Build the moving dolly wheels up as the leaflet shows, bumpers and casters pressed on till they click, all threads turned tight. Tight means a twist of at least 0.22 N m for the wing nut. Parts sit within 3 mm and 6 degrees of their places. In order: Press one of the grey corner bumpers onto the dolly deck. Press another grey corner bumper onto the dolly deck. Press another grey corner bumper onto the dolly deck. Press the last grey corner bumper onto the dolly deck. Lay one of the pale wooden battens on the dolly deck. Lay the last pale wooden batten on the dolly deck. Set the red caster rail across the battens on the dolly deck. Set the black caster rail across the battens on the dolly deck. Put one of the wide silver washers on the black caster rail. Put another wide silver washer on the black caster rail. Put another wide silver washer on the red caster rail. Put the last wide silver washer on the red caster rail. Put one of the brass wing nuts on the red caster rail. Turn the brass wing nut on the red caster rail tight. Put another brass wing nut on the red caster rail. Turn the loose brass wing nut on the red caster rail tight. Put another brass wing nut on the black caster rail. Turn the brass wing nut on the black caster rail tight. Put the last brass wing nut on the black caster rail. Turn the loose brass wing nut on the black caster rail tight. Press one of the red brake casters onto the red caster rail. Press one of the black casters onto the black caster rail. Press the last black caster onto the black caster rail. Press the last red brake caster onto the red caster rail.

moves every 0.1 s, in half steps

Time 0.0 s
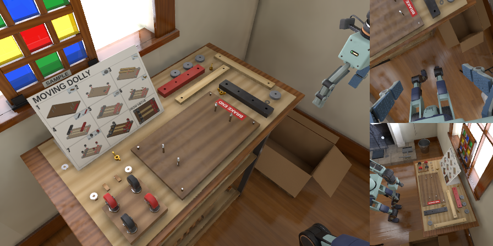C551 R606618374500600500585500552138e627519294

hold
B504500500
B514500500
B528500500
B541500500
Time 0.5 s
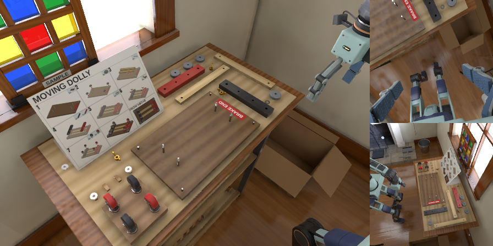C551 R602618380500600501585500552138e624519299

B552500501
B558500501
B562500501
B561500500
B558500500
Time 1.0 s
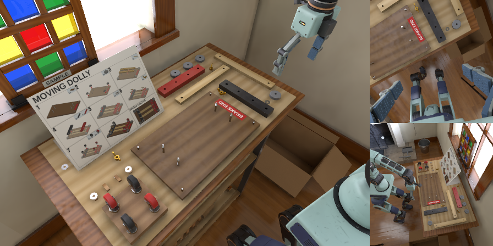C551 R585618408500600500585500552138e607519325

B550500500
B540500501
B528500501
B514500500
hold
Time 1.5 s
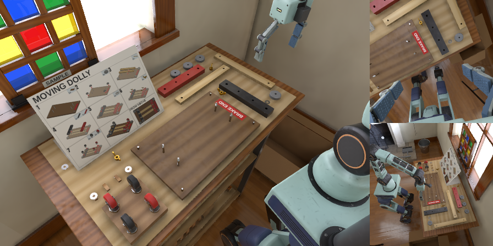C551 R576618422500600500585500552138e597519342

hold
hold
hold
hold
hold
R506510506500502500500
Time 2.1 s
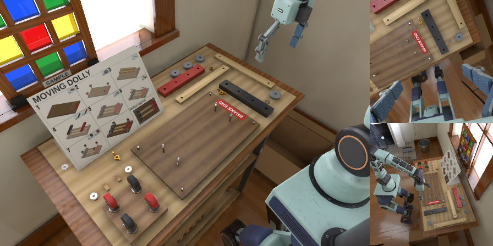C551 R577618421500600500585500552138e597519341

R511524513500504500490
R521546523500506500500
R530564534500510500480
R537582544500514500500
R541590549500514500488
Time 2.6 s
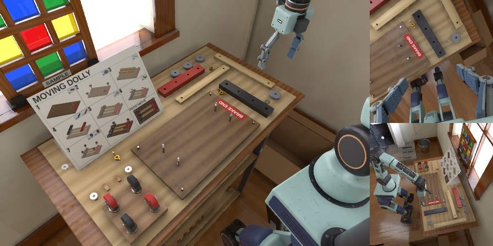C551 R583632429500600499589500546118e596522353

R545592549502514500500
R545592551502514500487
R545592551502514500500
R543592551502514500486
R543592549502516500500
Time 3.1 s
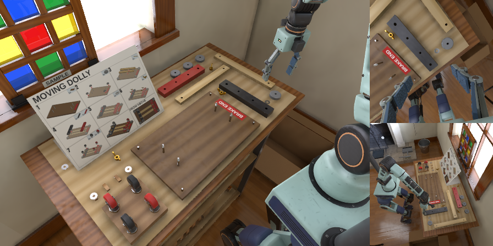C551 R595657443500600499594501534094e597533375

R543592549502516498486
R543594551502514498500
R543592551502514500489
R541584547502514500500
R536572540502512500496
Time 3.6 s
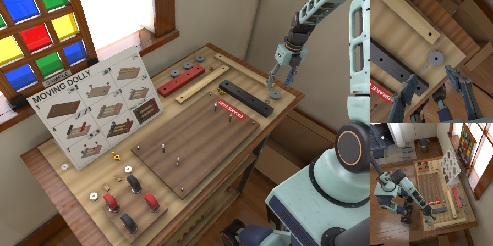C551 R606682456500600499598500520073e600551394

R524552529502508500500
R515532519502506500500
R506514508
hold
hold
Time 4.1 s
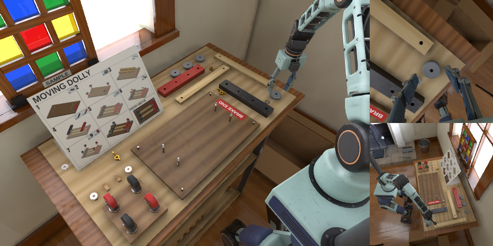C551 R610690461500600500599500516070e602558400

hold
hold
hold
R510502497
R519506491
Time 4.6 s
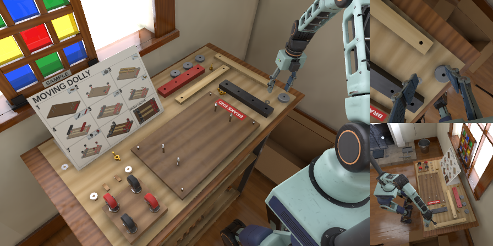C551 R610690460500600500599500516070e603558399

R521518491
R514528493502500498500
R508532496
R502526498
R500514500
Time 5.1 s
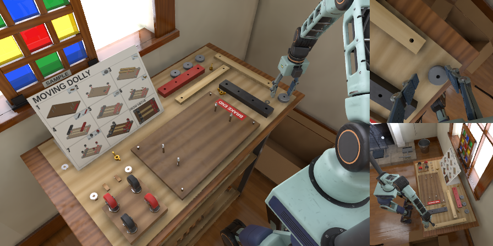C551 R614696459501600501599499516070e604561401

R496512500500500502460
R496510500498500502460
R494508500498500502460
R490510497500498504460
R486514497500498506460
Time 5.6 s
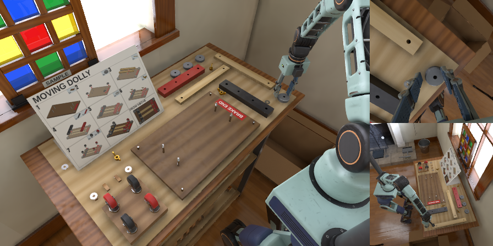C551 R615695459502600501599497516042e604561401

R488516495498500506460
R494516498498500504490
R502516498500500502486
hold
hold
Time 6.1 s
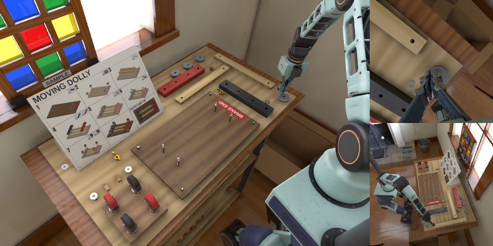C551 R614696459500600501599500516000e605561401

hold
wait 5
R500510498500500500540
R500510498500500500540
R500510498498500500540
R500510498498500500540
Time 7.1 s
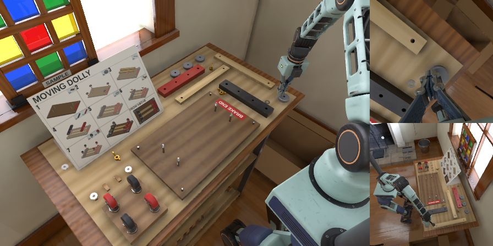C551 R614696459500600500599500516000e605561401

R500510498500500500540
R500512498500500500540
R500512498500500500540
R500508498500500500530
hold
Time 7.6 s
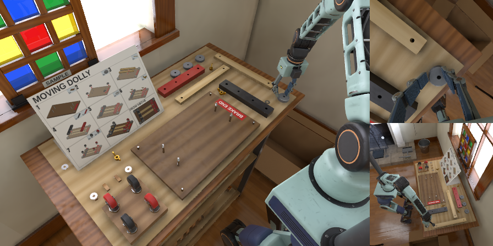C551 R613697459500600500599500516065e605562402

hold
R500492500
R500478500
R500468500
R500466500
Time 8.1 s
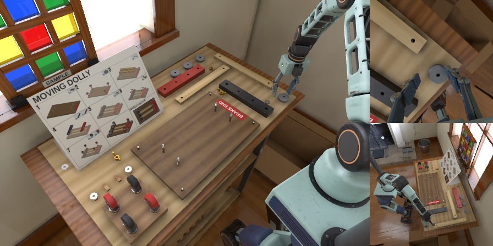C551 R614693459500600501599500516070e605559400

R500474500
R500488500
hold
hold
hold
R510504495
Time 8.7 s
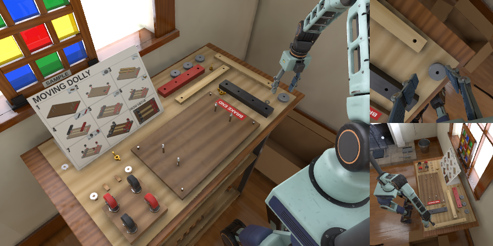C551 R614689459500600500599500516070e605557398

R519508491
R521520491
R514532495
R508534496
R502526498
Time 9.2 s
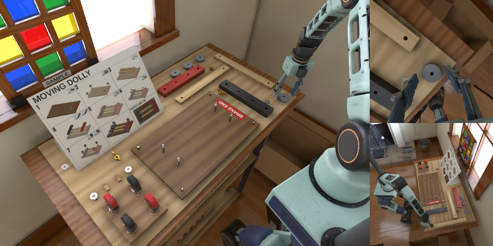C551 R618695457500600500599500516070e607560400

R500514500
hold
hold
R500500500500500500460
R500500500500500500460
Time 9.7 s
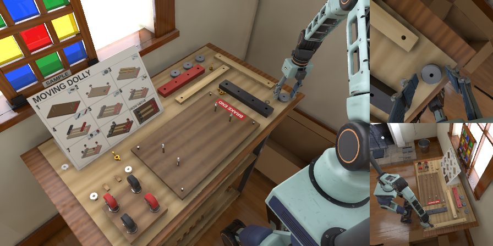C551 R618697457500600500599500516069e607561401

R500500500500500500460
R500500500500500500460
R500500500500500500460
R500500500500500500490
R500500500500500500490
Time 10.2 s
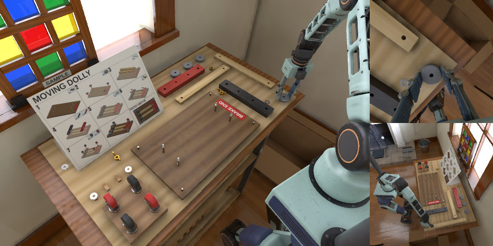C551 R618697457500600500599500516049e607561401

R500500500500500500490
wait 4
R500488500
R498476498
R489464489
R475460479
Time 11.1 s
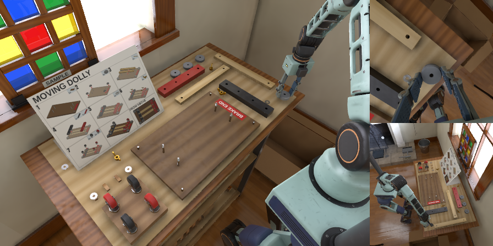C551 R616692455500600501599500516049e607557399

R454468461
R437480444498500500500
R426488434
R422488431
R420486429
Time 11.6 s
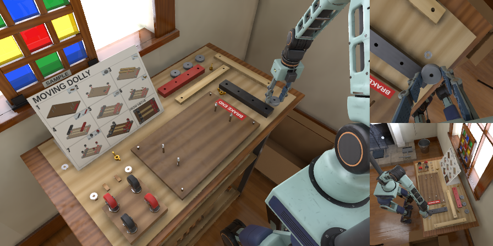C551 R598687439500600501599500516049e597546390

R422486429
R428488436
R437490444
R456494461
R473496476
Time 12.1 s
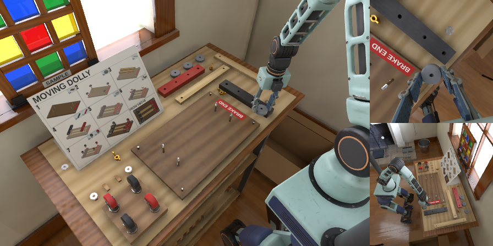C551 R582684425500600501599500516049e587539380

R489498489
hold
hold
R500500500
R498500498
R493502490
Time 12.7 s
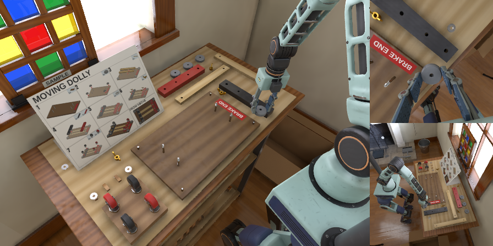C551 R581684424500600500599500516049e586538380

R485506479
R476510469
R474512464
R480516473
R491522485
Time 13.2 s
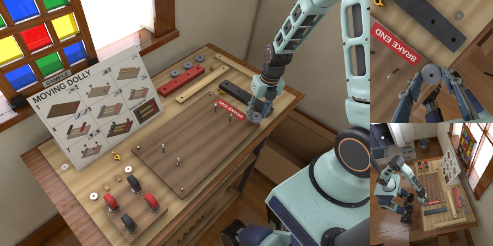C551 R576687416500600500599500516049e582538378

R496524496
R500522498
R500512500
hold
hold
hold
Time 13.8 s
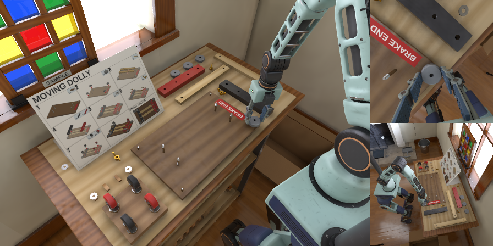C551 R575691416500600500599500516049e582541381

R500510500
R500518500
R500522500
R500524500
hold
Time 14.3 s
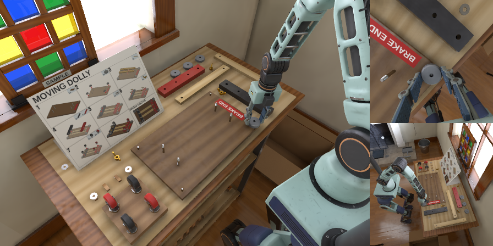C551 R575693416500600500599500516049e581542383

R500524500
hold
hold
R500514498
R500508500
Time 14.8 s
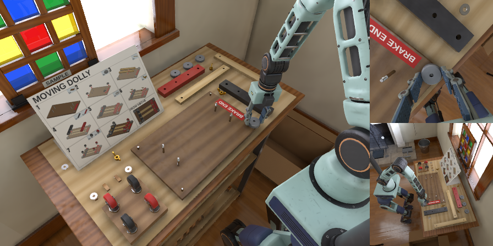C551 R575693416500600500599500516049e581542383

R500500500
R500492500
hold
hold
R500492500
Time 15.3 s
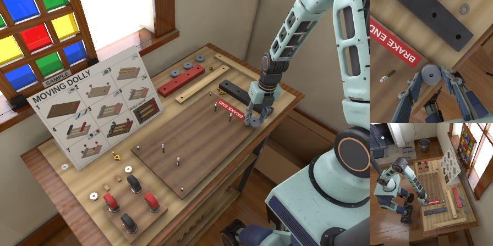C551 R575693416500600500599500516049e581542382

hold
R500494500
R500500500
R500506500
R500508500
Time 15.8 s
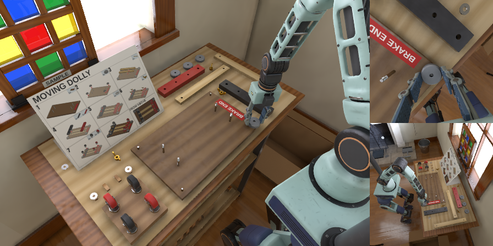C551 R575693416500600500599500516049e581542383

R500514500
hold
hold
R500508500
R500502500500500500521
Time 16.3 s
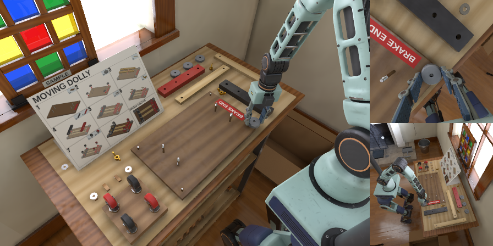C551 R575693416500600500599500516049e581542383

R500500500
hold
hold
hold
hold
R500498500
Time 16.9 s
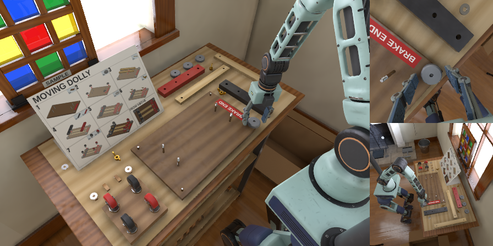C551 R575693416500600500599500516070e581542383

R500486500
R500472500
R498458504500504500500
R495450510502508502500
R491462523504516504500
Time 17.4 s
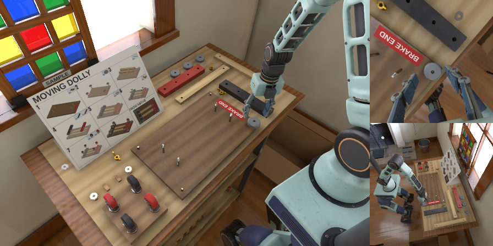C551 R575683417499600502599501512070e583537376

R486482535504524504500
R479496551506534506500
R474502563507542510500
R467504578509554515500
R463504590511562517500
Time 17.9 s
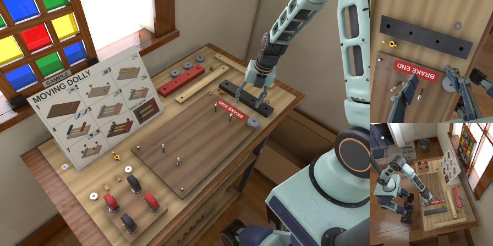C551 R567682434492599509596511472070e581539379

R458504598511568521500
R458504602509570525500
R458504604506570526500
R456504606506570528500
R454504605506568532500
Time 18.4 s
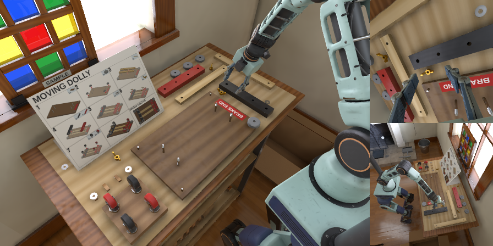C551 R555683462480595524554532422070e578549388

R456504606504568534500
R458504604502566536500
R456504606500566538500
R458504606498564540500
R458504604496564542500
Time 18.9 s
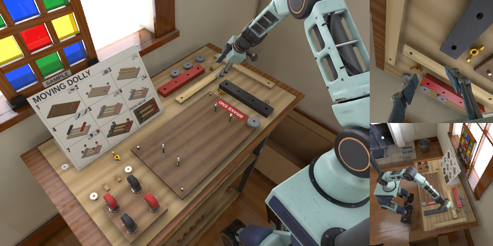C551 R543684490468586538487536408070e577563398

R458504604495562544500
R458504602495558546500
R462504596493552544500
R465502586494546540500
R470502572494540534500
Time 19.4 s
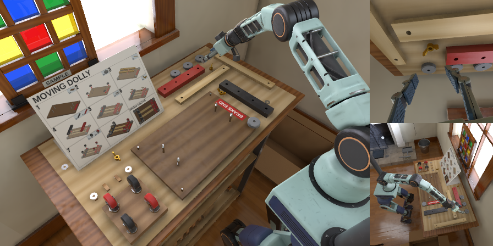C551 R532685515458576550435514425070e575583407

R476502559496532530500
R483508545497522524500
R490516533497516516500
R493524520500510508500
R496524508502504504500
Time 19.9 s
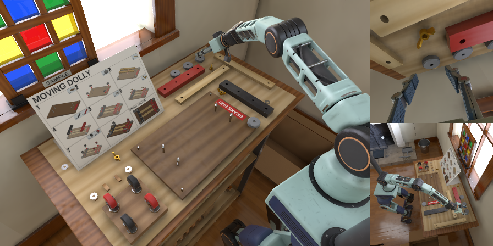C551 R528689524455571554423500437070e574598410

R500516502
hold
hold
hold
R492514502
R484528503
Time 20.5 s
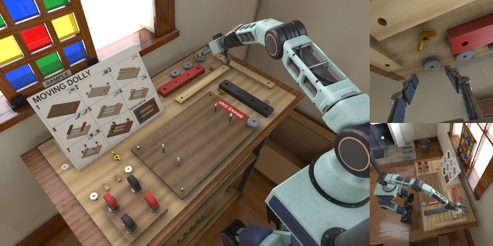C551 R528691524455570555422500437070e575601410

R484536505
R489530509
R496520508
hold
hold
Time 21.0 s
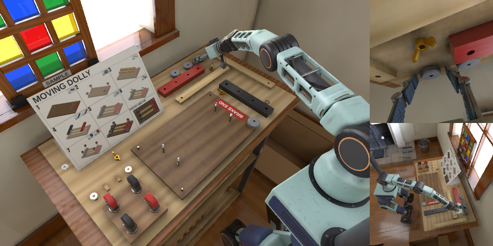C551 R525698525455571555423500437070e574611410

R500498500500500500460
R500500500500500500460
R500500500500500500460
R500500500500500500460
R500500500500500500490
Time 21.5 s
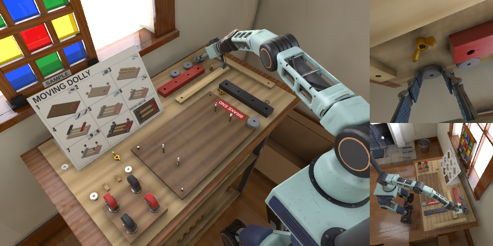C551 R525698525455571555423500437050e574610410

R500500500500500500490
R500500500500500500490
hold
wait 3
R500486500
R500472498
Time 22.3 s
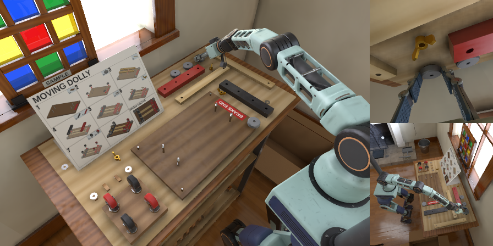C551 R525696526455570555423500437050e574609410

R500452494500496498500
R501448484498492496500
R502458472496484494500
R500480458495476490500
R501492444493466490500
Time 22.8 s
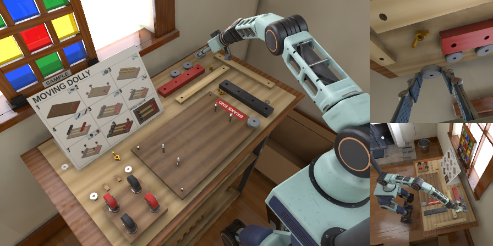C551 R525686518452574547433503426050e574596409

R502496428491456487500
R503498414491448489500
R502498402488440491500
R502496396490434495500
R502496392492430502500
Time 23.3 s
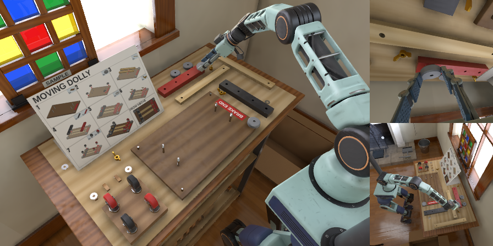C551 R526685493442581513479501402050e579587409

R502498394494434508500e520500505
R504496400495438512500
R501496412495446514500
R502496426497454514500
R502498440497462514500
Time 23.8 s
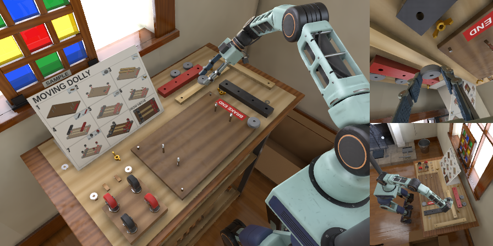C551 R528684470436574480529499404050e584586410

R501500454497472512500
R502500468500482508500
R501500482500490506500
R500498492500494502500
hold
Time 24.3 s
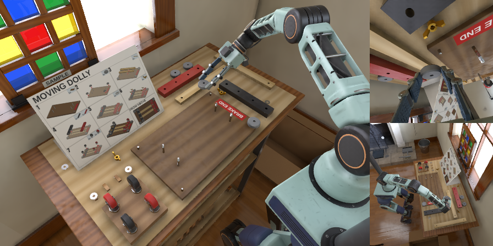C551 R528684464435570471541500409050e585588411

hold
R510504493
R523508483
R533508476
R538512474
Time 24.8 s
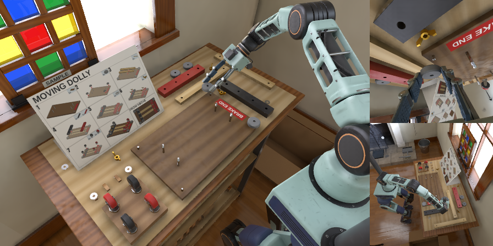C551 R533686460435570471541500409050e587585410

R527518480
R513524489
R504524496
R502520500
R502512500
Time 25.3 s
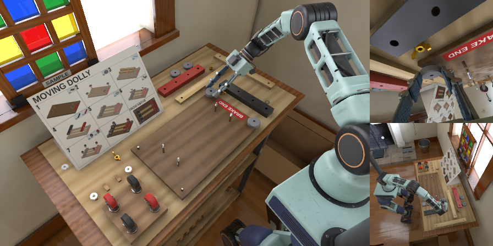C551 R536691458435571471541500409050e589586411

hold
hold
hold
R500514498
R500528498
R500534498
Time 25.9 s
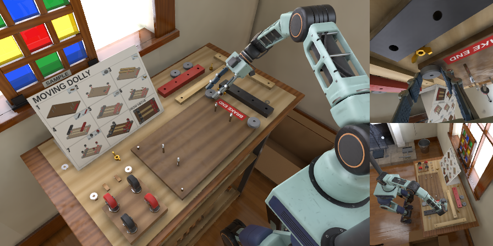C551 R536693458435570471541501409050e590588411

R500540498
R498540498
hold
R498540498502500492500
hold
R498538498
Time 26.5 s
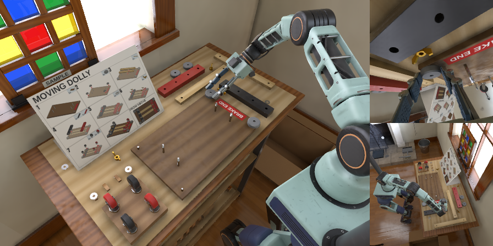C551 R536694458433569470541501409050e590591412

R498528498
R498514498
R498502498
R498490498
R498488498
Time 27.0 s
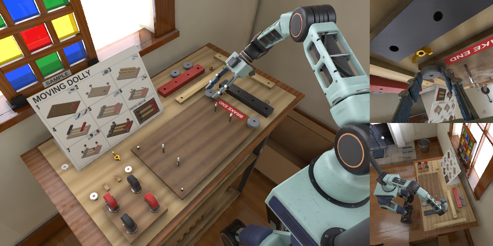C551 R536693458435571472541501409050e589587411

hold
hold
hold
R500502498
R500510498
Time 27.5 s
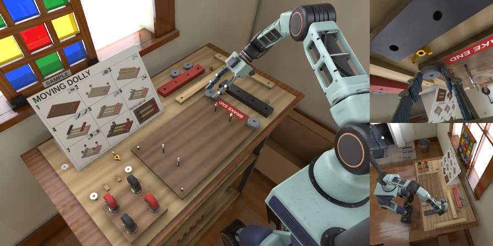C551 R536693458436571472541501409050e589587411

R500518498
R500526498
hold
hold
R498520498
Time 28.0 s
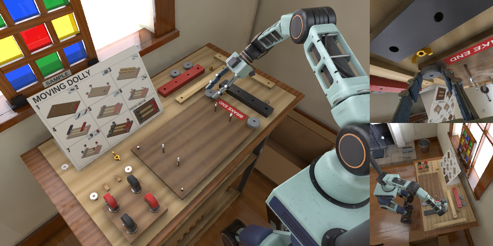C551 R536694458434570471541501409050e590589412

R498514498
R498508498
R498502498500500498520
R498500498
hold
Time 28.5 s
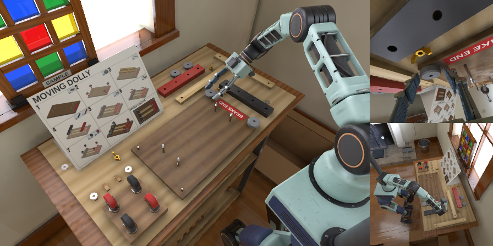C551 R536694458435570471541500409069e590588411

R502498502500500498500
R502498502
R500488500
R500476500
R498468504500502498500
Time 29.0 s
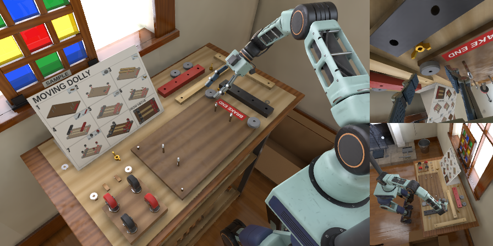C551 R536690458436571471541500409070e589586411

R496466508498506496500
R491476517498512494500
R486492529499518490500
R482500541499526486500
R475500551499534484500
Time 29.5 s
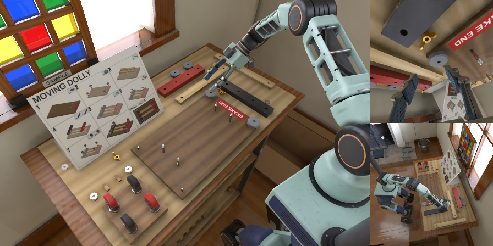C551 R533686465438576481524496403070e586581409

R470500562499544482500
R466500572499552480500
R461500580501560482500
R457498586503566484500
R457498586505566490500
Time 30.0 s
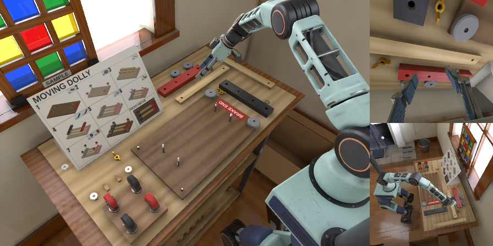C551 R522686486449585511472495404070e573580405

R459498584506564494500
R465500578508560498500
R468500568510552501500
R475500557508544502500
R477500547508534504500
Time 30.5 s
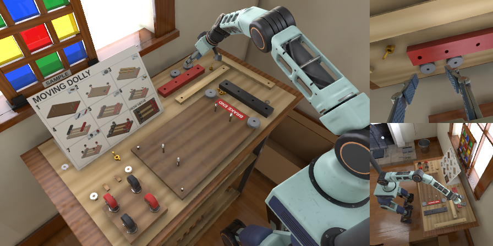C551 R513685504461584537430499428070e560587401

R484508535508526504500
R491516523506518502500
R495524512504510502500
R498524506
R500516502
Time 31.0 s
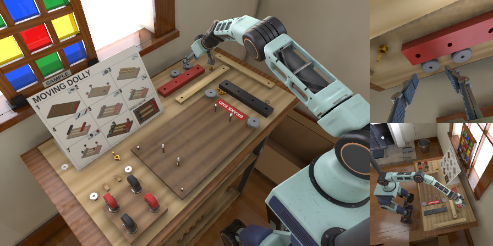C551 R511690508463582544423500437070e557594401

hold
hold
hold
R496516504
R494530508
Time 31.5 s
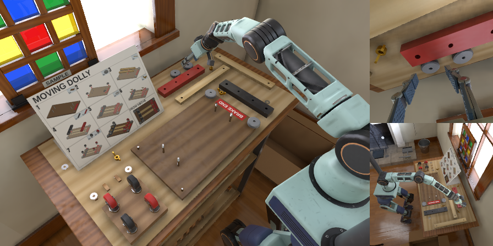C551 R510692509463582544423500437070e557596402

R491538510
R491530510
R496518504
hold
hold
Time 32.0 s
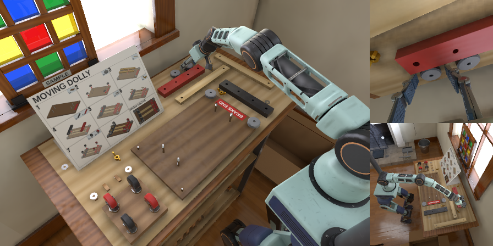C551 R509697510463582544423500437070e558604403

R498500500500500500460
R498502500500500500460
R500500500500500500460
R500498500500500500460
R500500500500500500460
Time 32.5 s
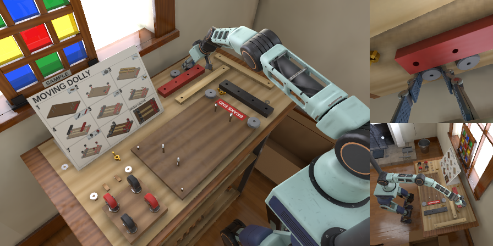C551 R509697510463582544423500437050e558604403

R500500500500500500490
R500500500500500500490
R500500500500500500490
R500500500
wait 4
R500486500
R500472500
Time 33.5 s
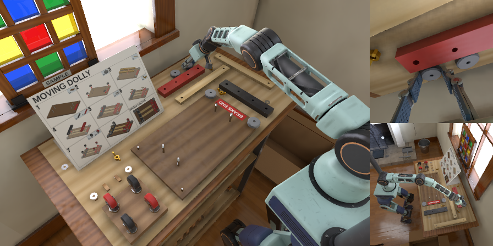C551 R509696510463582545423500437050e558603403

R498456492500498498500
R497450480498494496500
R492458461498488494500e481440479
R489476441497480490500
R487492421495472486500
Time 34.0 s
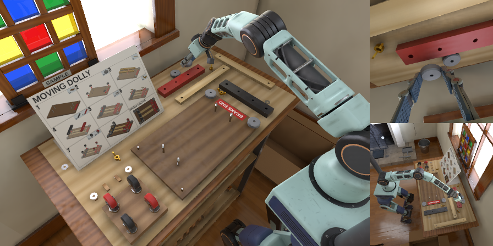C551 R507686500463584540431504428050e554589398

R486496405493466484500
R484500395493464482500
R480500391493462482500
R480500391493460484500
R482500391491458485500
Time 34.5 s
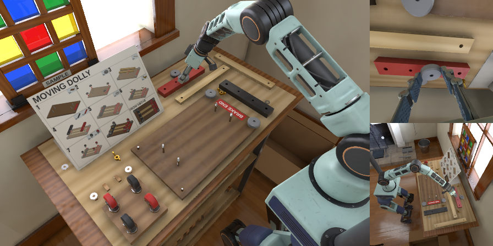C551 R503686471466591523460508409050e550573389

R479500389491456487500
R477500388491456489500
R472498390490456491500
R468498392490454491500
R462500396490452493500
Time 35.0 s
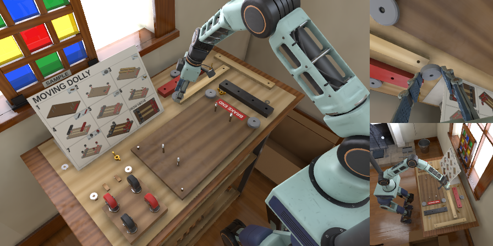C551 R496686442469595503502503400050e547563381

R456500395490452497500
R454498399488452499500
R448498401488450501500
R444498405490450503500
R439498408490450505500
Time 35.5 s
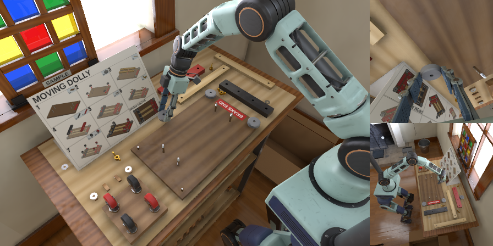C551 R482685415473594480546495412050e543563376

R433498410487450509500e474528494
R431500414485450511500
R427498416487450513500
R427498420487452515500
R432498428487458517500
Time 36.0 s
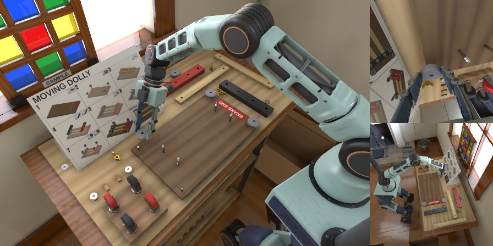C551 R464685391478588458582493443050e536573375

R440498434487462517500
R451498447491470516500
R462500458493478512500
R474498472496486508500
R485500483496492506500
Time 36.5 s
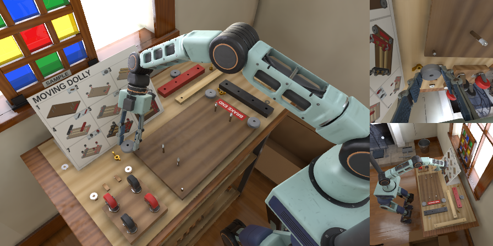C551 R453684380480582447593499463050e531583375

R492498494498496504500
hold
hold
hold
R512504507
R523508515
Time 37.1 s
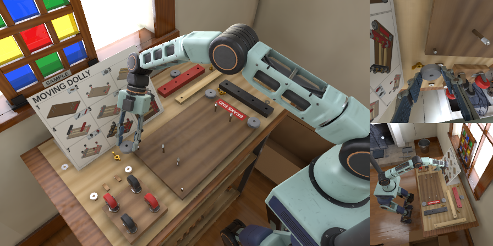C551 R453685380480582446593500465050e532584376

R533510524
R537512524
R529516518502500500500
R515522511
R506524504
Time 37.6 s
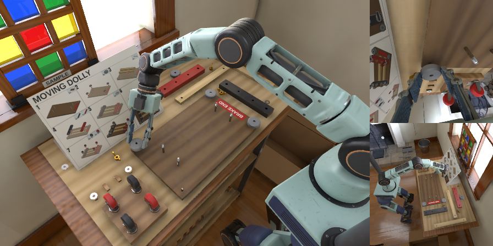C551 R461689385479582447593500464050e535583379

R502522502
R500512500
hold
hold
hold
R500508500
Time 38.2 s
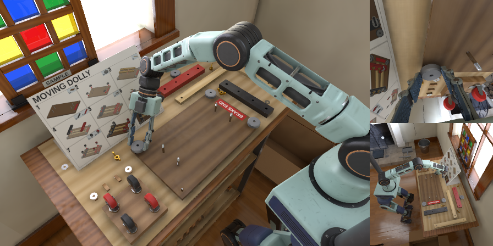C551 R461692385479582447593500464050e534585380

R500516500
R500522500
R500528500
R500538500
R500544500
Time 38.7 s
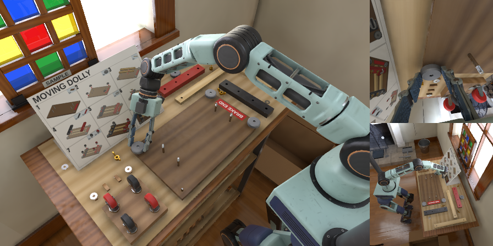C551 R461693385479581445594500465050e534588381

hold
R500542500
R500540500
hold
R500536500
R500526500
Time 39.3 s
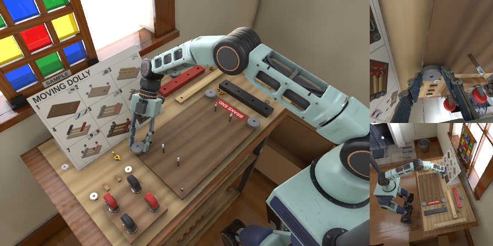C551 R461694385479581445593500464050e534589381

R500514500
R500502500
R500490500
R500488500
hold
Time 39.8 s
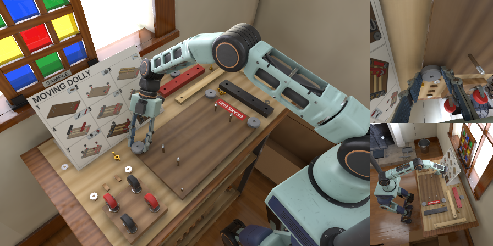C551 R461694385479582447593500464050e534586380

hold
hold
R500502502
R500512502
R500520500
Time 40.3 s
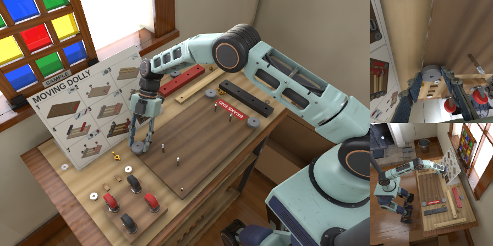C551 R461694385479582447593500464050e534587380

R500526500
R500528500
hold
R500522500
R500514500
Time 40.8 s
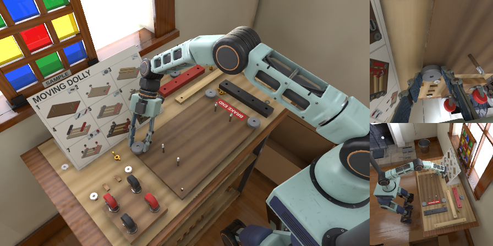C551 R461694385480582446593500465050e534588380

R500508500
R500502500502500500520
R500500500
hold
hold
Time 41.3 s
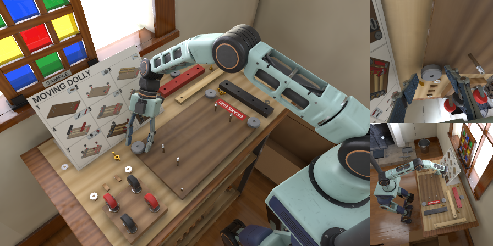C551 R461694385479582447593500465070e534587380

hold
R504492506
R507480514
R513472525500504498500
R518472531502508496500
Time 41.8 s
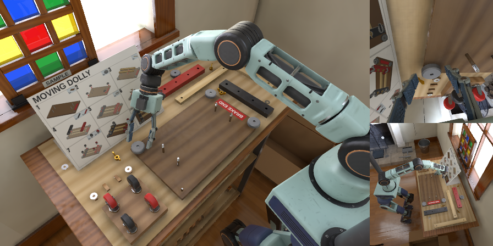C551 R462690388479582447593500463070e535585381

R526482534504514492500
R534492538507522488500
R543498549509532486500
R555498559511540485500
R564498572511550485500
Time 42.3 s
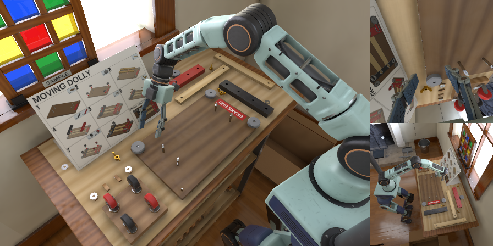C551 R473688400476588458581494441070e540574381

R569496580511556485500
R567496586511558487500
R563498594513558489500
R552498599510558493500
R544498605510556497500
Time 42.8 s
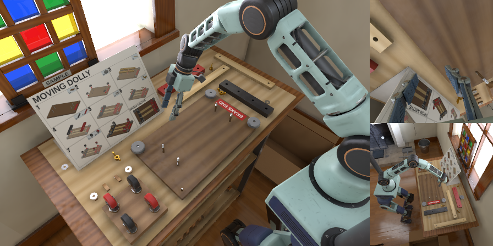C551 R489687424469593482538495408070e547564381

R534498608510554499500
R524496610508552500500
R515496611508550502500
R511498613508546506500
R505498615508546508500
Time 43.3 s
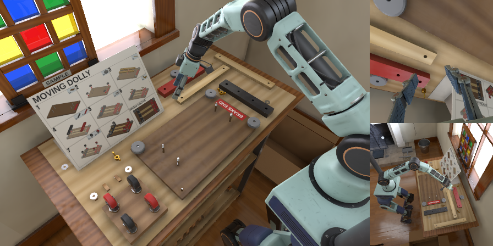C551 R495686455464593505491502400070e549569386

R501498612506544508500
R500498610505544510500
R502498608505542512500
R500498598505536512500
R499500582505530512500
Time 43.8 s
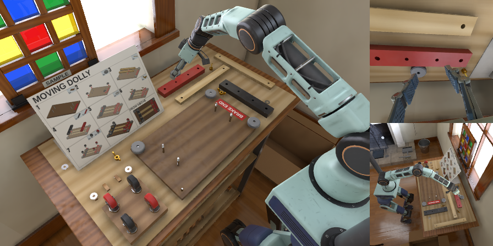C551 R495685484461589522453502412070e550584394

R498506560503524510500
R500514542504518508500
R499522524
R499524510502502502500
R500518504
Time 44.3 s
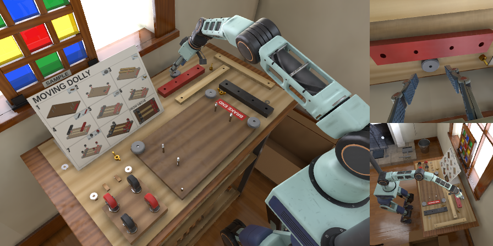C551 R495689494460587529442500419070e552594398

hold
hold
hold
hold
R496514500
R492528502
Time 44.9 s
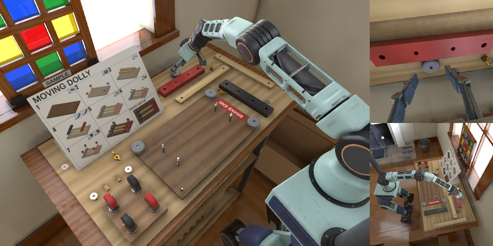C551 R495691494459587529442500419070e552596399

R492538504
R492534504500500502500
R496520502
hold
hold
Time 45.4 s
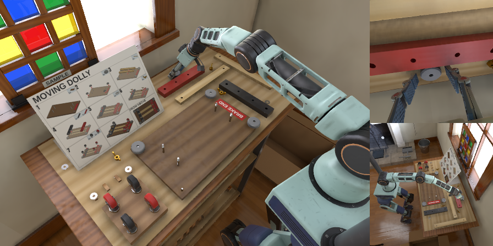C551 R493697495459586529442500419070e553603400

R498500500500500500460
R498502500500500500460
R500502500500500500460
hold
hold
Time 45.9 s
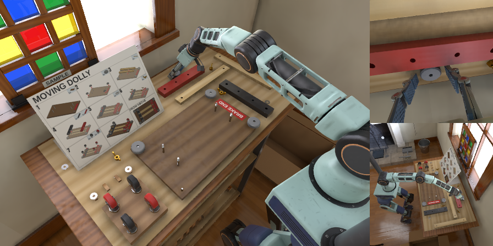C551 R493697495459586529442500419068e553603400

R500500500500500500460
R500500500500500500460
R500500500500500500490
R500500500500500500490
R500500500500500500490
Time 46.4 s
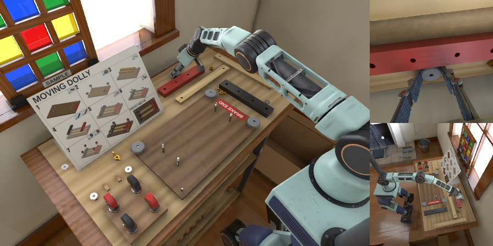C551 R493697495459586529442500419050e553603400

hold
hold
R500486500
R500470498
R499446490500498498500
R499434480500494496500
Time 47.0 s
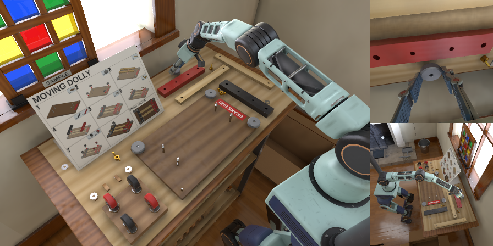C551 R493689493459586529443500418050e552597399

R500440460500488494500e480428473
R500458440498480492500e480430467
R499478418499472488500e484428463
R500490400497468486500
R499494388497464488500
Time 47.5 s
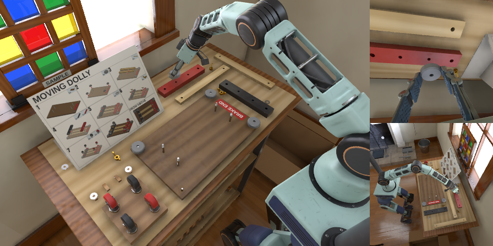C551 R493681473461590520463504407050e548576389

R499494384497462488500
R501494386495462488500
R499496386495460488500
R499496384495460490500
R499494386494460492500
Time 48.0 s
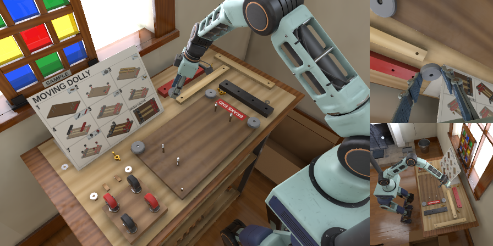C551 R494680441466594505498504400050e547560379

R501494384494460494500
R499494384494460496500
R499494386494460498500
R499494388494460498500
R499494386494460498500
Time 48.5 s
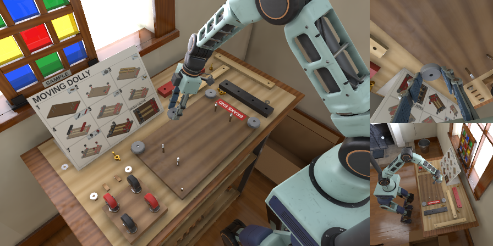C551 R494678410470595489535500406050e550550370

R499494384492460500500
R499494384492460502500
R499494386492462502500
R499494388492462504500
R501494386492460506500
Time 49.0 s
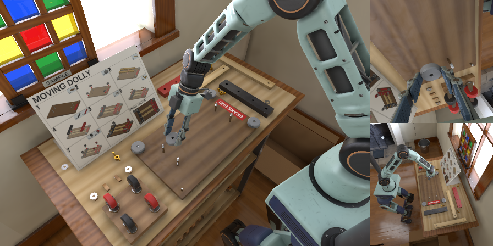C551 R494677379475593473566496425050e552543363

R501494386492462506500
R499494386492462508500
R499494388491462510500
R500494390489464509500
R500496404490470507500
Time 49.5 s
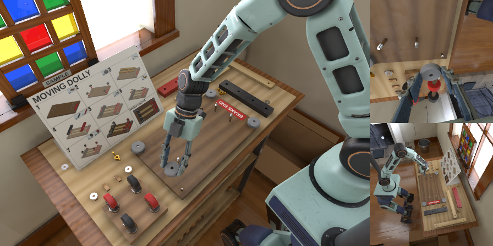C551 R495675349480589459588498453050e553540358

R499502420492474508500
R500522440494480508500
R500542462496488506500
R501544482
R500532496
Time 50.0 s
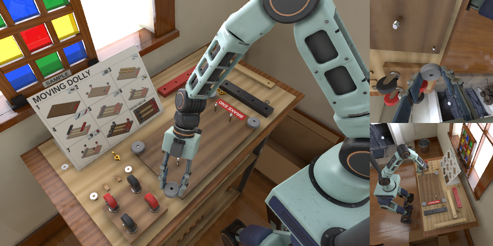C551 R495683337482586453593500464050e548545361

R500516500500500500500
hold
R500502500
hold
R502500500
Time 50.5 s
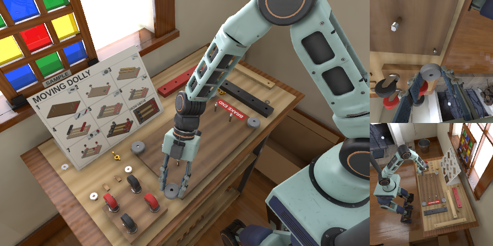C551 R494685337482586453593500464050e547547363

R512502507
R521506515
R533510522502500500500e510498509
R537512524
R527516518
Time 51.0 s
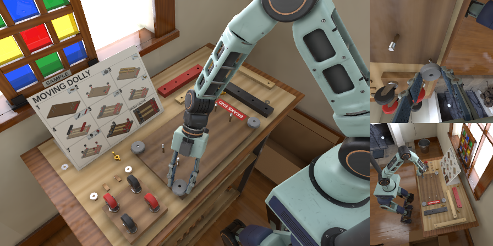C551 R501687342482587454593501464050e550546365

R515524511
R506526502
R500520500
R500512500
hold
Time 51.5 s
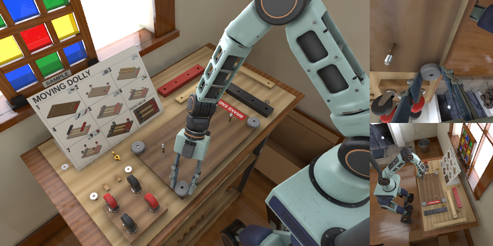C551 R503692343482587454593500464050e548550369

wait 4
R500498498
hold
hold
hold
R500508498
R500518498
R500524498
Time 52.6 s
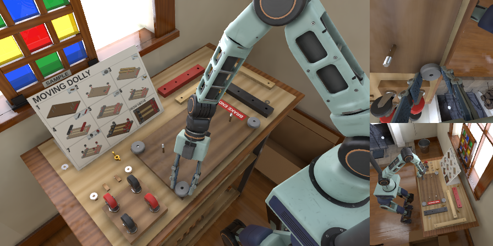C551 R503693343482587454593501464050e548551370

R500524498
R500526498
hold
hold
hold
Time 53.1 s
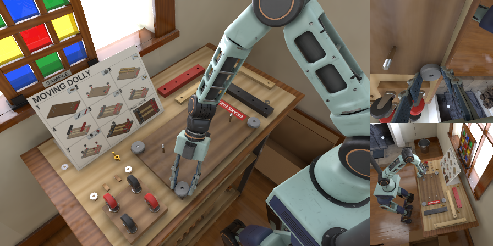C551 R503694343481586453594501465050e548553371

R500514496
R500506496
R500498496
R500492496
R500490496
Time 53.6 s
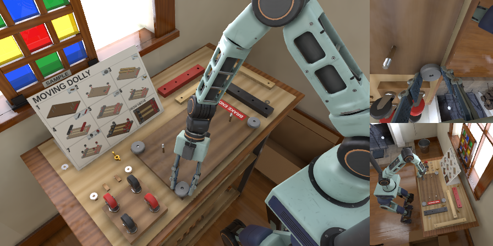C551 R503694343482587454593501465050e548552370

hold
hold
hold
R498500498
R498506498
R500510498
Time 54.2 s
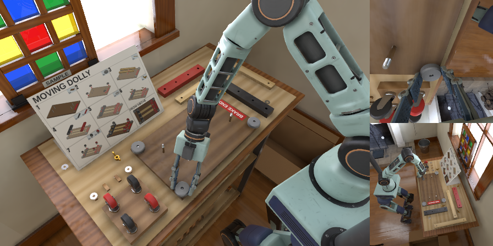C551 R503694343482587454594501465050e548552370

R500514498
hold
R500514496500500498500
R500506496
R500500496500500498520
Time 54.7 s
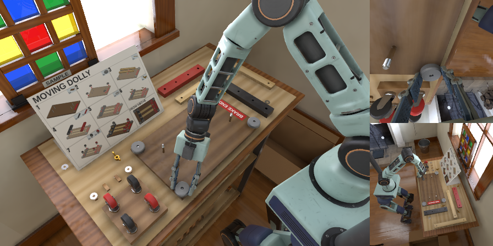C551 R503694343482587454594501465050e548552370

R500498496
hold
R500500502
hold
hold
R500498500
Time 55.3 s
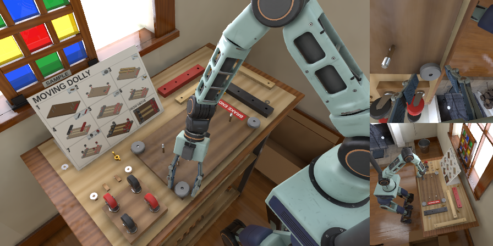C551 R503694342483587454594500465070e547552369

R500488500
R500476502
R506466506502498500500
R515464515502496502500
R532474530504492502500
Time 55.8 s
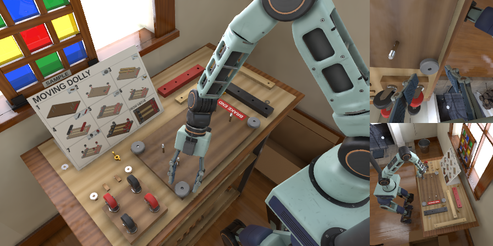C551 R504687344482587454594501466070e551546366

R549488549508488504497
R562492564512482505497
R572492572512480505500
R576492577512478505500
R579494579514478505500
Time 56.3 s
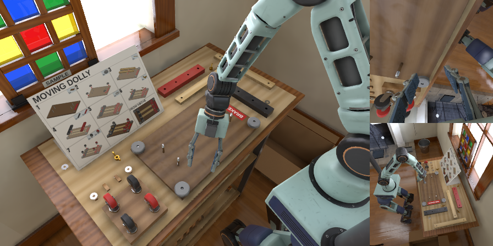C551 R521684361485590460598508482067e562541369

R579492579514478505500
R577492579514478503500
R575492581514478503497
R571492582514478503500
R569492586512478503500
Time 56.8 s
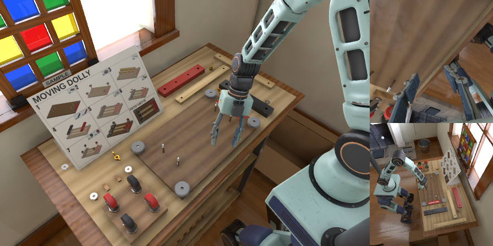C551 R541682383488594469599514503064e573537373

R565494588512478501500
R563494590512480501500
R559494592512480501500
R557494593512480501500
R552494597512480501497
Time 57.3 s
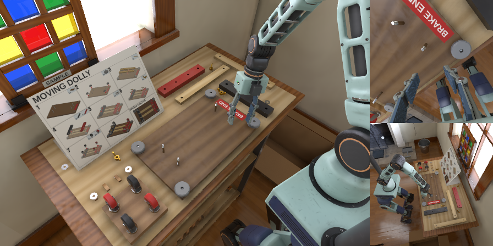C551 R558680408491597477596515524064e581539379

R548492597510480501500
R546494601510480501500
R544494601510480499500
R542494603510482499500
R538494604510482499500
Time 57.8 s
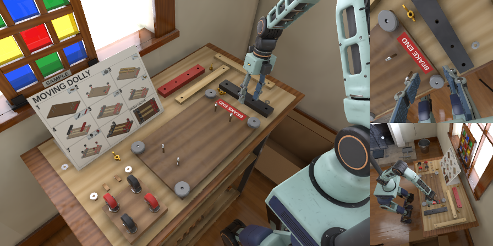C551 R570678436494599484590512543061e586545388

R536496602510482501497
R536494604510482501500
R538494604510482499500
R538494604510482499500
R536496604510482499500
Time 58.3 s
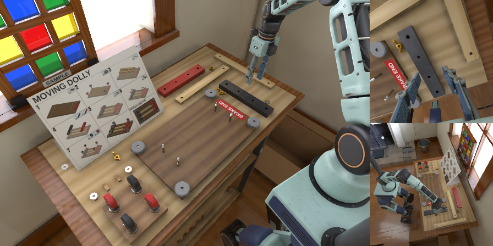C551 R580676464497600491581508559058e591557398

R536496604510482497500
R534498602510482497500
R533512592510484499500
R527532578508488498500
R517554553506492498500
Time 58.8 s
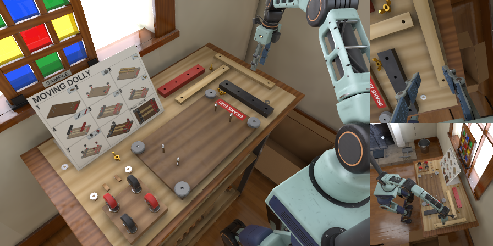C551 R589678489500600498571502570058e596578409

R508566533506494500500
R503556516
R502536506
R500516502
R500506500
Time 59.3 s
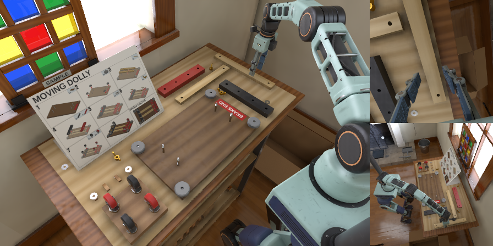C551 R590690494499600500569500572058e597589412

hold
hold
R500514500
R500530498500500498500
R500538498
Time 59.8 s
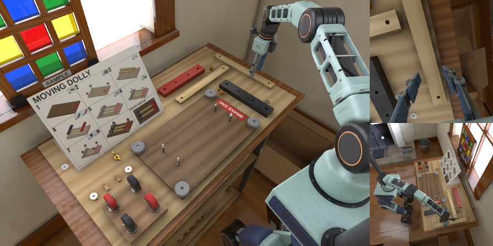C551 R590693493500600500569500572058e596590412

R498534500
R498520500
hold
R500498500
R500498500500500500460
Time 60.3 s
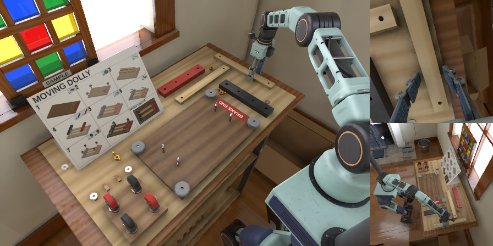C551 R590698493500600500569500572058e596593413

R500500500500500500460
R500500500500500500460
R500500500500500500460
R500500500500500500460
hold
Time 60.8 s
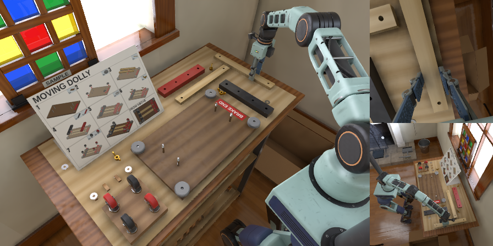C551 R590698493500600500569500572039e596593413

hold
hold
R500488500
R500472500
R496446496500502500500
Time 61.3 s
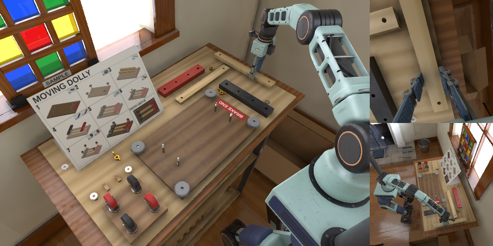C551 R590694493501600500569500572039e596591413

R491428489500506500500
R481422477500510500500
R472434460500516500500
R457456441500524500500
R446476425500530500500
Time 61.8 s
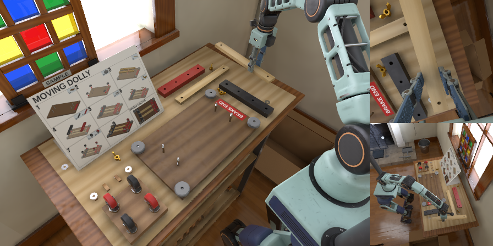C551 R582678482501600501580499560039e592570406

R441488416498534500500
R439492414498534502500
R437496412498536502500
R437494410498536500500e449450449
R435494410500536500500
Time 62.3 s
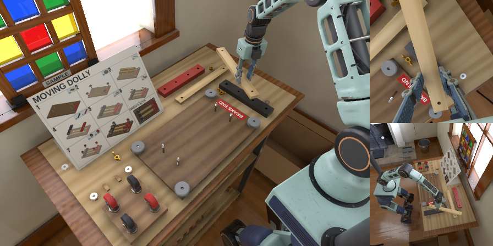C551 R566676459501600501595499530039e580553393

R437494412500534500500
R437496412498536500500
R437496412498536500500
R437496412498534500500
R437494412500536500500
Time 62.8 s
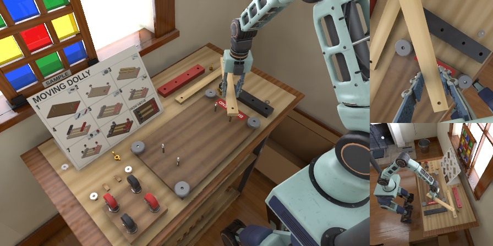C551 R549676434501600500600499497039e568544378

R437494414500536500500
R437494412500536502500
R437494412500534500500
R437496412500534500500
R437496414500536500500
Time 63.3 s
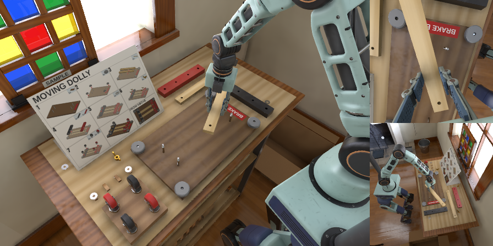C551 R532674410500600501593500464039e558538361

R437496412500536502500
R437494412500536500500
R437496412500534500500
R442496422500532500500
R452498431500528500500
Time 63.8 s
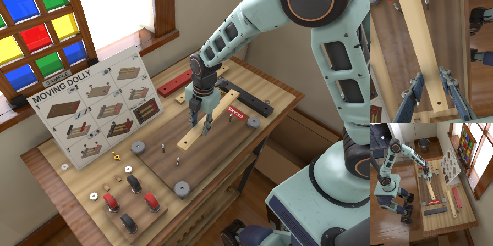C551 R516673387500600501577500436039e551536345

R463504446498522500500
R474514462500516502500
R485522481500508502500
R494524492
R498514500500500500500
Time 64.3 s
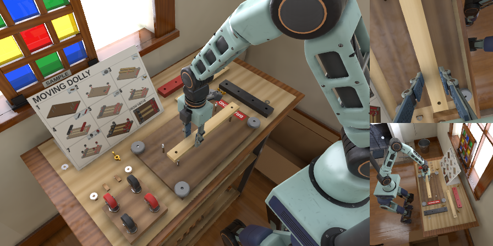C551 R511678380500600500570500429039e546538341

hold
hold
R506504496
R510510493500498500500
R508518492
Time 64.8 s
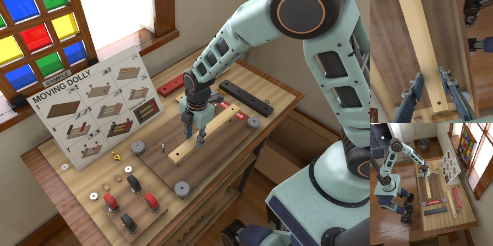C551 R512680379499600500571500429039e546539341

R504522498
R506522500
R506514500
hold
R504504500
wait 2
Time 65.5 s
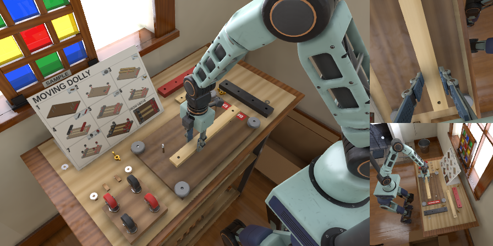C551 R513683379500600501571501429039e544540342

R502492500
R500480500
R498468500
R498470500
R498482500
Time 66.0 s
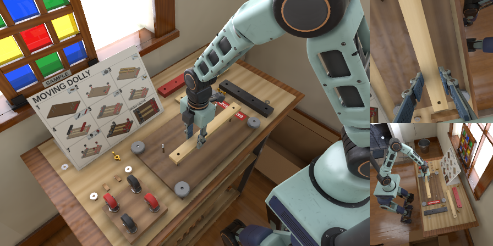C551 R513678379499600500571500429039e547538341

hold
hold
hold
R500500502498500502500
R500500502496500504500
hold
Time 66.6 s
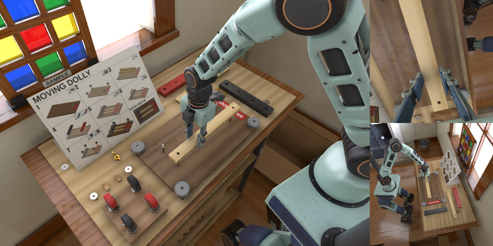C551 R512677379498600498571500429039e548537342

hold
hold
hold
hold
hold
R500510500
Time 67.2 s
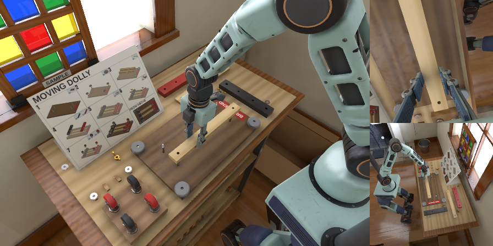C551 R512677379498600498571500429039e548537342

R500520500
R500524500
R502522500
R504518500
R506512500
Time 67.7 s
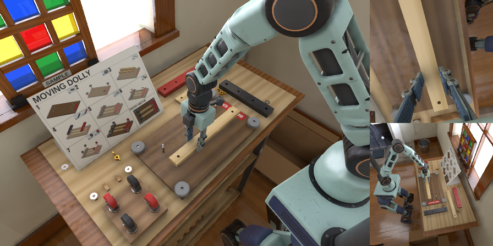C551 R513683380498600498571500429039e546540345

hold
R504502500
hold
hold
R502498498500500506500
R502496498501500510500
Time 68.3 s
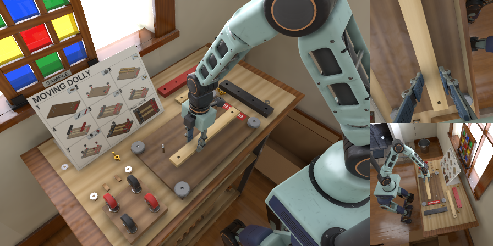C551 R513684379496600499571502430039e546540346

R502498498500500508500
R500504500
R500508500
R500510500
R500510500
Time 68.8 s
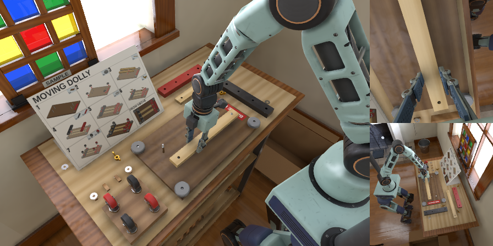C551 R513685379492600498571504430039e548540349

R500510500
R500510498
R500508498
hold
R500502500
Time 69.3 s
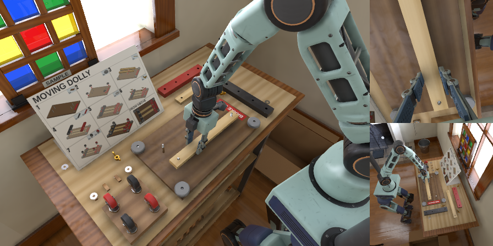C551 R513687379492600498571504430039e547541350

hold
hold
R500506500
R500514500500500496500
R500522500
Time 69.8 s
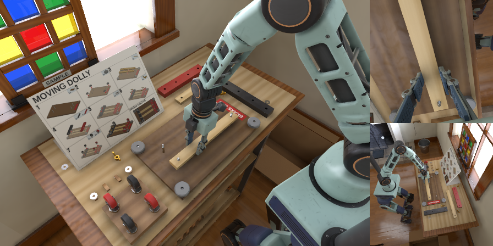C551 R513689379493600498571503430039e545542350

R500524500500500494500
R500522502
R498518500498500496500
hold
hold
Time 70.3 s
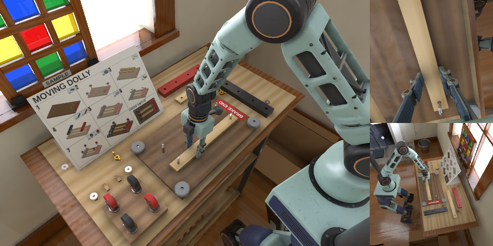C551 R513694379497600497571500429039e541547351

hold
R500500502500500500513
hold
R500500500
hold
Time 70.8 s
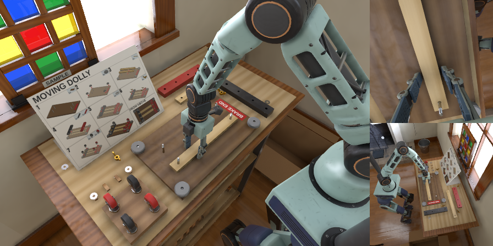C551 R513694380497600497571500430052e541547351

R500498500
R500488500
R500476502
R500468508
R501466522
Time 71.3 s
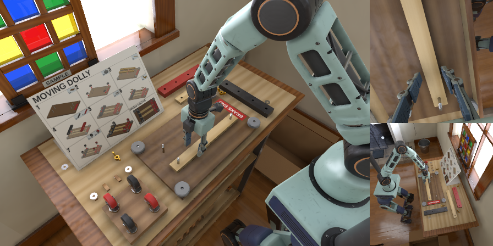C551 R513690380497600497571500429052e543544349

R501476546
R504490572
R505500590
R504500602
R506500609502500498500
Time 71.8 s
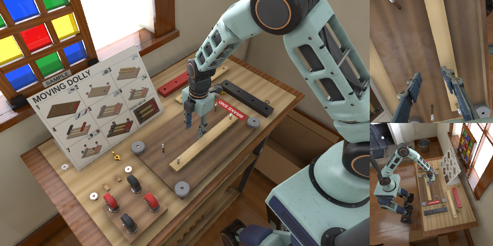C551 R513686400497600497571500430052e544547358

R505500611502500498503
R504500608502500500503
R506500609502500500500
R506500609
R504500606502500500500
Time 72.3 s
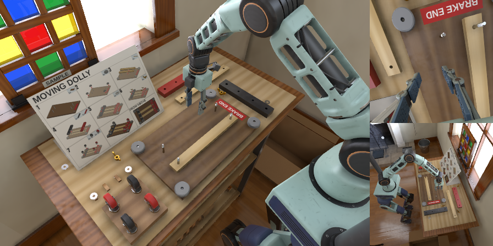C551 R514686430499600498571499430055e544558373

R504500608
R504500606504500500500
R504500606
R504500602
R503508584502500500500
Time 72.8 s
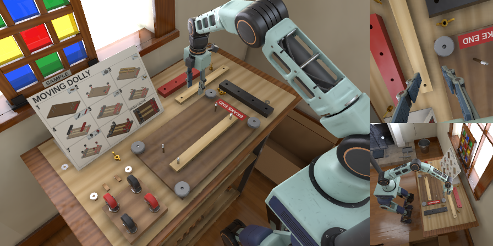C551 R515686458499600499571500430055e547576388

R500514560
R498522532
R499524514
R500516504
R500504502
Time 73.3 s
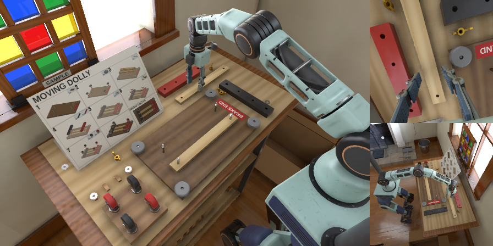C551 R515691467500600499571500430055e549586394

hold
hold
R496514500
R494528502
R496536500500500498500
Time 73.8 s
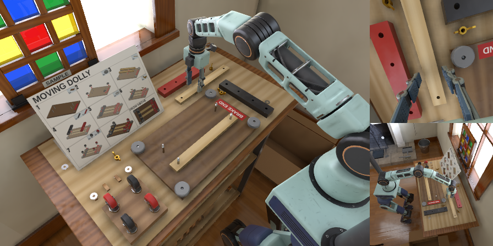C551 R515694467500600500571500430055e549589395

R500532500
R500520500
hold
hold
R500500500502500500460
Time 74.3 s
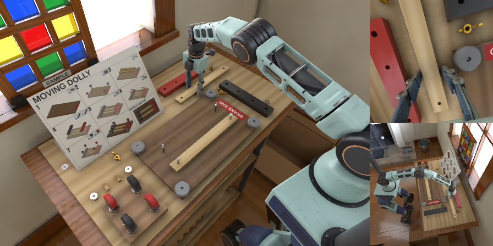C551 R515698467500600500571500430055e548592395

R500500500500500500460
R500500500500500500460
R500500500500500500460
R500500500500500500490
R500500500500500500490
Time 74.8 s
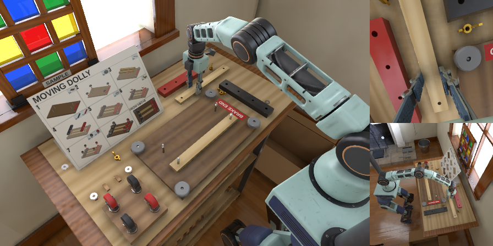C551 R515698467500600500571500430039e548592395

R500500500500500500490
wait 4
R500488500
R500474498
R497454488
R494440474
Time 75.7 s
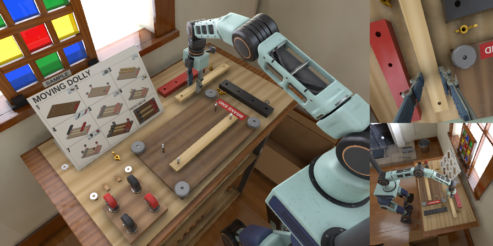C551 R514693466500600500571500430039e548587394

R487446449
R480460425
R477472407
R478476399
R476478396e478438429
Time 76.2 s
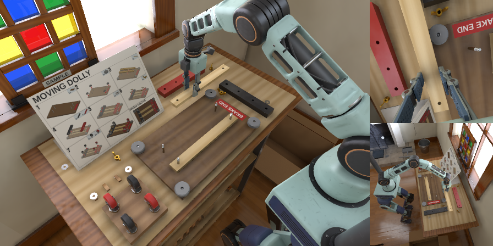C551 R510683446500600501571501430039e543566379

R476478398
R476478398
R476478398
R474480396
R476480398
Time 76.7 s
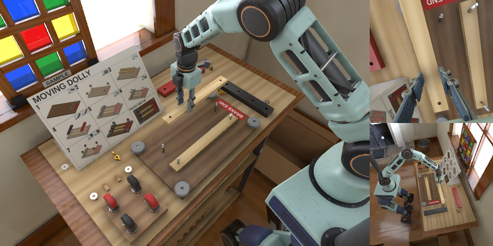C551 R503677418500600501571501430039e541552360

R476480400
R477482407
R482492425
R489504447
R494516472
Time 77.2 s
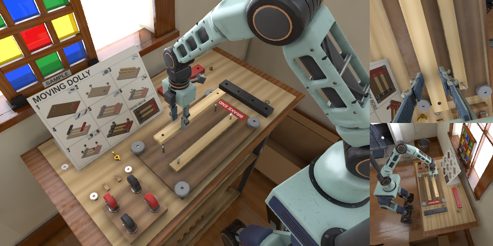C551 R499674395500600500571500430039e541545347

R497520488
R498514496
hold
R500500500
hold
R500502500
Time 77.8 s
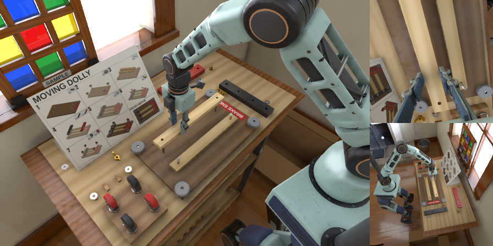C551 R498678394500600500571500430039e539547347

R500508500
R502516500500502500500
R502522500
R502522500
R504518500
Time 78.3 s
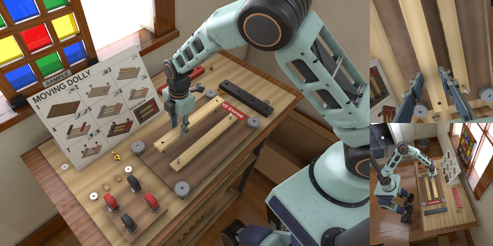C551 R498682394500600500570500429039e538549348

R506512500
hold
R504502500500502498500
hold
hold
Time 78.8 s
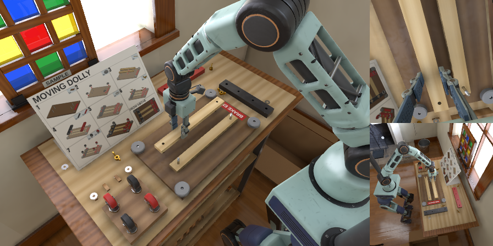C551 R499684394500600500571500429039e537549349

R502498498502502506500
R502496498501502512500
R502498498
R500504500500502502500
R500510500
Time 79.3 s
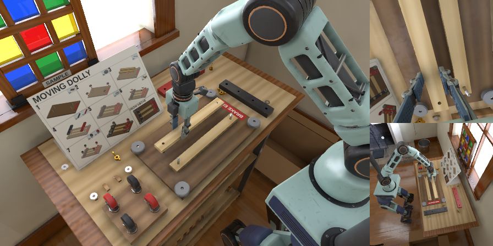C551 R499684393495600501571505429039e540547350

R500510500
R500508500
R500510500
R500510500
R500508500
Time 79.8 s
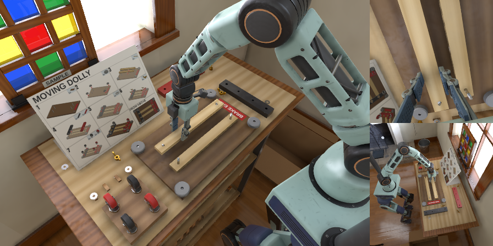C551 R499687394494600501570505429039e539549351

R498504500
hold
R500500500
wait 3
R500506500
R500514500498500498500
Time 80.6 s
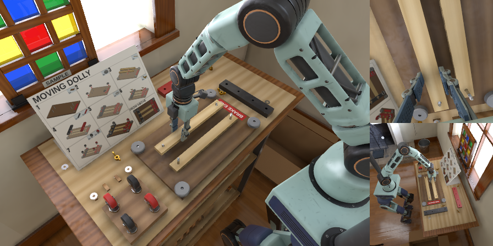C551 R499688394494600501570505429039e538550352

R498522500498500496500
R498524500498500494500
R500522500
R500516502498500498500
R500508500500500498500
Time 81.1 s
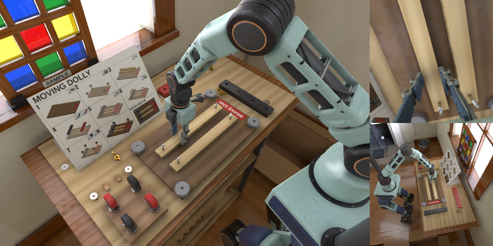C551 R498693394498600499571501429039e535555353

R500502500
hold
hold
hold
R500500500500500500513
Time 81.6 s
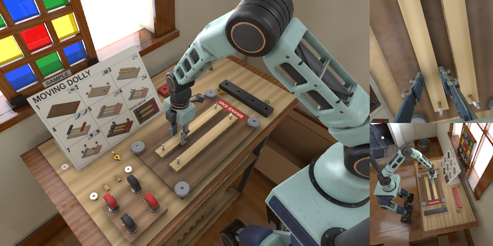C551 R498694394498600499571500429039e534555353

hold
hold
hold
R500498500
R500488500
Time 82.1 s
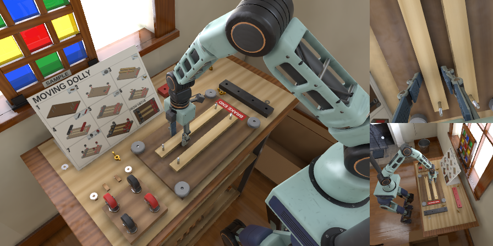C551 R498694394498600499571500429052e534555353

R500474502
R499466512
R500466526502500500503
R503480554502500502500
R505494580504500504500
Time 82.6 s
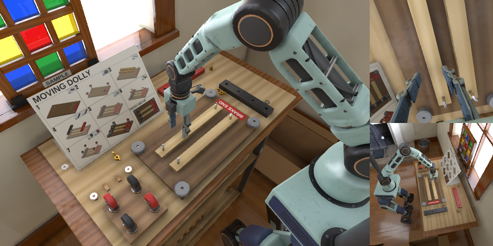C551 R498686400497600500571502429055e537552354

R508504601506502504500
R507504611506502504503
R507502615506500504500
R507502617508500504500
R505502615508502506500
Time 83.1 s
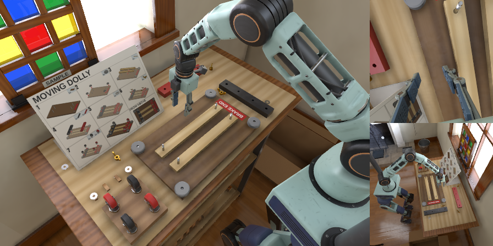C551 R500687429494600505570508429058e539561369

R505502615508502506504
R507502617508500506500
R507502617508500506500
R507502615508502506500
R505502613508502506503
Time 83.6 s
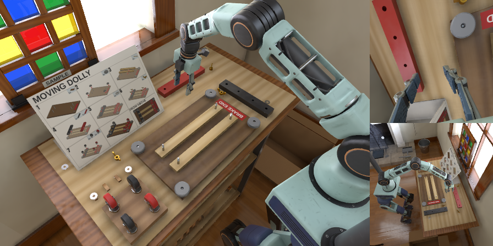C551 R502687461489599511568515429062e544575386

R506502605508500504500
R505502592506500504500
R502502568506500504500
R502500542
R499498520
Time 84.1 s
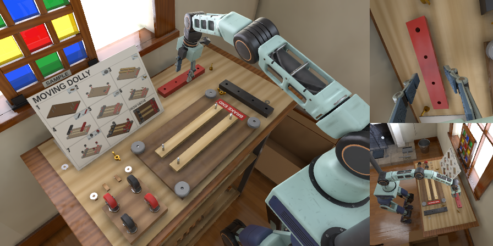C551 R503688482486598514568520430065e550593397

R500500506502502502500
R498500500
hold
hold
hold
R496508500
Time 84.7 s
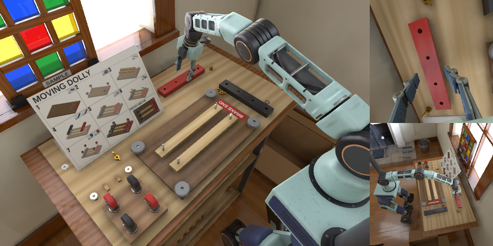C551 R503688482485598515567521429065e551593397

R494518502500498500500
R496530502
R496536502
R496532504
R498526502
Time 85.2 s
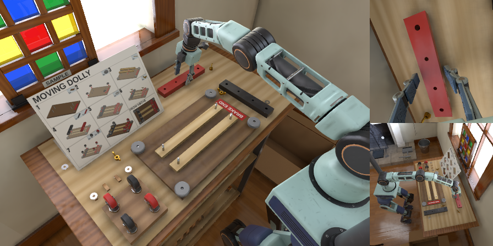C551 R501695483485598515568521430065e551601398

R500514502
hold
hold
R500500500500500498460
R500500500500500498460
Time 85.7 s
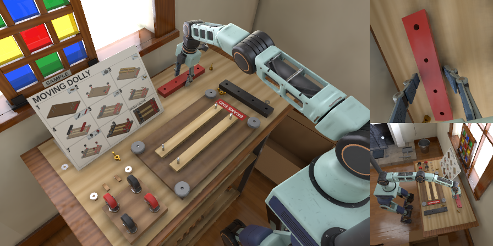C551 R501697483486598515568521430064e551603399

R500500498500500500460
R500500500500500500460
R500500500500500500490
R500500500500500500490
R500500500500500500490
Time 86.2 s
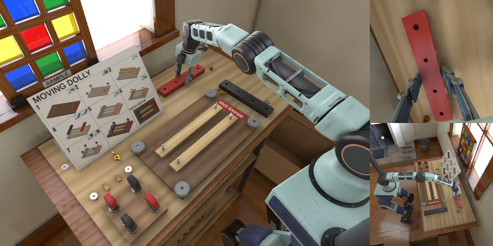C551 R501697483486598515568521430051e551603399

hold
hold
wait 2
R500486500
R500472500
R504458494500494500500
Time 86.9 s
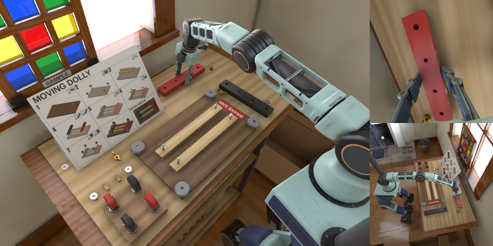C551 R501694483486598515568520430051e551601398

R511454483500486500500
R522462469500478498500
R531472458498468494500
R539476446496458494500
R546474437496450494500
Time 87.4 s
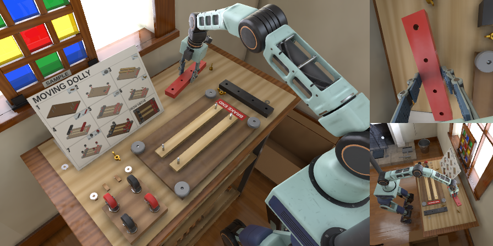C551 R508686474485598511584518449051e552580394

R550470433496448496500
R550470431496446496500
R552470431496446496500
R552472431496444498500e537438480
R552470433496446500500
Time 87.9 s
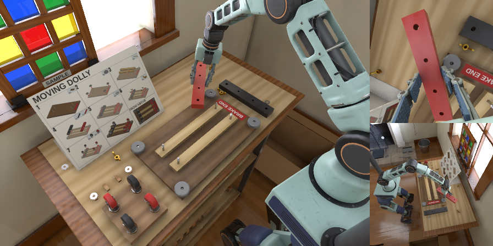C551 R522678456485599502599515496051e562559389

R550472433494446500500
R552470433496446500500
R550472431496446502500
R550472433496448504500
R548474437496448504500
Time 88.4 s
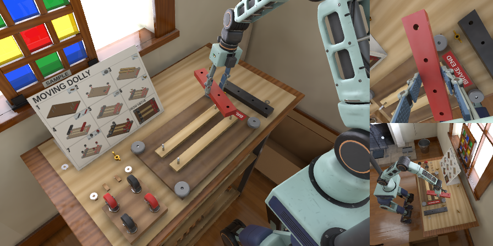C551 R536671437485599492588517545051e575545383

R541478446496456504500
R535488456496464504500
R524512469498474504500
R515534479498484502500
R507540488498492500500
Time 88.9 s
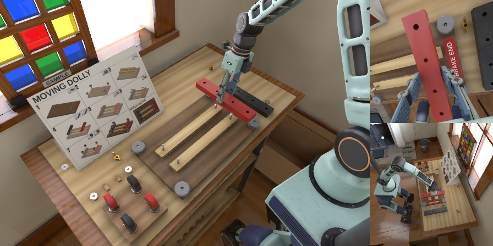C551 R544672426485598486570521568051e582541381

R504532496
R502516500
hold
R500500500
hold
hold
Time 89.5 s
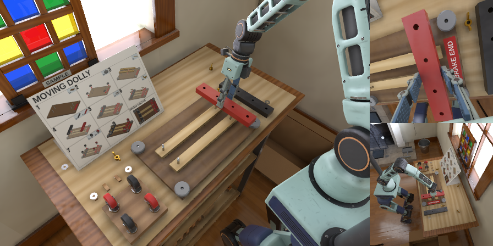C551 R544676426485598485569521569051e581543384

hold
R502508502502500502500
R504516502
R504522500
R500520502
R496516502
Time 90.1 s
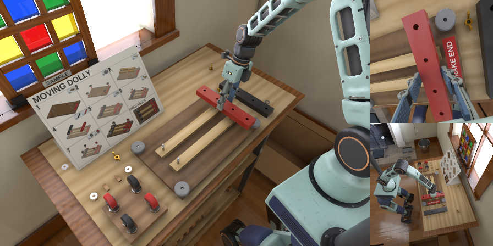C551 R545681426484598486569521569051e582545386

R494512500
hold
hold
hold
R496500500500500494500
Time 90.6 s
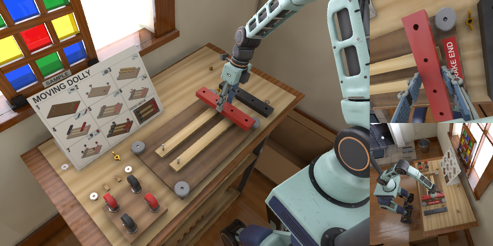C551 R544682426485598486569520569051e581546387

R496498500503500488500
R496502500503500490500
R498506502
R500510502
R500512502
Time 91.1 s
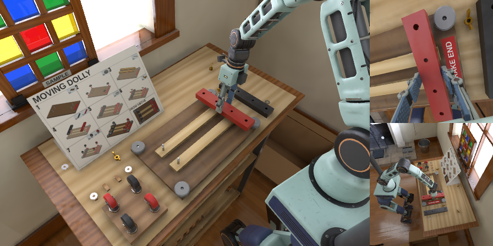C551 R544684426491599487570516570051e576547386

R500510502
R500508502
R498504502
R498502500
hold
hold
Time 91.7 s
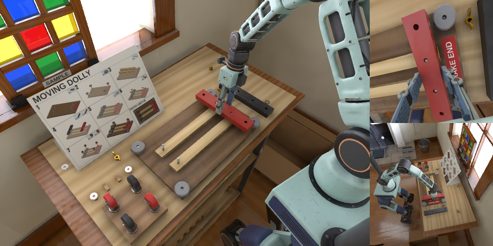C551 R544686426491599487570515570051e576548387

R500504502500500502500
R502510500500500506500
R502514500500500506500
R502512500500500506500
R502506500
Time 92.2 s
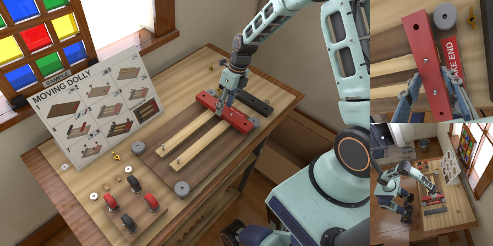C551 R545688427486598487569519570051e579550389

hold
hold
R500498500502500500500
hold
hold
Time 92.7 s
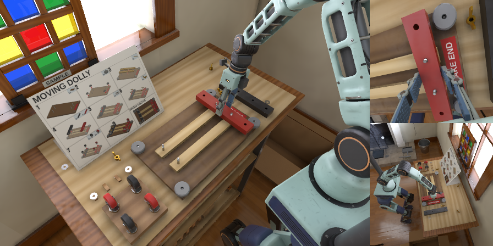C551 R545688427486598488569518570051e579549389

R500502500500500500511
hold
hold
hold
hold
hold
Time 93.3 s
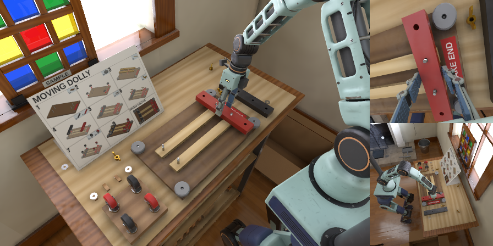C551 R545689427486598487569519570059e579550389

hold
hold
R500498500
R500488500
R502476500
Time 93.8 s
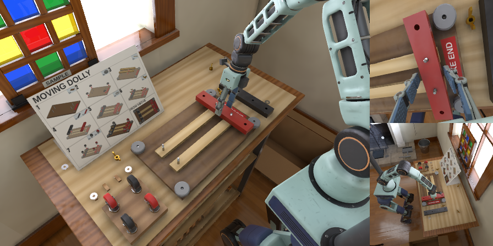C551 R545687427486598488569518570062e580549389

R506462504
R511454511500500498500
R523468523502500496500
R536490538504500494500
R553512553506500492500
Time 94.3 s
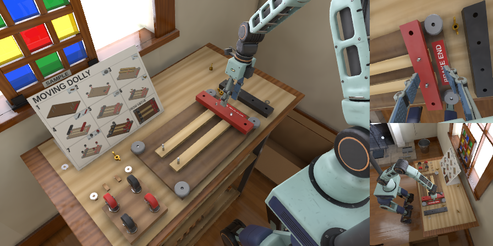C551 R551680433489599490570514570062e582545386

R564522564509500490503
R570528568509500490500
R572528570511500491500
R566526564511500491500
R553520553508500492500
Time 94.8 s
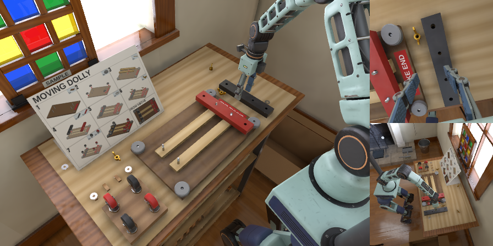C551 R569687451497600498571503571065e584552393

R536514536506500494500
R525508523
R511504511
hold
R498500500
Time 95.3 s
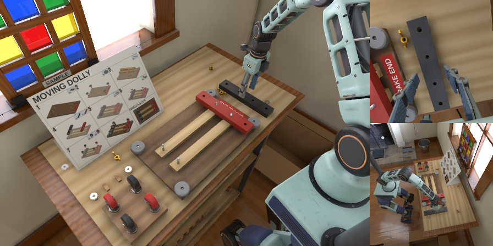C551 R573688455499600500571500571065e586555396

hold
hold
R500508500
R500520500
R498532500500500498500
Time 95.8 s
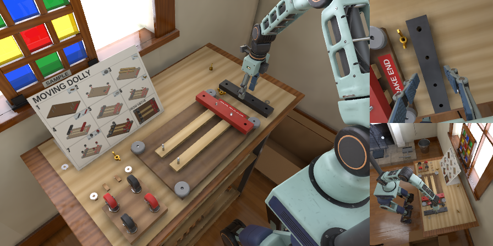C551 R573691455499600500571500571065e585557396

R498538500
R498532502
R500524500
R500512500
hold
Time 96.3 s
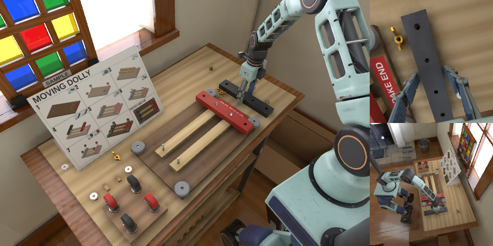C551 R573698455500600500571500571065e584561399

R500500500
R500500500502500500460
R500500500502500500460
R500500500500500500460
R500500500500500500460
R500500500500500500490
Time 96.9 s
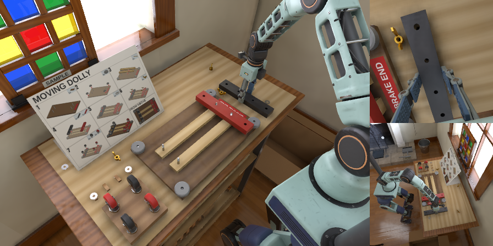C551 R573698455500600501571499571049e584561399

R500500500500500500490
R500500500500500500490
hold
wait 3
R500488500
R498470498
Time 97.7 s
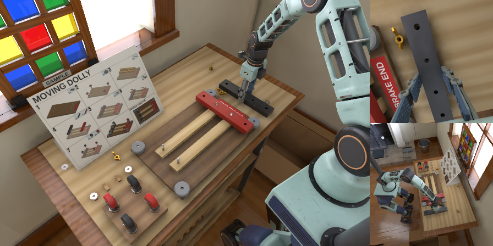C551 R573696455500600501571499571049e584560399

R492442494
R485420487
R468420468
R449434449
R432458434
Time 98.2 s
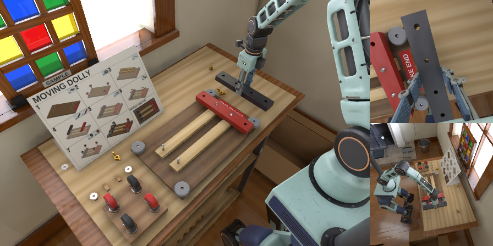C551 R564678447500600502571499571049e582547388

R422478427
R419490421
R421492421
R421494419
R419494421
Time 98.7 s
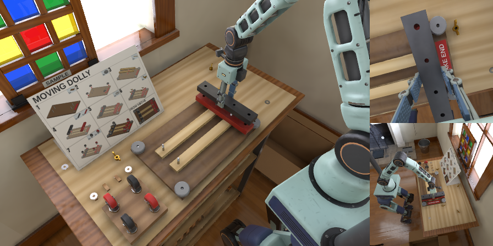C551 R543676425500600502571499571049e571540375

R419494421
R421494421
R421494421
R419492421
R421494421
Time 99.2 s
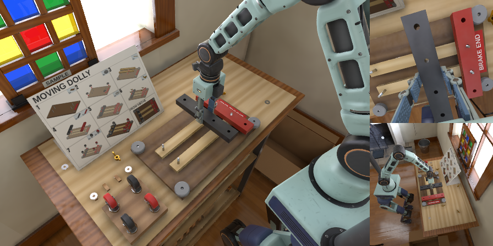C551 R521674403500600502571499571049e561538363

R421494421
R421494421e461502456
R419494421e461506456
R420494423e462508458
R422494425
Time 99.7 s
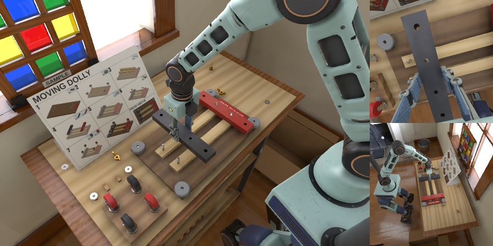C551 R499673382501600501571499571049e550539351

R438502438
R455512453
R473518474
R489522489
R496516498
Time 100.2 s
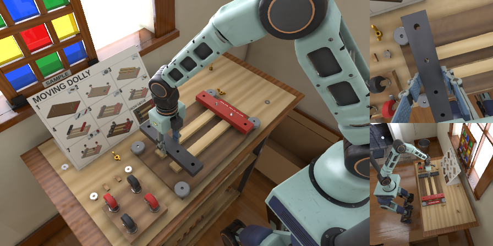C551 R491677373500600501571499571049e544542346

hold
hold
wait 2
R504504498
R506512496
R504518496500500502500
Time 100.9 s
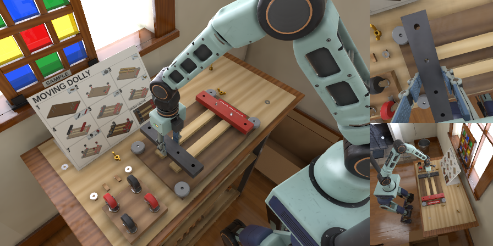C551 R491679373500600501571499571049e543543347

R502520500
R502516504
R500510506
hold
hold
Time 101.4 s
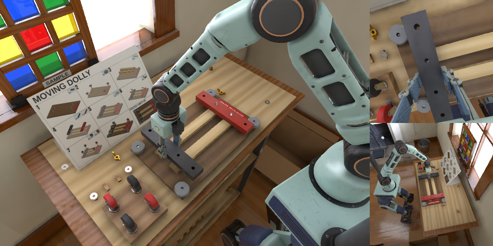C551 R491683373499600501571500571049e542545348

hold
R502500504494500500500
R500500504488500501500
R500502504490500501500
R500506502
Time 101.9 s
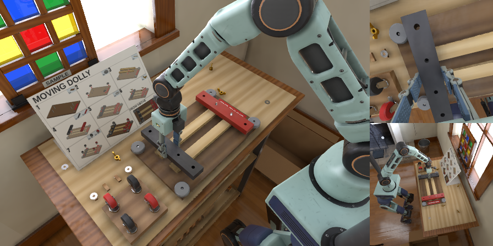C551 R491683373498600494571505571049e543546353

R500510500
R500512500
R500510500
R500508502
R500506502
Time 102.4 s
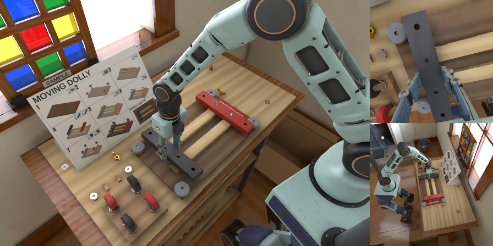C551 R491686373499600495571505571049e541547353

hold
hold
hold
R500504500504500498500
R500510498508500498500
R500514498508500498500
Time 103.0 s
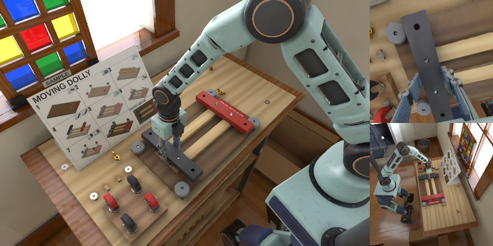C551 R491687373499600498571502571049e540548351

R500510498506500500500
R500504498
R500502498502500500500
hold
hold
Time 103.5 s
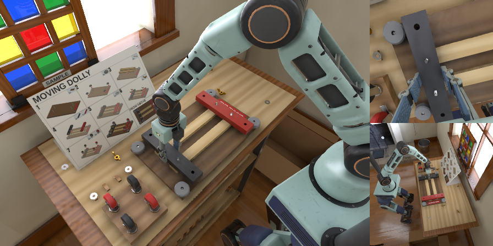C551 R491689373499600501571500571049e538549349

R500498500500500500513
hold
hold
hold
hold
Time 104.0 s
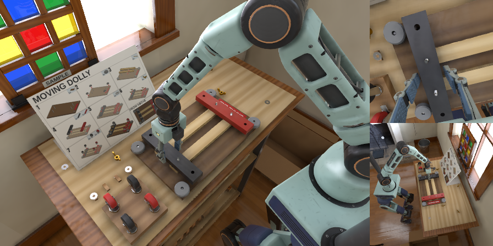C551 R491689373499600501571500571062e538548349

R500492498
R500478500
R500456500
R500440500
R500432500
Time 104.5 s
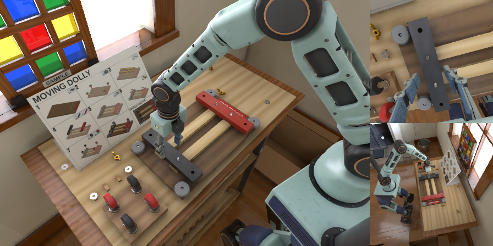C551 R491678372499600501571500571062e543543347

R500436500
R500452500
R500470500
R500488500
hold
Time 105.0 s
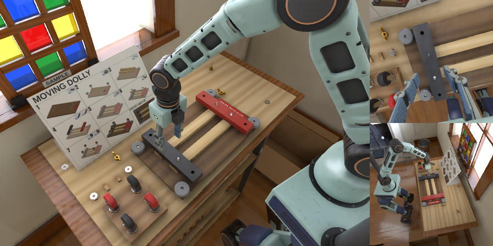C551 R491669372499600501571500571062e548538345

R500500500
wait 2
B499503500
B498507500
B496512500
B495518500
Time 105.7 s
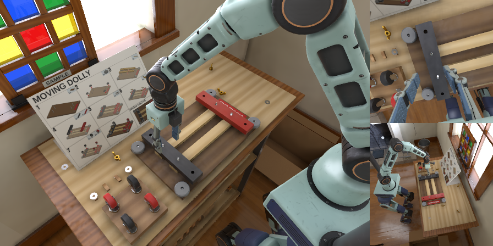C551 R489669370499600501571500571062e546538343

B494523499
B494526499
B493530499
B492532500
B491535500
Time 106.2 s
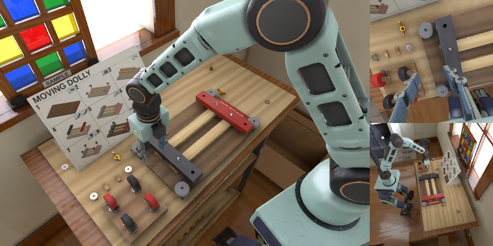C551 R477669358499600501571500571062e536538332

B491536500
B491537499
B491537499
B491536499
B492534499
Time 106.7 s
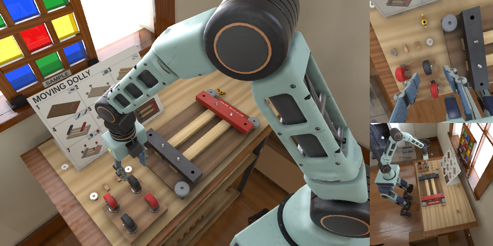C551 R463669344499600501571500570062e521538318

B492531500
B493528500
B494525500
B495521499
B496517499
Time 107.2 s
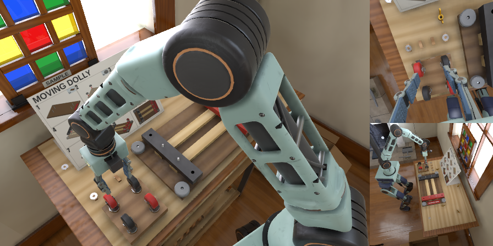C551 R453669334499600501571500570062e511538307

B497512500
B498506500
hold
hold
hold
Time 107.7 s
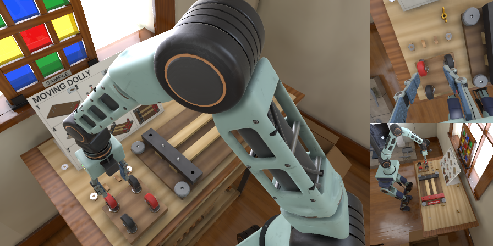C551 R452669333499600501571500570062e508538305

hold
R490506501500500500497
R478514505500500500489
R455526509
R437536514498500500487
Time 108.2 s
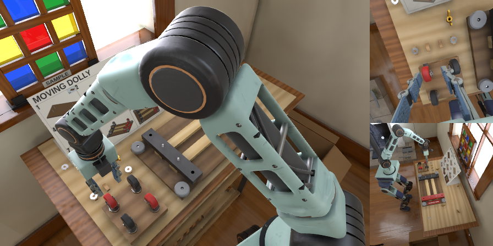C551 R445673334499600501571500570049e504542306

R423546517498498500500
R421556517500498500493
R437564512
R459568508
R480554505500500502500
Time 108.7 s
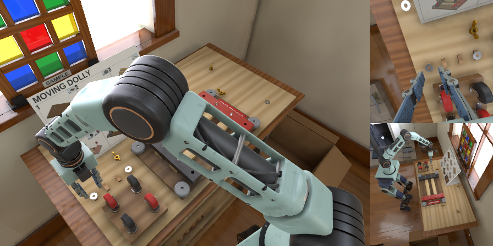C551 R429689337501600500570500571038e490560311

R494534502
R500516500
hold
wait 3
R500500502
hold
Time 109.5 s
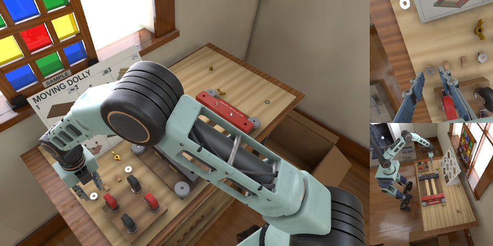C551 R428692338500600500570500571038e488564312

R500500502
hold
hold
R496512498
R494524496
R494530496
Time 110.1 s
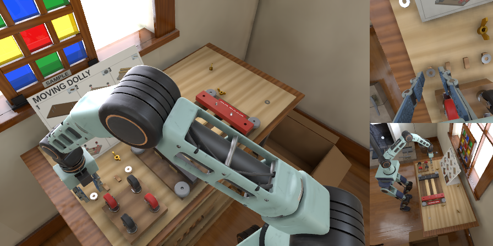C551 R427695337500600500570500571038e487566312

R498526498
R500516500
hold
hold
R500500500500500500462
hold
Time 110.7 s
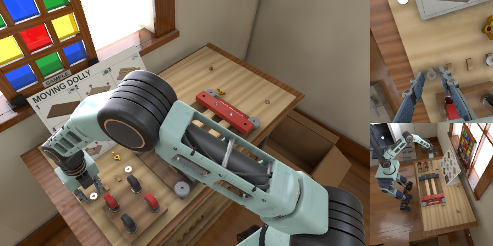C551 R427698337500600500570500571038e486568312

hold
hold
hold
hold
hold
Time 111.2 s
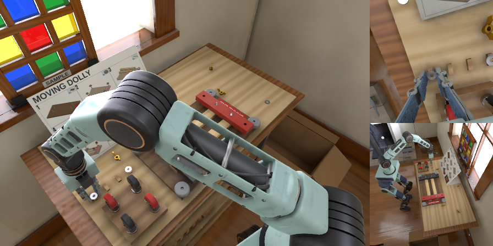C551 R427698337500600500570500571023e486568312

hold
R500488500
R502472500
R506448502
R514428507
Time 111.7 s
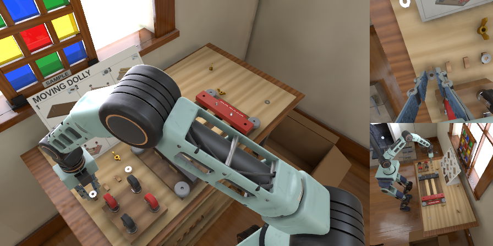C551 R428692337500600500570500571023e488564311

R533416514
R553420523500500498500
R572438532
R586460537
R596480540
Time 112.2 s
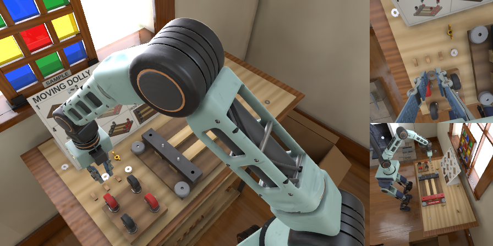C551 R444674344499600500570500571023e502547312

R598492542
R600500544
R600500544
R598500542
R598500542
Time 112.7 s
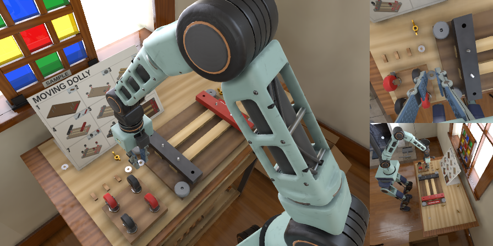C551 R470673356499600500570500571023e516538318

R596500542
R592500539
R576508533
R553516523
R531524512
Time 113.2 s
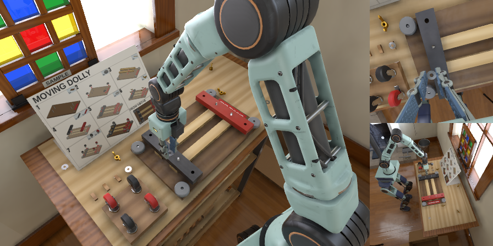C551 R492675366500600500570500571023e526536324

R514524505
R502514502
R500504500
hold
hold
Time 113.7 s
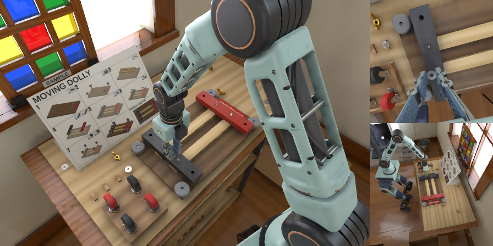C551 R494678366500600500570500571023e525537326

R512506499
R522514497
R522520497
R514522497
R506520498
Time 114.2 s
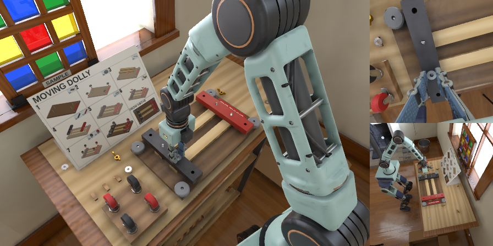C551 R498683366500600500570500571023e525538328

R502516500500500500515
R500508500
hold
hold
hold
hold
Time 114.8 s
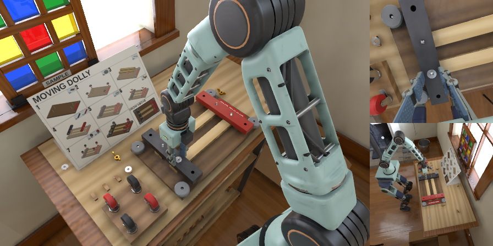C551 R498684366500600500570500571038e525539329

R500490500
R498478500
R492468500
R480468499
R456482499
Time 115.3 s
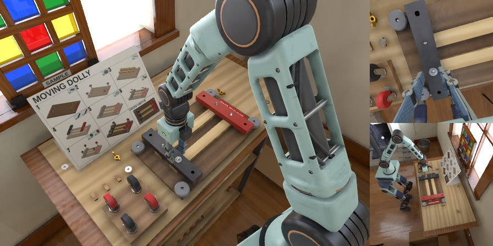C551 R496678366500600500570500571038e526536326

R434498498
R416508495
R404512494
R400512494
R400514494
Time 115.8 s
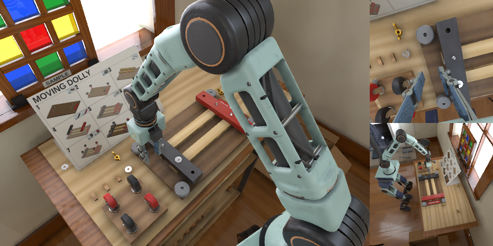C551 R473680364501600500570500571038e514543325

R406518494
R414524495
R436538496
R460548498
R482544501
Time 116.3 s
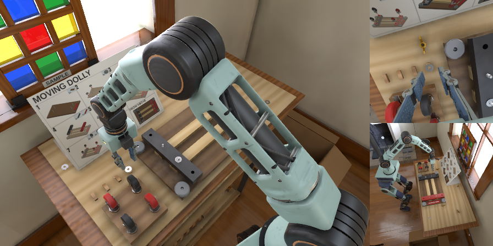C551 R454688363501600500570499571038e501556326

R494530502
R500514500
hold
hold
hold
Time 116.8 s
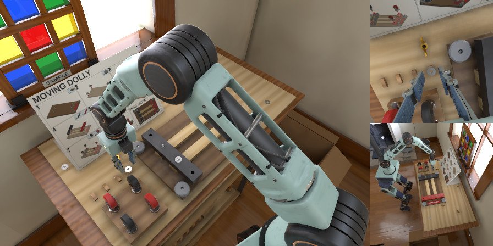C551 R453692363500600500570500571038e500558327

R500512500
R500524500500500502500
R500532500
R500528500
R500516498
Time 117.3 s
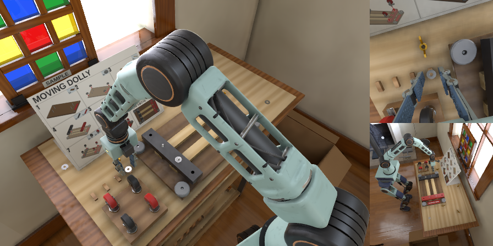C551 R453698363499600500570500571038e499562328

R500504500
hold
R500500500502500500462
R500500500
R500500500500500500500
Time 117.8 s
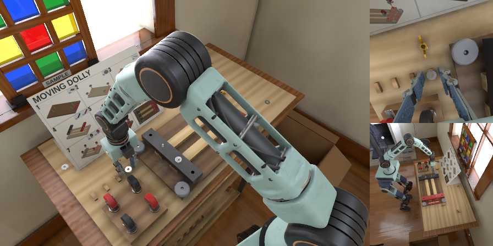C551 R453699363499600501570500571038e498562328

hold
hold
hold
hold
hold
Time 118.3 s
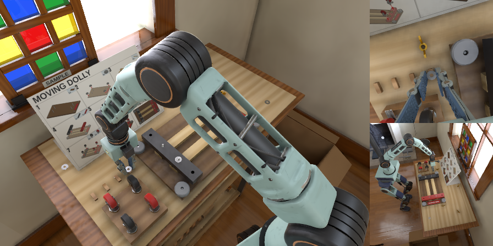C551 R453699363499600501570500571023e498562328

hold
hold
R500486500
R504470502
R519452511e519466491
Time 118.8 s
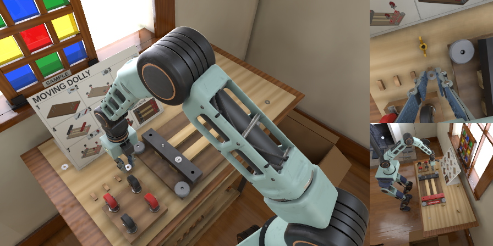C551 R454694363499600501570500571023e499560328

R537444524
R556440539
R575446551
R581448553
R575454551
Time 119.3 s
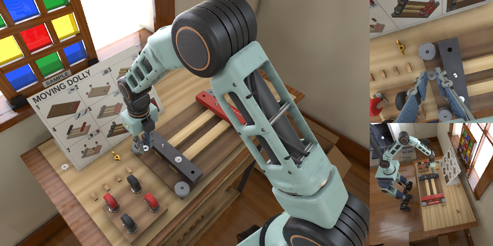C551 R471679375498600501570501571023e512548330

R562468542
R546486529
R525506518
R512520509
hold
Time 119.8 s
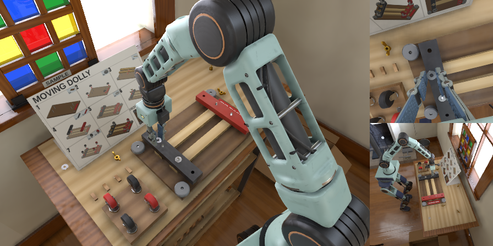C551 R480679381499600500570500571023e518546333

R500504500
hold
hold
R510506497
R520510493
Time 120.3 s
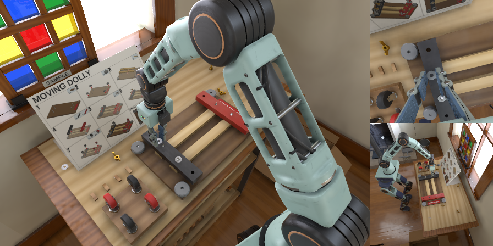C551 R481680380499600501570500571023e518546333

R522516493
R514518497
R508520498
R502516500500500498515
hold
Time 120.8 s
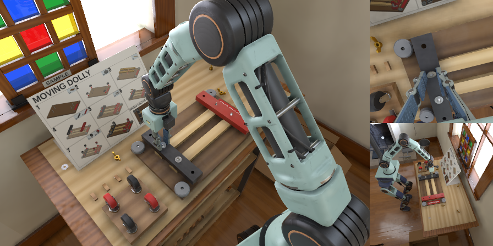C551 R484684380500600501570500571031e518547335

hold
hold
hold
hold
R500488500500500500497
R500476500500500500475
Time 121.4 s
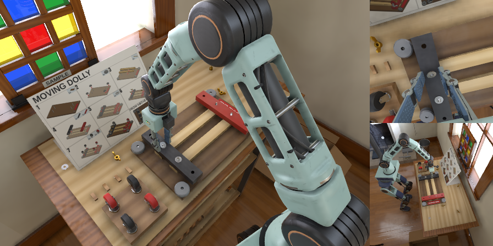C551 R484683380500600501570500571037e518547334

R500470500
R500472500
R500482500
R500494500
hold
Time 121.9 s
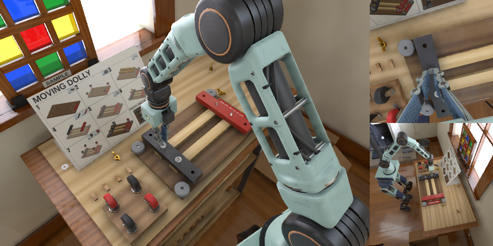C551 R484678380500600501570500571013e520544332

hold
R500508500
R498518502
R498522502
R500522500
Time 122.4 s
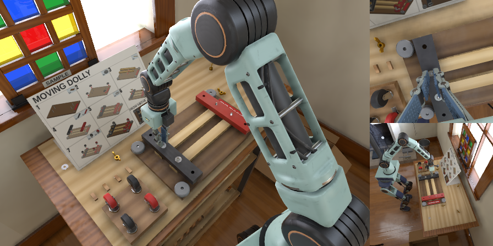C551 R484681380500600501570500571013e519546333

R502520500500500502500
R500518500500500502511
R500506500
R500492498500500500521
R500480500
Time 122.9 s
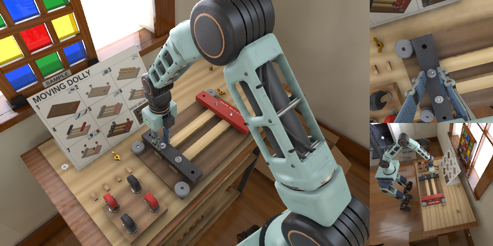C551 R484683380499600501570500571035e519547335

R500478500
R500486500
hold
R500500500
hold
R500498500
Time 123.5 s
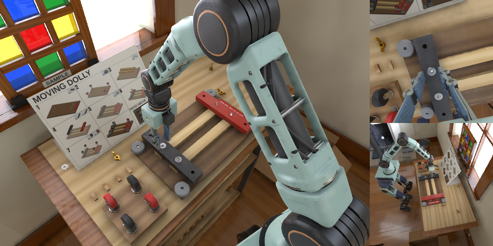C551 R484680380499600501570500571036e520545333

R500488500
R500472500
R500448500
R496426502500498500500
R492406500502494500500
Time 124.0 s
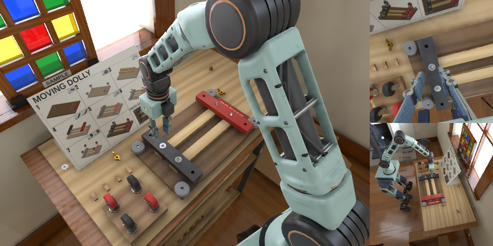C551 R483667380499600501570500572036e523540329

R486398497502490498500
R478400497504484498500
R466410496508476498500
R454430491510466497500
R443452489514458497500
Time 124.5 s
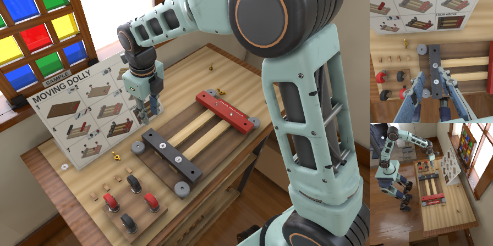C551 R475643378500600508552493585036e528531318

R429484488516448493500
R417504485521440491500
R407520482523432487500
R403524480523430483500
R401526480523430481500
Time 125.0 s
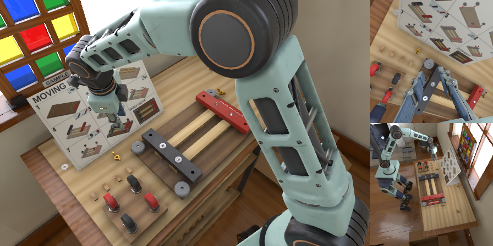C551 R451646374501596528493473596036e518535315

R401526482525428477500
R403524482525430475500
R401524480526432473497
R403526480524434469500
R403526482524434465500
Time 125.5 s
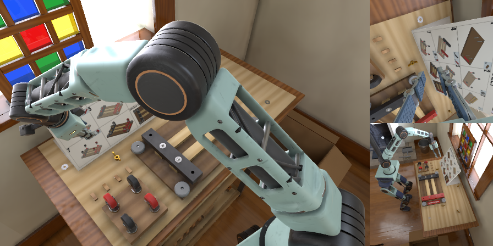C551 R425652368501587549431465563033e499548310

R403526482524436463500
R405524482524440461500
R413528485524446463500
R423536485520454465500
R438554490516464471500
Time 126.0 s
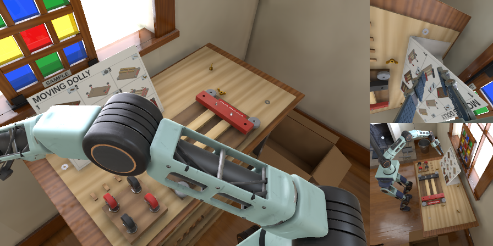C551 R401660363501575566402488515033e482571304

R452574491513472477500
R466592494511480485500
R478600497507486490500
R488598499502492494500
R494586500502496498500
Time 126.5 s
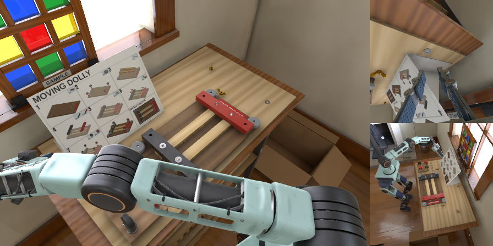C551 R394684362501571571400500501033e474599301

R498562500
R500542502
R498514502
hold
hold
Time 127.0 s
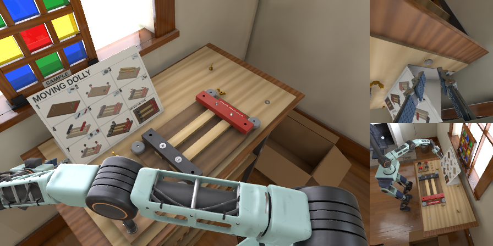C551 R394692362500570571400500500033e473607301

hold
R500512502
R500528504
R500536506
R502536508500500502497
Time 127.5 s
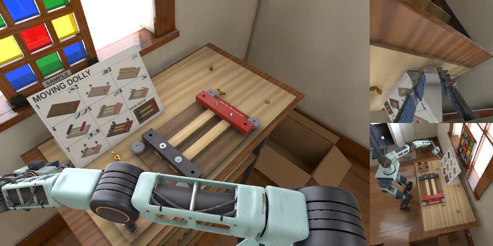C551 R394698363500570571400500500033e473613301

R502534506
R500530504
R498532504498498500495
hold
hold
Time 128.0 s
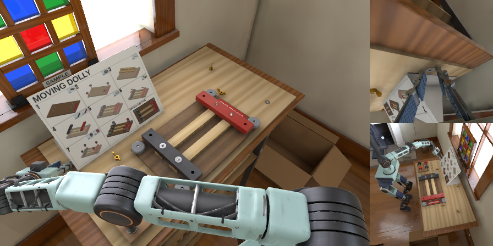C551 R394698363499570572400499500028e474616301

R498532504496500500496
R500532504496500500490
hold
hold
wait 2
R504532502496500500509
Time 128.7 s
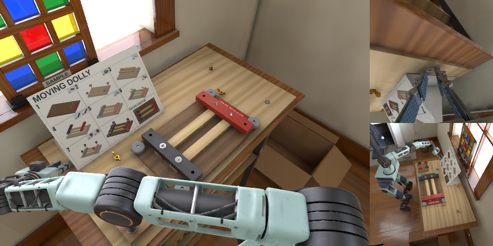C551 R394699363499570572400499500022e474617301

R504526502
R504518504
R504508504
R504500502
R502490502
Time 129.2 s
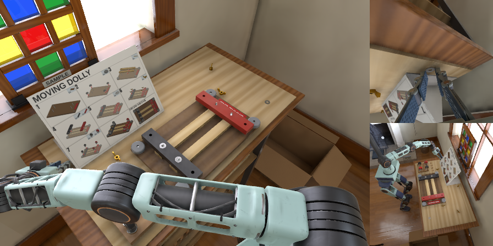C551 R394699364499571571400499500022e473613301

R500482502
R500482500
R502492500
hold
hold
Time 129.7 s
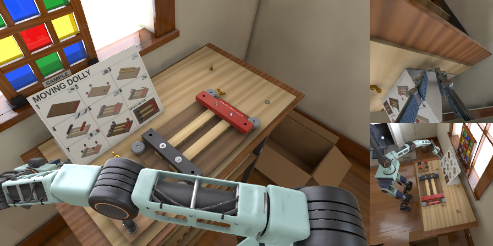C551 R394695364499571570400499500022e473610302

hold
R499492490
R499480478
R506460462
R515444451498504500500
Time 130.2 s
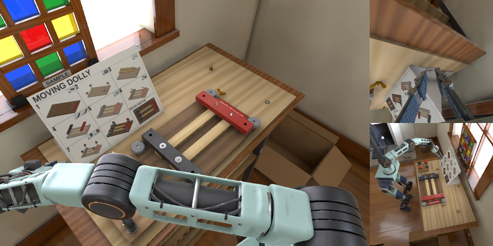C551 R395690358499571571400499500022e473603299

R529436452496508500500
R548444465496512500500
R569460488494516502500
R588474509492520502500
R600488532490524501500
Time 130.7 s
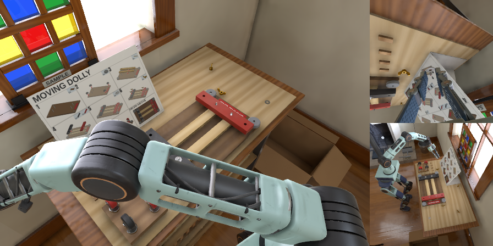C551 R412678354506574566401497513022e478578297

R602496540490526501500
R604502544492526502500
R604500544492524500500
R604500544492524500500
R603500546494526500500
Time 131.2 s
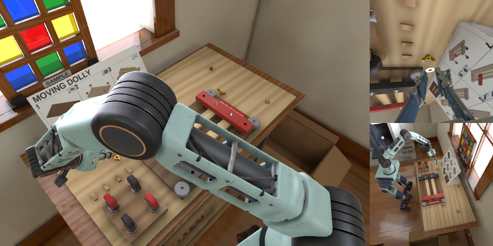C551 R440678366519579558406497535022e486564306

R604500544496526500500
R602500544496526500500
R602500544496526500500
R602500544496526498500
R604500544496524498500
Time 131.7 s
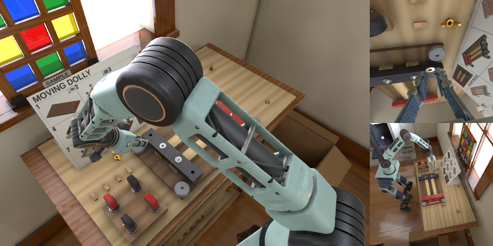C551 R467678379532581549417499556022e494556315

R604500544498524498500
R602500542500526496500
R602498544500526496500
R602498544500524496500
R602500544500524496500
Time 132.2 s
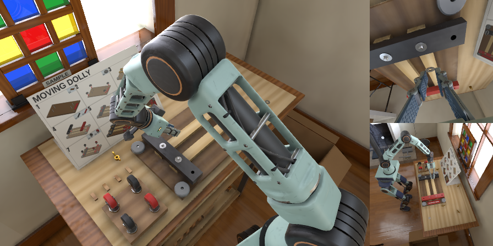C551 R495678391544580540432501574022e502553324

R602500542500524496500
R602500544502524494500
R602500544502524494500
R602500544504524494500
R602500544504524492500
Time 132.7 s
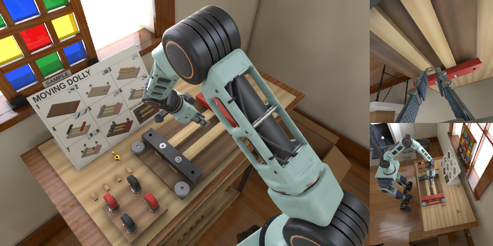C551 R523678403556577530451502587022e509555334

R602500542504524492500
R600500542504524492500
R600498542506522492500
R584500537506518492500
R568500530506514494500
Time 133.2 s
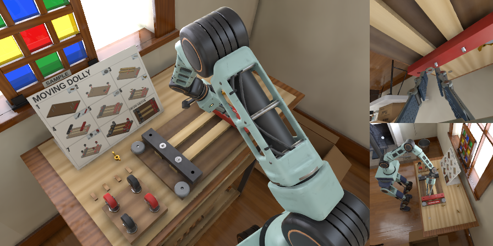C551 R548678414566572521470500595022e515560344

R547500521504510496500
R529498514502506496500
R512498505
hold
hold
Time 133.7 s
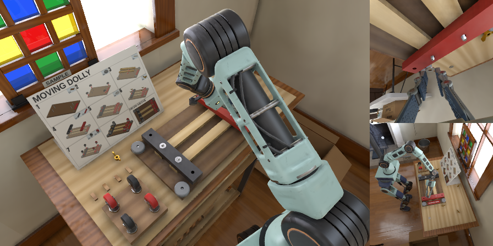C551 R554678416568570519474499597022e516563347

hold
R488504507
R477508513
R477514511
R486518507502500502500
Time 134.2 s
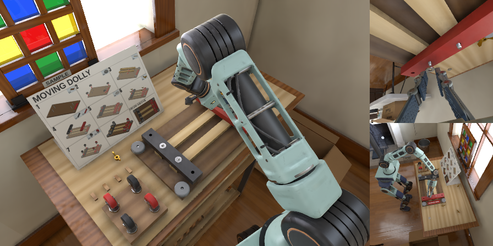C551 R550680418569570519474500597022e515565348

R494516504
R498514502500500500513
hold
hold
hold
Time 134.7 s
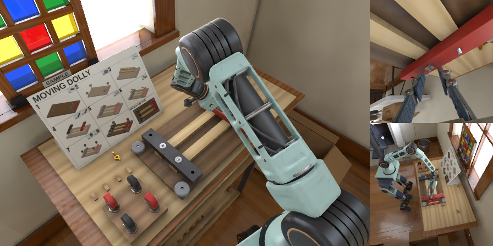C551 R549682419568570519474499597035e514568349

R500500500
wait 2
R500484500
R500466500
R500458500
R500462500
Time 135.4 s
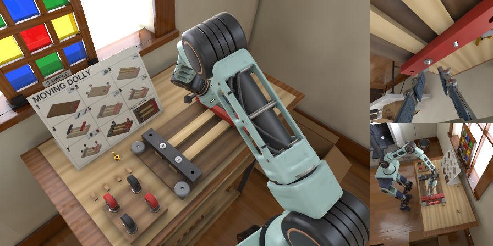C551 R549677419568571519474499597035e516564348

R500478500
R500492500500500500500
hold
hold
hold
B501497500
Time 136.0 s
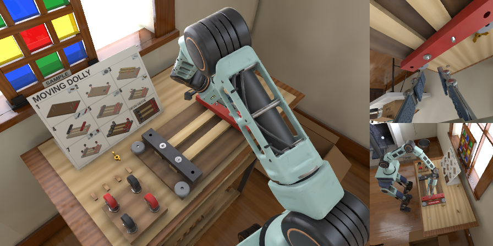C551 R549674419568571519474499597035e516562347

B502493500
B503487500
B504482500
B506478500
B507474499
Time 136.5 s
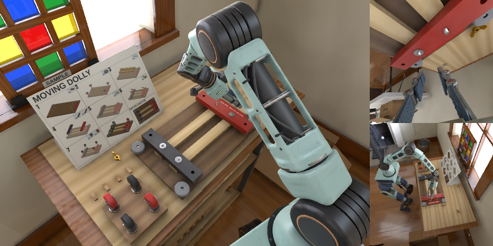C551 R555674425568571519474499597035e522562352

B508471499
B508468499
B509465500
B509464500
B510463500
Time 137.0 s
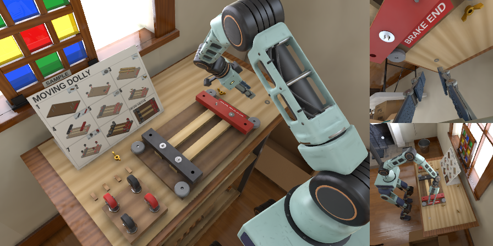C551 R569674439568571519474499597035e535562365

B510463499
B509464499
B509465499
B508468500
R500500500 B508471500
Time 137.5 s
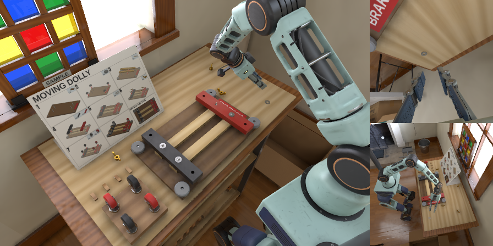C551 R583674453568571519474499597035e549562380

B507474500
B506478500
B504482500
B503487500
B502492499
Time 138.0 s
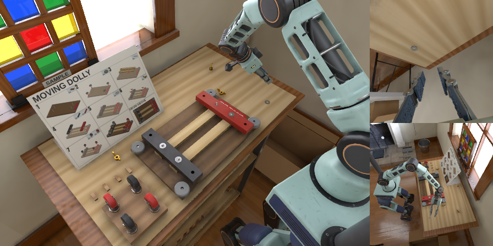C551 R591674460568571519474499597035e557561388

hold
hold
hold
hold
hold
R502508494
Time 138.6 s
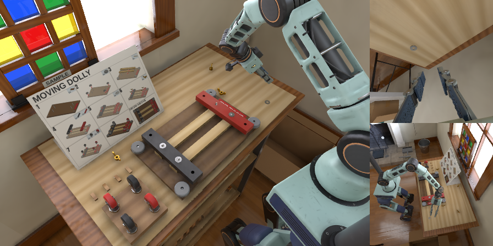C551 R591674460568571519475499597035e558561388

R503520488
R505540478
R508556470500500500497
R510564465500500500497
R508562466
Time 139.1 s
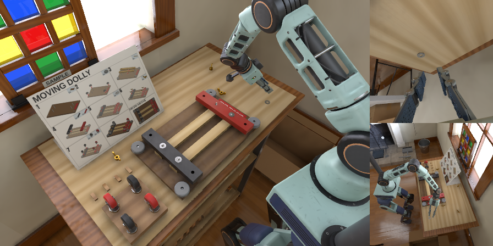C551 R593685454568571519475499597032e554566389

R508546474
R505528484498500500500
R502512494
R500504498
hold
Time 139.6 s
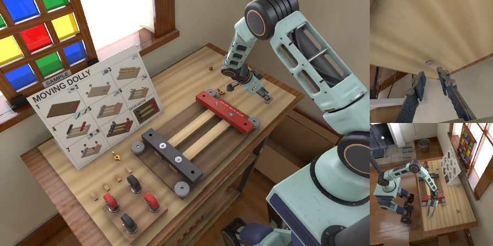C551 R594692450569570518475500597032e552570390

hold
R506510502
R514520505500500502500
R518530505
R514532505500500500497
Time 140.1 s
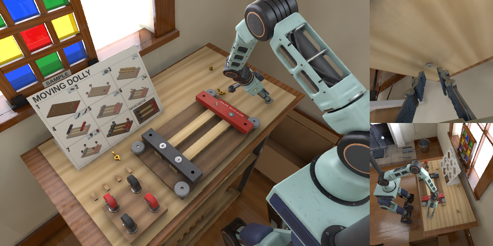C551 R596696451568571518475499597032e553573392

R510532501500500500500
R504526500
R502520498500500502496
R502520498498500502500
R502520498498500502496
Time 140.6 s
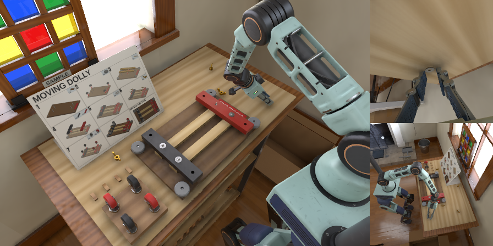C551 R597699452568571519475499597027e552576393

hold
R502520496498500502494
hold
hold
hold
hold
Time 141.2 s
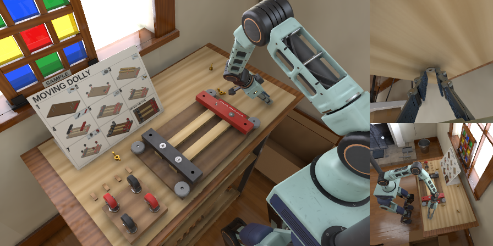C551 R597699452569570519474499597022e552576393

R502520496498500504508
hold
R502514496
R502508496
R502502496
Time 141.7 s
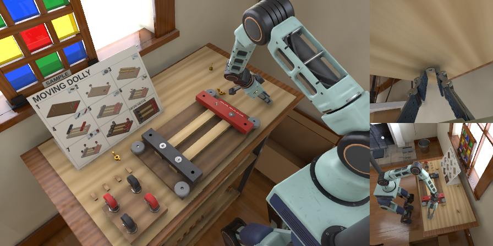C551 R597699452568571519474499597022e552575393

R502494496
R502486498
R500480500
R500486500
hold
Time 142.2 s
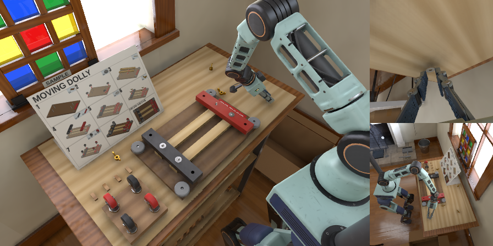C551 R597696451567572518474499597022e553572392

hold
R488498497
R472492492
R447482487
R425476480
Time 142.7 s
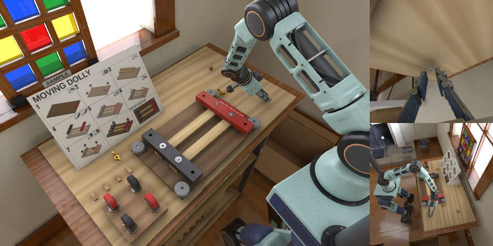C551 R591694450567572518474499597022e552571390

R407470474500502498500
R402468470
R396466470
R399468472
R397468472
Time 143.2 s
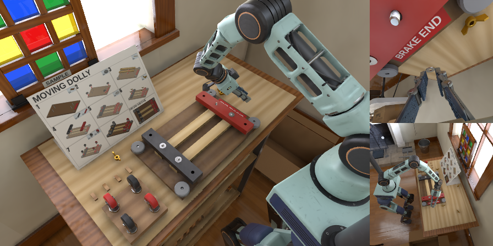C551 R565685442568571518475499597022e544568381

R399468472
R405470472
R417474475
R441482482
R463490490
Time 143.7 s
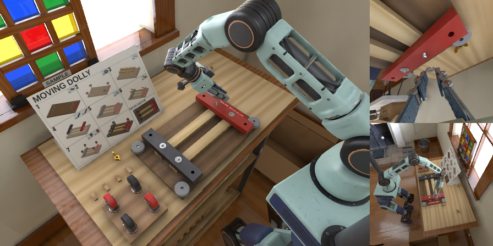C551 R542677435568571518475500597022e538569375

R484496497
hold
hold
R488506495500498500500
R477512491
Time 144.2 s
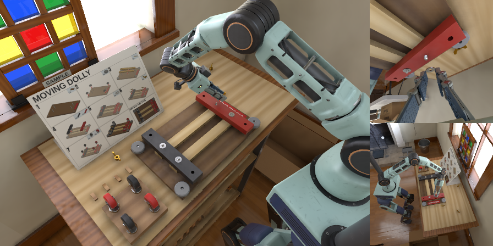C551 R539677434568571518475500597022e537570375

R477518491502500498500
R486522495
R494520498
R498516500500498500513
hold
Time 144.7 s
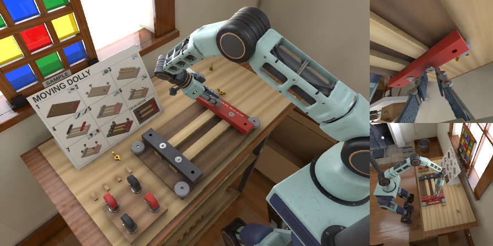C551 R535682432569570519474499597023e534575374

R500502500500500502500
hold
hold
hold
R500486500
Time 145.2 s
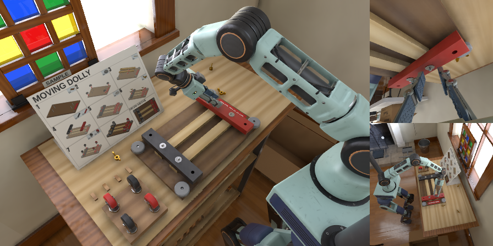C551 R535682432568571519474499597035e535574374

R500474502
R501466510498496500500
R503472518496494502500
R502486536494488506500
R501502554489480509500
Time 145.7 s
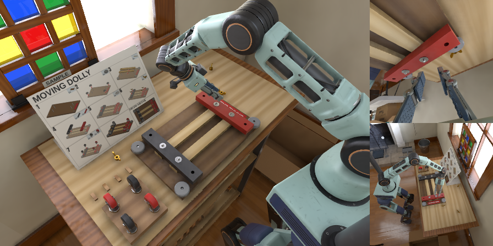C551 R535676437566573520469501595035e538570375

R502514574487472511500
R503518590487466515500
R504520602485462515500
R503520610487458515500
R503524614489454515500
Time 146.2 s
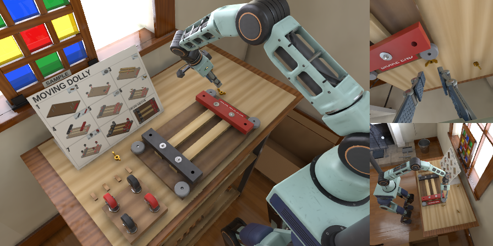C551 R536680461549583528441508580035e548572387

R503522614491452516500
R503520614493452514500
R503520614495452514500
R502520606497454512500
R502518596501458510500
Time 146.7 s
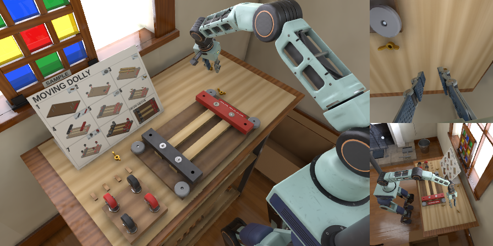C551 R537686491525589537412505548035e562581401

R501516580504464508500
R502512564504472506500
R501508544504482504500
R498504526502490504500
R497502510502494502500
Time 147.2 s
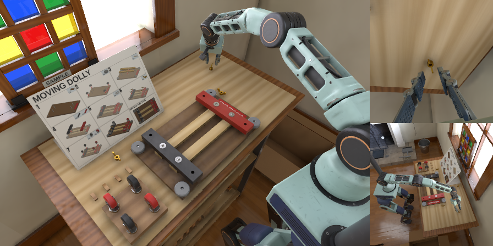C551 R537689507512590542404500527035e570591407

hold
R500500500
hold
R500502500
R500510500
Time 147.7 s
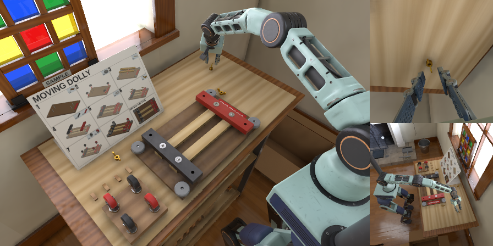C551 R537689507511590543403499526035e570591407

R500520502500502500500
R500532504
R502538504
R502534506
R502524506500500500500
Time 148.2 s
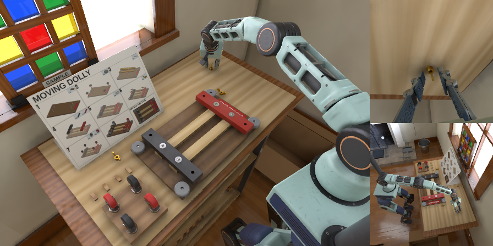C551 R537697508511590543404500527035e569598408

hold
hold
R500500500500500500465
hold
hold
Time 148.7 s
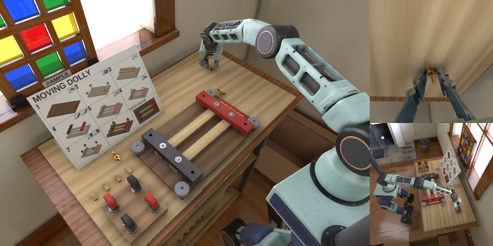C551 R537698508511590543404500527023e569600408

hold
hold
hold
hold
hold
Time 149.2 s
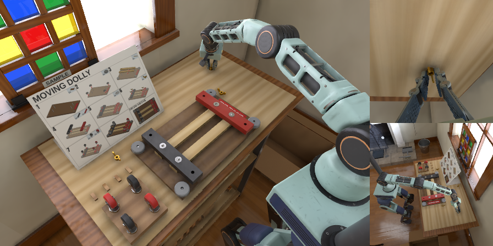C551 R537698508511590543404500527017e569600408

R500488500
R500478498
R501476484500502500500
R504482466498506500500
R507484444498510500500
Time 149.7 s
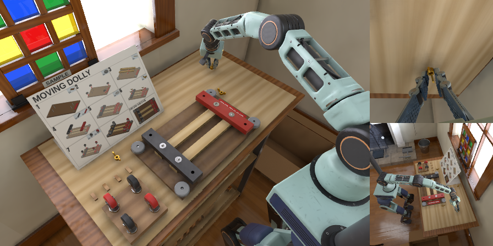C551 R538694503513590542404500529017e569592407

R510482424498512500500
R512480407498516500500
R514480399498518500500
R514482397496518500500
R514482395496518500500
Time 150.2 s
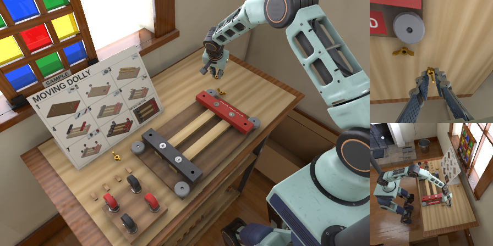C551 R542688478517590540410498543017e564568397

R514480395496518498500
R514480397498518498500
R514480397498518498500
R514480397498518498500
R512480397498518498500
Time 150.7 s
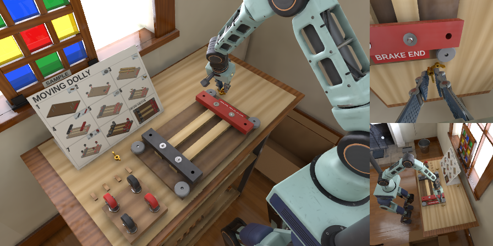C551 R546683450524590536418499557017e558552381

R512482397498518498500
R514482399500518498500
R512482401500518498500
R511482411498516498500
R510486426498512498500
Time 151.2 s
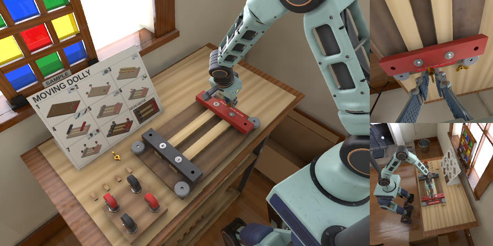C551 R550678424529590532427499569017e556541365

R507490448500508498500
R504494468500506498500
hold
R498500496
hold
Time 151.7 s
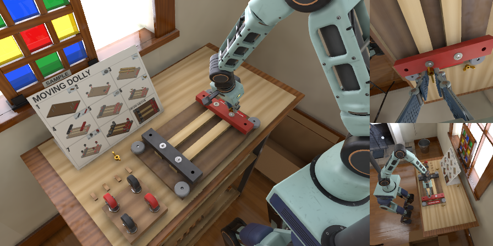C551 R551677418531590531430499571017e556539361

R500500500
R500502502
R502510502
R502518502
R500520500
R500518500
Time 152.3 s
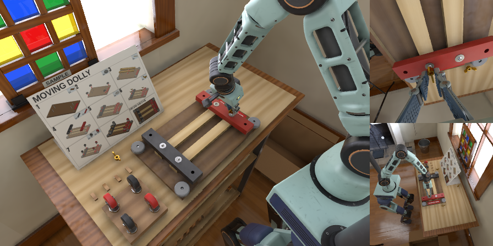C551 R551680418531590531430499571017e554541362

R500514500
R500512502500502500500
R498508500500512500500
R498506500500522500500
R498506500500532500500
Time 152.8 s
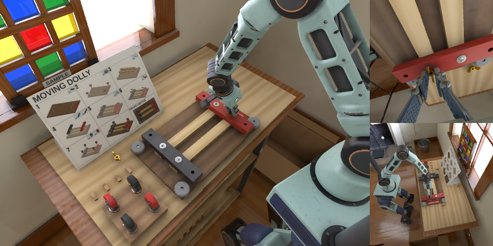C551 R551682418534590529436500577017e552543364

R500506500500538500500
R500506500500540502500
R500506500500540502500
R500506500500540500500
R500506500500540500500
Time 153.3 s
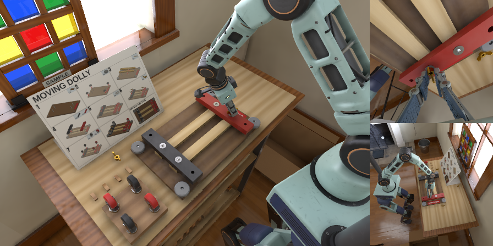C551 R551682419542590514468500595017e552547369

R500506500502538500500
R500506500502536500500e491518514
R500506500500524500500
hold
hold
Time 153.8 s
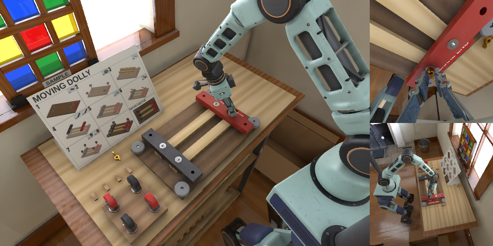C551 R551682419544590504492500600017e551550372

R500506500500500500510
R500506500500502502509
hold
R500500498500500500500
R500498498500500502530
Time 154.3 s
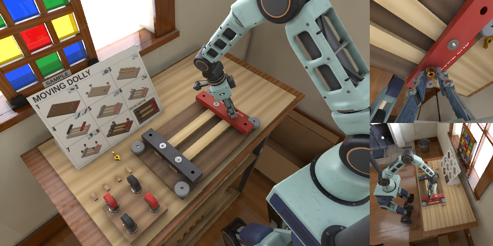C551 R551683419543590504492500600026e551551373

R500498500499500512500
R500498502499500524500
R500500500498500530500
R500500500498500530500
R500500500498500530500
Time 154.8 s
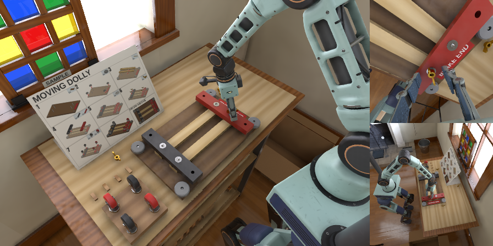C551 R551683419525597503492499600056e562544374

R502500500496500532500
R502500500496500532500
R500500502498506528460
R500500500501540518460
R500500500500570506460
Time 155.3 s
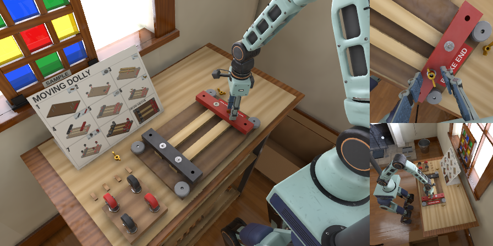C551 R551683419500600501504499600042e577539378

R500500500500560500467
R500502500500540500500
R502502498500556500500
R502502498498584500500
R502502498498600500500
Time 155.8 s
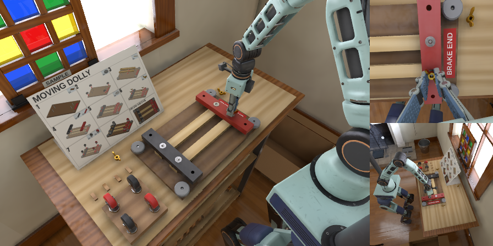C551 R551683419500600501561500579016e572540376

R502500498500602500500
R502500496500602500500
R500500496498602500500
R500500496498602500500
R500500496500602500500
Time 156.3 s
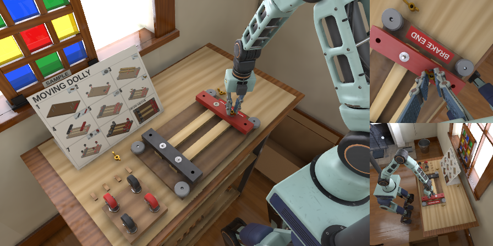C551 R551683419500600501600500496016e564541371

R498500496500602500500e459510478
R498500496500602500500
R498500496500602500500
R498500498500602500500
R496500498500602500500
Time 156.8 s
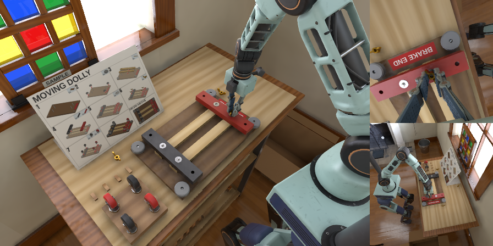C551 R552683419500600501554500416016e554543366

R496500498500602502500
R496500500500602502500
R496500500500602500500
R496500502502604500500
R496500502502602500500
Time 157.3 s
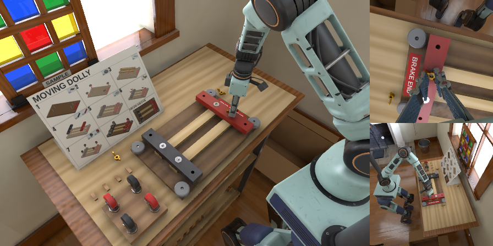C551 R551683418500600500462500407016e545548361

R496500504502600500500
R498500504502602500500
R498500506502602500500e463530478
R500500506502596500500
R500500506502560498500
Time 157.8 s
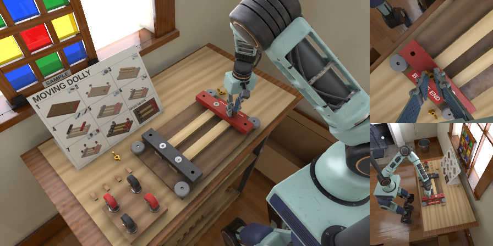C551 R551683418499600500403499475016e536555356

R500498506502522498500
hold
hold
R502498508502490500540
R502498508502474500500
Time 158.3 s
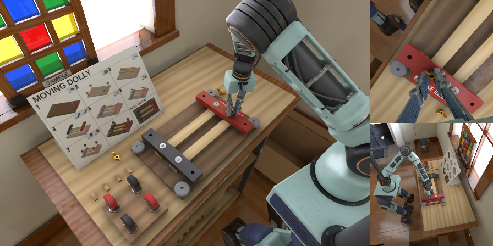C551 R551683418499600500402499483019e536555355

R502500502500438498500
R500502498500406498500
R498500500500390500500
R500500500500388500500
R500500500500390500500
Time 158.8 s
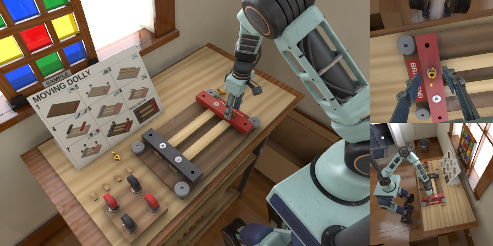C551 R551683419500600501445501416056e543549360

R500500498498390500500e531480518
R500500500498390500500
R498500500500388500500
R498498500500390500500
R500500500500390500500
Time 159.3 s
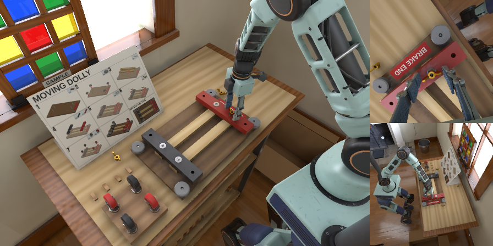C551 R551683419500600501544501410056e552544365

R500500500500390500500
R500500500498390500500
R500500500498390500500
R500500500500390500500
R500500500500390500500
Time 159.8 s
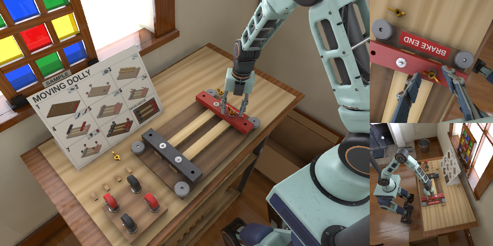C551 R551683419500600501600500493056e563541371

R498500498500390500500
R498500500500390500500
R500500500500392500500
R500500500500390500500e529498516
R500500500500388500500
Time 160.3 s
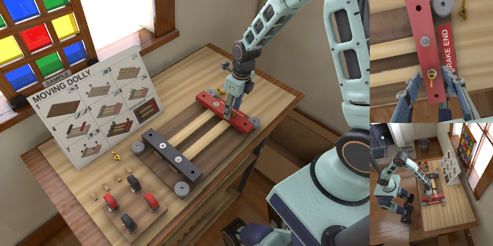C551 R551683419500600501557499582056e572540376

R498500500500392500500
R500498500500392500500
R500500500500390500500
R500500498500390500500
R498500498500390500500
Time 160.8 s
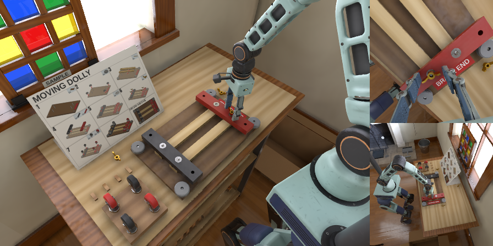C551 R551683419500600501458499591056e581540381

R498500500500390500500
R500500500500390500500
R500500500500390500460
R500500500500390500460e531508516
R498500500500400500460
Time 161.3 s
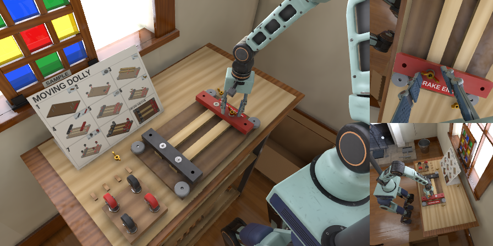C551 R551683419500600500401500511045e590542386

R500500498500444500464
R500500500500502502500
R496500500500556502500
R494500500500594500500
R494500500500610500500
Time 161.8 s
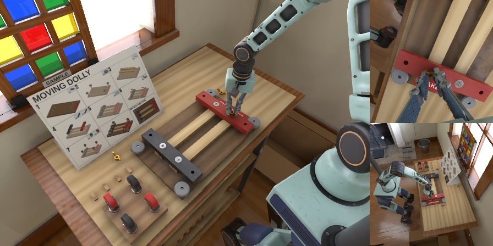C551 R552683419500600500402500522016e589542385

R496500500500614500500
R496500500500614500500
R496500500500616500500
R496500500500616500500
R496500500500614500500
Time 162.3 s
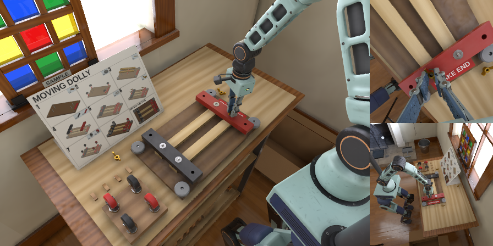C551 R552683419500600500469500595016e580540380

R496500500500614500500
R496500500500614500500
R498500500500614500500
R498500500500616500500
R498500500500616500500
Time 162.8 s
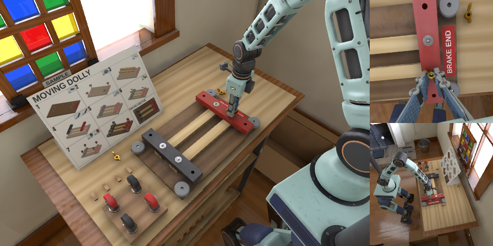C551 R551683419500600500566500575016e571540376

R498500500500614500500
R498500500500612500500
R498500500500612500500
R500500500502610500500e457508475
R500500500502612500500
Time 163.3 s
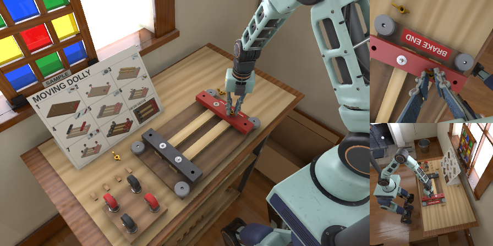C551 R551683419500600500598500480016e561541370

R500498500500612500500
R500498500500610500500
R500498500500612500500
R500498500500610500500
R500498502502610500500
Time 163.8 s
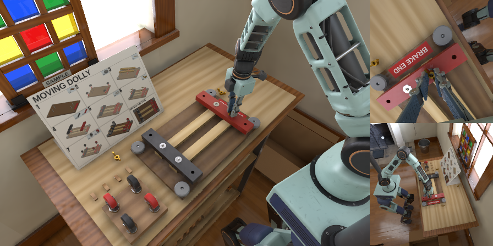C551 R551683419499600500532500405016e551545365

R500498502502610498500
R500498502500612498500
R502498502502610500500
R502498502502610500500
R502498502502612500500
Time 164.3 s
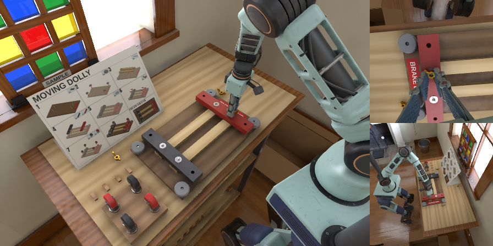C551 R551683418499600500435500424016e542550359

R502498502502612498500
R502498502502604498500e463530476
R502498502502564500500
R502498502500524500500
hold
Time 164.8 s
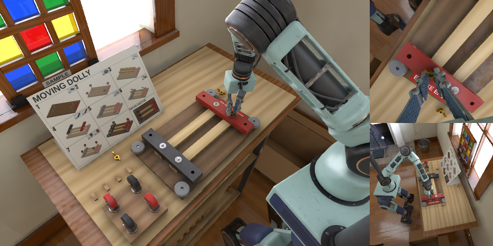C551 R551683418499600500401499485016e535556355

hold
R502498502502488498540
R502498502502472498500
R502498500500440500500
R502500498498408500500
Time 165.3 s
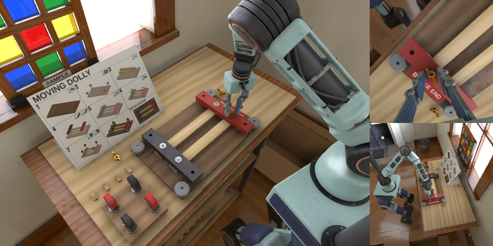C551 R551683419500600501407500463037e537554356

R500500500498392500500
R500500500500390500500e529478518
R500500500500390500500
R500500498500388500500
R500500500500388500500
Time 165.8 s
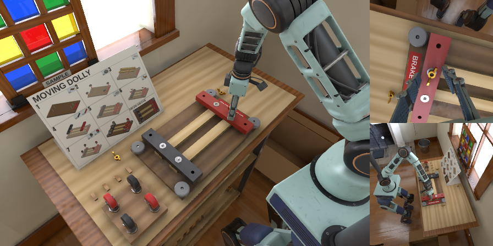C551 R551683419500600501483501401056e546547361

R500500500500390500500
R498500500498392500500
R498500500498390498500
R498500500500390500500
R500500498500390500500
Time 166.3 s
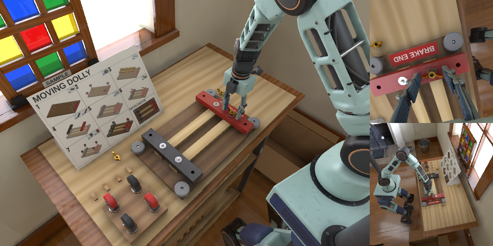C551 R551683419500600500576500435056e556543367

R500500500500390500500
R500500500498390500500
R500500500498390500500
R500498500500390500500
R498500500500390500500
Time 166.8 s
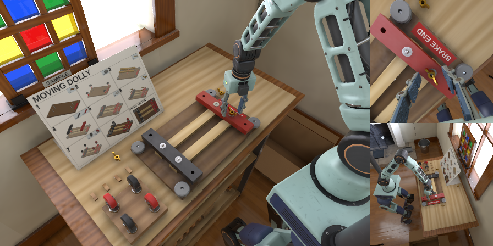C551 R551683419500600501594500533056e566540373

R500500500500392500500
R500500500500390500500e531498516
R500500498500390500500
R498500498500390500500
R500500500500390500500
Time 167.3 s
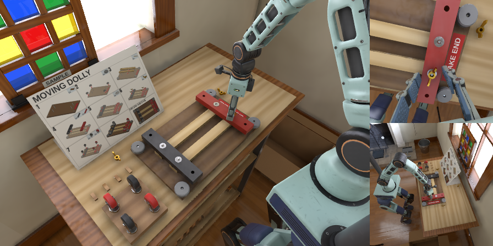C551 R551683419500600501521499598056e575539377

R500500500500390500500
R498500500500390500500
R498500500500390500500
R500500500500392500500
R500500500500392500500e531506516
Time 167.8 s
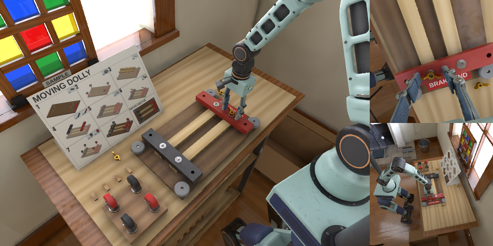C551 R551683419500600501427499568056e585540383

R500500500500390500460
R500500500500390500460
R500500500500400500460
R500500500500446500465
R500500498500500500500
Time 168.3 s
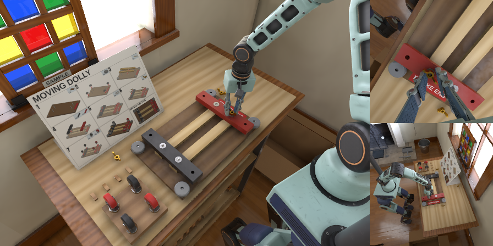C551 R552683419501600500401501488018e592543387

R496500500500556502500
R494500500500594502500
R494500500500610500500
R494500500500612500500
R496500500500614502500
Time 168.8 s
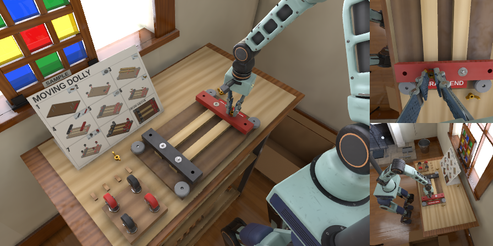C551 R552683419500600500421500561016e585541383

R496500500500614502500
R496500500500614500500
R496500500500612500500
R496500500500614500500
R496500500500616500500
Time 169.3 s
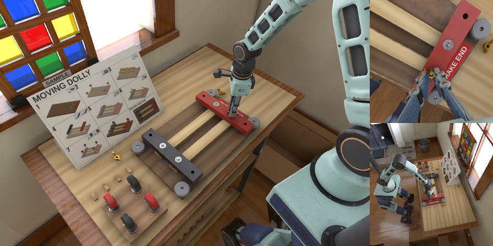C551 R551683419500600500511500599016e576540378

R496500500500614500500e457500477
R498500500500614500500
R498500500500614500500
R498500500500614500500
R498500500500614500500
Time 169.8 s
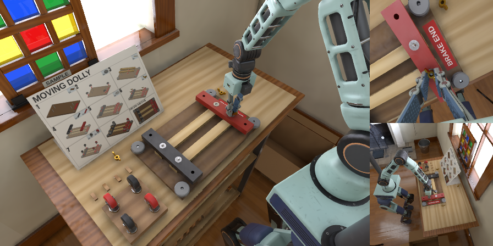C551 R551683419500600500592500540016e567540373

R498498500500612500500
R500498500502612500500
R500498500502610500500
R500498502500612500500
R500498502500610500500
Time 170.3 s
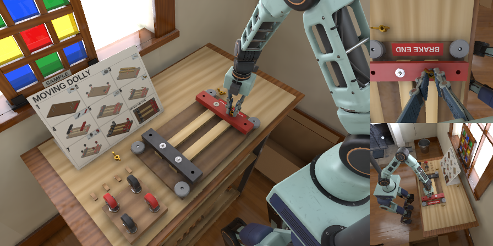C551 R551683419500600500581500441016e557542368

R500498502500610500500
R500498502502612500500
R500498502502610498500
R500498502502610498500e455522473
R502498502502610500500
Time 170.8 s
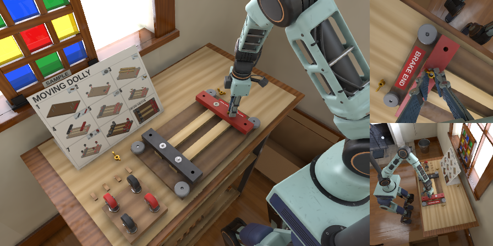C551 R551683419500600500491500400016e547547362

R502498502502610500500
R502498502502610500500
R502498502502610498500
R502498502500610498500
R502498502500604500500e465530478
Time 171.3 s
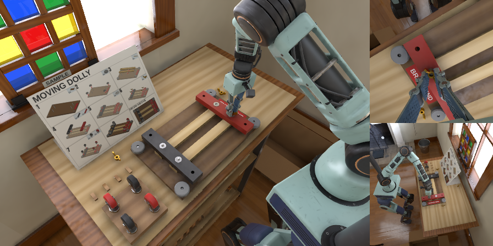C551 R551683418499600500410499456016e538553357

R502498502502566498500
R502498502502524498500
hold
hold
R502498502500488500540
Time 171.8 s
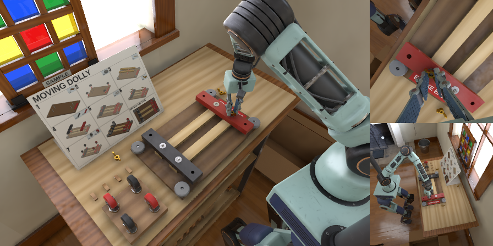C551 R551683418500600500401500485016e535556355

R502498502500472500500
R502498500500440500500
R502500498500406500500
R502500498500390498500
R500502498500390498500
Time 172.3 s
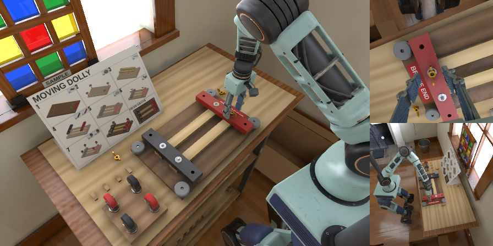C551 R551683419500600501430500429056e541551358

R498500498498390500500
R500500500498390500500
R500500500500388500500
R498500500500390500500e531482518
R500498500498390500500
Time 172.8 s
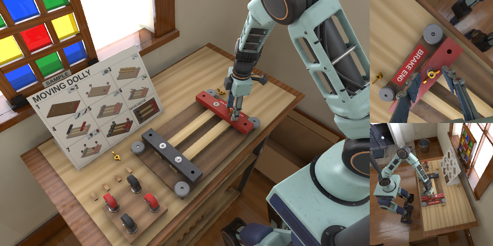C551 R551683419500600501526501403056e550545364

R500500500498390500500
R500500500500388500500
R500500500500390500500
R498500500500390500500
R500500500498390500500
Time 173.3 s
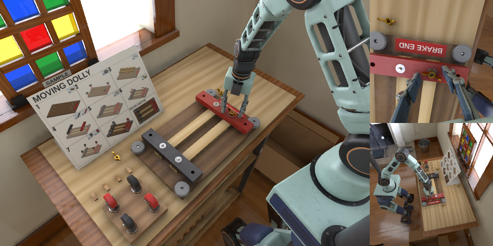C551 R551683419500600501596500473056e560541369

R500500500498388500500
R500500500500390500500
R498500498500390500500
R498500498500392500500
R500500500500390500500
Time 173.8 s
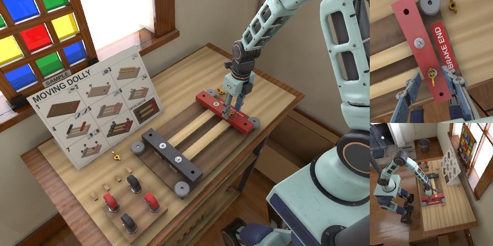C551 R551683419500600501572499570056e570540375

R500500500500390500500e531498516
R500498500500390500500
R498498500500390500500
R500500500500390500500
R500502500500390500500
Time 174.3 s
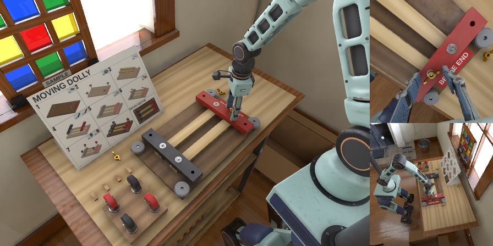C551 R551683419500600501476499597056e579540379

R500500500500388500500
R500500500500390500500
R500500500500392500500e531506516
R498500498500392500460
R498500498500390500460
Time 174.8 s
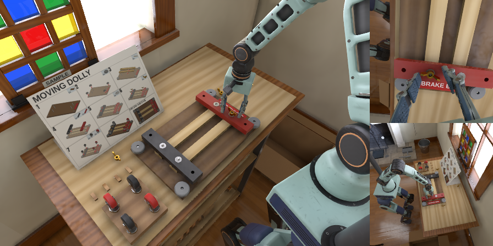C551 R551683419500600501404500529054e588541384

R500500500500398500460
R500500502500446500465
R500500500500502500500
R496500500500556502500
R494500500500594502500
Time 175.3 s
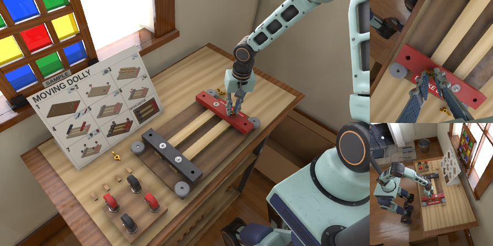C551 R552683419500600500400500501016e591542386

R494500500500610502500
R494500500500614500500
R494500500500614500500
R496500500500614500500
R496500500500616500500
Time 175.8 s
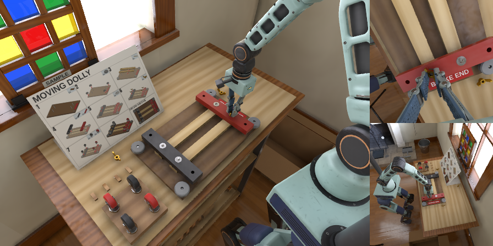C551 R552683419500600500448500585016e582540381

R496500500500616500500
R496500500500614500500
R496500500500614500500e457498477
R496500500500614500500
R496500500500614500500
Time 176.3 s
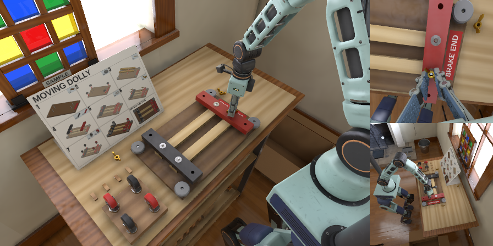C551 R551683419500600500548500588016e572540376

R498500500500614500500
R498500502502614500500
R498500502502616500500
R498500502500614500500
R498500502500614500500
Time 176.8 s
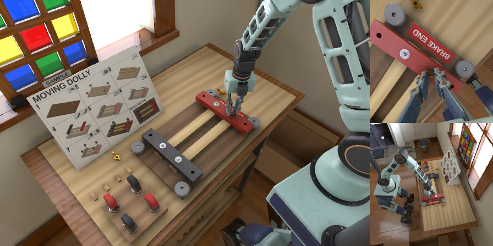C551 R551683419500600500600500502016e563541371

R500500502502612500500
R500498502502612500500
R500498502502610500500
R500498502502610500500
R500498502500612498500
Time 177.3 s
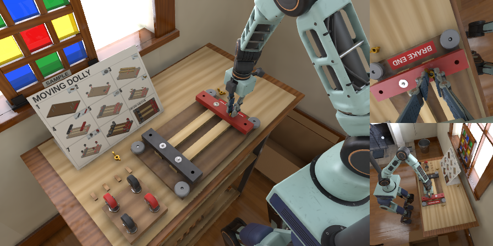C551 R551683419499600500552500415016e553544366

R502498502500612498500
R502498502502612500500e457522473
R502498502502610500500
R502498502502610498500
R502498502502612498500
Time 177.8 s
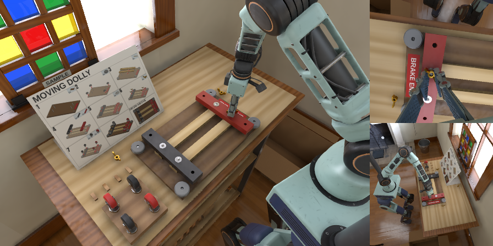C551 R551683419499600500452499412016e543550360

R502498502502610498500
R502498502502610498500
R502498502502606498500
R502498502502566498500
R502498502500524498500
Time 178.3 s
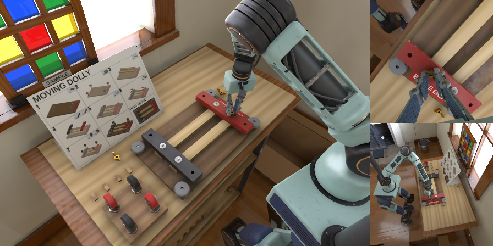C551 R551683419500600500402500482016e535556355

hold
hold
R502498502502490500540
R502498502502474500500
R502498500500442500500
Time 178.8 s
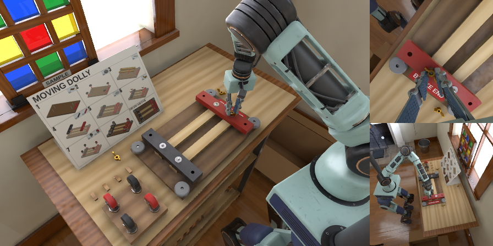C551 R551683419499600501403500476025e536555355

R502502496498412498500
R500500498500400498500e523480513
R500500500500398500500
R500500500498400500500
R502500500498398500500
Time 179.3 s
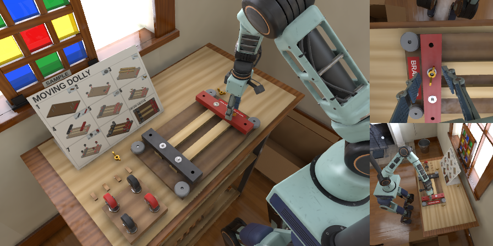C551 R551683419500600500457500410056e543549360

R500500498500398500500
R500500498500398500500
R498500500500398500500
R498498502500398500500
R500500500500398500500
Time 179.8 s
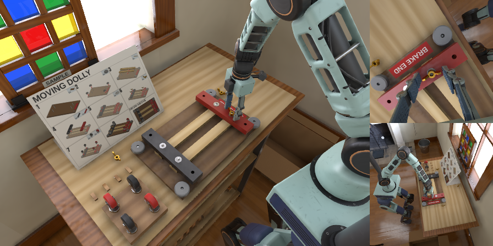C551 R551683419500600501549501413056e553544365

R500500500498400500500e529490516
R500500500498400500500
R498500500500398500460
R500500500500398500460
R500500500500406500460
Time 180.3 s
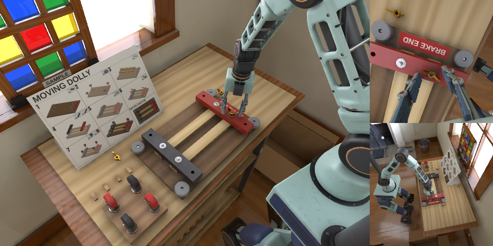C551 R551683419500600501599500490049e561541370

R500498500500450500460
R500500498500500500500
R498500498500552500500
R500502500500586500500
R500502500500600500500
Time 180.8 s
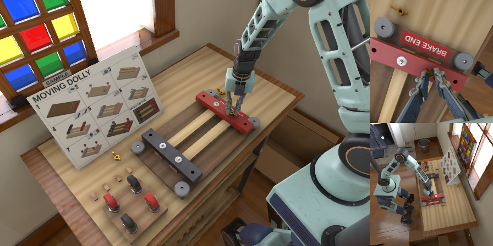C551 R551683419500600501598500479016e560541369

R500500500500604500500
R500500500500602500500
R500500500500602500500
R500500500500602500500
R500500500502598500500
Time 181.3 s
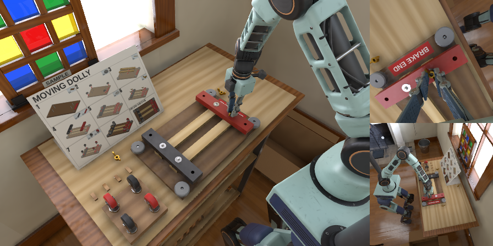C551 R551683419500600500538500408016e551545364

R500500500502582500500
R500500502500560500500e473514486
R500500502500534500500
hold
hold
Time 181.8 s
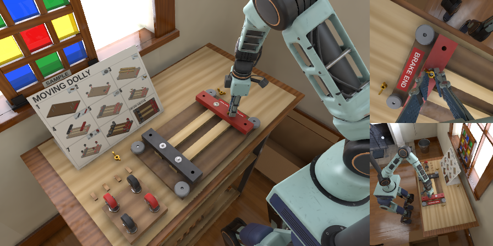C551 R551683419500600500494500400016e546547362

R500500502502504500517
hold
hold
hold
R500498498
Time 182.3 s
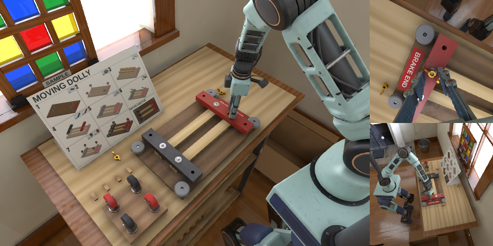C551 R551683419499600501493501400034e546547362

R500488498
R500472500
R500450502500498500500
R500438506498494500503
R499450514500488500500
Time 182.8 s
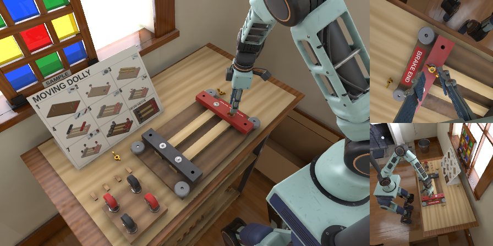C551 R551673419499600501494501400034e549542357

R499472524500480498505
R496496536500468498500
R495514546498458500503
R496524560498448500500
R496528570500440500505
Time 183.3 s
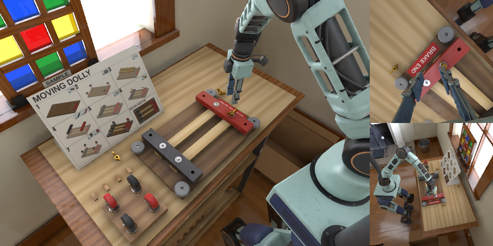C551 R550672430500600500527500404042e551545364

R493532582500430500500
R493534588500424502504
R495534586502424502500
R495532582502428502503
R494528572502436502500
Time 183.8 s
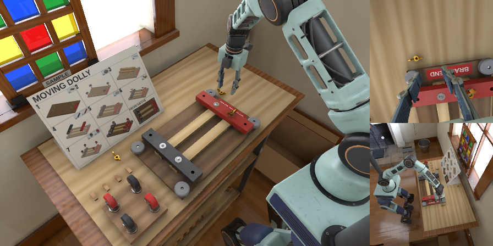C551 R548681452500600500582500443054e555558384

R494524562502444500500
R495518548502456500500
R496514538502466502500
R498510526502478502500e503522516
R499506516502488500500e498514508
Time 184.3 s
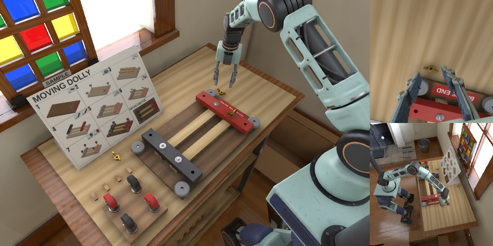C551 R547686465500600500597500477054e559568393

R498504506500494500500
R500500502
hold
hold
R500512500
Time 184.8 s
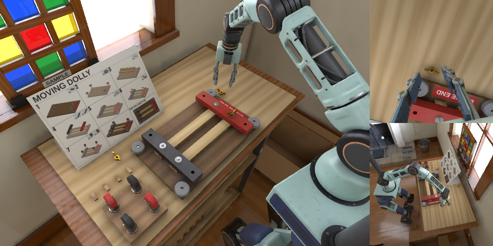C551 R547686466500600500598500480054e559568394

R500526500
R500540500
R500546500502502500500
R500540500
R500532500
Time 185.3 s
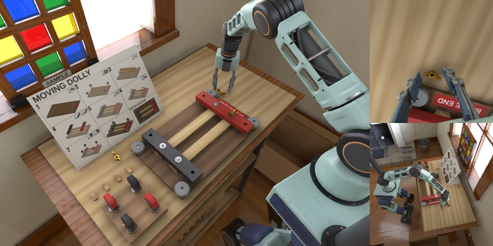C551 R547696466500600501598500479054e558574396

R500516500
hold
hold
R500500500500500500460
R500500500500500500460
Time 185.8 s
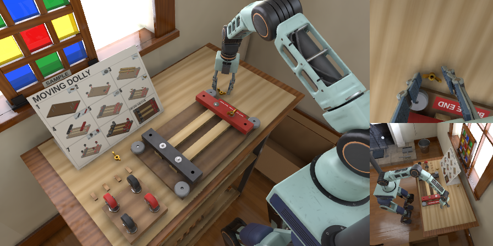C551 R547698466500600501598501479054e558575396

R500500500500500500460
R500500500500500500460
R500500500498500500466
hold
hold
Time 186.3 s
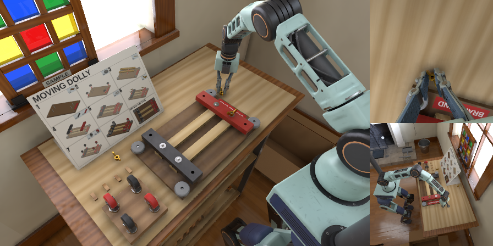C551 R547698466500600500598500479016e558576397

hold
hold
hold
R500488500
R500472500
R500450500500496500500
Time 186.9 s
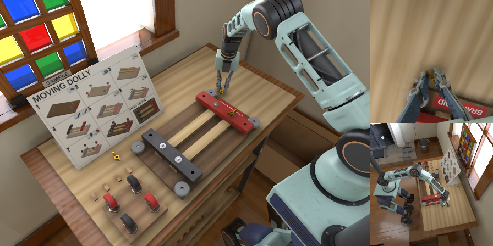C551 R547695466500600500598501479016e558574396

R498438498500490500500
R498442494500482500500
R498458492500472500500
R499478488500460500500
R497490486500450498500
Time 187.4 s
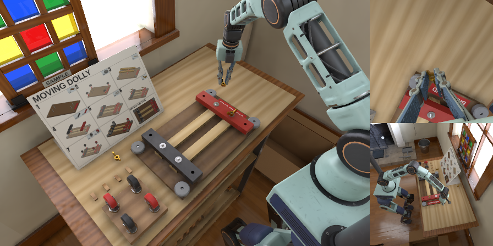C551 R547683464499600501600501501016e561564392

R497496482498440498500
R495496480498430500500
R495496478500426500500
R497496476500424500500e514478493
R495494476500422500500e516480495
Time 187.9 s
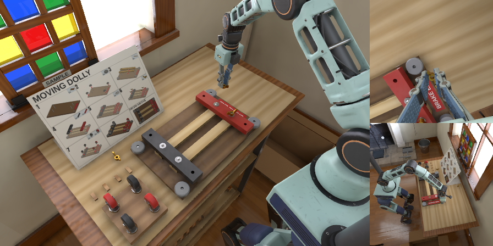C551 R546682458500600501579500561016e565559391

R495496476498420500500e520482497
R495496478498420500500e522482497
R495496478500422500500e522484497
R495494478500420500500e522484497
R497494476498422500500
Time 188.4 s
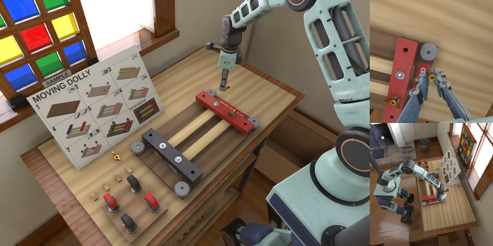C551 R545681452500600501517499599016e571554390

R495494476498420500500
R495496476500420500500
R495496476500422500500
R495496478500422500500
R497496478500420500500
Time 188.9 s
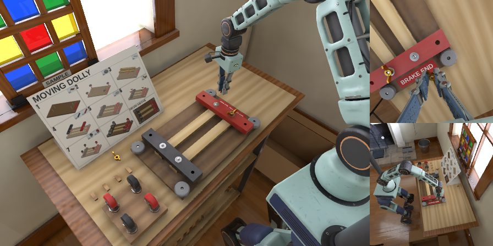C551 R544679446500600500445500584016e577550390

R495494478498422500500
R495494476498422500500
R495496476500422500500
R497496476500422502500
R497496476498420500500
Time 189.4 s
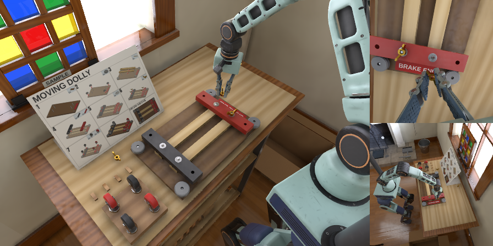C551 R543678439500600500403500524016e583548390

R495496478498420500500e516494499
R495496476500422500500
R495494478500424500500
R497496480500428500500
R497498482498436500500
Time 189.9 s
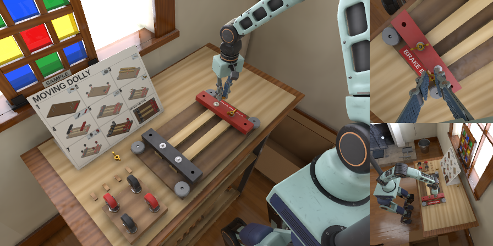C551 R542677433501600500411501454016e588546390

R497498482498444500500e533504510
R497496486500456502500e537508514
R499496490500466502500e535510514
R498498492500478500500e525510512
R498500496500486500500e516508509
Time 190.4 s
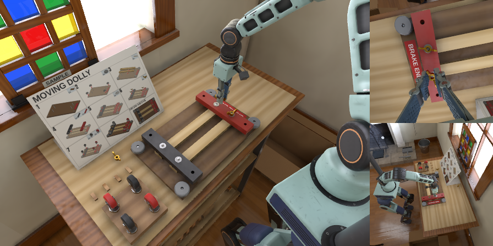C551 R542676430501600500435501424016e596548393

hold
R500500500
hold
hold
R494508508e503516512
R485516513e505528522
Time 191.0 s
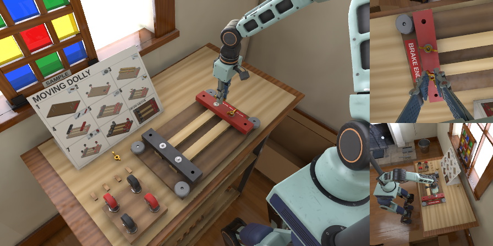C551 R541677430501600500437501422016e597550394

R487522511e499528522
R494522506e495518514
R498520502e494512508
R500516500e494508506
R500510500500510500500e494502502
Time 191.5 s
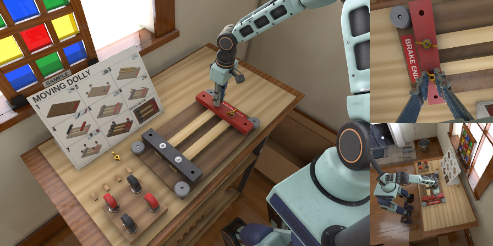C551 R539682432501600500437501422016e597555398

R500506498500528500500e490498497
R498506498500562500500
R498506496500592498500
R496506498500606498500
R496506498500610500500
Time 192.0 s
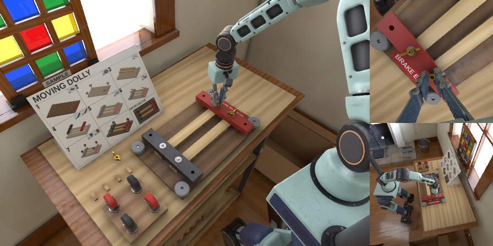C551 R538682431500600501404501473016e590552395

R498506500500610500500
R498506500500610498500
R498506502498612498500
R500506502498610500500
R502506504500610500500
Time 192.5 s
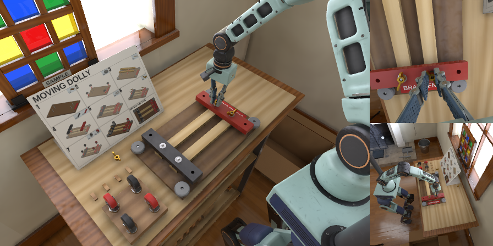C551 R536682431500600500426500567016e581549390

R502506504500612498500
R504506504500612498500
R506506504500610500500
R508506504500612500500
R508506504500612498500
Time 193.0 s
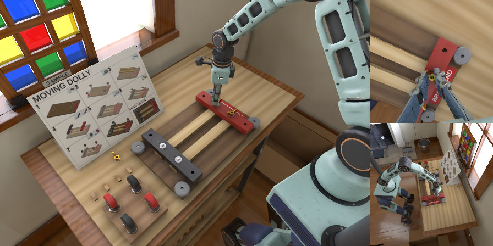C551 R535682433499600501518499598016e572548385

R510506503498610498500
R510506503500610498500
R512506501500610498500
R512506501500610498500
R512506499500610498500
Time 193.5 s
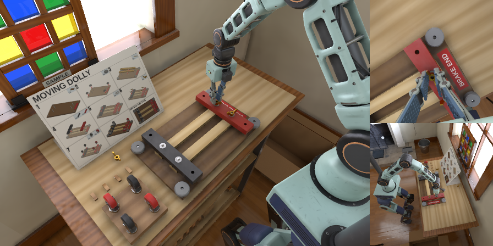C551 R536682434500600501593500537016e563548380

R512506499500610500500
R512506497500610500500
R512506497500612498500
R512506495500610498500
R512506495500610498500
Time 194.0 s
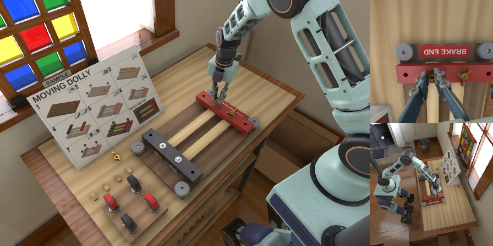C551 R538682434500600501580501441016e555550375

R510506495500610498500
R510506495500610498500
R508506494500610500500
R508506494502610498500
R506504494502610498500
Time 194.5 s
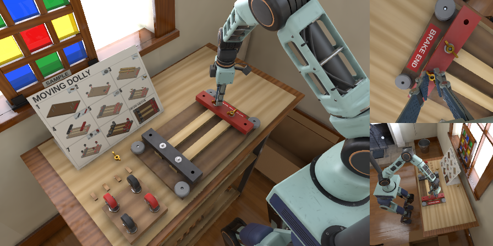C551 R539682432500600500493500400016e546553369

R506504494502610498500
R506504496502612498500
R504504496502610498500
R504504498502612498500
R504504500502604498500
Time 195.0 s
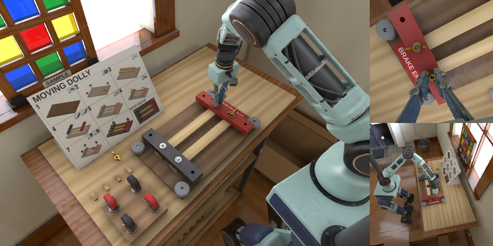C551 R538682431500600500412500453016e537558363

R506504500502566498500
hold
hold
hold
R512504503500502498510
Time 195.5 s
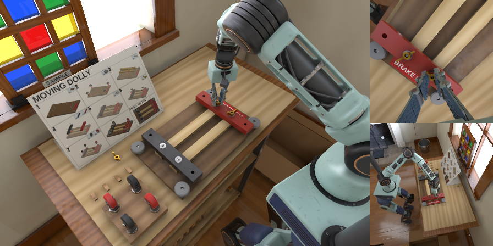C551 R537682431500600500402500480016e535560361

hold
hold
hold
R502502504502502498529
R499504510
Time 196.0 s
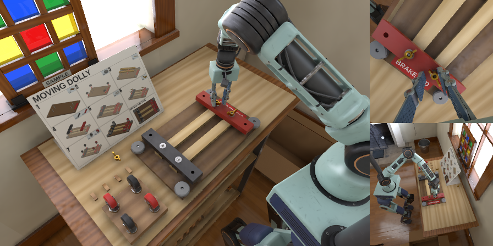C551 R538683432500600501402501481038e535560362

R495504510500476498500
R498502506498432498500
R500500502498400500500e523482515
R500500500498392500500
R500500500498390500500
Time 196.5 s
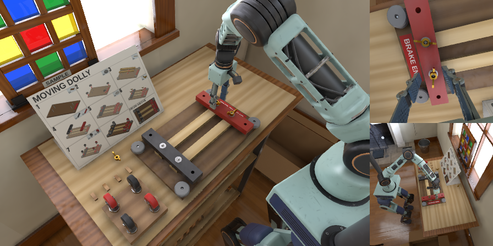C551 R538683433501600500441501420056e539558365

R500500500498390500500
R500500500498390502500
R498500498498390500500
R500500500500392500500
R498500500500390500500
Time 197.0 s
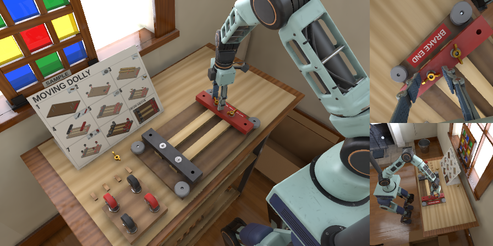C551 R538683433501600501538501408056e548552371

R500500500498392500500
R498498500498390500500
R500500500498390500500
R500500498498390500500
R500500500498390500500
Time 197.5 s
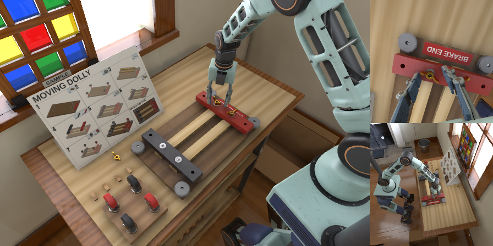C551 R538683432501600501599499485056e558549377

R500500500498390500500
R498500500498392500500
R498500500498390500500
R500500500500390500500
R500500500500392500500
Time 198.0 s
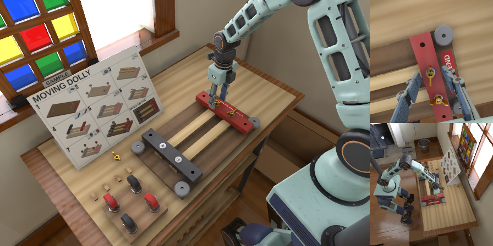C551 R538683433501600501563499577056e567548382

R500500500498390500500e529500518
R500500500498392500500
R500500498498392500500
R500500498498390500500
R498500500500392500500
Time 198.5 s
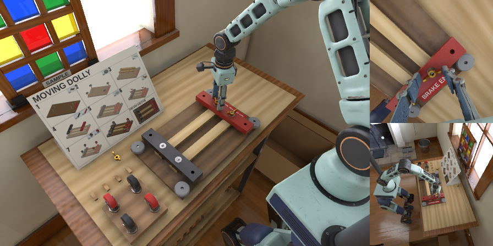C551 R538683433501600500467500594056e576548388

R498500500500390502500
R500500500498392500500
R502500500498392500500
R498500500500392500460
R500500498500390500460
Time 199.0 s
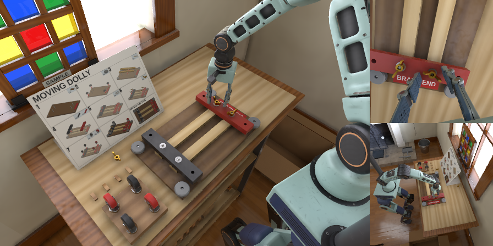C551 R538683432501600501402501521049e585551393

R500500500500420500460
R500500502500472502466
R500500500500528502500
R502502498500576500500
R502502498500602498500
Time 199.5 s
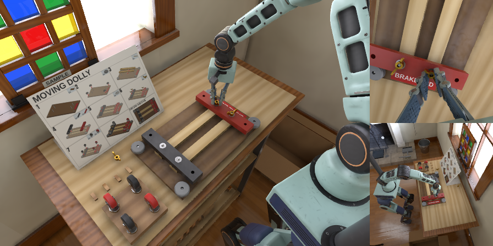C551 R537683433500600501405500532016e586551394

R504502498500608498500
R504502498500610500500
R504502498500610500500
R504502498500610498500
R506502498498610498500
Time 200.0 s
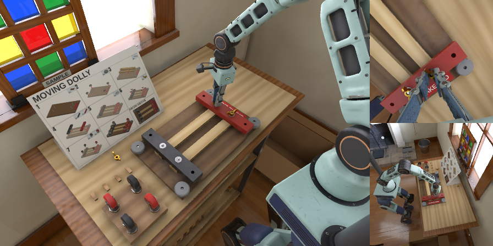C551 R537683433500600501476499597016e577549388

R506502498500612500500
R506502498500612498500
R506502498498610498500
R506502498498612498500
R506502498500612498500
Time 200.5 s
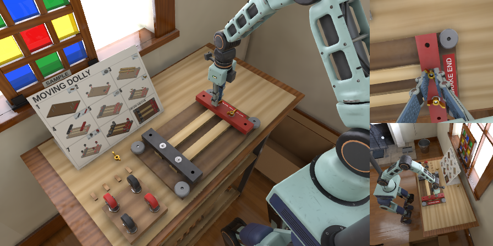C551 R537683433500600501570500571016e568548383

R508502498500612498500
R508502498500610498500
R508502498500612498500
R508502498500610498500
R508500498500610498500
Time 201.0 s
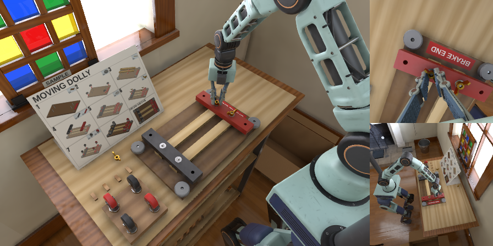C551 R537683433500600501598500478016e559549378

R508500498500610498500
R508500498500610498500
R508500498502612498500
R508500498502610498500
R508500498502612498500
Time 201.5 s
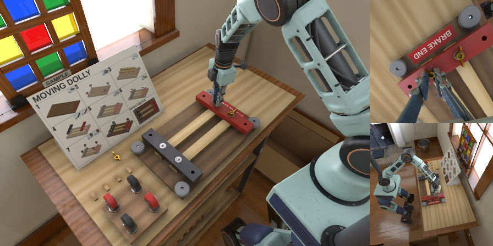C551 R537683433500600501533501406016e550551372

R508500498500612498500
R508500500500610498500
R508500500502612498500e459524474
R508500500502612498500e459526474
R508500500502612498500
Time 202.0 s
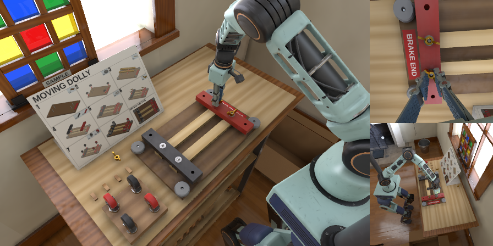C551 R537683432500600500437500422016e541557366

R508500500502610498500
R510500501502612498500
R510500503500586498500
R510500503500542498500
hold
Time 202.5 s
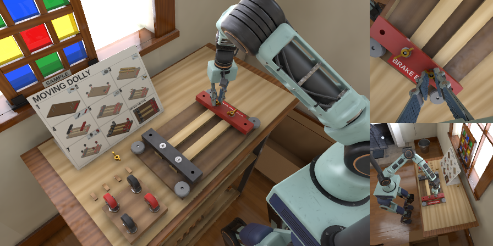C551 R537683432499600500402499480016e535562362

hold
R510500503500492496540
R510500503500478496500
R510500503500442498500
R504500500500408500500
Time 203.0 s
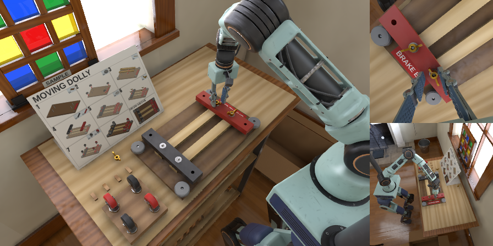C551 R538683433501600500413501451042e536560364

R498498500500392500500
R498498500500392500500
R498500500498388500500
R500500500498390500500
R498500502500390500500e527484516
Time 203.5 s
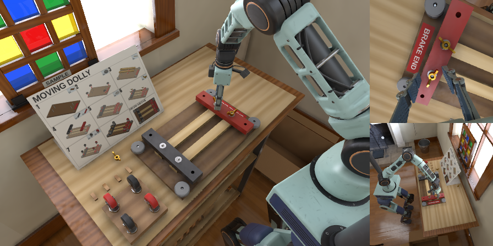C551 R538683433501600501497501400056e545554369

R500500500500390500500
R498500498498390500500
R500500500498390500500
R500500500498390500500
R500498500500390500500
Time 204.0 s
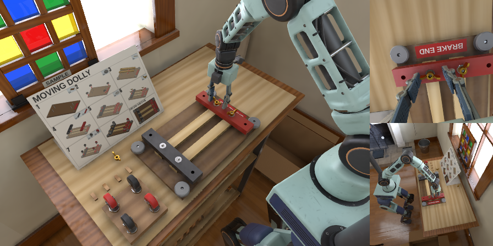C551 R538683433501600501584500446056e553550374

R500498500500390500500
R498500500498390500500
R498502500498390500500
R500500500498390500500
R500498498500390500500
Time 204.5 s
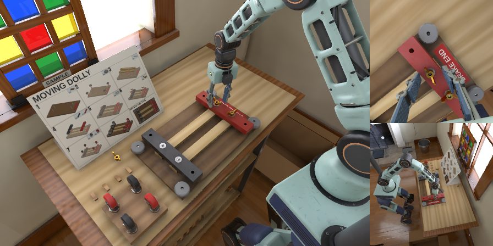C551 R538683433501600500589499545056e563548380

R500500500500392500500
R500500500498392500500
R498500500498390500500
R500500500500390500500
R500500498500390500500
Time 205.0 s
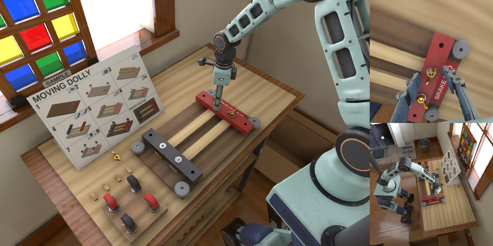C551 R538683433501600501507499600056e572548385

R500500500498390500500
R500500500498390500500
R498500500500390500500
R498500498500390500500
R500500500500392500500e529508518
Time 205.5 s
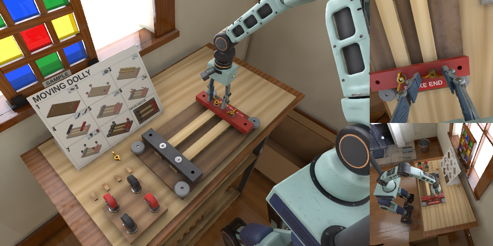C551 R538683432501600501418501557056e582550391

R500500500500392500460
R500500498498390500460
R500500500498398500460
R500500502500444502463
R500502500500500500500
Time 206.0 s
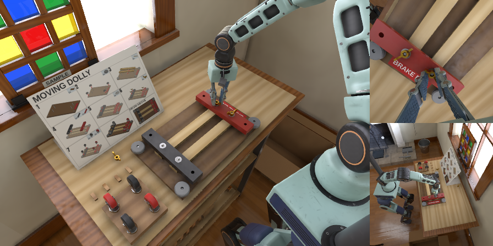C551 R538683433500600501401501485017e589553395

R500500498500556500500
R502500500500594500500
R502500500500610500500
R504500500500612500500
R504500500500612498500
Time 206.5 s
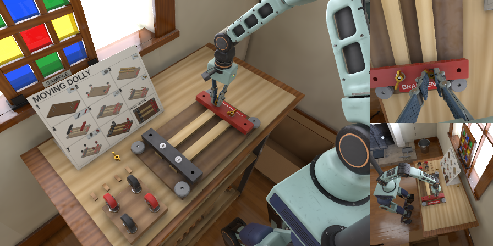C551 R537683433500600500426500567016e583550392

R504500500500612498500
R506500498500612498500
R506500498500612498500
R506500498500612498500
R506500498500612498500
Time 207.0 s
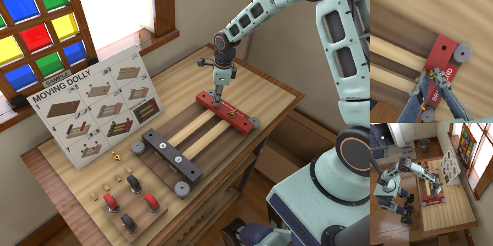C551 R537683433500600501519499598016e573548386

R506500498500612498500
R506500498500614498500
R508500498500614498500
R508500498500612498500
R508500498500612498500
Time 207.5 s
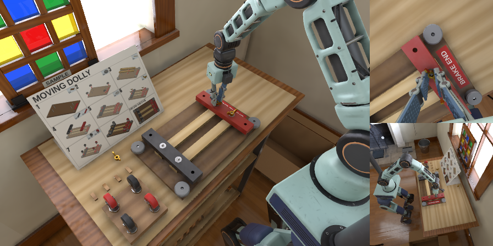C551 R537683433500600501594500534016e564548381

R508500496500612500500
R508500496500612500500
R506500498500614498500
R506500498500612498500
R506500498500612498500
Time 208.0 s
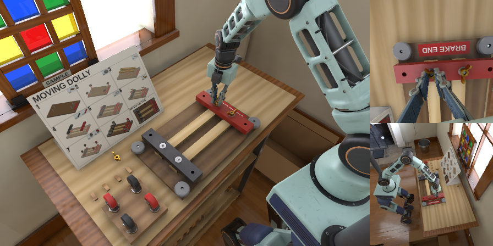C551 R537683433500600501577501437016e555550375

R506500498500612498500
R506500498500614498500
R506500498500614498500
R508500498502612498500
R508500500502612498500
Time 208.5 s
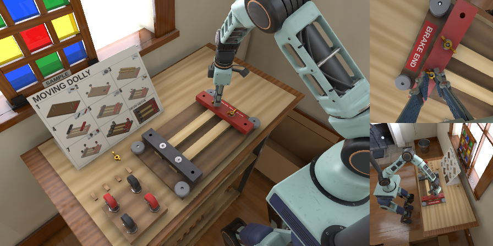C551 R537683432500600501485501401016e546553369

R508500500502612498500e459526474
R508500500502612498500e459528474
R508500500502612498500e463528478
R508500502502614498500e465528480
R508500502502604498500e469528482
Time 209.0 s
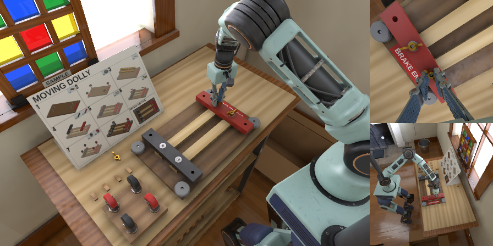C551 R537683432500600500408500462016e536560363

R510500503500568498500
hold
hold
hold
R510500503502492498540
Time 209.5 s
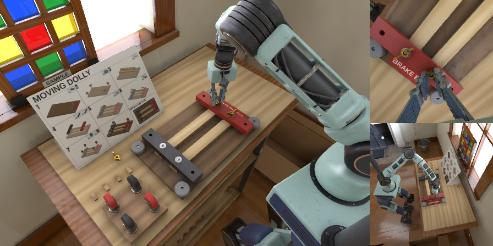C551 R537683432500600500402500479016e534562362

R510500503502476498500
R506500502500442498500
R500500502498408498500
R498498500498392498500
R498498500500390500500
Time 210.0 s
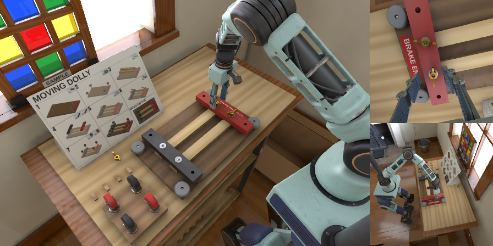C551 R538683433501600500440501420056e539558365

R500500498498392500500
R500500500498392500500
R498500502498388500500
R500500500498390500500
R500500500500390500500
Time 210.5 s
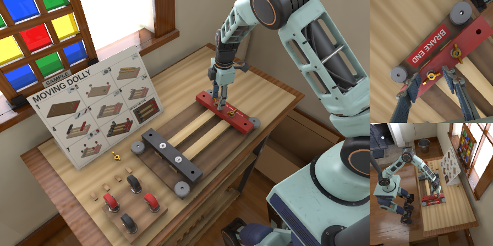C551 R538683433501600501537500407056e548552371

R500500498500390500500
R498498498498388500500
R498498500498390500500e531492520
R500500502498390500500
R500500500498390500500
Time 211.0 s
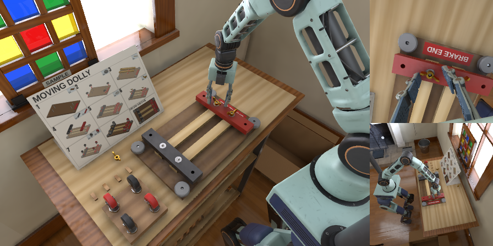C551 R538683433501600501599499485056e557549376

R500500500498390500500
R498500500498392500500
R498500500498390500500
R500500500500390500500
R500500498500390500500
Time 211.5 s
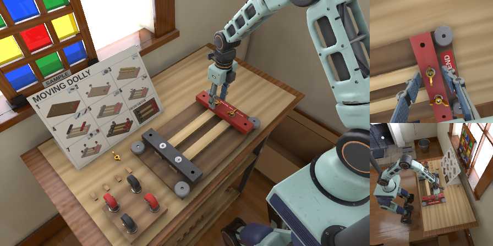C551 R538683433501600501563499577056e566548382

R500500498498390500500
R500500500498392500500
R500500500498392500500
R498500500498392500500
R498500500500390502500
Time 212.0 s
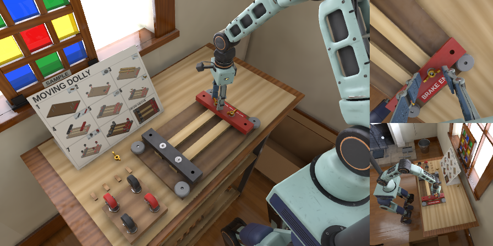C551 R538683433501600500466500594056e576549388

R500500500500390502500
R500500498500390500500
R500500500500390500500e527508518
R500500500500390500460
R500500500500390500460
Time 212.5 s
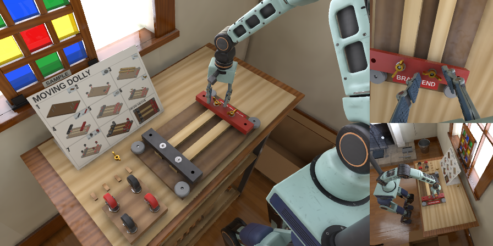C551 R538683433501600501402500520053e585550393

R500500500500398500460
R500500500500446500461
R498500500500500500500
R500502498500556500500
R502500500500594500500
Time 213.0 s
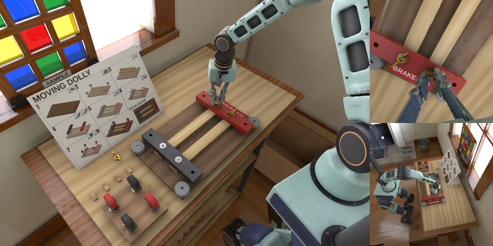C551 R538683433500600501401500511016e587552394

R502500500500610500500
R504500500500614500500
R504500500500614500500
R504500500500614498500
R504500500500614498500
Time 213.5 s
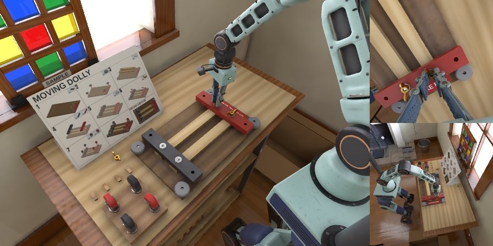C551 R537683433500600501460499592016e578549389

R506500498500614498500
R506500498500614498500
R506500498500612498500
R506500498500612498500
R506500498500614498500
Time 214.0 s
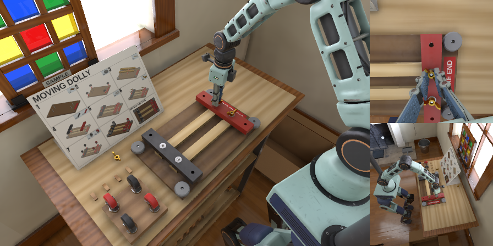C551 R537683433500600501559499581016e569548384

R508500498500614500500
R508500498500614500500
R508500498500612498500
R506500498500614498500
R506500498500612498500
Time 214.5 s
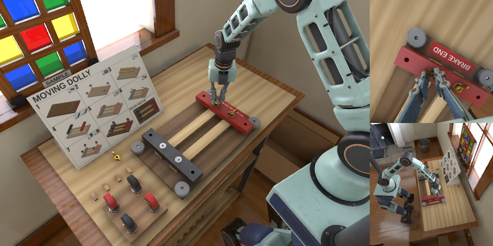C551 R537683433500600501599500489016e560548378

R506500498500612498500
R506500498500614498500
R506500498500614498500
R506500498500614500500
R506500498500614500500
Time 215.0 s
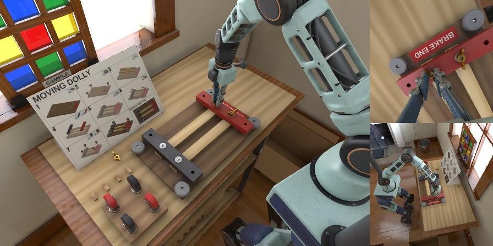C551 R537683433500600500540501408016e550551372

R506500498502614498500
R506500498502612498500
R508500500500612498500
R508500500500614498500
R508500500502614498500
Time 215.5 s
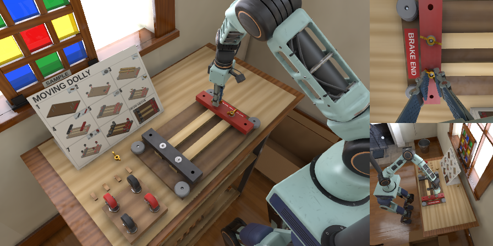C551 R537683432500600500441500419016e541556367

R508500500502610498500
R508500502500592498500e467528478
R508500502500566498500e475524484
R508500502500538496500e486514491
Re494506496
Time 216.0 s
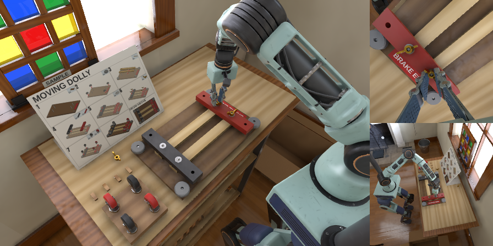C551 R537683432500600500406500466017e535561363

hold
hold
R508500502500504498517
hold
hold
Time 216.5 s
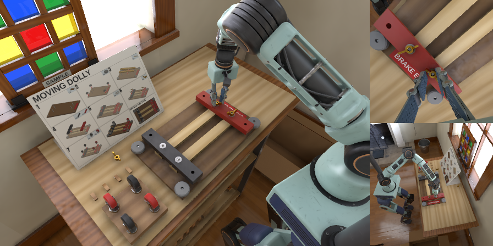C551 R538683433500600500405500468030e535561363

R504500500
hold
hold
R498494500
R498482500
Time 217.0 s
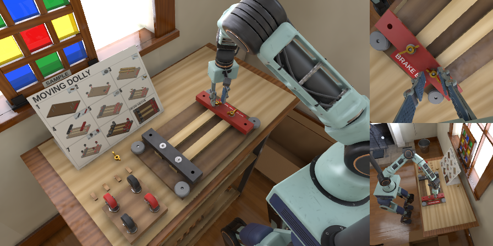C551 R538682433501600500405501468034e535561363

R498466502
R498450502502498500500
R489456509502494502500
R479476517502488506500
R464498532501482510500
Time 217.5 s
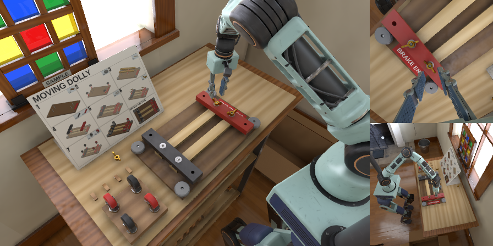C551 R535673435497600502407498462034e538556360

R449512541503476514500
R437520550507468518500
R426524562511462521500
R418526563513460523500
R410526561515460523500e511538551
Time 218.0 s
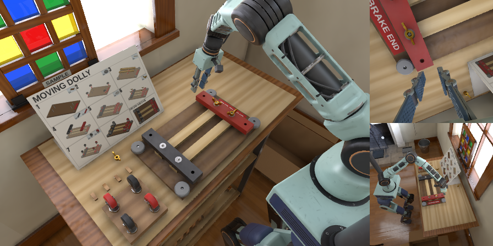C551 R515679450479598505426488434034e541562373

R405526556517460523500e509542547
R403526550519460523500e507544545
R399524544521462523500
R396524538521464521500
R398524534521466519500
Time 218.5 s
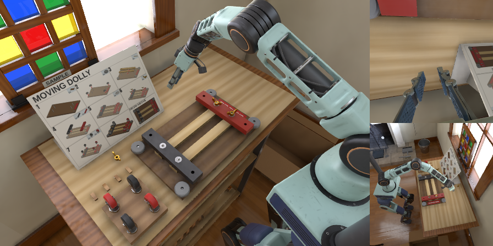C551 R488685462459591509456489411034e542576384

R400522530523468519500
R412518527521472517500
R427516520517478515500
R447512515513484511500
R465508510510490507500
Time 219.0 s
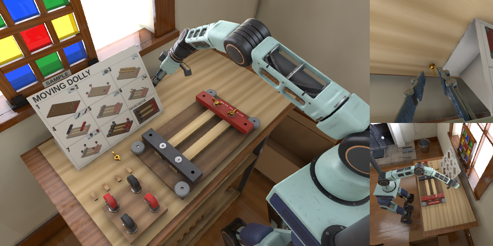C551 R469690467446583512477499403034e543590390

R482504505506496504500
hold
hold
hold
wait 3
R498500500
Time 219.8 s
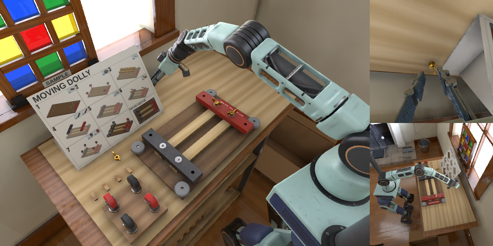C551 R468690468445582513478501402034e543591391

hold
hold
hold
R494506498500498500500
R488514495500498502500
R484526495500498502500
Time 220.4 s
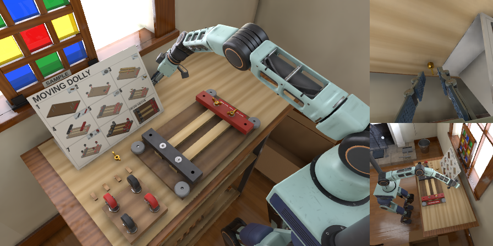C551 R466692467444582512479501402034e543593391

R486532499500498502500
R488532499
R492524502
hold
R500504500
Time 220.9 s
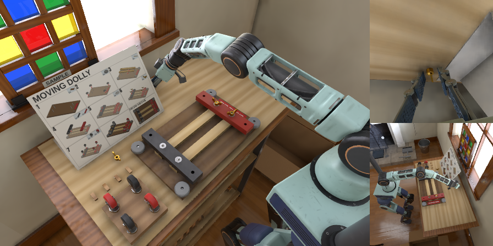C551 R463698467444582512480500402034e543601392

hold
R500500500500500500466
hold
hold
hold
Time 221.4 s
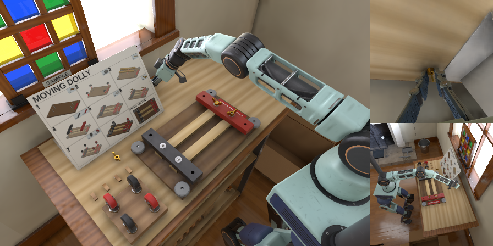C551 R463698467443582512480500402017e543601392

hold
hold
hold
hold
R508488498
R518474497
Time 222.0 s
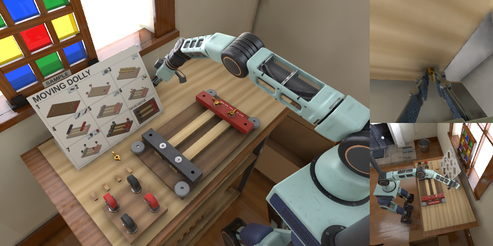C551 R464698467443582512480500402017e543599392

R533450490500498498500
R545434483500496498500e507412484
R554418471500490496500
R558418461500484492500
R551430449503474486500
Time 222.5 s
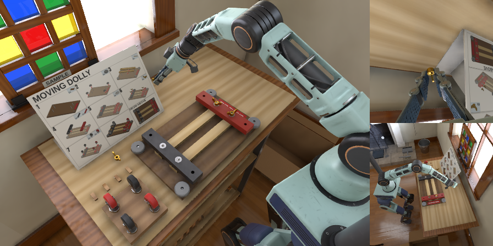C551 R476680461445583510486502401017e546575387

R538450436503466482500
R521474421503454480500
R510492406503444480500
R502504396501434480500
R501508388499428482500
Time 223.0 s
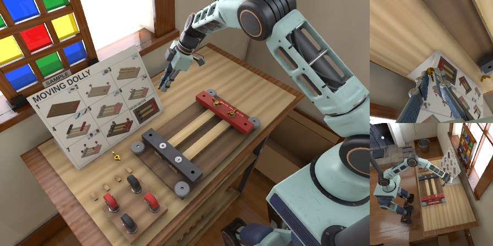C551 R482673439458591492531506405017e545564379

R501508384497424486500
R501508380493422490500
R503508382488422493500e477512481
R501508382486422497500
R500506390484428501500
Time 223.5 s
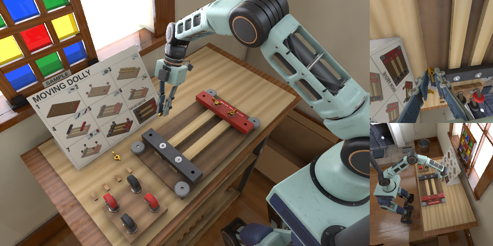C551 R483675408482592465585497448017e540564373

R502506398482434503500
R501506410480444507500
R501504422482452507500
R502502438486462507500
R501504450488472507500
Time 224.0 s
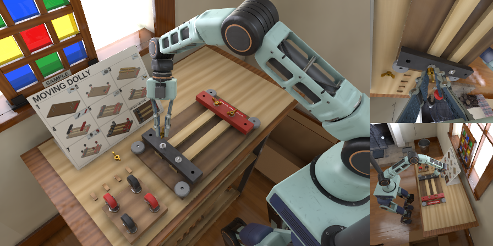C551 R484676385500584446600498496017e536569372

R500502468490482505500
R501502482494488502500
R500500492
hold
hold
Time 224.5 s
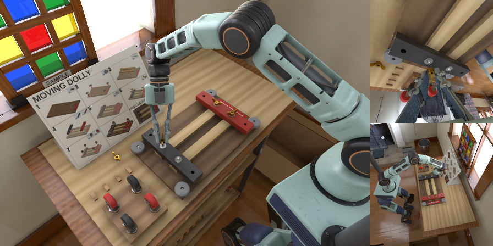C551 R484677380504582443600500506017e535570372

hold
R500510502
R500518502
R500522502
R500520502502500502500
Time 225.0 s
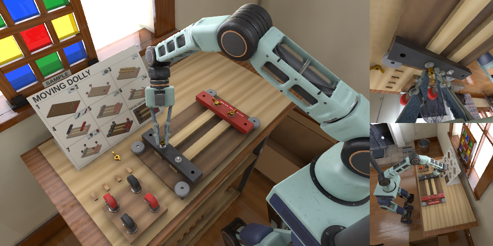C551 R484680381504582443600500506017e535572373

R500516500
R500512500500502500500
R500508500500512500500
R500504500502524500500
R500504500502534500500
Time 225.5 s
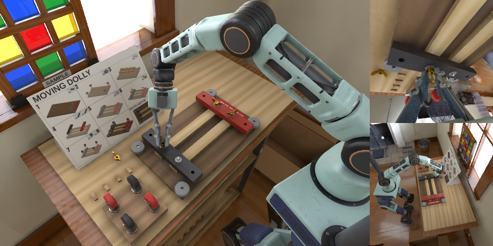C551 R484682381496582443600501494017e536571373

R502504500500538500500
R502504500500540500500
R502504500500540500500
R502504500500540498500e513472491
R500504500500538498500
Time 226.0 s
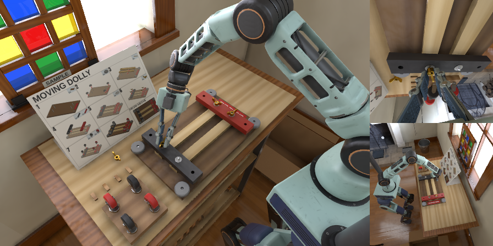C551 R485682380475582448591501458017e541562373

R500504500500538498500
R502504500500538498500
R500504500500524498500
hold
R500504502
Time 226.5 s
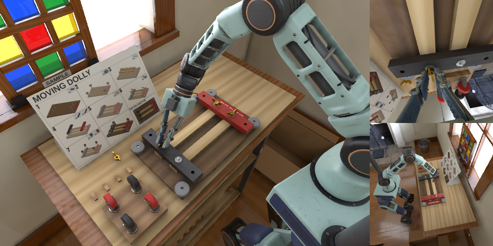C551 R485682380465582454580501440017e545556371

hold
R500504502500500498510
R500504502500500498509
hold
hold
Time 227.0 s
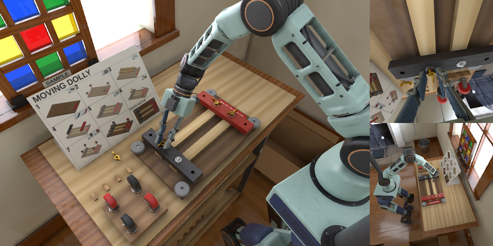C551 R485683381466582454580500440026e544557371

R500500500502500498530
R500500498510500493500
R498500498521500485500
R498498498525500481500
R498500498527500480500
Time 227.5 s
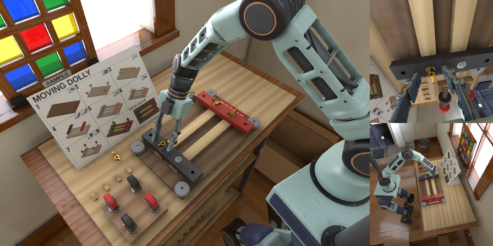C551 R485682380475591467580501440056e541553363

R500500500527500480500
R498500498527500480500
R498500498527500480500
R498502498525500479500
R498504500525500479500
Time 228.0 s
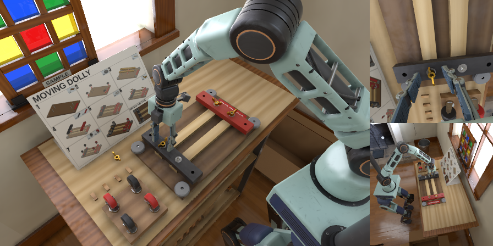C551 R485683380493599491580500440056e534552344

R498502500525492481500
R498500498517456491500
R500500498506418496500
R502500502500398500500
R500500500500396500500
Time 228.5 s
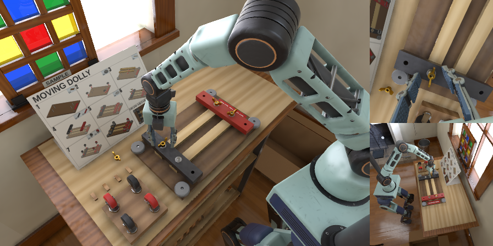C551 R484683380500600500600500498056e533552339

R500500498500398500500
R500500498500396500500
R500500500498396500500
R500500500500396498500e510498529
R500500500500396500500
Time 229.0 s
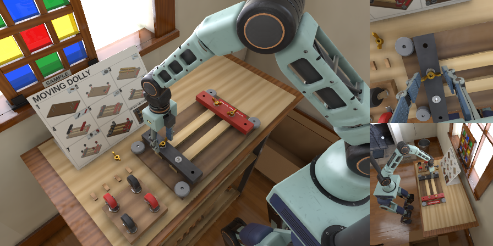C551 R484683379500600501558499582056e537550348

R498500498500396500500
R500500502500396500500
R500500500498396500460
R500500500498396498460
R500500500500406500460
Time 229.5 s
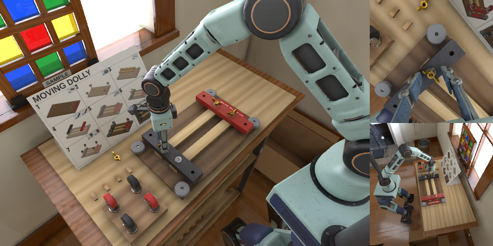C551 R484683380501600500465500594044e541550358

R498500498500450500460
R500500500500502500500
R500500500500552500500
R500500502500588500500
R500500502500604500500e480498459
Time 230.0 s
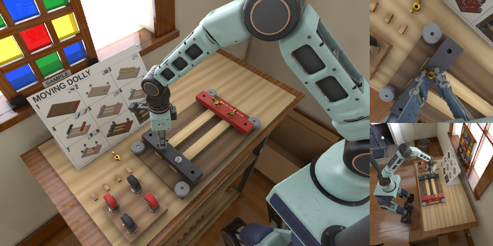C551 R484683379500600500496500600016e541550357

R500500502502608500500
R500500502502606500500
R500500502502606500500
R500500502502608500500
R500500502502606500500
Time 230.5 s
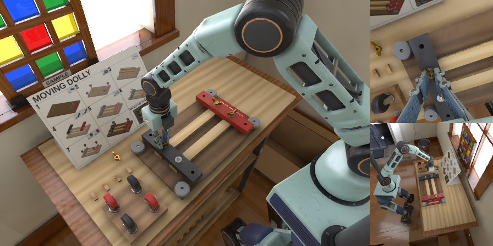C551 R484683379500600500582500557016e536551347

R500500502502606500500
R502500502502606500500
R502500502502606500500
R502500504502608500500
R502500504502608500500
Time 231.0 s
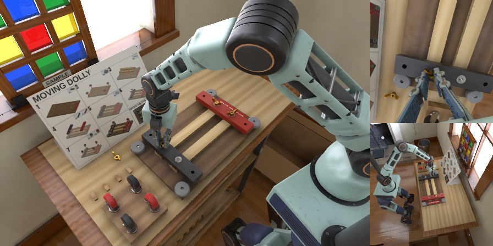C551 R484683379500600500593500462016e532553338

R502500504502606500500
R502500504502606500500
R502500504502606500500
R502500504502608500500
R502500504502606500500
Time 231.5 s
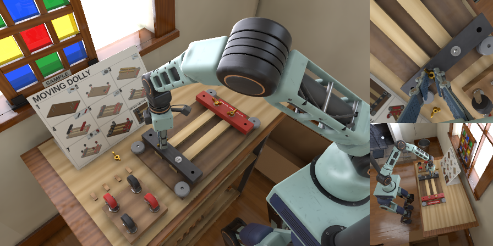C551 R484683379499600500519500402016e528557329

R502500504502606500500
R502500504502606500500e484526461
R502500506502606498500
R502500506502598498500
R502500506502562500500
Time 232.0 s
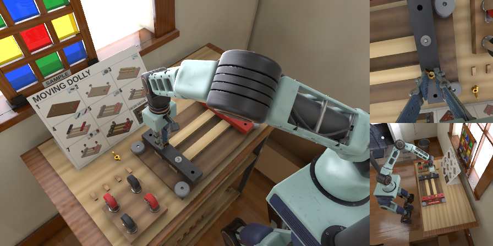C551 R484683379500600500433500426016e524563320

hold
hold
hold
R502498506502490500540
R502498506502474500500
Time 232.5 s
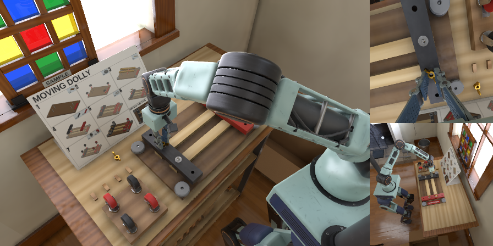C551 R484683379499600500433500426020e524564320

R504500504502440498500
R502502498500406498500
R500502498500392498500
R500500500500390500500e512478529
R500500498498390500500
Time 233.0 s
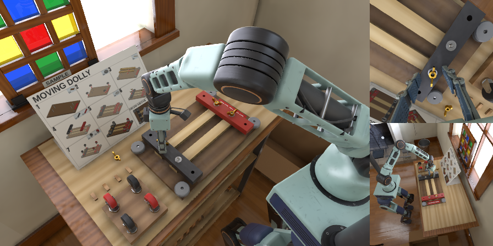C551 R484683380500600501515501401056e527559326

R500500498498388500500
R500500500500390500500
R500500500500390498500
R500500500500390498500
R500500500498390500500
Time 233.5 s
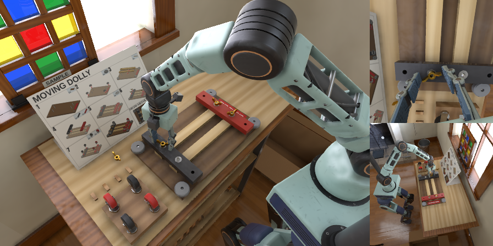C551 R484683380500600501593500463056e531554335

R500498498498392500500
R500498500500392500500e514492531
R500500500500390500500
R500500500498390500500
R500500500498390498500
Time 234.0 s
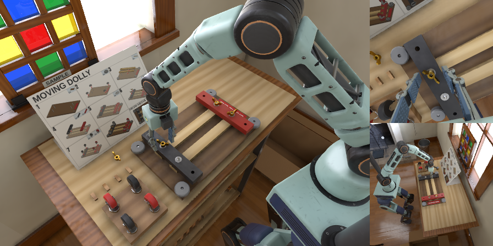C551 R484683380500600500579500561056e536551345

R500500500500392500500
R498500498500392500500
R500500500500390500500
R500500500500390500500
R500500500500390500500
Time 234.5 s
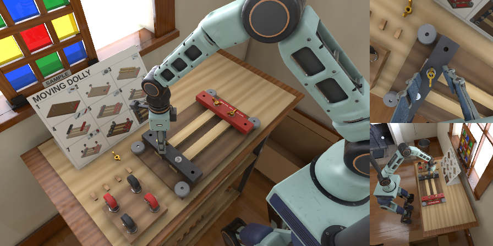C551 R484683380500600501489499599056e540550355

R500500498500392500500
R500500498498390498500e512504531
R500500500498390498500
R498500500500390500500
R500500500500392502500
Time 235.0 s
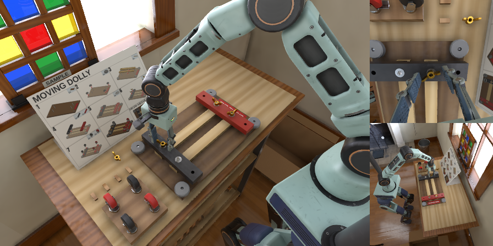C551 R484683379500600501409500541056e544551364

R500500498500390500500
R500500500500390500500
R498500500500390500460
R500500500500390500460
R500500500500398500460
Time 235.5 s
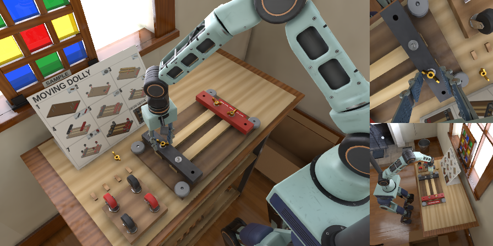C551 R484683380500600501418501443040e549554374

R500500500500446500463
R502500500498500500500
R500500498498556500500
R500500498500594500500
R500500498500608500500
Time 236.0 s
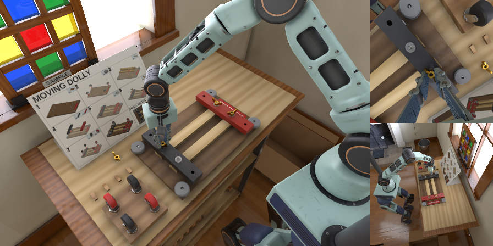C551 R485683380500600501404500473016e549553373

R500500498500610500500e479486457
R498500498500612500500
R498500498500612500500
R498500498500610500500
R498500498500610500500
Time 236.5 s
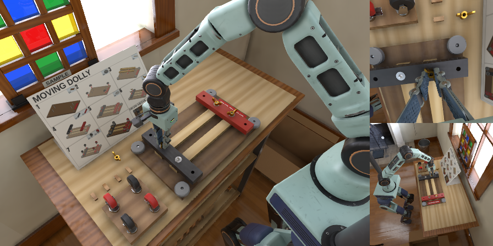C551 R485683380500600500428500569016e544550363

R498500500500612500500
R498500500500610500500
R498500500500610500500
R498500500500610500500
R498500502500610500500
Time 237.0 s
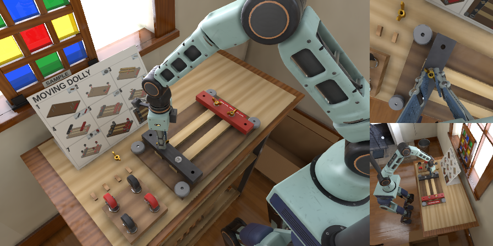C551 R485683379500600500522500598016e540550354

R498500502500612500500
R498500502500612500500
R500500502502610500500
R500500504502610500500
R500500504502612500500
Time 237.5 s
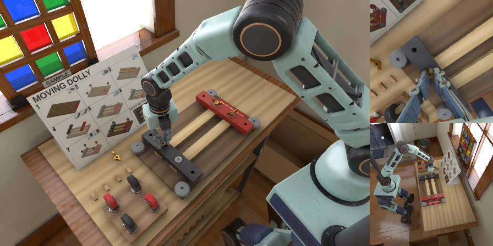C551 R484683379500600500595500531016e535551345

R500500504502612500500
R500500504502610500500e481514457
R502500504502610500500
R502500506502610500500
R502500506502610500500
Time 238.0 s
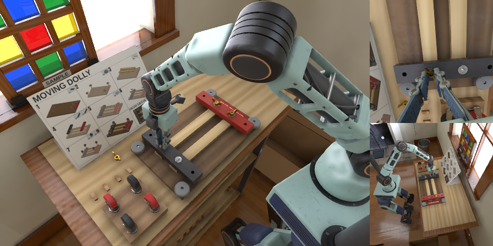C551 R484683379499600500576500435016e531554334

R502500506502612500500
R504500506502612500500
R504500506502612500500
R504500504502610498500
R504500504502610498500
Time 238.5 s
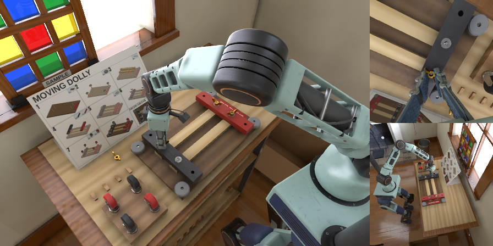C551 R484683379499600500482500402016e527559325

R504500504502610500500e482530461
R504500504502602500500
R504500504502566498500
hold
hold
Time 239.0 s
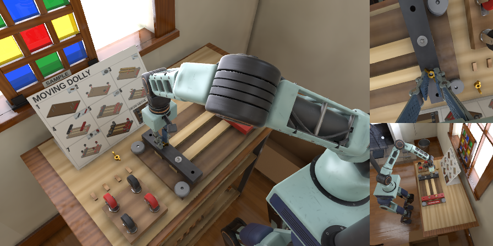C551 R484683379499600500430500429016e524564319

hold
R504500504502490498540
R504500504502474498500
R502500502500440498500
R500500500500406498500
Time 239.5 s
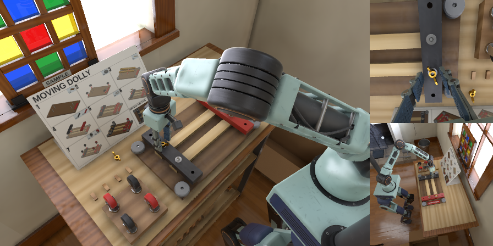C551 R484683380500600501455501411049e524563320

R500500500500392500500
R500500498498388500500
R502500498498390498500
R500500500500390498500
R500500500500390500500e514482531
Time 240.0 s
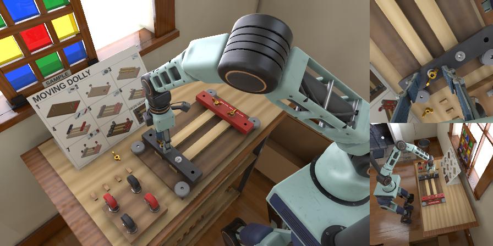C551 R484683380500600501554501416056e529556330

R500500500498390500500
R500500500498390500500
R500500500500390500500
R500500498500390500500
R500498498500392498500
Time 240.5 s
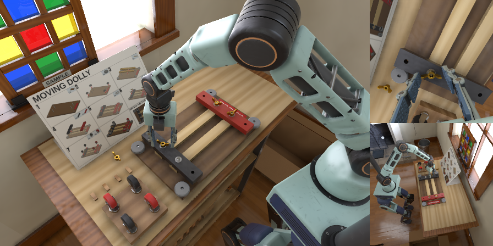C551 R484683379499600501600501503056e533552339

R500500500498390498500
R498500500498390500500
R500500500498390500500e514494531
R500500500500390500500
R500500498500390500500
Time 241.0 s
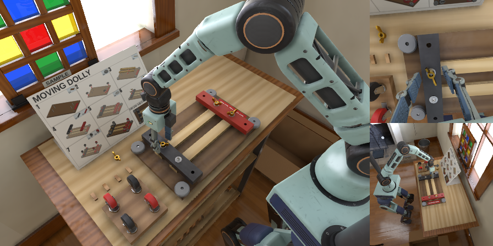C551 R484683379500600500549500587056e537550349

R500500500500392500500
R500500500500390500500
R498500500500390500500
R500498498500390500500
R500500498500390498500
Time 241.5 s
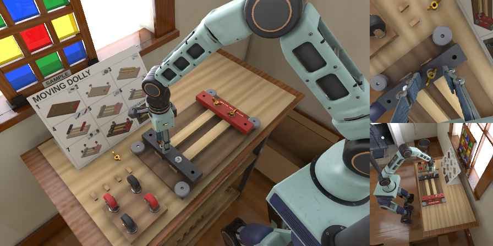C551 R484683379500600501449499586056e542550358

R500500500500390498500
R500500500498392500500
R500500500498392500500
R500500500500390500500
R498500500500390500500e514508529
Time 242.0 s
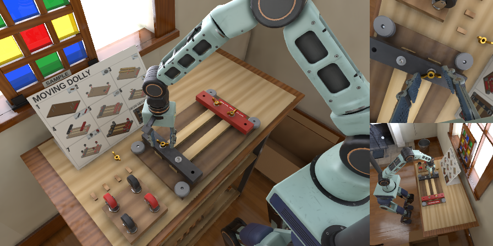C551 R484683380500600501400500501056e546552368

R500500500500390500460
R500500498500390500460
R500500500500400500460
R500500500500446500461
R500500500498500500500
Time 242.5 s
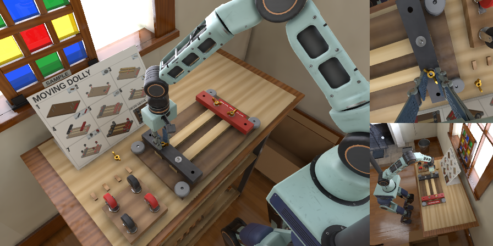C551 R484683380500600501426501432017e550554376

R500500498498554500500
R498500498500592500500
R500500498500610500500
R500500498500614500500
R498500498500612500500
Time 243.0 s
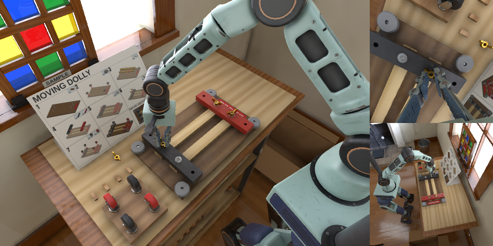C551 R485683380500600500401500513016e547552369

R498500498502610500500
R498500500502612500500
R498500500500612500500
R498500500500612500500e480496459
R498500500500610500500
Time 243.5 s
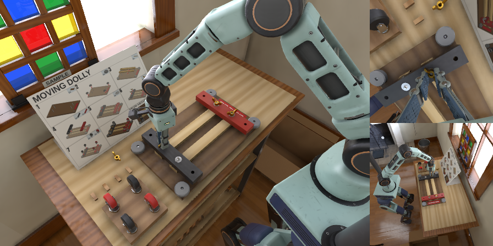C551 R485683379500600500461500592016e542550360

R498500500500612500500
R498500500502610500500
R498500502502610500500
R500500502502612500500
R500500502502610500500
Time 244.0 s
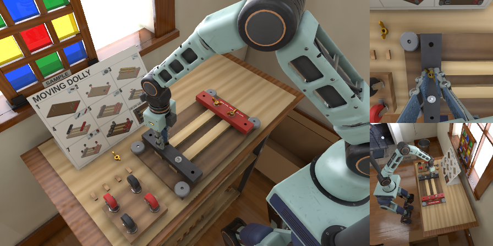C551 R484683379500600500560500580016e538550350

R500500502502610500500
R500500502502608500500
R500500504502610500500
R500500504502612500500
R502500504502610500500e481512457
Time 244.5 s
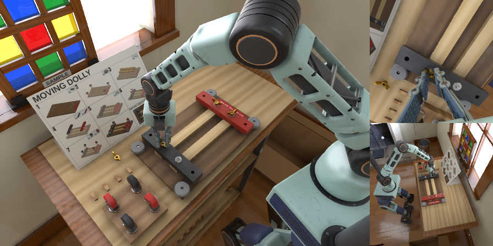C551 R484683379500600500600500490016e533552341

R502500504502610500500
R502500504502610500500
R502500504502610500500
R502500504502612500500
R502500504502612500500
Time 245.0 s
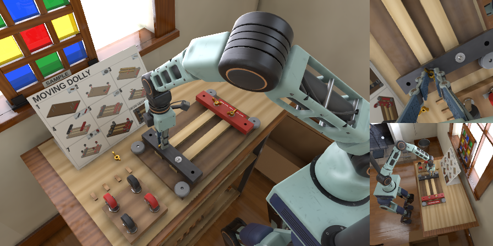C551 R484683379499600500543500410016e529556331

R504500504502610498500
R504500504502610498500
R504500504502610500500
R504500504502610500500e484528461
R504500504502604498500
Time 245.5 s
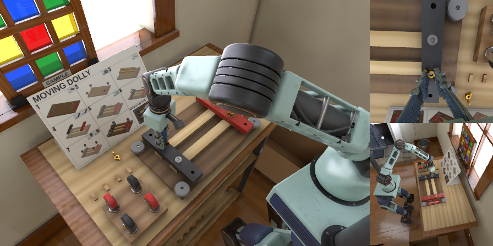C551 R484683379499600500445499416016e525562321

R504500504502566498500
hold
hold
hold
R504500504502490498540
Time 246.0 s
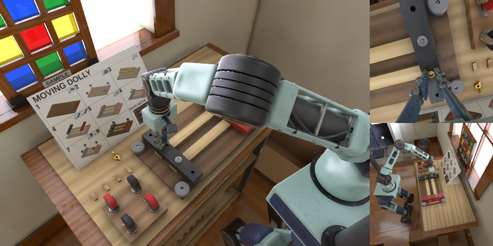C551 R484683379500600500430500428016e524564319

R504500504502474498500
R504500504500440498500
R502500500500406498500
R500500498500390500500
R500500498498390500500
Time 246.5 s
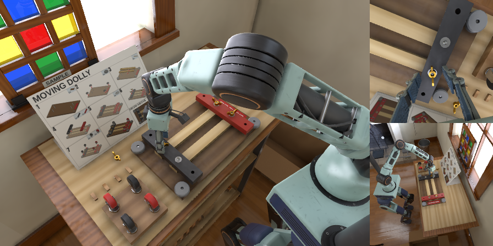C551 R484683379499600501495501400056e526560324

R500500500498390498500
R500500500500390498500e512484529
R500500500500390500500
R500500498498390500500
R500500500498390500500
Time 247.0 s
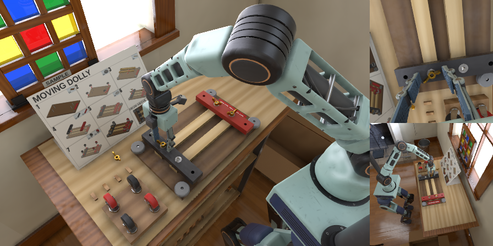C551 R484683379500600500583501445056e530554333

R500500500500390500500
R500500500500390500500
R500500498500390498500
R500500500498392498500
R498498500498390500500e514494533
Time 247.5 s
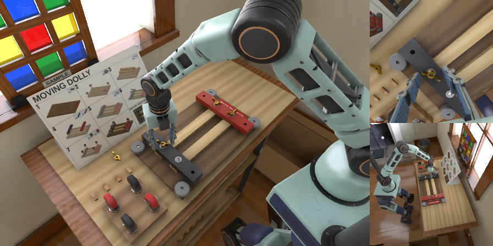C551 R484683380500600500590500543056e535551343

R500500500498390500500
R500500498500390500500
R500500500500392500500
R500500500500390500500
R498500500500388500500
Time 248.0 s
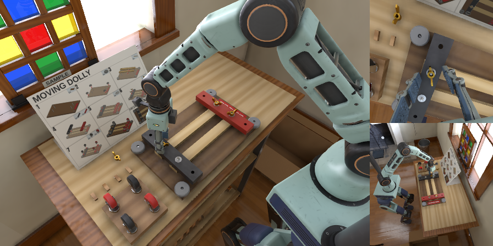C551 R484683379500600501509499600056e539550352

R500500500500390500500
R500500500498392500500
R500500498498390500500
R500500500500390500500
R500500500500390500500
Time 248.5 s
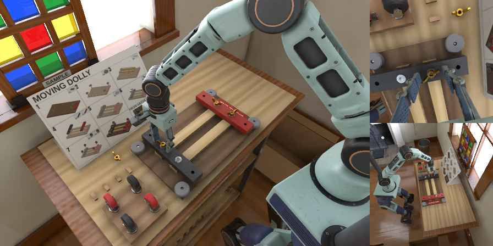C551 R484683380500600501419500559056e544551363

R500500498500390500500e512506529
R500500500500390500500
R500500498500390500500
R500500500500392500460
R500500500500390500460
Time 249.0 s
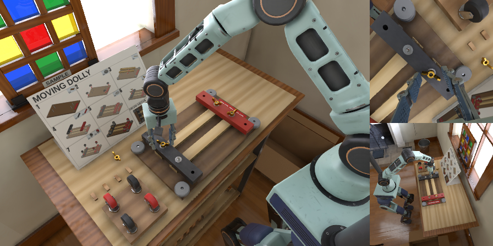C551 R484683379500600501408501461048e548553371

R500500500500398500460
R498500500500444500466
R500500500500500500500
R498500498500554500500
R500500498500592500500
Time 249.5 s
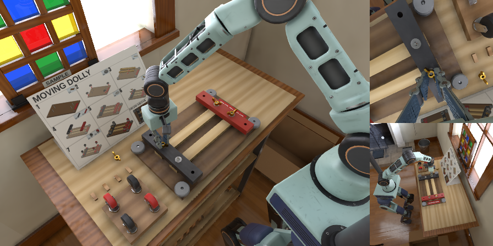C551 R484683380501600501412501453016e549554374

R500500498500608500500
R500500498500612500500
R498500498500612500500
R498500498500612500500
R498500498500610500500e480492459
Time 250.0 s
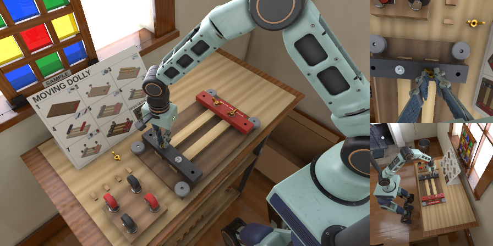C551 R485683380501600500414500552016e545551365

R498500498500610500500
R498500500502612500500
R498500500502612500500
R498500500500610500500
R498500500500612500500
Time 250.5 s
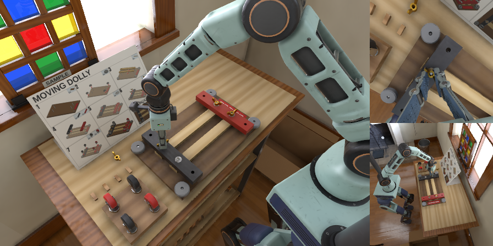C551 R485683379500600500501500600016e540550356

R498500502502612500500
R498500502502610500500
R500500502502608500500
R500500502502612500500
R500500504502612500500
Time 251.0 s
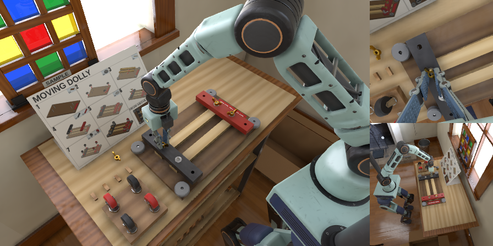C551 R484683379500600499586500550016e536551346

R500500504502612500500
R500500504502610500500e481510455
R500500504502610500500
R502500504502612500500
R502500504502610500500
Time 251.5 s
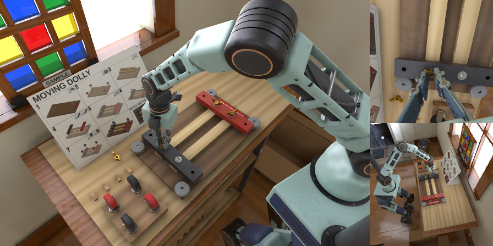C551 R484683379499600499587500451016e531553336

R502500504502610498500
R502500506502612498500
R504500506502610500500
R504500506502610500500
R504500504502612498500
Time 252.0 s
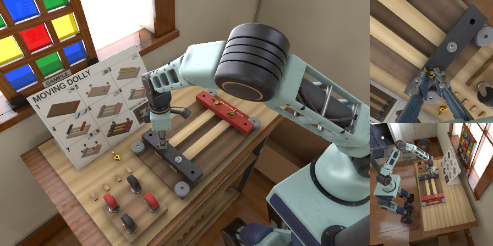C551 R484683379499600500503500400016e527558327

R504500504502610498500
R504500504502610498500e484530459
R504498504502602498500
R504498504502564498500
R504498504502524498500
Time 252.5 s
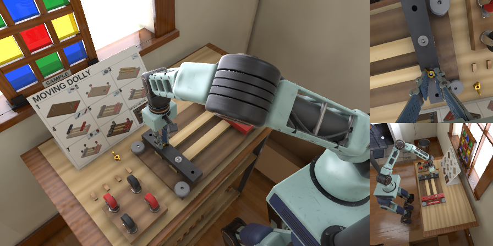C551 R484683379500600500430500428016e524564319

hold
hold
R504498504502490500540
R504498504502474500500
R504498504502442498500
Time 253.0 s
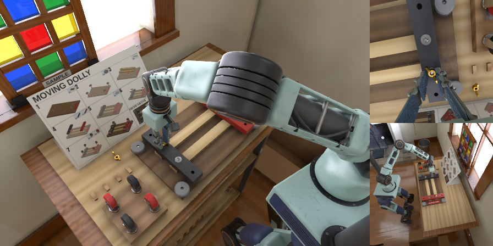C551 R484683380499600501440500420027e524563319

R502502500500414498500
R500502498498400498500
R500500500500398498500
R500500500500398500500e510482527
R500500500498398500500
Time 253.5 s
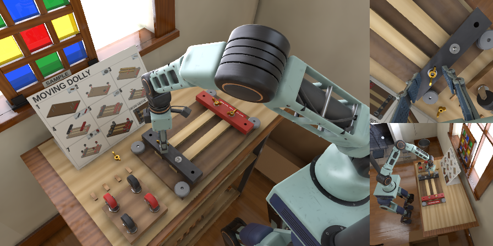C551 R484683379500600501528501404056e527558326

R502500498498398498500
R500500500500400500500
R500500498500398500500
R500500500500398500500
R500500500498398500500
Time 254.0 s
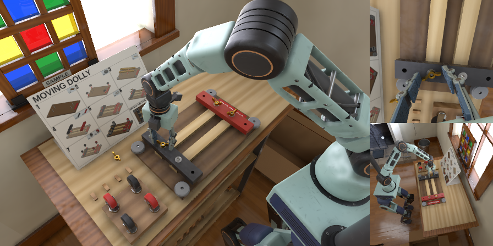C551 R484683379499600501595501468056e531553335

R500498500498400500500
R500500500500400500500
R500500500500398500460
R500500500500398498460
R498500500500408498460e509496523
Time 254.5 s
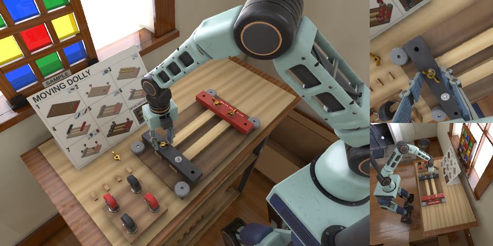C551 R484683380500600501581500558040e535551345

R498500498500448500463
R500500500500498500500
R502500500500546500500
R502500500500578500500
R502500500500590500500
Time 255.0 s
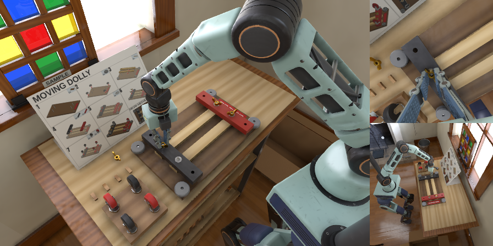C551 R484683379500600500593500536016e535551344

R502500500500590500500
R502500500500590500500
R502500502500590500500
R502500502502590500500
R500500502502588500500
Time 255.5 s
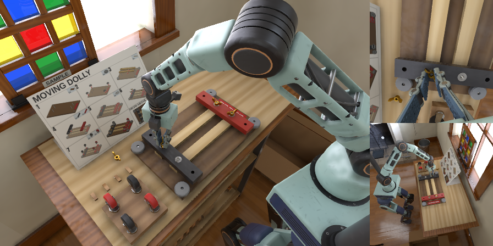C551 R484683379500600500589500455016e531553336

R500500502502574500500
R500500502502552500500
R500500502502530500500
hold
hold
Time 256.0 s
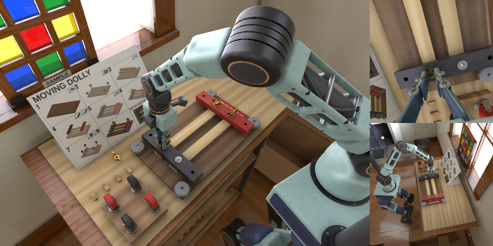C551 R484683379500600500570500429016e530555332

R500500502500502500518
hold
hold
R500500500
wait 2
R500498500
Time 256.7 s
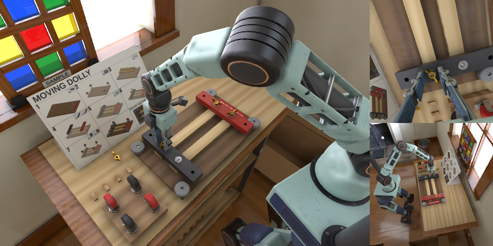C551 R484683380500600500570500428034e530555333

R500488500
R500474500e507490486
R498454498e515480483
R496442498500498500500
R488450499500490500500
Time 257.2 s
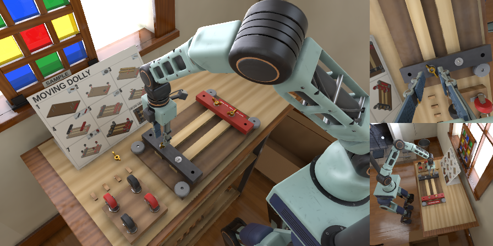C551 R484674379500600500570501429034e533551330

R480468499500484500500
R468494496500476500500
R458514496500468500500
R446528495500456498500
R436532494500448500500
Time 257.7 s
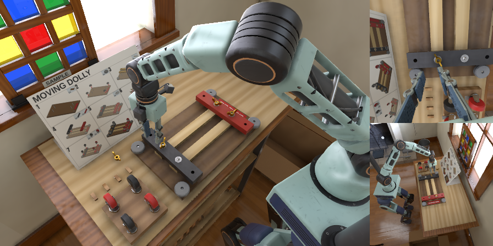C551 R475673378500600500587500450034e530554332

R424538492500440500500
R416542491500436502500
R416542491500434502500
R422538493500438502500
R432534494500444502500
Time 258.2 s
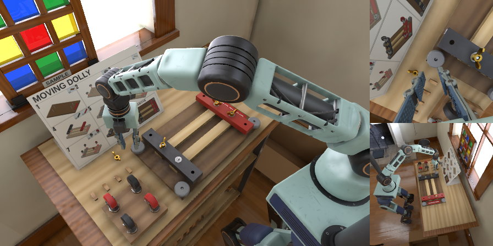C551 R453683376500600501600500507034e521572339

R442530495500454502500
R452524495500462502500
R464518496500472502500
R476512497500482502500
R486506499500488500500
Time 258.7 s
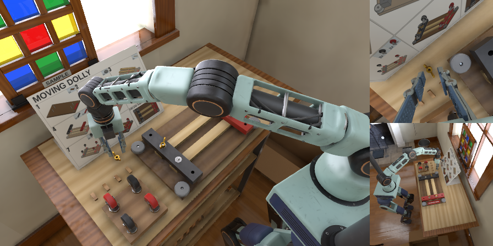C551 R442689374500600501592500538034e517586343

R492504502
hold
R500500500
hold
hold
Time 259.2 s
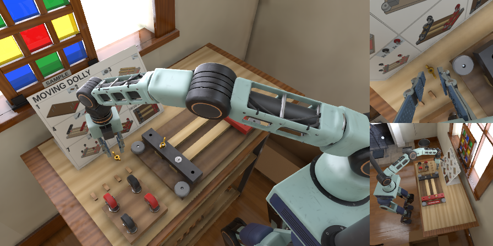C551 R441690375500600501591500540034e517588344

R500508498
R500518498
R500530500498502502500
R498536500
R498530500
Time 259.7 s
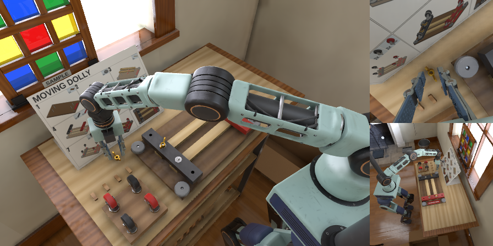C551 R441695375499600500592501540034e516592345

R498522498
hold
hold
R500500500
R500500500500500500466
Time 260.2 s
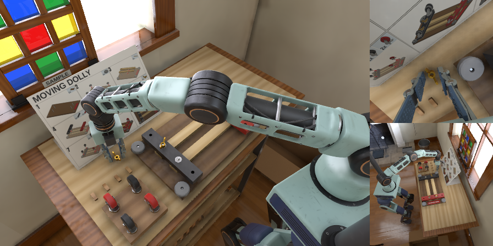C551 R441698374499600500592501540034e516594345

hold
hold
hold
hold
hold
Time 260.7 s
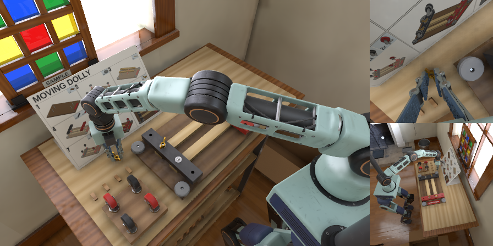C551 R441698374499600500592501540016e516594345

hold
hold
R500488500
R502474500
R504464498500494500500
R510464497500486500500
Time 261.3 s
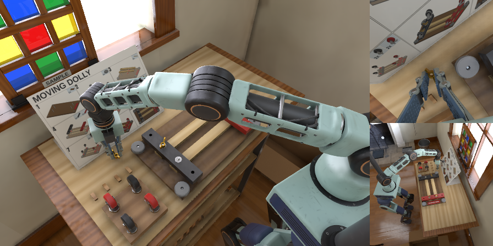C551 R441694374499600500591501541016e516590344

R517474491500476500500
R525486487500466498500
R531492486500454498500e511458487
R539490484500444500500
R547488481500434500500
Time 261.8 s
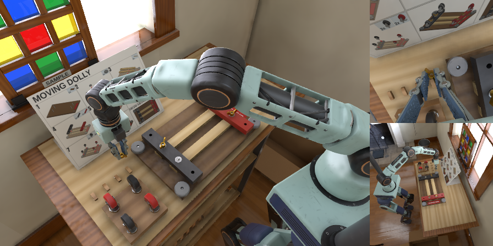C551 R448689371499600500570501571016e519577342

R551488477500426498500
R556488475500420498500
R556486473500420498500
R556486475500420498500
R556486475500418498500
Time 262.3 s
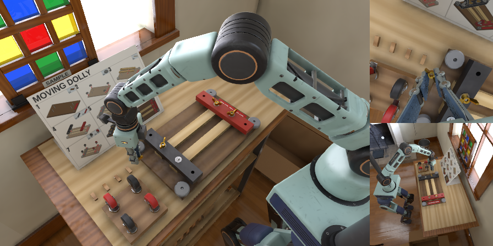C551 R463686365500600500505500600016e528561343

R553488477498418498500
R553486479498418498500
R549486481498418500500
R545486485500420500500
R543488489500420500500
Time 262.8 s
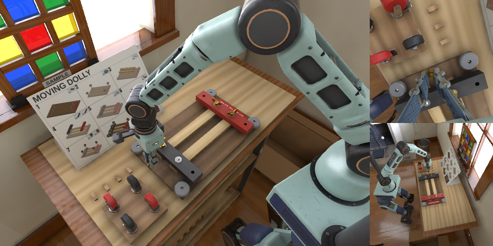C551 R477682360500600500434500575016e537550348

R541488490500418498500
R541486492500418498500e529478516
R536486494498420500500e529480518
R532488498498420500500
R530488502500418498500
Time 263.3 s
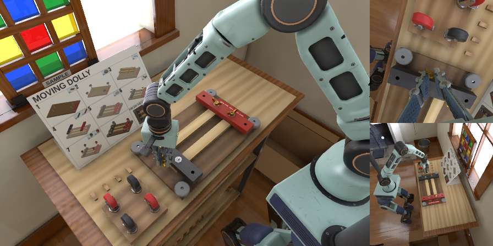C551 R487679358500600500400500509016e546544353

R528488504500418498500
R526486506500418500500
R526486508498418500500
R524488507498418500500
R524488507500420500500
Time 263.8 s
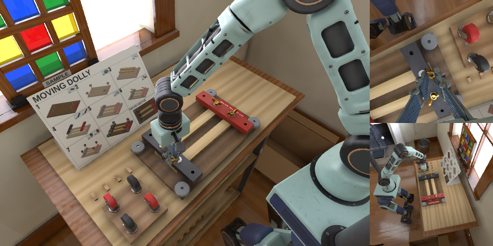C551 R494675360501600500423501436016e554541361

R524488507500422500500
R522488507500426500500
R520490507500432500500
R516490505500442500500
R514494505498452500500
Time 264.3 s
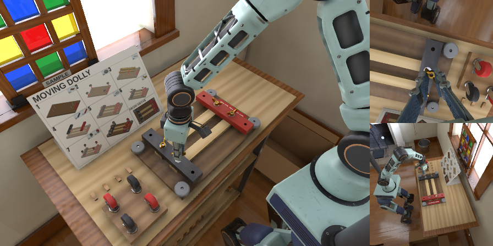C551 R500672362500600501478501402016e561539367

R512502503498466500500e514510527
R508512502500476500500e510516533
R504520500500486500500e500522530
R500524500e493520520
R500516500e493512510
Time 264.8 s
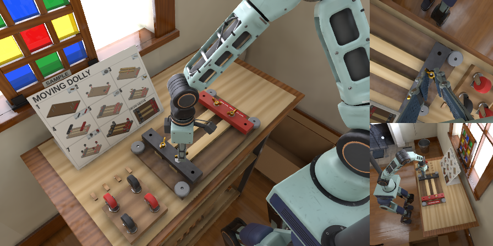C551 R502676362500600500498500400016e563543374

hold
hold
hold
R494504506
R489508513
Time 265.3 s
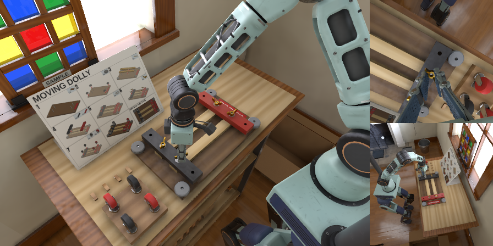C551 R502677363500600501498501400016e562544375

R487514517502498500500
R489518515
R493518510
R498516504
R500514500
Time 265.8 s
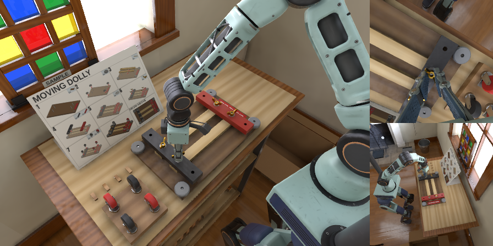C551 R499681366500600501499501400016e559548377

R500512500500502500500
R500506500500512500500
R500504500500528500500
R500504500500560500500
R500504500500592500500
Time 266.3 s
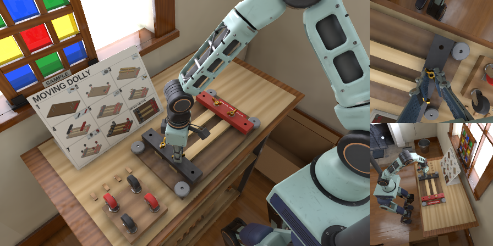C551 R499682366500600501475501403016e557547375

R500504502500608500500
R502504502500610500500
R502504502500610500500
R502504502500610500500
R502504502500612500500
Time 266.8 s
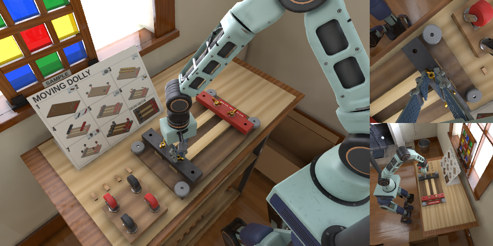C551 R499682365500600501405500468016e553544366

R502504502500610498500
R504504502502610498500
R504504504502610498500
R504504504500612498500
R506504504500612500500
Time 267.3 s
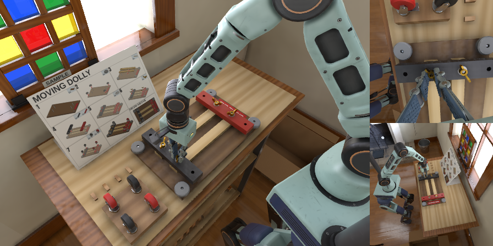C551 R498682365500600500423500564016e550542356

R506504502502610498500
R506504502502610498500e479500455
R506504502500610498500
R506504502500610498500
R506504502502610498500
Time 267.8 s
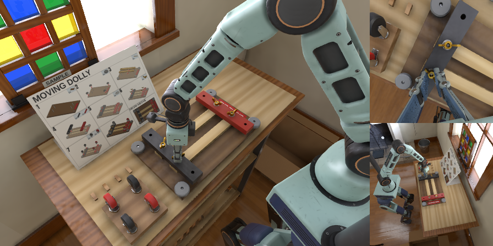C551 R498682365500600500513500599016e546541346

R506504502502610500500
R506504502500610500500
R506504502500610498500
R506504502500610498500
R506504502502610500500
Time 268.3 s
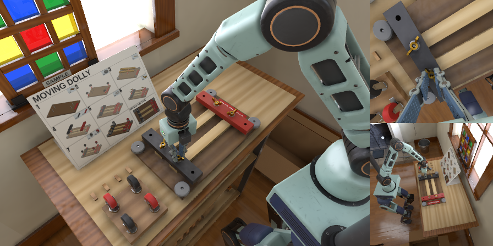C551 R498682365499600500591501541016e542542337

R506504504502610500500
R506504504500610500500e481514455
R506504504502610500500
R506504504502610498500
R504504504502610500500
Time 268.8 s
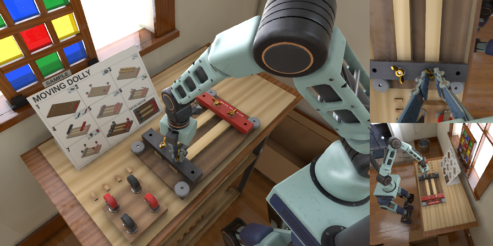C551 R499682365499600500583501445016e538545326

R504504506502610500500
R504504506502610500500
R506504506502610500500
R506502506502612500500
R506502508504610498500
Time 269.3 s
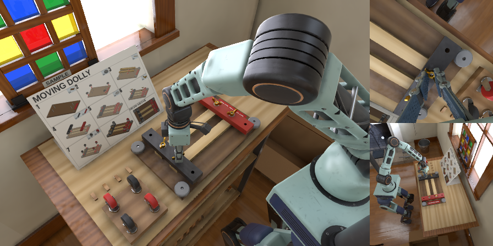C551 R499682365499600500497500400016e534550316

R506502508504610498500
R506502508504604500500
R506502508504566500500
R505502510502526498500
R505502510502506498500
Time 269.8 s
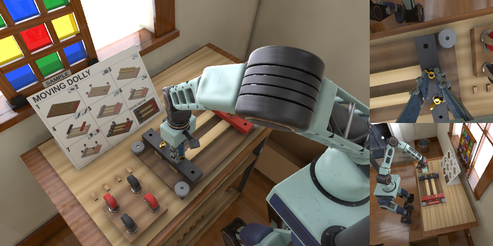C551 R498682364500600500434500425016e532554309

hold
R505502510502500498540
R505504510502492498500
R506504508504476498500
R502504502502442498500e503492510
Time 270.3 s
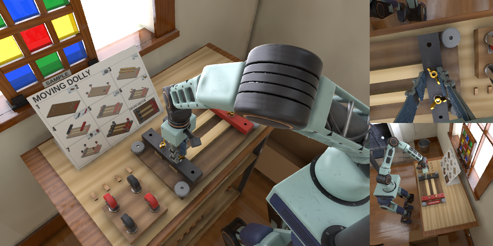C551 R499683366500600501440501420035e531554310

R500502500500408498500
R500500500498394500500
R498500500498392500500
R500500498500390498500
R500500500500390498500
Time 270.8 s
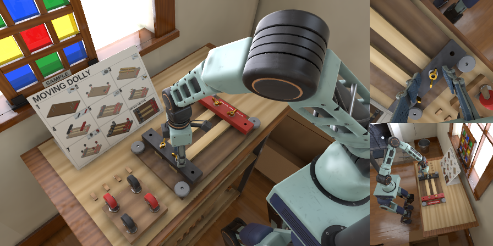C551 R499683366500600501531501405056e535548319

R500500500498390500500e514482537
R500500500498392500500
R498500498498390498500
R500500498498390498500
R500498500498390500500
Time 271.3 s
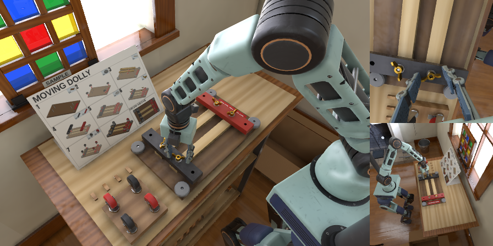C551 R499683366500600501597500477056e538544329

R500498500498392500500
R500500500500392500500
R498500500500390500500
R500500498498390498500
R500500500498392498500
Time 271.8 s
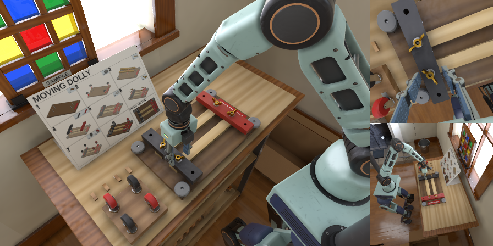C551 R499683366500600501570500572056e543542340

R500500500500392500500
R498500500500390500500
R500500500498390500500
R500500500498392498500e512502531
R500500498500392500500
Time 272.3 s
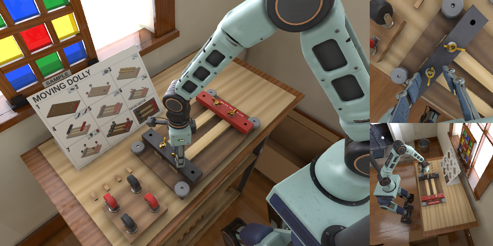C551 R499683366501600500475500597056e546541350

R498500496500392500500
R500500500498390500500
R500500500498390498500
R500500500500390500500
R500500500500392500500
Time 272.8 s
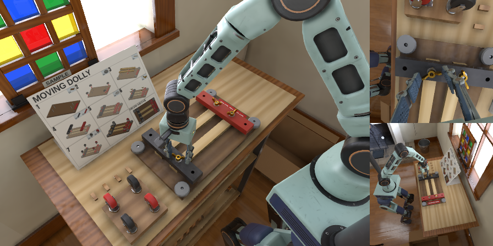C551 R499683366501600501404500527056e550543360

R500500500500392500500
R500500500498392500460
R500500498498392500460e514510533
R500500500500400500460
R500500498500444500462
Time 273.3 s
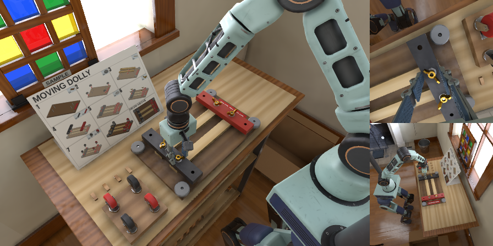C551 R499683366501600501425501434035e554545369

R500500500500500500500
R500502500500556500500
R502502502500594500500
R502502502500608500500
R502502502500610500500
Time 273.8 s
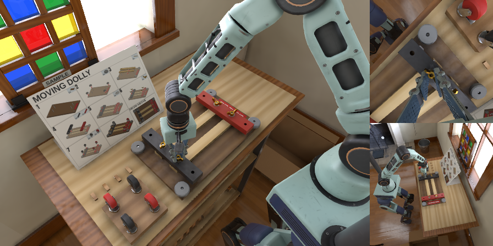C551 R499683365500600500402500480016e552544364

R502502502502610498500
R504502502502612498500
R504502504502612500500
R504502504500610500500
R504502504500612498500
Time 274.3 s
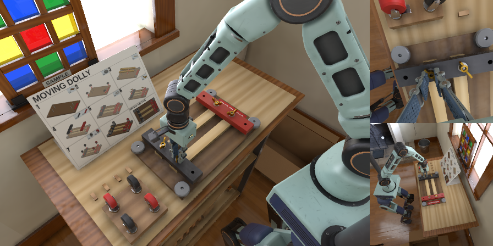C551 R499683365500600500432500573016e549542355

R506502504502612498500
R506502504502612498500
R506502504502610498500
R506502504502610498500
R506502504502612498500
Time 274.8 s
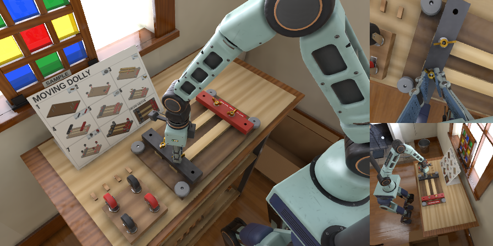C551 R498683365499600500527500596016e545541346

R506500504502612498500
R506500504502612498500e481504453
R506500504502612500500
R506500504502612500500
R506500504502610498500
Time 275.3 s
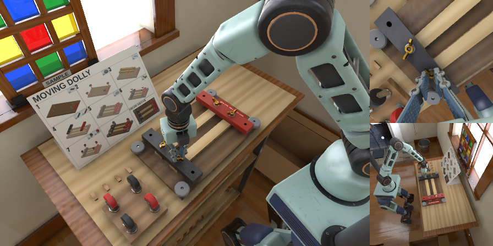C551 R498683365499600500597501526016e541542335

R506500504502612498500
R506500504502612500500
R506500504502612500500
R506500504502610500500
R506500504502610500500
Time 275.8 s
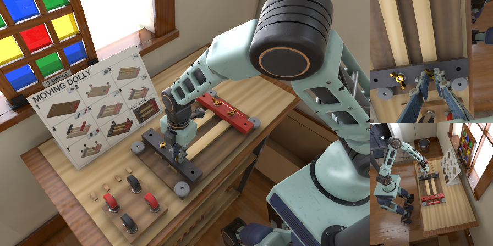C551 R499683365499600500572501431016e537546325

R506500506502612500500e481524449
R506500506502612498500
R506500506504612498500
R506500506504612498500
R506500508504610500500
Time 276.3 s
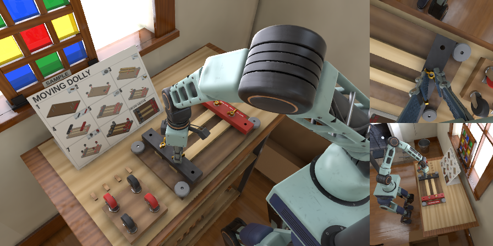C551 R498683365500600500477500403016e533552313

R506500508504604500500
R506500508504566498500
R506500508502526498500
hold
hold
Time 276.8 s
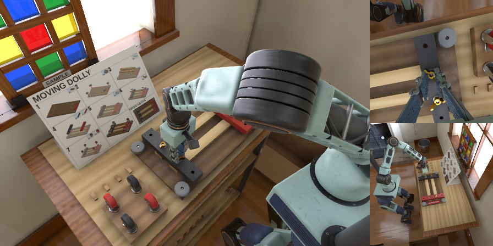C551 R498683365500600500434500425016e531555309

R506500508502490498540
R506500508502474498500
R506500508502440498500
R502500502500408498500
R500500500500394498500
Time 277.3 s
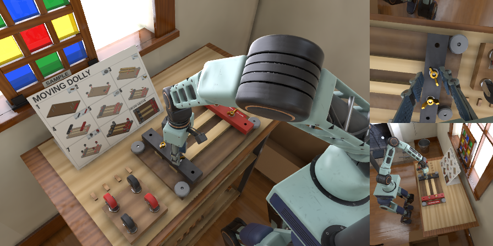C551 R499683366500600501470501405049e532552313

R500500500500390498500e514478533
R500500498498388500500
R498500498498390500500
R500500500498390498500
R500500500500392498500
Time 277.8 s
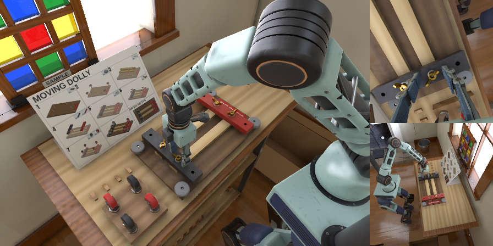C551 R499683366500600501567500426056e536546323

R498498500500392500500
R500500500498390500500e514488535
R500500500498388498500
R500500498498390498500
R498498498498390500500
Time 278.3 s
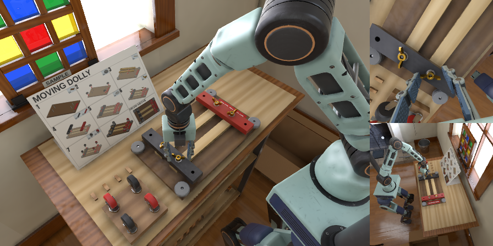C551 R499683366500600501598500519056e540543333

R500500500498390500500
R500500500500390500500
R500500500500392500500
R500500498498392498500
R500500500498390498500
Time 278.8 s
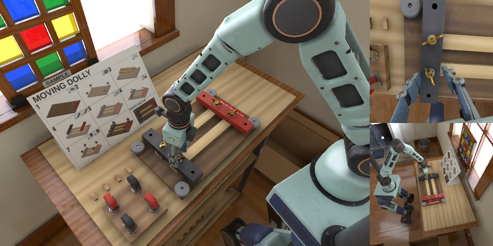C551 R499683366500600501534499594056e544541344

R498500500498390500500
R500500500500392500500
R500500498500390500500
R500500498498390500500
R500500500498390500500e512504531
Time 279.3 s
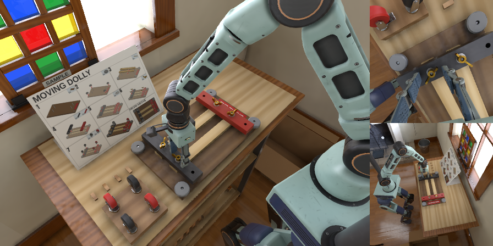C551 R499683366501600500436500577056e548542354

R500500500500392500500
R500500498500390500500
R500500500500390500500
R500500500500390500500
R500500498500390500460
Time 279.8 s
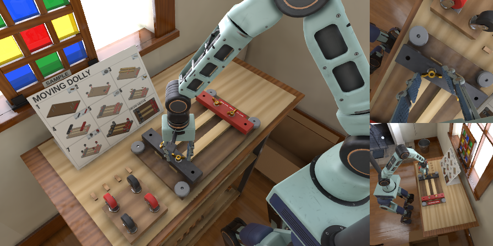C551 R499683366500600501401501485056e552543363

R500500500500390500460
R500500500500398500460
R500500500500446500463
R500500500500502500500
R500500500500556500500
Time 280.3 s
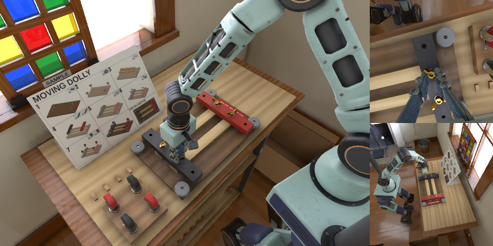C551 R499683366500600502428501430017e555545369

R502500502500594500500
R502500502500610500500
R502500502500612500500
R502500502500612498500
R504500502500612498500
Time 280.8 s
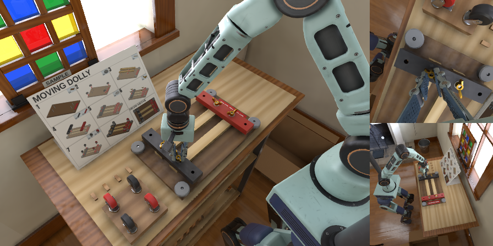C551 R499683365500600500402500518016e551543361

R504500502502612498500e481492457
R504500502502614498500
R504500502502612500500
R504500502502612500500
R504500504500614498500
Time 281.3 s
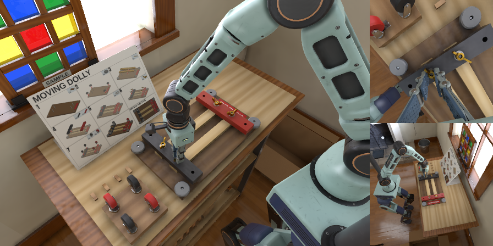C551 R499683365500600500465500594016e547541351

R506500504500612498500
R506500504502612500500
R506500502502612500500
R506500504502612498500e481504453
R506500504500612498500
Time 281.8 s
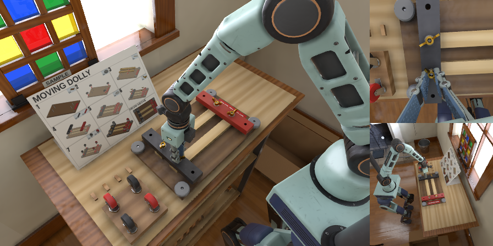C551 R498683365499600500562500578016e543542341

R506500504502612498500
R506500504502612498500
R506500504502614500500
R506500504502612500500
R506500504502614500500
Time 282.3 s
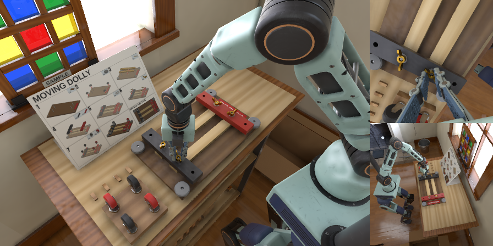C551 R498683365499600500599501487016e539543331

R506500504502614498500
R506500506502612498500
R506500506502614500500
R506500506504614500500e481524449
R506500506504612498500
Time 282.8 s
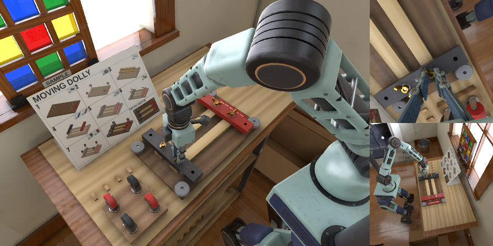C551 R498683365499600500539500408016e535548320

R506500506504612498500
R506500506504614500500
R506498508504614500500
R506498508502604498500
R506498508502566498500
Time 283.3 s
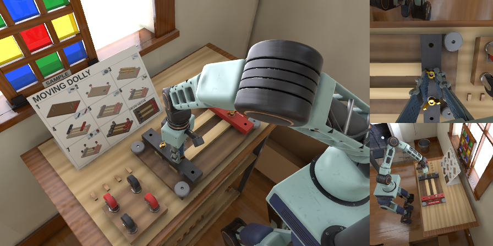C551 R498683365500600500442500418016e531554310

R506498508504526498500
hold
hold
R506498508502490498540
R506498508502474498500
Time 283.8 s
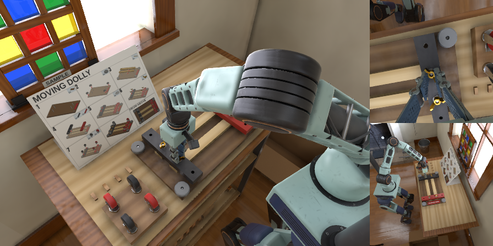C551 R498683365500600500436500423016e531555309

R506498508502442498500e505490512
R502500502500408498500e509482525
R500500500500392498500
R498500500500390500500
R500500498498390500500
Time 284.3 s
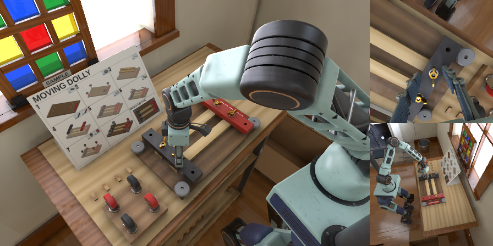C551 R499683366500600502511502401056e534550316

R500500500498390498500
R500500500498390498500e514484535
R498500500498390500500
R500498498498392500500
R500498500500390498500
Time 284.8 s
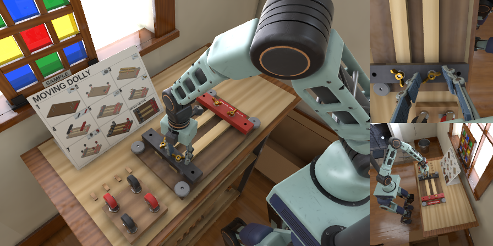C551 R499683366500600501591500458056e538545327

R500500500500390498500
R498500500498390500500
R500500500498390500500
R500500500498390500500
R500500498498390498500
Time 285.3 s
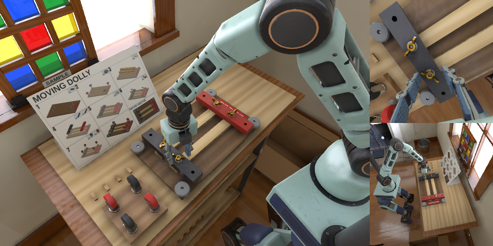C551 R499683366500600501582500557056e542542338

R498500500500390498500
R500500498500390500500e512496531
R500500498498392500500
R500500500498390500500
R500500500498390500500
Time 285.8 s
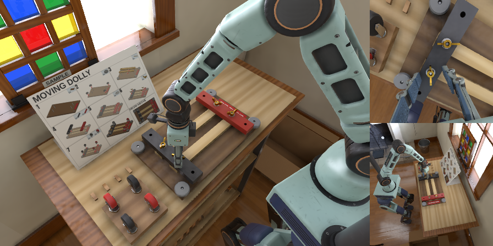C551 R499683366500600500493500600056e546541348

R500500500500390500500
R500500500500392500500
R500500498500392498500
R500500500500392500500e512504529
R500500500498390500500
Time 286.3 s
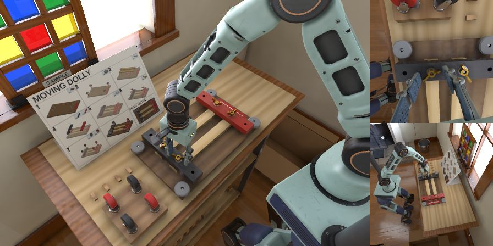C551 R499683366500600501411500545056e549542357

R500500498498392500500
R498500500500392500500
R500500498500390500460
R500500500500390500460
R500500500500400500460
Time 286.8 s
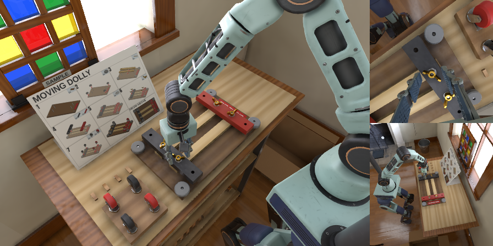C551 R499683366500600501416501446047e554545368

R500500500500446500462
R500500500500502500500
R500500498500556500500
R502500500500592500500
R502500502500608500500e482488459
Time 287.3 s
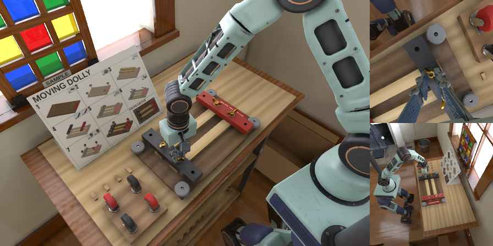C551 R499683366500600501409501458016e553544366

R502500502500610500500
R502500502500612500500
R502500502500612498500
R504500502502612498500
R504500502502610498500
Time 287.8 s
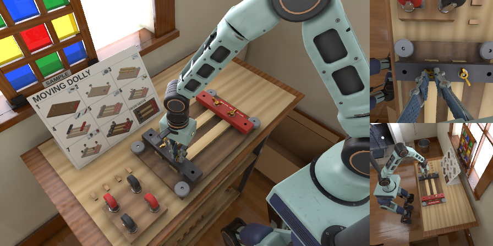C551 R499683365500600500417500556016e549542356

R504500502502610498500
R504500502502610500500
R504500502502612500500
R504500502500612500500
R504500504500612498500
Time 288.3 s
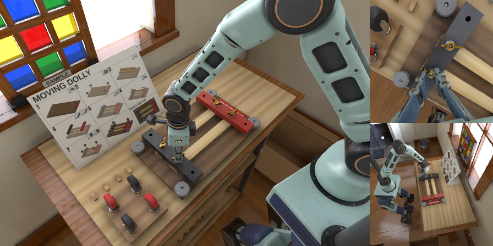C551 R499683365499600500506500600016e546541347

R504500504500610498500
R504500504502610498500
R506500504502610500500e481504451
R506500504502610500500
R506500504502610498500
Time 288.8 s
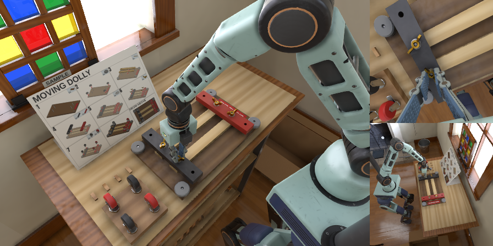C551 R499683365499600500588501547016e541542337

R506500504502612498500
R506500504502610498500
R506500504502612498500
R506500504502612498500
R506500506502610498500
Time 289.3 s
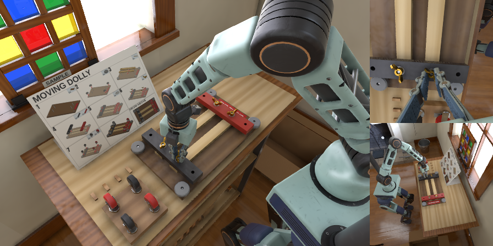C551 R498683365499600500585501448016e537545326

R506500506502610498500
R506500506504612498500
R506500506504612498500
R506500506504610500500
R506500506504608500500
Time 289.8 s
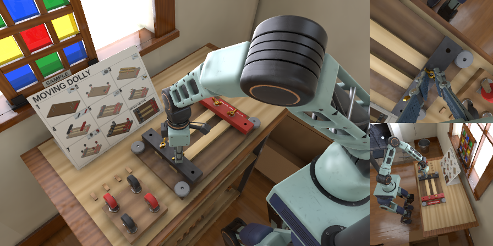C551 R498683365499600500500500400016e533550316

R506498508502588498500
R506498508502564498500
R506498508502538498500
hold
hold
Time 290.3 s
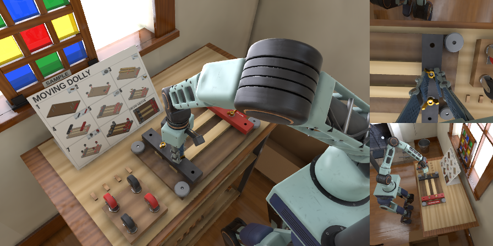C551 R498683365500600500453500412016e532553311

R506498508504504498518
hold
hold
R502502500500500500500
R500500498
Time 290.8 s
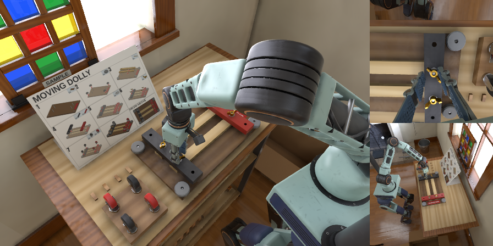C551 R499683366500600501452501413034e532553311

R500488500
R500474500
R500458498500498500500e517484483
R498448498500496500500e523478483
R498460492500488498500
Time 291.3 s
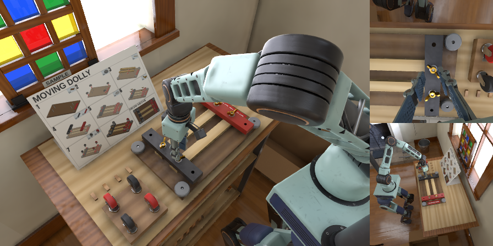C551 R499675365500600501453501412034e535549308

R497478490500480498500
R497492482500468500500
R495500476500458500500
R496502470500448500500
R494502466500438498500
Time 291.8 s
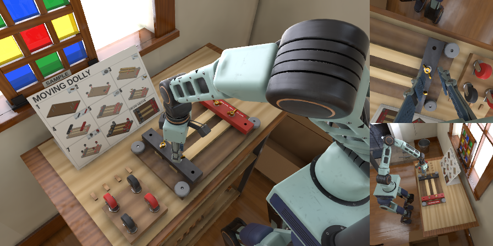C551 R498672360500600502484502401034e540545308

R492500461498430498500
R490500457498424500500
R487500457498424500500
R483502457500422500500
R472502460500422498500
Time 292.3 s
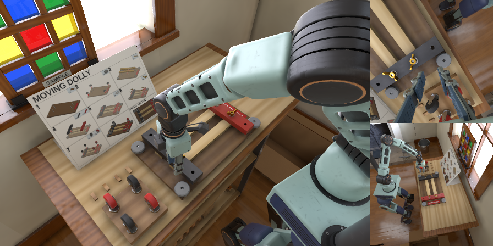C551 R495672349500600501552501414034e544541309

R462502462498422498503e496504502
R454502463498422500503e490510503
R446502463498422500500
R438502466498424500500
R428502468500422500500
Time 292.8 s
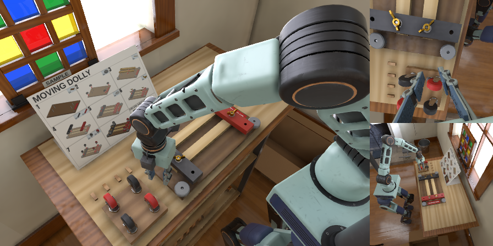C551 R482673339500600501596500471037e540544310

R418502469500422500500
R414502469498424500500
R415502473498428500500
R421502475498432500500
R431502478498440502500
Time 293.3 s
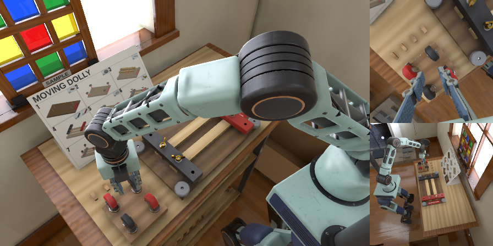C551 R460673331501600501592499540037e530555314

R441502482500450502500
R455500485500462502500
R465500488500470500500
R476500493498480502500
R486500497500488502500
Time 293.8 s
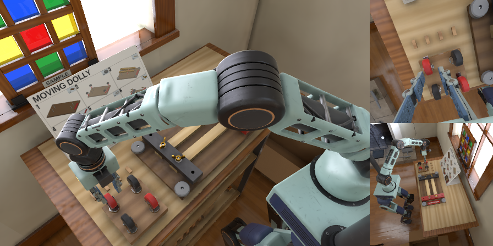C551 R449673327501600501573499569037e525562317

R494500498
hold
hold
hold
R498514498498496500500
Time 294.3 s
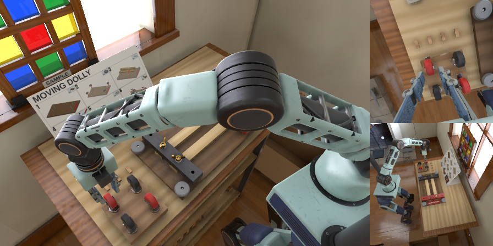C551 R448673327500600501571500570037e525563317

R496528496498494500500
R496536496
R498534498500498502500
R500522500
hold
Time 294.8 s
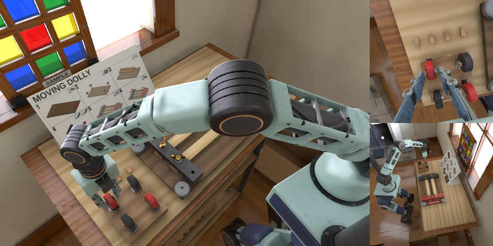C551 R447681326499600500569500572037e523567317

hold
R500500498500500500463
hold
R500500500
hold
hold
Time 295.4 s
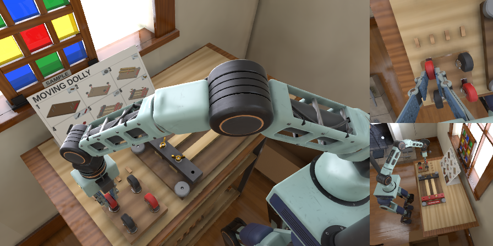C551 R447681326499600500569500572020e523567317

hold
hold
hold
R500486500
R500470500
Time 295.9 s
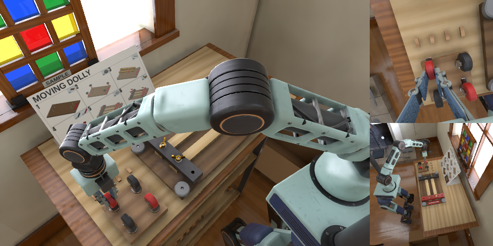C551 R447679326499600500569501572019e523566317

R500444500
R504424504500502500500e520464495
R511412515500506500500e526456498
R520418527500512500500
R533440548500520500500
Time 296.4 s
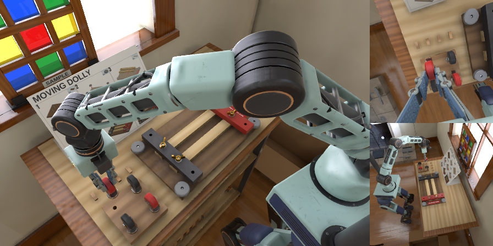C551 R451659330499600500574501568019e530555317

R546464563500526498500
R558484578500532498500
R563496584500536498500
R565502588500536500500
R565502588500536500500
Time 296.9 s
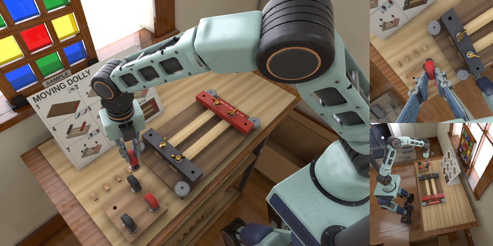C551 R466657352499600500591501542019e538545324

R567500590500538500500
R567500588500538498500
R567500588500536498500
R565502588500536500500e513488523
R567502588500538500500e511492525
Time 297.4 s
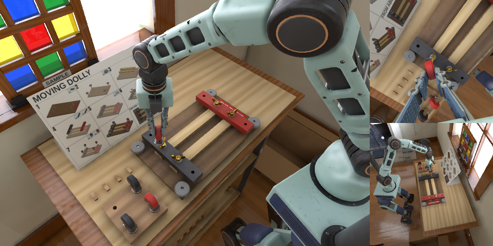C551 R484657376499600499600502508019e543540332

R567502588502538498500
R565500588502536498500
R565500586500536500500
R567500588500536500500
R567500590500536500500
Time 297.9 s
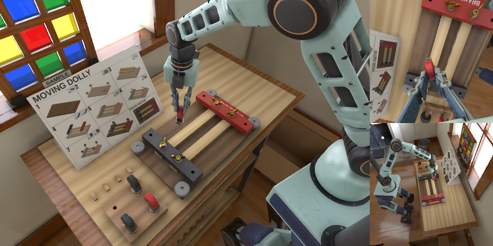C551 R502657401499600500596501473019e546539342

R565502588502536500500
R565502588502538498500
R565502588500538498500
R565502586500536500500
R561500580502534500500e500518542
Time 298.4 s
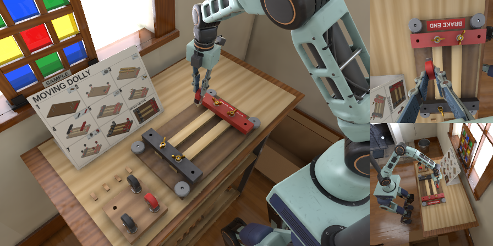C551 R519658425499600500581501442019e547542354

R554502569502530500500e498520538
R539508552502522500500
R530516538502516500500
R517522521
R506524508500504500500
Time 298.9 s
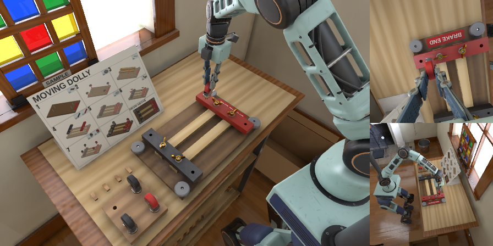C551 R528662436499600501571501430019e547547362

R500516502
hold
hold
hold
R497500514
R494502528500498500500
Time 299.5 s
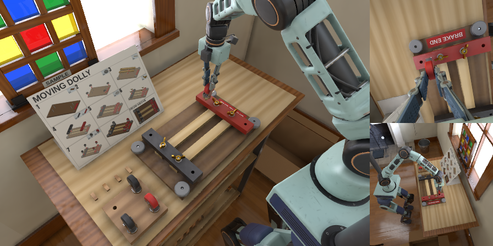C551 R527663437499600501571501429019e546549364

R494506542500498498500
R493508548
R494512536502498500500
R497518520
R500520506
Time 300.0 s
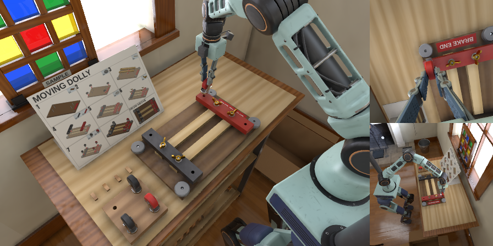C551 R526666446500600501572501430019e545556371

R498520502
R500512500
hold
hold
hold
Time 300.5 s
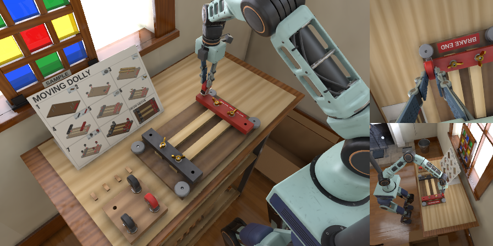C551 R526669446500600501572501431019e545557372

R500510500
R500520500
R500528500
R500530500
R500534500
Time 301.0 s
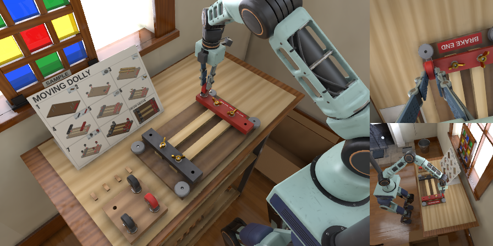C551 R526672446499600501572501431019e544559373

R500542498
R500544498
hold
hold
R500528500
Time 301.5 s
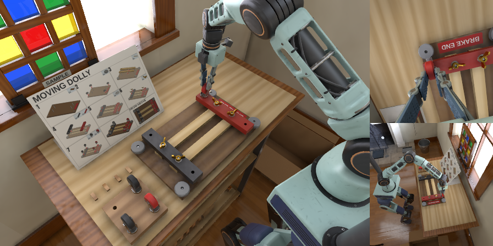C551 R526673446499600502572502431019e544559373

R500516500
R500502500
R500490500
R500486500
hold
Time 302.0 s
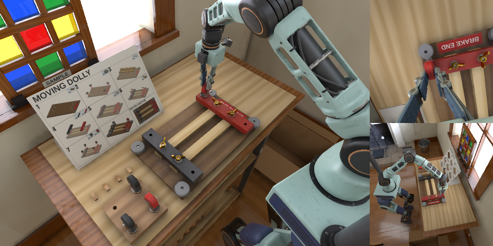C551 R526673446500600502572501431019e544558372

hold
R500496500
R500504500
R500514500
R500522500
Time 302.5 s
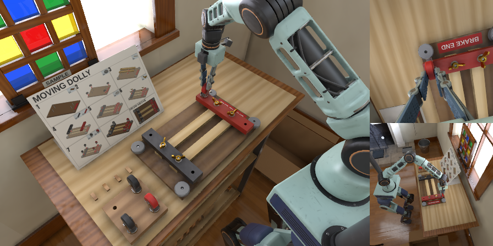C551 R526673446500600501572501431019e544558373

hold
hold
R500516500
R500510500
R500504500e494504498
R500500500498502500519
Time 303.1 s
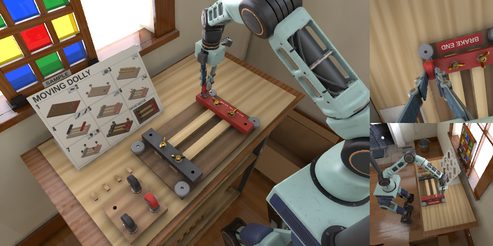C551 R526673446500600501572501431019e544559372

R500498500
hold
R502502498500500500500
R500500498
R500488500
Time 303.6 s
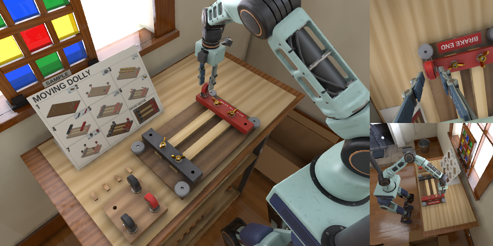C551 R526672446500600501572501430038e543559372

R500476500
R498468496500498500500
R493468488500494500500
R483480475500488500500
R474494460500482500500
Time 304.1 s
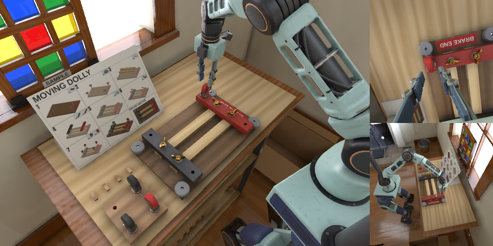C551 R524665444499600501575501434038e545554369

R463504440498476498500
R452506425498468498500
R445506415500462500500
R445506409500460500500
R444506405500460500500
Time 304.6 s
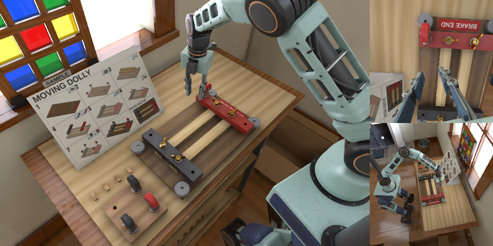C551 R512666423500600501591501459038e543548357

R441508406500460500500
R441508408498460500500
R441506406498458500500e489494453
R441506406498458500500
R442506404500460500500
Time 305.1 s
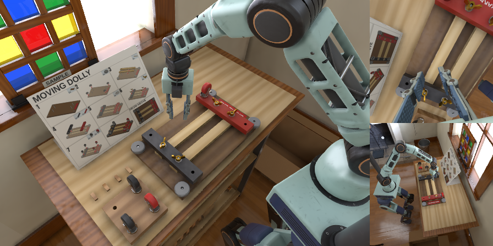C551 R496668397500600501600500497038e540545344

R443508407500460500500
R443508407498460500500
R441508406498460500500
R441506406500460500500
R441506406500458500500
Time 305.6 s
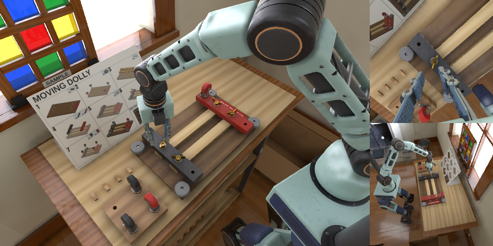C551 R481670372500600501594500534038e538546334

R441508406498458500500
R443508410498460500500
R447506415500464502500
R456504427500470502500
R463506442498476500500
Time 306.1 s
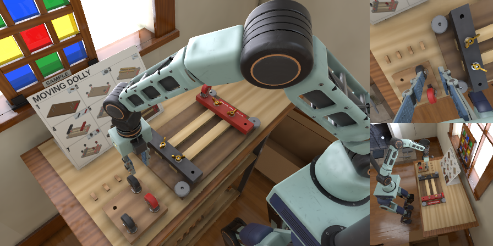C551 R467672348500600501576500565038e533550326

R476504465498482500500
R487502477500490502500
R495500490500496502500
hold
hold
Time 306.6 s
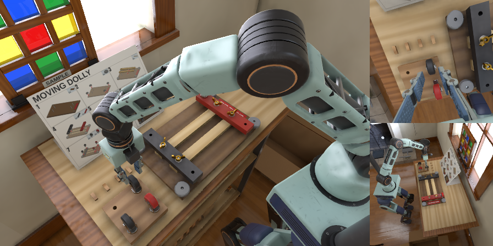C551 R463673342500600500570500571038e532552324

R500500500
hold
R500508500
R500516498500498500500
R500528498
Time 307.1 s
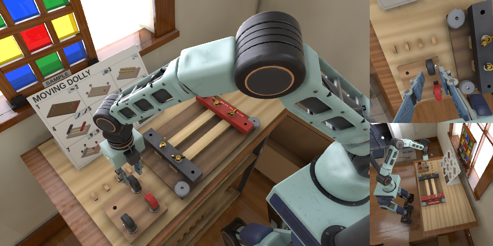C551 R463675342500600500569500572038e531552324

R500534498e486518497
R500530500e488516497
R500522500e492512500
Re496506500
R500504500
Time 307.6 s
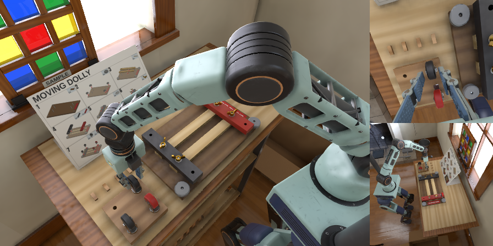C551 R463681342500600500569500572038e529556324

hold
R502500500498500500462
hold
R500500500500500500500
hold
hold
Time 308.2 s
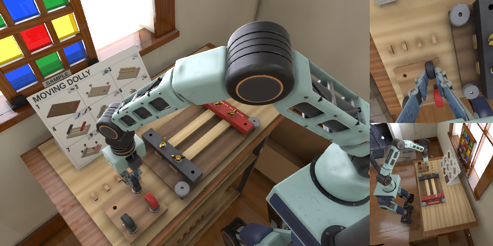C551 R463681342500600500569500572019e529556324

hold
hold
hold
R500488500
R500474500
R500456502
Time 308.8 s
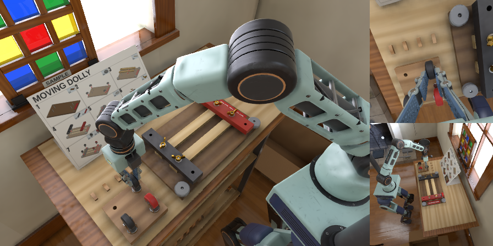C551 R463678342500600500569500572019e530554324

R500446504500502500500
R502456508500510500500
R503474514500518500500
R507488524500528500500
R510492535500536500500
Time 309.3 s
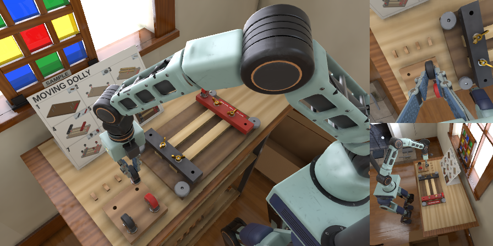C551 R464669345499600500578501562019e533550324

R513492543500546500500
R515490551500556500500
R517490557500566500500
R518488565500570500500
R520488567500574500500e496504504
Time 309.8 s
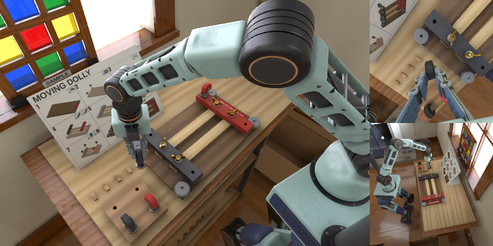C551 R468667359499600500599501513019e534549327

R520488567500576500500
R518490561502572498500
R517490559502566498500
R515492553500556500500
R511492545500548502500
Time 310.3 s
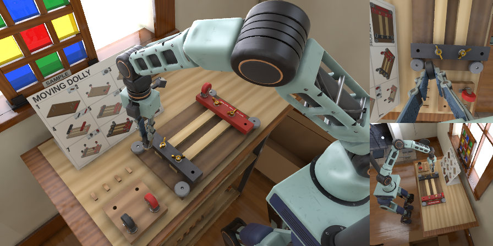C551 R472664376499600500587500451019e532551329

R510492535502540500500
R508494527502530500500
R505498518500520500500
R503498512500512500500
R502498504500506500500
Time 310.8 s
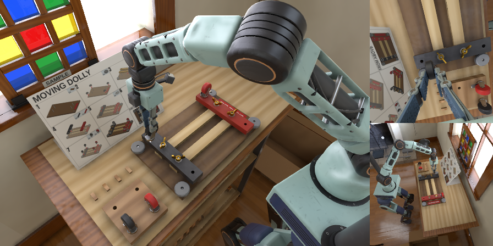C551 R474663383499600500571501430019e532552331

hold
R500500500
hold
R500500502
R499502512
R496504526500498500500
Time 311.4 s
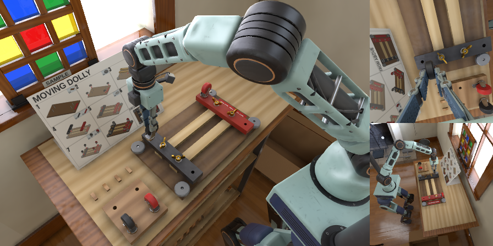C551 R474663384499600500571501429019e531552331

R496506540
R495508544500498500500
R496514534
R497518516502498500500
R500520506
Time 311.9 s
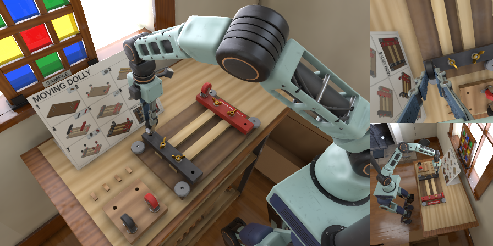C551 R473666393500600500572500431019e529557338

R500520502
R500512500
hold
hold
hold
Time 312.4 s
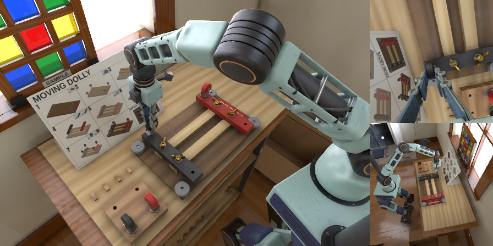C551 R473669393499600501572501431019e528558338

R500510500
R502522500
R502530500
R500532500
R500534500
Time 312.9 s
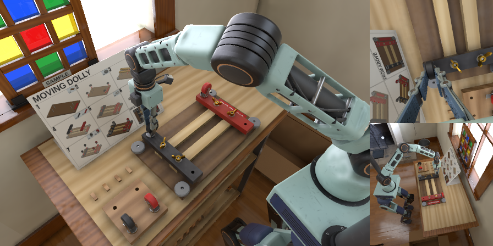C551 R473672393499600501572501431019e527560339

R500542500
R500544500
hold
hold
R500530500
R500516500
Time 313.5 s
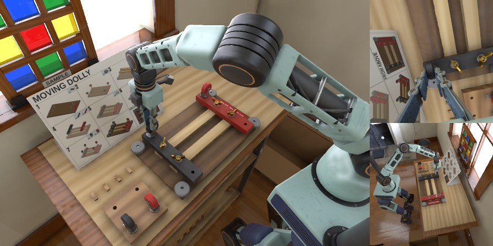C551 R473672393499600501572502431019e527560338

R500502500
R500490500
R500488500
hold
hold
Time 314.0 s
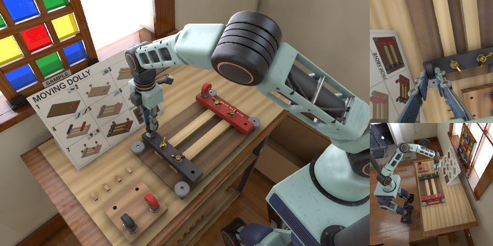C551 R473672393499600501572501431019e528559338

R500496500
R500506500
R500514500
R500522500
R500524500
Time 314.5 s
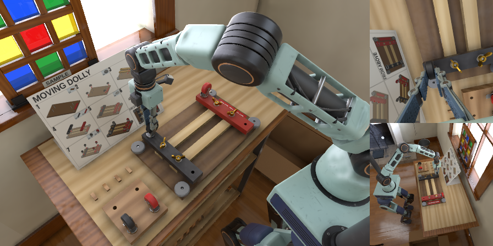C551 R473672393499600501572501431019e527560339

hold
R500518500e492510496
R500512500
R500504500
R500500500500500498519
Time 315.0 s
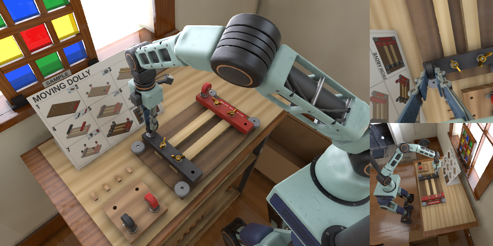C551 R473672393499600501572501431019e527560338

R500498500
hold
hold
hold
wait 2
R500490500
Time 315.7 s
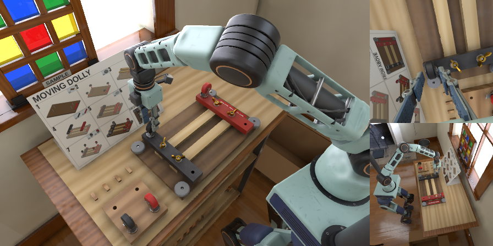C551 R473672393500600501572501431038e527560338

R500476500
R500458498
R498450492500496500500
R497462480498490500500
R496482468498482500500
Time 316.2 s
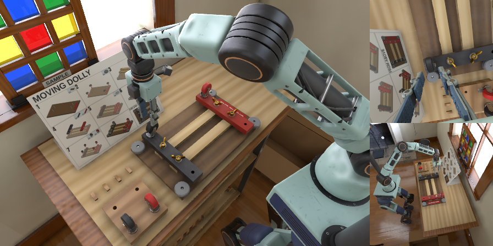C551 R473662391500600501575501433038e530555336

R495498450500474500500
R492506435500466500500
R489512419500456500500
R487514409500450498500
R488514399500448498500
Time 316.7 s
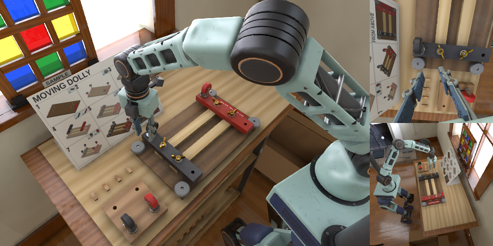C551 R471664372500600500593500463038e532551328

R486514397500446500500
R486514397500444500500
R486516395498444500500
R486514395498444500500e504500462
R488514395500444500500
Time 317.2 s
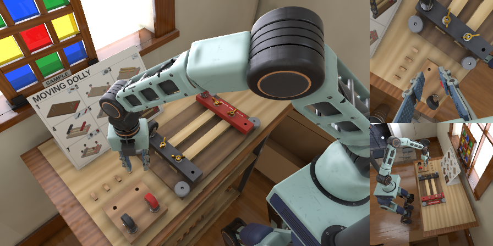C551 R467668344500600500599500514038e535549318

R488516395500444500500
R486514399498446500500
R487514411498452500500
R489512421500458500500
R492508435500466500500
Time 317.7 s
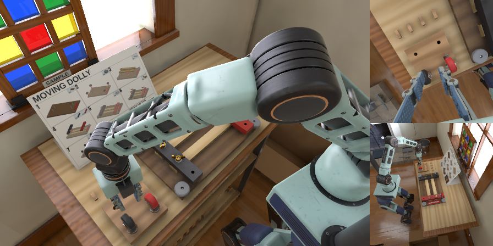C551 R464672318500600501581500558038e535550309

R493506451500474500500
R496506468498482500500
R497504480498490500500
R498500492500496500500
hold
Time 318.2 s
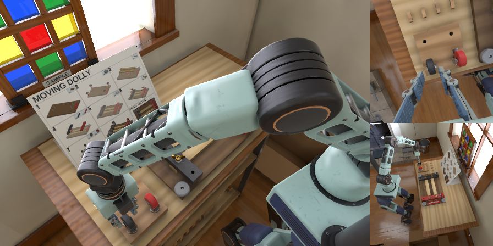C551 R463673310500600500571500570038e534552307

hold
hold
hold
R500508502500498500500
R502516502
R502528502498498500500
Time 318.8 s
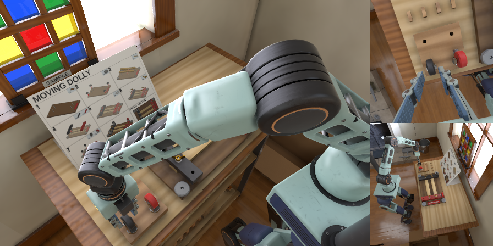C551 R463674310500600501571500571038e534552307

R500534500498496500500
R500532500
R500522500
R500512500
hold
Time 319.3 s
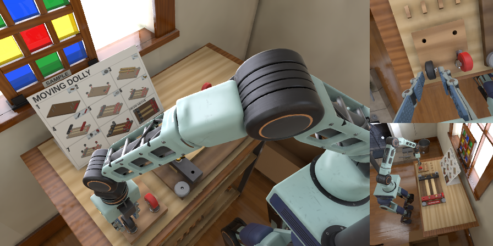C551 R463681310500600500570500572038e531556308

R500500500
R500498500500500502462
hold
hold
hold
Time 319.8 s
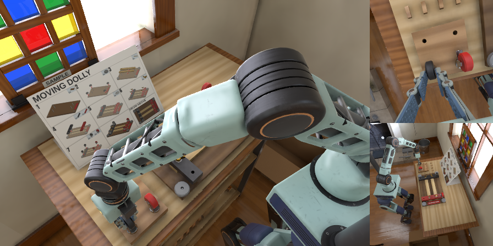C551 R463681310499600500570501572020e531555308

hold
hold
hold
hold
R500488500
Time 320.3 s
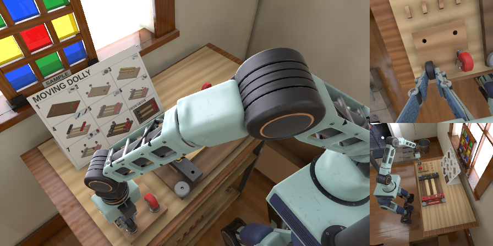C551 R463681310499600500570501572019e531555308

R500470500
R500442502
R502418502500502498500
R508404504500508498500
R516404509500514500500
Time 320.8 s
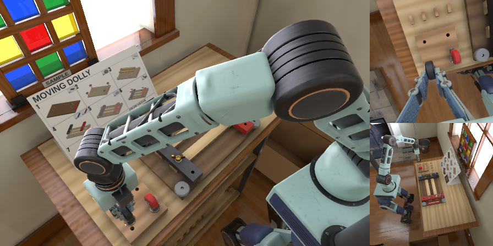C551 R464662311499600500572501569019e538547309

R525418516500522500500
R535442524500532498500e542462496
R546474531500542498500
R558498537500552500500
R569514546502562500500
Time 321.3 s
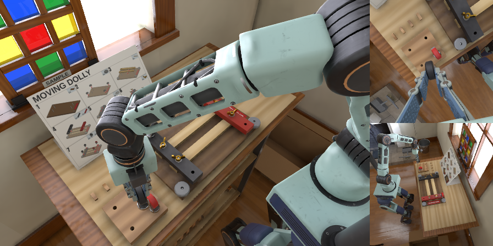C551 R477652319499600500593501537019e549536309

R579520551500570498500
R585524555500576498500
R589524557500580500500
R585522555500576500500
R579522553500570498500
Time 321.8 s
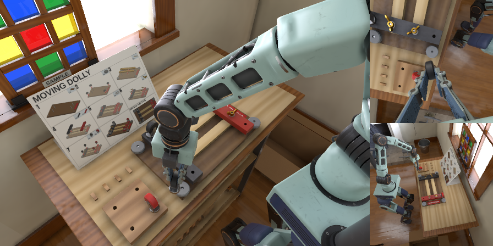C551 R499659334498600499594501467019e559530311

R567520546502562498500
R558516537502552498500
R546512529500542498500
R537508524500532500500
R523506517500520500500
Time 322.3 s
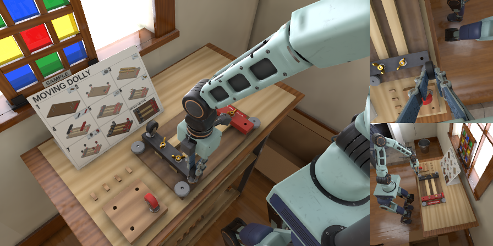C551 R512663343499600500573501432019e562527313

R516502509500512500500
R506502504502506498500
hold
hold
hold
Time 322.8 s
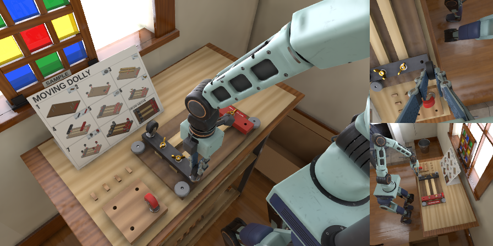C551 R514663344500600501571501429019e562527313

R499500514
R496504528e484508503
R494506540500500498500
R493508544502500496500
R496514534
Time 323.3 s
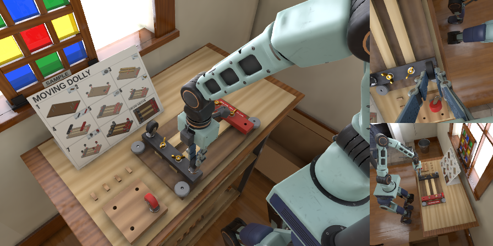C551 R512665353501600501571500429019e558530315

R499520518
R500520506502500500500
R500518500
R500512500
hold
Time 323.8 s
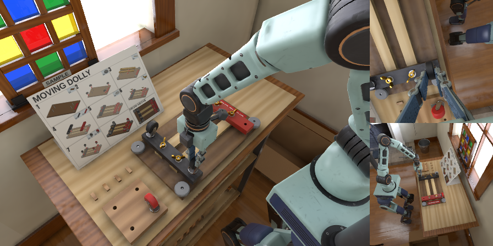C551 R512669354501600502571500429019e553532316

hold
hold
R500512500
R502526500
R500532500
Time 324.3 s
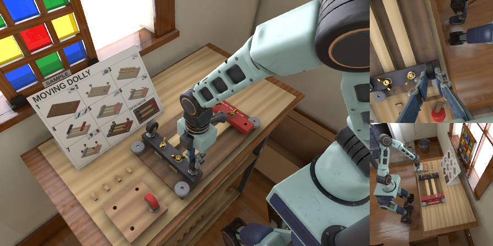C551 R512673354501600502571500429019e551534316

R500528500
R500526500
hold
hold
R500516500
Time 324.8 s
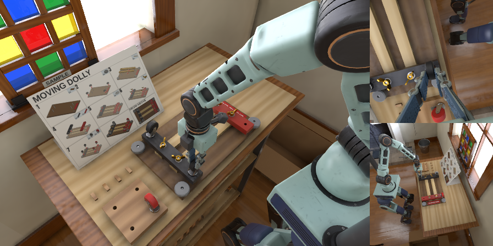C551 R512673354501600502571501429019e550534317

R500508500
R500500500
R500492500
R500490500
hold
hold
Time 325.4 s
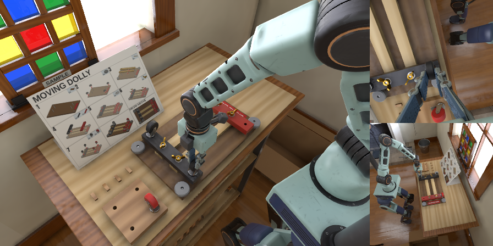C551 R512673354501600502571501429019e551534317

R500502500
R500512500
hold
hold
R500506500
R500500500500500500519
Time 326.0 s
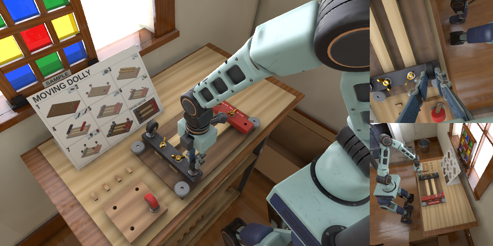C551 R512673354501600502571501429020e551534317

R500498500
hold
hold
R500498500
R500488500
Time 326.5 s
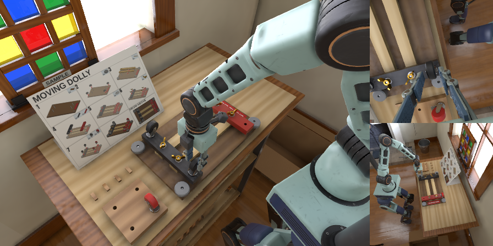C551 R512672354501600502571500429038e551534317

R500472500
R498456498500498500500
R494450496500492498500
R488466491500484498500
R481488485498474500500
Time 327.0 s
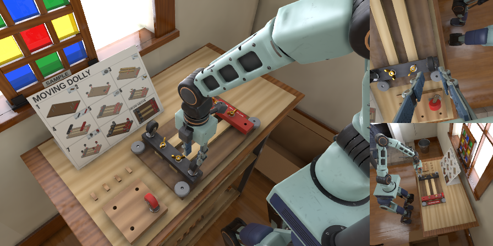C551 R510662352501600502577500436038e558529315

R471504476498464500500
R464512470498454500500
R456516461498440500500
R450518457498430500500
R445520455498424500500
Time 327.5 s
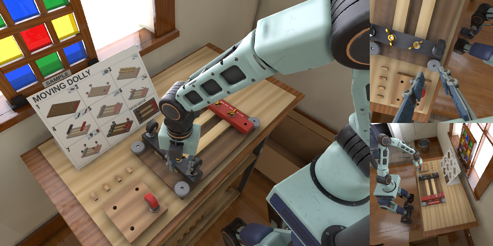C551 R499666343501600501599499484038e553532316

R441522450498420500500
R443520451498422500500e468524494
R445520451498424502500
R450518457498434502500
R458514465498444502500
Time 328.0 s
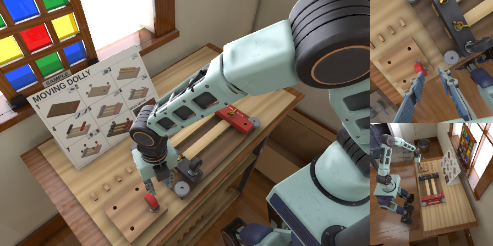C551 R485671330501600501587499550038e545539315

R468510472498454502500
R473508478498464502500
R483506487500476502500
R490504491500486500500
R494502494
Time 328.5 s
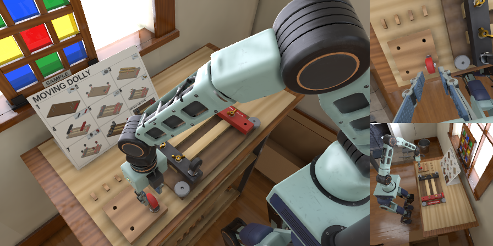C551 R479673326501600500571499570038e541542316

hold
hold
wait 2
R502506502500500502500
R502516504500498502500
R500528504
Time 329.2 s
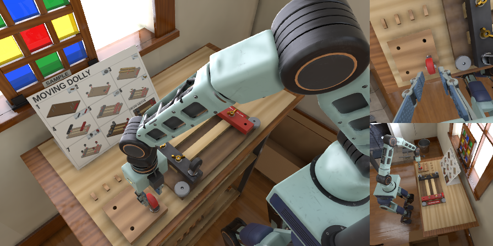C551 R480674326500600500571500571038e540543316

R500534502
R498530500
R500522500
R500510500
hold
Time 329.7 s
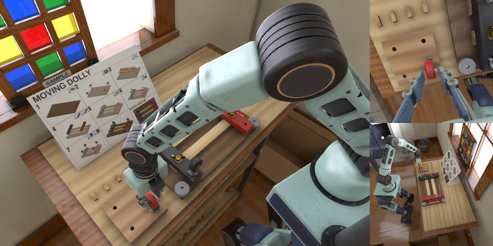C551 R479681326500600500571500571038e537546317

R500500500
R500500500500500500462
hold
hold
hold
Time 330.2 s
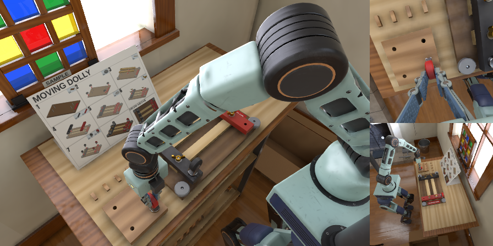C551 R479681326500600500571500571020e537546317

hold
hold
hold
hold
R500488500
R500472500
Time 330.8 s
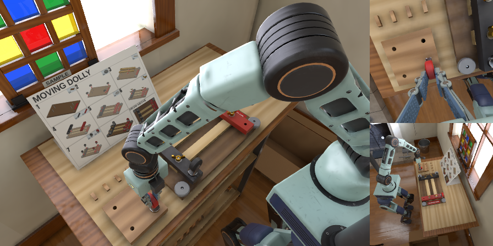C551 R480680326500600500571500571019e537546316

R500444500
R502420502
R510404509500504500500
R517400517500510500500
R533412526500518500500
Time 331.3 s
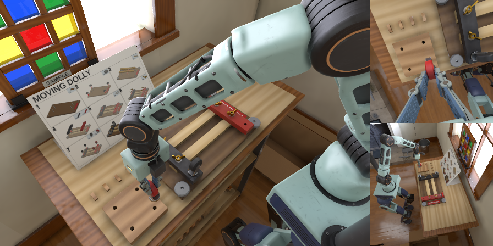C551 R481659328499600500573501568019e550535317

R548430537500524500500
R565454552500532500500
R576476563500540498500
R582492565500544498500
R584496567500544498500
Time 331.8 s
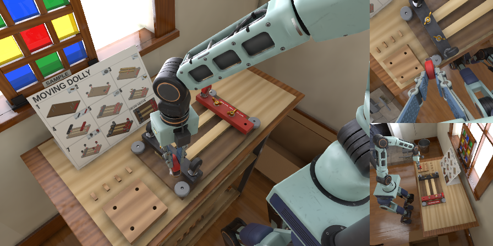C551 R499648342499600500591501542019e566525322

R586498569500544498500
R586498569500544498500
R586498569500544498500
R586498569502544500500
R586498567502544500500
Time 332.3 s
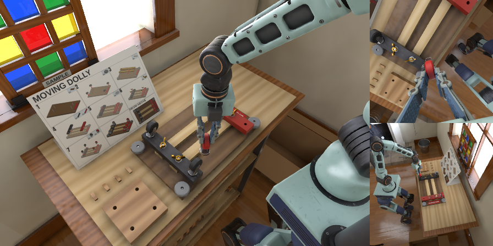C551 R522648361499600500600501501019e580520328

R586498567500544498500
R586496569500544498500
R584498569500544498500
R584498567502544498500
R586498569502544498500
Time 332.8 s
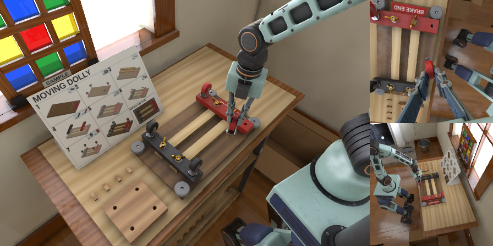C551 R545647380499600500592501461019e589518332

R582498567500542498500
R578502563500540498500e489504509
R563518552502532498500
R548534539502524498500
R533556526500518498500
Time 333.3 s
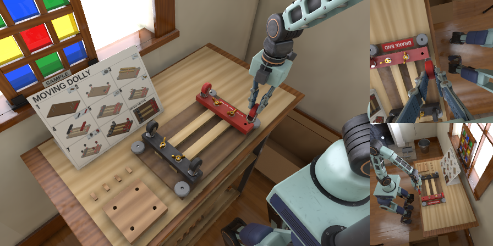C551 R564651395499600500574501433019e585520336

R519566517500510500500
R510556509502504500500
R504536502
R502516498
R500504500
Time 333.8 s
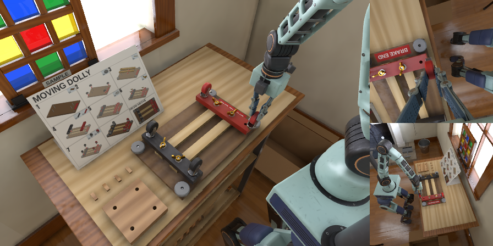C551 R567663397499600501571501429019e573524344

hold
hold
R497502512500500498500
R494504528
R490506541502500496500
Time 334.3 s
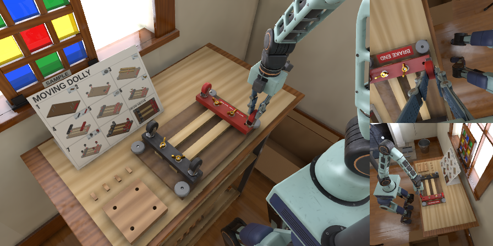C551 R566664401500600500571500429019e571525345

R489508547
R492514534502498498500
R497518518
R500520506502500500500
R500520500
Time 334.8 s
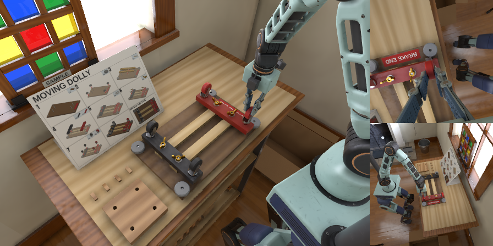C551 R564668407502600502571500430019e565530351

hold
R500504500
hold
hold
R500512500
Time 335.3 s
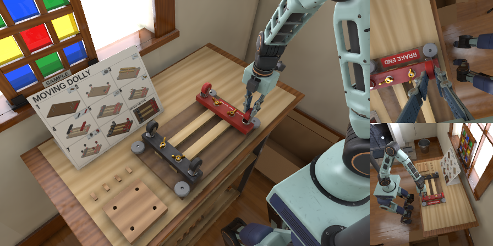C551 R564670407502600502571500430019e564531353

R500524500
R500530500
R500526498
R500524498
hold
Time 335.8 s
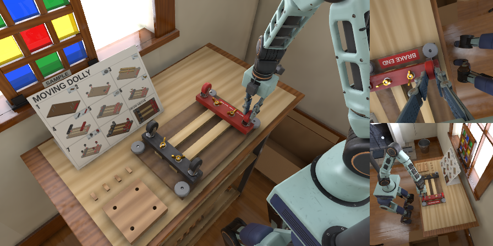C551 R565673407501600502571501430019e563532356

hold
R498516498
R498508498
R498500498
R498494500
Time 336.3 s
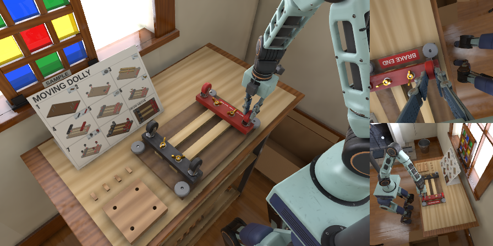C551 R564673407501600503571501430019e564532355

R498492500
hold
hold
R498502500
R500512498
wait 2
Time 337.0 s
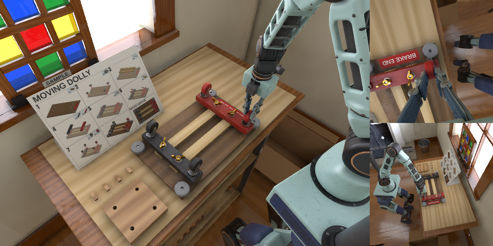C551 R565673407501600502571501430019e563532355

R498506498
R498500498498500500519
hold
hold
hold
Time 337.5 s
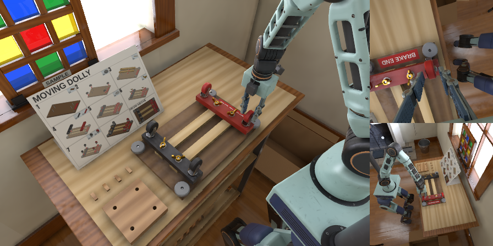C551 R564673407501600502571500430038e564532355

R500496502
R500488502
R500474500500500500508
R500450498
R500428498502500500527
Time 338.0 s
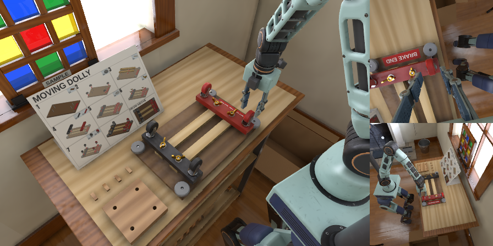C551 R564665407501600502571501430048e566529351

R500410498
R500402498500500498533e552466441
R500406498
R500420498498500500513
R502440500
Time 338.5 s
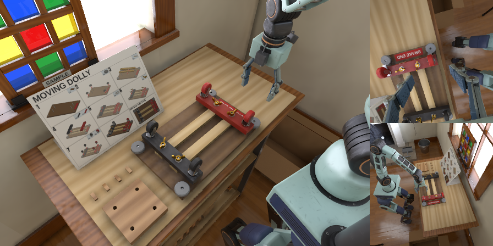C551 R565641407501600502571501430090e582520337

R500464500
R498484500500500498500
hold
hold
hold
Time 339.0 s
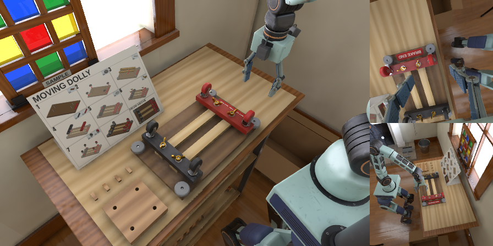C551 R565638407502600502571500430090e586519336

hold
hold
hold
hold
hold
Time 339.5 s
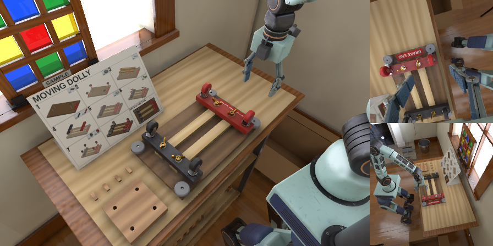C551 R565638406502600502571500430090e586519336

done
